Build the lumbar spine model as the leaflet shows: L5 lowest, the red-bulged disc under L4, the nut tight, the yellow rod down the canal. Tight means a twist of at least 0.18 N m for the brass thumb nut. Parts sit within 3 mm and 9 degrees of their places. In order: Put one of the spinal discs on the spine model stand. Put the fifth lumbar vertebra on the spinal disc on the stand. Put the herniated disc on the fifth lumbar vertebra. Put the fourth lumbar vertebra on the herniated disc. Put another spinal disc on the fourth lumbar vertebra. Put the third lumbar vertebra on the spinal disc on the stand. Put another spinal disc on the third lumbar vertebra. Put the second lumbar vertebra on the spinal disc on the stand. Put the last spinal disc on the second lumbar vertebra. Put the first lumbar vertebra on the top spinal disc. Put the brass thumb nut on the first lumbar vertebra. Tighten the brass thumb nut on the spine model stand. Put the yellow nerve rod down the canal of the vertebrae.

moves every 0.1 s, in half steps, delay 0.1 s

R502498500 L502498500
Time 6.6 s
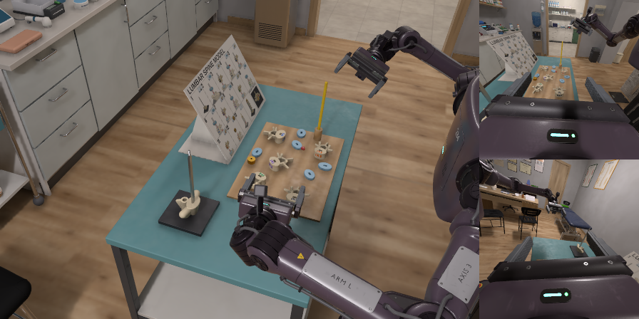C541 R584666528444507417421463550110e695688563 L527683443531514594595502469110e579669340

R502494500 L502494500
R504484499e498482502 L502484500e498486502
R504470497e500466502 L504468497e498468502
R504456497e498456502 L504456497e498458502
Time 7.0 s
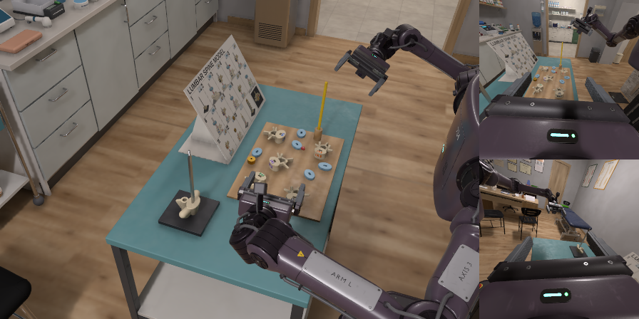C541 R584664529444507417421463550110e695687563 L527681443531514594595502469110e579668340

R504448499e495456505 L504448499e496458503
R502452500e495458505 L504452499e496460503
R502460500e496458503 L502460500e496462503
R502458500e498458502 L502460500e496462503
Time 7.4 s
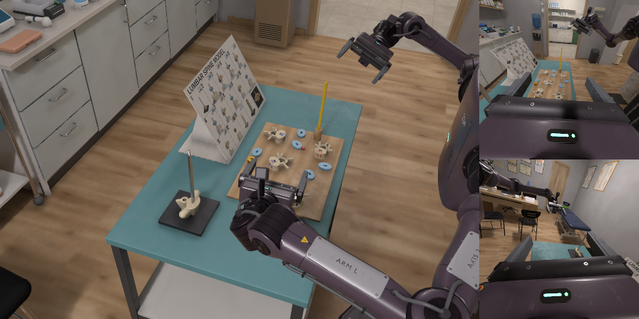C541 R585654528444507417421463550110e695678563 L527670442531514594595502469110e579659340

R502462500e498458502 L502462500e496462503
R504462497e498458502 L504460499e496462503
R504458499e498458502 L504458499e496462503
R504458499e498458502 L504460499e496462503
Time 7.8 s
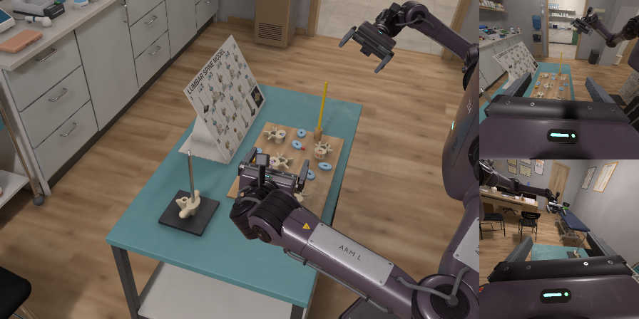C541 R584645528444507417421463550110e695669563 L527661443531514594595502469110e579650340

R502464500e498458502 L502462498e496462503
R502472498e500460500 L502470498e497464505
R502484498e502472500 L504484499e497476505
hold
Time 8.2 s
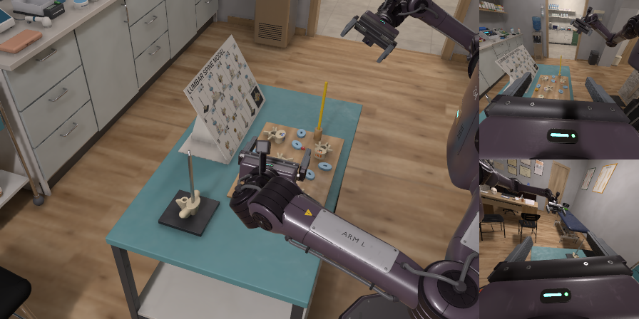C541 R584638528444507417421463550110e695659563 L527654443531514594595502469110e579641340

hold
hold
hold
R504498499
B501500505
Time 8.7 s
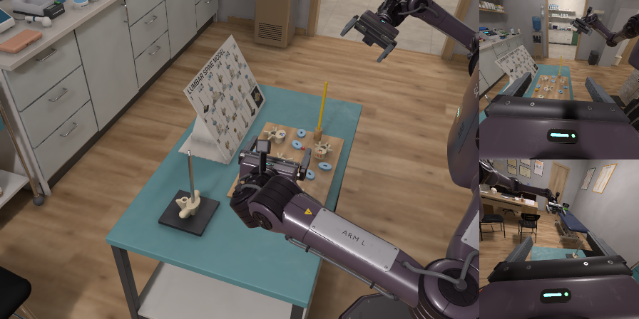C541 R584638528444507417421463550110e695659563 L527655443531514594595502469110e579641340

B503498516
B505497531
B507496545
B509495556
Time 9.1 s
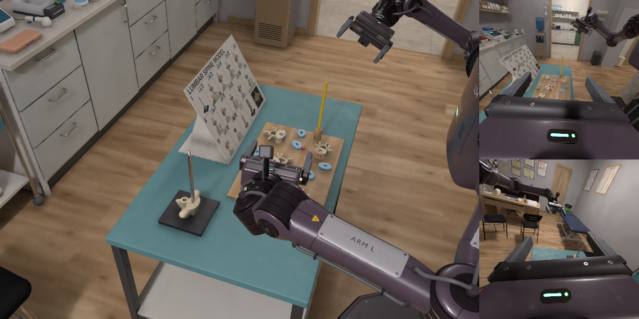C541 R578638525450507414418463545110e683659567 L526654435524514596597502475110e587641336

B511494564
L502498498 B512494570
B513494572
B512494570
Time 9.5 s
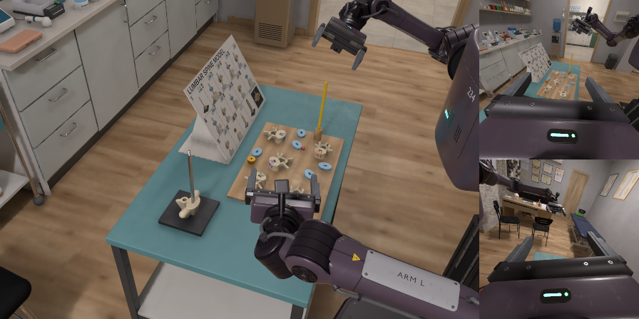C541 R560638510468507405411463527110e653659573 L527654412505514599600502495110e607641327

B511494565
B510494558
B508495548
B506497536
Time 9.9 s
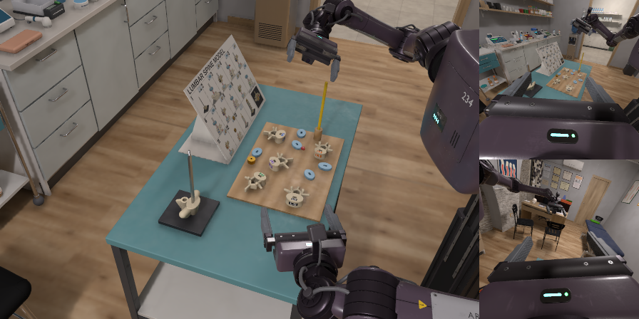C541 R546638495485507401408463511110e632659574 L531654393488514598599502512110e622641323

B503498521
hold
hold
hold
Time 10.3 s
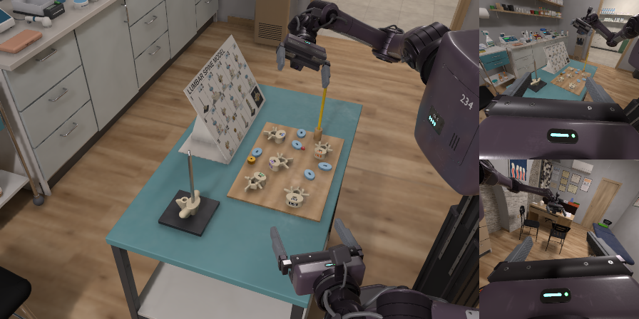C541 R542638488492507401407463504110e622659573 L534655385480514597598502520110e630641322

hold
hold
hold
hold
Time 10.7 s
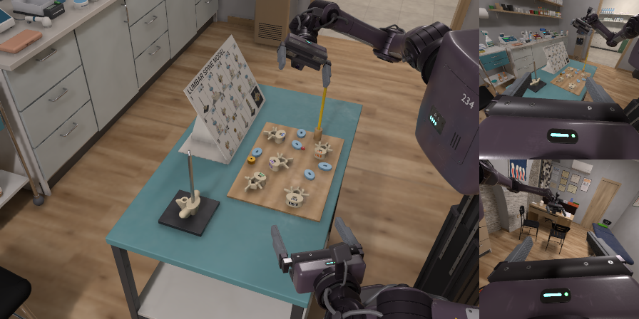C541 R542638489492507401407463505110e622659573 L534654386481514597598502519110e630641322

hold
R499512508502508498460
R495528517506518497460
R492542524509526494460
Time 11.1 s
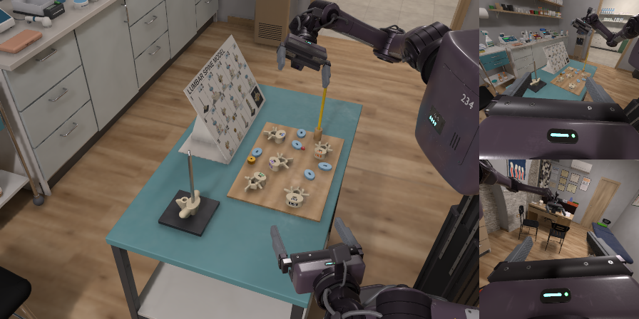C541 R542639489490508401407464507110e623660573 L534654385481514597598502519110e630641322

R489552528509532492500
R487558531509534490460
R487558533510534490464
R486558535510536488500
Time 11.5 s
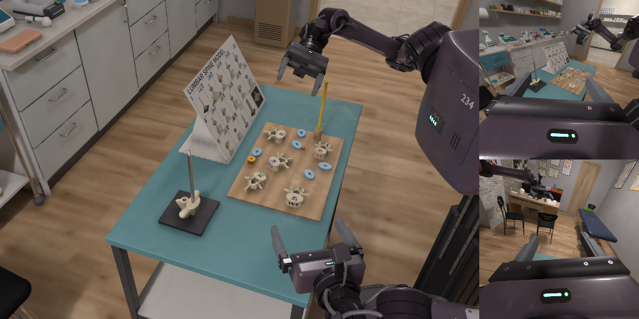C541 R539650495468515406409468526079e634665569 L534654386481514597598502519110e630641322

R485558533508536488500
R488558535506536489500
R490558534506536489500
R490556534506536487500
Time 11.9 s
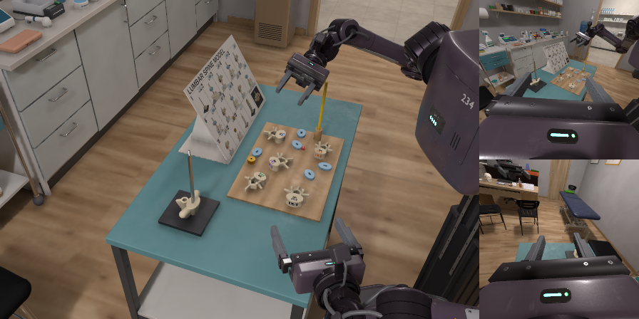C541 R535663503446524419416473548057e645669562 L534654385481514597598502519110e630641322

R488554535506536487500
R488556537504536487500
R490556536504536487500
R492558536504536487500
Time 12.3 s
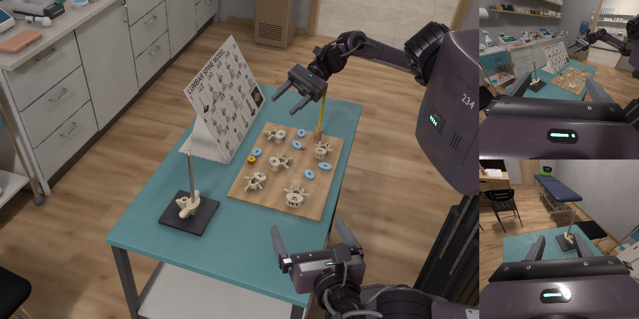C541 R532676510429533438430479568057e654672556 L534654385481514597598502519110e630641322

R492556538502536487500
R492556538500536488500
R492556536500536488500
R494556536500536486500
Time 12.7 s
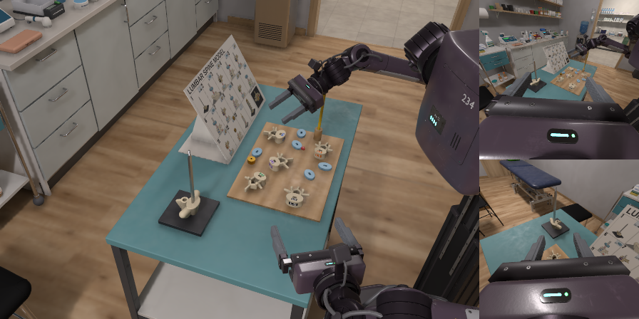C541 R529690519418542462452484586057e661676546 L534654385481514597598502519110e630641322

R494554538498536486500
R494554538498536488500
R494554538498536488500
R494554536496536489500
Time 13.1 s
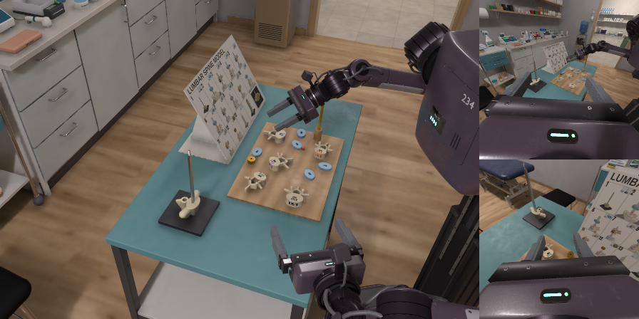C541 R528701526415549482473489596057e662679541 L534654385481514597598502519110e630641322

R496554535496536489500
R496554537496536489500
R496554537494538489500
R498554535494538491500
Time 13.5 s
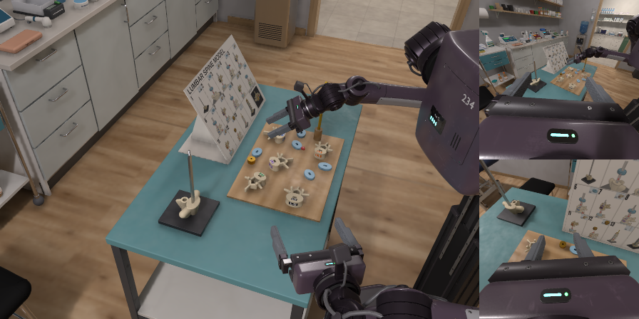C541 R526713534418557503499493600057e661684533 L534654385481514597598502519110e630641322

R498554533494536491500e477514498
R499554533492536491500e471504531
R500552535492534491500e465502543
R499546533493532493500e463504535
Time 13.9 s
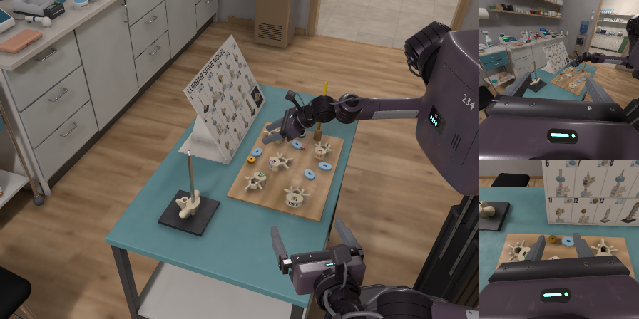C541 R525726541426564522526497596057e656687532 L534654385481514597598502519110e630641322

R498538527493528493500e466510516
R501526518495520495500e474512500
R502518512497512496500
R501508506500506498500
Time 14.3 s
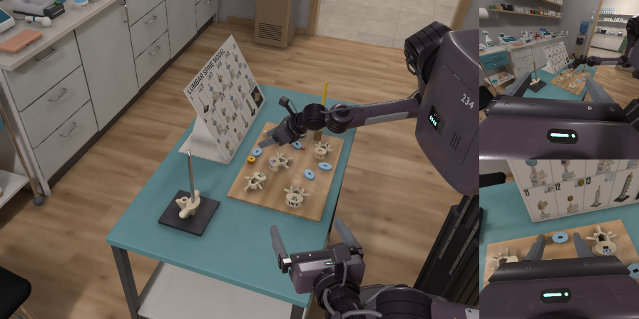C541 R524735546435569533545500589057e650689536 L534654385481514597598502519110e630641322

hold
hold
hold
hold
hold
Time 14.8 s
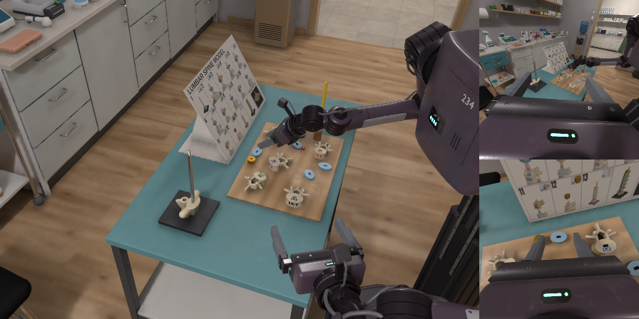C541 R524736547437569535548500588057e649689536 L534654385481514597598502519110e630641322

hold
hold
hold
R505498503
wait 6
R487512508
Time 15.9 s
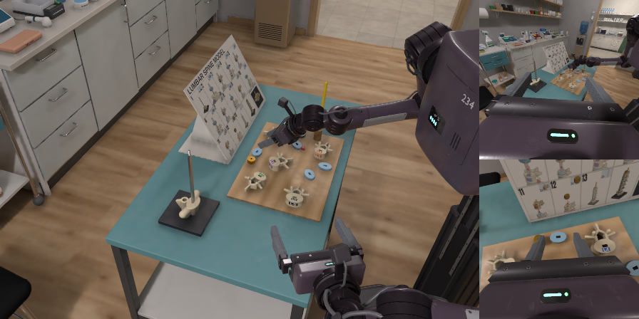C541 R525735547437569535548500588057e649689536 L534654385481514597598502519110e630641322

R474524515
R472530517
R478534514
R489534508
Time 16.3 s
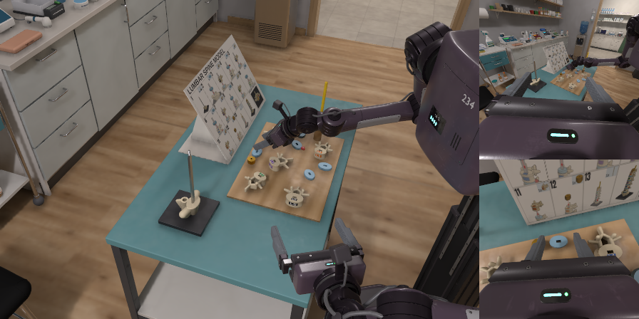C541 R520741550437569535548499588057e643692535 L534654385481514597598502519110e630641322

R497532505e488508490
R500530502
R502526500
hold
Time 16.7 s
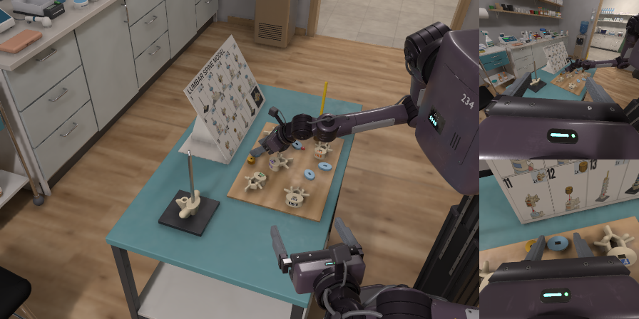C541 R518748550437569535548500588057e641693534 L534654385481514597598502519110e630641322

R502504500
R502500502
hold
hold
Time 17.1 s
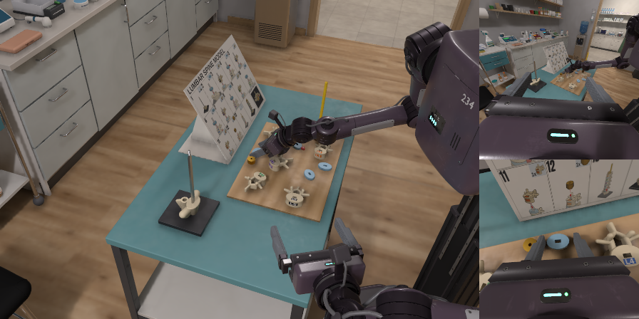C541 R518750550437569535548500588057e641693534 L534654385481514597598502519110e630641322

hold
R502500502500500500460
R502500502500500500460
R502498500500500502460
hold
R502500502500500500460
R500500502500500500490
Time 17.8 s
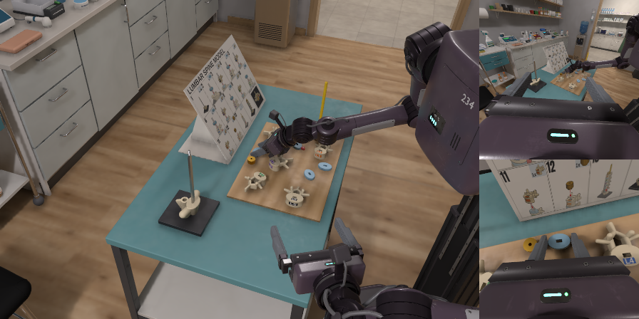C541 R518749550436569535548500588046e642693534 L534654385481514597598502519110e630641322

R500500502500500500490
R502500502498500500490
hold
R502500502500500500500
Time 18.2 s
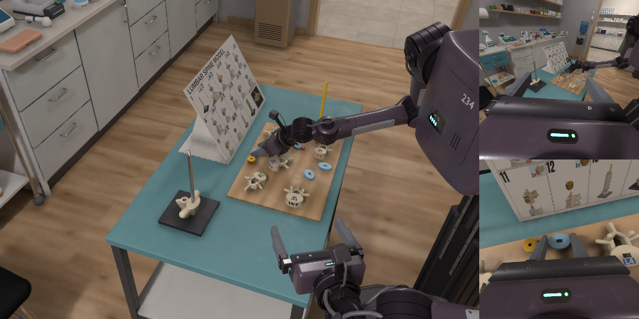C541 R518749550436569534548500588046e642693534 L534654385481514597598502519110e630641322

hold
hold
hold
R500476500
R500448500
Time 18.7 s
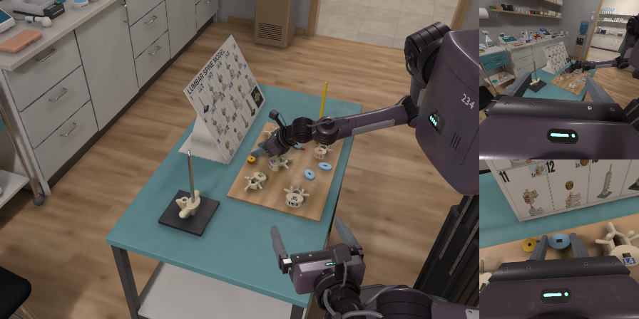C541 R518749550436569535548500588046e642693534 L534654385481514597598502519110e630641322

R500420502e507496505
R502402502e506498501
R502394500e502500498
R502392500e493506493
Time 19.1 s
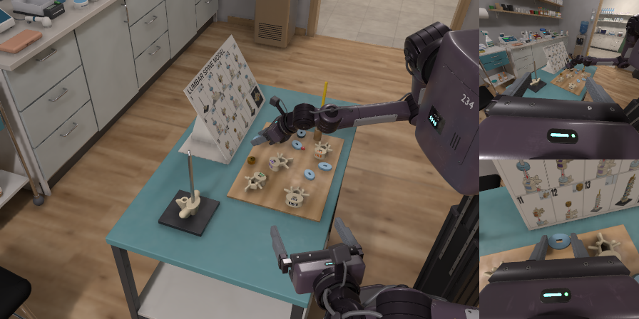C541 R518734550436569535548500588046e644692535 L534654385481514597598502519110e630641322

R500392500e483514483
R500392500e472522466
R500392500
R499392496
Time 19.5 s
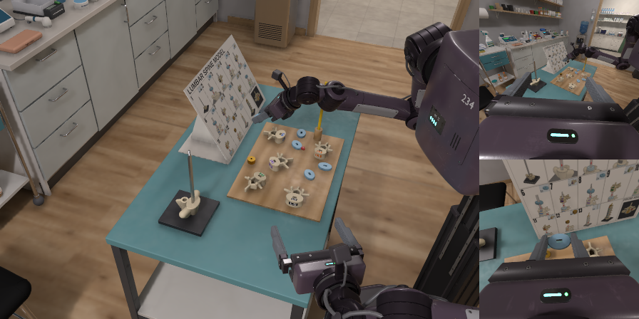C541 R518710550436569535548500588046e641694531 L534654385481514597598502519110e630641322

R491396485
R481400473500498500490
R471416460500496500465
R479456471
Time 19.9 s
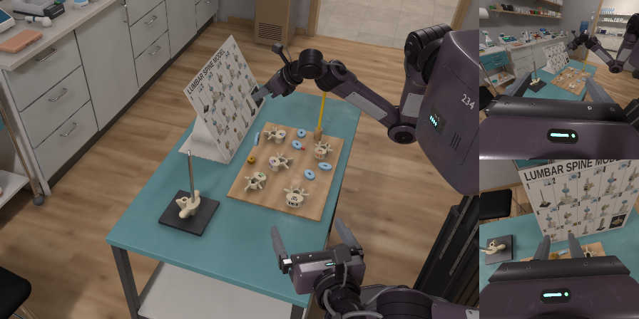C541 R516687546436569534547500588036e626699523 L534654385481514597598502519110e630641322

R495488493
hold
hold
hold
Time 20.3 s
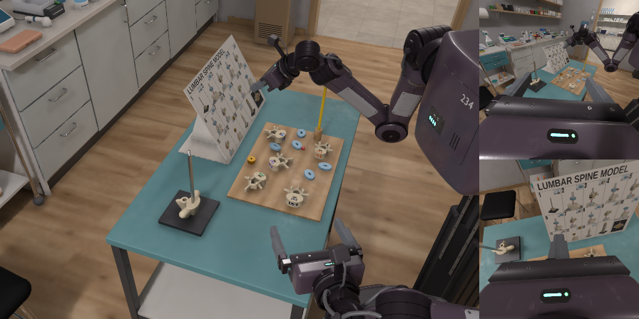C541 R513681542436569533546500589000e620699524 L534654385481514597598502519110e630641322

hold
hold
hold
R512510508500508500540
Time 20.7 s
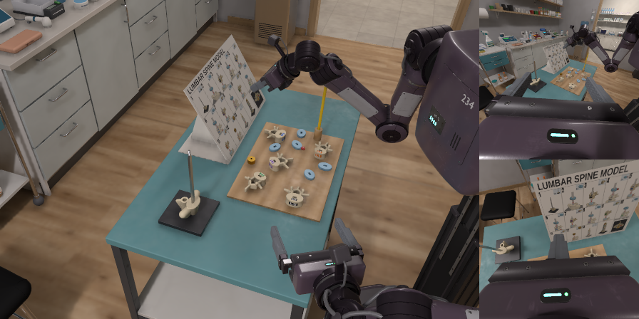C541 R513681542436569533546500589000e620699524 L534654385481514597598502519110e630641322

R523522516500516500540
R535536525500524500540
R542546531500530500540
R544550533500534500540
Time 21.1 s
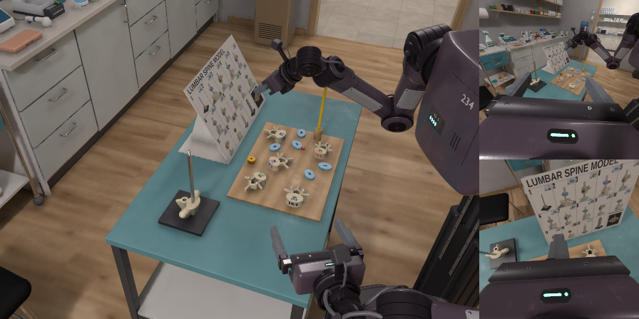C541 R517686545440569541556500583000e627695536 L534654385481514597598502519110e630641322

R544552533498536498540
R546552531498534498528
R547552528500534500500
R548552530500536500500
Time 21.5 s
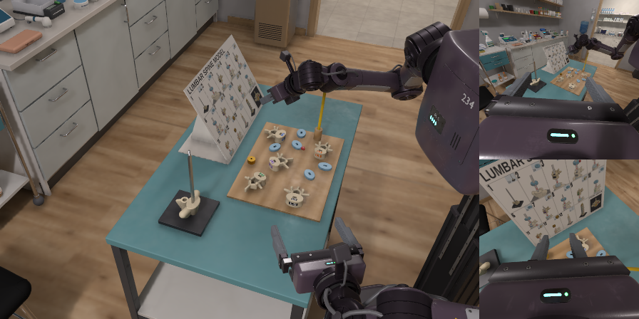C541 R527698552453570554575500566047e634680556 L534654386481514597598502519110e630641322

R548552530498536498500
R548550530498536498500
R547550528500536500500
R549552528500534500500
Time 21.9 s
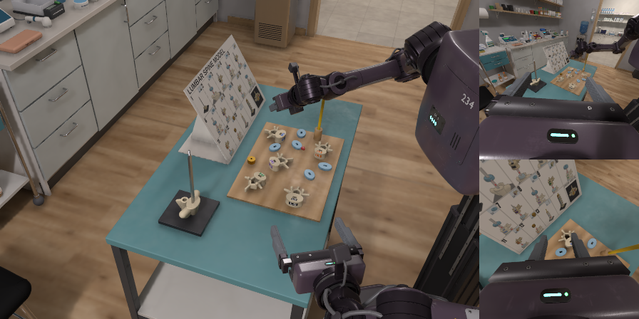C541 R538711560471570566592500540047e634669566 L534654385481514597598502519110e630641322

R547550528498534500500
R549550526498536498500
R549552526500536498500
R547550526500534500500
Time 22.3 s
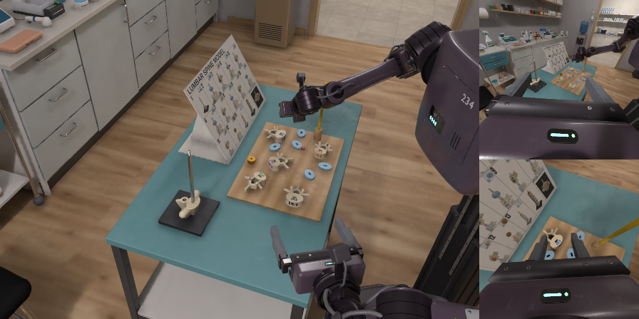C541 R547721565488570570598500517047e634669566 L534654385481514597598502519110e630641322

R545548525500532500500
R542542521498528500500
R533534517498524500500
R524526512500518500500
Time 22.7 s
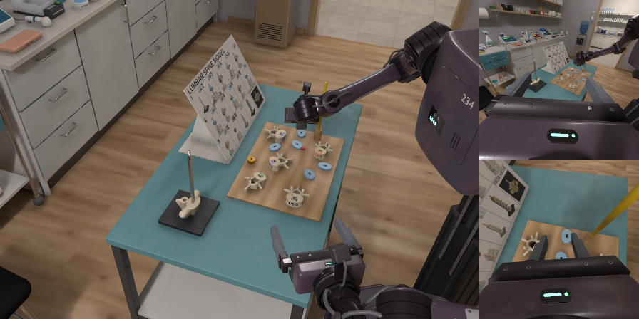C541 R556731570505571571600500493047e636672564 L534654385481514597598502519110e630641322

R518518509500512500500
R511508504500506500500
hold
hold
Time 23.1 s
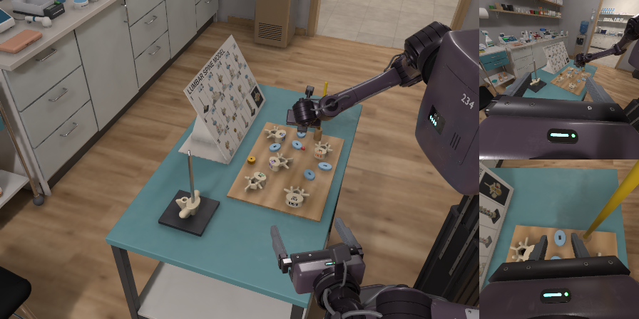C541 R560736572512571570599500483047e636674562 L534654385481514597598502519110e630641322

hold
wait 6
R504508510500508500500
R505516519500514500500
R506524525500518500500
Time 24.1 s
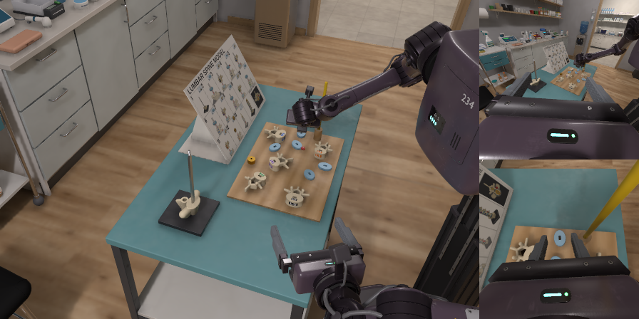C541 R560736573514571569598500481047e636674561 L534654385481514597598502519110e630641322

R508532525500520500500
R507538519500516500500
R506542509500508500500
R503538504
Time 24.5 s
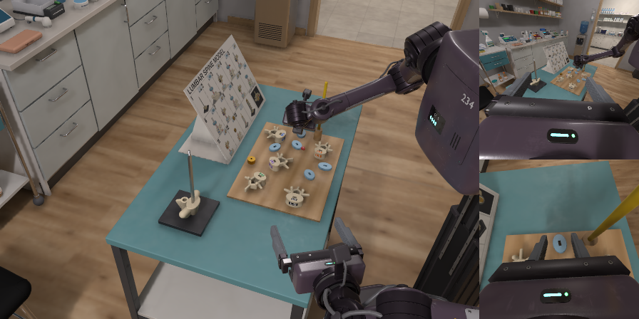C541 R561743578523571567595500468047e634679558 L534654386481514597598502519110e630641322

R500528502
R502514500
hold
hold
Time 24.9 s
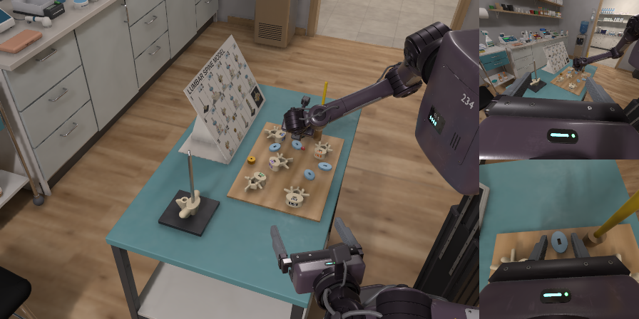C541 R561750579524570567594500467047e632680557 L534654385481514597598502519110e630641322

hold
hold
R502500502500502502460
R502500502500502502460
R502498500500500500460
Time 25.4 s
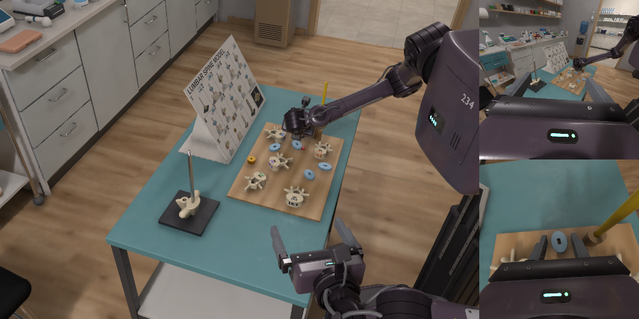C541 R561750579524571567594500466047e632680557 L534654385481514597598502519110e630641322

R502498500
R502500500500500500460
R502500502500500500490
R502500502500500500490
R502500500500500500490
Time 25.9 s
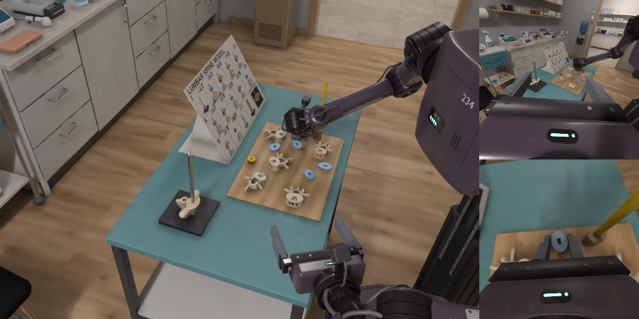C541 R562750578524570567594500466032e632680557 L534654385481514597598502519110e630641322

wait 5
R500476502
R498448500498498500500
R490426491500490500500e507478519
R481420481500480500500e500472526
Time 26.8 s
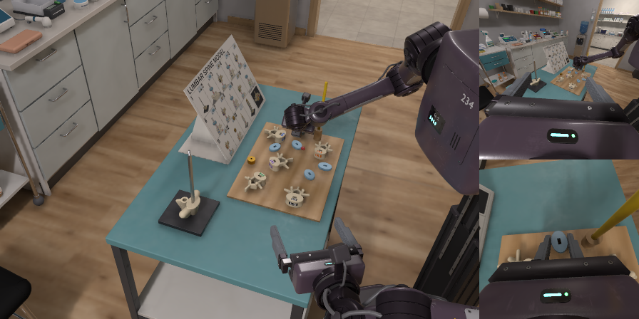C541 R561744578523571567594500467032e634679557 L534654386481514597598502519110e630641322

R469438475500472500500e494476523
R462462468502466500500e489484518
R459474464502464500500e487484516
R457476465500462500500e486486515
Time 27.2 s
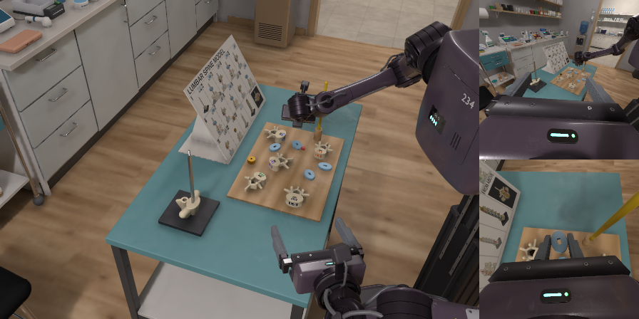C541 R553730572507570571600500490032e633673563 L534654385481514597598502519110e630641322

R459478464498462500500e488486512
R461478464498462500500e490488512
R459476462500464500500e488490510
R459478462500464500500
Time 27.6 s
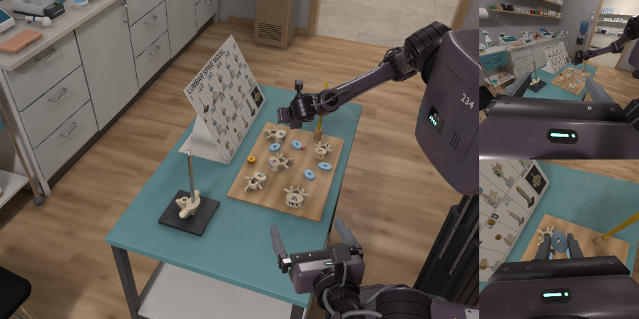C541 R545726564489571570599500516032e631670566 L534654385481514597598502519110e630641322

R459478462500462502500
R461478462498462502500
R461476462498462500500
R461476460500464500500
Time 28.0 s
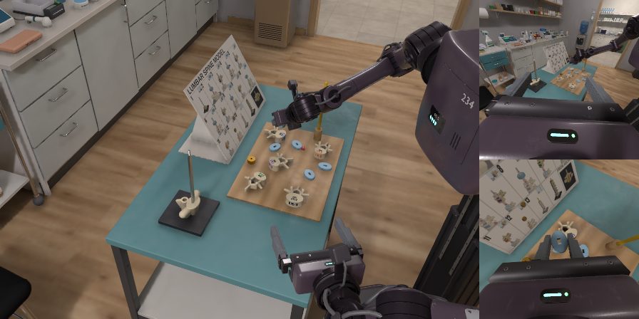C541 R536721556470571564590500543032e629668567 L534654385481514597598502519110e630641322

R461476460500464500500
R461478460500462500500
R461478460500462500500
R461476460500462502500
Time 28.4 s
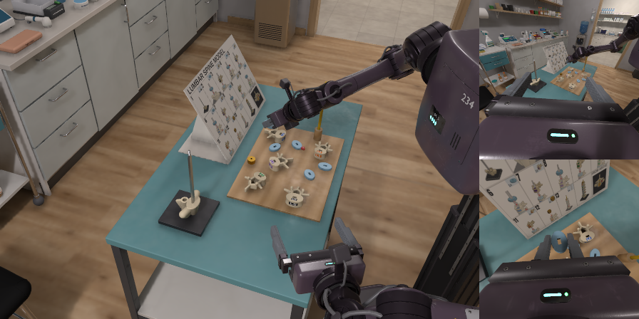C541 R527717547453571553575500566032e629670566 L534654385481514597598502519110e630641322

R462476458498462502500
R462476458498464500500e508554452
R462476458500464500500e504562438
R464478457500462500500e497562434
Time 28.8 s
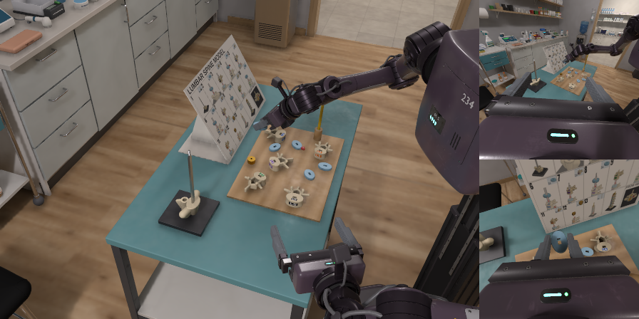C541 R517711536439571535550500587032e631681556 L534654386481514597598502519110e630641322

R464476457498462500500e488560427
R465476459498464500500e474558417
R463478460500464500500e461554413
R464478457500462500500e445546414
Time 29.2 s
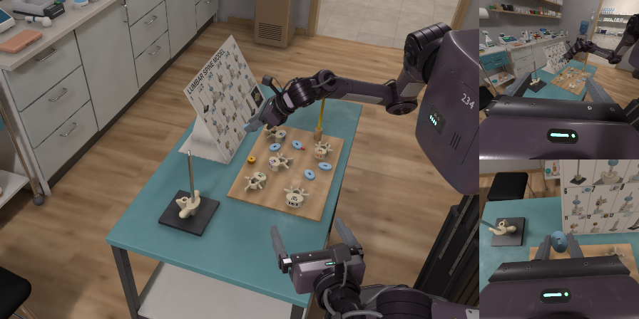C541 R508706527432571517524500597032e626694538 L534654385481514597598502519110e630641322

R466476457500462500500e432534420
R466478457500462500500e423520432
R466478457498464500500
R469476459498464500500
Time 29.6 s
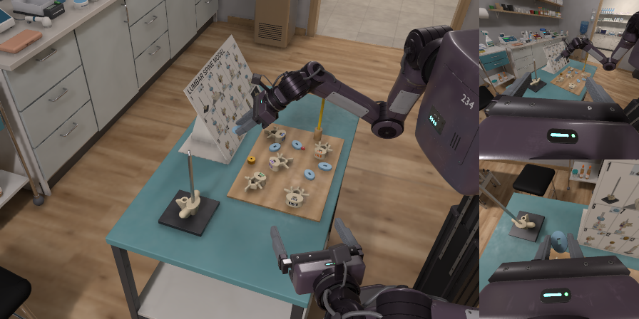C541 R500701517429571497495500600032e611698524 L534654385481514597598502519110e630641322

R469476459500462500500e420480516
R469478459500462500500e428466553
R469478461500462498500e436456566
R469476461500462498500e442450563
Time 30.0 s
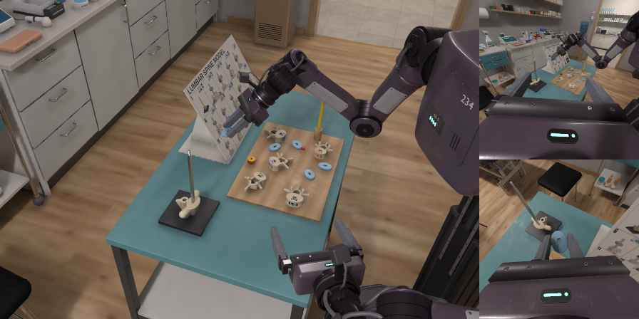C541 R493697508432570479471500596032e599695528 L534655385481514597598502519110e630641322

R471476460500462500500e445448556
R471478458500462500500e445446548
R471476458498462500500e444442540
R471476458498464500500e444440530
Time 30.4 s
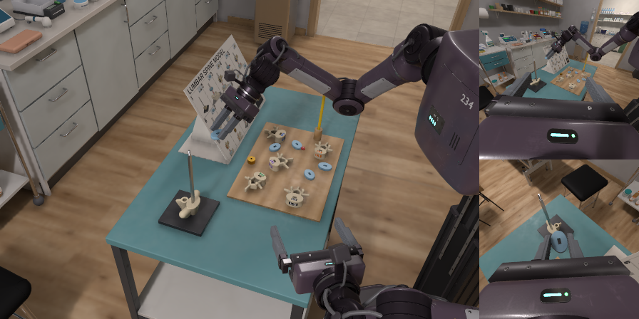C541 R486692498441571461445500583032e586684540 L534654385481514597598502519110e630641322

R473476460500464500500e443438520
R473478462500464502500e443436510
R476480468500468502500e447442501
R481482473500474500500e454450494
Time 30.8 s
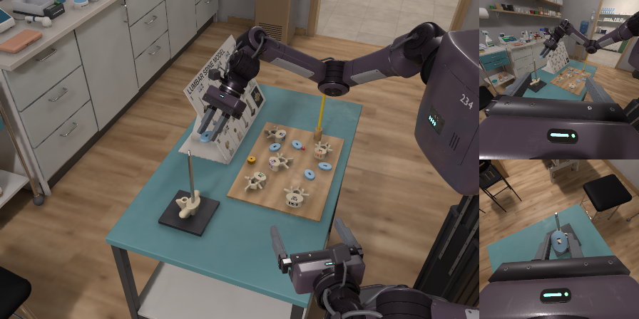C541 R480687489455571446424500565032e574670545 L534654385481514597598502519110e630641322

R486486480500480500500e464460492
R492490487500486500500e474472490
Re487486494
R502498500
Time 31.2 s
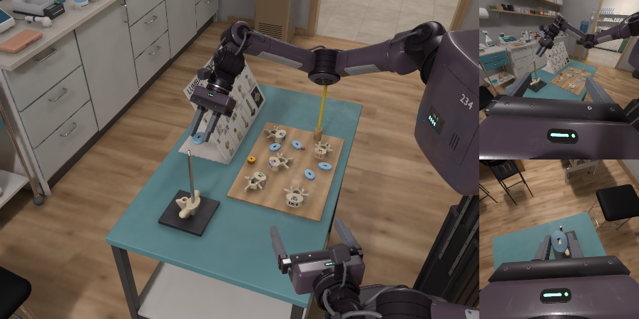C541 R476684484464571440414500552032e567662544 L534654385481514597598502519110e630641322

hold
hold
hold
hold
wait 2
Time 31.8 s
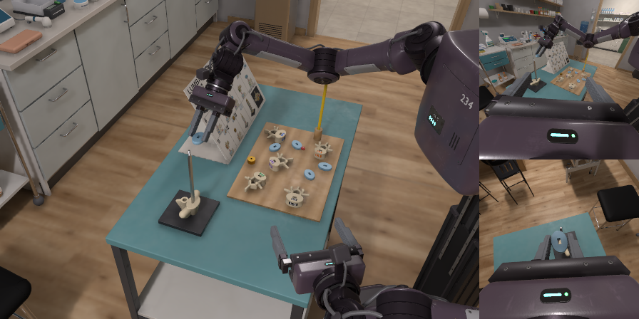C541 R476684484464571439414500551032e566661544 L534654385481514597598502519110e630641322

hold
hold
hold
R504498501
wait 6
R489498484e486488488
R476500468e475478482
R474504464500498500500e477476482
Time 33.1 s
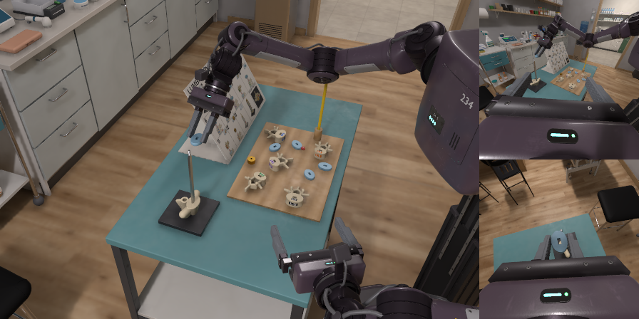C541 R474684482464571439414501551032e566660543 L534654386481514597598502519110e630641322

R479508471e481480485
R489510484e490490490
R499514496
R504520501
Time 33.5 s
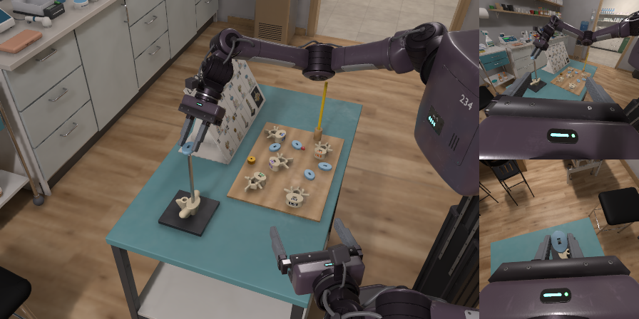C541 R469687476465571439414500550032e562656540 L534655385481514597598502519110e630641322

R505526503
R502534502
R502546500
R502562500
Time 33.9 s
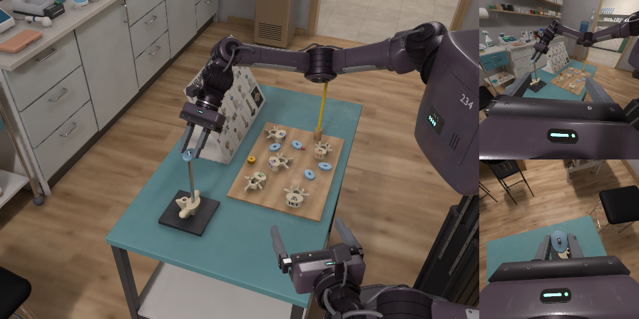C541 R470695476465571439413501550032e563659540 L534654385481514597598502519110e630641322

R502580502
R502590502
R504594499
R504592501
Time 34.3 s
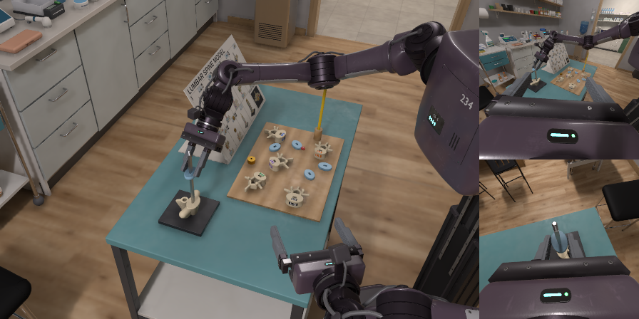C541 R469712477465571439413501550032e565663539 L534654385481514597598502519110e630641322

R504590499
R502580502500502502500
R502566502
R504548501
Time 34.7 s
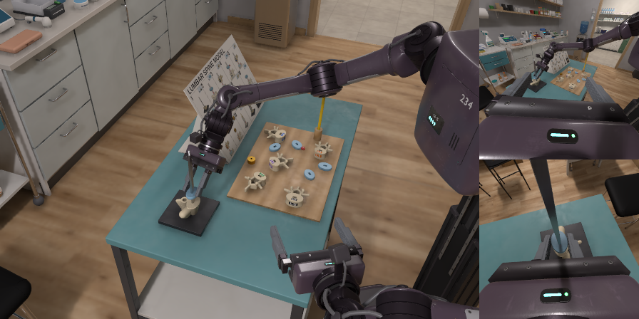C541 R469732477464571439414500551032e566669535 L534654385481514597598502519110e630641322

R504532499
R504514501
hold
hold
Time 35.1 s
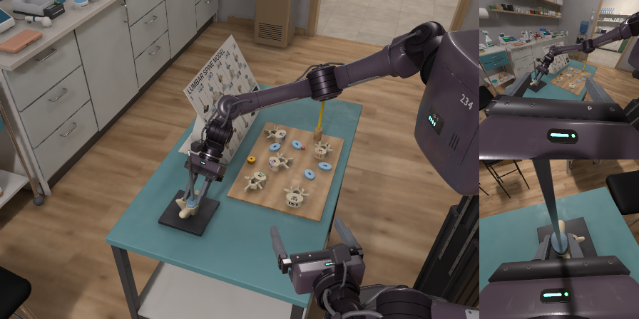C541 R470737476464571439414500551032e566669533 L534654385481514597598502519110e630641322

R502498502500500500517
hold
hold
R504498499
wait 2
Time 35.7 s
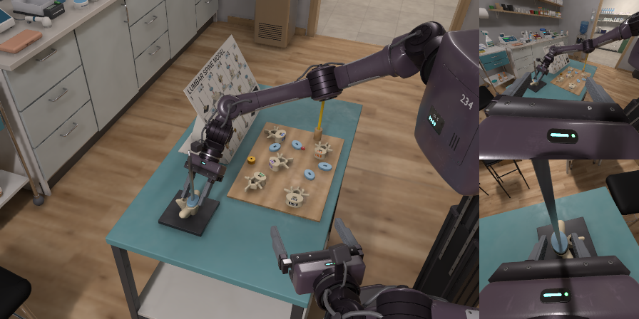C541 R470737476464571439414500551049e566669533 L534654385481514597598502519110e630641322

hold
hold
R508484509e498500500
R513468518e508502513
R519452527
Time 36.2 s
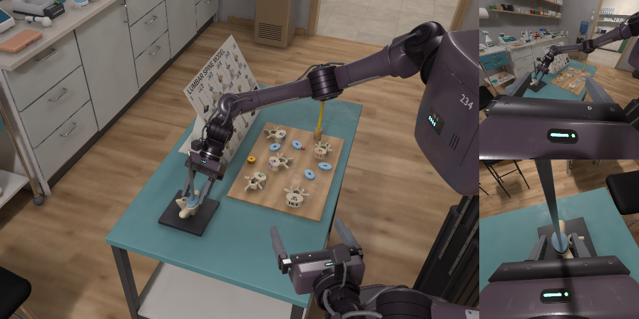C541 R470735477464571439414500551049e567670534 L534654385481514597598502519110e630641322

R522444533
R520444531
R519454525
R513464518
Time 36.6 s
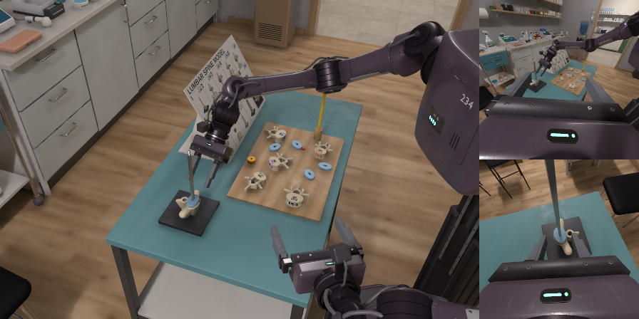C541 R474722484464571439414500551049e572668544 L534654385481514597598502519110e630641322

R510476512
R505488507
hold
hold
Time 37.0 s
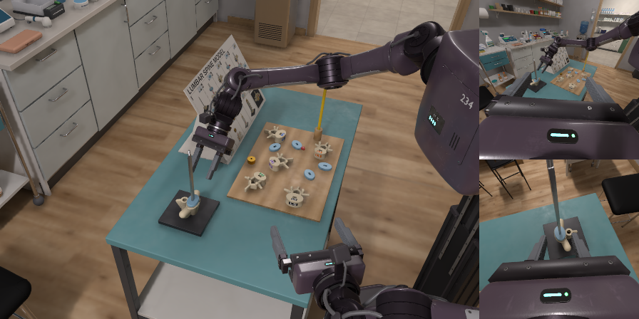C541 R475720486464571439414500551049e573667546 L534654385481514597598502519110e630641322

hold
B500502498
B500508493
B500518485
B500527477
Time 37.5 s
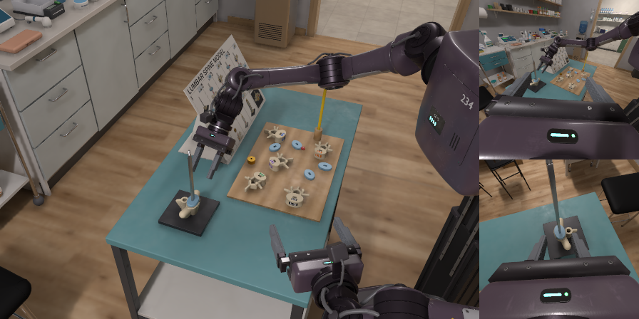C541 R476720487463571440415500552049e574667545 L533654386482514597598502518110e629641321

B500535470
B500542465
B500549459
B501554454
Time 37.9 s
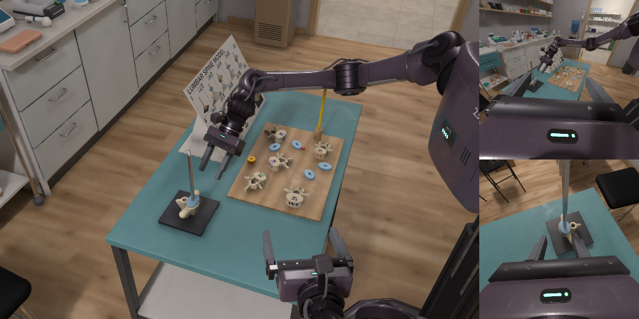C541 R484720487457571444421500561049e589667533 L530654379493514599600502507110e617641304

B501558451
B501560449
B501561448
B502561448
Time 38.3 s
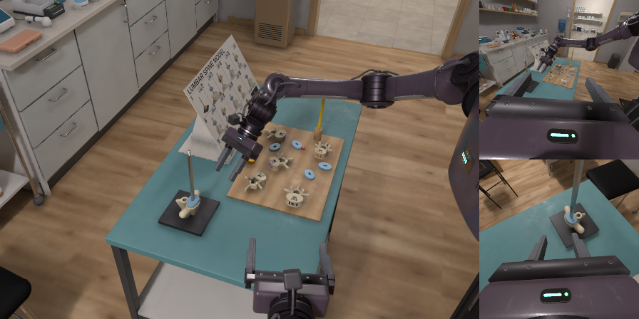C541 R494720486450571451430500572049e601667520 L524654374507514599600502493110e603641290

B502559450
B501556453
B500551456
B500545461
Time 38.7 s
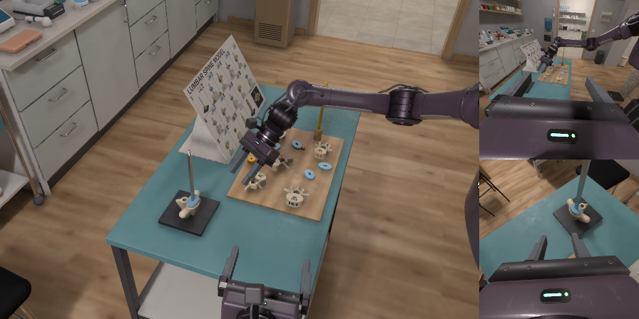C541 R504720483443571459442500581049e616667501 L517655367522514597598502478110e582641273

B501539467
B500531473
B500523480
B500514489
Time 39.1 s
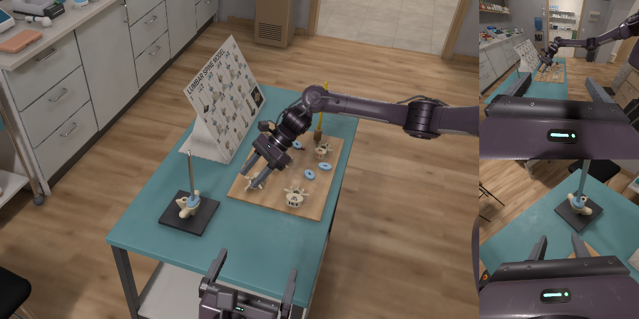C541 R510720481439571465450500587049e624667487 L512655365531513594595502469110e566641264

hold
hold
hold
hold
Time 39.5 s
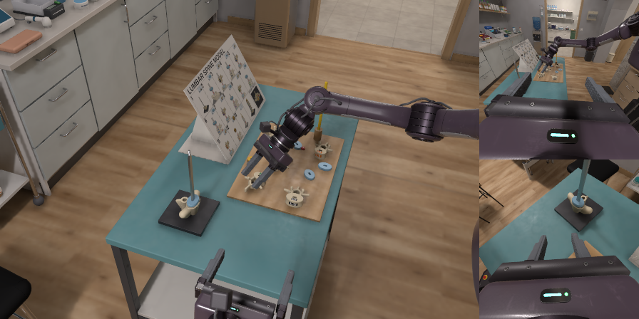C541 R511720481439571465451500587049e625667484 L511654365532514594595502468110e563641262

hold
hold
hold
hold
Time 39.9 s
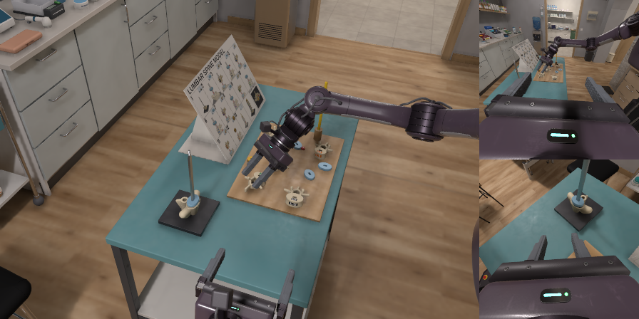C541 R511720481439571465451500587049e625667484 L511654365532514594595502468110e563641262

hold
R506500501500508500526
R509502503500518500500
R513504502500528500500
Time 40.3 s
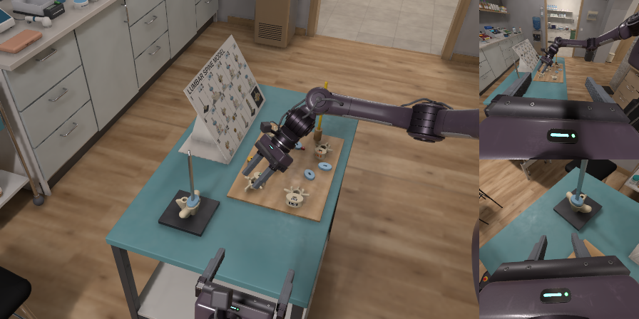C541 R511720481437571468455500589049e626668484 L511654365532514594595502468110e563641262

R515506504500534500500
R515508504500538502500
R515506506500538502500
R517506505500538500500
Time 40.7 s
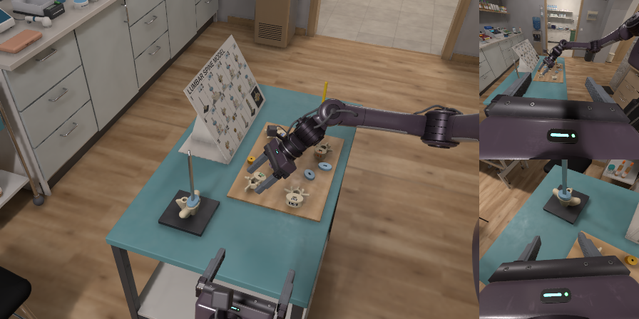C541 R514722482431571485479500598075e636672483 L511654365532514594595502468110e563641262

R517508505500538500500
R517508505500538500500
R517508505500538500500e515522481
R519508505500538500500e513522480
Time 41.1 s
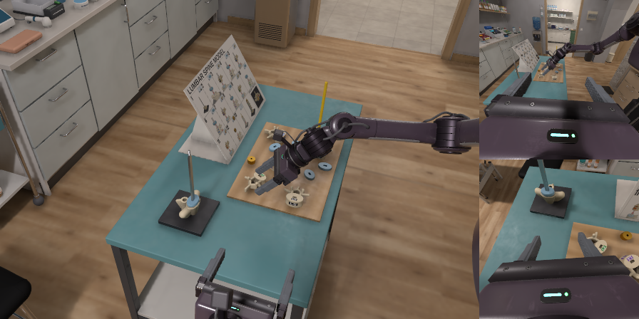C541 R517723484430571506508500600075e643676481 L511654365532514594595502468110e563641262

R519508505500538500500e509520482
R519508505502538500500e503516483
R519508503502538500500e501516484
R521508505500538500500
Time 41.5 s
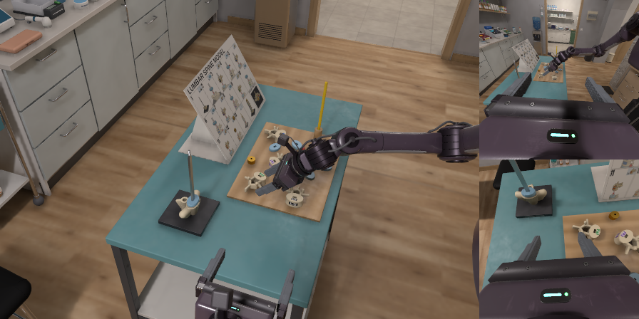C541 R521726485435571526537500593075e646680478 L511654365532514594595502468110e563641262

R521508505500536500500
R521506505500536500500
R521508505500538500500
R521508505500538500500
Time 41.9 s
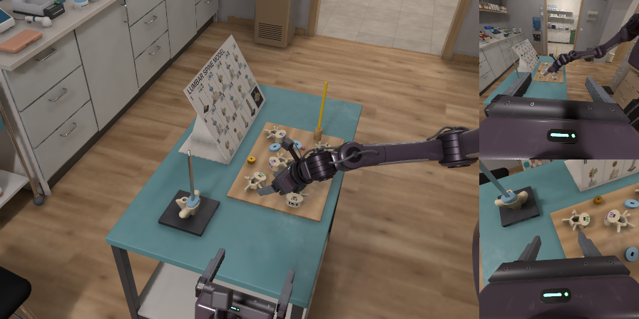C541 R525727486445572543561500579075e646682475 L511654365532514594595502468110e563641262

R523506504500538500500
R523508504502538500500
R523508504502538500500
R523506504500538500500
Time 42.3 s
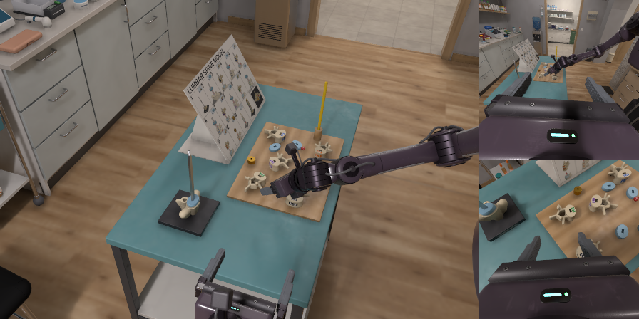C541 R530730487460571557582500558075e641681476 L511654365532514594595502468110e563641262

R523508502500538500500
R524508500500538500500
R524506500500538500500
R524506500500538500500
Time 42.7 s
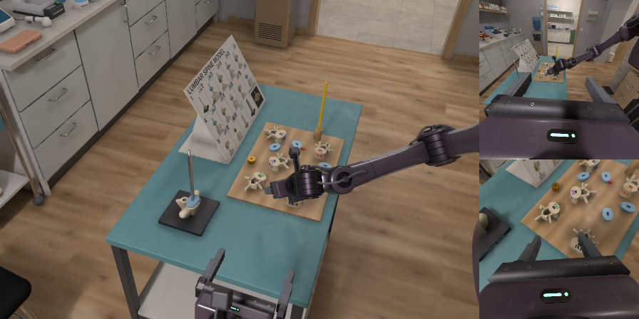C541 R534731487478571566595500532075e634680476 L511654365532514594595502468110e563641262

R524508500500538500500
R525508502500538500500
R524508500500538500500
R524508500500538500500
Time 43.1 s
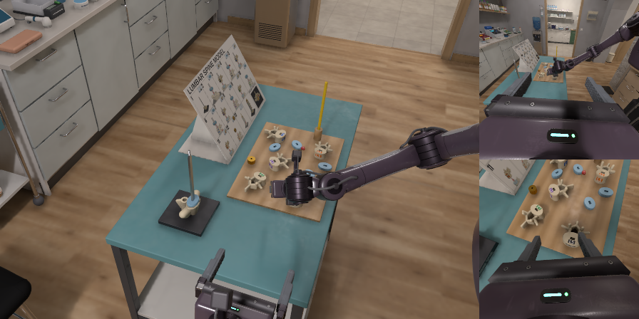C541 R539733487498571570600500503075e627681473 L511654365532514594595502468110e563641262

R524508498500536500500
R522506498500532500500
R518504499500528500500
R514504498498520500500
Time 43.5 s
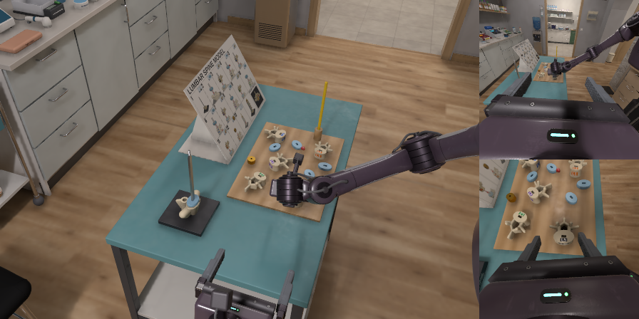C541 R544735487516571568597500477075e622681470 L511654365532514594595502468110e563641262

R512502498498514500500
hold
hold
hold
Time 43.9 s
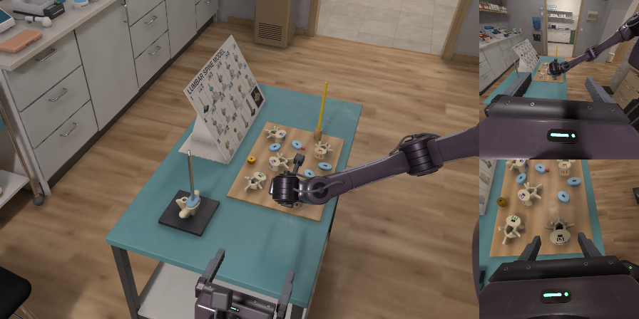C541 R545736486522572566595500469075e621682468 L511654365532514594595502468110e563641262

R502500502
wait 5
R503498504
hold
R502500502
hold
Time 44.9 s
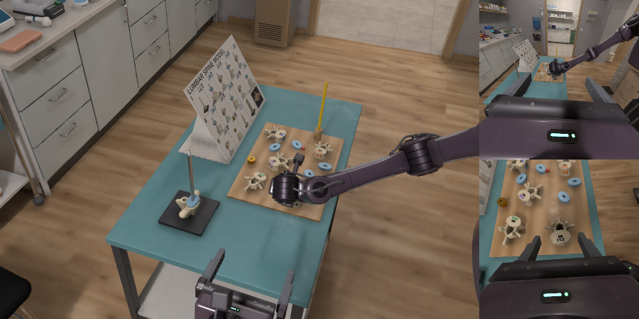C541 R545736487522572566595500469075e621682468 L511654365532514594595502468110e563641262

hold
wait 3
R508510513
R514524524
R515534526
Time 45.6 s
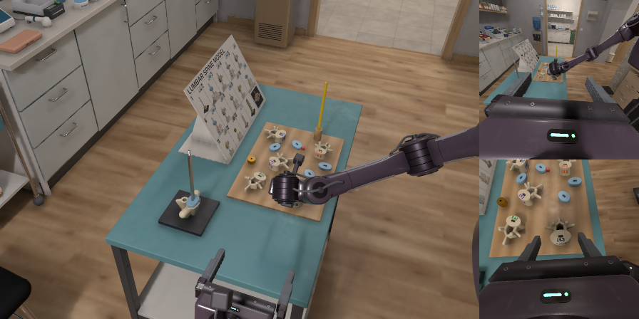C541 R545737488522572566595500469075e621682468 L511654364532514594595502468110e563641262

R512538520500498500500
R508534511
R503526504
R502514500
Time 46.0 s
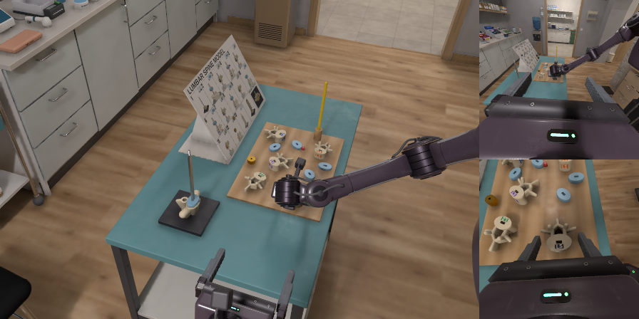C541 R548745492522572566595500469075e623684467 L511654365532514594595502468110e563641262

hold
hold
R502498502
hold
hold
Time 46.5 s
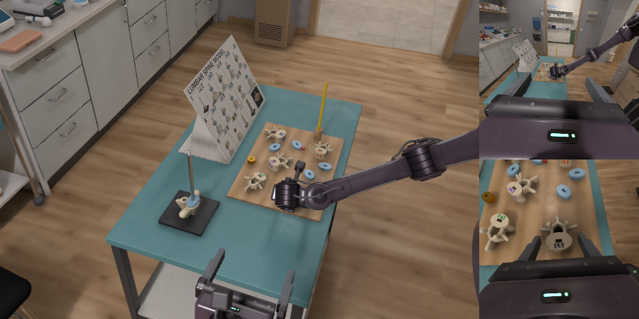C541 R547747492521572566595500469075e622684466 L511654365532514594595502468110e563641262

hold
R502508500
R502514500
R502514502
R504508501
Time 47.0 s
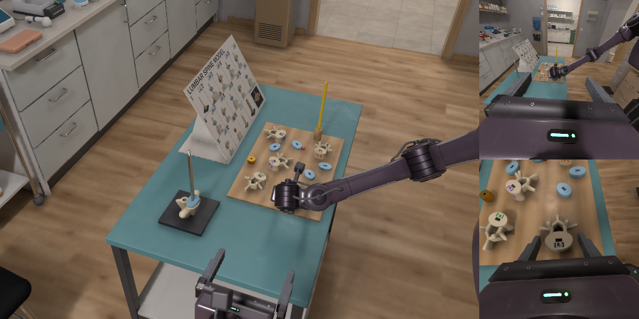C541 R547749492521572566595500470075e622685465 L511654365532514594595502468110e563641262

hold
hold
R502500502500500500460
R502500502500500500460
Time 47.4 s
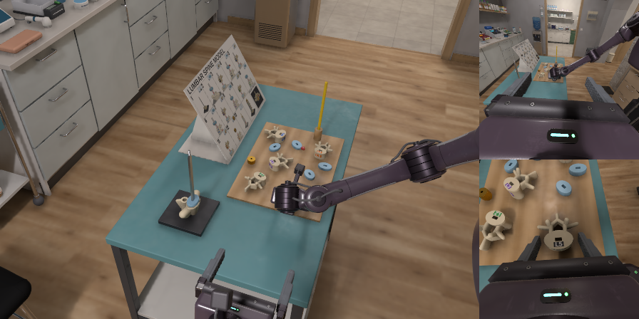C541 R547749492521572566595500470075e622685465 L511654365532514594595502468110e563641262

R502498502500500500460
R502498502500500500460
R502498500500500500460
R502498500500500500490
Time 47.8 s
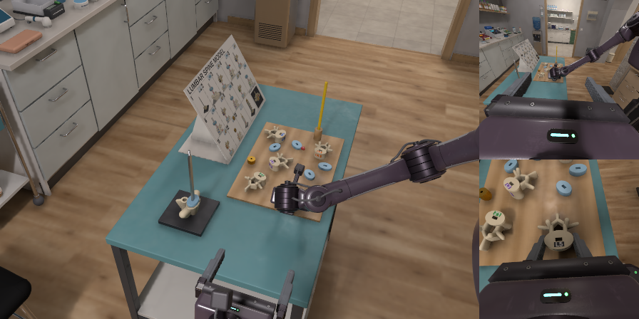C541 R547750492522572566595499470053e622685465 L511654365532514594595502468110e563641262

R502498500500500500490
R502498502500500500490
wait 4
R502474500
R500448500500498502500
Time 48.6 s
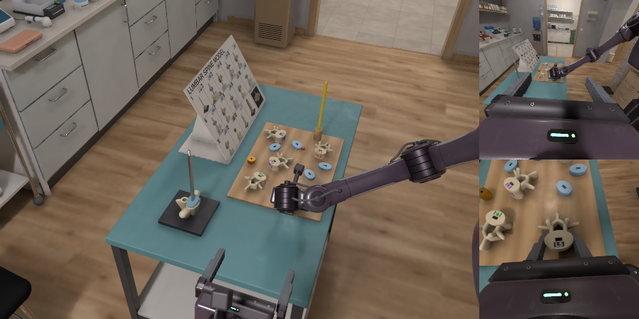C541 R547749492522572566595499470053e622685465 L511654365532514594595502468110e563641262

R490424500500492502500
R480410499500482500500
R465420498500472498500
R457442497500466498500
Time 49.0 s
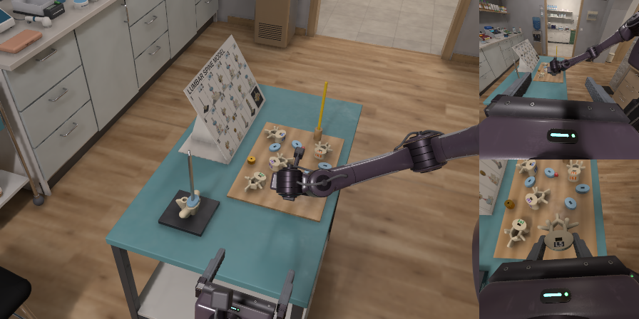C541 R543732492514572568598500479053e624682470 L511654365532514594595502468110e563641262

R453454496500464500500
R450454494500462502500
R452456494500462502500
R455456496500462500500
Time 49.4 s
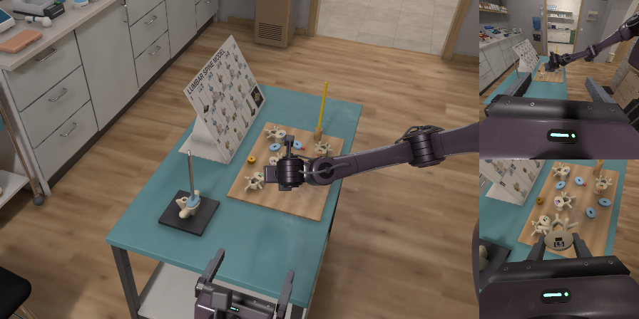C541 R532722490495572569600500507053e624679473 L511654365532514594595502468110e563641262

R455456496500462500500
R452456494500464502500
R454456492500464502500
R454454492500462500500
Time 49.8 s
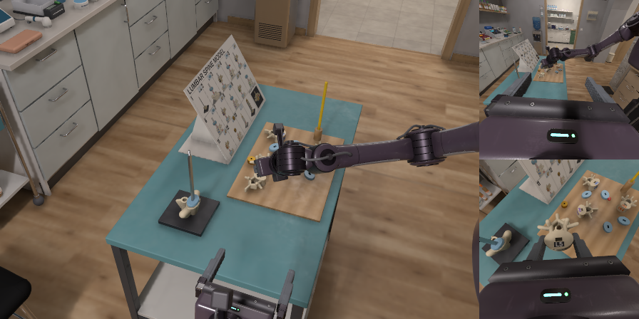C541 R521712489476572565594500535053e624679473 L511654365532514594595502468110e563641262

R454456492500462500500
R454456492500462502500e485516474
R454456492500462502500
R456456491500464500500
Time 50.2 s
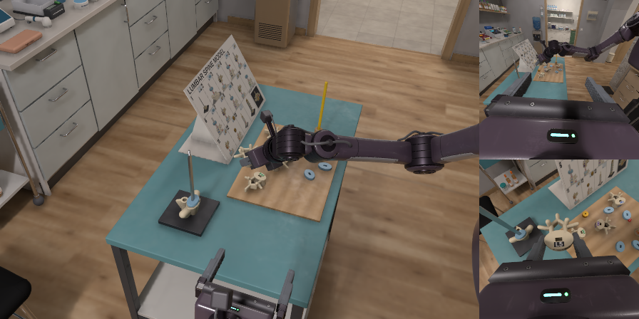C541 R511703487458572555580500561053e622682469 L511654365532514594595502468110e563641262

R456454491500464500500
R454456490500462502500
R456456489500462502500
R458456489500464500500
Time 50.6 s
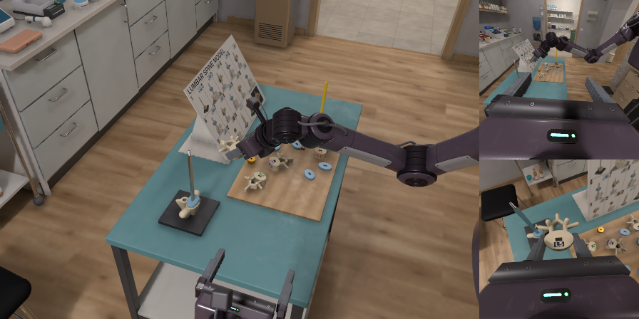C541 R500693484444572542559499581053e617685461 L511654365532514594595502468110e563641262

R464460490500468500500
R470466493500474500500
R479474495498480500500
R487482496498486502500
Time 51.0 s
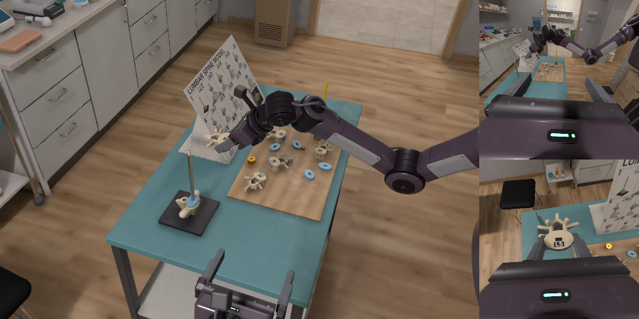C541 R491685482436572527538500592053e606683453 L511654365532514594595502468110e563641262

R496490499
hold
R504498501500500500500
hold
hold
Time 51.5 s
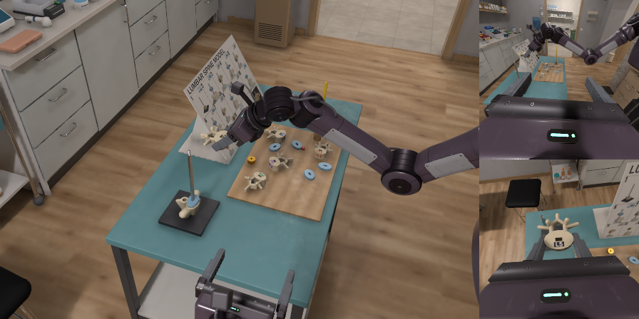C541 R490684482435572525535500594053e605682453 L511654365532514594595502468110e563641262

hold
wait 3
R480498499
R457500495
R442500494
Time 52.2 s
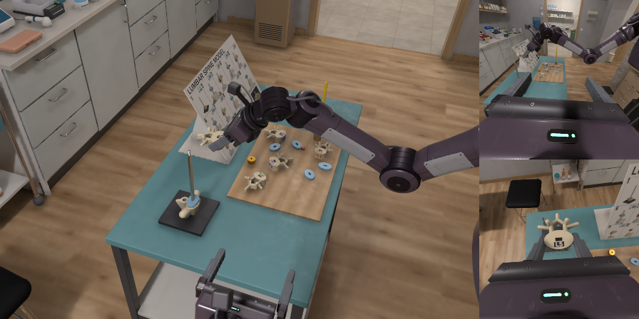C541 R487684481435572525535500594053e604681453 L511654365532514594595502468110e563641262

R436500493
R440498492
R448500491
R466504494
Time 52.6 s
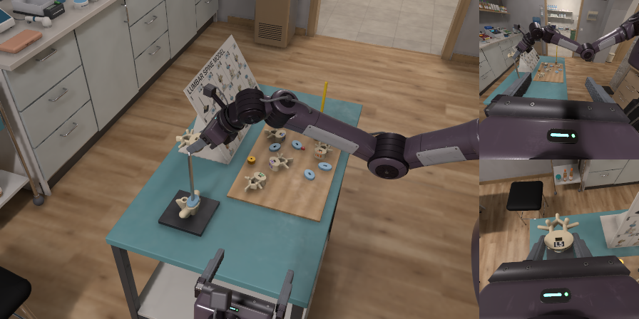C541 R473685480435572525536500593053e595672455 L511655365532514594595502468110e563641262

R485510496
R498516498e495498493
R502520500
R504528501
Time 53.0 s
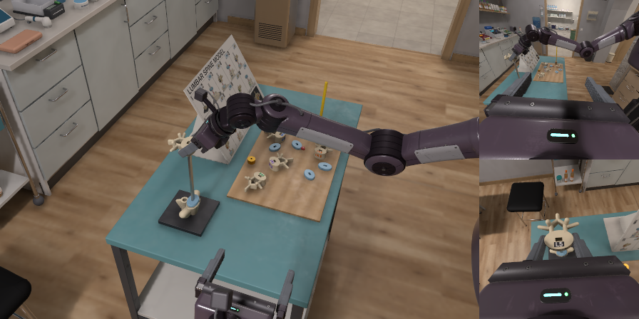C541 R469688479435572525535500594053e592669454 L511654365532514594595502468110e563641262

R504536501
R504554501
R504570501
R504584501
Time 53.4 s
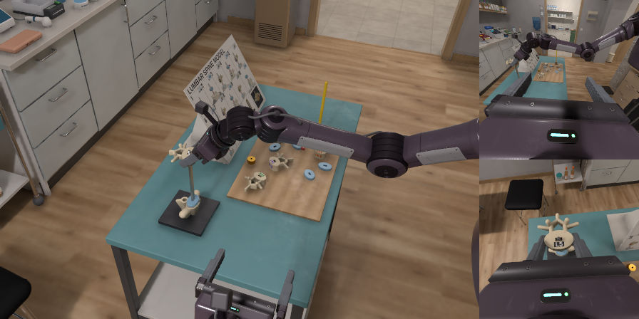C541 R469698479435572525535500593053e593670454 L511654364532514594595502468110e563641262

R504592501e498506486
R504596501
R504594501
R504580501
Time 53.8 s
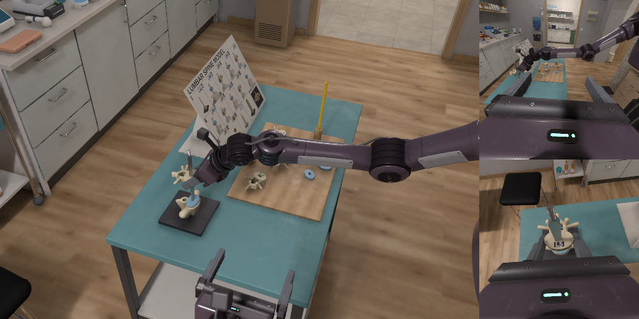C541 R469719479435572525535500593053e594673452 L511654364532514594595502468110e563640262

R504566501
R504548499
R504532501
R504514501
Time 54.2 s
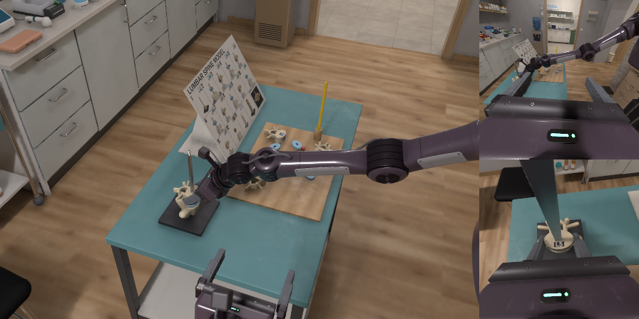C541 R469734479435572525535500594053e591670449 L511654365532514594595502468110e563641262

hold
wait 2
R504498501500500500518
hold
hold
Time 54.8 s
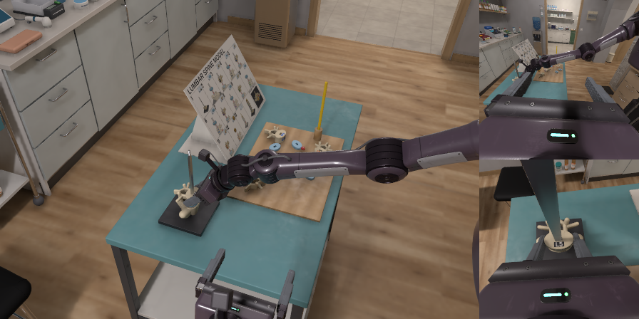C541 R469734479435572525535500594053e591670449 L511654365532514594595502468110e563641262

hold
hold
hold
R508496499
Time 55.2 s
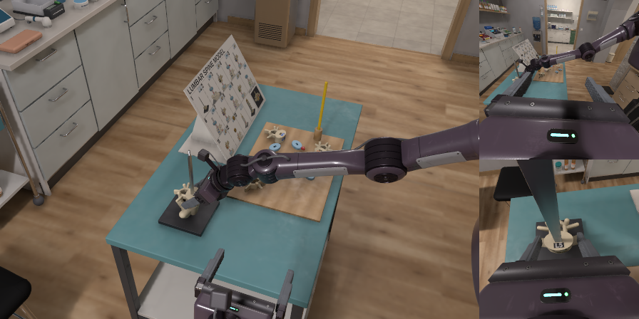C541 R468735479435572525535500594071e591670449 L511655365532514594595502468110e563641262

hold
hold
hold
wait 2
R508496499
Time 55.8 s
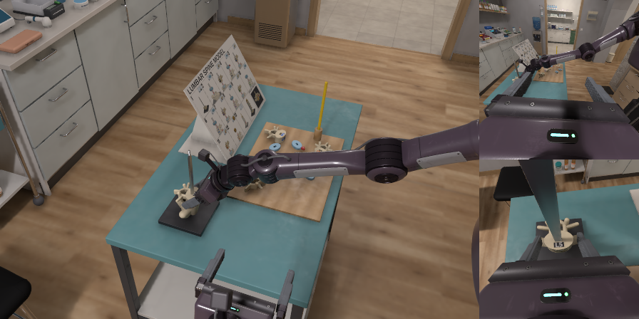C541 R468735479435572525535500594071e591670449 L511654365532514594595502468110e563641262

hold
R508496499
hold
hold
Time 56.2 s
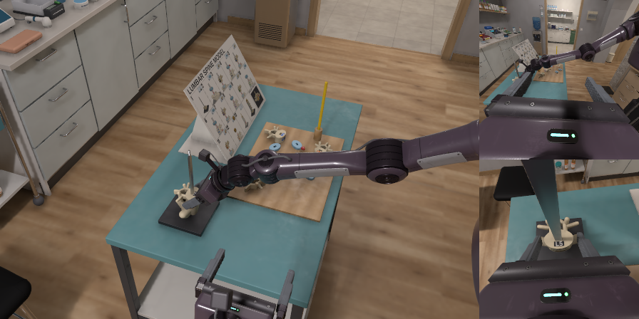C541 R469734479435572525535500594071e592671449 L511654365532514594595502468110e563641262

hold
R515476495
R531454491
R552434493500502500500
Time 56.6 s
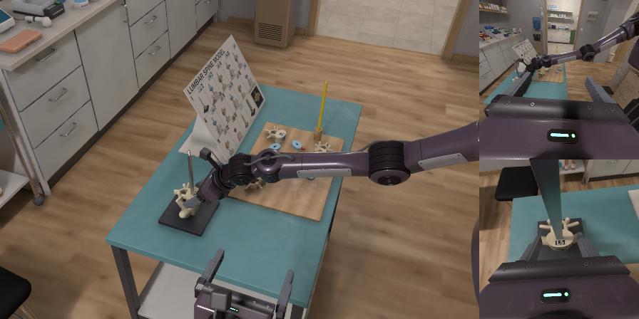C541 R470731478435572525535500594071e594673450 L511655364532514594595502468110e563641262

R565426499500504500483
R575448526500510502500
R582480555501518504500
R583504573501522504500e565526521
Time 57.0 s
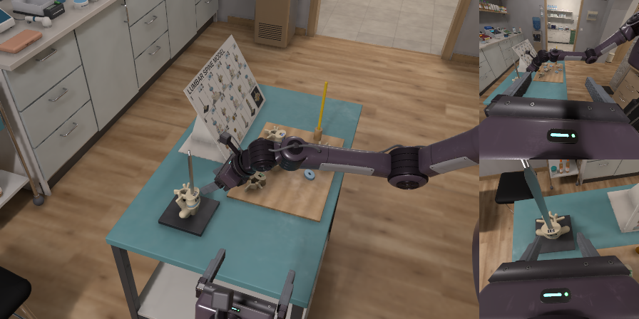C541 R485719481435571529541500591071e609683457 L511654364532514594595502468110e563640262

R581516582503524504500e560520518
R581520582503524506500e558512520
R581516582503524506500e557508523
R581516582505524505500e554504521
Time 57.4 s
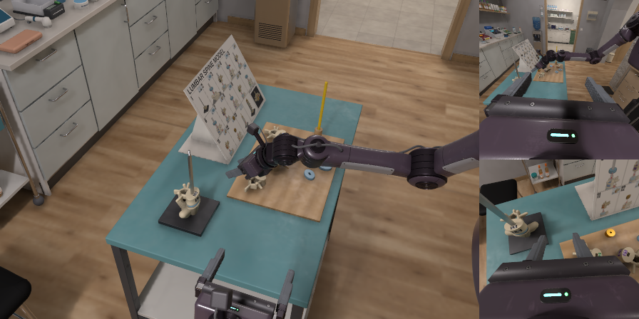C541 R502722498439568541556500583054e624688462 L511654365532514594595502468110e563641262

R581518580505524503500e550502518
R581520580503524504500e547498516
R581518580503524504500e545498515
R581518580505524503500e540496511
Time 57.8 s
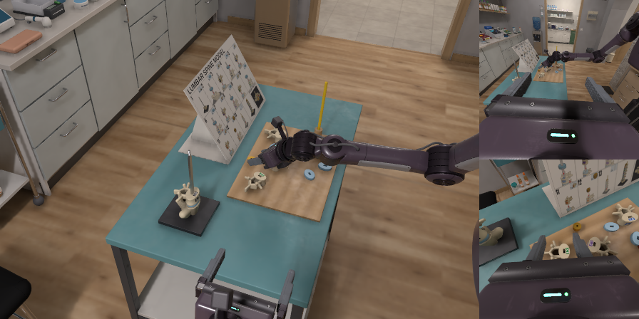C541 R519726516446565553570500571054e637688466 L511654365532514594595502468110e563641262

R581518580505524503500e538496510
R582518577505522503500e534494510
R582518577505522503500e530494509
R582516577505524503500e524492508
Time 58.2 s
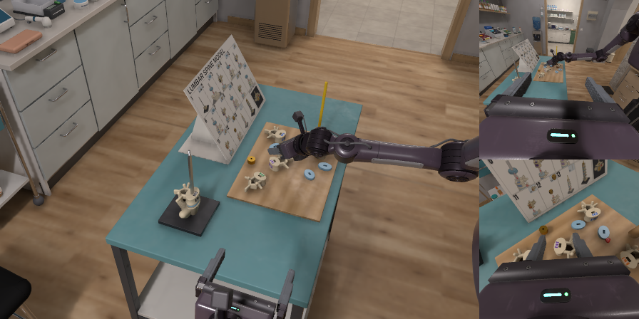C541 R537730533454562564581500558054e647688469 L511654365532514594595502468110e563641262

R580518574505524503500e517494507
R570514567504520501500e513494506
R560512557504518501500e507496505
R544508541504514501500
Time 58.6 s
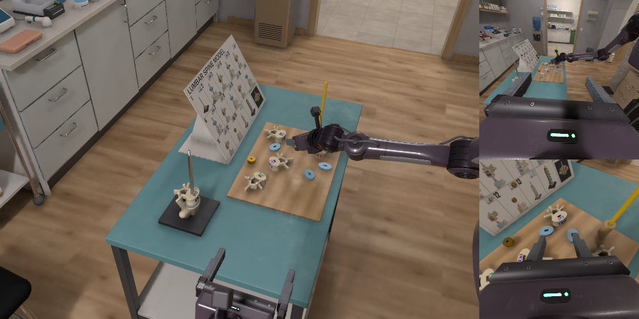C541 R554734551465558573591500542054e653686470 L511654365532514594595502468110e563641262

R531506525502508500500
R518502513502504500500
R507498503
hold
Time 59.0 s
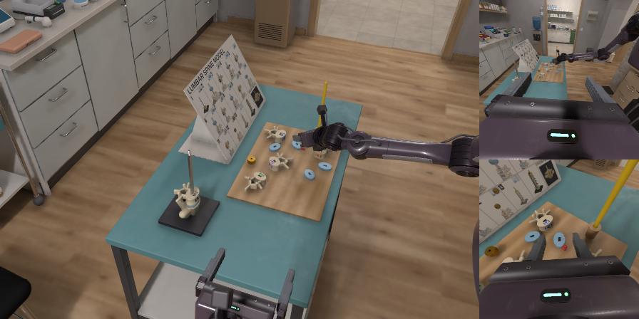C541 R558736555468557576592500539054e654685471 L511654365532514594595502468110e563641262

hold
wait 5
R500500498
hold
hold
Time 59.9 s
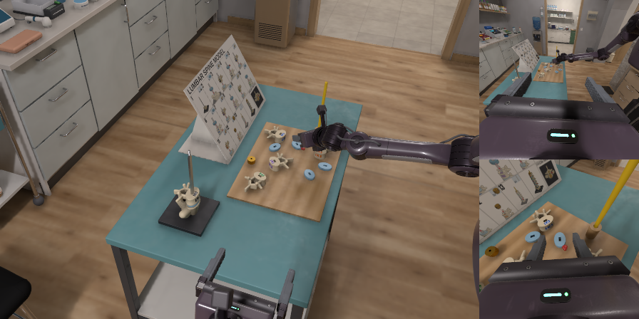C541 R557736554468557576592500539054e653685471 L511654365532514594595502468110e563641262

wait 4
R495514517
R488530535500498500500
R485540533
R492548522
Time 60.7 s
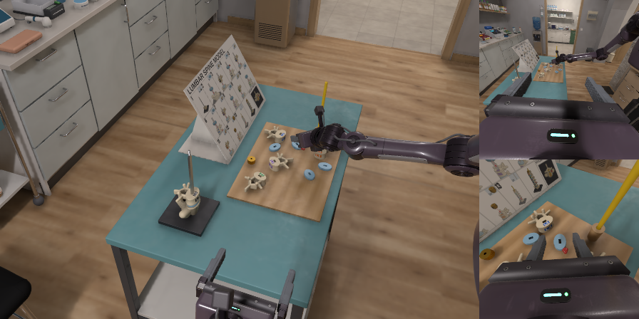C541 R556739558468557575592499539054e649685472 L511654365532514594595502468110e563641262

R497544509
R502532502
R504516499
hold
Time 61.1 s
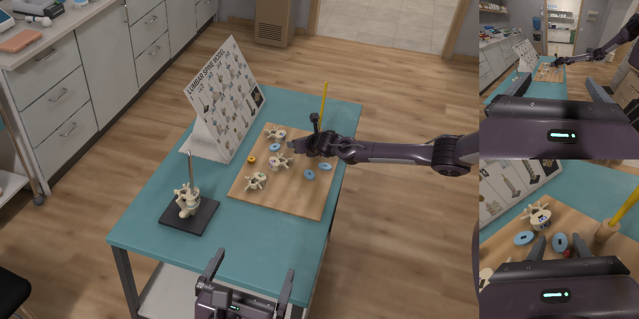C541 R554749561468557575592500540054e642685471 L511654365532514594595502468110e563641262

R502498498
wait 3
R502498500500500500460
R502498500500500500460
R502498498500500500460
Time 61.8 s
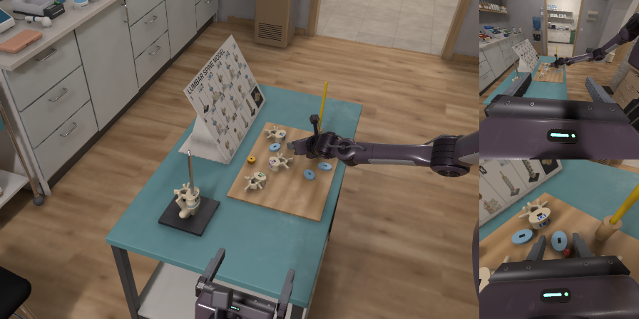C541 R555749561468557575592499540054e642685471 L511654365532514594595502468110e563641262

hold
R502498500500500500460
R502498500
hold
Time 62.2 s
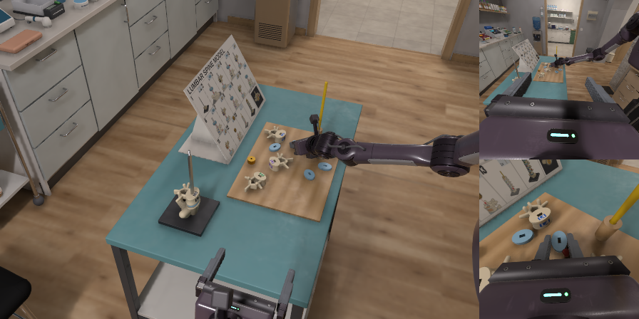C541 R554749561468557575592499540032e642685471 L511654365532514594595502468110e563641262

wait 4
R502474500
R502448500e519498505
R502420500e528496507
R504404497e528490511
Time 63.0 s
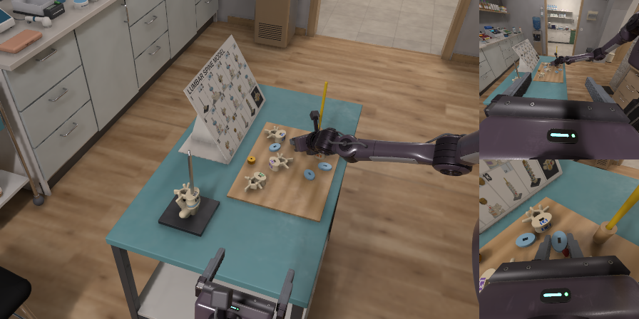C541 R554742561468558575592499540032e646685472 L511655365532514594595502468110e563641262

R502392500e525486514
R502392500e516488513
R502392500e508490511
R502394500
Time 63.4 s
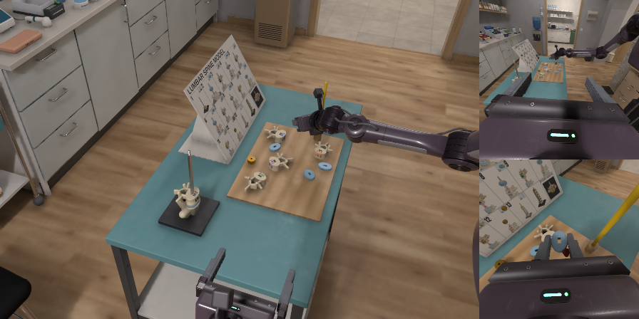C541 R555722561468557575592499540032e651683474 L511654365532514594595502468110e563641262

R500392502
R500390502
R502392500e474498504
R502398498
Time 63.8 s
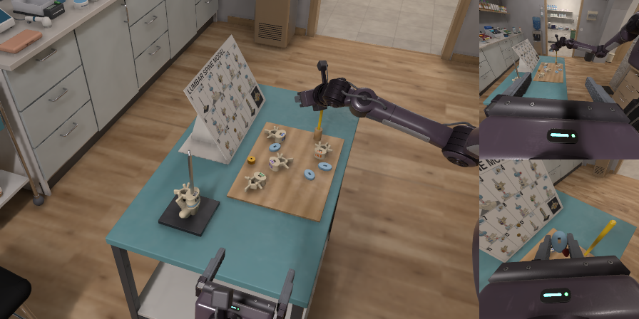C541 R554698562468557575592499540032e651681477 L511654365532514594595502468110e563641262

R502408498
R502420500500502502500
R502444500
R502462500
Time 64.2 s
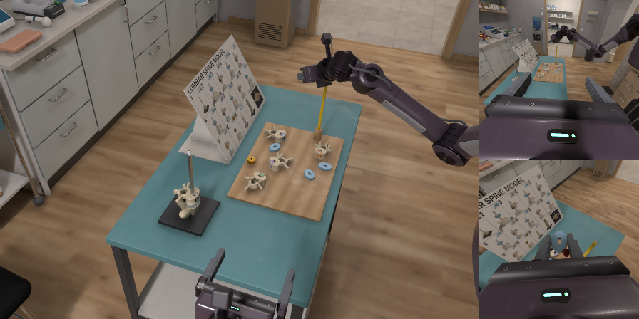C541 R554678561468557575592500539032e645680477 L511654365532514594595502468110e563641262

R502480500
hold
hold
hold
B500495505
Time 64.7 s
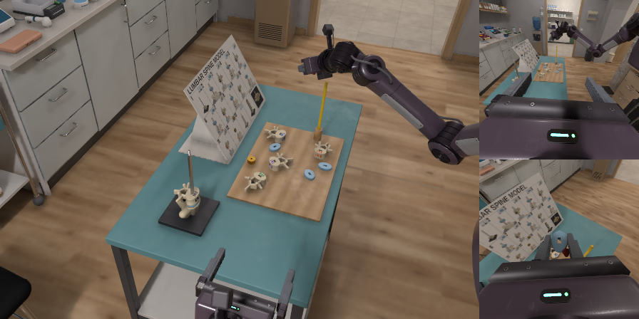C541 R554673562468557576592500539032e643680478 L511654365532514594595502468110e563641262

B501485515
B503475525
B504466534
B505457542
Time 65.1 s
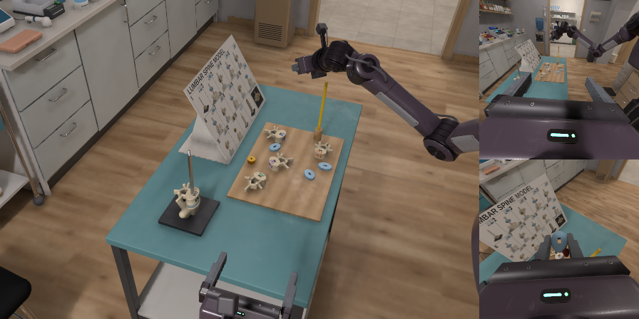C541 R547673562465557574590500543032e639680483 L513655363528513595596502472110e569641264

B506450549
B507446555
B507443558
B508441560
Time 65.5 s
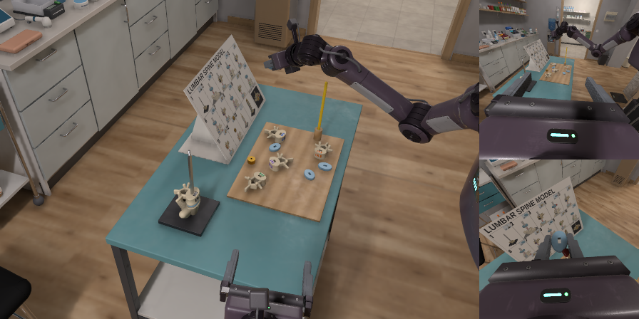C541 R520673568453557567582500557032e621680508 L519654367512514598599502488110e594641279

B508442559
R502498500 B508444557
B507447553
B506453548
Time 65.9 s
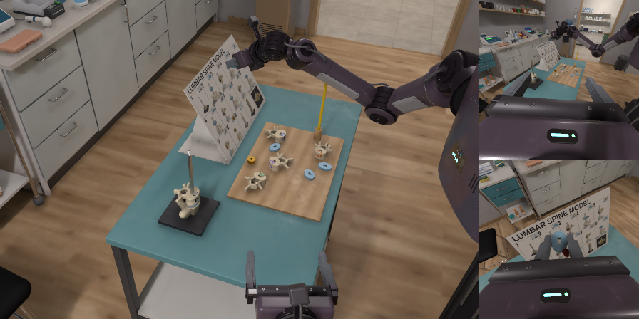C541 R490673568442557558570500571032e601679526 L525654370494514599600502506110e614641296

B504460541
B503468532
B502478522
B501488512
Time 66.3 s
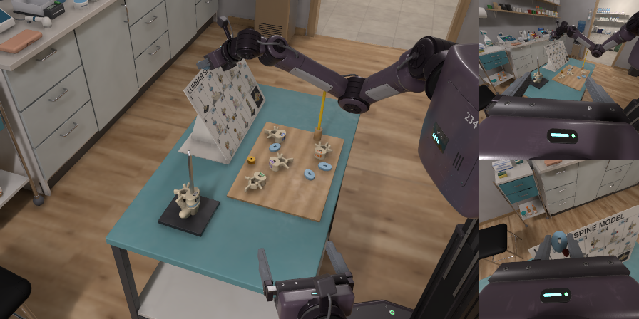C541 R471674565436557550562500579032e588680535 L529654373482514597598502518110e625641308

hold
hold
hold
hold
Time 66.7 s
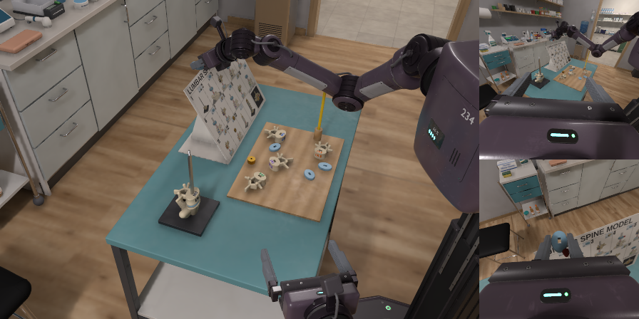C541 R469673564435557550561500579032e587680536 L529654372481514597598502519110e625641309

hold
R503502491500492500500
R502502477500484500500
R503502461500474500500
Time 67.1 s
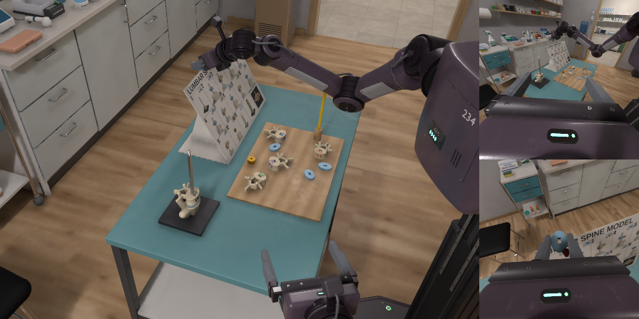C541 R469674563433557547557500582032e588681534 L529654373481514597598502519110e625641309

R504504451500468500500
R505506446500466500500
R503504447500464500500
R503504447500464500500e478520443
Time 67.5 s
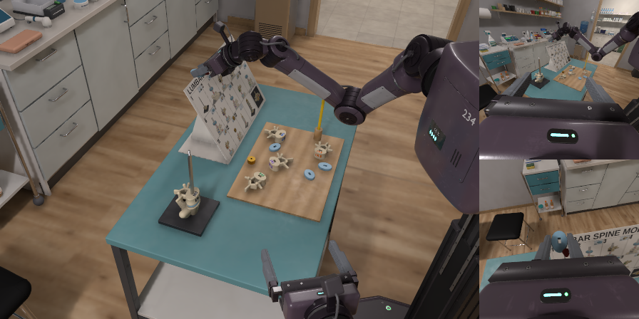C541 R470675554425557532539500592032e588686526 L529654372481514597598502519110e625641309

R505506446498464500500e474514442
R505506446498464500500e471504450
R505506446500464500500e469496461
R505506446500464500500e466492469
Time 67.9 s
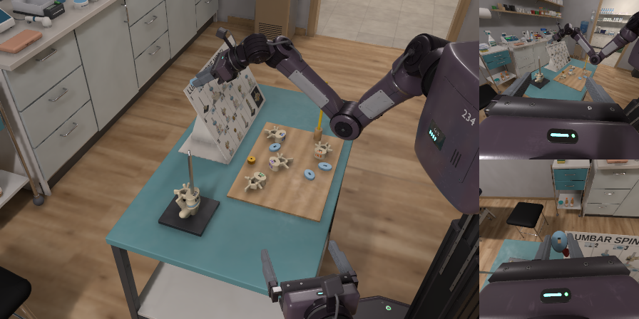C541 R470676542418557510513500599032e584690514 L529654372481514597598502519110e625641309

R507506446500464500500
R507506448500464498500e476484502
R507506448500464498500e486482523
R509504448500464500500e494484538
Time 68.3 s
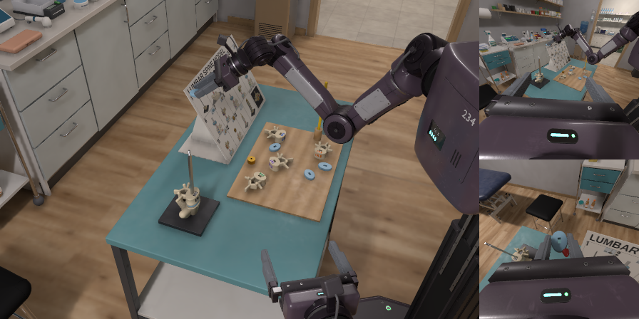C541 R471678530419557489486500599032e578688510 L529654372481514597598502519110e625641309

R509506448498462500500e510482561
R511506447498462500500e517478574
R512506449500464500500e513474567
R511508447500464500500e505472556
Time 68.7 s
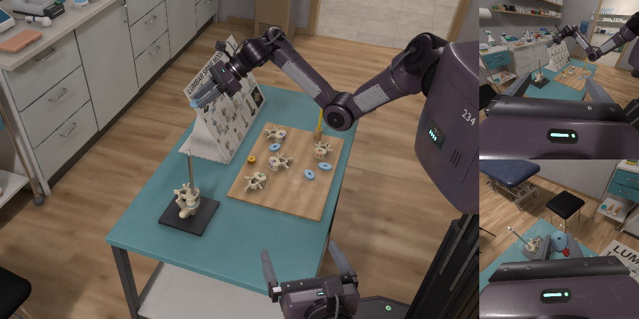C541 R473679518425557466459500591032e580684522 L529654372481514597598502519110e625641309

R511506447500464500500e500468547
R511506447500464500500e493466540
R511506447500464500500e488464535
R512506449500464500500e483462529
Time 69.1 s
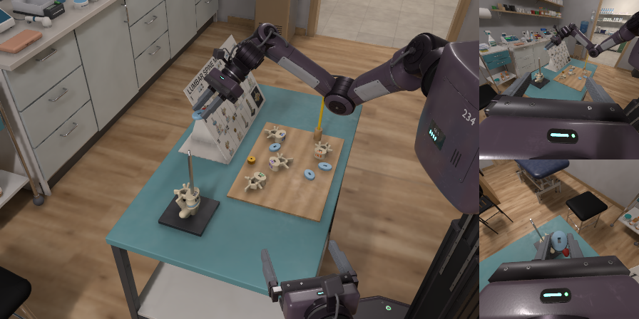C541 R475681506437557447436500577032e580678532 L529654372481514597598502519110e625641309

R514506451500464500500e478460524
R514504451498464500500e475458520
R514504451498466500500e472456515
R513504459500470500500e471460509
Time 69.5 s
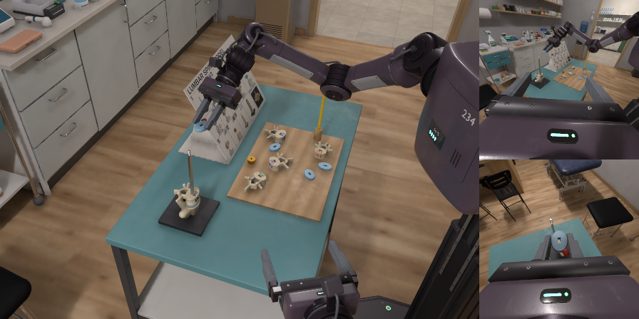C541 R477683493456557430415500553032e575668539 L529654372481514597598502519110e625641309

R510504466500476500500e472466505
R508502474500482500500e478472502
R508500485500488500500e484480499
R507498493500494500500
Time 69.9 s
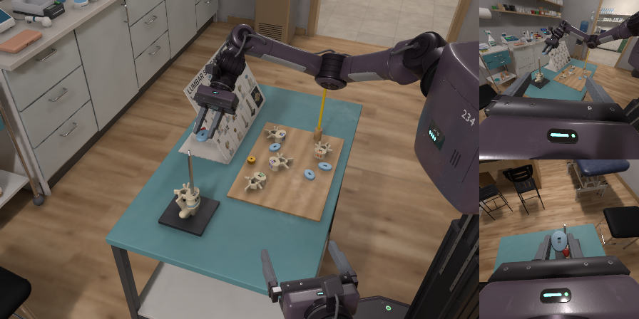C541 R479684487468557425408500539032e572663540 L529654372481514597598502519110e625641309

hold
hold
hold
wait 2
Re500484510
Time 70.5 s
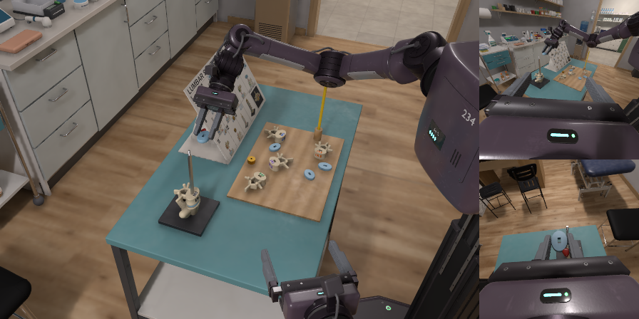C541 R479684486470557424407500537032e571662540 L529654372481514597598502519110e625641309

Re504470524
Re505464528
Re504466524
Re503468520
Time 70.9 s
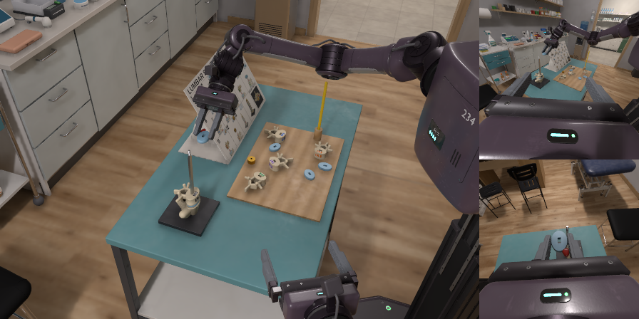C541 R479684486470557424407501537032e573655546 L529654372481514597598502519110e625641309

Re503466518
Re501466516
Re500466514
Re500468512
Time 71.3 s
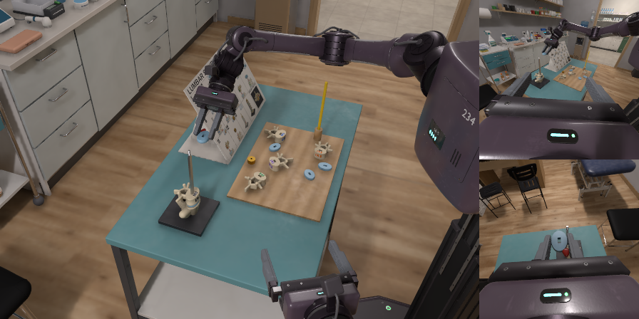C541 R479684486470557424407501537032e574649549 L529654372481514597598502519110e625641309

Re500468510
hold
hold
hold
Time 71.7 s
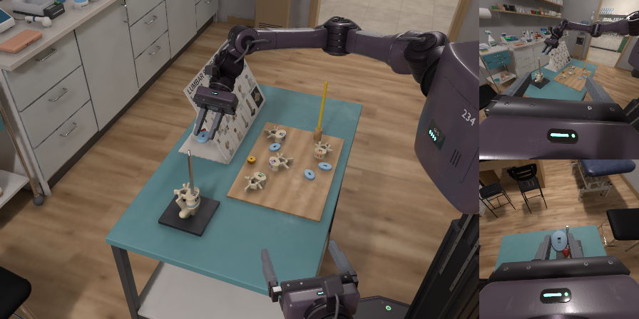C541 R479684486470557424407500537032e576643552 L529654372481514597598502519110e625641309

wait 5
R504500499
hold
R504498499
hold
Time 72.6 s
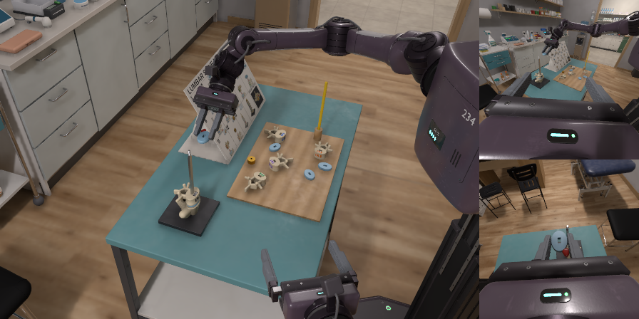C541 R479684486470557424407500537032e576643552 L529654372481514597598502519110e625641309

hold
R487500486
R473500470
R465502461
R465502463
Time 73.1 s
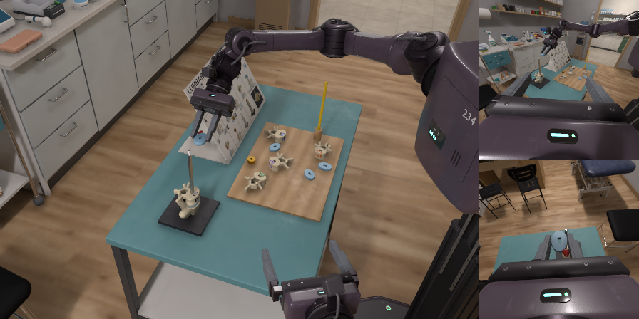C541 R475684482470557423407501537032e570644547 L529654372481514597598502519110e625641309

R475506474
R489510486
R499514496
R502516502
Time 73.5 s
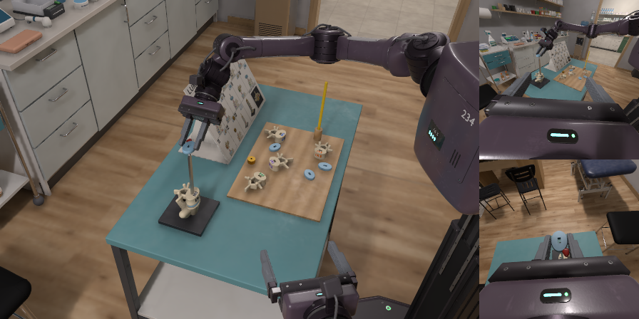C541 R470686476470557424407501537032e566645544 L529655372481514597598502519110e625641309

R504524501
R504532499
R504542499
R504554499
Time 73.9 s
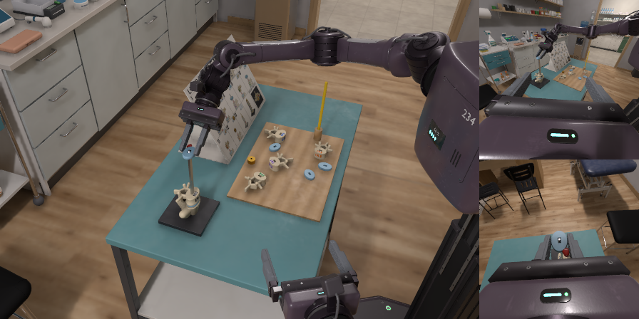C541 R470691477470557424407500537032e566647543 L529654372481514597598502519110e625641309

R504568499
R504582499
R504588499
R504586499
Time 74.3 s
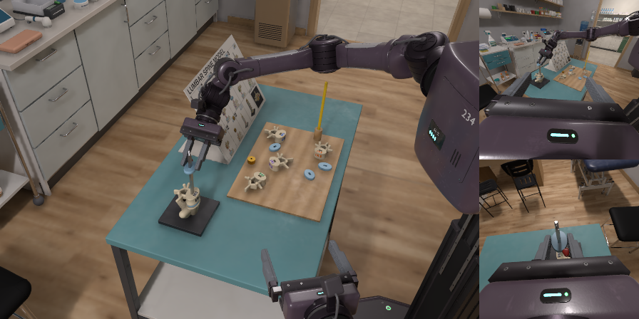C541 R470706477470557424407500537032e565651540 L529654372481514597598502519110e625641309

R504574499
R504560499
R504544499
R504528499
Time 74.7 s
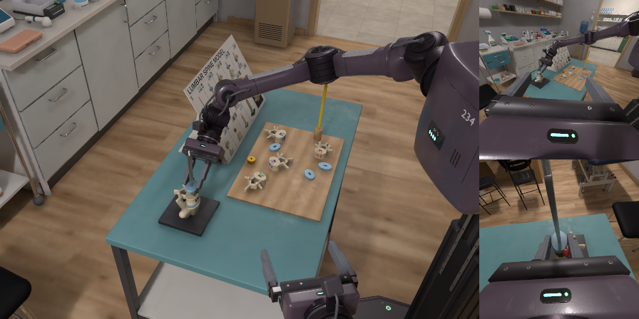C541 R470723477470557424407500537032e564657535 L529654372481514597598502519110e625641309

R504514499
hold
hold
hold
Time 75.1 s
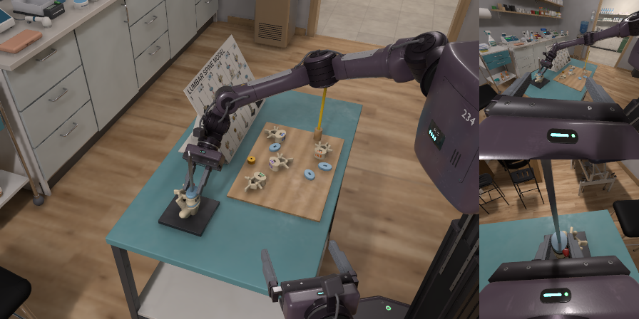C541 R470727477470557424407500537032e563658533 L529654372481514597598502519110e625641309

R504500499500500500517
hold
hold
hold
hold
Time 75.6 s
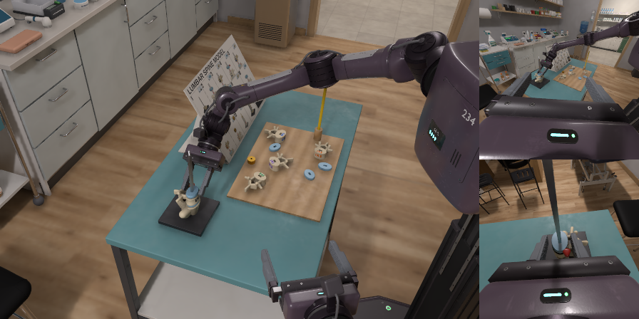C541 R470728476470557424407500537049e563658533 L529654372481514597598502519110e625641309

hold
hold
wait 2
R506482509
R509466519
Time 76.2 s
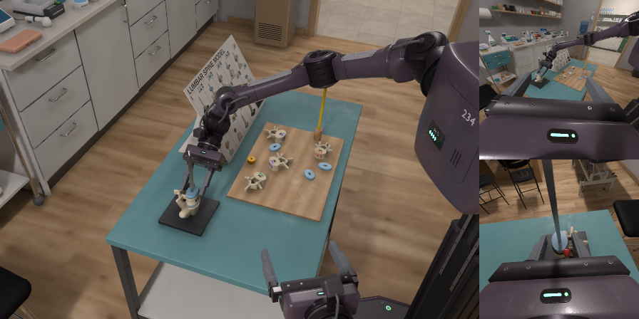C541 R470727477470557424407500537049e563658533 L529654372481514597598502519110e625641309

R515452528
R518444533
R518446533
R515454526
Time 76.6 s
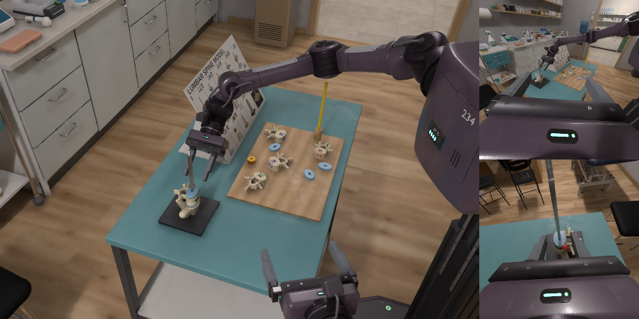C541 R472717483469557424407500537049e567654540 L529654372481514597598502519110e625641309

R511464518
R506474513
R505488505
hold
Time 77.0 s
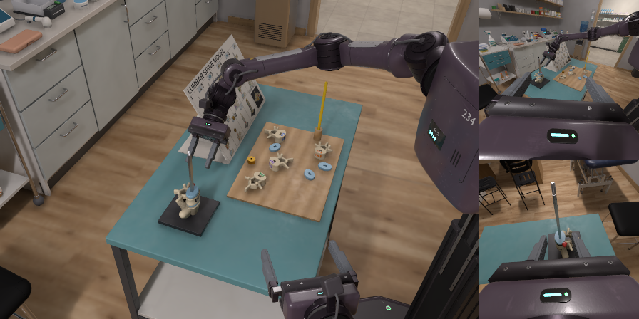C541 R474710487470557424407500537049e570651545 L529654372481514597598502519110e625641309

R504498499
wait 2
R504488499e493492493 L504488501e492492501
R504472499e493476493 L504472501e492476501
R504458499e493460493 L504458501e492460501
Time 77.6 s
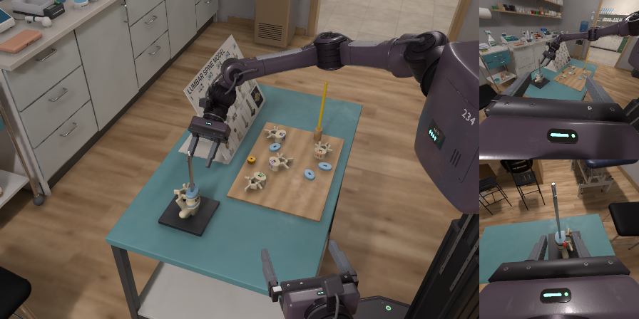C541 R474709487470557424407500537049e570650545 L529653372481514597598502519110e625640309

R504450499e493454495 L504452501e492456501
R502446500e493454495 L504448499e492456501
R502450500e493458493 L504450499e492458501
R504460499e492460491 L502462500e492460501
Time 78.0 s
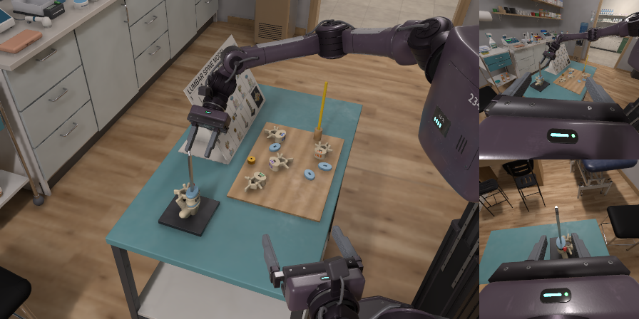C541 R474699487470557424407500537049e570640545 L529643372481514597598502519110e625630309

R504478499e492470491 L502478502e492470501
Re491488493
hold
hold
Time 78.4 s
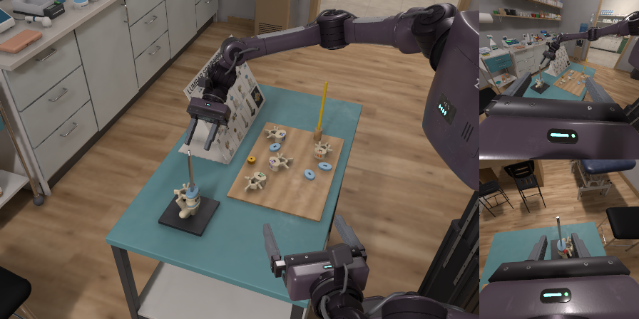C541 R474694487470557424407500537049e570634545 L529638372481514597598502519110e625624309

hold
hold
R518506519502500500540
R533516541502502500540
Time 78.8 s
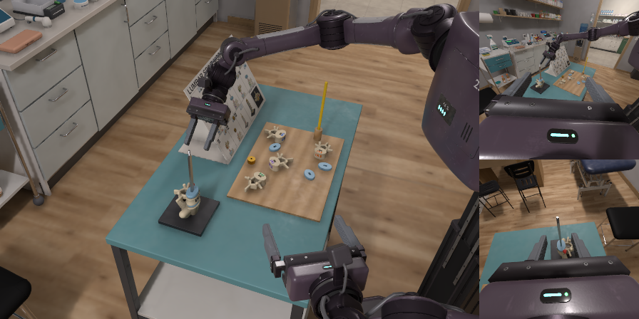C541 R474694487470557424407500537049e570634545 L529638372481514597598502519110e625624309

R549528563502504500540
R560534577504506499540
R565536584504506497540
R565538584504506497540
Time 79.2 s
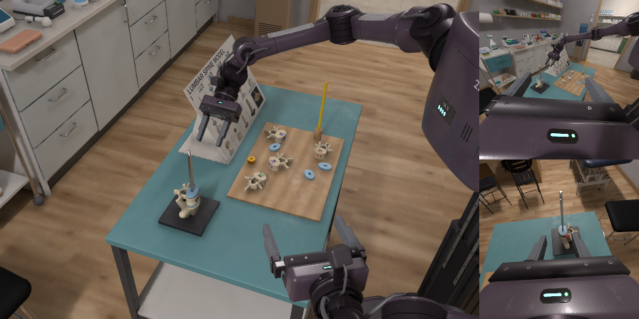C541 R483700500468559426408500540057e579633553 L529638372481514597598502519110e625624309

R563538583504506499534
R562538581504504499500
R565538582504504497500
R565538582504506497500
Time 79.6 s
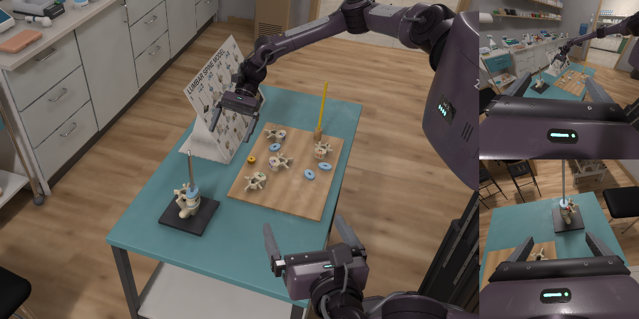C541 R497709518466562429410500543106e590628560 L529638372481514597598502519110e625624309

R565538582504506497500
R565538582504506499500
R565538582504506499500
R565538582504506497500
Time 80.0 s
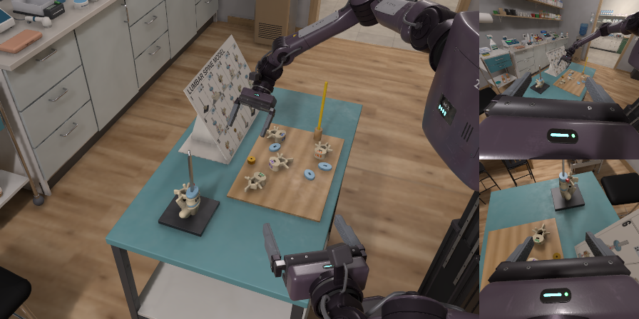C541 R510717537464564433412500547106e597623563 L529638372481514597598502519110e625624309

R565538582504506497500
R565538582504506497500
R565538582504506497500
R562538579504506499500
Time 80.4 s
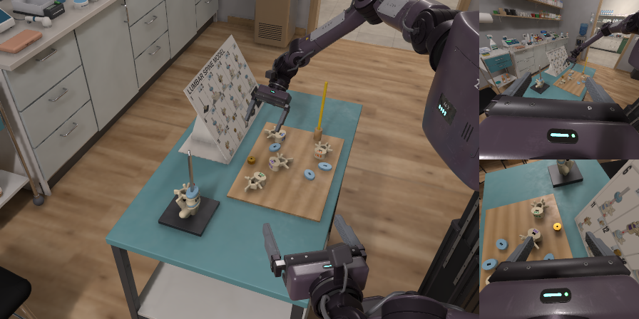C541 R524726556462567436414500551106e600623564 L529638373481514597598502519110e625624309

R557534569504506499500
R549528559504504497500
R536518543
R525512528502502500500
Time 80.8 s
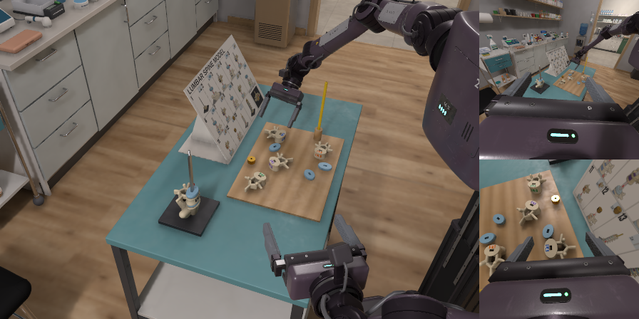C541 R535734572461569439416500554106e601630563 L529638373481514597598502519110e625624309

R514506512
hold
hold
hold
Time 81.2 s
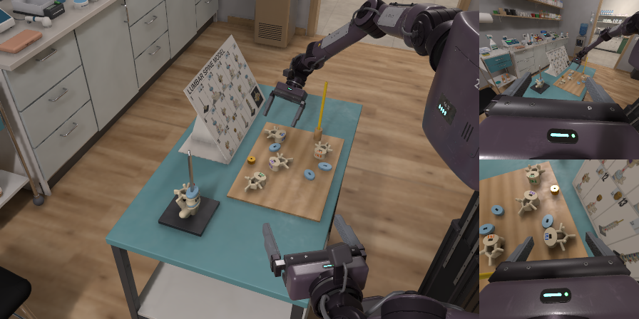C541 R538736576461570440416500555106e602632562 L529638373481514597598502519110e625624309

R502496500
hold
hold
R504498497
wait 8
R502496498
hold
hold
R504498497
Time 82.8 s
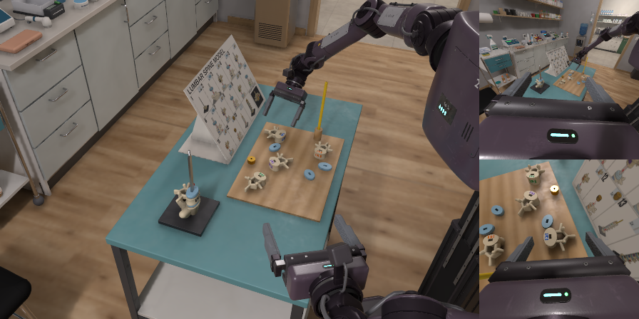C541 R538736576461570440416500555106e601632562 L529638373481514597598502519110e625624309

hold
R501500496
R496508487
R488520478
R485532474
R488536478
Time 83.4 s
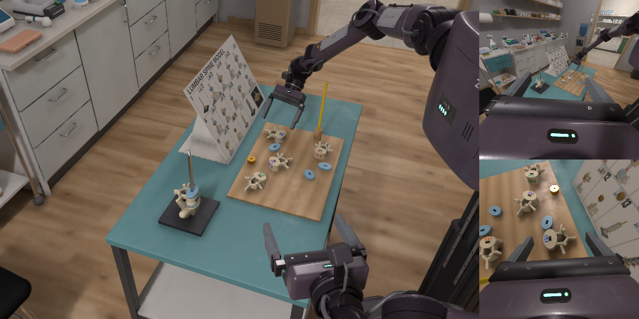C541 R537739574461570440416500555106e600634561 L529638373481514597598502519110e625624309

R496534487
R501524496
R502512498
hold
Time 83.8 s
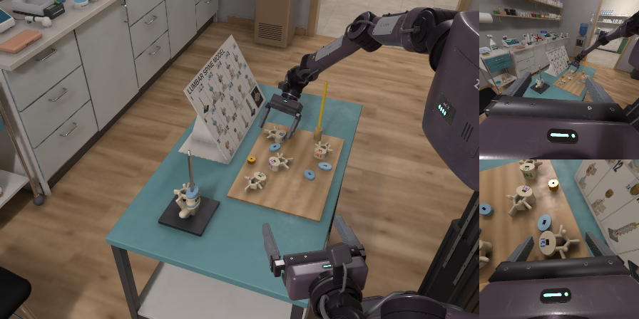C541 R535746571461570440416500555106e597641557 L529638373481514597598502519110e625624309

hold
hold
hold
R504506499
R504514499
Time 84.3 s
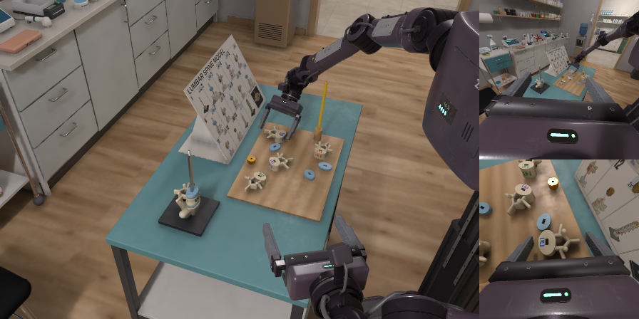C541 R535747571461570440416500555106e596643556 L529638373481514597598502519110e625624309

R502512498
R500506498
hold
hold
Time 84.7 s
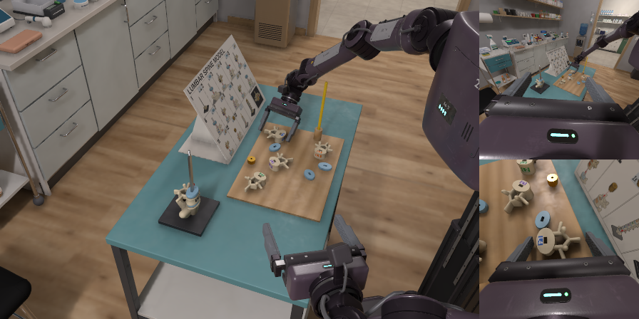C541 R535749571461570440416500555106e595646554 L529638373481514597598502519110e625624309

R504498499500500500460
R504498499500500500460
R504498497500500500460
hold
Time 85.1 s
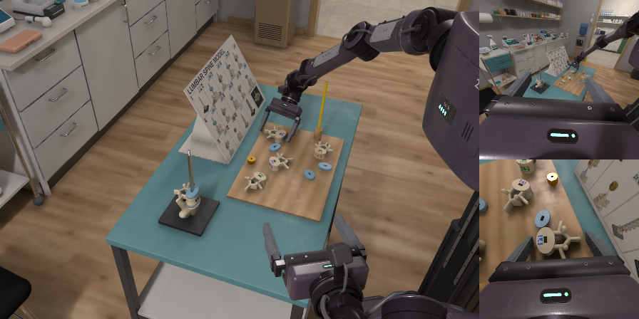C541 R535750571461570440416500555106e595647554 L529638373481514597598502519110e625624309

hold
hold
hold
hold
R502498498500500500460
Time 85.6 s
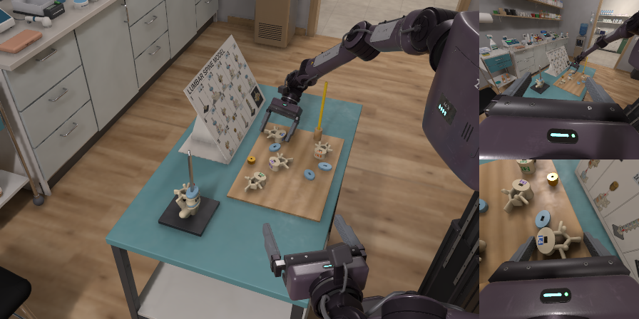C541 R535750571461570440416500555090e595646554 L529638373481514597598502519110e625624309

R502498498500500500460
R502498498500500500490
R502498498500500500490
R502498498500500500490
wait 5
R504474499
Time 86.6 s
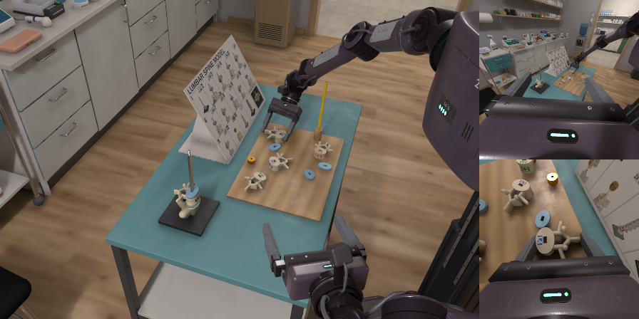C541 R535750571461570440416501555083e595646554 L529638373481514597598502519110e625624309

R502448498
R494424487
R480412467500498500500
R465416447500494500500
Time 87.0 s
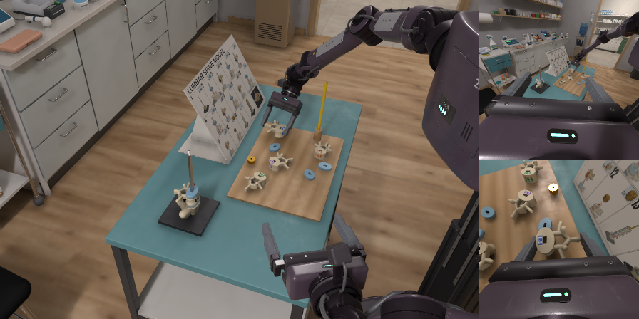C541 R534740570461570440416500555083e599634561 L529638373481514597598502519110e625624309

R452432431498494500500
R445444426498494500500
R445448426500494502500
R446448424500494502500
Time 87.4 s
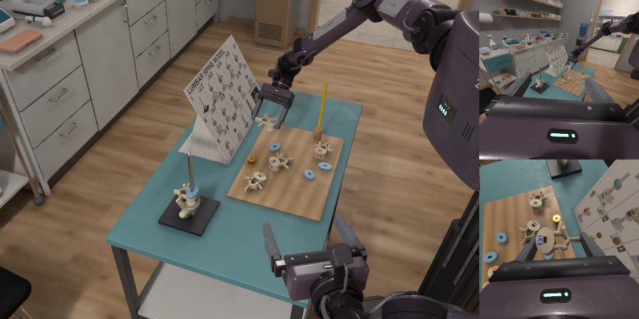C541 R523725556463570438414501552083e599620564 L529638372481514597598502519110e625624309

R446448424500494500500
R446448424500494500500
R446448424500494500500
R446448424500494500500
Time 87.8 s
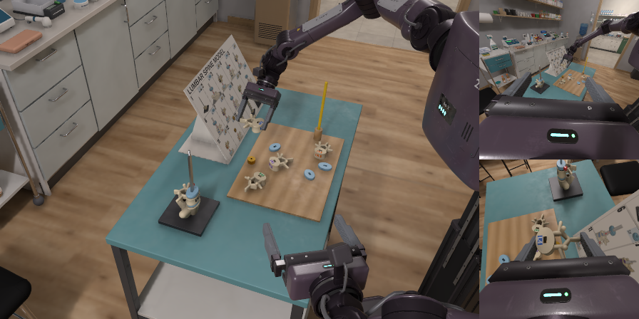C541 R511714540466570437412500548083e597618564 L529638373481514597598502519110e625624309

R444448424500494500500e469538485
R444448424500494500500e462540480
R446450424500494500500
R444448424498494500500
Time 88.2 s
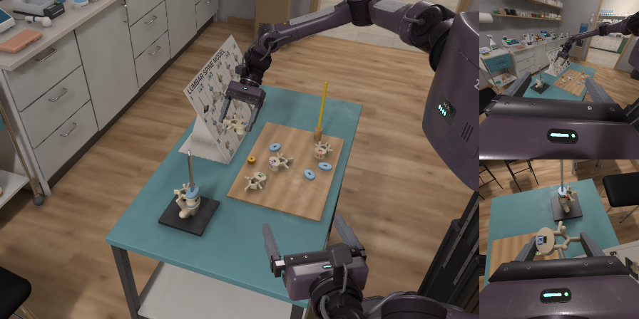C541 R498704523469570436410500544083e592624561 L529638372481514597598502519110e625624309

R446450424498494500500
R446450424500494500500
R447452428500494500500
R454456435500496500500
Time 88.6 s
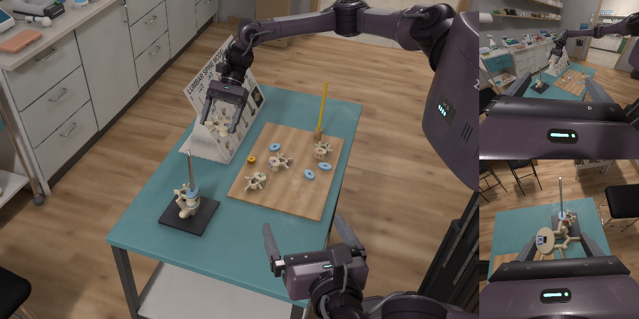C541 R484692505472569434408500539083e576630552 L529638372481514597598502519110e625624309

R462462446500496502500
R473472462
R483480474500498500500
R494488487
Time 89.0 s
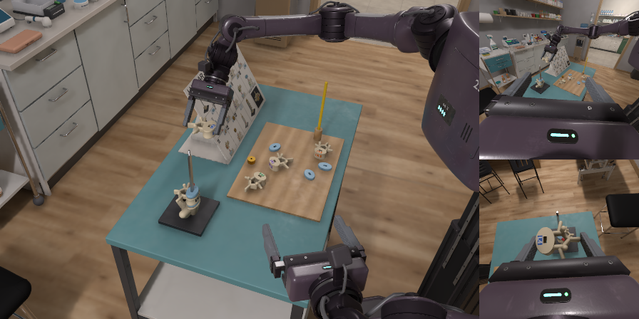C541 R476685494474569433407500537083e570630547 L529638372481514597598502519110e625624309

hold
hold
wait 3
R504500501
hold
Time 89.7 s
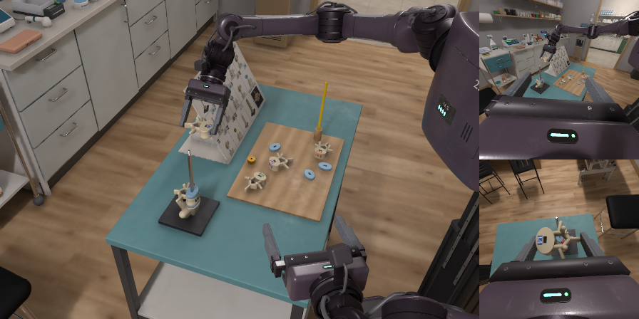C541 R475684493474570433407500536083e568630545 L529638372481514597598502519110e625624309

hold
hold
hold
Re496482501
Re499468506
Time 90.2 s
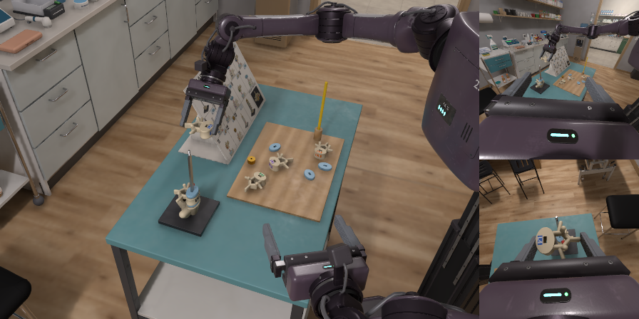C541 R475684493474570433407500536083e568628546 L529638372481514597598502519110e625624309

Re497470505
Re494478501
Re494474501
Re494474501
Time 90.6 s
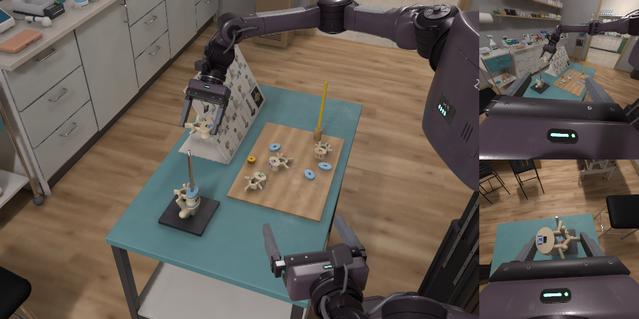C541 R475684493474570433407500536083e568623547 L529638372481514597598502519110e625624309

Re492472501
Re492474499
Re493478497
Re491478497
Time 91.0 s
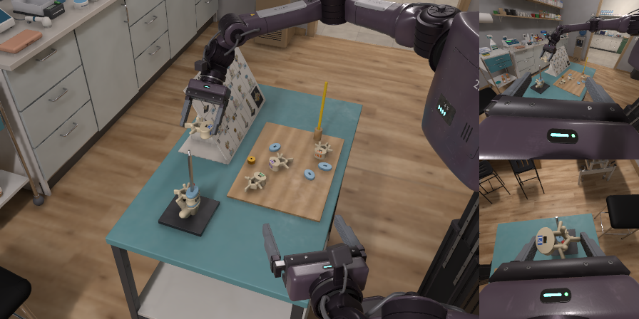C541 R475684493474570433407500536083e569617549 L529638372481514597598502519110e625624309

Re493476495
Re491474495
hold
hold
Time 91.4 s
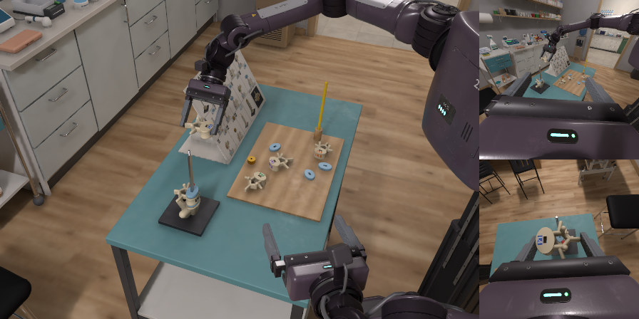C541 R475684493474570433407500536083e568612549 L529638372481514597598502519110e625624309

hold
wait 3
R489498482
R476500464
R465500451
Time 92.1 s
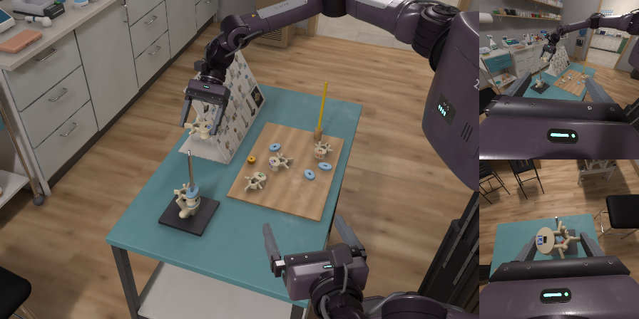C541 R473684491474569433407500536083e565612546 L529638373481514597598502519110e625624309

R463500450
R468502455
R478504465
R489508482
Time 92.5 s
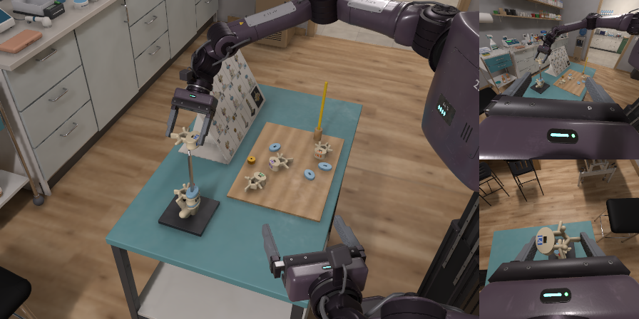C541 R466685481475570433407501536083e559613540 L529638372481514597598502519110e625624309

R499512496
R502518502
R502522502
R504532501
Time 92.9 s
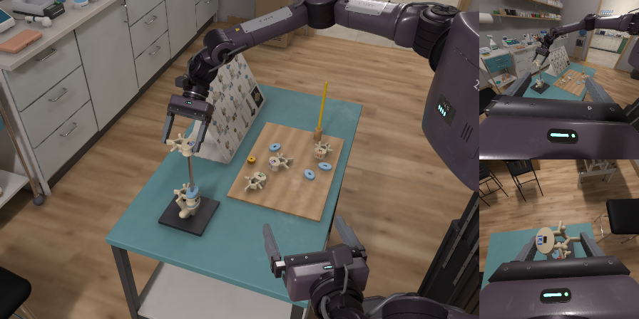C541 R464689479474569433407500536083e557615536 L529638372481514597598502519110e626624309

R502542500
R504560499
R504576501
R504586501
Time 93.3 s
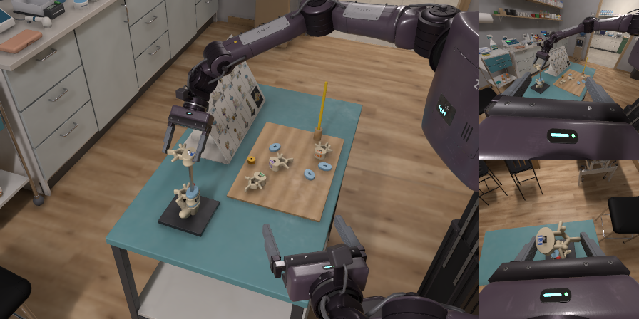C541 R464698479474570433407500536083e556619534 L529638372481514597598502519110e625624309

R504590501
R504578499
R504564501
R504546501
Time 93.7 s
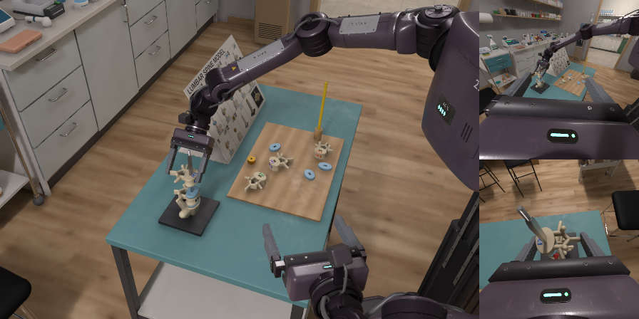C541 R464717479474569433407500536083e553630526 L529638372481514597598502519110e625624309

R504530499
R504514501
hold
hold
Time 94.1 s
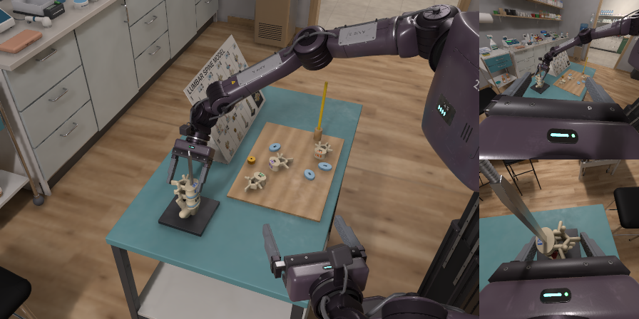C541 R464725479474569433407500536083e553635521 L529638372481514597598502519110e626624308

hold
R504500499500500500518
hold
hold
hold
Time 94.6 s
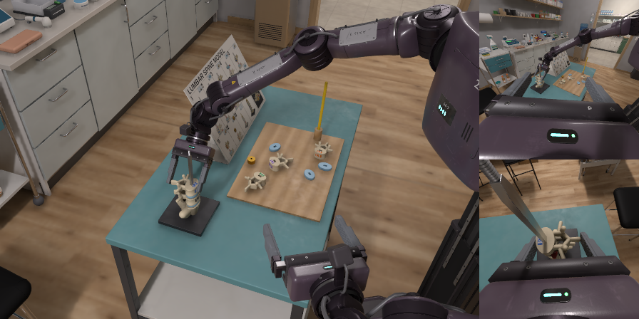C541 R464725479474569433407500536084e553636520 L529638372481514597598502519110e625624309

hold
hold
hold
hold
R504496501
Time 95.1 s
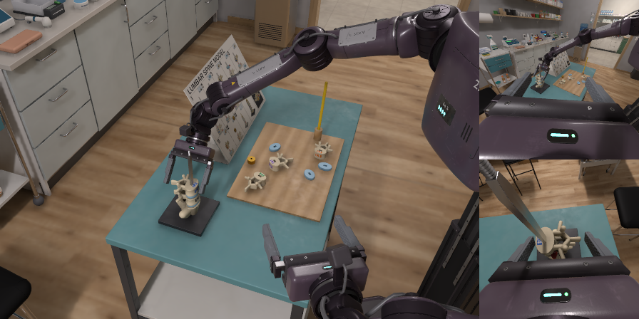C541 R464725479474569433407500536101e553636520 L529638372481514597598502519110e625624309

R504496501
R504494501
hold
hold
R504498501
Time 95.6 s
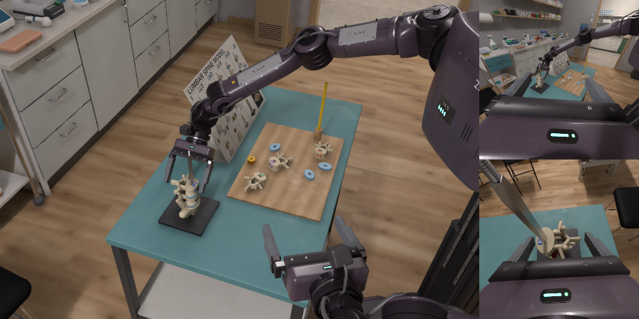C541 R464725479474569433407500536101e553635521 L529638372481514597598502519110e625624309

hold
R505494503
R508476513
R515454528
R526436546500504500500
R538430558500508500465
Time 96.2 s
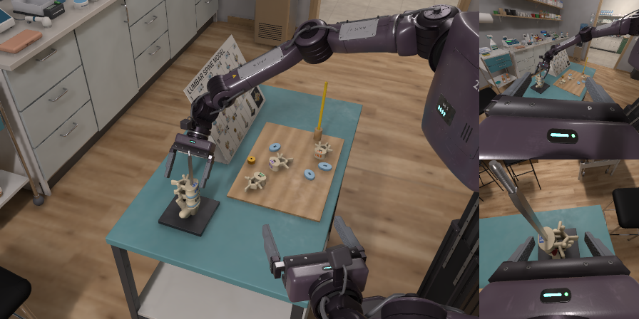C541 R466719483474570433407500537101e556628532 L529638372481514597598502519110e626624309

R556458568500516500500
R575496568500526500500
R584524565500532498500
R587530556500534498500
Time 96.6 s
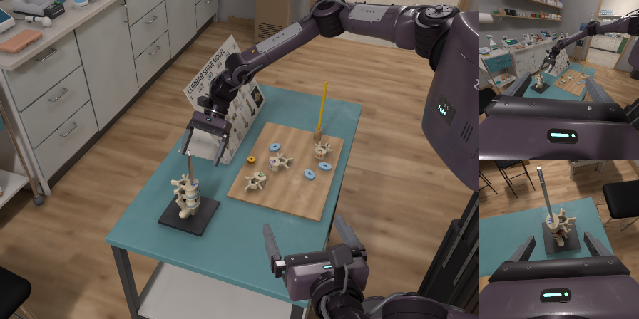C541 R479713498463570439414500551084e573623551 L529638372481514597598502519110e625624309

R590534550500532500500
R593532547500532500500
R597532542502530498500
R599530536502528500500
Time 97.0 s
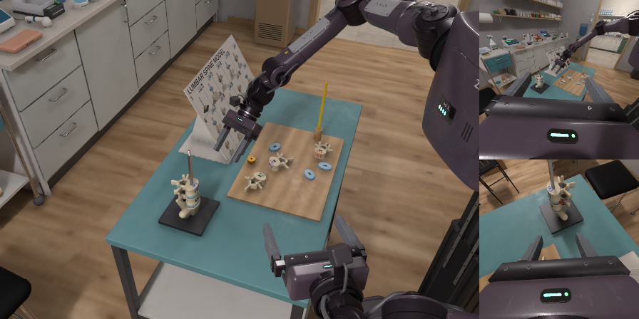C541 R496719508451570448427500569066e587621560 L529638372481514597598502519110e625624309

R603526531500526500500
R604526527500524500500
R605524521500522500500
R606522516500520500500
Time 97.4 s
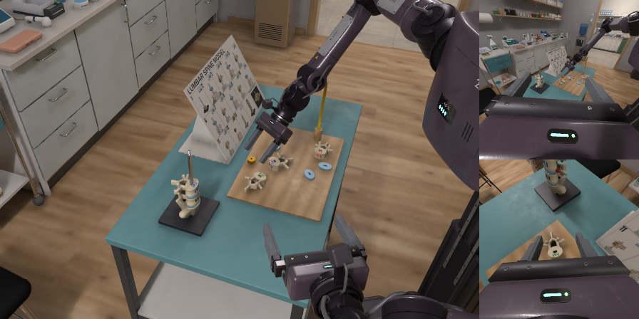C541 R518725515442571460443500582066e599615565 L529638372481514597598502519110e625624309

R606522514500520500500
R608522514500520500500
R608522512500518500500
R604520513500518500500
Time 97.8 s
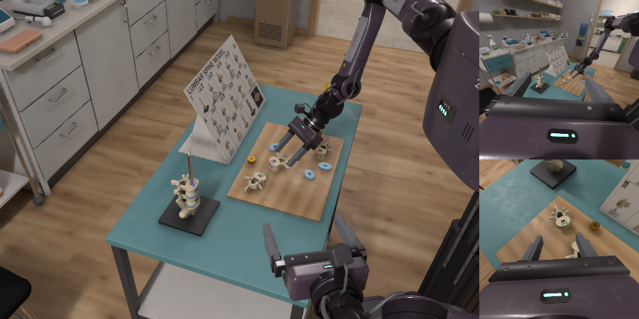C541 R541730519437571470456500590066e604612566 L529638372481514597598502519110e625624309

R593518512500518500500
R579516511500514500500
R560512508500510500500
R541508503500508500500
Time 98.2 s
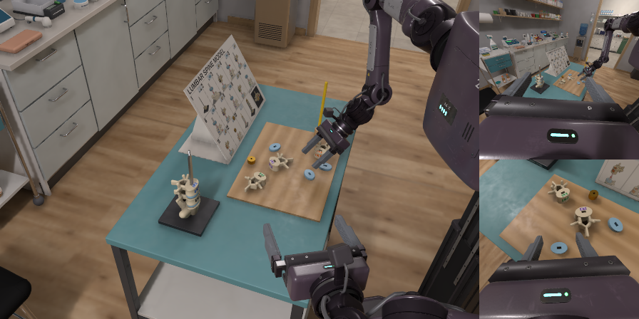C541 R561735522434572478468500595066e603616565 L529638372481514597598502519110e625624309

R521504503
R506500501
hold
hold
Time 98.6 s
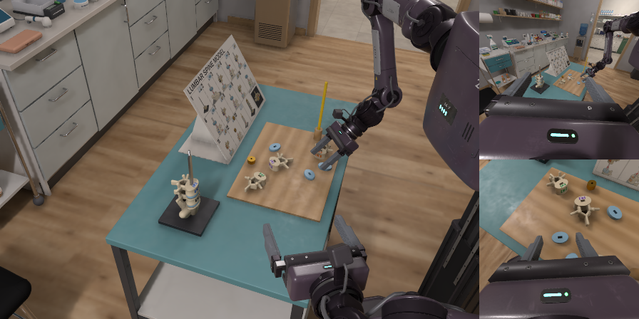C541 R567736523433572480471500596066e602618565 L529638372481514597598502519110e625624309

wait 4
R502500500
R500502498
hold
hold
hold
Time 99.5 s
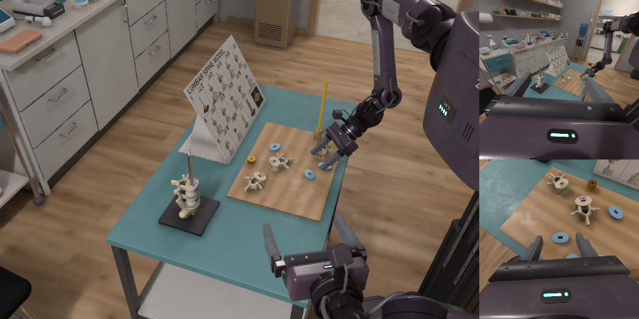C541 R566736522433572480471500596066e602619565 L529638372481514597598502519110e625624309

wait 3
R485516496
R472532493
R472544493
R483548497
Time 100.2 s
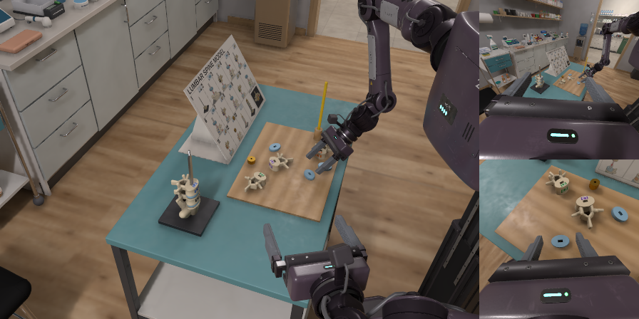C541 R562742521433572480471500596066e599624563 L529638372481514597598502519110e625624309

R494544499
R500532500
R504516499
R502504500
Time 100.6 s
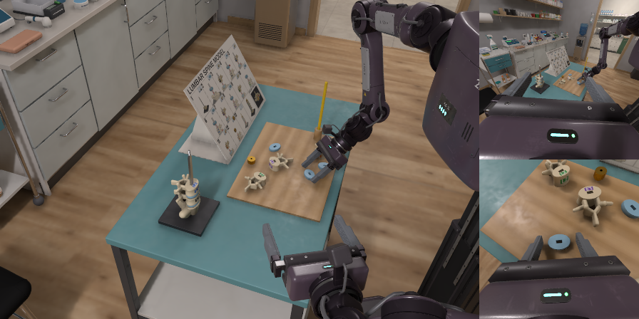C541 R560750521433572480471500596066e597630561 L529638372481514597598502519110e625624309

hold
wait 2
R502500500500500500460
R502500500500500500460
R502498500500500500460
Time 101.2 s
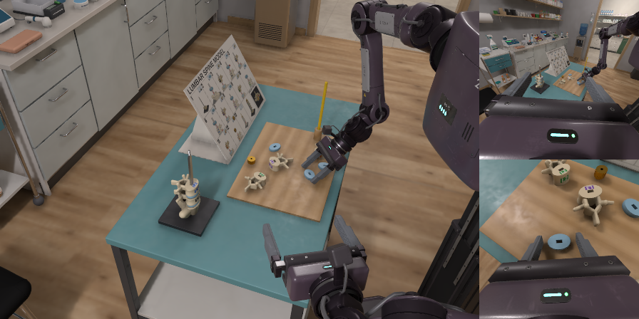C541 R560750521433572480471500596066e597631561 L529638372481514597598502519110e625624309

R502498500500500500460
R502500500500498500460
R502500500500498500490
R502500502500500500490
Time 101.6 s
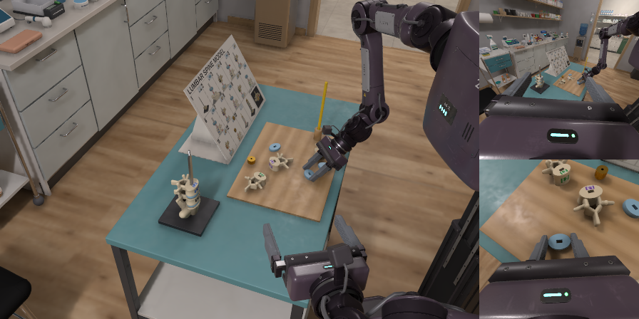C541 R560750521434572480471500596046e597631561 L529638372481514597598502519110e625624309

R502500502500500500490
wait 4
R502478500
R500452498500502500500
R487430494498504502500
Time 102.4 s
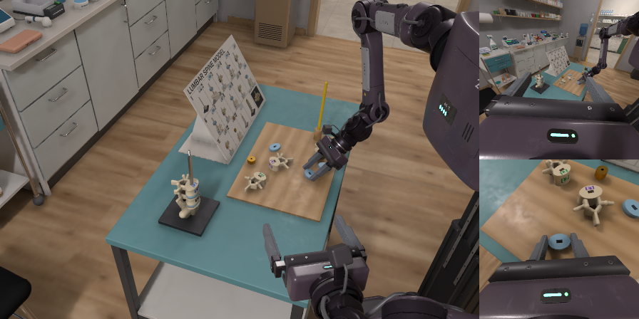C541 R560747521434572480471500596046e599626563 L529638372481514597598502519110e625624309

R473418486498506502500
R452422478500512500500
R434434469500516500500
R425444464500518500500
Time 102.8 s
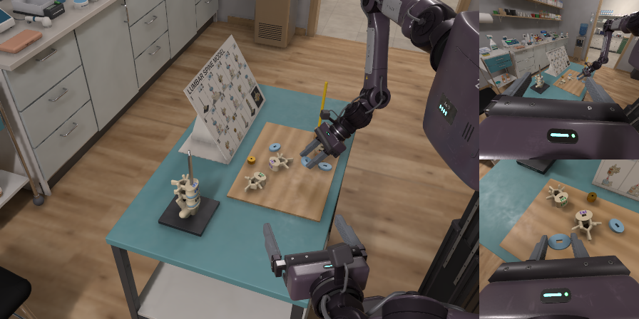C541 R554732518432572484476500597046e602616565 L530638372481514597598502519110e625624309

R421448465500518500500
R421450467500518500500
R423450466500520500500
R423450464500520500500
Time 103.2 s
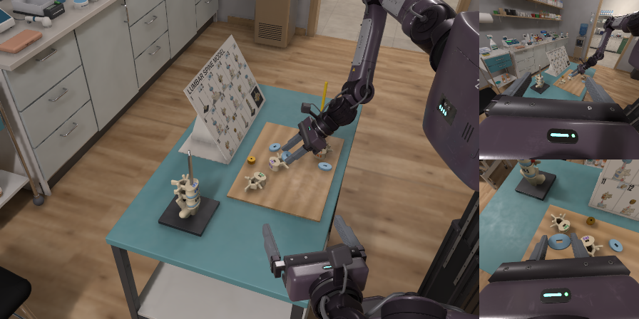C541 R537720510431572493490500599046e602614565 L529638372481514597598502519110e625624309

R423450462500518500500
R423450462500518500500
R423450464500520500500
R423450466500520500500e430530469
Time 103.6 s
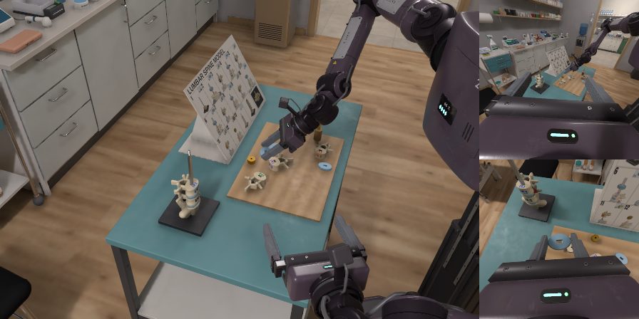C541 R519710502430572503505500600046e596618563 L529638372481514597598502519110e625624309

R423450466500520500500e416530460
R423450466500520500500
R425450466500520498500
R428452468500520498500
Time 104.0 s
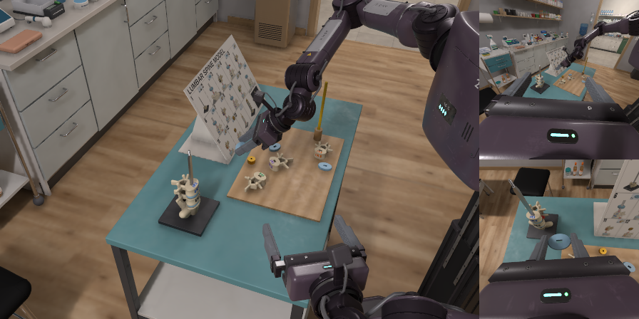C541 R501698494431571513519501598046e580624555 L529638372481514597598502519110e625624309

R431454467502520498500
R440460470502518500500
R451466476500514500500
R465476484500510500500
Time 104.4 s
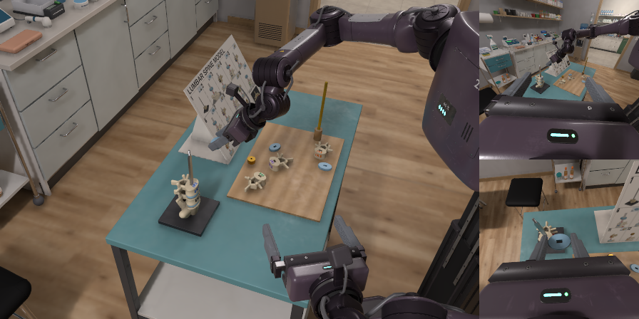C541 R485688487434572523533500594046e563630540 L529638372481514597598502519110e625624309

R478482490500506500500
R491490497
R498496502
R502500502500500500500
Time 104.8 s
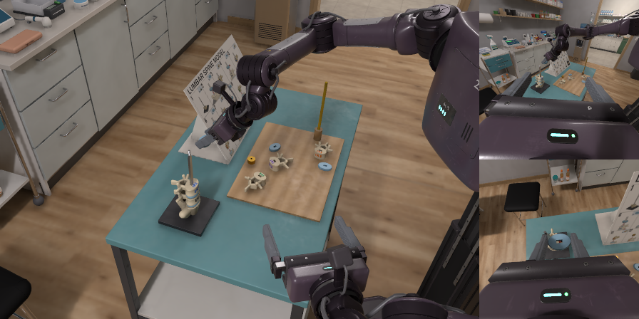C541 R479684484435572526538500592046e558630533 L529638372481514597598502519110e625624309

hold
hold
hold
hold
hold
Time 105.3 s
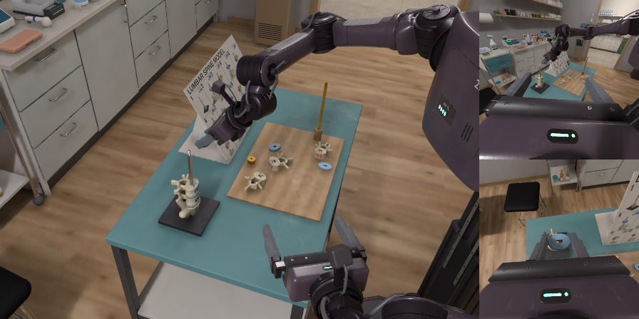C541 R479685484436572527538500592046e558630533 L529638372481514597598502519110e625624309

hold
hold
hold
R503496504
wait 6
R485500492
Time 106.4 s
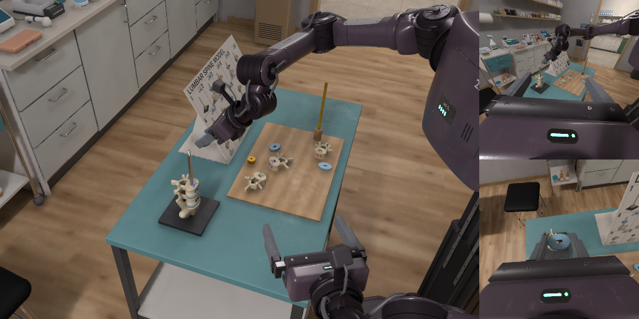C541 R479684484436572527538500592046e558630533 L529638372481514597598502519110e625624309

R466502481
R460502478500502500500
R462504480
R476508488
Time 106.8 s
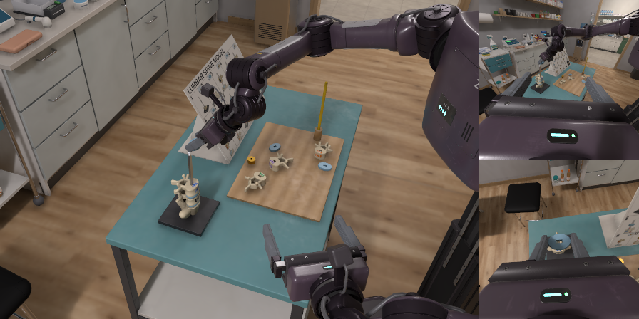C541 R470685479436572527539500592046e554631526 L529638372481514597598502519110e625624309

R491512495
R500514502
R505516503
R505524503
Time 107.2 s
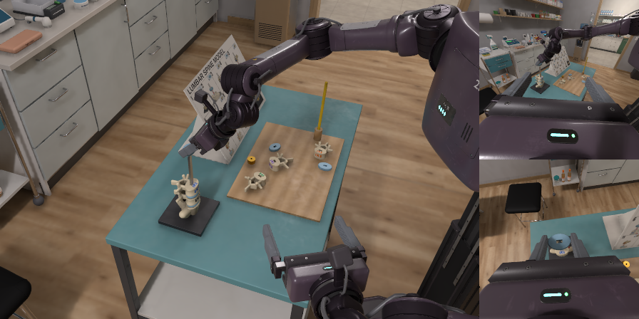C541 R469688479436572527539500592046e553631525 L529638372481514597598502519110e626624309

R502534502
R502546500
R504556499
R504570501
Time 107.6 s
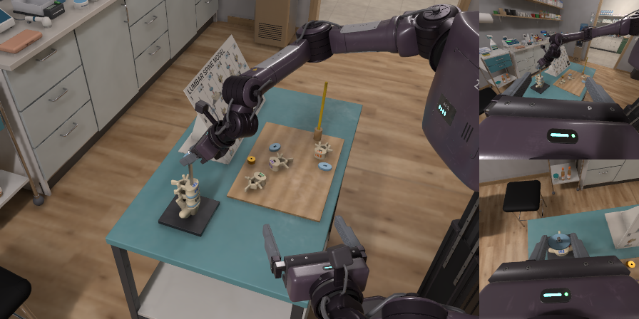C541 R469699479436572528539500592046e554634525 L529638372481514597598502519110e625624309

R504580501
R502574502
R502560500e495510485
R504542501e493504485
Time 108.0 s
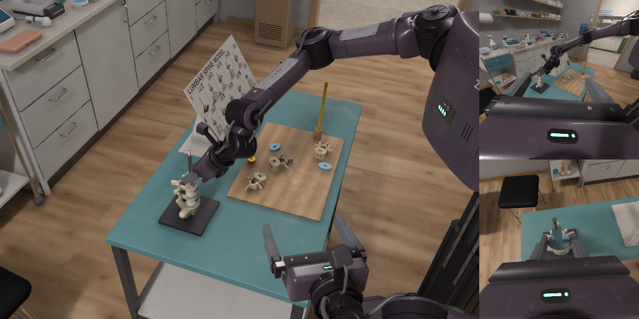C541 R469713479436572527539500592046e555637524 L529638372481514597598502519110e625624309

R504528501
R502512502
hold
hold
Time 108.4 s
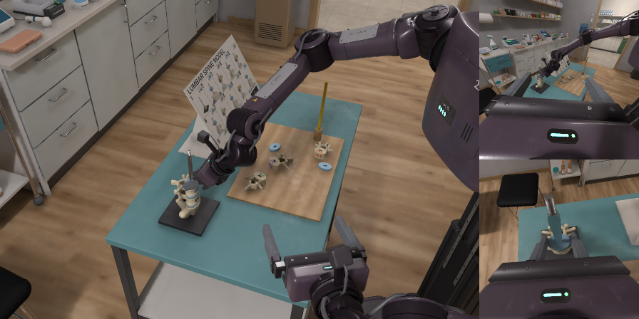C541 R469718479436572527539500592046e554638522 L529638372481514597598502519110e625624309

hold
R502500502500500500517
hold
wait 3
R502498502
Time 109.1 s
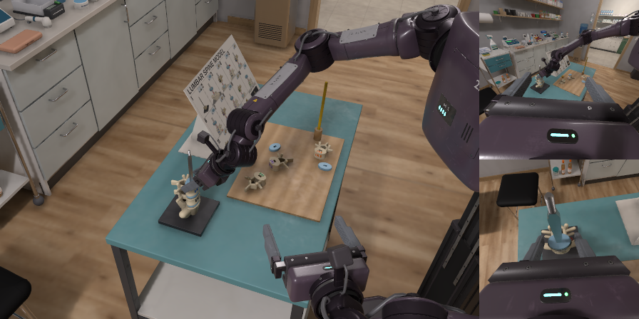C541 R469719479436572527539500592063e554638522 L529638372481514597598502519110e625624309

hold
hold
R516478497
R531456493
R547436490500502500500
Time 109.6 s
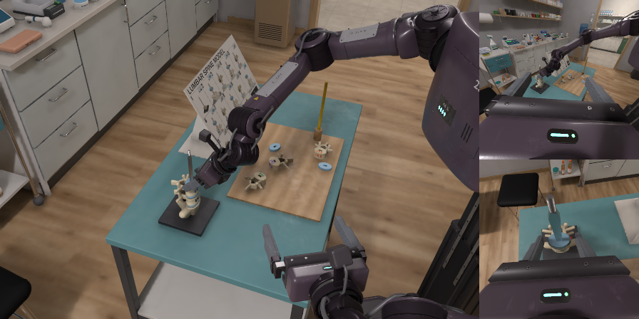C541 R471716478436572527539500592063e555637523 L529638372481514597598502519110e625624309

R564432497500506500540
R577462523500516500540
R584502553500526500540
R584528567500528500540
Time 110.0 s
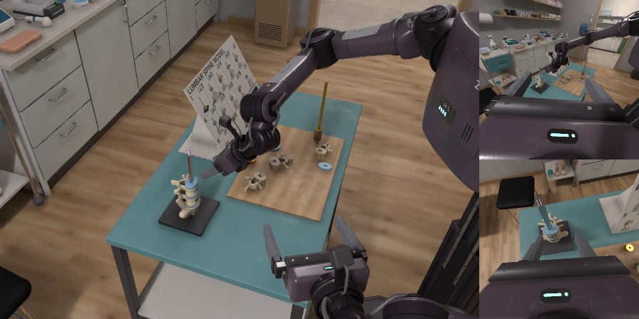C541 R485706480438572532546500589063e558639528 L530638372481514597598502519110e625624309

R579538568502528500540
R562534552502522500530e551566503
R543524539500516500500e567574503
R539520538502516500500e557562502
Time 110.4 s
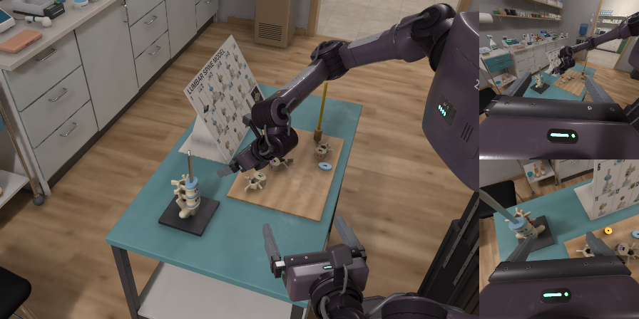C541 R499713492444571542561500580108e567650531 L529638372481514597598502519110e625624309

R536518532502514502500e545542500
R540520534500514500500e545532504
R557530549500520500500e562532516
R576538564502526502500e574522530
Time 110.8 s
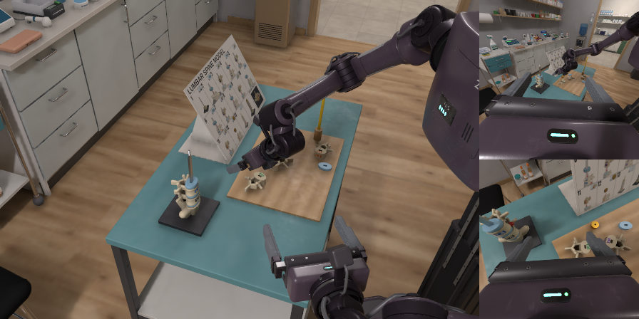C541 R508717500449571548569500572108e580661533 L529638372481514597598502519110e625624309

R583542573502528502500e572504540
R583540573500528502500e560492541
R581542569500528500500e550490532
R576542566502528500500
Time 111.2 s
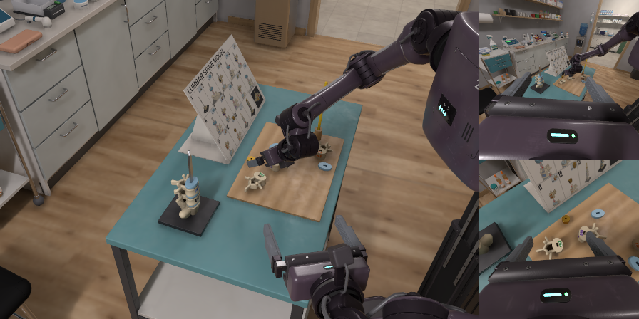C541 R525727516460570559583500556108e596663541 L530638372481514597598502519110e625624309

R569538559502526500500
R559530549500520500500
R545522535500514500500
R531514525500510500500
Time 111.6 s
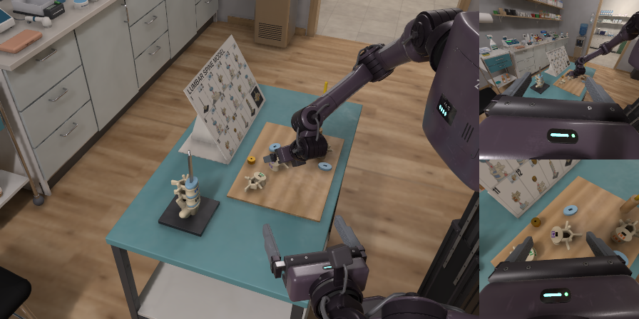C541 R540735528472570566592500540108e605659547 L529638372481514597598502519110e625624309

R516506513500506500500
hold
hold
hold
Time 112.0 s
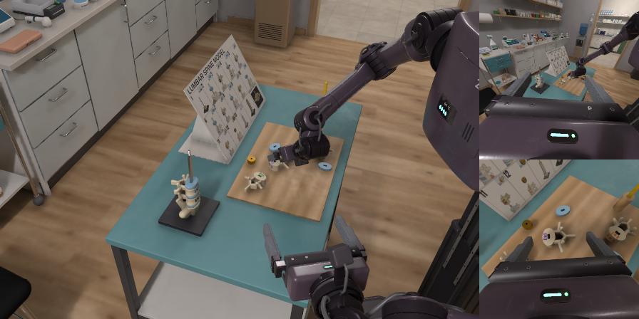C541 R542736530473570566593500537108e606659548 L529638372481514597598502519110e625624309

hold
hold
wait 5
R496512513
R490526524
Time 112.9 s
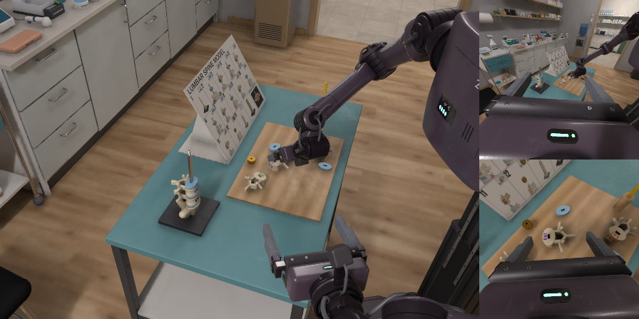C541 R542736530473570566593500537108e606659548 L529638372481514597598502519110e625624309

R487534529500498500500
R490538526
R497534517
R503526506
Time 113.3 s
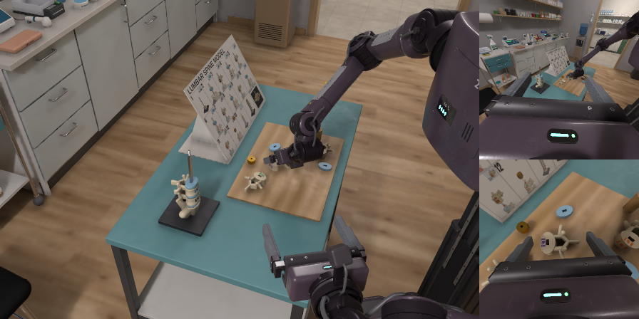C541 R539744536473570566592500538108e597652550 L529638372481514597598502519110e625624309

R504514499
hold
hold
hold
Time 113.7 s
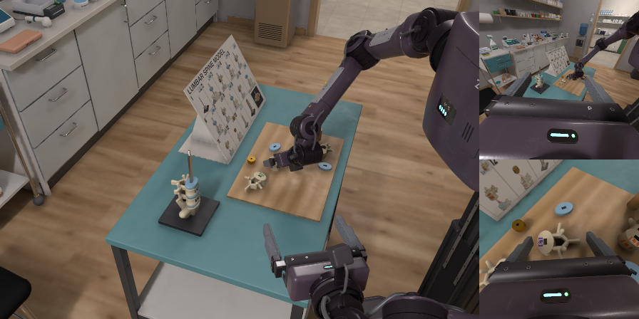C541 R539747536473570566592500538108e594652550 L529638372481514597598502519110e625624309

hold
hold
R502506500
R502514502
R502514500
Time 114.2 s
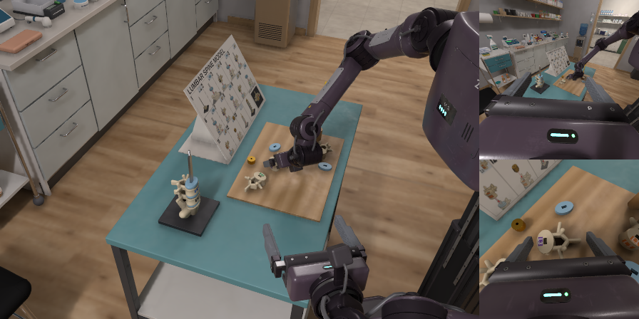C541 R539748536473570566592500538108e594652550 L529638372481514597598502519110e625624309

R502508500
hold
R502500502
R502500502500500500460
R502500500500500500460
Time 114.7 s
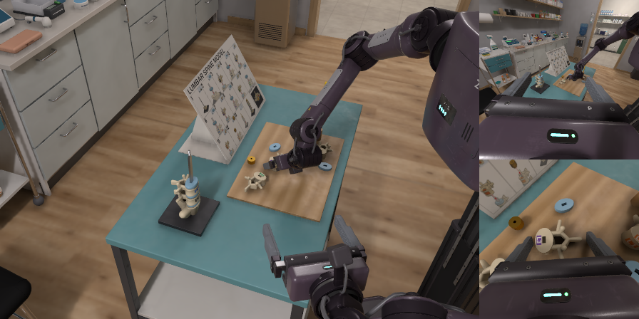C541 R539750536473570566592500538108e593652549 L529638372481514597598502519110e625624309

R502498500500500500460
hold
R500498502500500500460
R502500500500500502490
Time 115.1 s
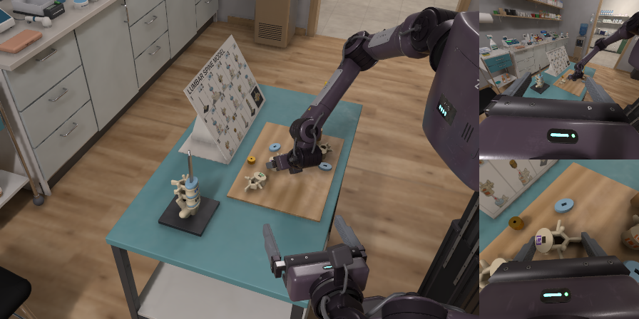C541 R539750536473570566592500538087e593652549 L529638372481514597598502519110e625624309

R502500500500500502490
R502500500500500500490
hold
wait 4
R502476500
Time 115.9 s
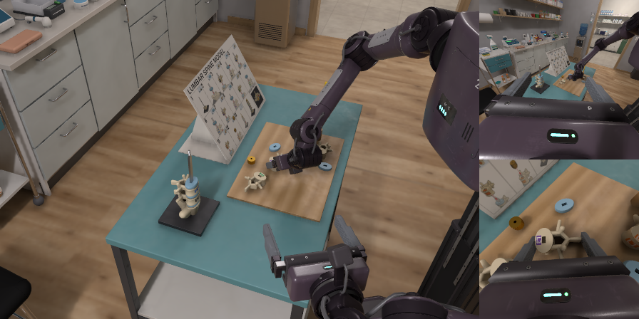C541 R539750536473570566592500538087e593652549 L529638372481514597598502519110e625624309

R500450500500498500500
R491426497500490500500
R480416491500480500500
R469432483500472500500
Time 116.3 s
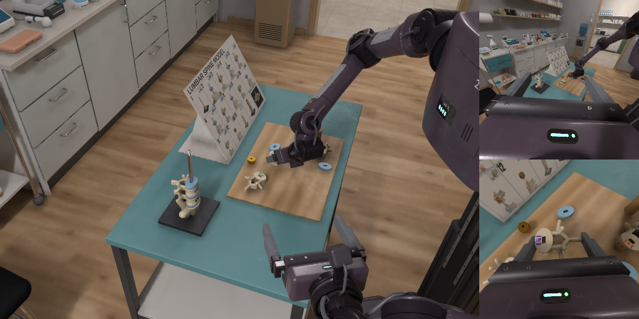C541 R538740535470570565591500542087e597650552 L529638372481514597598502519110e625624309

R464456478500466500500
R461468476500464502500
R464470478500464500500
R466470477500464500500
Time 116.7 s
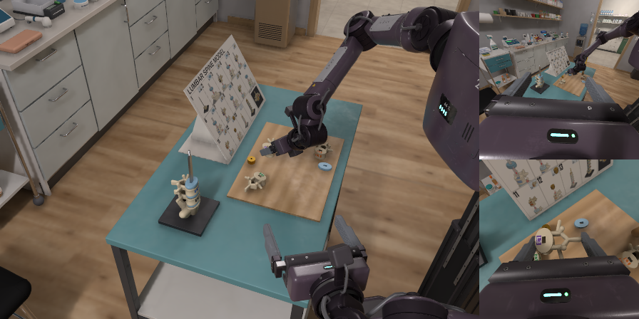C541 R530729530456570556578500562087e592638557 L529638372481514597598502519110e625624309

R468470477500462500500
R468470477498462502500
R465470475498462502500
R463470474500462500500
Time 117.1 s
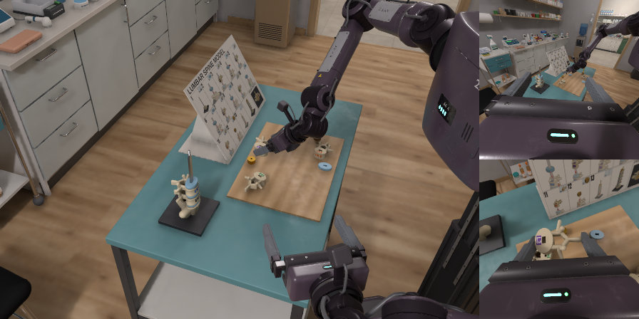C541 R523723525442570542558500581087e591625561 L529638372481514597598502519110e625624309

R463472474500462500500
R465472474498464502500
R469472473498464502500
R469470473500462500500
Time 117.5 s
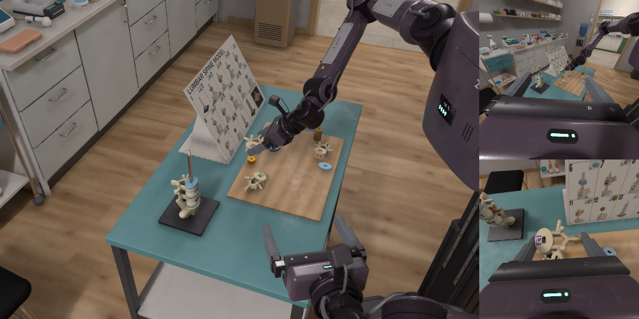C541 R514717519433570524533500594087e594620562 L529638372481514597598502519110e625624309

R469470473500462500500
R469472473500464500500
R467470475500464500500
R469470475500462500500
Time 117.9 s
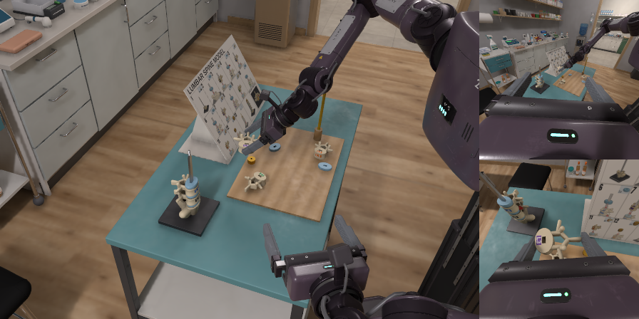C541 R507710513429570504505500600087e596617564 L529638372481514597598502519110e625624309

R471470472498462500500
R471472474498464500500
R471470474500464500500
R471470472500464500500
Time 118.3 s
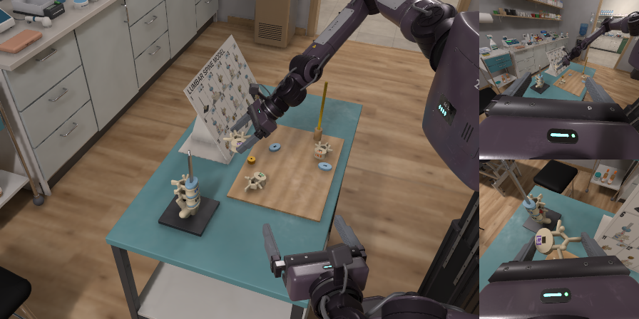C541 R500704507431570483477500597087e597615564 L529638372481514597598502519110e625624309

R471470474500464500500
R473470474500462500500
R473470474500462500500
R473470474500464500500
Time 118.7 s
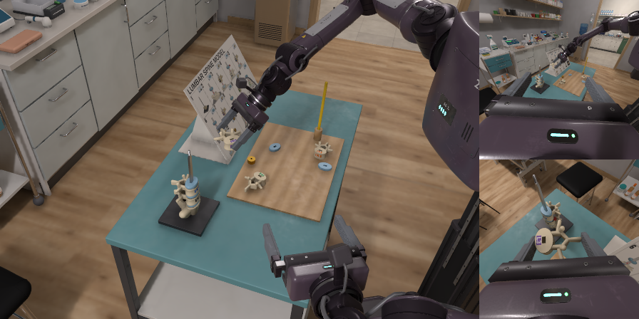C541 R493698501438570465450500587087e594616563 L529638372481514597598502519110e625624309

R473470474498464500500
R473472474500464500500
R476472476500464500500
R476472476500464500500e449504474
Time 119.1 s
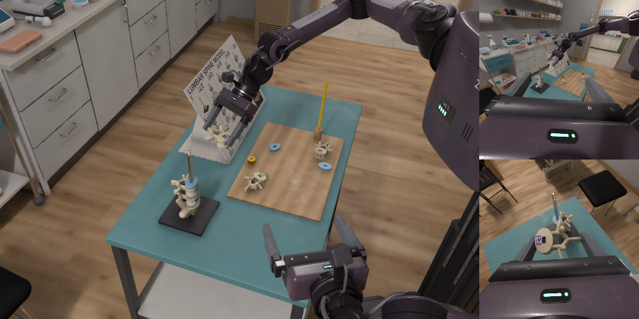C541 R487692496450570449428500569087e587618560 L529638372481514597598502519110e625624309

R476472478500464500500
R478472479500468500500
R485478482500474500500
R490484488500482502500
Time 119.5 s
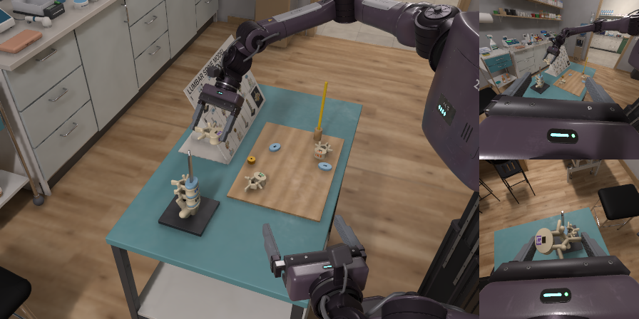C541 R481686491466570437412501548087e577619555 L529638372481514597598502519110e625624309

R495488493500488500500
R499492496500494500500
hold
hold
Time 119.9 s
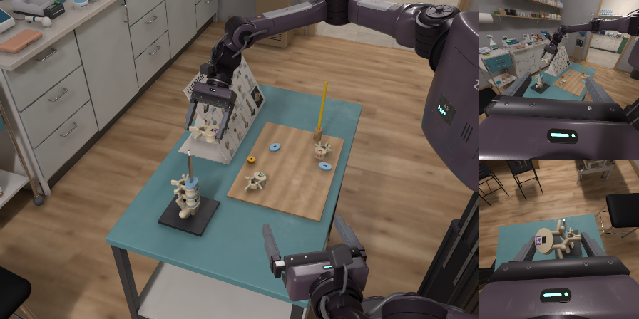C541 R479684489473570434408500539087e572619551 L529638372481514597598502519110e625624309

hold
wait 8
R502498498
hold
R504498499
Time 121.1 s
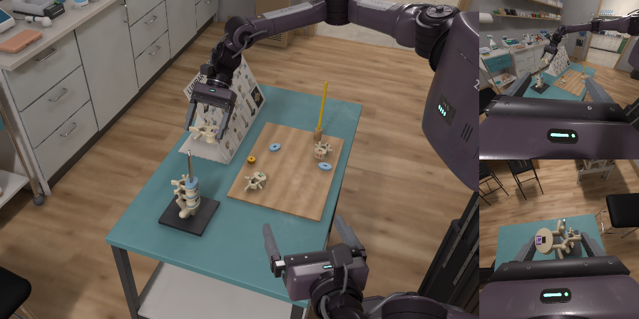C541 R479684488472570434408500539087e572619551 L529638372481514597598502519110e625624309

hold
hold
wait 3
R484498489
R463500476
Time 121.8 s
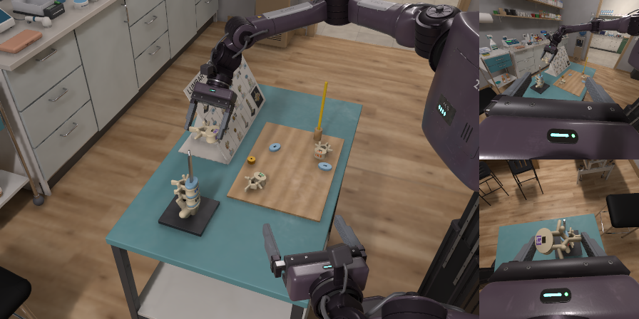C541 R479684489472570434408500539087e572619551 L529638372481514597598502519110e625624309

R450500466
R445500465
R454502469
R468504479
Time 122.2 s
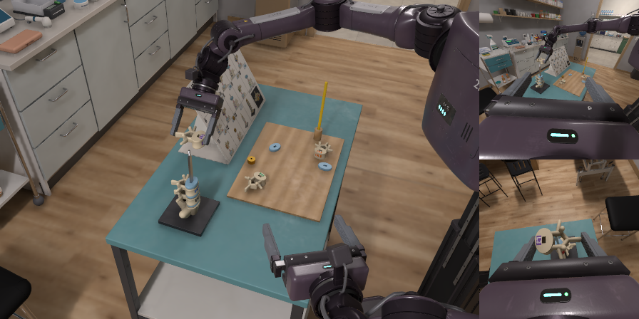C541 R468685482473570434408501538087e562620542 L529638372481514597598502519110e625624309

R486510490
R500514498
R505520503500500500500
R502524502
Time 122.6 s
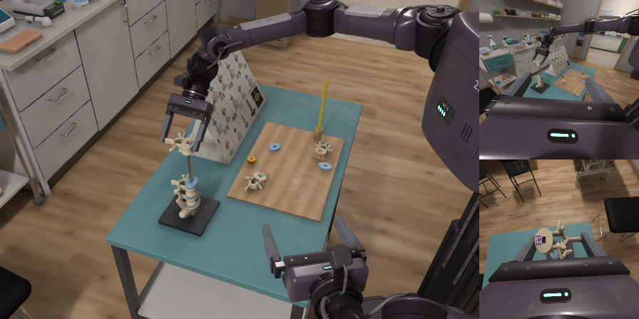C541 R463687479472570434408500539087e558621537 L529638372481514597598502519110e626624308

R502532498
R502544500
R504564501
R504578499
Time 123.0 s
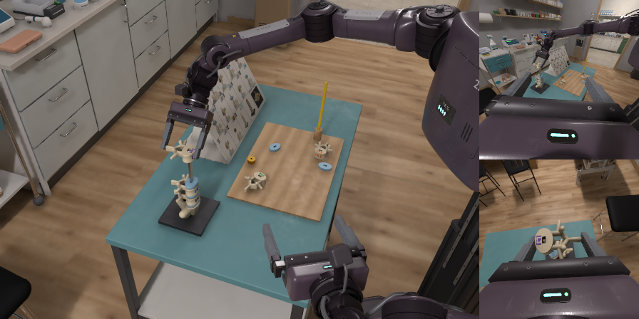C541 R463695479473570434408501538087e557624534 L529638372481514597598502519110e625624309

R504576499
R504564499
R504548499
R504532499
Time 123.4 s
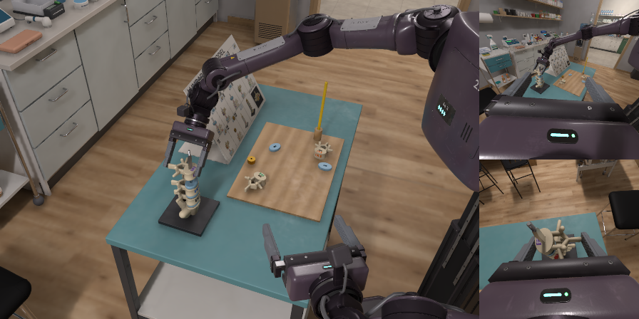C541 R463711479473570434408501538087e555631528 L529638372481514597598502519110e625624309

R504514499
hold
hold
hold
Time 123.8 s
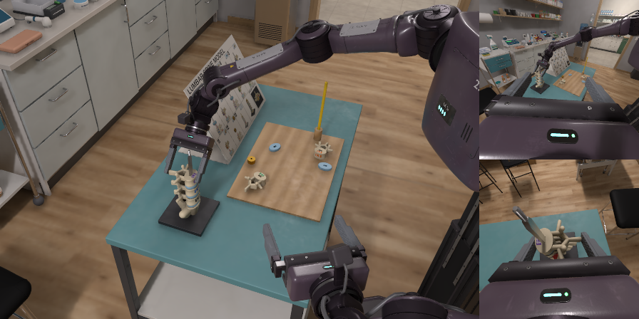C541 R463716479473570434408500538087e554633526 L529638372481514597598502519110e625624309

R504500499500500500518
hold
hold
hold
hold
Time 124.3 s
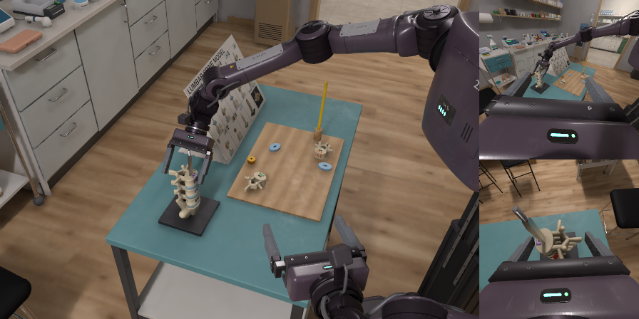C541 R463716479473570434408500538105e554633525 L529638372481514597598502519110e625624309

hold
hold
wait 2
R508478513
R515454526
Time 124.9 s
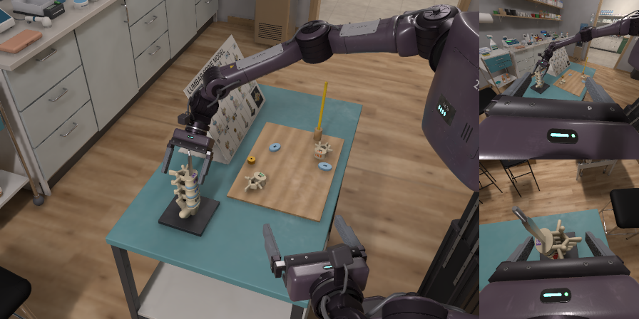C541 R463716479473570434408500538105e554633525 L529638372481514597598502519110e625624309

R524434543500502500500
R533430553500506500460
R547456559500518500460
R556488557500528500460
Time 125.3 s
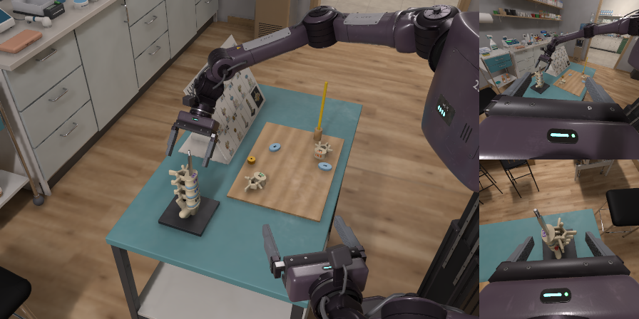C541 R467704487471570435409500541105e561627539 L529638372481514597598502519110e626624308

R560514553500534500460
R557526547500536500461
R554530544500536500500
R554530544500538500500
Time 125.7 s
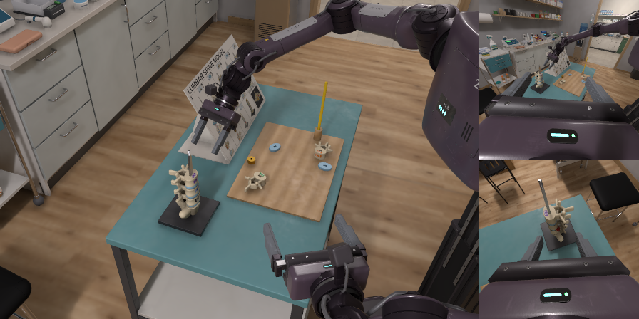C541 R479705499456571444421500562065e579625555 L530638373481514597598502519110e625624309

R560530543500538500500
R566530543500536500500
R574530542500536500500
R580530539500536500500
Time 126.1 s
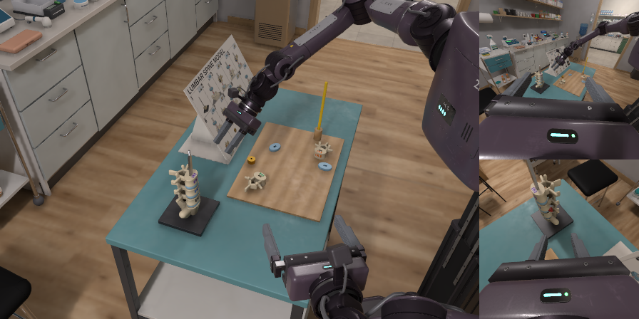C541 R492712509442571459442500581047e591621562 L529638372481514597598502519110e625624309

R587530536500536500500
R593530533500536500500
R598530528500534498500
R601528523500532498500
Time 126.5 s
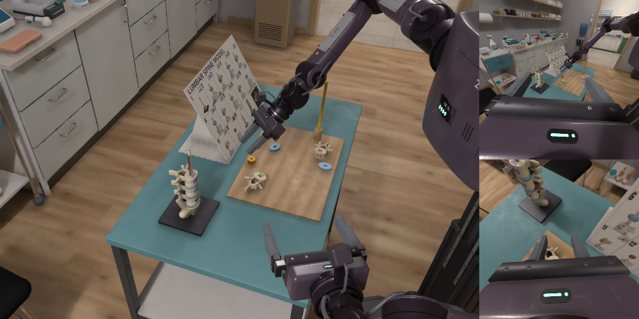C541 R511719518434571477467500594047e600614565 L529638372481514597598502519110e625624309

R603526519500530500500
R602524517500530500500
R604524517500528500500
R604524517500528500500
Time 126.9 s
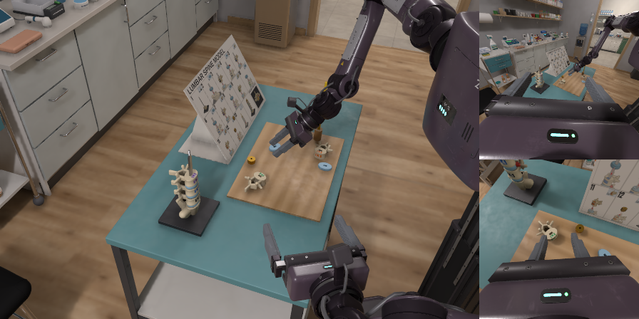C541 R536725523431572495493500600047e603612566 L529638372481514597598502519110e625624309

R604524517500528500500
R604524515500528500500
R604524515502528502500
R602524513502528502500
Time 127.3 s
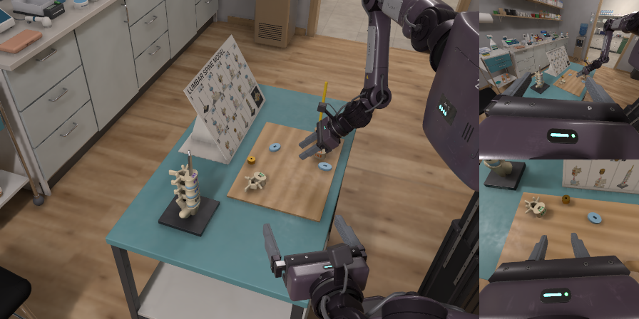C541 R556730526432572508512501599047e603618565 L529638372481514597598502519110e625624309

R591522513500524500500
R575518512500520500500e502554486
R556512509500516500500
R537508504500510502500
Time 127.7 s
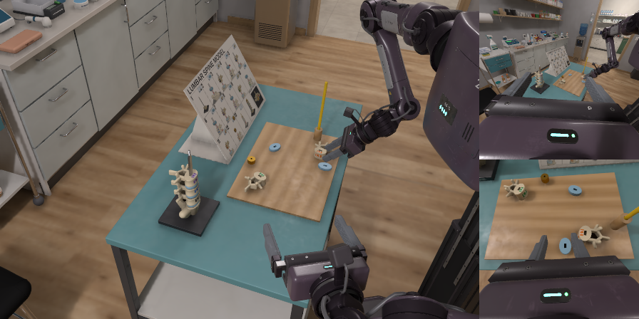C541 R576735529434573520530500595047e603631563 L529638372481514597598502519110e625624309

R521504503
R506502501
hold
hold
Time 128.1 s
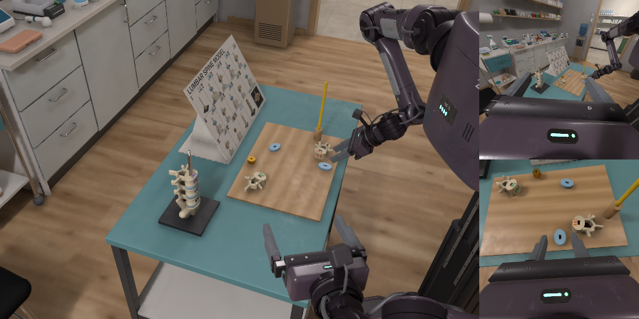C541 R581736530435572523534500594047e604635561 L529638372481514597598502519110e625624309

hold
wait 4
R500500500
hold
hold
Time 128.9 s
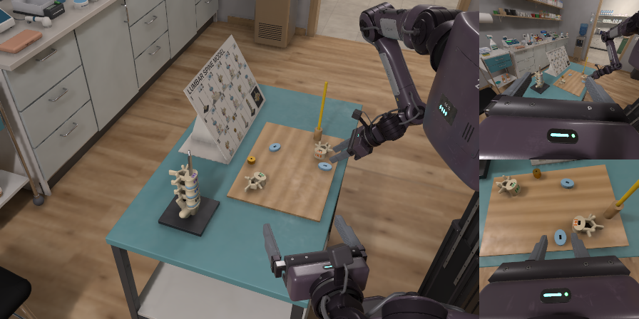C541 R580736530435572523534500594047e604635561 L529638372481514597598502519110e625624309

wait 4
R489512506
R478524512
R478530512
R483532509
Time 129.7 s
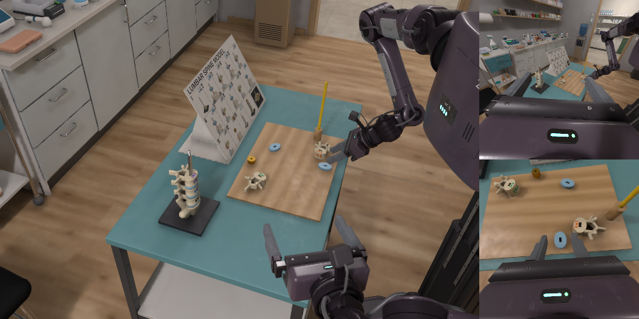C541 R578739531435572523534500594047e603635561 L529638372481514597598502519110e625624309

R491534506
R498532502
R502528500
R502524500
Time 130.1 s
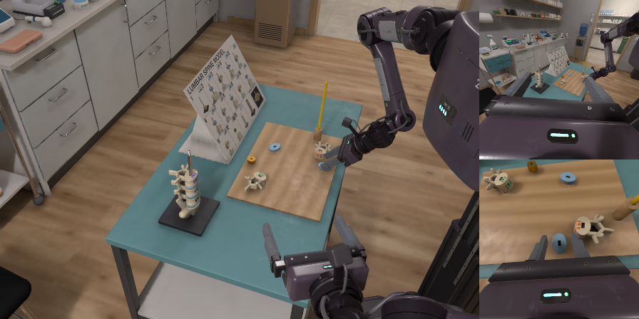C541 R575746532435572523534500594047e603639560 L529638372481514597598502519110e625624309

R502514500
hold
hold
hold
hold
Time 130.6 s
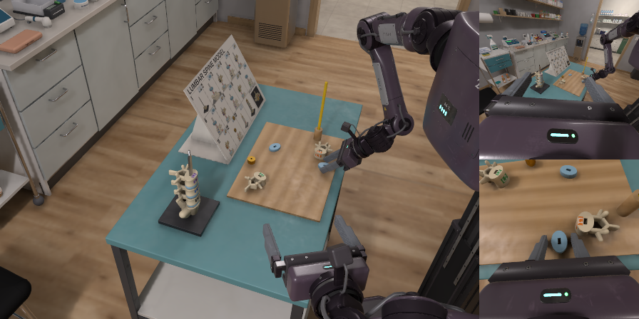C541 R575750532435572523534500594047e603641559 L529638372481514597598502519110e625624309

R502500502500500500460
R502500502500500500460
R502498500500500500460
R502498500500500500460
R500500502500500500467
hold
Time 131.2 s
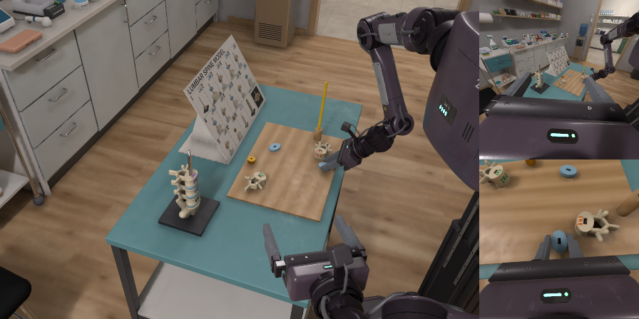C541 R575750532435572523534500594032e603641559 L529638372481514597598502519110e625624309

R502500500
hold
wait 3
R502474500
R498448498500498500500
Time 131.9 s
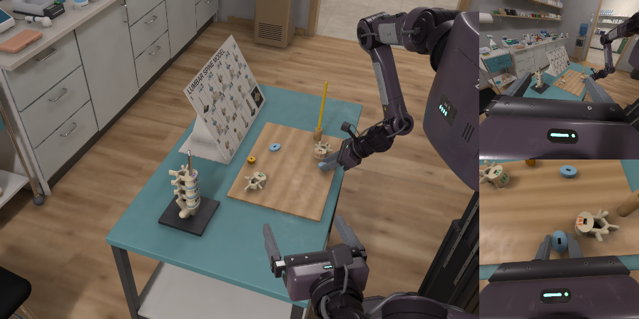C541 R575750532435572523534500594031e603641559 L529638372481514597598502519110e625624309

R482426491500492500500
R462416480500484500500
R440424468500472500500
R424442460500464502500
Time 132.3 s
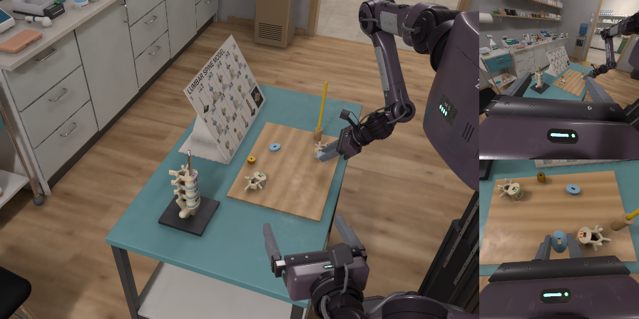C541 R570735530434573520528500596031e603628563 L529638372481514597598502519110e625624309

R418452457498462502500
R417456455498462500500
R419456455500462498500
R420454457500462498500
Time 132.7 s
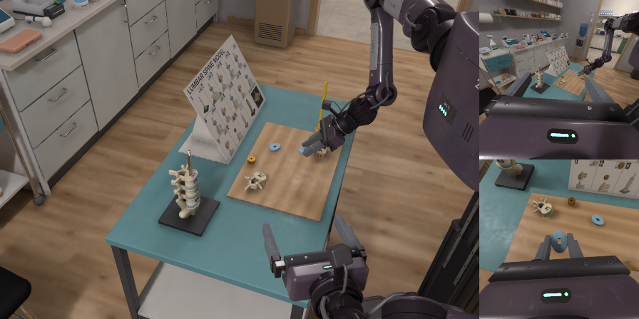C541 R552724521431572501501500600031e604613566 L529638372481514597598502519110e625624309

R420454457498462500500
R422456457498462500500
R420456457500462500500
R420456457500462500500
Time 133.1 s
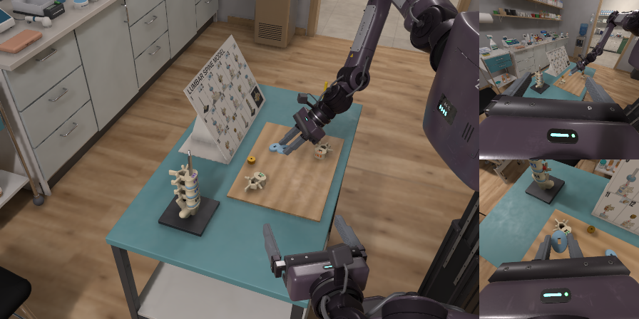C541 R532713509434572478469500595032e606604566 L529638372481514597598502519110e625624309

R422456457500462500500
R424456458500462500500
R424456456500462498500
R424454456500462498500
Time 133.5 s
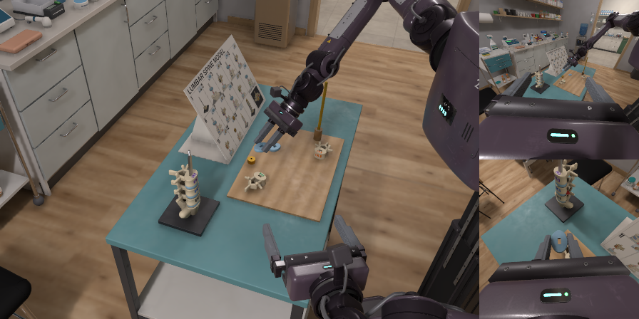C541 R516704501442572462446500584032e603607566 L529638372481514597598502519110e625624309

R424454458500462500500
R424456458500464500500
R424456458500464500500
R426458460500464500500e413542456
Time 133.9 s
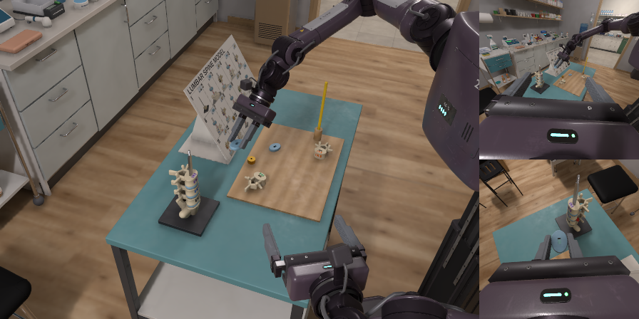C541 R497694490457572446422500562032e589622560 L529638372481514597598502519110e625624309

R435462464502468500500
R446464469502472502500
R463474476500478500500
R477482486500486500500
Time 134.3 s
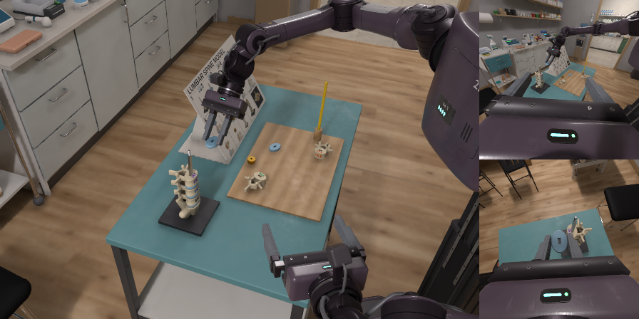C541 R484687483470572438410500544031e576625553 L529638372481514597598502519110e625624309

R491490495
R500496500
hold
hold
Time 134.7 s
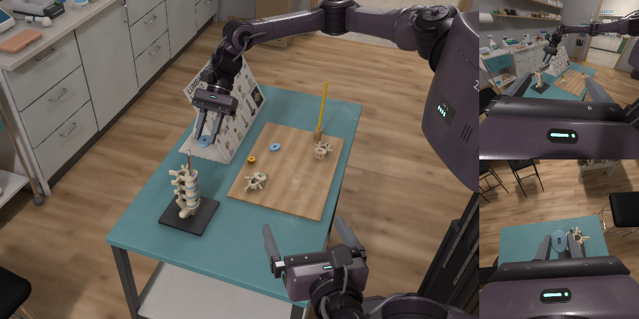C541 R480684481474572436408500538031e570625549 L529638372481514597598502519110e625624308

hold
hold
hold
hold
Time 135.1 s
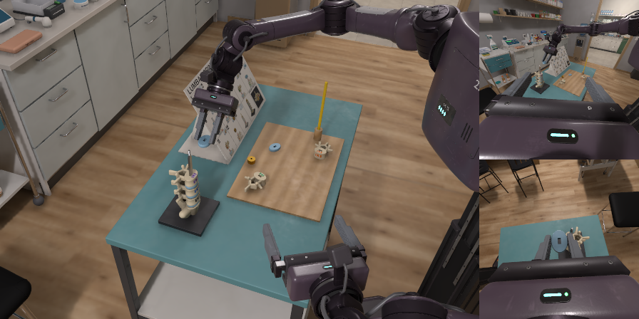C541 R480684481474572436408500538031e570625549 L529638372481514597598502519110e625624309

hold
hold
hold
hold
R504498501
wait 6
R482500491
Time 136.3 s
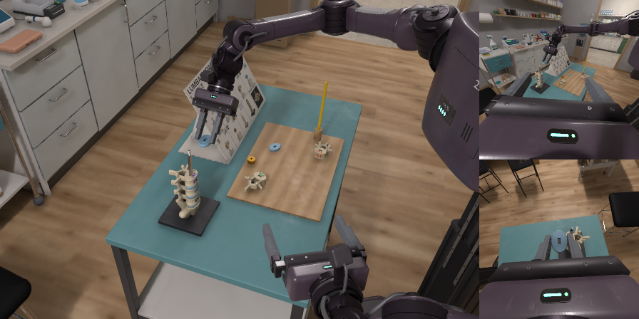C541 R480684481474572436408500538031e571625549 L529638372481514597598502519110e625624309

R465502484
R458502481
R460504480
R473508486
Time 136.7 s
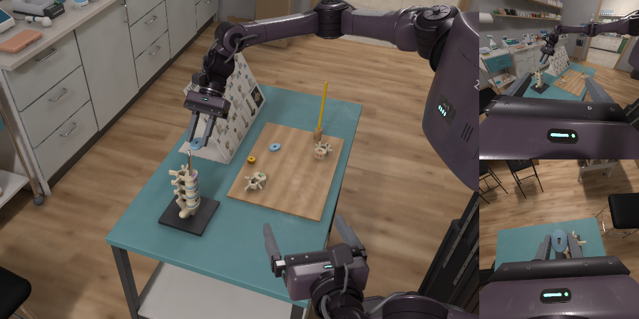C541 R474685478474572436408500538031e565626543 L529638372481514597598502519110e625624309

R491512495
R502514502
R505518503
R504526501
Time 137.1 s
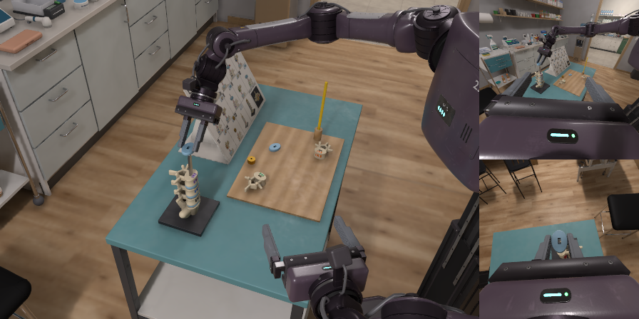C541 R470688476474572436408500538031e561627539 L529638372481514597598502519110e626624308

R502534500
R502546498
R502556500
R502558502
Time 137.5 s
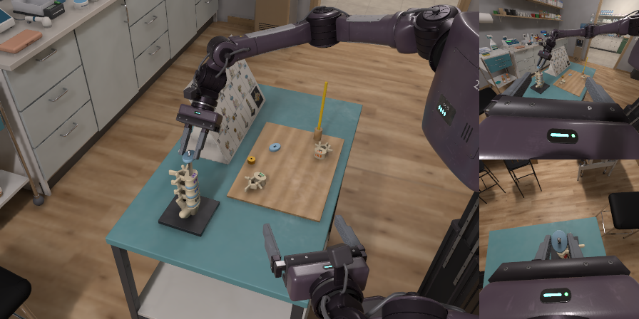C541 R470697477474573436408500538031e561631537 L529638372481514597598502519110e625624309

R502556500
R502542500500502502500
R504530501
R504514501
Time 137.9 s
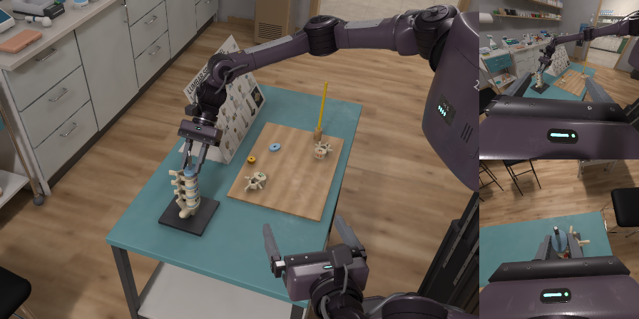C541 R470708476473572436408500539031e560634534 L529638372481514597598502519110e625624309

hold
hold
R502500502500500500518
hold
hold
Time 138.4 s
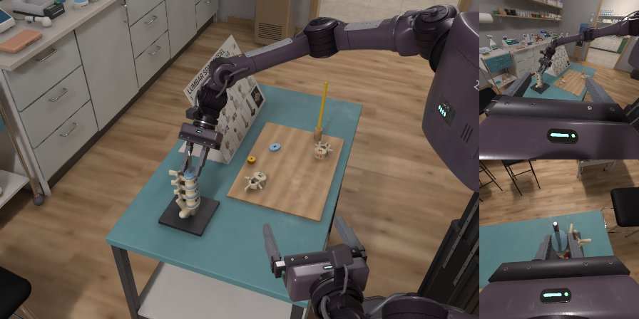C541 R470709477473572436408500539031e560635534 L529638372481514597598502519110e625624309

hold
R504498499
hold
hold
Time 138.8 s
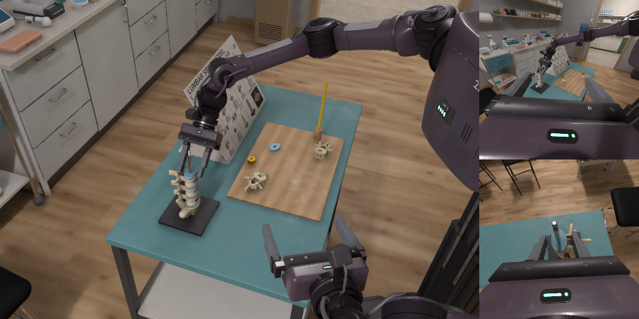C541 R470710477473572436408500539049e560635534 L529638372481514597598502519110e625624309

hold
hold
R506478513
R513454526
R524432543
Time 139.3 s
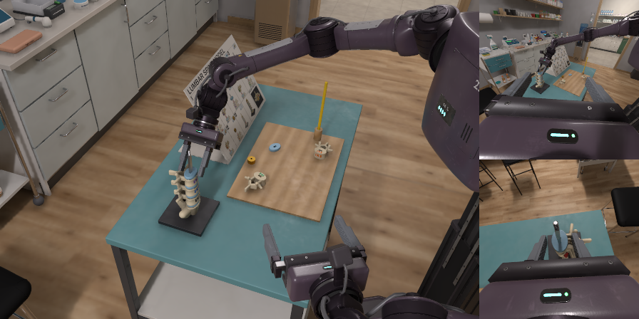C541 R470708477473572436408500539049e561634535 L529638372481514597598502519110e625624309

R535428553500502500517
R553468558498506500500
R570520553498512500500
R579552547498516500500
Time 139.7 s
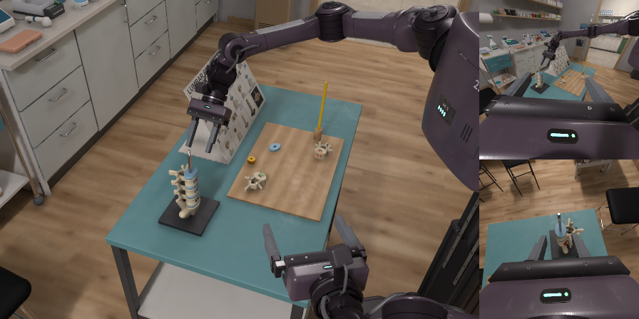C541 R479697490470572437409500542061e575628551 L529638372481514597598502519110e625624309

R576560544498516500500
R576564544498514500500
R578564543498516500500
R578566543498516500500
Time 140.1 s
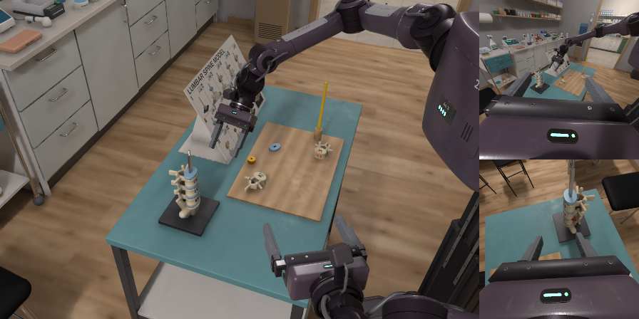C541 R494709499464572440414500551066e586627558 L529638372481514597598502519110e625624309

R576564544498516502500
R576564544498516502500
R576562542498516502500
R567556537498514500500
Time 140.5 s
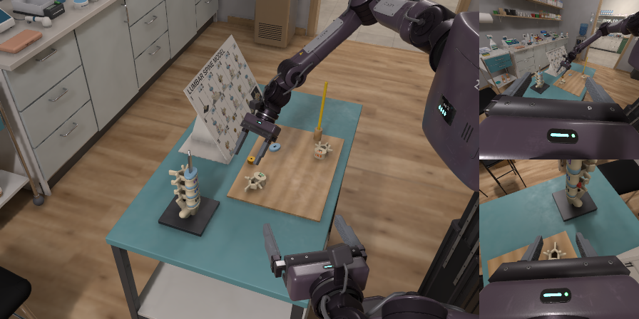C541 R512725510455570445422500563066e597622563 L529638372481514597598502519110e625624309

R556546531498510500500
R541534524498508502500
R529522515500506502500
R517510507
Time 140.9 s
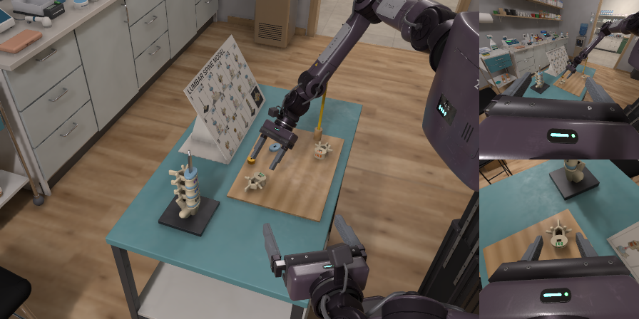C541 R522734516451569447427500568066e598622564 L529638372481514597598502519110e625624309

hold
R502500500
hold
hold
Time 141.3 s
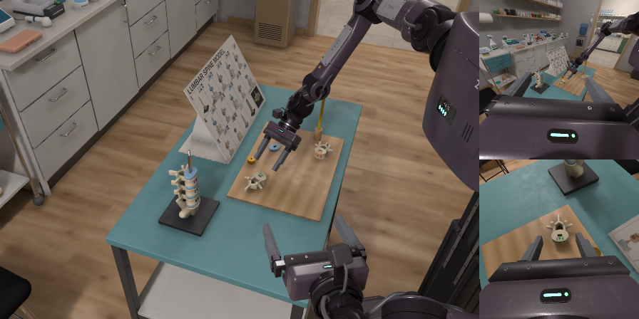C541 R524736517450570448428500569066e599622564 L529638372481514597598502519110e625624309

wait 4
R502498498
hold
hold
hold
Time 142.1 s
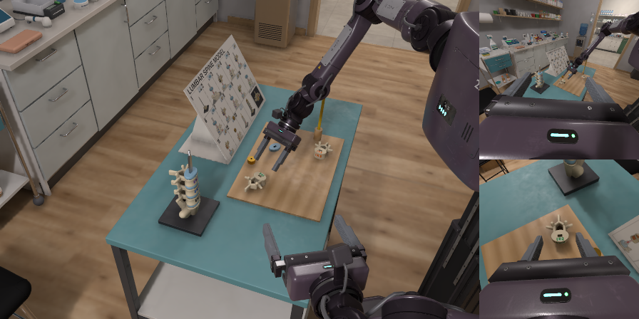C541 R524736516450570448428500569066e599622564 L529638372481514597598502519110e625624309

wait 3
R492510491
R482524481
R480534479
R483538483
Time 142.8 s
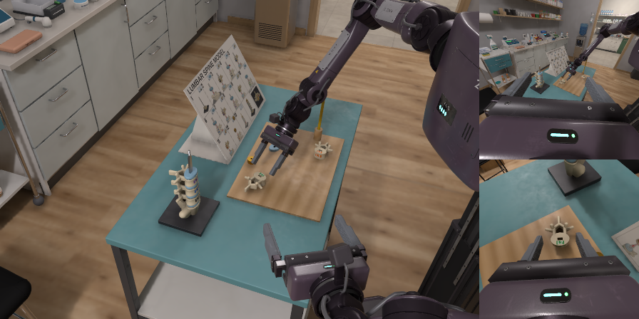C541 R521741513450570448428500569066e597628562 L529638372481514597598502519110e625624309

R492532489
R500524498
R504514501
hold
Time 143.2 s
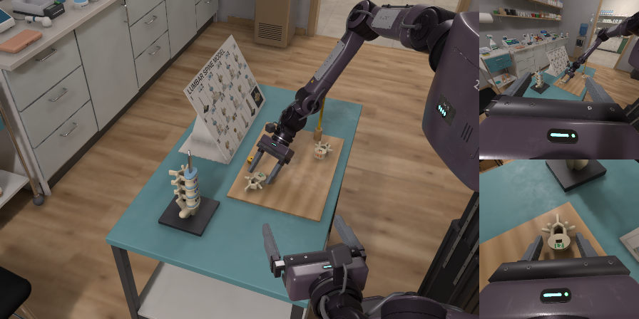C541 R519746512450570448428500569066e595633560 L529638372481514597598502519110e625624309

hold
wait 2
R502506500
R502514500
R502514500
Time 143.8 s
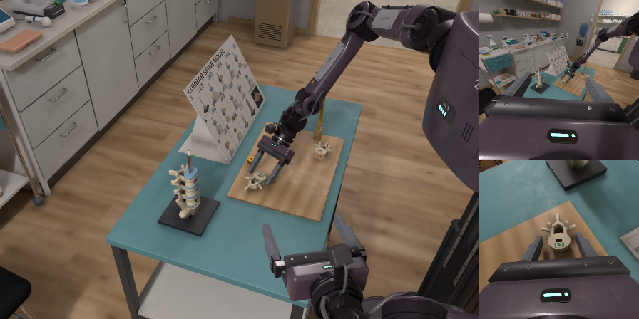C541 R519747512450570448428500569066e595634559 L529638372481514597598502519110e625624309

R502508500
hold
hold
R502498500500500500460
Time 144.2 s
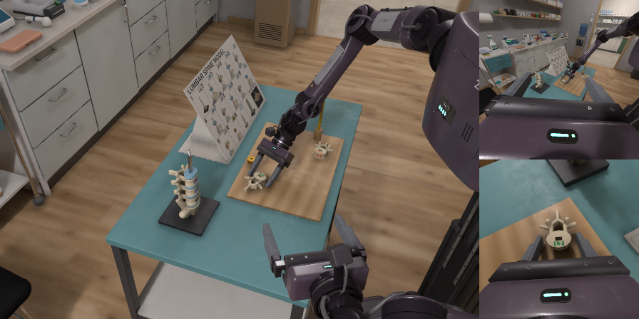C541 R520749512450570448428500569066e595636559 L529638372481514597598502519110e625624309

R502498500500500500460
R500498500500500500460
hold
R502498500500500500460
R504498499500500500490
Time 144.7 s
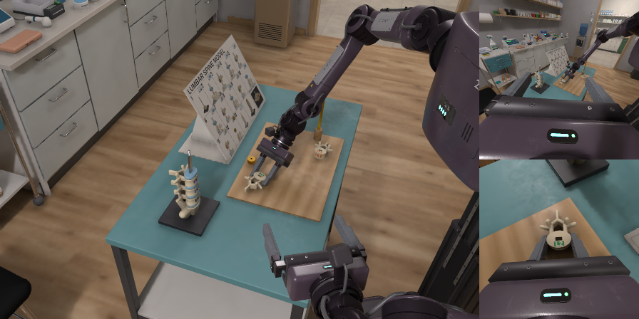C541 R519749512450570448428500569045e595636559 L529638372481514597598502519110e625624309

R502498500500500500490
R502498500500500500490
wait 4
R502474502
R500446502500502500500
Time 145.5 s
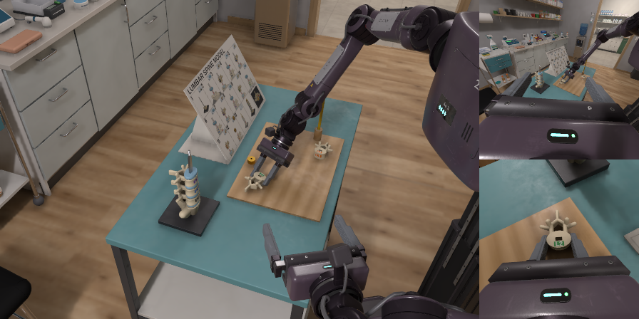C541 R520749512451570448428500569044e595635559 L529638372481514597598502519110e625624309

R495418509500510500500
R493402517500518500500
R487406529498526500500
R481420534498534502500
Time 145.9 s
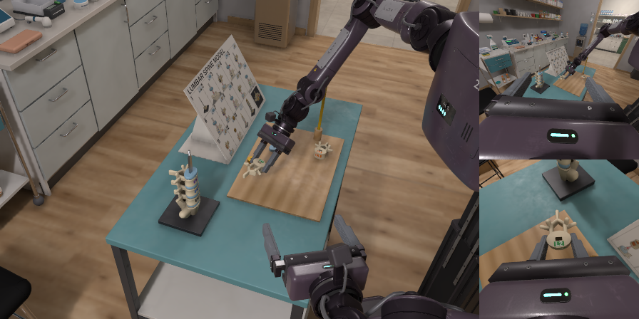C541 R518733514447570453433500575044e598623563 L529638372481514597598502519110e625624309

R477428534500538502500
R475432531500538500500
R471436519500538500500
R469438507500538500500
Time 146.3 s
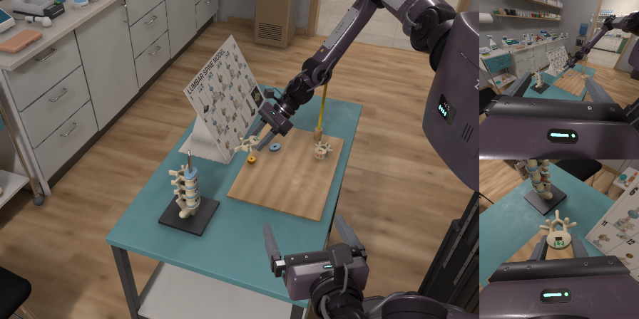C541 R513717522436570468456500590044e602610565 L529638372481514597598502519110e625624309

R466440494500538500500
R460440480500538500500
R455444463500538500500
R451448450500536500500
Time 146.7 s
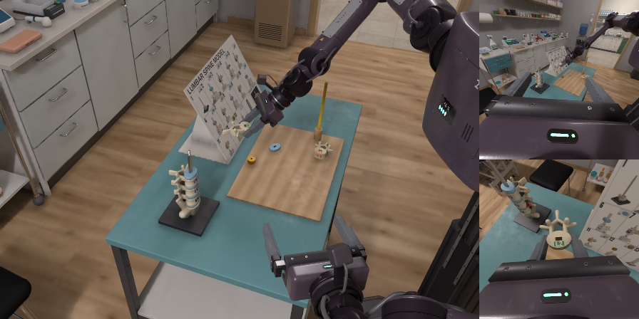C541 R505704521429570488484500599044e602607565 L529638372481514597598502519110e625624309

R446452436500536500500
R445456426502536500500
R444458422502534500500e402606438
R446460422500532500500e392596415
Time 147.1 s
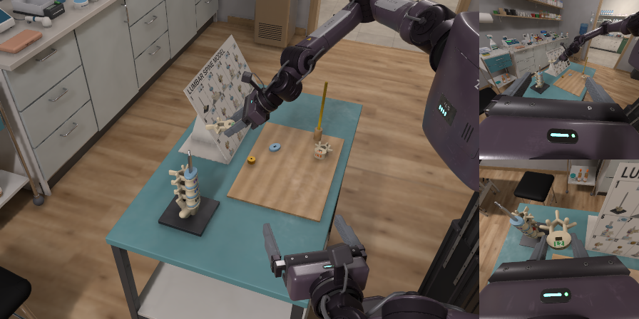C541 R493694507429570508512500599044e591624561 L529638372481514597598502519110e625624309

R453464429500528500500
R463470437502524500500
R474476454502518500500
R484484468500512500500
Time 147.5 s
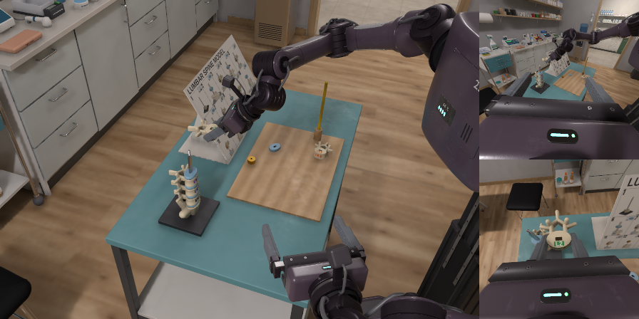C541 R482686492432570523533500595044e571642542 L529638372481514597598502519110e625624309

R496494487500506500500
R502498498
hold
hold
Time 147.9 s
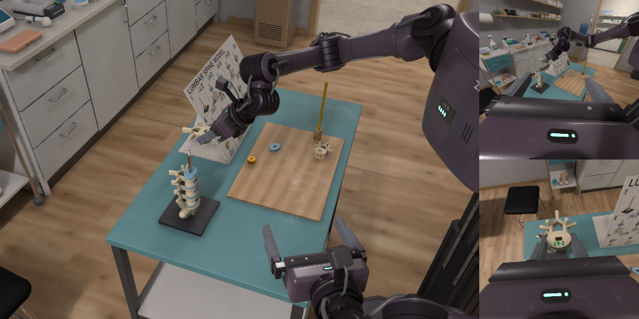C541 R480684487433569527538500593044e565646533 L529638372481514597598502519110e625624308

hold
hold
hold
hold
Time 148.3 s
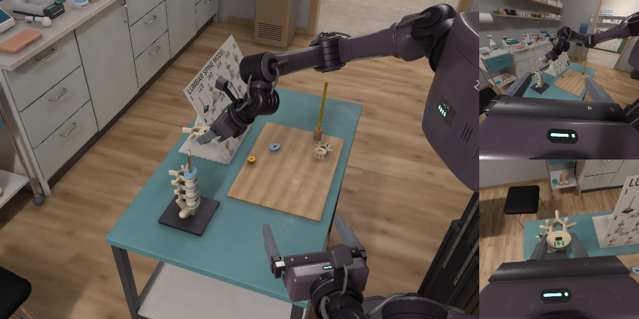C541 R479684487434570527538500593044e565646533 L529638372481514597598502519110e625624309

hold
hold
hold
R505498503
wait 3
R502498502
hold
hold
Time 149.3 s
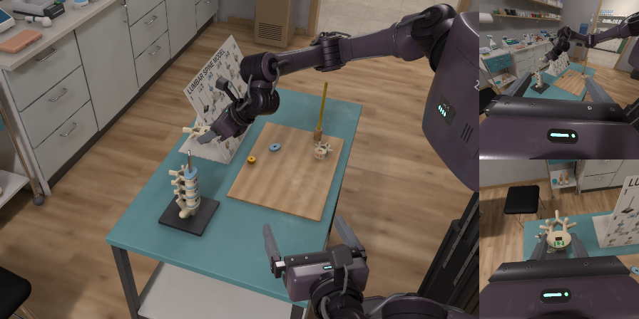C541 R480684488434570527538500593044e566645533 L529638372481514597598502519110e625624309

hold
R488498488
R471500474500502500500
R460502466
R459502464
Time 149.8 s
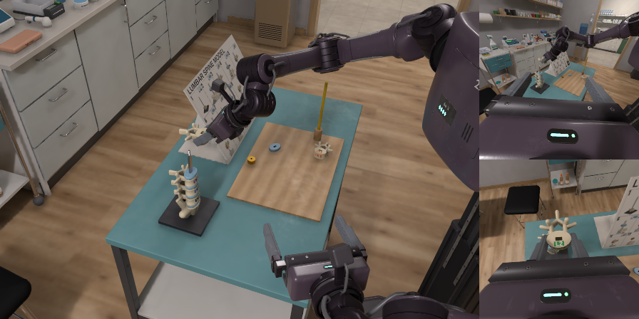C541 R476684485434570528538500592044e563646530 L530638372481514597598502519110e625624309

R471502474
R485506486
R495512497
R502514500
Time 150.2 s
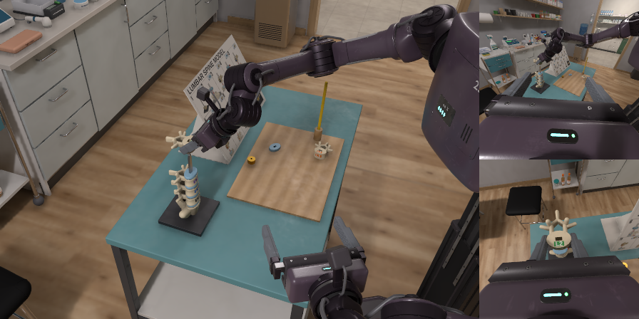C541 R469686479434570528539499592044e559644525 L529638372481514597598502519110e626624309

R502520502
R502528502
R503538504
R505546503
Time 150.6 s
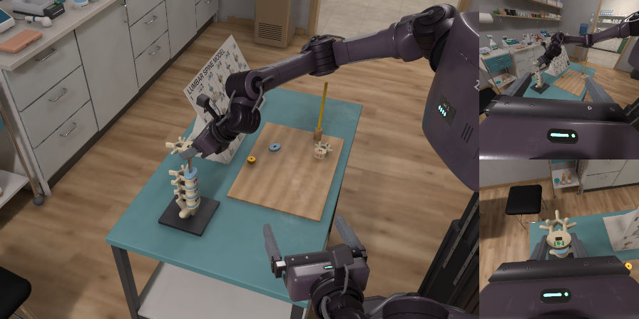C541 R469692479434570528539500592044e559644526 L529638372481514597598502519110e625624309

R504552501
R502552502
R502542502
R504528501
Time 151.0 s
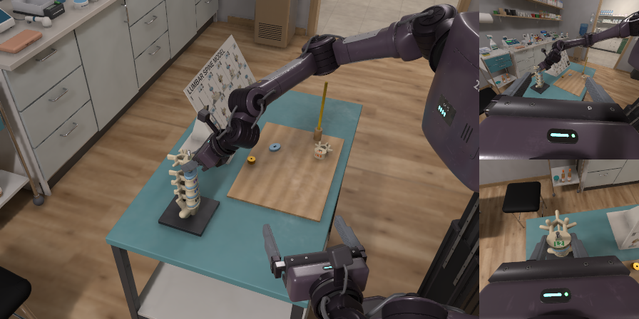C541 R469702479434570528539500592044e560644527 L529638372481514597598502519110e625624309

R504514501
hold
hold
hold
R502500502500500500519
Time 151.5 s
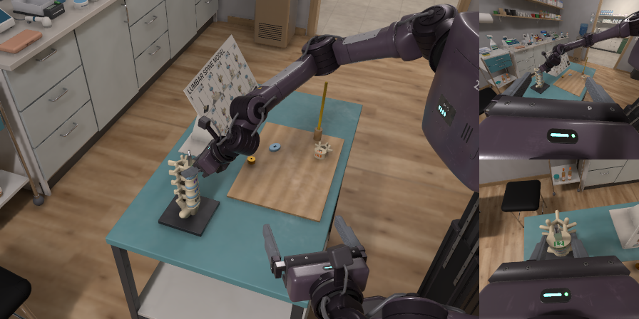C541 R469706479434570528539500592044e560644527 L529638372481514597598502519110e625624309

hold
hold
hold
hold
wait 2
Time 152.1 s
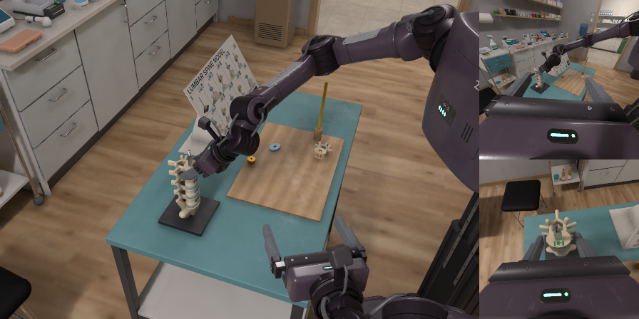C541 R469707479434570528539500592063e560644527 L529638372481514597598502519110e625624309

hold
R516478497
R529458491
R545438490
R558432496500504500503
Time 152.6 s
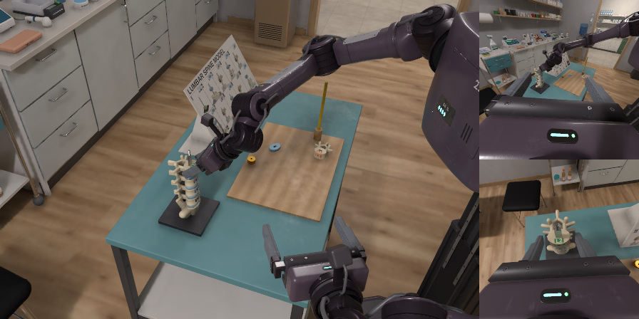C541 R473701477434570528538500592063e562646528 L529638372481514597598502519110e625624309

R567460525500508502500
R571500557503512504500e552536530
R568528576503516504500e557520549
R564542580503516504500e549490561
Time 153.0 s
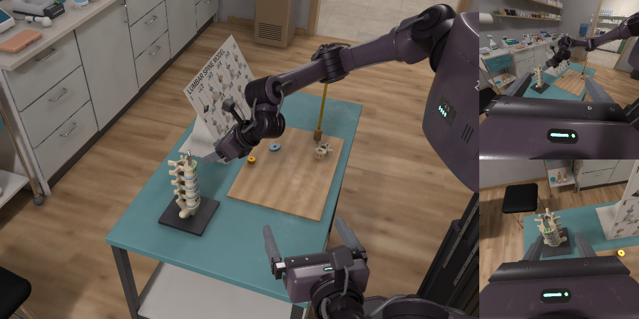C541 R485694482434568531543500590064e569653531 L529638372481514597598502519110e625624309

R562544581503514504500e539468564
R562546579503514504500
R562546577503516504500
R562546577503516504500
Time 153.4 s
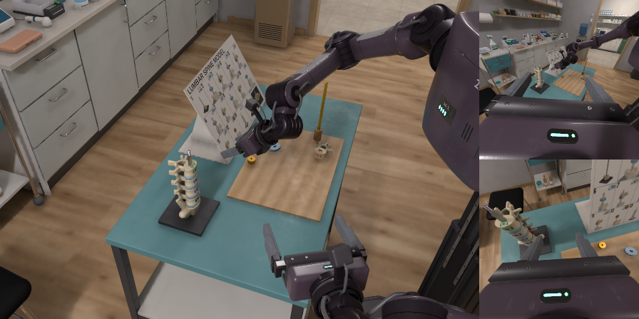C541 R499704500436566540553500585066e579647545 L529638372481514597598502519110e625624309

R561546575503514504500
R561544575503514504500
R562544577503514504500
R562546577503512504500
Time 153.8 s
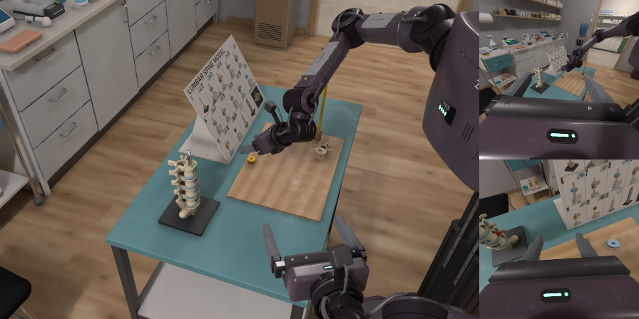C541 R512714516439563548562500578066e584635554 L529638372481514597598502519110e625624309

R564546578503514504500
R566548578505514503500
R566548578504514501500
R563544574502514502500
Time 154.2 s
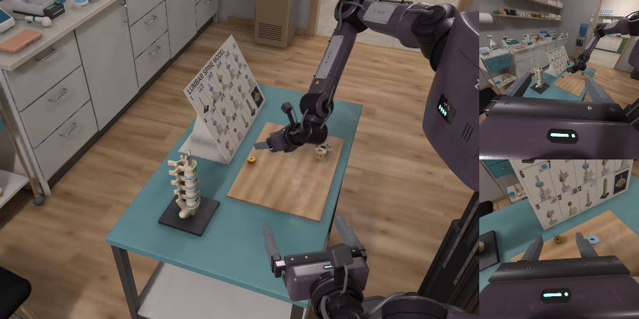C541 R525725533443560556570500571066e584626558 L529638372481514597598502519110e625624309

R560540567502512502500
R548532555502510502500
R535524541502506502500
R527518528502504502500
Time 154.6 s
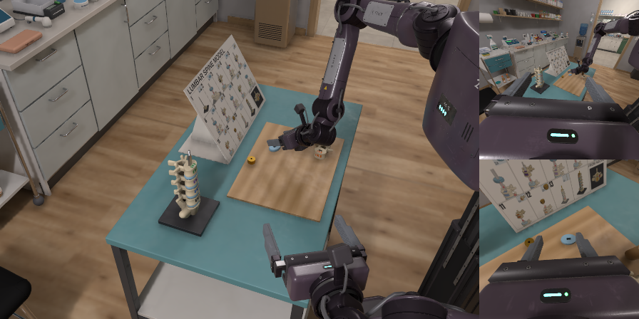C541 R537734549448558563577500564066e584625558 L529638372481514597598502519110e625624309

R514508512
hold
hold
R504498501
hold
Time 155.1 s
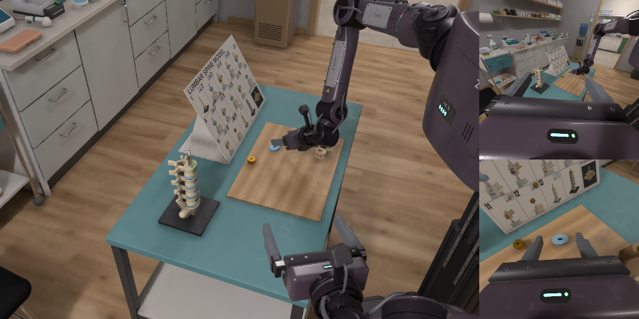C541 R539736551448557564578500563066e584625557 L529638372481514597598502519110e625624309

hold
R502498500
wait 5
R502498500
hold
hold
hold
hold
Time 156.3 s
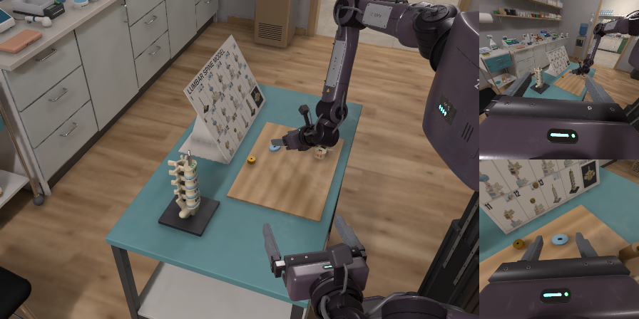C541 R539736551448557564578500563066e584625557 L529638372481514597598502519110e625624309

hold
R491512516
R479528530
R481542530
R487550518
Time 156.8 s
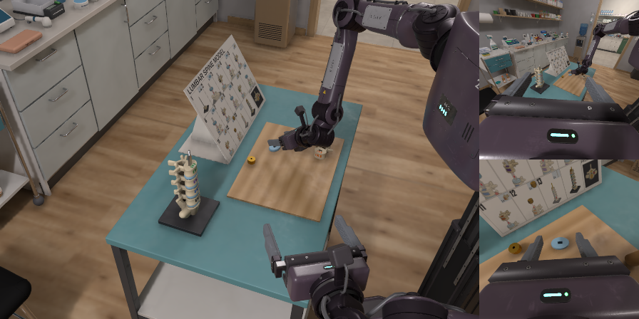C541 R536740555448557564578500563066e583627557 L529638372481514597598502519110e625624309

R495546509
R500534502
R502518500
R502504500
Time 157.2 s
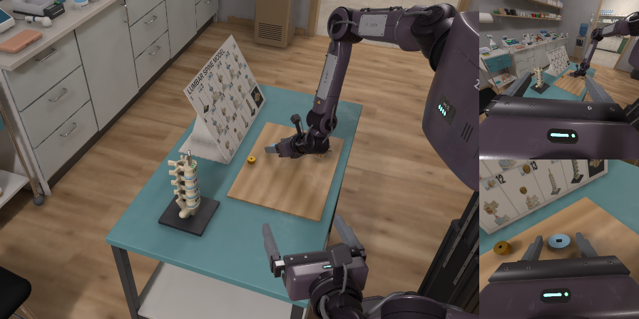C541 R535749557448557564578500563066e580634553 L529638372481514597598502519110e625624309

hold
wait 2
R502498500500500500460
R502498500500500500460
R502498502500500500460
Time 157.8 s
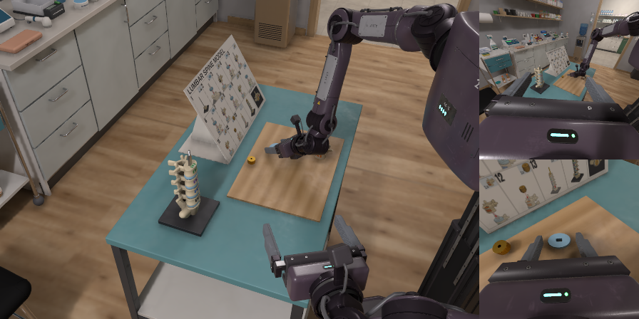C541 R535749557448557564578500563066e580635552 L529638372481514597598502519110e625624309

R502498502500500500460
R502498500500500500460
R502498500500500500490
R502500500500500500490
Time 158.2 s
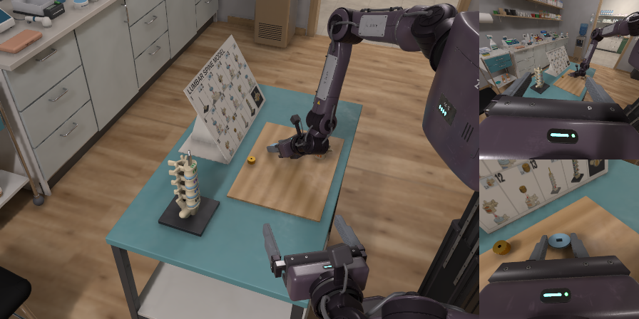C541 R535749557448557564578500563045e580634552 L529638372481514597598502519110e625624309

R502500500500500500490
R502498500
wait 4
R502476500
R500450498
R492428489500498500500
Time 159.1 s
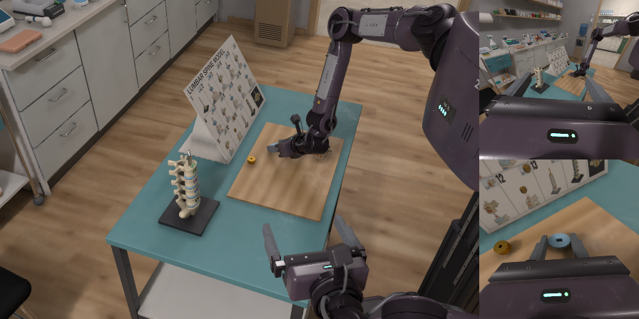C541 R535748557448557564578500563045e581633553 L529638372481514597598502519110e625624309

R481416475500494500500
R464418457500490502500
R450428444500486502500
R442438435500484500500
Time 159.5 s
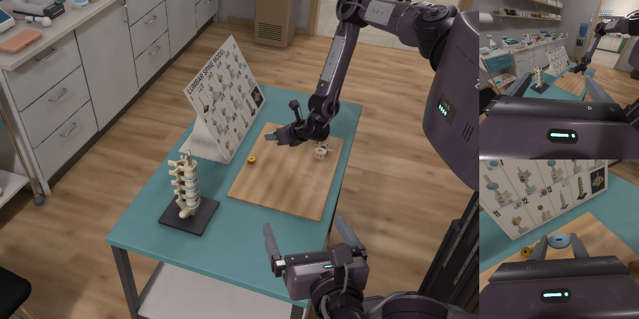C541 R529729550445557561574500567045e586622559 L530638372481514597598502519110e625624309

R442444431500484500500
R442444431500486502500
R443444431500486502500
R443444431500484500500
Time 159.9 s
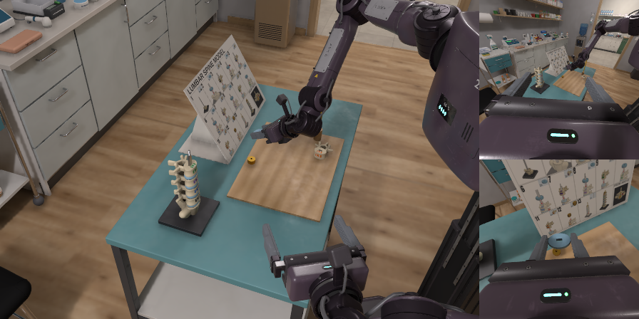C541 R517718536439557555567500574045e585621559 L529638372481514597598502519110e625624309

R443444431500484500500
R444444432500484500500
R443444431500484500500
R442444431500484500500
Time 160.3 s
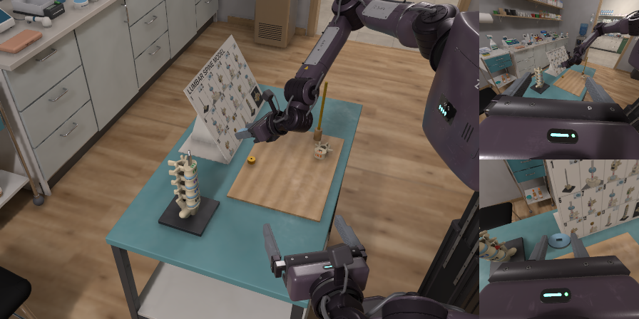C541 R504706521433557547557500582045e582625556 L529638372481514597598502519110e625624309

R442444431500486500500
R444444432500486500500
R446446434500484500500
R453452441500486502500
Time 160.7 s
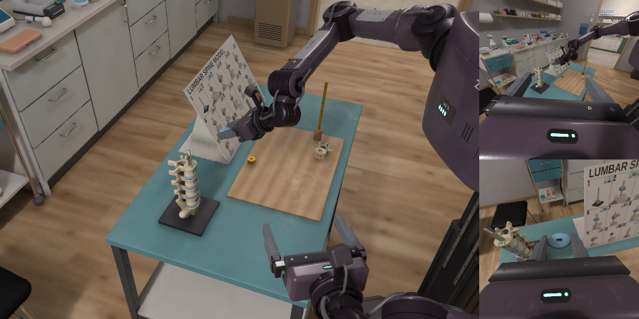C541 R491694505428558539547500588045e575631550 L529638372481514597598502519110e625624309

R461458450500488502500
R472468464500492500500
R482478477500494500500
R492488489
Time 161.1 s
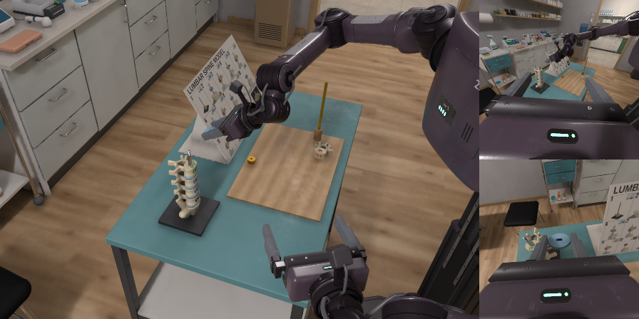C541 R482685494425557532539500592045e568633544 L529638372481514597598502519110e625624309

R500494498
hold
hold
hold
hold
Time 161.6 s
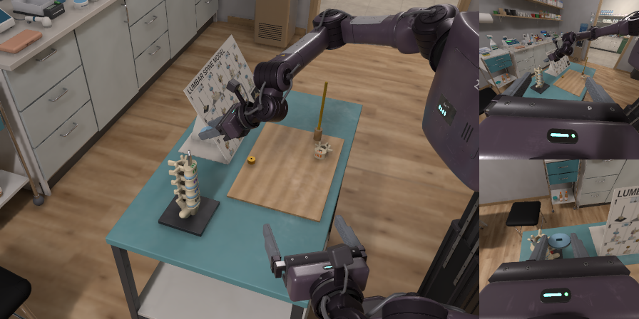C541 R480684492424557531538500592045e567633543 L529638372481514597598502519110e625624309

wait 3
R489500484
R474500464
R463500450
R461500448 L502500500
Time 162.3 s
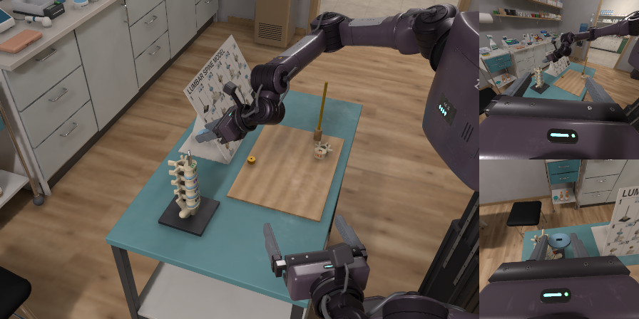C541 R477684489424557531538500592045e564634539 L530638372481514597598502519110e625624309

R468502457
R481506471
R492510487
R500516498
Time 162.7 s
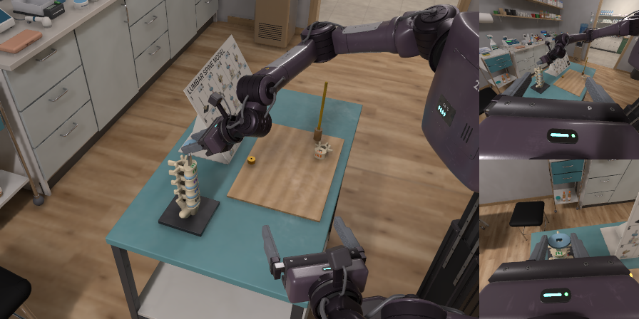C541 R470686479424557532538500592045e558636530 L529638372481514597598502519110e625624309

R504522501
R503528504
R502538502
R502542502
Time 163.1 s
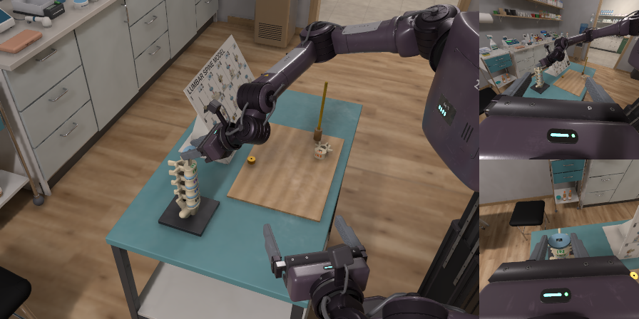C541 R469691479424557532538500592045e557635530 L529638372481514597598502519110e625624309

R504538501
R504530501
R502516502
hold
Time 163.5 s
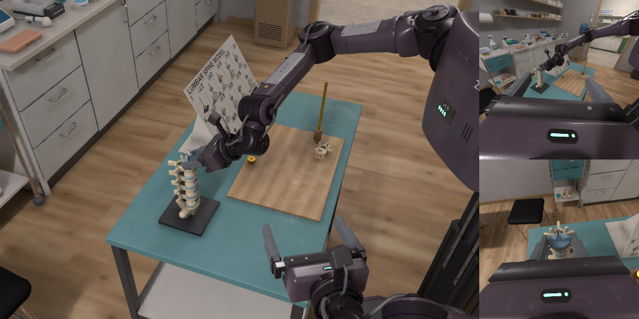C541 R469699478424557532538500592045e557635529 L529638372481514597598502519110e625624309

hold
hold
R502500502500500500517
hold
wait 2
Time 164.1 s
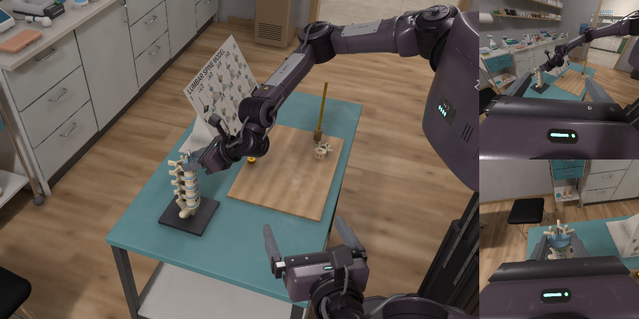C541 R469700478424557531538500592045e557635529 L529638372481514597598502519110e625624309

hold
hold
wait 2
R516478497
R529458491
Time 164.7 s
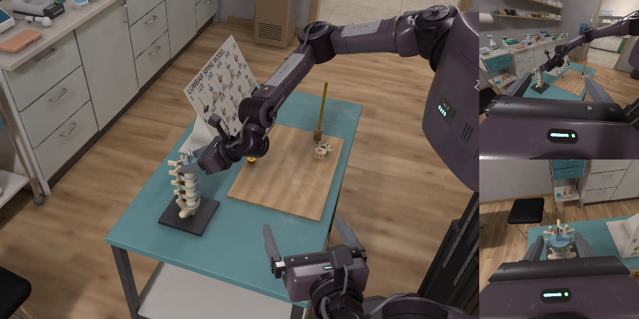C541 R469700478424557531538500593062e557635528 L529638372481514597598502519110e625624309

R545438490
R557432498500502498540
R562462530498504498540
R561502563497504496540
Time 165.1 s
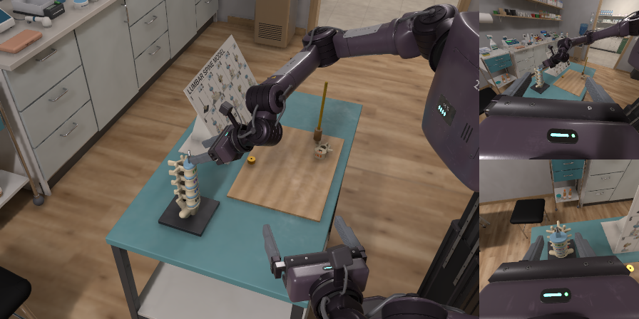C541 R478688476424558531538500593062e561642531 L529638372481514597598502519110e625624309

R557530582499506496540
R553544586499506496540
R553548584497504494531
R552546580497504494500
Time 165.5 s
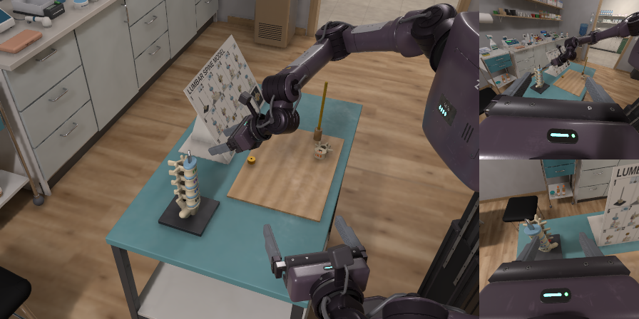C541 R492694494427560533542500591094e574636548 L529638372481514597598502519110e625624309

R558544575499504496500
R563544574499504496500
R569544571497504494500
R572542565497504496500
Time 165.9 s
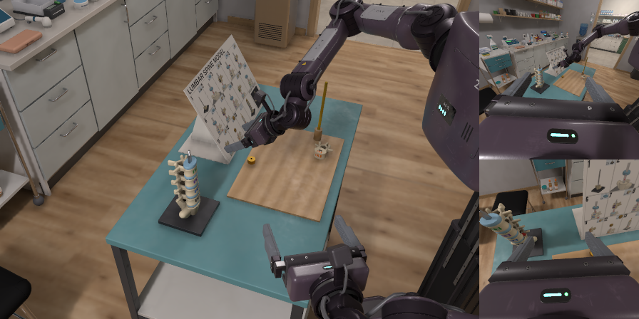C541 R504704511431563535544500590103e585624558 L529638372481514597598502519110e625624309

R575542560497502496500
R581542557497502496500
R586538550497504496500
R589536546498504498500
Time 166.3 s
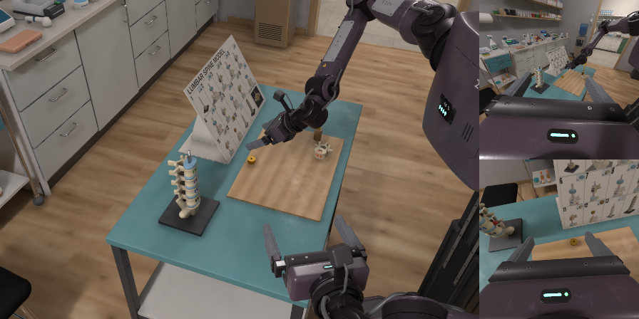C541 R519713523434566535546500589103e594619563 L529638372481514597598502519110e625624309

R590534541498504498500
R592532539
R594532537500502498500
R595532536500504498500
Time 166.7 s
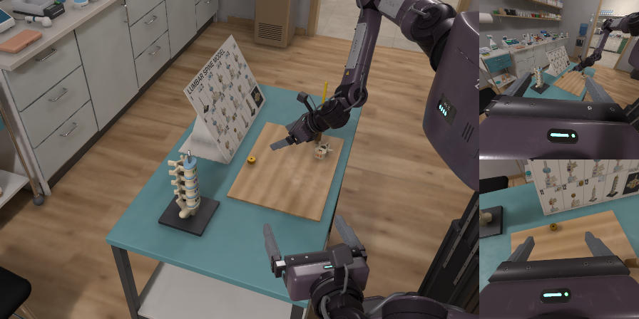C541 R538721532436568535548500588103e600617565 L529638372481514597598502519110e625624309

R593532535498504498500
R594532537498504498500
R594532537500504498500
R591532533500502498500
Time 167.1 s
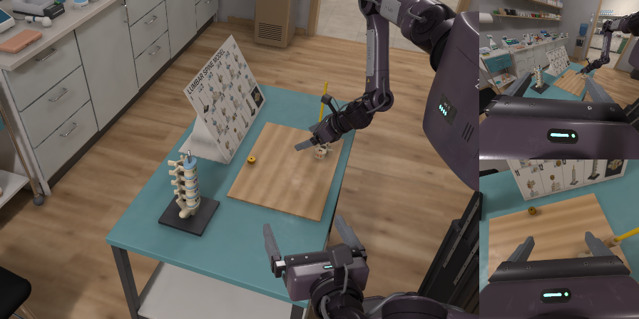C541 R559728541438570536550500586103e601619565 L529638372481514597598502519110e625624309

R580528531498502498500
R567522525498502498500
R550518518500502498500e512518498
R535512512
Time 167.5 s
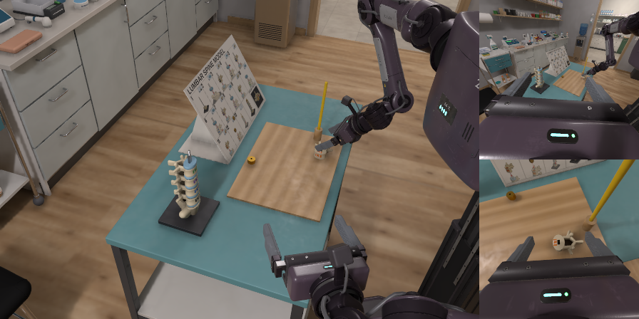C541 R578735548440572536552500586103e602625564 L529638372481514597598502519110e625624309

R519504507
hold
R502500500
hold
hold
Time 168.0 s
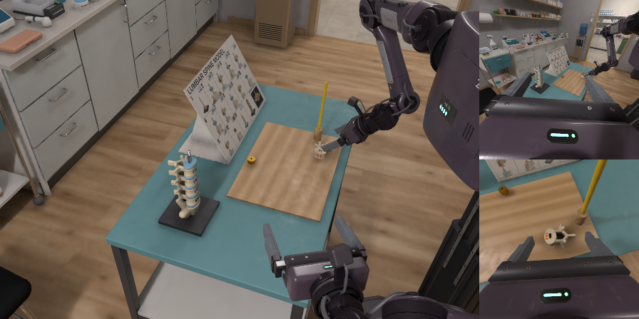C541 R581736549441572536552500585103e602626564 L529638372481514597598502519110e625624309

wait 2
R489512508
R478524516
R477534518
R482538515
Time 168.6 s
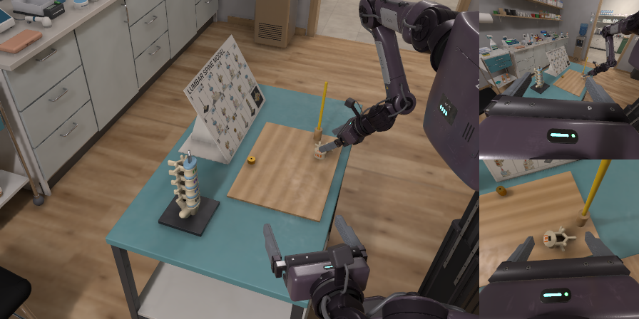C541 R578738551440572536552500585103e602626564 L530638372481514597598502519110e625624309

R491534508
R500526502
R504514499
hold
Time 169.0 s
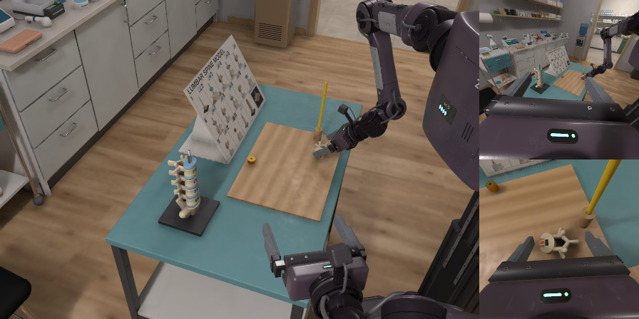C541 R575746553440572536552500585103e601631562 L529638372481514597598502519110e625624309

hold
hold
hold
R502508500
R502516500
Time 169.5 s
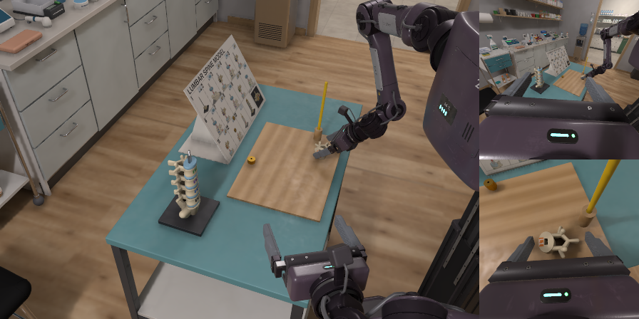C541 R576747553441572536552500585103e601631562 L529638372481514597598502519110e625624309

R502514500
R502508500
hold
hold
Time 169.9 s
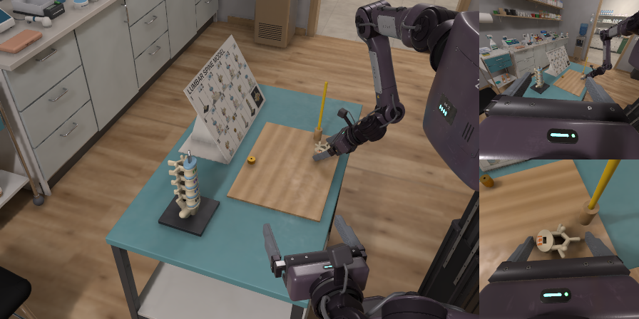C541 R576750553441572536552500585103e601634561 L529638372481514597598502519110e625624309

R502498502500500500460
R502498502500500500460
R500498500500500500460
R500500500500500500460
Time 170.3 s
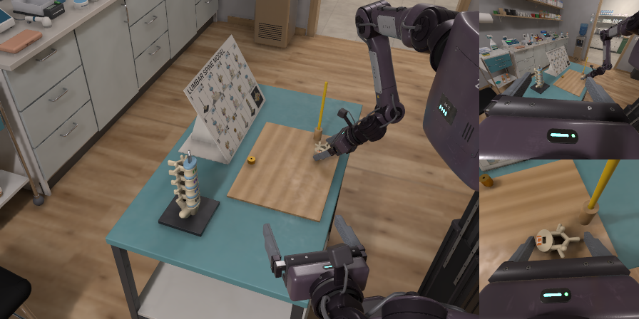C541 R576750553441572536552500585092e601633561 L529638372481514597598502519110e625624309

R502500500500500500460
R502500500500500500490
R502500500500500500490
R502500500500500500490
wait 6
R502476500
R500450498
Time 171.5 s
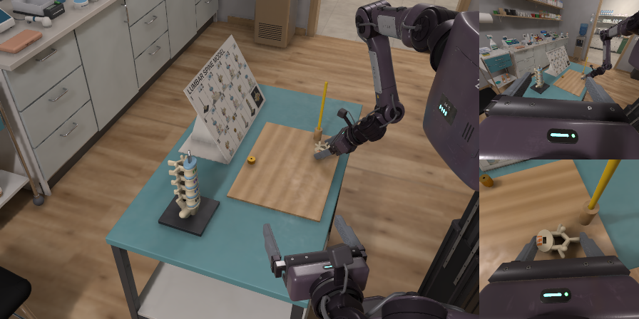C541 R576750553441572536552500585082e601633561 L529638372481514597598502519110e625624309

R484428491500492500500
R468418479500484502500
R450428466500476502500
R434446457500468500500
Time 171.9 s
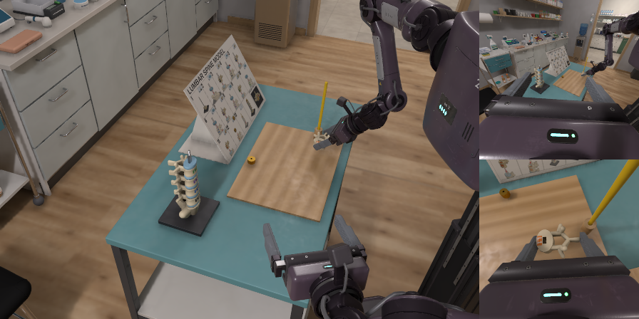C541 R572735551439572533547500588082e603620565 L529638372481514597598502519110e625624309

R427458454500464500500
R429462453498462500500
R429462453498462500500
R429462453500464500500
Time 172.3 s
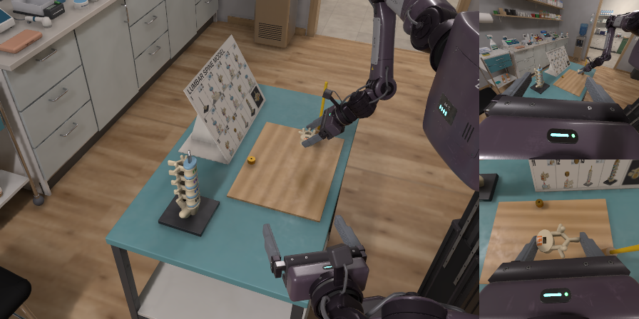C541 R556725540432572516523500597082e605609566 L529638372481514597598502519110e625624309

R431462453500464500500
R431460453498464500500e518476499
R431460453498464500500e516486499
R431462453500464500500e508492501
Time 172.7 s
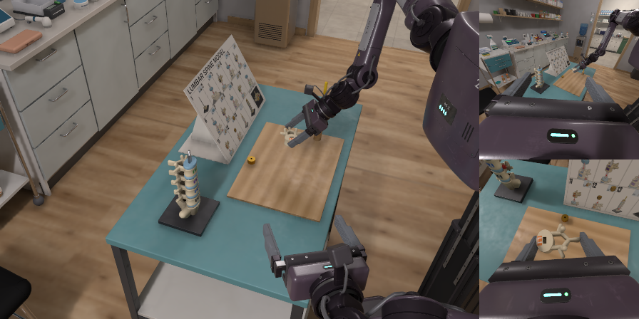C541 R540717530431572497495500600081e609601566 L529638372481514597598502519110e625624309

R431462453500464500500e500502500
R433462453500464500500
R433462453500464500500
R433462453500464500500
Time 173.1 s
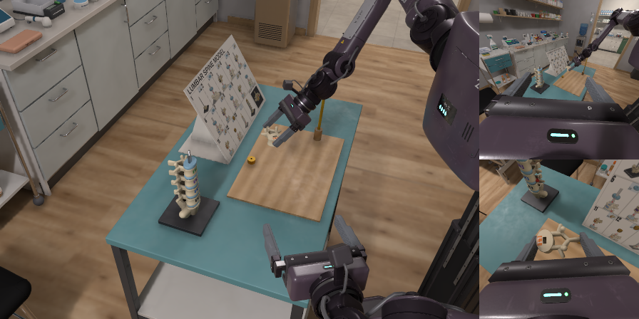C541 R523708518435572476465500594081e609602566 L529638372481514597598502519110e625624309

R433460453500464500500
R433462455500464500500
R435462454498464500500
R435460454498464500500
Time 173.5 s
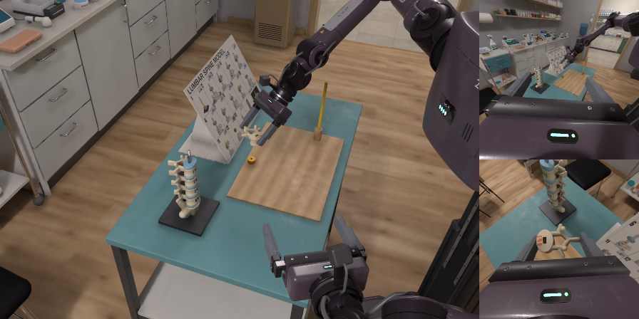C541 R509701509443572461443500582081e604607566 L529638372481514597598502519110e625624309

R435460454500464500500
R435462454500464500500
R435464454500464500500
R438464456502466500500
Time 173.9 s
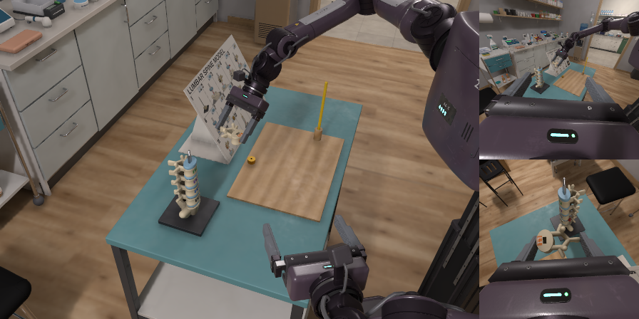C541 R495693499456572446423500563081e592617562 L529638372481514597598502519110e625624309

R447466460502470500500e417522453
R456470467500476500500
R470478477500482502500
R483486485500488502500
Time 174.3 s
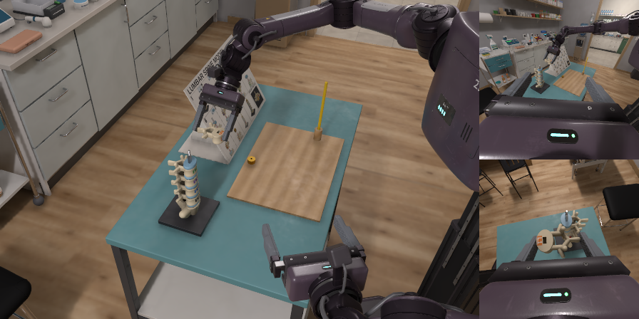C541 R481685489471572437409500542081e574623552 L529638372481514597598502519110e625624309

R493490493500494500500
hold
hold
hold
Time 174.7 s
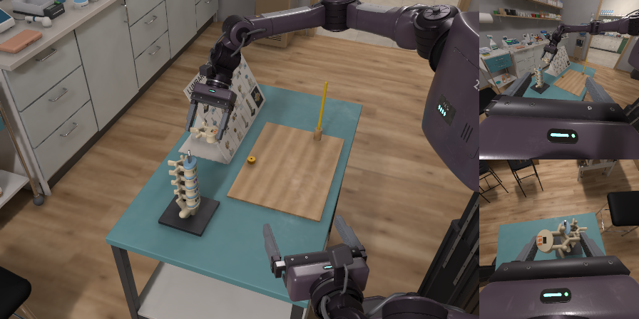C541 R479684488474572436408500538082e571623550 L529638372481514597598502519110e626624309

hold
hold
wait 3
R484500491
R464500478
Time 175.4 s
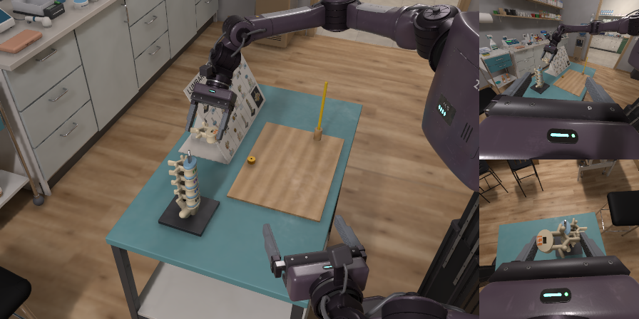C541 R479684488473572436408500539082e571623550 L529638372481514597598502519110e625624309

R452500470
R448500468
R455500471
R468502479
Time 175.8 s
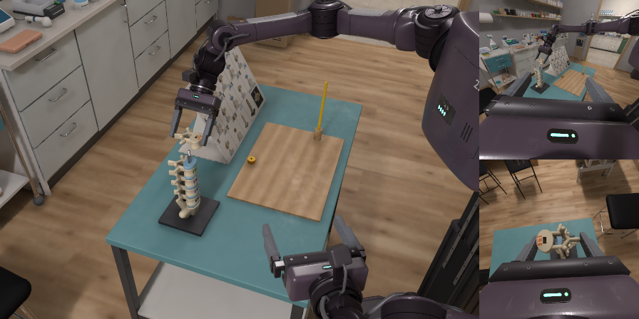C541 R466685480474572436408501538082e559624538 L529638372481514597598502519110e625624309

R486508490
R497514496
R502518502
R502520502
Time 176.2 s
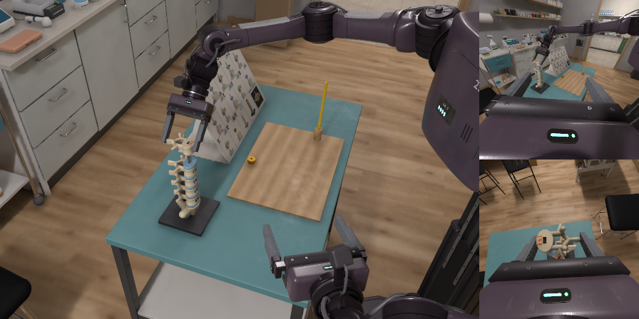C541 R464688479474572436408500538082e557624535 L529638372481514597598502519110e626624308

R502530500
R504538499
R504534499
R504526501
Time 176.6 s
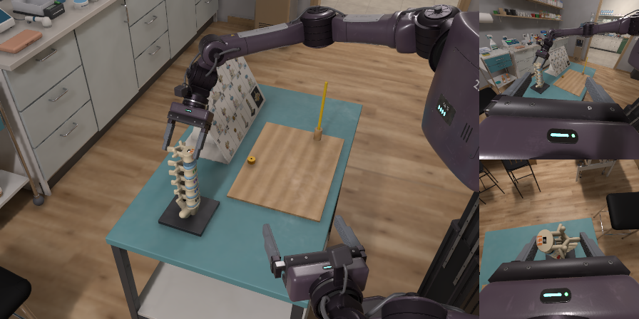C541 R464695479474572436408500538082e556627533 L529638372481514597598502519110e625624309

R504514501
hold
hold
hold
R504500499500500500518
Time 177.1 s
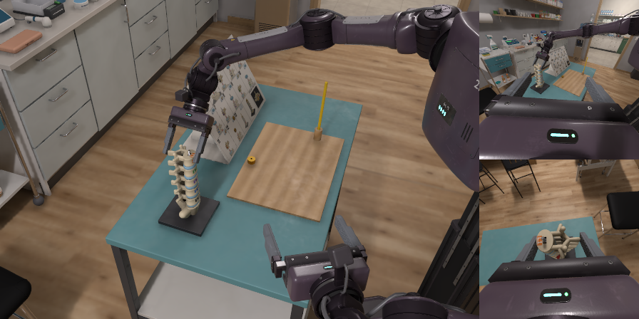C541 R464697479474572436408500538082e556628532 L529638372481514597598502519110e625624309

hold
hold
hold
hold
hold
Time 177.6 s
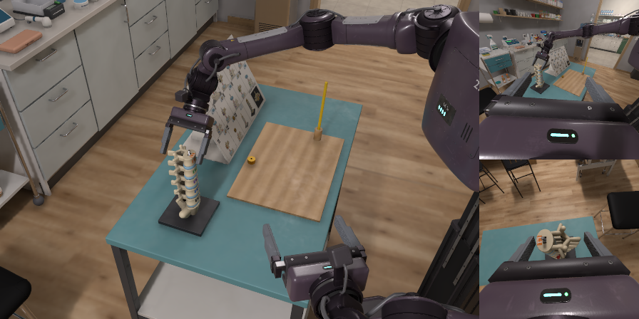C541 R464698479474572436408500538100e556628532 L529638372481514597598502519110e625624309

hold
R504498501
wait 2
R508480511
R514458524
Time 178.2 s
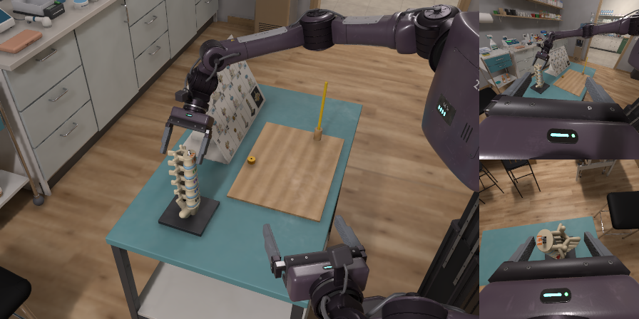C541 R464697479474572436408501538100e556628532 L529638372481514597598502519110e626624309

R524438543502500500500
R534436557504500499460
R548472565511498496460
R560522569521498490460
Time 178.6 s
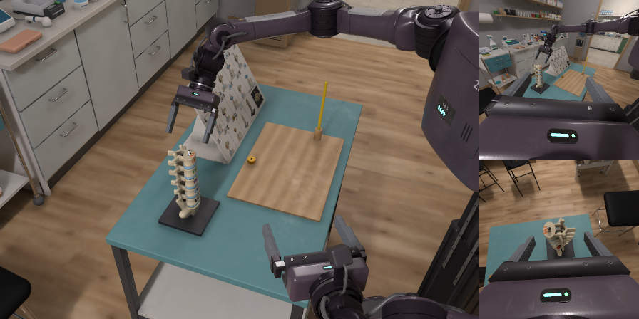C541 R469685489473574438408499539100e562623541 L529638372481514597598502519110e626624308

R564554564524498488500
R563568560527498489460
R563572558527496489463
R563572558527496489500
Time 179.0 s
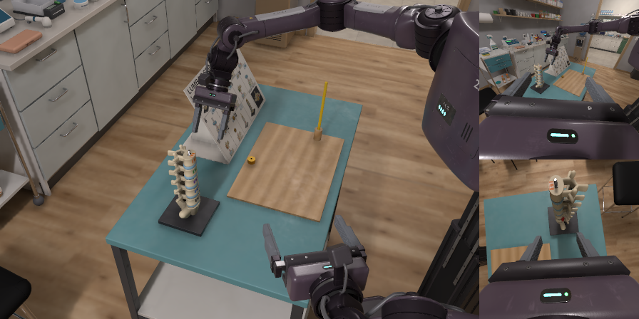C541 R482698504481586453407500537062e568621547 L529638372481514597598502519110e625624309

R563570558527498489500
R565572560527498489500
R563570560527498489500
R561570559527498489500
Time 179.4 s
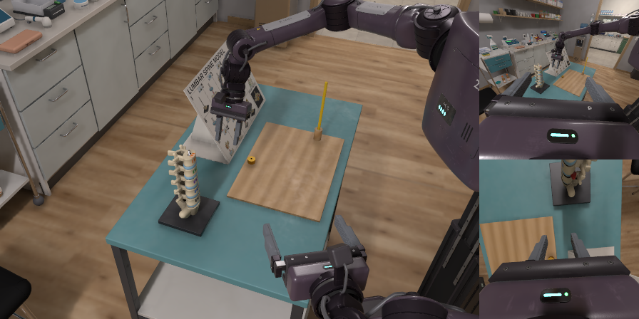C541 R496714517489595471406500535047e572623551 L529638372481514597598502519110e625624309

R561568559527498491500
R560566557527498491500
R553558550523500492500
R544548541519500493500
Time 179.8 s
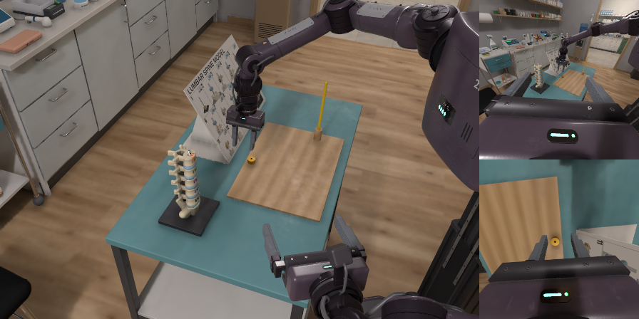C541 R508729530496599490406500534047e575625552 L529638372481514597598502519110e625624309

R534534533513498496500
R522522521510498496500
R514510510
hold
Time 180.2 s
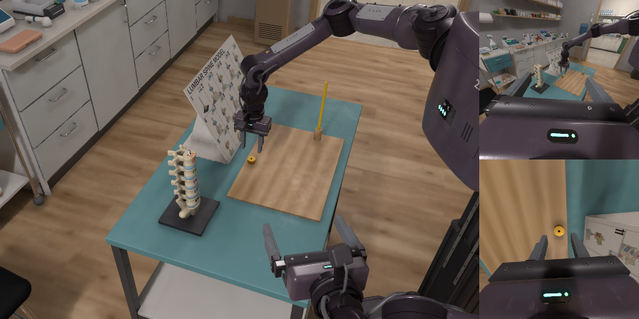C541 R514736536500600499406500533047e576627552 L529638372481514597598502519110e625624309

R502498502
hold
hold
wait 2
R502518500
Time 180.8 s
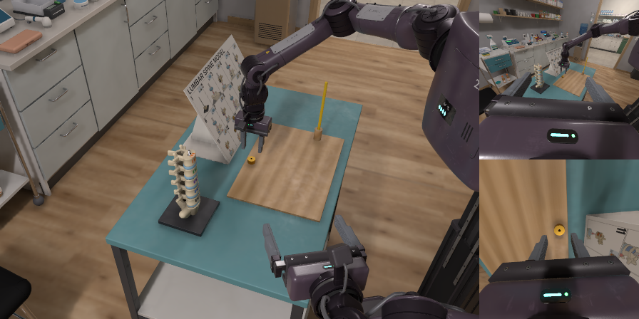C541 R514736536500600500406500533047e576627552 L529638372481514597598502519110e625624309

R502538502
R502546502
R502546500
R502538500
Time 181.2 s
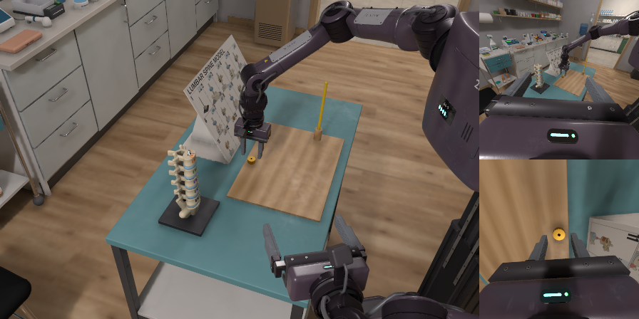C541 R514745537500600500406500533047e574630550 L529638372481514597598502519110e625624309

R502528500
R504514499
hold
hold
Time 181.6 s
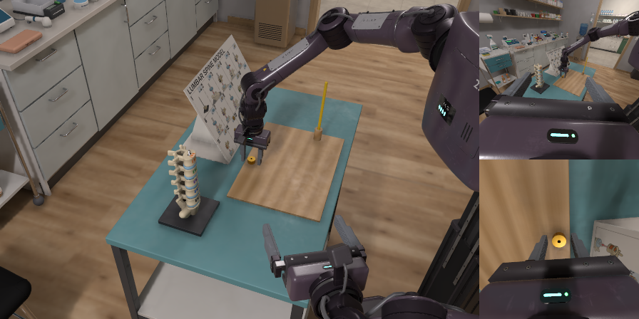C541 R514750536500600499406500533047e572634547 L529638372481514597598502519110e625624309

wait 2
R502498502500500500460
R502498500500500500460
R502498500500500500460
hold
R502498500500500502463
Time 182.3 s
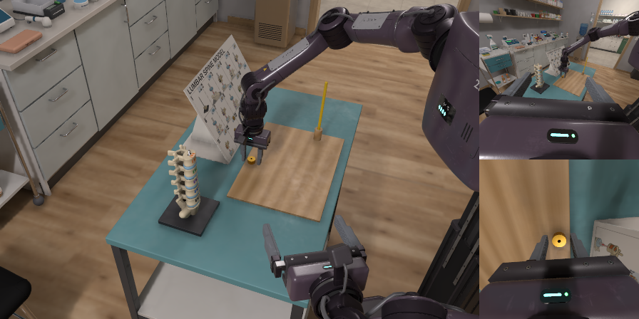C541 R514750537500600500406500533030e572634547 L529638372481514597598502519110e625624309

hold
hold
hold
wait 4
R502476500
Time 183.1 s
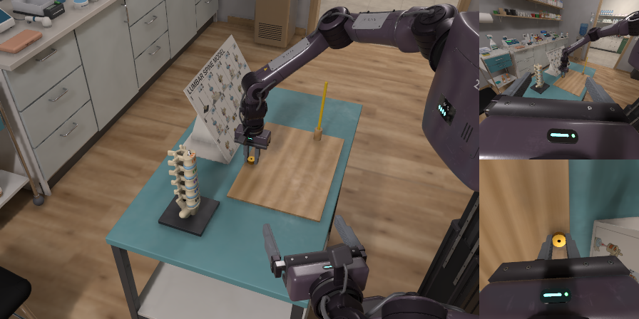C541 R514750537499600500406499533024e572633547 L529638372481514597598502519110e625624309

R500452500
R495426495500498500500
R490410488500496498500
R478406479500494498500
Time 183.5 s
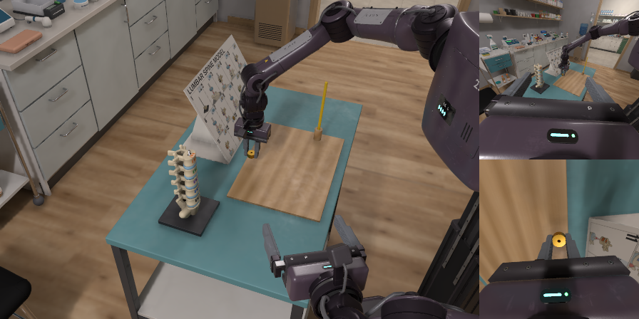C541 R514741536499600500405499532024e574629551 L529638372481514597598502519110e625624309

R467408471500490500500
R459412462500488500500
R456418457500486500500
R455424451500486500500
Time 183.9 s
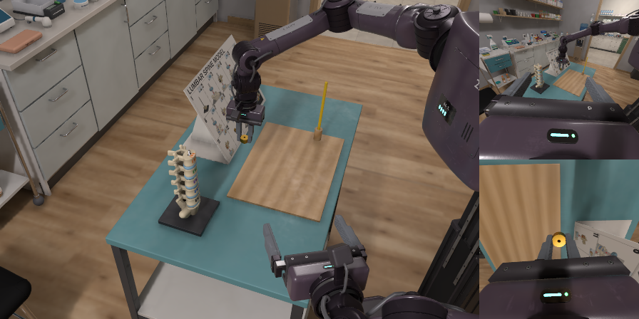C541 R507721530499600499403499526024e573623551 L529638372481514597598502519110e625624309

R454428447500488498500e444470457
R451430441500488500500e441454451
R451434439502486502500e440450445
R452442435502486500500e440452435
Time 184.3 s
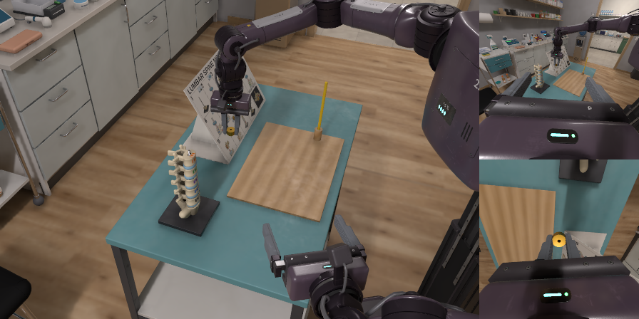C541 R494703517500600499401500515024e560613541 L529638372481514597598502519110e625624309

R449446430500488500500e442450425
R449450428500488500500e447452416
R451454425500486500500e451456405
R451458425500486502500e458460398
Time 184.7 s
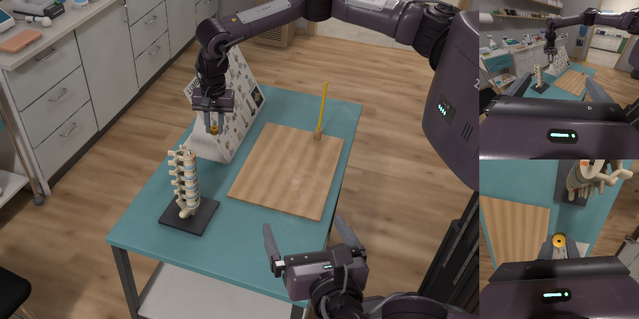C541 R484693503500600500400500506024e552605528 L529638372481514597598502519110e625624309

R453458427500488502500e462470387
R459464438500490500500e471488391
R467470449500492500500
R477478463500494502500
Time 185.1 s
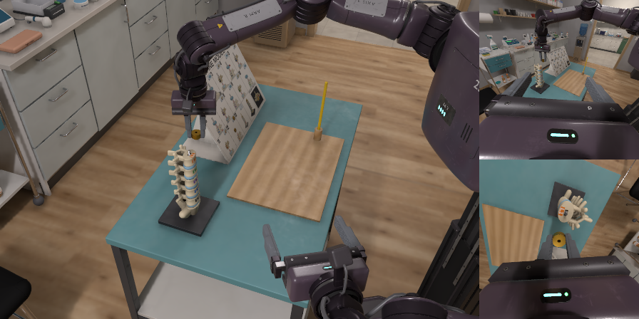C541 R473685488500600500400500497024e545598507 L529638372481514597598502519110e626624309

R488486476500494502500
R497492492
hold
hold
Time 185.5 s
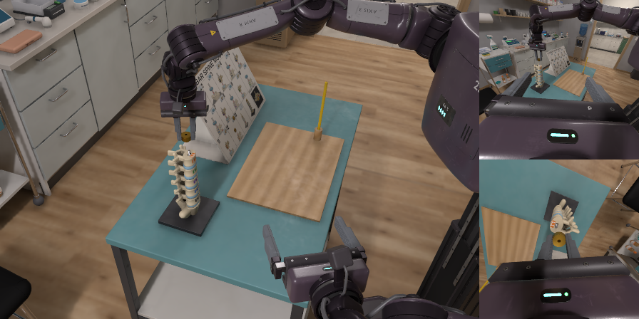C541 R469681481499600500400499493024e543599496 L529638372481514597598502519110e626624308

hold
hold
hold
hold
hold
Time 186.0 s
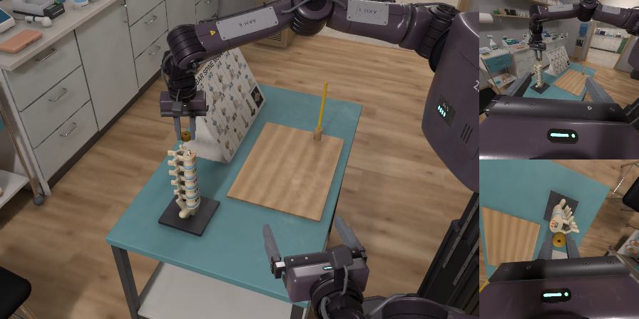C541 R469681481499600500400500493024e543599496 L529638372481514597598502519110e626624308

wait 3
R511500504
hold
R509498505
hold
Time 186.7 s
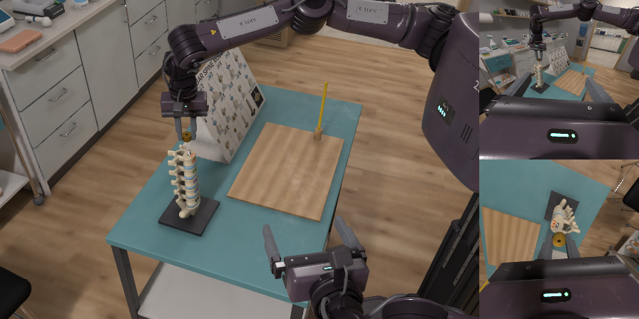C541 R469681481500600500400500493024e543599497 L529638372481514597598502519110e626624308

hold
hold
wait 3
R510512490
R512522478
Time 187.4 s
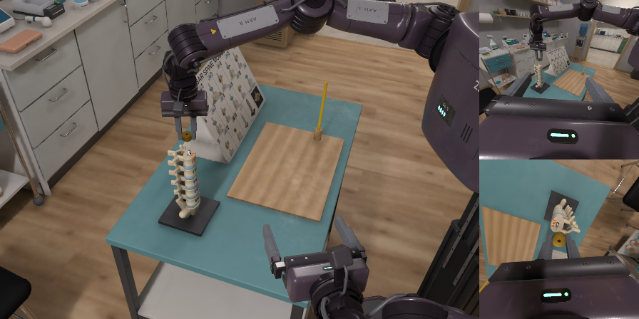C541 R469681481500600500400500493024e543599497 L529638372481514597598502519110e626624308

R511526480
R508522488
R506518497498500500500
R507516503
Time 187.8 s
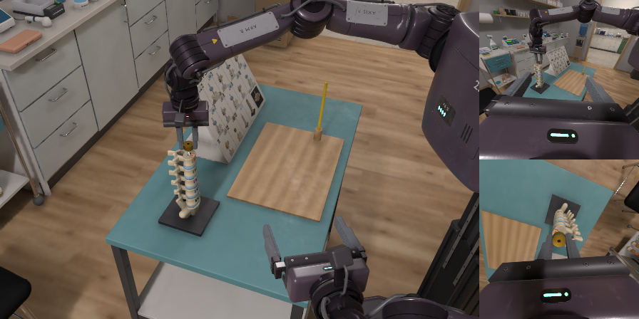C541 R470687477500600500400500493024e543601496 L529638372481514597598502519110e626624308

R507510505
hold
hold
hold
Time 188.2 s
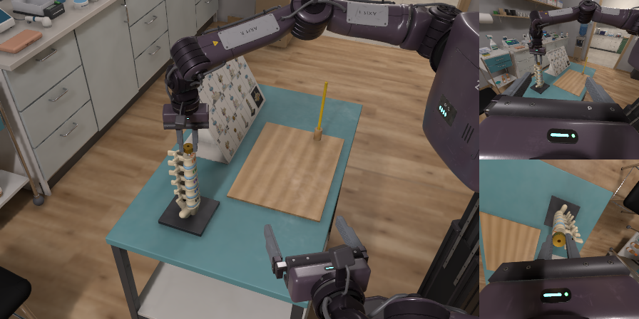C541 R470688477499600500400499493024e543602496 L530638372481514597598502519110e626624308

R507494505
R507480507
R504466510
R505466515
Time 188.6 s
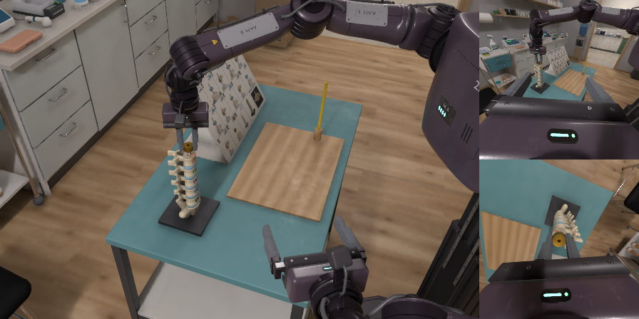C541 R470686477500600500400500493024e543601496 L529638372481514597598502519110e625624309

R506478521
R505492528
R503498520
hold
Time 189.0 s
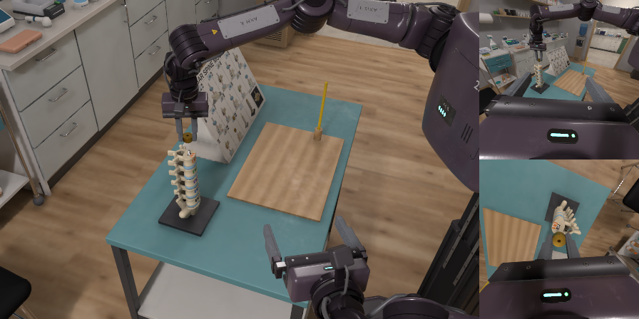C541 R470681481500600500400500493024e543598498 L530638372481514597598502519110e626624308

hold
hold
hold
hold
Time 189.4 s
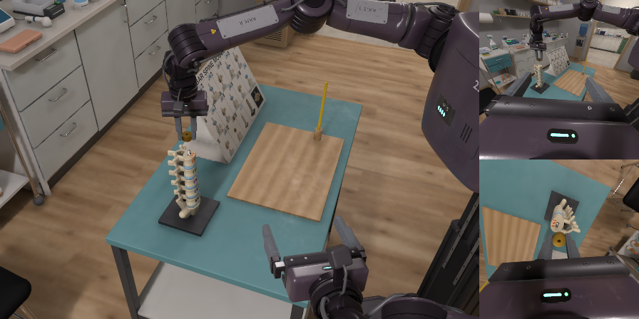C541 R469682482500600500400500493024e543598497 L529638372481514597598502519110e626624309

hold
hold
hold
hold
R508510488
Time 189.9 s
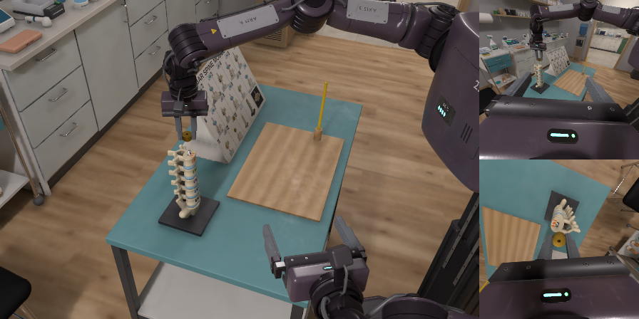C541 R469681482500600500400500493024e543598497 L529638372481514597598502519110e626624308

R510522476
R511526480
R509522490
R506518497
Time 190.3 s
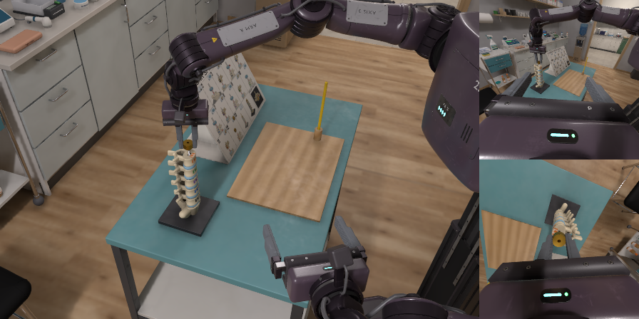C541 R470686477500600500400500493024e543600496 L529638372481514597598502519110e626624308

R507516503
R507510505
hold
hold
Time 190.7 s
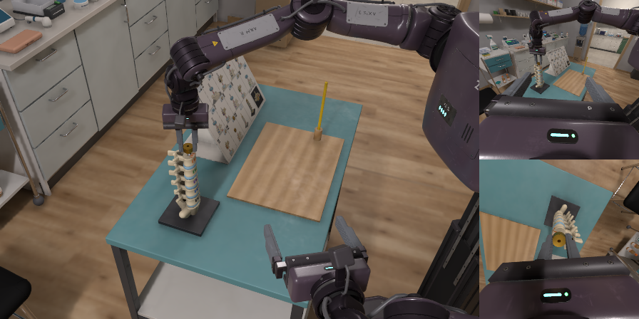C541 R470688477499600499400499493024e543602496 L530638372481514597598502519110e626624308

hold
R507494505
R507480505
R506466509
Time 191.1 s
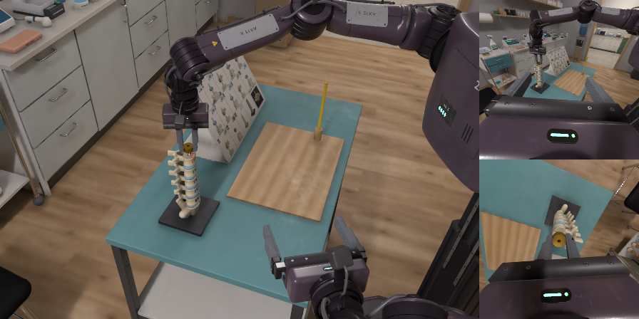C541 R470687477500600500400500493024e543602495 L529638372481514597598502519110e625624309

R507466515
R506478523
R505492528
R503498520
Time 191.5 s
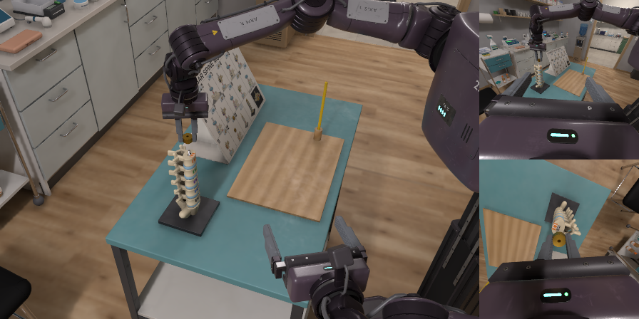C541 R470681481500600500400500493024e543598498 L530638372481514597598502519110e626624308

hold
hold
hold
hold
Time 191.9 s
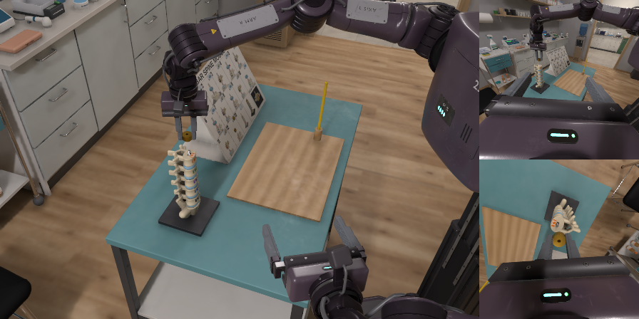C541 R469682482500600500400500493024e543598498 L529638372481514597598502519110e626624308

hold
hold
hold
hold
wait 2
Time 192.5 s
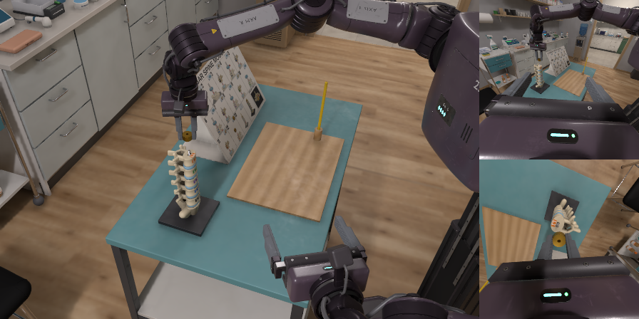C541 R469682482500600500400500493024e543598498 L529638372481514597598502519110e626624308

R506498501
hold
hold
R507500503
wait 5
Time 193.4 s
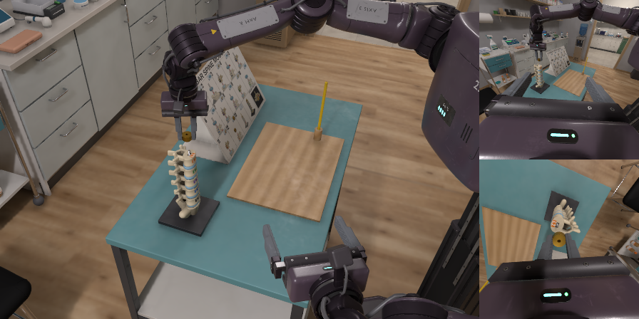C541 R469681481500600500400500493024e543598497 L529638372481514597598502519110e626624308

R509510490
R510522478
R511526480
R508522488
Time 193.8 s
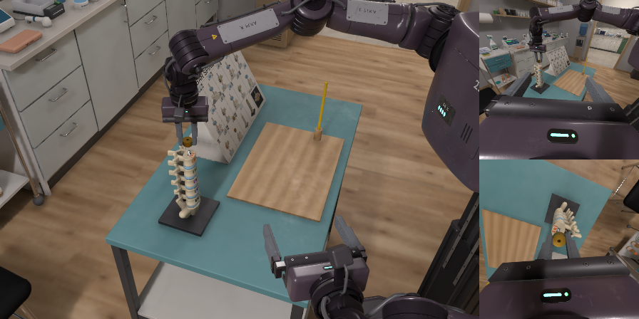C541 R470685478500600500400500493024e543600496 L529638372481514597598502519110e626624308

R506518497
R507516503
R507510505
hold
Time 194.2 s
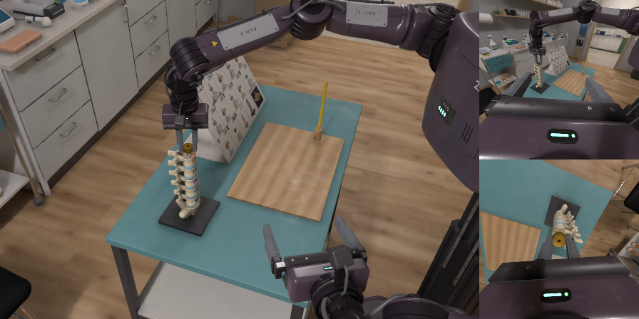C541 R470688477499600500400499493024e543602496 L530638372481514597598502519110e626624308

hold
hold
R507494503
R507480505
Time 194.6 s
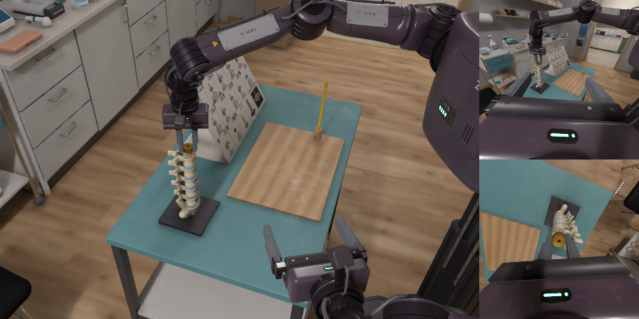C541 R470688477499600500400499493024e543602495 L529638372481514597598502519110e625624309

R506466509
R507466515
R506478521
R502492526
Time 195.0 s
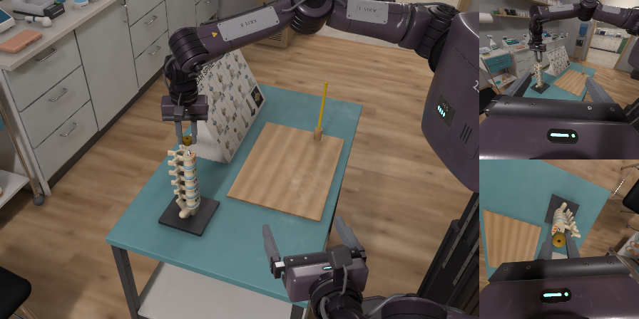C541 R470682479500600500400500493024e543598497 L529638372481514597598502519110e626624308

R501498520
hold
hold
hold
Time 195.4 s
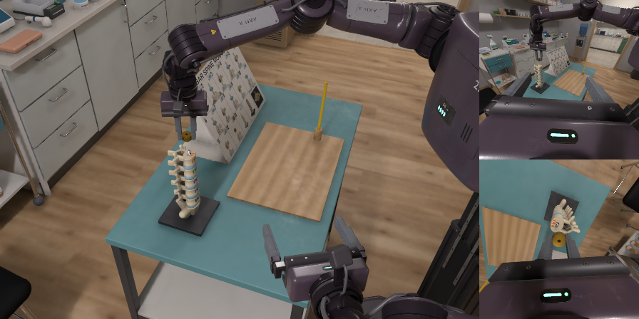C541 R469682481500600500400500493024e543598497 L529638372481514597598502519110e626624308

hold
hold
hold
hold
hold
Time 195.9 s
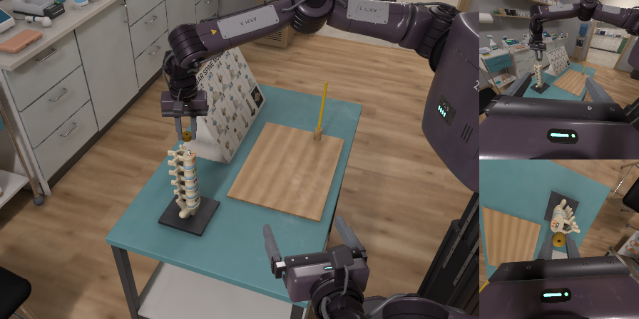C541 R469681481500600500400500493024e543598497 L529638372481514597598502519110e626624308

R511512492
R515524483
R514526487
R509522494
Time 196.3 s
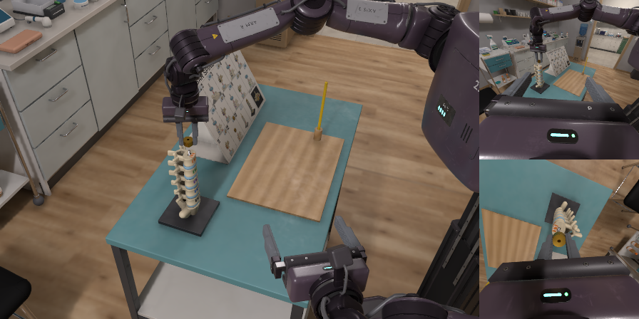C541 R470686478500600500400500493024e543600498 L529638372481514597598502519110e626624308

R506518501
R505514503
R507508503
hold
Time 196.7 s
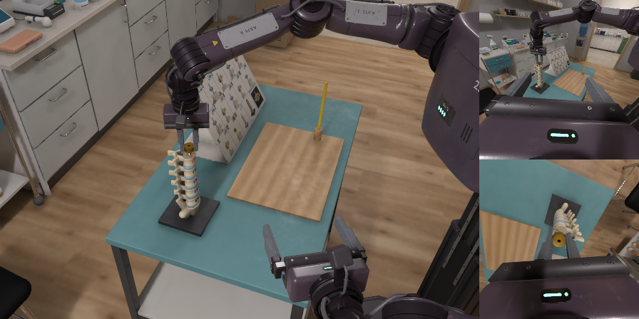C541 R470689478500600500400500493024e543601497 L529638372481514597598502519110e626624308

hold
R507506503
R507512503
R507510503
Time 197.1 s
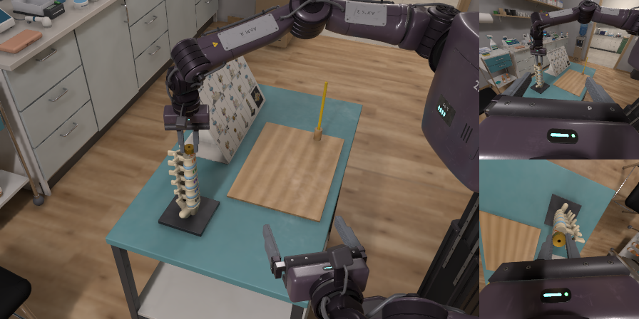C541 R470690478499600500400499493024e543602498 L529638372481514597598502519110e626624308

hold
hold
hold
R507504503500546500500
R507504503500594500500
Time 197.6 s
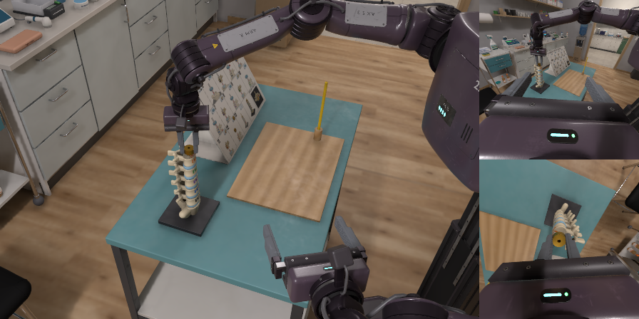C541 R470690478499600499400499493024e543602497 L529638372481514597598502519110e626624309

R507504503500610500500
R507504503500610500500e497518484
R507504505500612500500e500510486
R507504505500612500500e500510486
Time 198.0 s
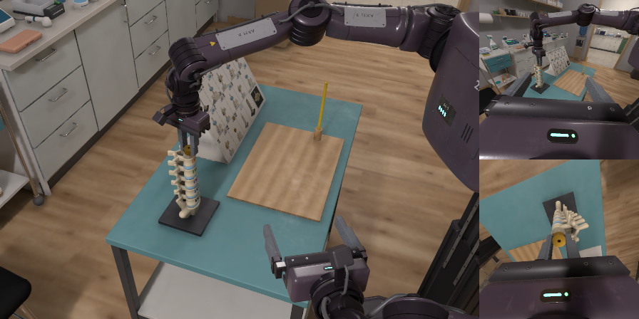C541 R470690478499600500423499563024e542606497 L529638372481514597598502519110e626624309

R507504505500610500500e502508486
R507504505500610500500e500506486
R507504505500612500500e499510484
R507504505500612500500e499510484
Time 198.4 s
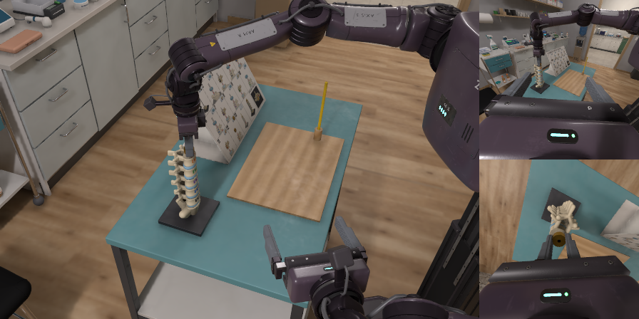C541 R471690478500600500506500600024e542606496 L529638372481514597598502519110e625624309

R507504505500610500500e499510484
R507504505500612500500e499510484
R507504505500612500500e499508484
R507504505500612500500e500502486
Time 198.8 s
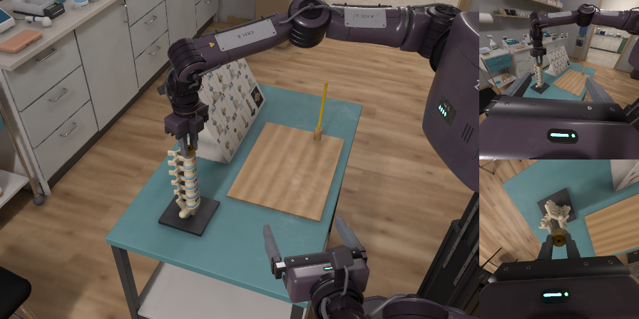C541 R470690478500600501571500570024e542606495 L529638372481514597598502519110e625624309

R507504505500610500500
R507504507500610500500e498508488
R507502507500612500500e496504490
R507502507500612500500e498508488
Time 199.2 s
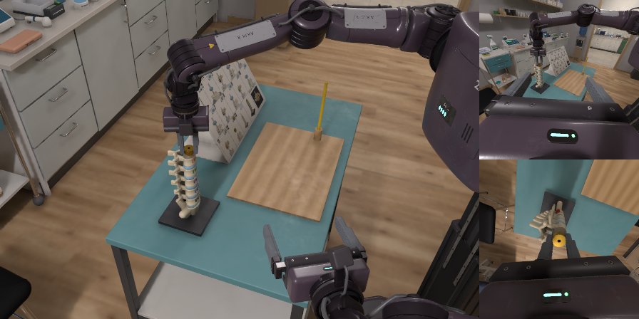C541 R470690478500600500600500495024e542606495 L529638372481514597598502519110e626624309

R509502507500612500500e496512490
R509502507500612500500e498510490
R509502505500610500500e498506490
R509502505500610500500e498508488
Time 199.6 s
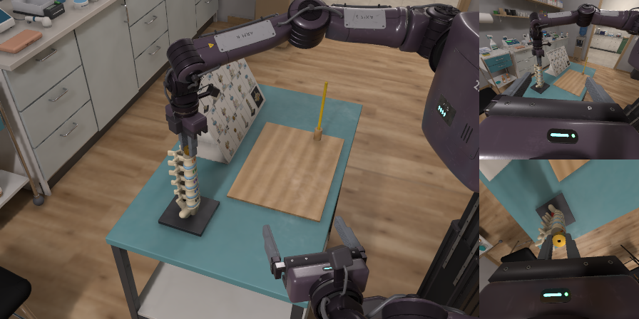C541 R470690478501600500554500416024e542606495 L529638372481514597598502519110e626624308

R509502505500612500500e496508490
R509502505500612500500e496510490
R509502505500610500500e498510490
R509502505500604500510e498514488
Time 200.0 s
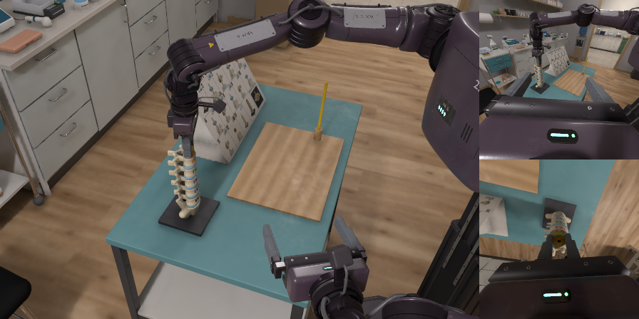C541 R470690478500600500474500403024e542606495 L529638372481514597598502519110e626624308

R509502505500566500509e500512488
hold
hold
hold
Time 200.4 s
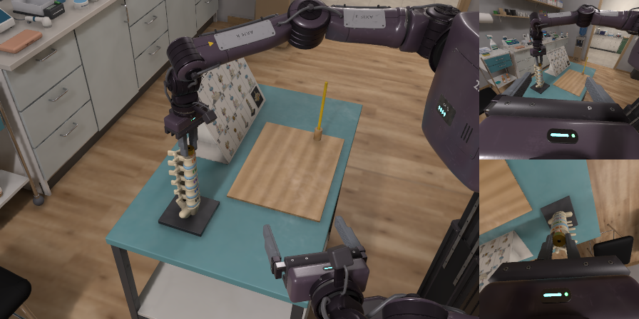C541 R470691478500600500439500421027e542607495 L529638372481514597598502519110e626624308

hold
R509500503500492500500
R509500503500454500500
R507498503500412500500
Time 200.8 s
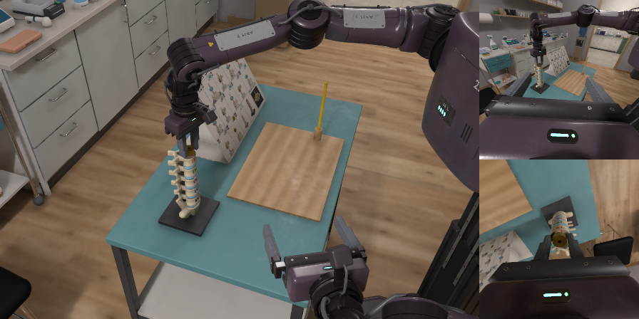C541 R470691478500600500441500419033e542607495 L529638372481514597598502519110e626624309

R507498503500394500500
R507498503500392500500
R507498503500392500500
R507498503498390500500
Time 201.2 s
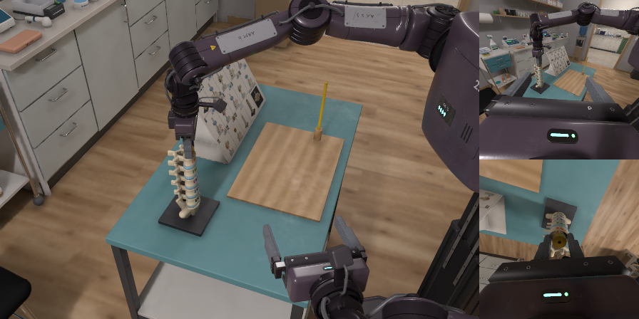C541 R471691478501600500511500401033e542604495 L529638372481514597598502519110e626624308

R507500503500390500500e498496490
R507500505500392500500e496506490
R507500503500390500500
R505500503500390500500e496506490
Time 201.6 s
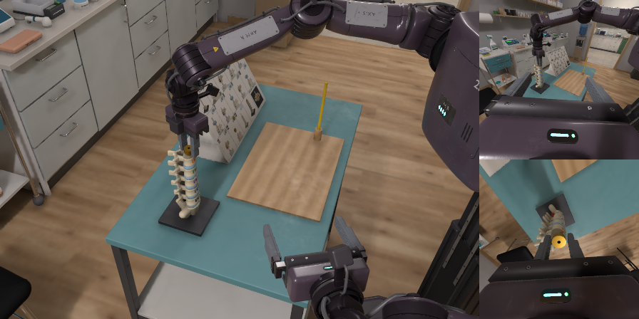C541 R471691478501600500587499450033e543601496 L529638372481514597598502519110e626624308

R505498503500390500500e496512489
R505500503500392500500e498512486
R505498503500392500500e496506490
R507498503500390500500e498508490
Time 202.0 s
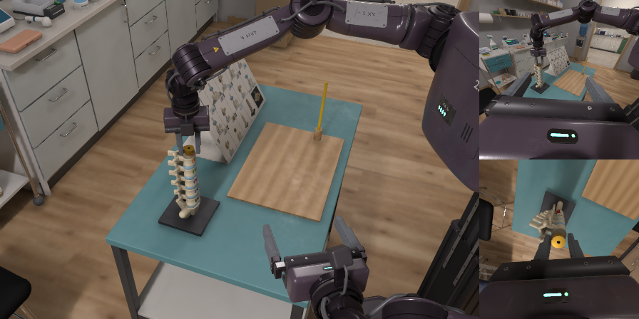C541 R471691478500600500595500531033e543601496 L529638372481514597598502519110e626624309

R507498505500390500500e498512490
R507500503500390500500
R505500503500390500500e498508488
R505500503500390500500
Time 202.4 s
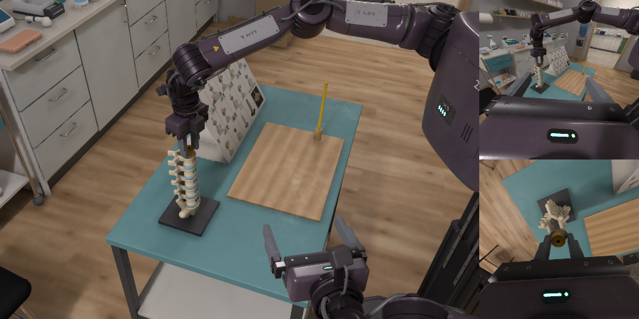C541 R471691478500600501550499587033e543601496 L529638372481514597598502519110e626624309

R505500503498392500500e500506490
R505498503500392500500e498514488
R505498503500390500500e496512490
R507500503500390500500e498508490
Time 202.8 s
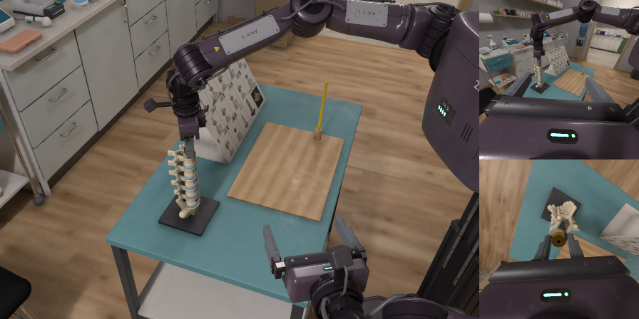C541 R471691478500600500470499595033e543601497 L529638372481514597598502519110e626624309

R507500503500390500500e498510490
R507498503500390500500
R505498503500390500500e498506488
R505498503500398500500
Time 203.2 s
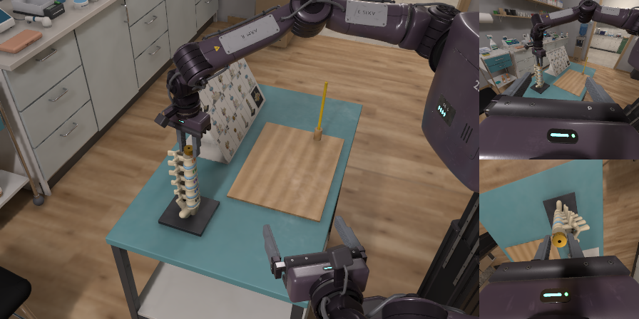C541 R471691478500600500409499541033e543600497 L529638372481514597598502519110e626624309

R507502503500438498500
R505498503500478500500
R505498503
R505498503498502500467
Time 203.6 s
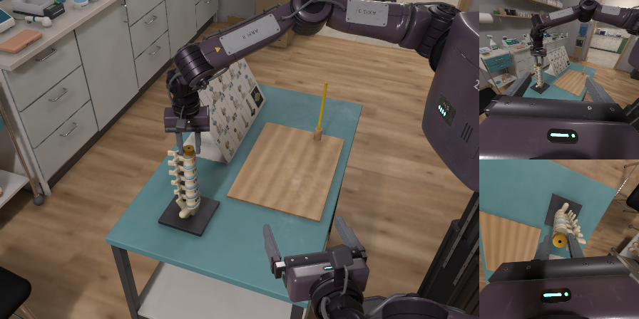C541 R471691478500600500400500493033e543600497 L529638372481514597598502519110e626624309

hold
R505500503500500500500
hold
hold
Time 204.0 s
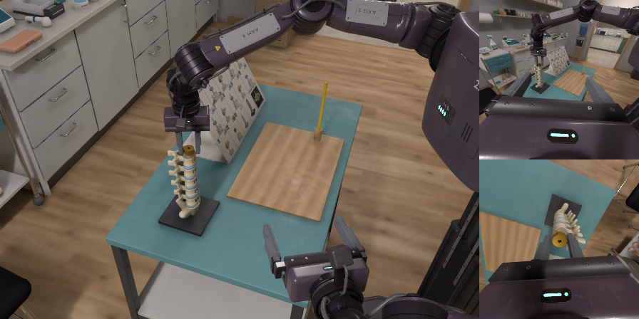C541 R471691478500600500400500493028e543600497 L529638372481514597598502519110e626624309

hold
hold
hold
R509500503500546500500
R507500503500594500500
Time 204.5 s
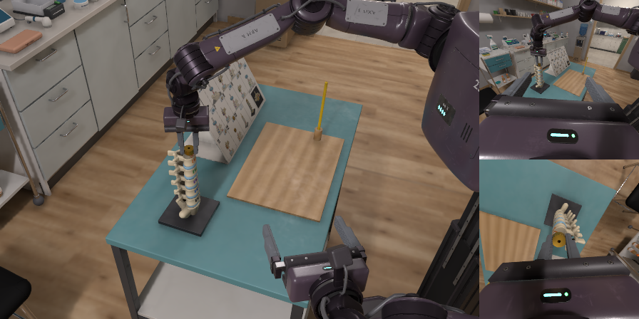C541 R470691478500600500400500493024e543600497 L529638372481514597598502519110e626624308

R507500503500610500500
R507500503500610500500
R507500503500610500500
R507498503500610500500
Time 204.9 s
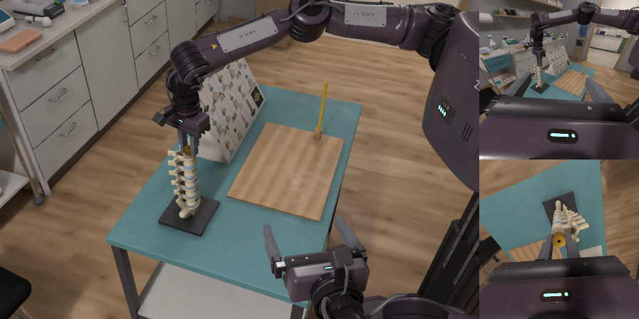C541 R471691478500600500423500564024e542604497 L529638372481514597598502519110e626624308

R507498503500610500500e499510482
R507498505500610500500e500502486
R507498505500608500500e498504486
R505498505500610500500e499504482
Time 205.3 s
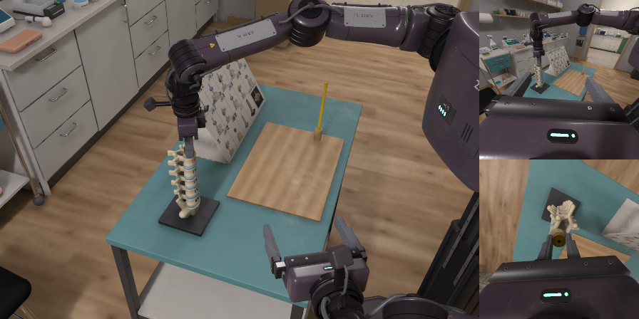C541 R471691478500600500496500600024e542606496 L529638372481514597598502519110e626624309

R505498505500610500500
R507498505500610500500e497510484
R507498505500610500500e498504488
R507498507500610500500e502504487
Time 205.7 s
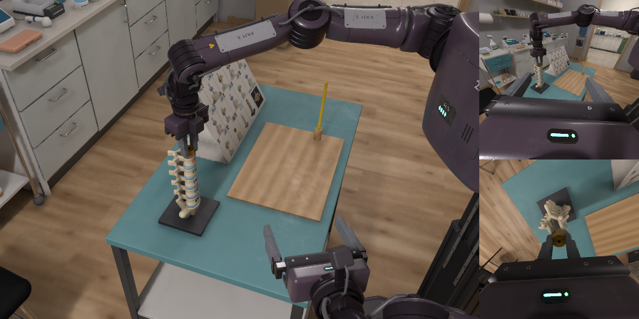C541 R471691478500600500571500570024e542606495 L529638372481514597598502519110e626624308

R507498507500610500500e500506486
R507498507500610500500e500506486
R507498507500610500500e500506486
R507498507500610500500e500506486
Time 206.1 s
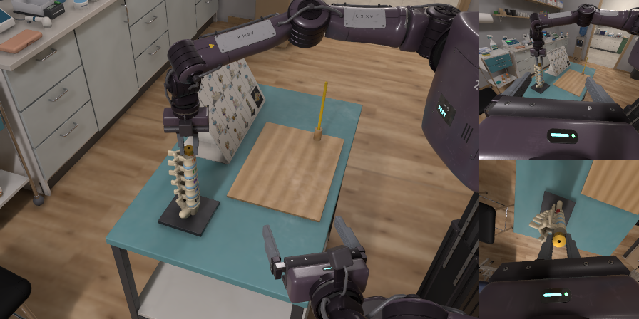C541 R470691478500600500600500494024e542606495 L529638372481514597598502519110e626624308

R509498507500610500500e500510486
R509498507500610500500e500510486
R509498507500610500500e500508488
R509498507500610500500e500506488
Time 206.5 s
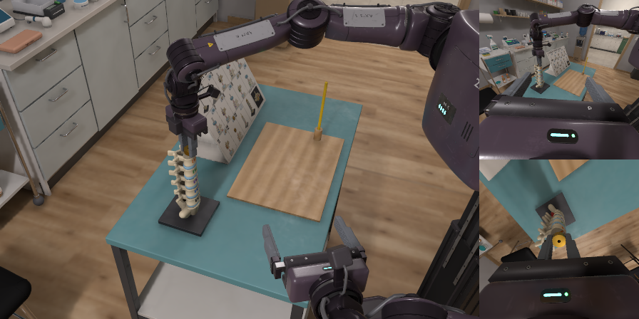C541 R470691478500600500562500422024e542606495 L529638372481514597598502519110e626623309

R509498505500610500500e502502487
R509498505500610500500e500506486
R509498505500610500500e501512484
R509498505500602500510e497514484
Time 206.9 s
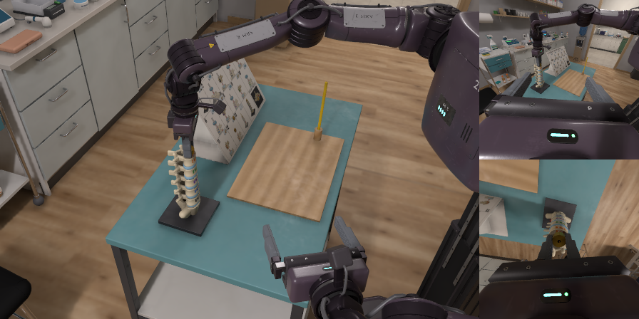C541 R470691478500600500484500401024e542606496 L529638372481514597598502519110e626624308

R509498505500564500509
R509498505500522500500
hold
hold
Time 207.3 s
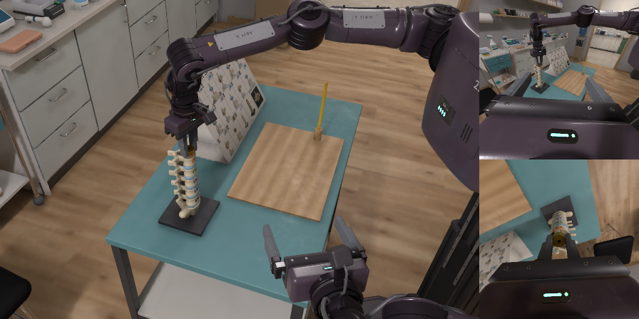C541 R470691478500600500439500421024e542607496 L529638372481514597598502519110e626624308

hold
R509500503500492500500
R508500501500454500500
R508498501500412500500
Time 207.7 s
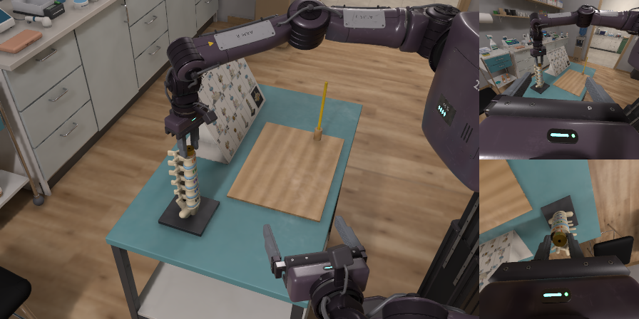C541 R470691478500600500441500419033e542607496 L529638372481514597598502519110e626624308

R509498503500394500500
R507498505500392500500
R507500505500390500500e502486487
R507498503500390500500
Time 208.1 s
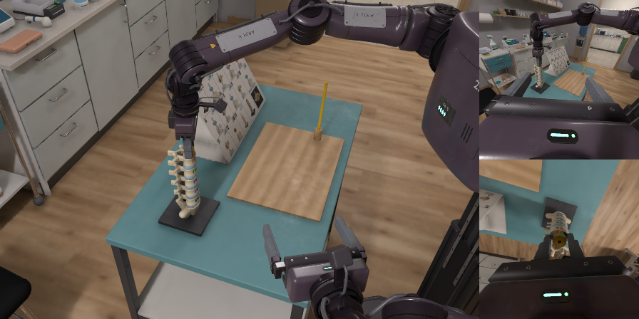C541 R471691478500600500510500401033e542604496 L529638372481514597598502519110e626624309

R507498503500390500500e500496488
R505498503500390500500e498508486
R505500503500392500500
R505500503500392500500e498506488
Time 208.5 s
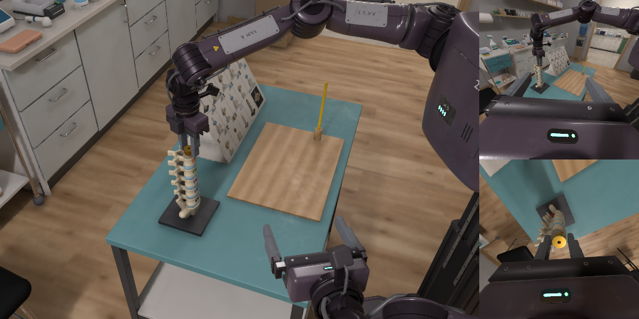C541 R471691478500600500581500442033e543601496 L529638372481514597598502519110e626624308

R507500503500390500500e498512488
R507500503500390500500
R507498503500390500500e500508486
R505498503500390500500e498514486
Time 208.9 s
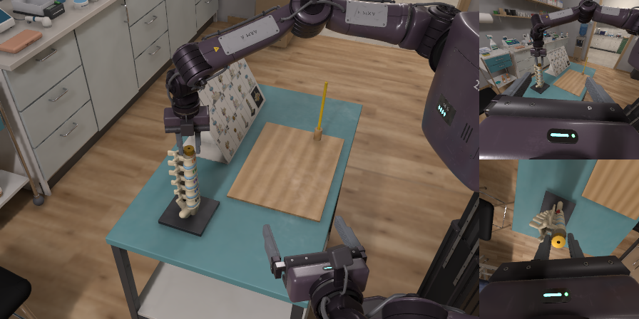C541 R471691478500600501595500531033e543601496 L529638372481514597598502519110e626624309

R505500503500392500500e499512484
R505498503500390500500e498508488
R507498503500390500500e498508490
R507500503500390500500
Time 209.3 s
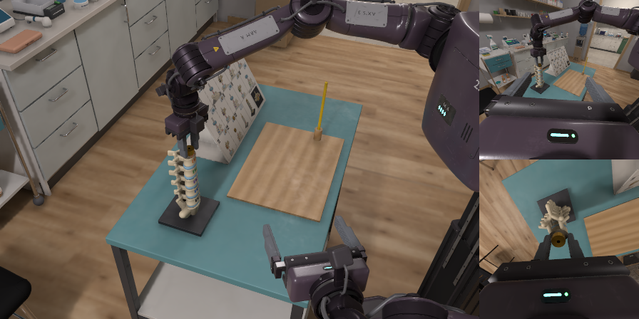C541 R471691478500600501550499587033e543601496 L529638372481514597598502519110e626624309

R505500503500390500500e497506492
R505498503500392500500e498512488
R505498503498392500500e500514488
R505498503500390500500e498512488
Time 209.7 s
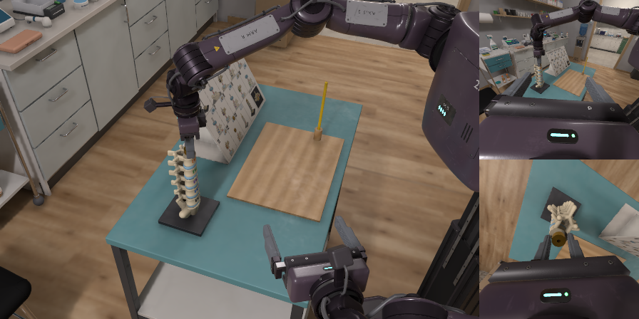C541 R471691478500600501470499595033e543601497 L529638372481514597598502519110e626624309

R507500503500390500500
R506500501500390500500e500508486
R505498503500390500500
R507500503500398500500e498506490
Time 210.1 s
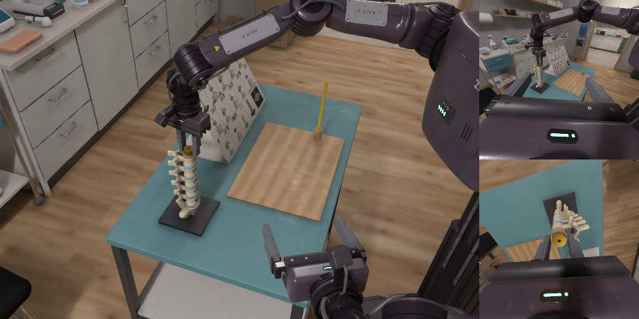C541 R471691478499600500409499541033e543601497 L529638372481514597598502519110e626624309

R507498503500436500500
hold
hold
R504498501500500500467
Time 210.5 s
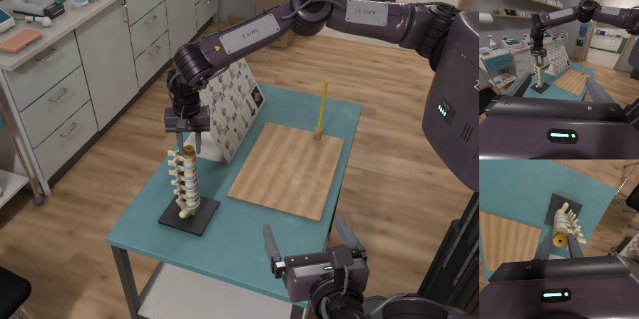C541 R471691478500600500400500493033e543600497 L529638372481514597598502519110e626624308

hold
hold
hold
hold
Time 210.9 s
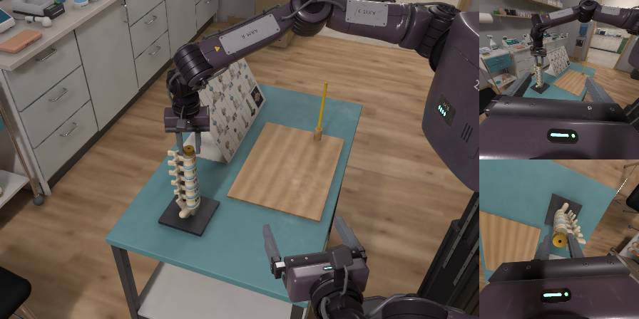C541 R471691478500600500400500493033e543600497 L529638372481514597598502519110e626624309

hold
hold
hold
R507500503498546500500
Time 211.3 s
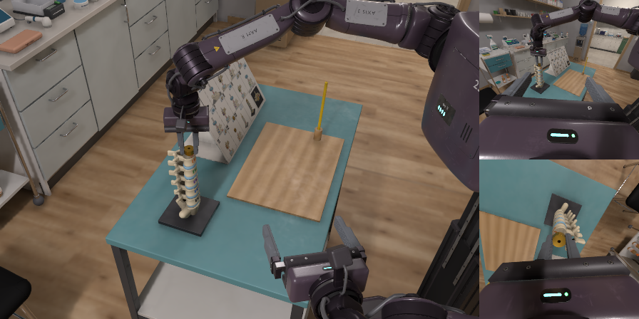C541 R470691478500600500400500493024e543600497 L529638372481514597598502519110e626624308

R507500503498594500500
R507500503500610500500
R507498503500610500500
R507498505498610500500
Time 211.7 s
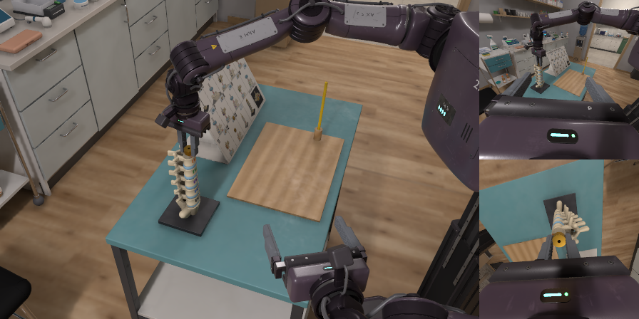C541 R470691478500600500423500564024e542605496 L529638372481514597598502519110e626624308

R507498505500610500500e495514485
R507498505500610500500e499506482
R507498505500610500500
R507498505500610500500e497506484
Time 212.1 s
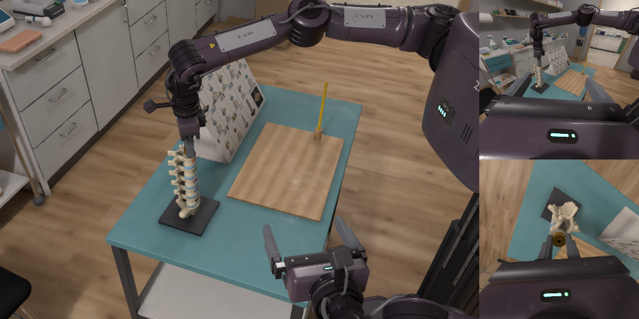C541 R470691478500600500486500599024e542606496 L529638372481514597598502519110e626624308

R507498505500610500500e500500486
R507498505500610500500
R507498505500608500500e499506484
R507498505500608500500
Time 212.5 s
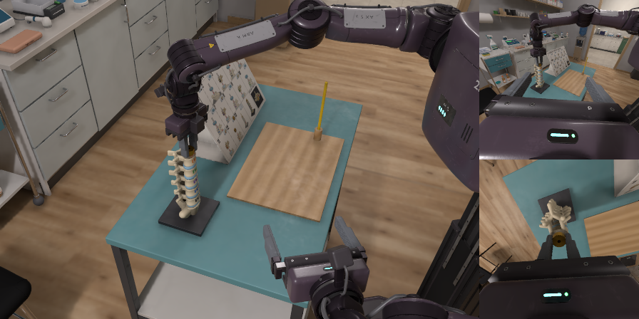C541 R470691478500600500564500577024e542607495 L529638372481514597598502519110e626624308

R507498505500610500500e500504486
R507498505500612500500
R507498505500610500500e500506486
R507498507500610500500e500504488
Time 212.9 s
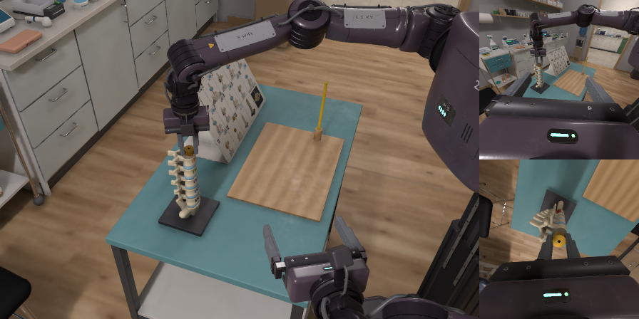C541 R470691478500600500600500504024e542607495 L529638372481514597598502519110e626624309

R509498507500610500500e500504488
R509498507500610500500e500504486 Le490506500
R509498505500610500500e500504488
R509498505500610500500e500510486
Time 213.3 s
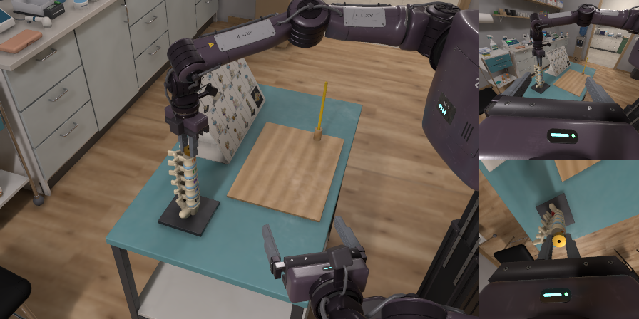C541 R470691478500600500570500429024e542606496 L529638372481514597598502519110e626623309

R509498505500610500500e500506486
R509498505500610500500e500506486
R509498505500610500500e500506488
R509498505500610500500e500512486
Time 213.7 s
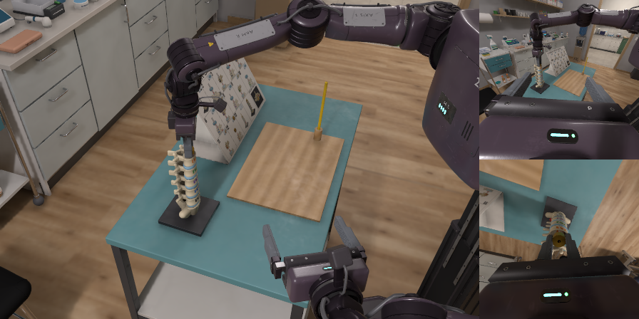C541 R470691478500600500494500400024e542606496 L529638372481514597598502519110e626623309

R509498505500602500510e499518482
R509498505500562500509e499514482
R509498505500522500500e499508484
Re500506486
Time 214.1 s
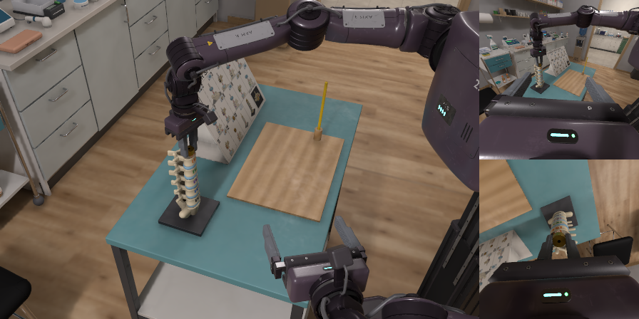C541 R470691478500600500439500421024e542608495 L529638372481514597598502519110e626624309

hold
hold
R509498503500492500500
R506498501500452500500
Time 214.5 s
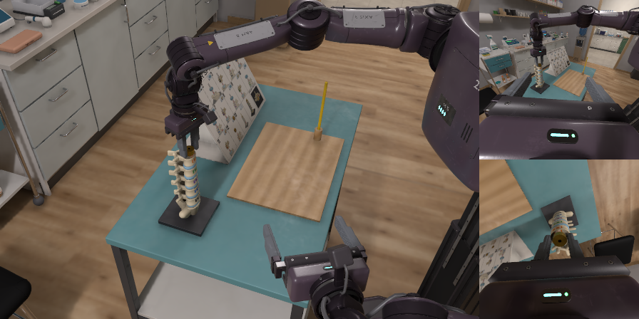C541 R470691478500600500439500421033e542608496 L529638372481514597598502519110e626624309

R507500503500412500500
R509500503500394500500e501486494
R509498503500390500500e501482494
R507498503500390500500e500482490
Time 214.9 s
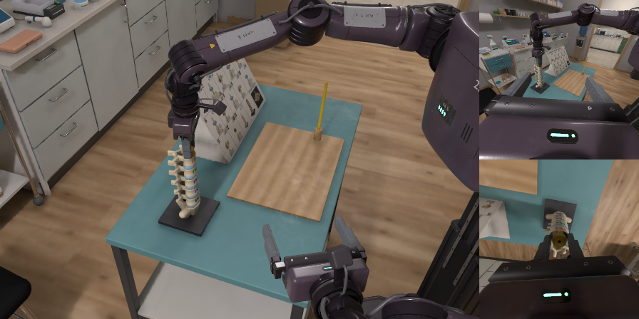C541 R470691478500600500500500400033e542605496 L529638372481514597598502519110e625624309

R507500503500392498500
R507500503500392498500e497500484
R505498503498390500500e498508490
R507498503500390500500e498508488
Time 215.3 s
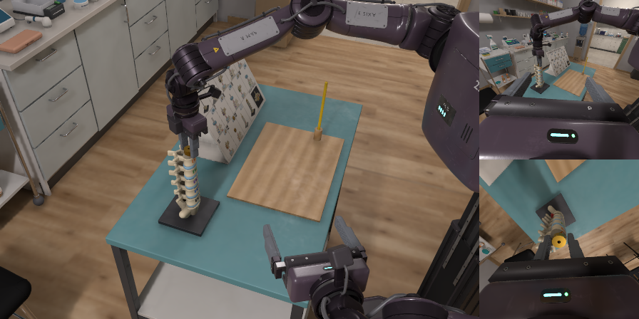C541 R471691478501600500574499433033e543601496 L529638372481514597598502519110e626625309

R507500505500392500500e498506488
R507500503500390500500e498506488
R505498503500390502500e499508492
R505498503500390500500
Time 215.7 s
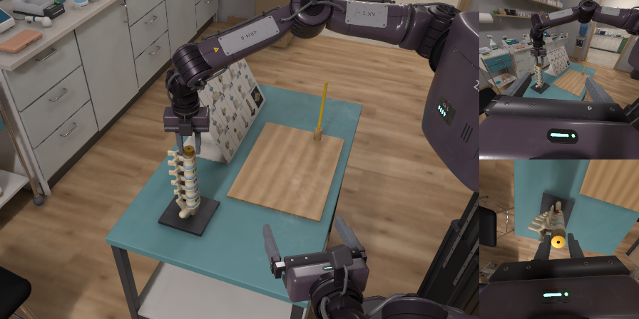C541 R471691478500600500598500521033e543601496 L529638372481514597598502519110e626624309

R507500503500390500500e498508490
R504498501500390500500e496510490
R505500505500392500500e500512486
R505498503500392500500e498510488
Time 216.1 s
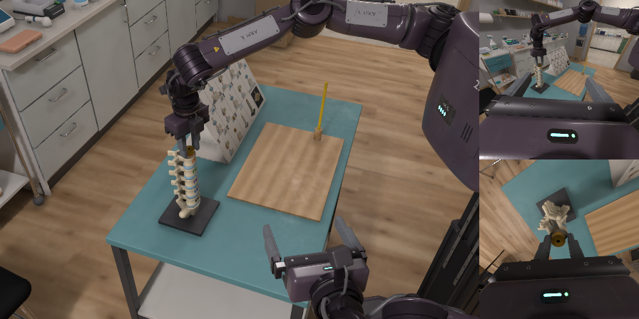C541 R471691478500600501559499581033e543601496 L529638372481514597598502519110e626624309

R507500503500390500500e497510494
R507500503498390500500e500512490
R505500503498390500500
R505500503500390500500e498504488
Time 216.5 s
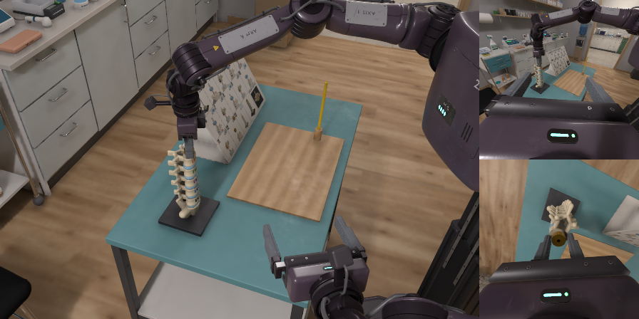C541 R471691478500600500480500598033e543601497 L529638372481514597598502519110e626624309

R507498503500390500500e498512488
R504498501500390500500e496514489
R505498503500392500500e498510486
R507500503500390500500
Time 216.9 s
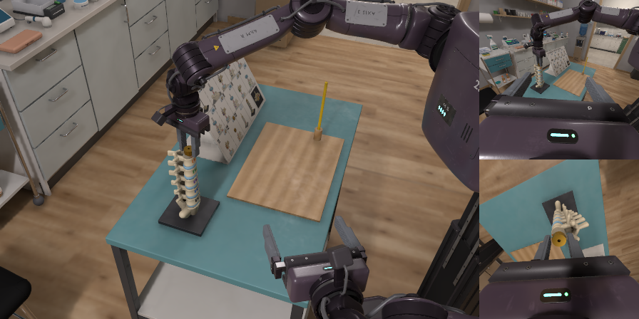C541 R470691478500600500414500550033e543601497 L529638372481514597598502519110e625624309

R507500503500398500500e498506488
R505498503500438500500
R507500503500478500500
R505498503
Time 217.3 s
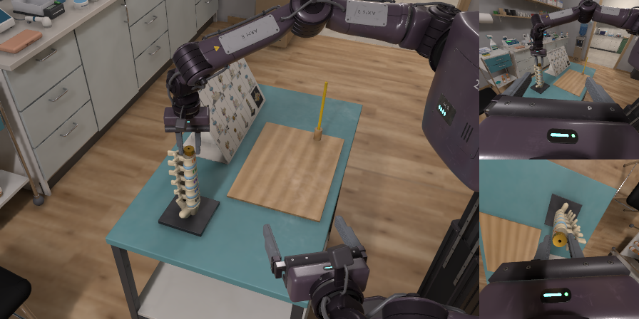C541 R471691478500600500400500493033e543601497 L529638372481514597598502519110e626624309

R505498503500502500467
hold
hold
hold
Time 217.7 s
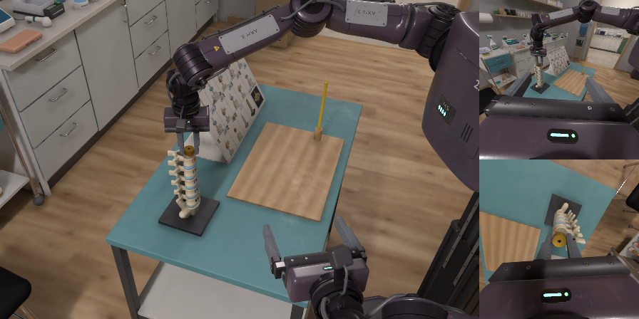C541 R470691478500600500400500493025e543601497 L529638372481514597598502519110e626624309

hold
hold
R507498503500546500500
R507498503500592500500
R507498503500608500500
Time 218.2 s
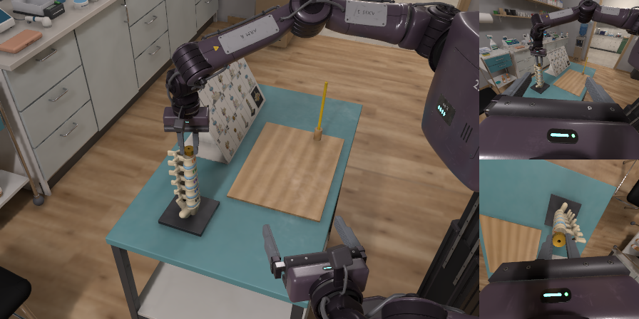C541 R470691478500600500400500507024e543602497 L529638372481514597598502519110e626624309

R507498503498610500500
R507498503498610500500
R507498505500610500500e499512482
R507498505500610500500
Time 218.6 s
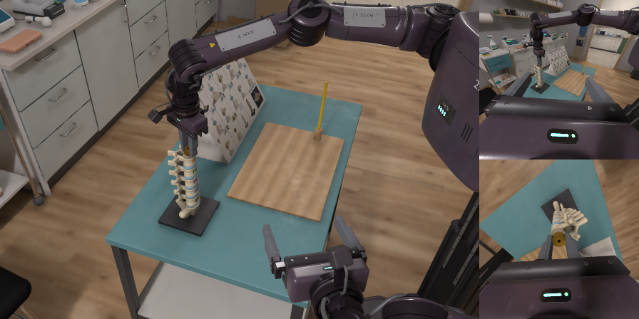C541 R470691478500600500438500579024e542606496 L529638372481514597598502519110e626624309

R507498505500610500500e497506484
R507498505500610500500e500500486
R507498505500610500500
R507498505500610500500e499506484
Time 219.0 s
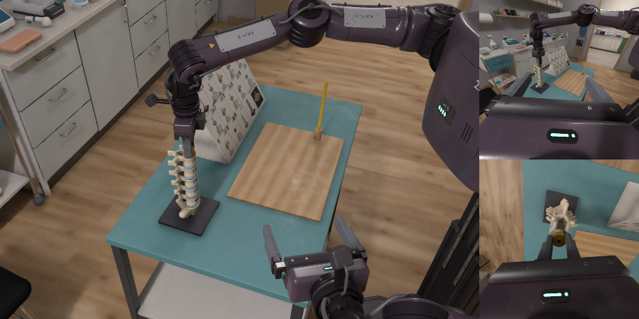C541 R471691478500600500517500599024e542606496 L529638372481514597598502519110e626624309

R507498505500610500500e500500486
R507498505500610500500
R507498505500610500500e499508484
R507498505500610500500
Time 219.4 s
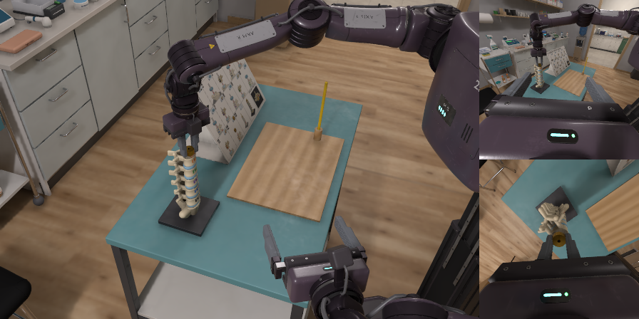C541 R470691478500600500585500553024e542607495 L529638372481514597598502519110e626624309

R507498507500610500500e500504488
R507498507500610500500e502504487
R507498507500610500500e502504487
R509498507500610500500e500506488
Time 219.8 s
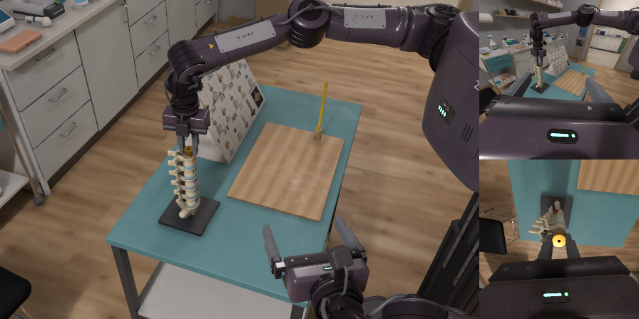C541 R470691478500600500593500463024e542606495 L529638372481514597598502519110e626624309

R509498507500610500500e500506488
R509498505500610500500e500504486 Le492506501
R509498505500610500500e500506488
R509498505500610500500e500508488
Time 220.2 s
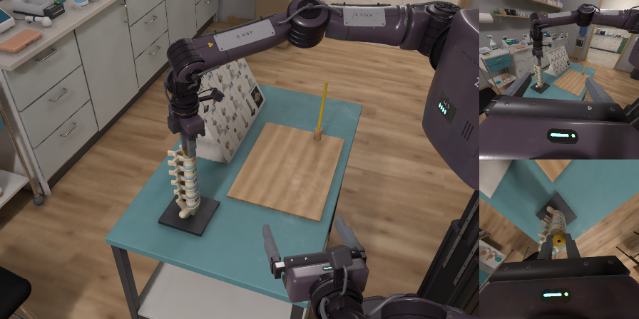C541 R470691478500600500535500406024e542606496 L529638372481514597598502519110e626624309

R509498505500610500500e500508488
R509498505500610500500e499516484
R509498505500602500510e499520482
R509498505500564500509e499514482
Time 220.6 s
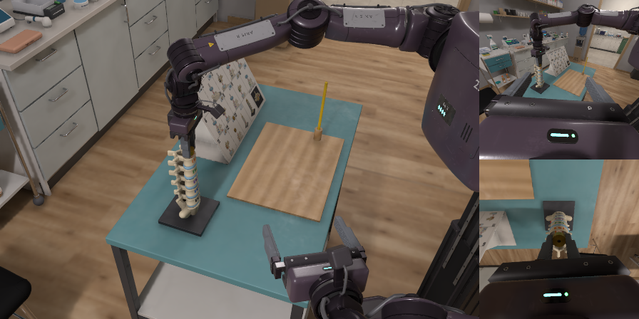C541 R470691478500600500463500407024e542607496 L529638372481514597598502519110e626624309

Re499508484
hold
hold
hold
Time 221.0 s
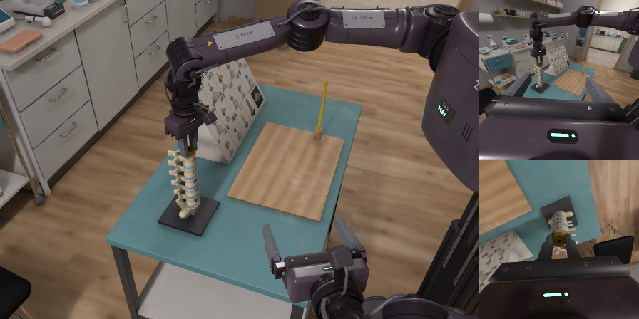C541 R470691478500600500439500421024e542608495 L529638372481514597598502519110e626624309

hold
hold
hold
hold
R509498503500492500500
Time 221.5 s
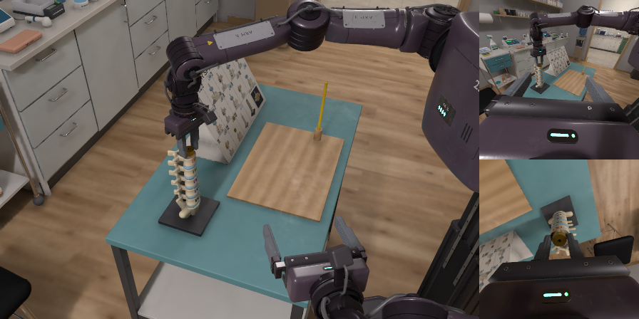C541 R470691478500600500439500421033e542608495 L529638372481514597598502519110e626624308

R509498503500454500500
R509498503500414500500
R507500503500394500500e500488488
R509500503500390500500
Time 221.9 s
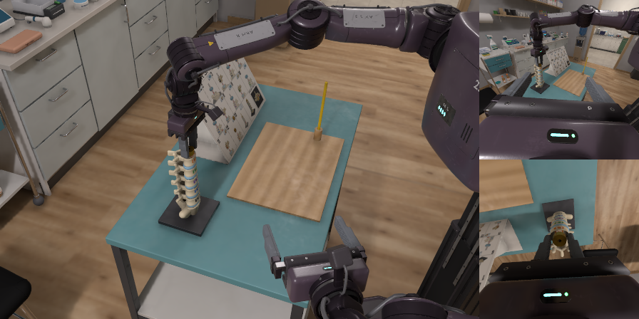C541 R470691478500600500469500405033e542607496 L529638372481514597598502519110e626624309

R509498503500390500500
R507500505500392500500
R505500503500392500500
R505498503500390500500e499502484
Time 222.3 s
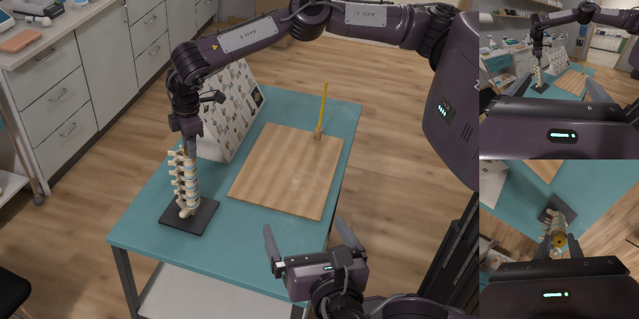C541 R471691478500600500550500413033e543602497 L529638372481514597598502519110e626624309

R505498503500390500500
R507500503500392500500e500510486
R507498503500392500500
R507500503500390500500e498510488
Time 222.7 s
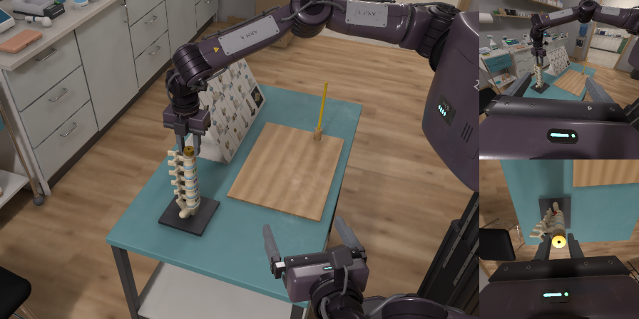C541 R471691478500600500598500479033e543601496 L529638372481514597598502519110e626624309

R505498503500390500500
R507500503500390500500e498508490
R507498503500390500500e497512492
R505500503500390500500e496512490
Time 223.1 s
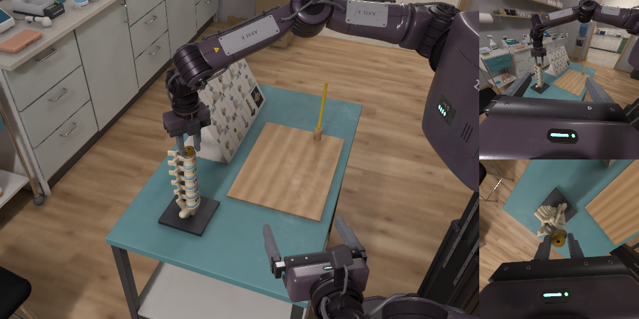C541 R471691478500600500581500559033e543601496 L529638372481514597598502519110e626624309

R505500503500390500500e498508488
R507500503500392500500e498508490
R505498503500392500500e498508488
R505498503500390500500e498508488
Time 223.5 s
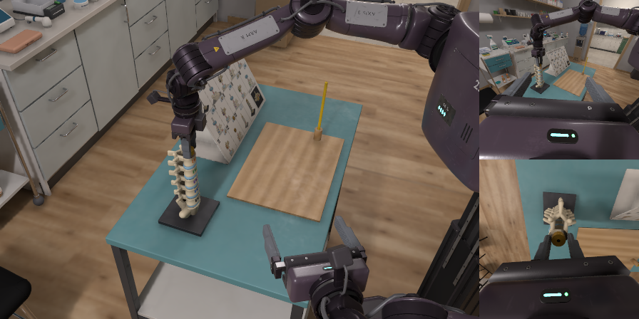C541 R471691478500600501511499599033e543601497 L529638372481514597598502519110e626624309

R505500503500390500500
R505500503498390500500e499506492
R505498503498390500500e498516490
R507498503500392500500e498514488
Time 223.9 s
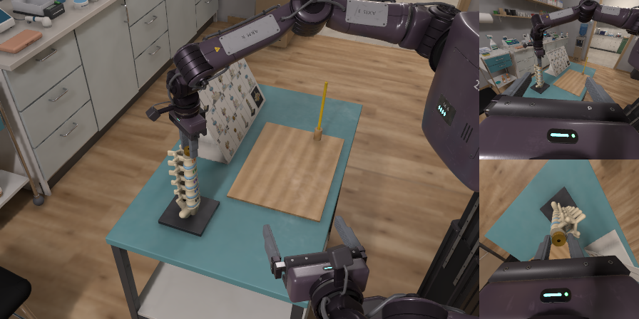C541 R471691478499600500433500574033e543600497 L529638372481514597598502519110e626624309

R507498503500390500500
R507500503500398500500e500496488
R505498503500438500500
R507498503500478500500
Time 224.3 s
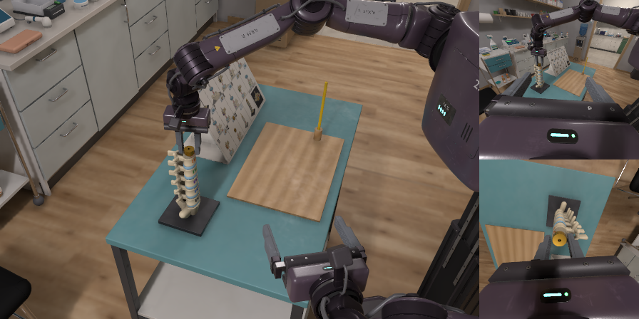C541 R471691478500600500400500497033e543600497 L529638372481514597598502519110e626624309

R505498503
R505500503500500500467
hold
hold
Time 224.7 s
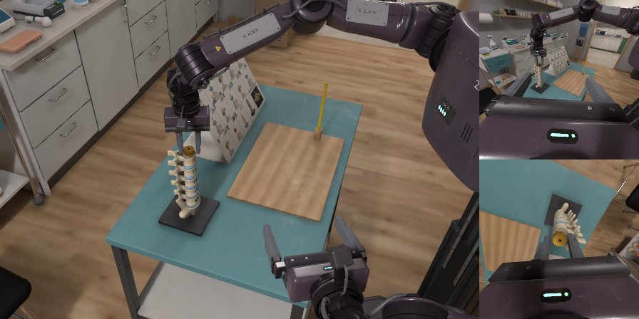C541 R471691478500600500400500492033e543599497 L529638372481514597598502519110e626624309

hold
hold
hold
hold
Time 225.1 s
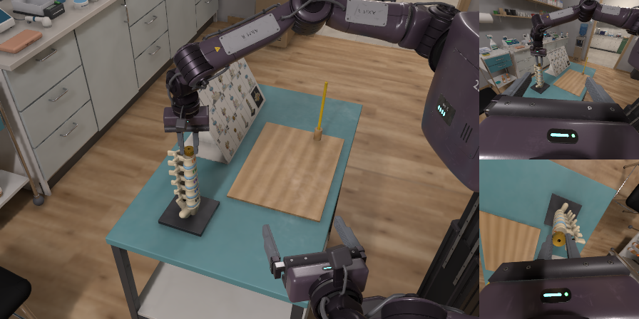C541 R470691478500600500400500493024e543599497 L529638372481514597598502519110e626624309

hold
R509498503500548500500
R507498503500594500500
R507498503500610500500
R507498503500610500500
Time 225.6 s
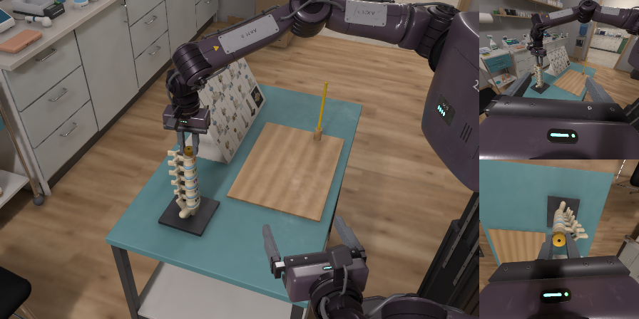C541 R470691478500600500407500537024e543603497 L529638372481514597598502519110e626624308

R507498503500610500500
R507498503500610500500
R507498503500610500500e499510482
R505498503500608500500
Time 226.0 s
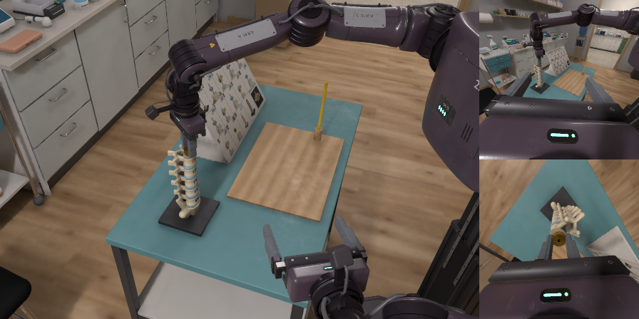C541 R471691478500600500456500590024e542606496 L529638372481514597598502519110e626624309

R505498505500610500500e499502484
R505498505500610502500
R505498505500610502500e501508492
R505498505500610500500e499506482
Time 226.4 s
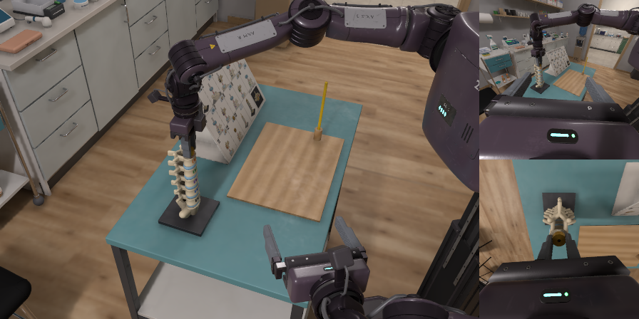C541 R471691478500600500546500589024e542606496 L529638372481514597598502519110e626624309

R505498507500610500500e501504482
R507498507500610500500e502506487
R507498507502610500500e500502486
R507498507502610500500e499504482
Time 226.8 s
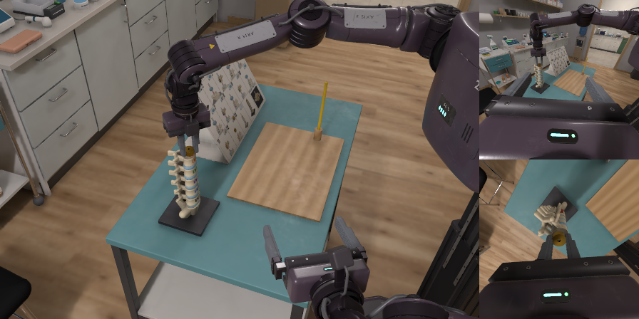C541 R470691478500600500594500535024e542606495 L529638372481514597598502519110e626624309

R507498507500610500500e498508486
R507498507500612500500e500508486
R509498507500612500500e500510486
R509498507500612500500e500510486
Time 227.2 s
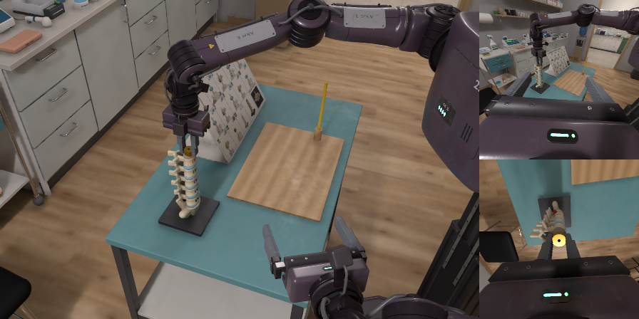C541 R470691478500600500589500454024e542606495 L529638372481514597598502519110e626624308

R509498507500612500500e500508488
R509498507500610500500e500506488
R509498507500610500500e500506488
R511498504500612498500e499502484
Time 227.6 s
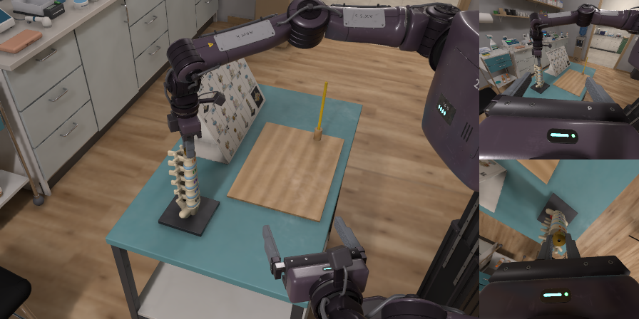C541 R470691478500600500516500401024e542606496 L529638372481514597598502519110e626624309

R511498504500612500500e500510488
R511498504500604500510e500518486
R511498504500566498509e499510480
R511498504500524500500e499510484
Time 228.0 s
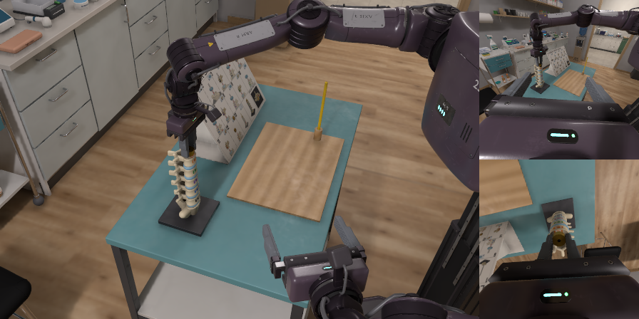C541 R470691478500600500448500415024e542607496 L529638372481514597598502519110e626624309

R509496503e500510486
R509500505498494500500e499504484
R507502503500456500500e500500486 Le490504504
R507500503500418500500
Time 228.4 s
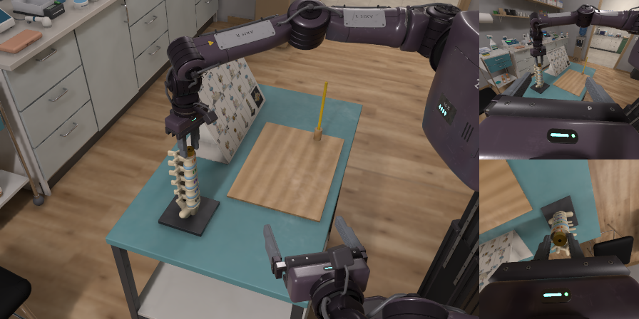C541 R471691478500600500441500420033e542607496 L530638372481514597598502519110e626623309

R509500503500400498500
R507494503500398500500
R508498501500398500500e499480494
R509500503500398500500e501484492
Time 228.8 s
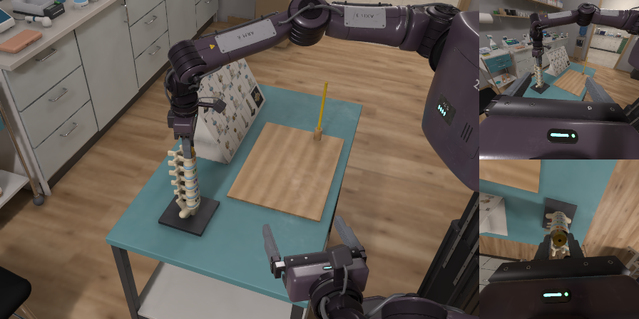C541 R470691478500600500516500401033e543603496 L529638372481514597598502519110e626624309

R507498505500398500500e500498488
R505500505500404500500
R505500503500440500500e499508484
hold
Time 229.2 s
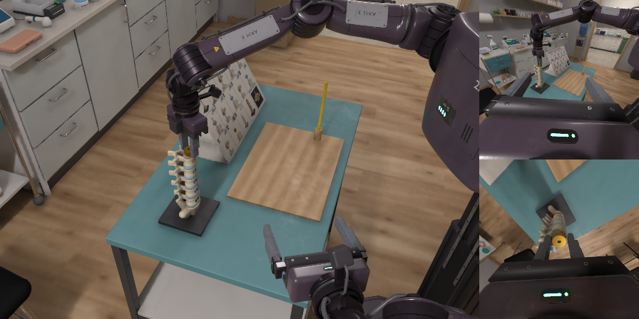C541 R471691478500600500573500432033e543601496 L529638372481514597598502519110e626625309

hold
R507500503500500500467
hold
hold
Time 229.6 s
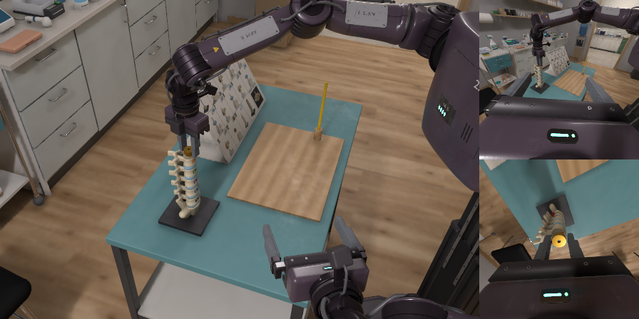C541 R471691478500600500579500439033e543601496 L529638372481514597598502519110e625624309

hold
hold
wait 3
R507498503500540500500
R507498503500580500500
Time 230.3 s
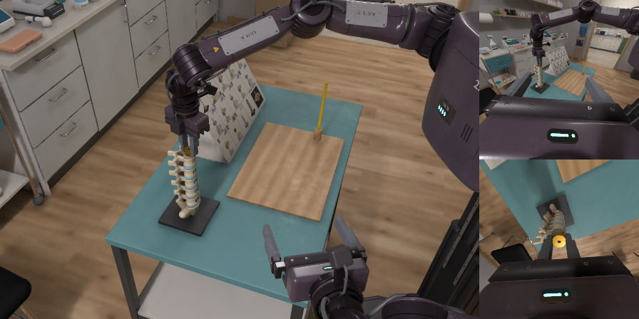C541 R471691478500600500580500439024e543601496 L529638372481514597598502519110e626624309

R507498503500594500500
R505498503500594500500
R505498503500594500500
R505498503500588502500e499508492
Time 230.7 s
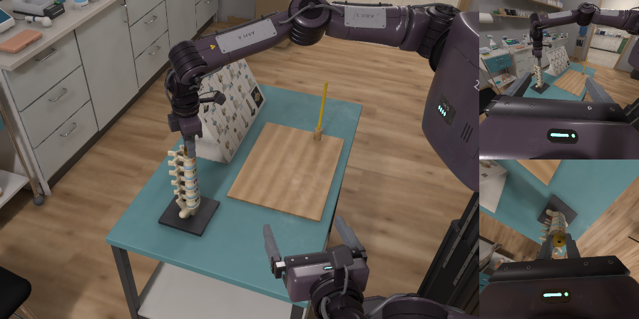C541 R471691478501600500528500404024e542606495 L529638372481514597598502519110e626624309

R505498505500556502500
R507498505498522500500
hold
hold
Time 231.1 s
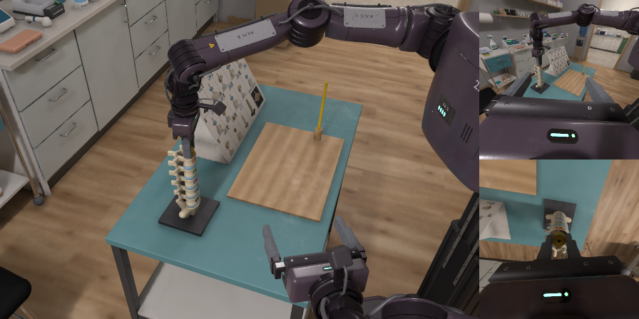C541 R470691478500600500488500401026e542606496 L529638372481514597598502519110e626624309

R509500505500502500514
hold
hold
hold
hold
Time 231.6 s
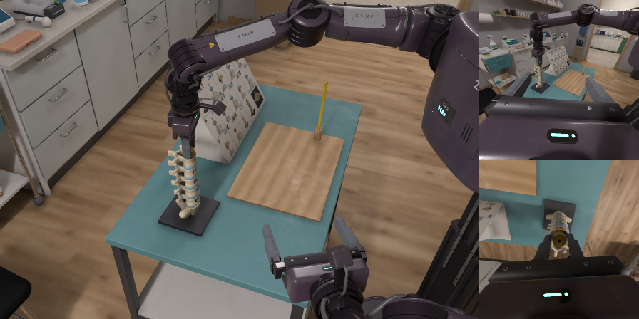C541 R470691478500600500487500401039e542606496 L529638372481514597598502519110e626624309

R507498503
R506490501
R506478501
R507468503
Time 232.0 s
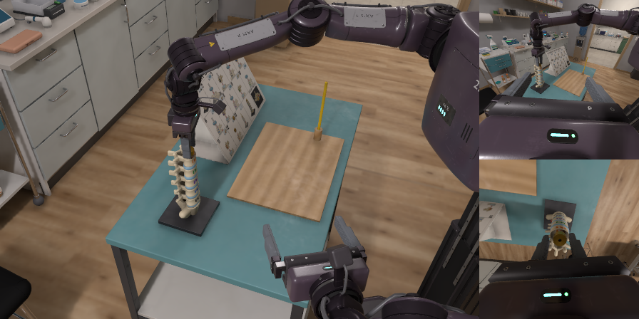C541 R470689478500600500486500401040e542605496 L529638372481514597598502519110e625624309

R509462503e502478489
R509464503e502476489
R507472505
R507484505500478500500
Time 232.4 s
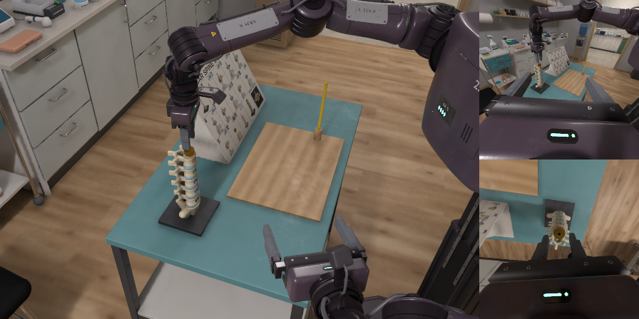C541 R471682478500600500486500401040e543600496 L529638372481514597598502519110e626624309

R506494501500436500500
R506500501500408500500
R507500503500398500500
R507498505500398500500
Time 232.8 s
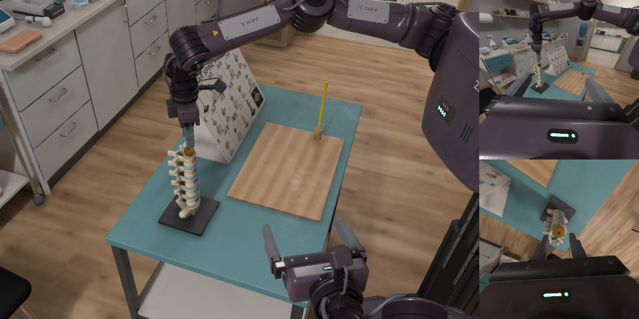C541 R470681478500600500537500407040e543597496 L529638372481514597598502519110e625624309

R507498505500398500500
R505498503500398500500e500498486
R505500503500398500500e497508484
R504500501500398500500e496514490
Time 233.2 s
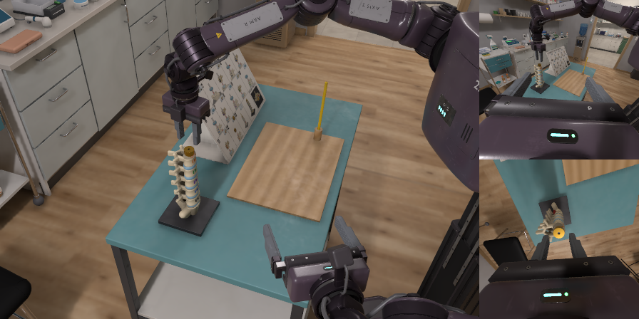C541 R471681478501600500592500460040e544594496 L529638372481514597598502519110e626624309

R504500501500398500500
R505500505500400500500e498506488
R507498503500398500500e497512494
R507498503500398500500
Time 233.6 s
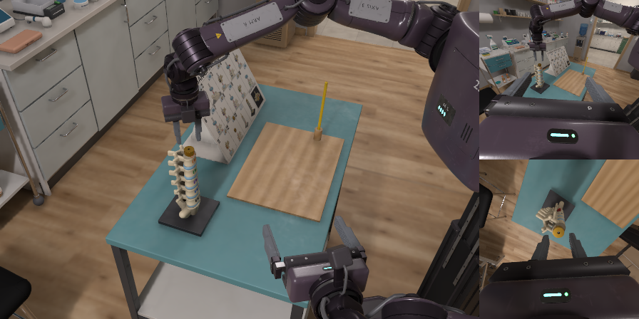C541 R471681478500600501593499536040e544594496 L529638372481514597598502519110e625624309

R505500503500398500500e498508486
R505500503500398500500e498510490
R505500503498398500500e497512494
R505498503498422500500
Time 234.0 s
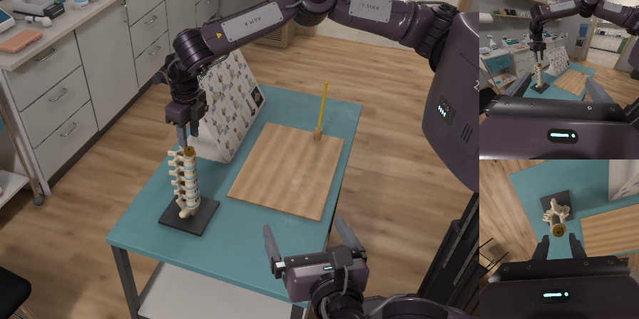C541 R471681478500600501541499591040e544594497 L529638372481514597598502519110e626625309

R505500505500464500500
hold
R504498501
hold
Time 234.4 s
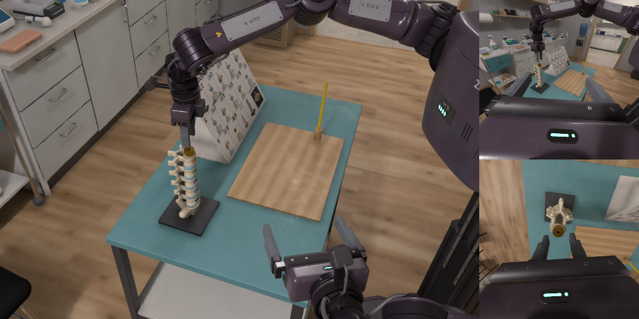C541 R471681478500600500516500599040e544594497 L529638372481514597598502519110e626624309

R511500514500498502500
R518500535501494506500
R529500562500488510500e517494588
R539500585500484514500e535496620
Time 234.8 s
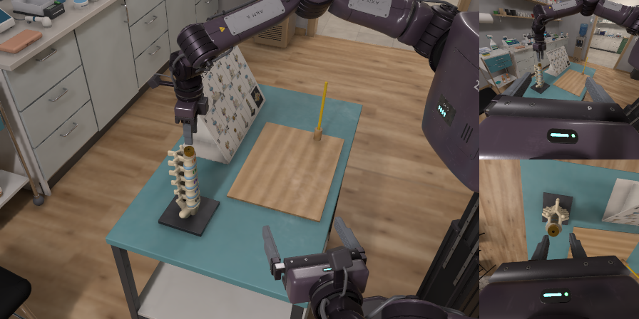C541 R473681483497600501513499599040e545592503 L529638371481513597598502519110e626624309

R543498596501482518500e548502626
R543498596501480518500e559508618
R544498594499480516500e565520609
R542498592499480518500e576522601
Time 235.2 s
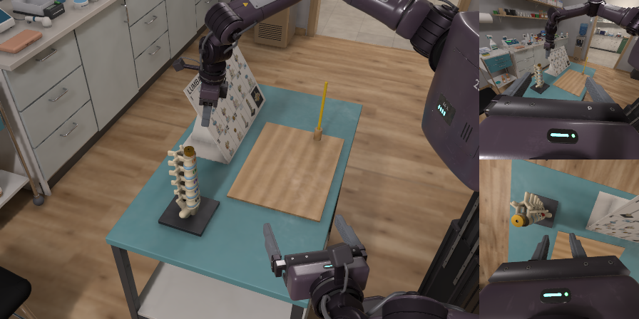C541 R481681503484599500498500600040e556592531 L529638372481514597598502519110e626624309

R546500590499480518500e585534593
R551500587499480516500e591544584
R557498586497480517500
R563498583497482517500
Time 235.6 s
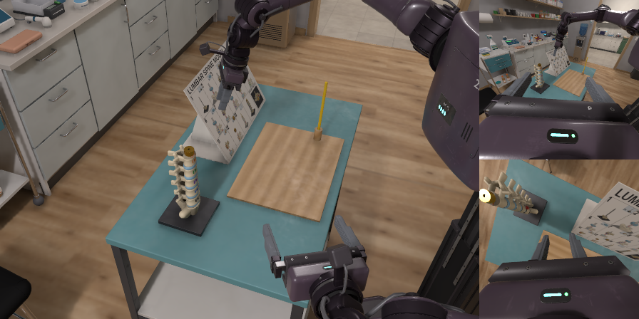C541 R491681523471595495483500599040e576599554 L529638372481514597598502519110e625624309

R570498575496482515500
R575498568496482515500
R578498562494482515500
R583500557494484513500e614570505
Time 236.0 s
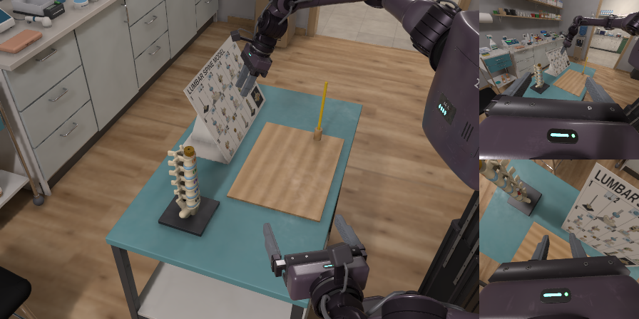C541 R506681540460591488469500595040e602612565 L529638373481514597598502519110e625624309

R590498552496484513500
R593498543496484513500
R594500541494486511500e602528477
R594500541494486511500e597500475
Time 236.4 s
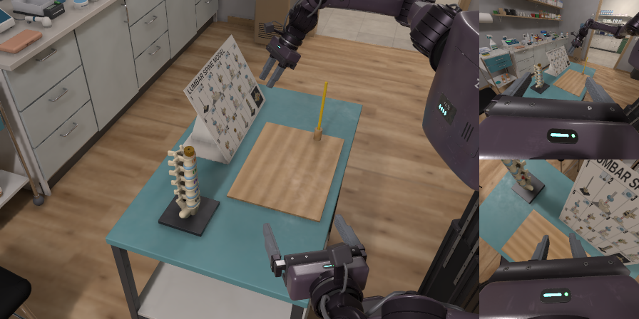C541 R525681551453586479458499591040e629626564 L529638373481514597598502519110e625624309

R594498541494486511500e593486472
R594496541493486509500
R594496539493486509500e570476470
R596498538494486511500e564466471
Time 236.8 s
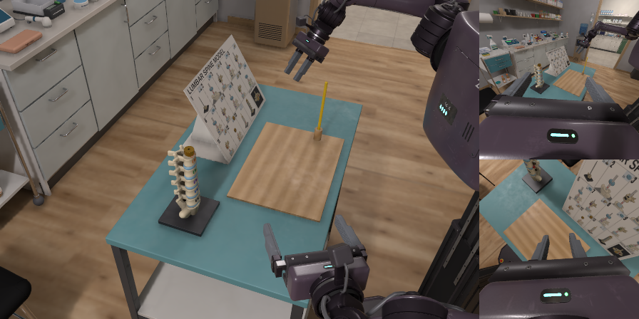C541 R546680560449580470449500586040e649626558 L530638372481514597598502519110e625624309

R596500540492486512500e554452472
R594498541491486510500
R585498536493488509500
R574498530493488507500e513450494
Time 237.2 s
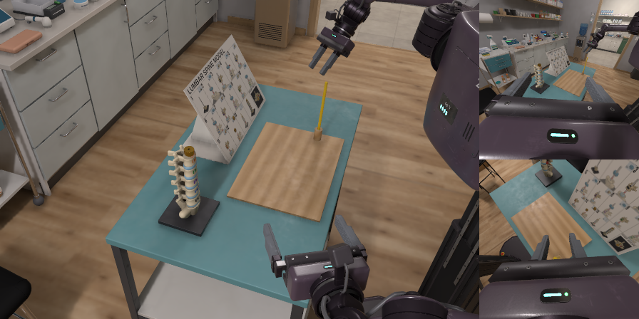C541 R568680570446574459439500579040e663615551 L530638372481514597598502519110e625624309

R559498524495490505500e504446499 Le498500500
R543498517497494505500e500454500
R528500509e500468498
hold
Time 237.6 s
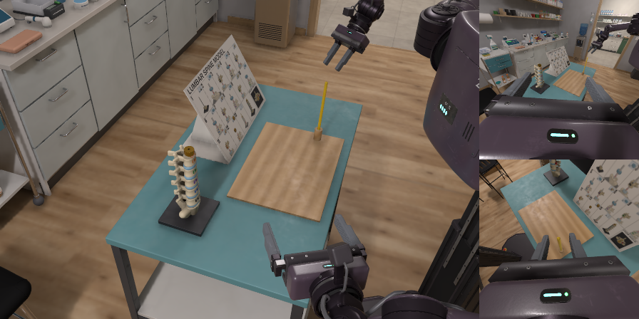C541 R578680574446571454435500576040e664605551 L529638372481514597598502519110e624624309

R504498499
R502498500
hold
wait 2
R502498500500498500500
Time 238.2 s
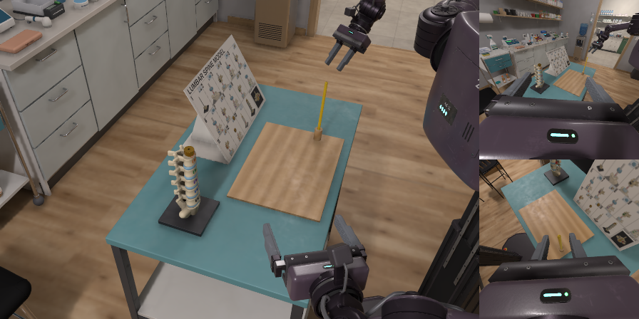C541 R578680575446571454435500576040e664604551 L529638372481514597598502519110e625624309

hold
hold
hold
R504500497
hold
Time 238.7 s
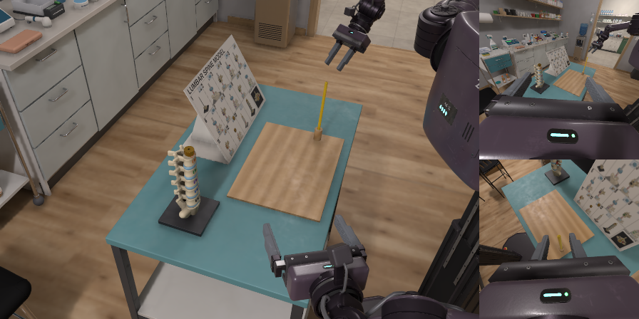C541 R578680575446571454435500576040e663604551 L529638372481514597598502519110e625624309

hold
R502498500
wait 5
R499498496
hold
hold
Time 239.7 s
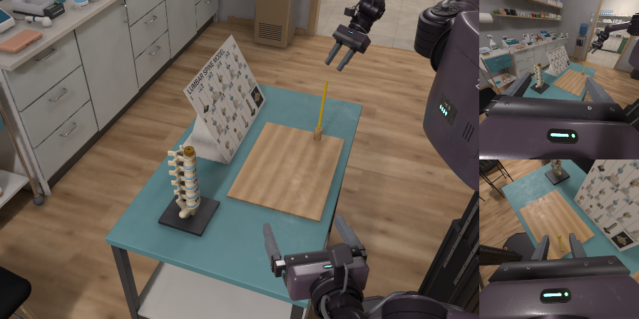C541 R578680574446571454435500576040e663604551 L529638372481514597598502519110e625624309

hold
R490514488e496502503
R478530475e495504505
R478542475e489500508
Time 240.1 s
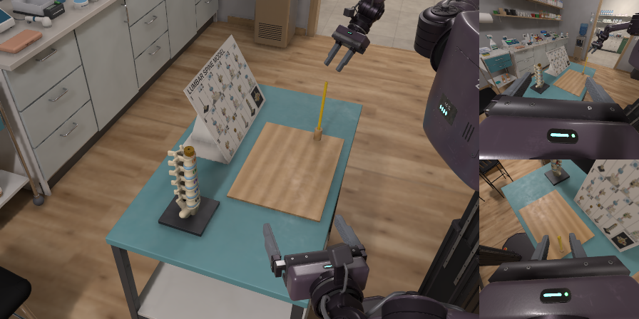C541 R577681573446571454435500576040e663604551 L529638372481514597598502519110e625624309

R485548484e486492513
R495544493e484488513
R502534498e486490511
R504518499e493496505
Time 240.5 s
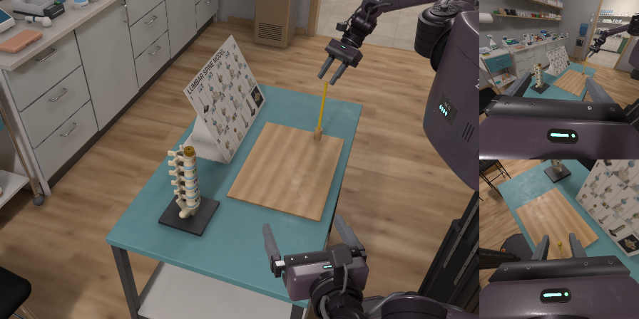C541 R573691569447571454435500576040e660603553 L529638372481514597598502519110e625624309

Re500500502
hold
hold
hold
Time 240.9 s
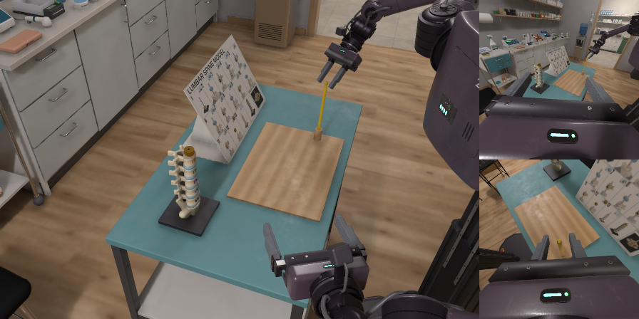C541 R573693569446571454435500576040e659603554 L529638372481514597598502519110e625624309

hold
R502500500500500500497
R502500500500500500496
R504498499
hold
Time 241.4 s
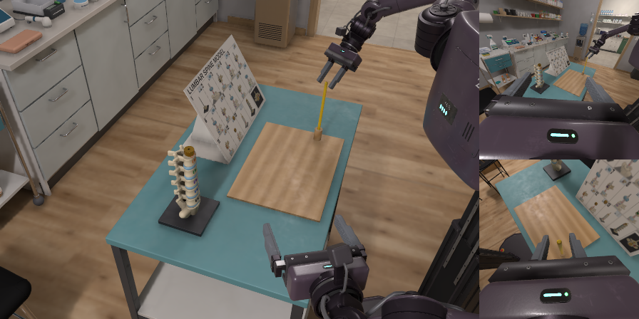C541 R573694569446571454435500576036e659603554 L529638372481514597598502519110e625624309

R502498500500500500497
hold
R502498500500500500497
hold
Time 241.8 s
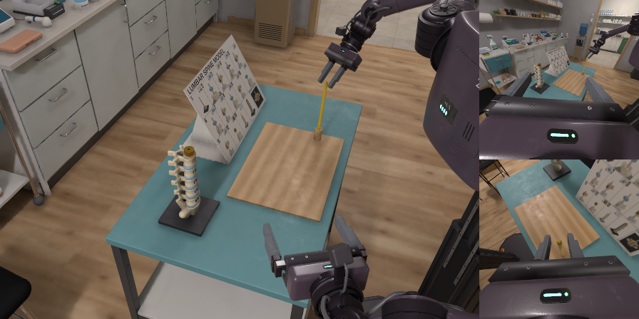C541 R573693570446571454435500576030e659603554 L529638372481514597598502519110e625624309

R504500499500500500497
hold
R502498500500500500497
hold
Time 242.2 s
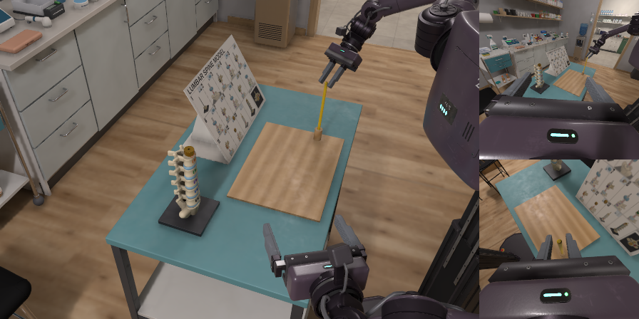C541 R573694570447571454435500576024e659603554 L529638372481514597598502519110e625624309

R502498498500500502497
hold
R502500500500500500497
hold
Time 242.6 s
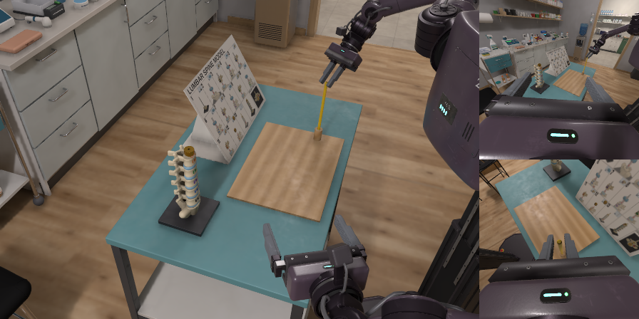C541 R573693569446570454435500576018e659603554 L529638372481514597598502519110e625624309

R502498500500500500497
hold
R504498499500500500497
hold
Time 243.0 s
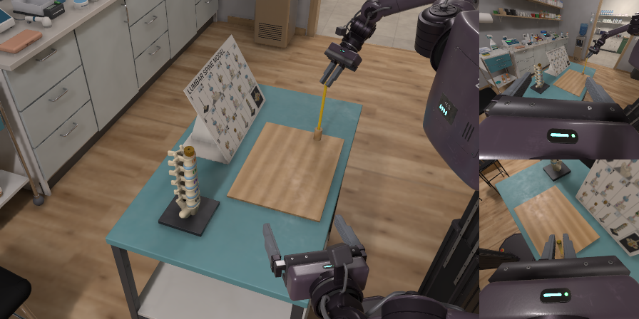C541 R573693570446571454435500576012e659603554 L529638372481514597598502519110e625624309

R502500500500500500497
hold
hold
hold
R504476499e503480495
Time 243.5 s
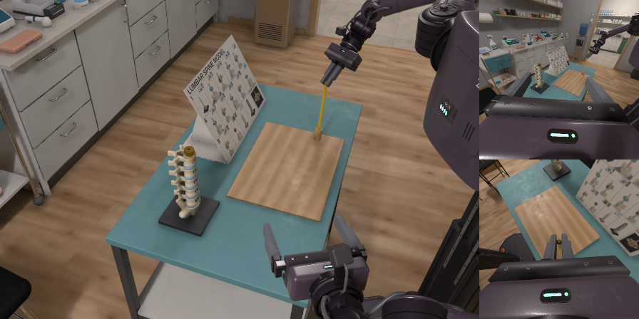C541 R573693570446571454435500576009e659603554 L529638372481514597598502519110e625624309

R504448499e506460489
R502420498e513450482
R497406492e519462479
R471422474500504500500e519482482
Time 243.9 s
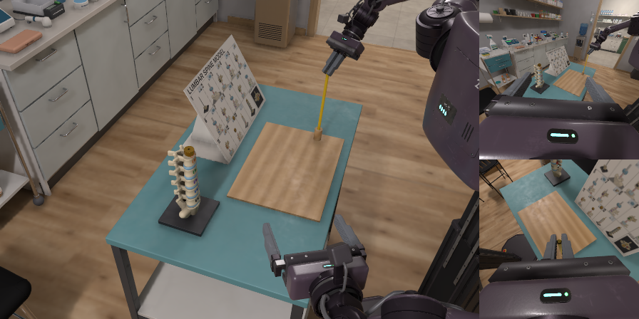C541 R573678569446571454435500576009e662594550 L529638373481514597598502519110e625624309

R443446453500508500500e515508491
R427460441498510502500
R422464438498510502500
R422464438500510500500
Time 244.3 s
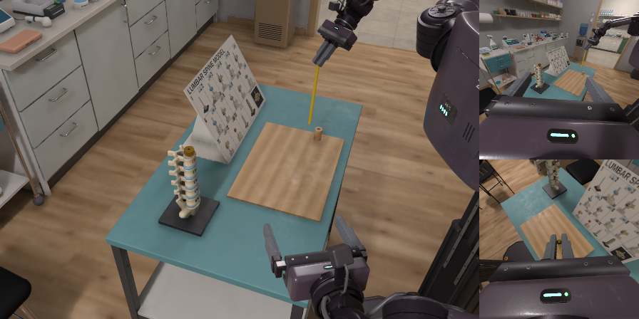C541 R560669559443571457440500580009e663596549 L529638372481514597598502519110e625624309

R422464438500510500500
R424464436500512502500e471528523
R424464436500512502500e462528529
R424464438500510502500e449518533
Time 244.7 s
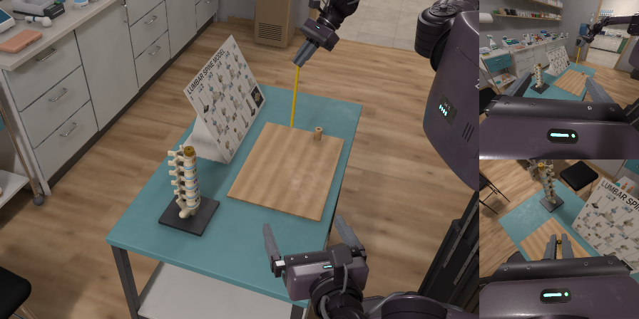C541 R542661545440571462446500584009e659600553 L529638372481514597598502519110e625624309

R424464438500510500500e437512537
R422464438500510500500e426512539
R422464438500510502500
R424464438500512502500
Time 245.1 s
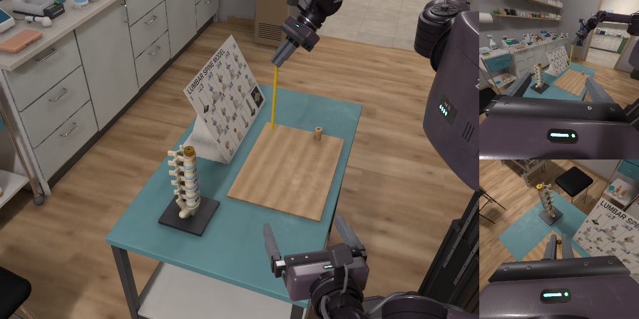C541 R525654531438571467453500588009e646604561 L529638372481514597598502519110e625624309

R426464437498512500500
R424464438498510500500
R424464438500510502500
R424464438502510502500
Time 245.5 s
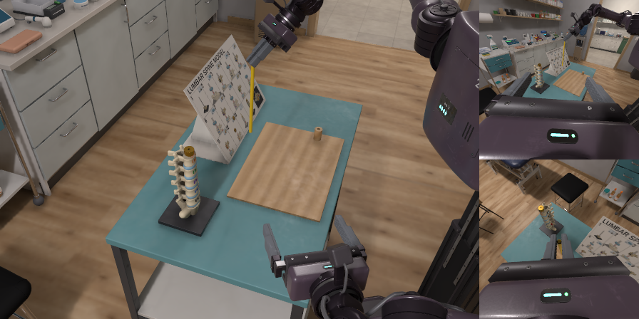C541 R505645515435570473462500592009e618606567 L529638372481514597598502519110e625624309

R424464438500510500500
R424464438500512500500
R424464438500512502500
R426464437500510502500e378502452
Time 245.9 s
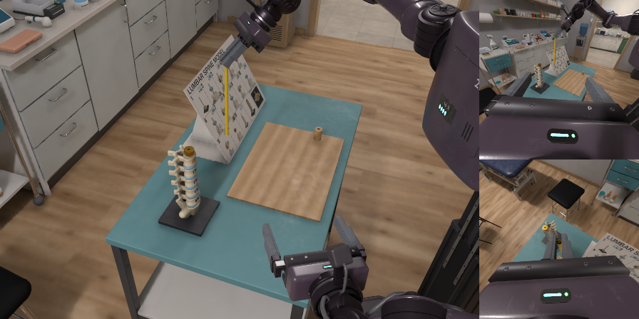C541 R490639503433571477468500595009e597608564 L529638372481514597598502519110e625624309

R426462437500510500500e387488442
R426462437500510500500
R429466439500510502500
R438470448500510502500
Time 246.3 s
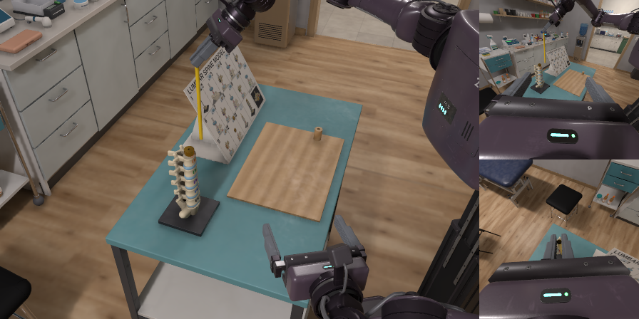C541 R473631489432571482476501597009e572607552 L529638372481514597598502519110e625624309

R448472458500508500500
R462478470500506500500
R477486482500504502500
R490492491500502502500
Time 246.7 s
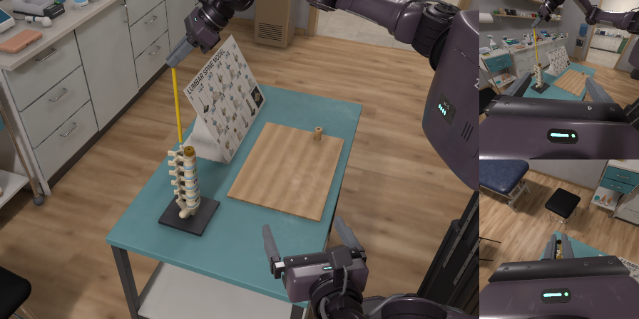C541 R462626480431571486481500598009e559604539 L529638372481514597598502519110e625624309

hold
hold
hold
hold
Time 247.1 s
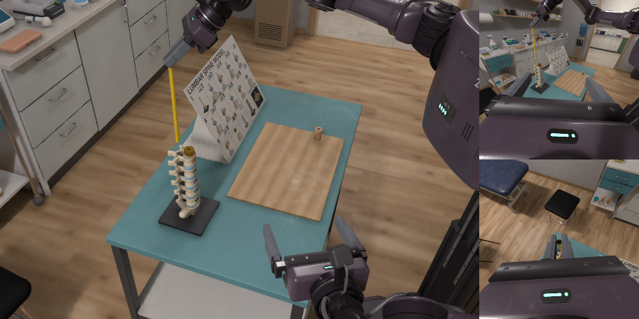C541 R461626480430570487481500598009e558603538 L529638372481514597598502519110e626624309

hold
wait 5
R503498504
hold
hold
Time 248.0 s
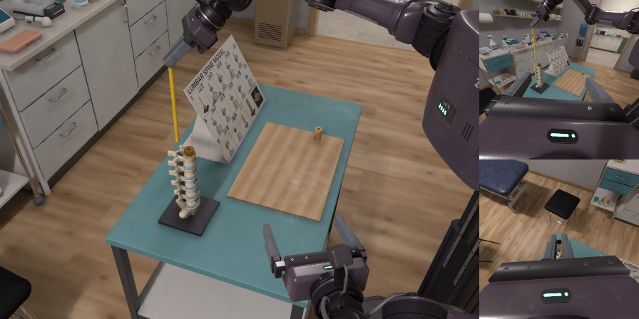C541 R461626480430570487481500598009e558603538 L529638372481514597598502519110e625624309

R504498501
hold
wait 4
R503514504500500498500
R503532506
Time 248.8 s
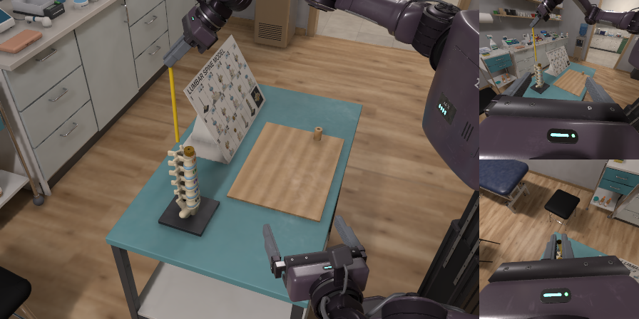C541 R461626480430571487481500598009e558603538 L529638372481514597598502519110e625624309

R503540506
R503540504
R505542503
R504544501
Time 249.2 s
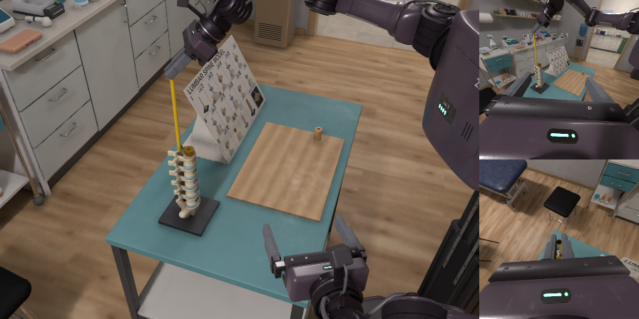C541 R461636481431571487482500598009e560608540 L529638372481514597598502519110e625624309

R504556499
R502570502
R502578502
R502580502
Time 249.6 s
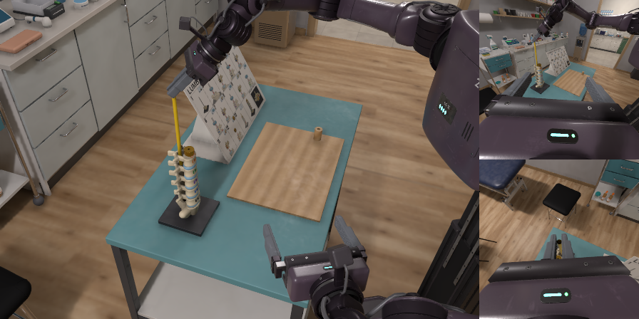C541 R461649481431571487482500598009e561612542 L529638372481514597598502519110e625624309

R502582502e505522503
R504582501
R504574501
R504564501
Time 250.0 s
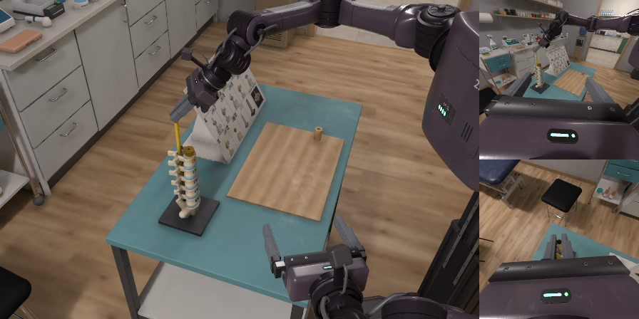C541 R461667481431571487482500598009e563617543 L529638372481514597598502519110e625624309

R504550501
R502536502
R502526500
R504524499
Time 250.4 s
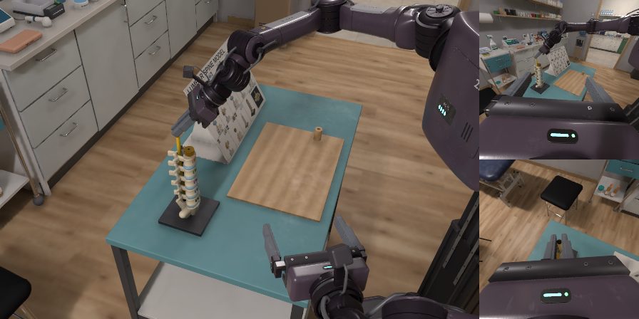C541 R461678481431571487482500598009e564621543 L529638372481514597598502519110e625624309

R504522499
R502520502
R502510502
hold
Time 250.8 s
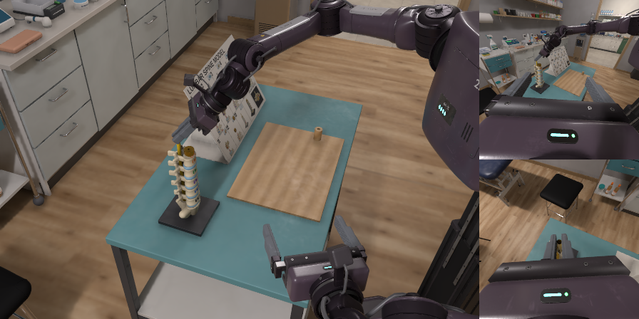C541 R461683481431571487481500598009e564623543 L529638372481514597598502519110e625624309

R502498502
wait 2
R502504502
R502510502
R504514501
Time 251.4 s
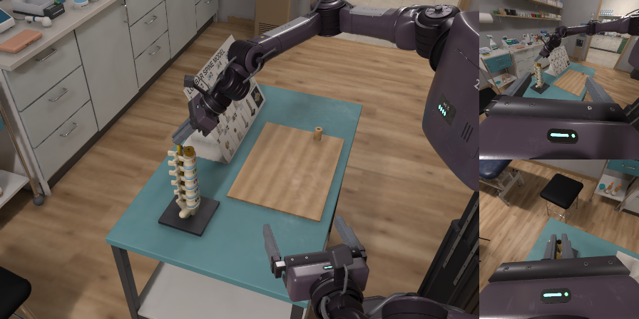C541 R461684481431571487481500598009e564623543 L529638372481514597598502519110e625624309

R504512501
R502506502
hold
hold
hold
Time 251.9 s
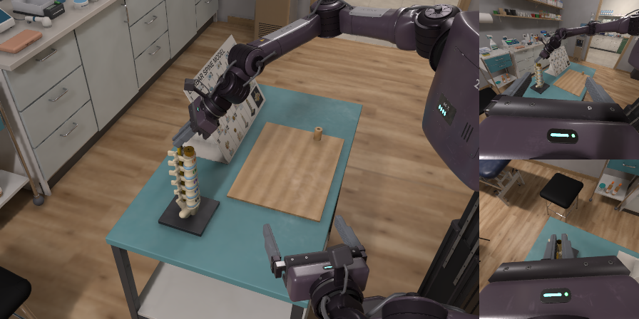C541 R461686481431571487481500598009e564624543 L529638372481514597598502519110e625624309

hold
R502500500500500500517
hold
R502500502
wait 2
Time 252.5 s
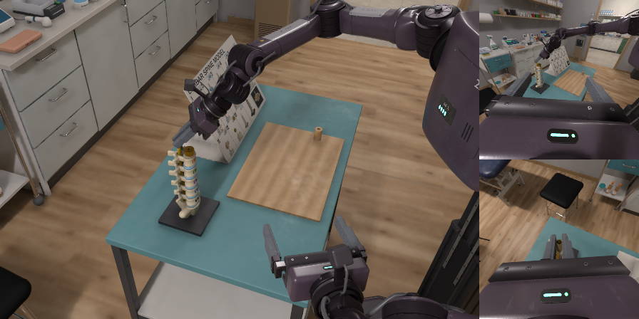C541 R461686481431571487481500598025e564624543 L529638372481514597598502519110e625624309

hold
R509488503
R517470503
R529450505500500500540
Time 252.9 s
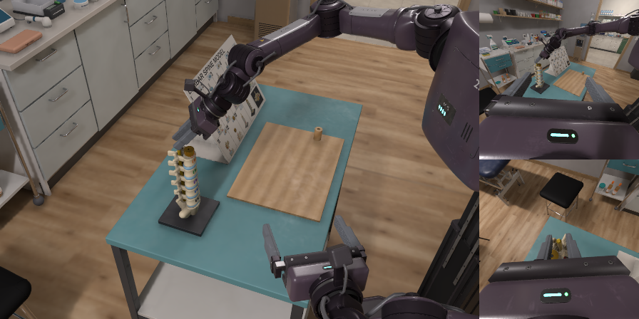C541 R461685481431571487481500598026e564624543 L529638372481514597598502519110e625624309

R548436508500500500540
R561432512500500500540
R569438515500500500540
R567444515500500500540
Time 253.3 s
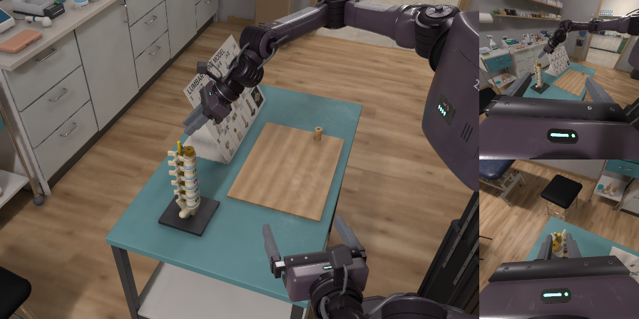C541 R471673482431571487481500598026e570619549 L529638372481514597598502519110e625624309

R559454512500500498540
R546466508500500498531
R532474507
R519484505
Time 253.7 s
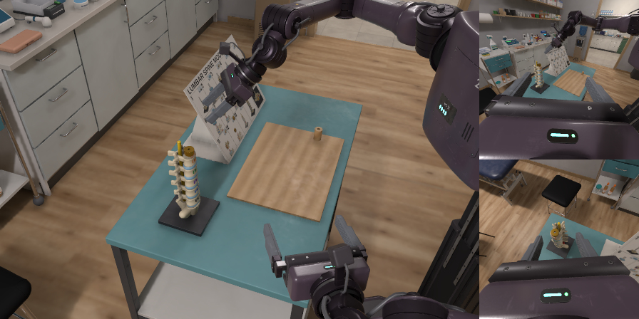C541 R483663485431571487481500598066e577615555 L530638372481514597598502519110e625624309

R510494500
hold
hold
R502498502
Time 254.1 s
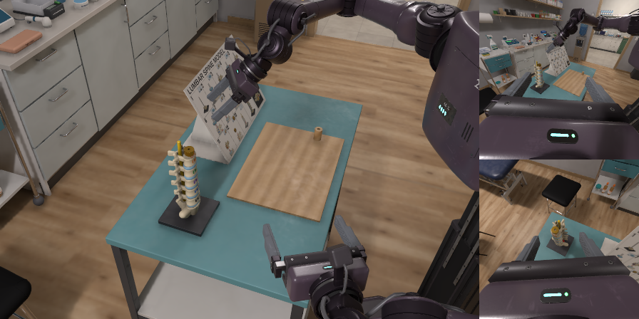C541 R486661485431571487481500598080e578615556 L529638372481514597598502519110e625624309

hold
hold
hold
hold
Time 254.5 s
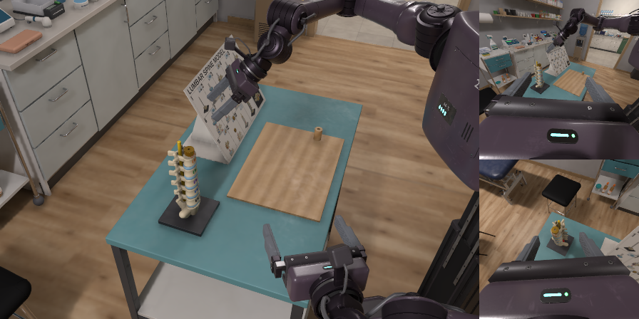C541 R486661486431571487481500598080e578615556 L529638372481514597598502519110e625624309

hold
hold
hold
hold
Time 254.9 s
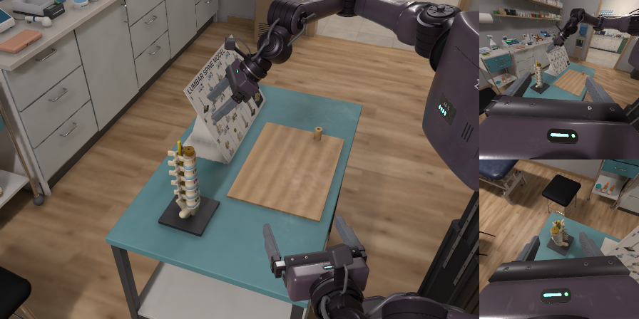C541 R486661486431571487481500598080e578615556 L529638372481514597598502519110e625624309

done
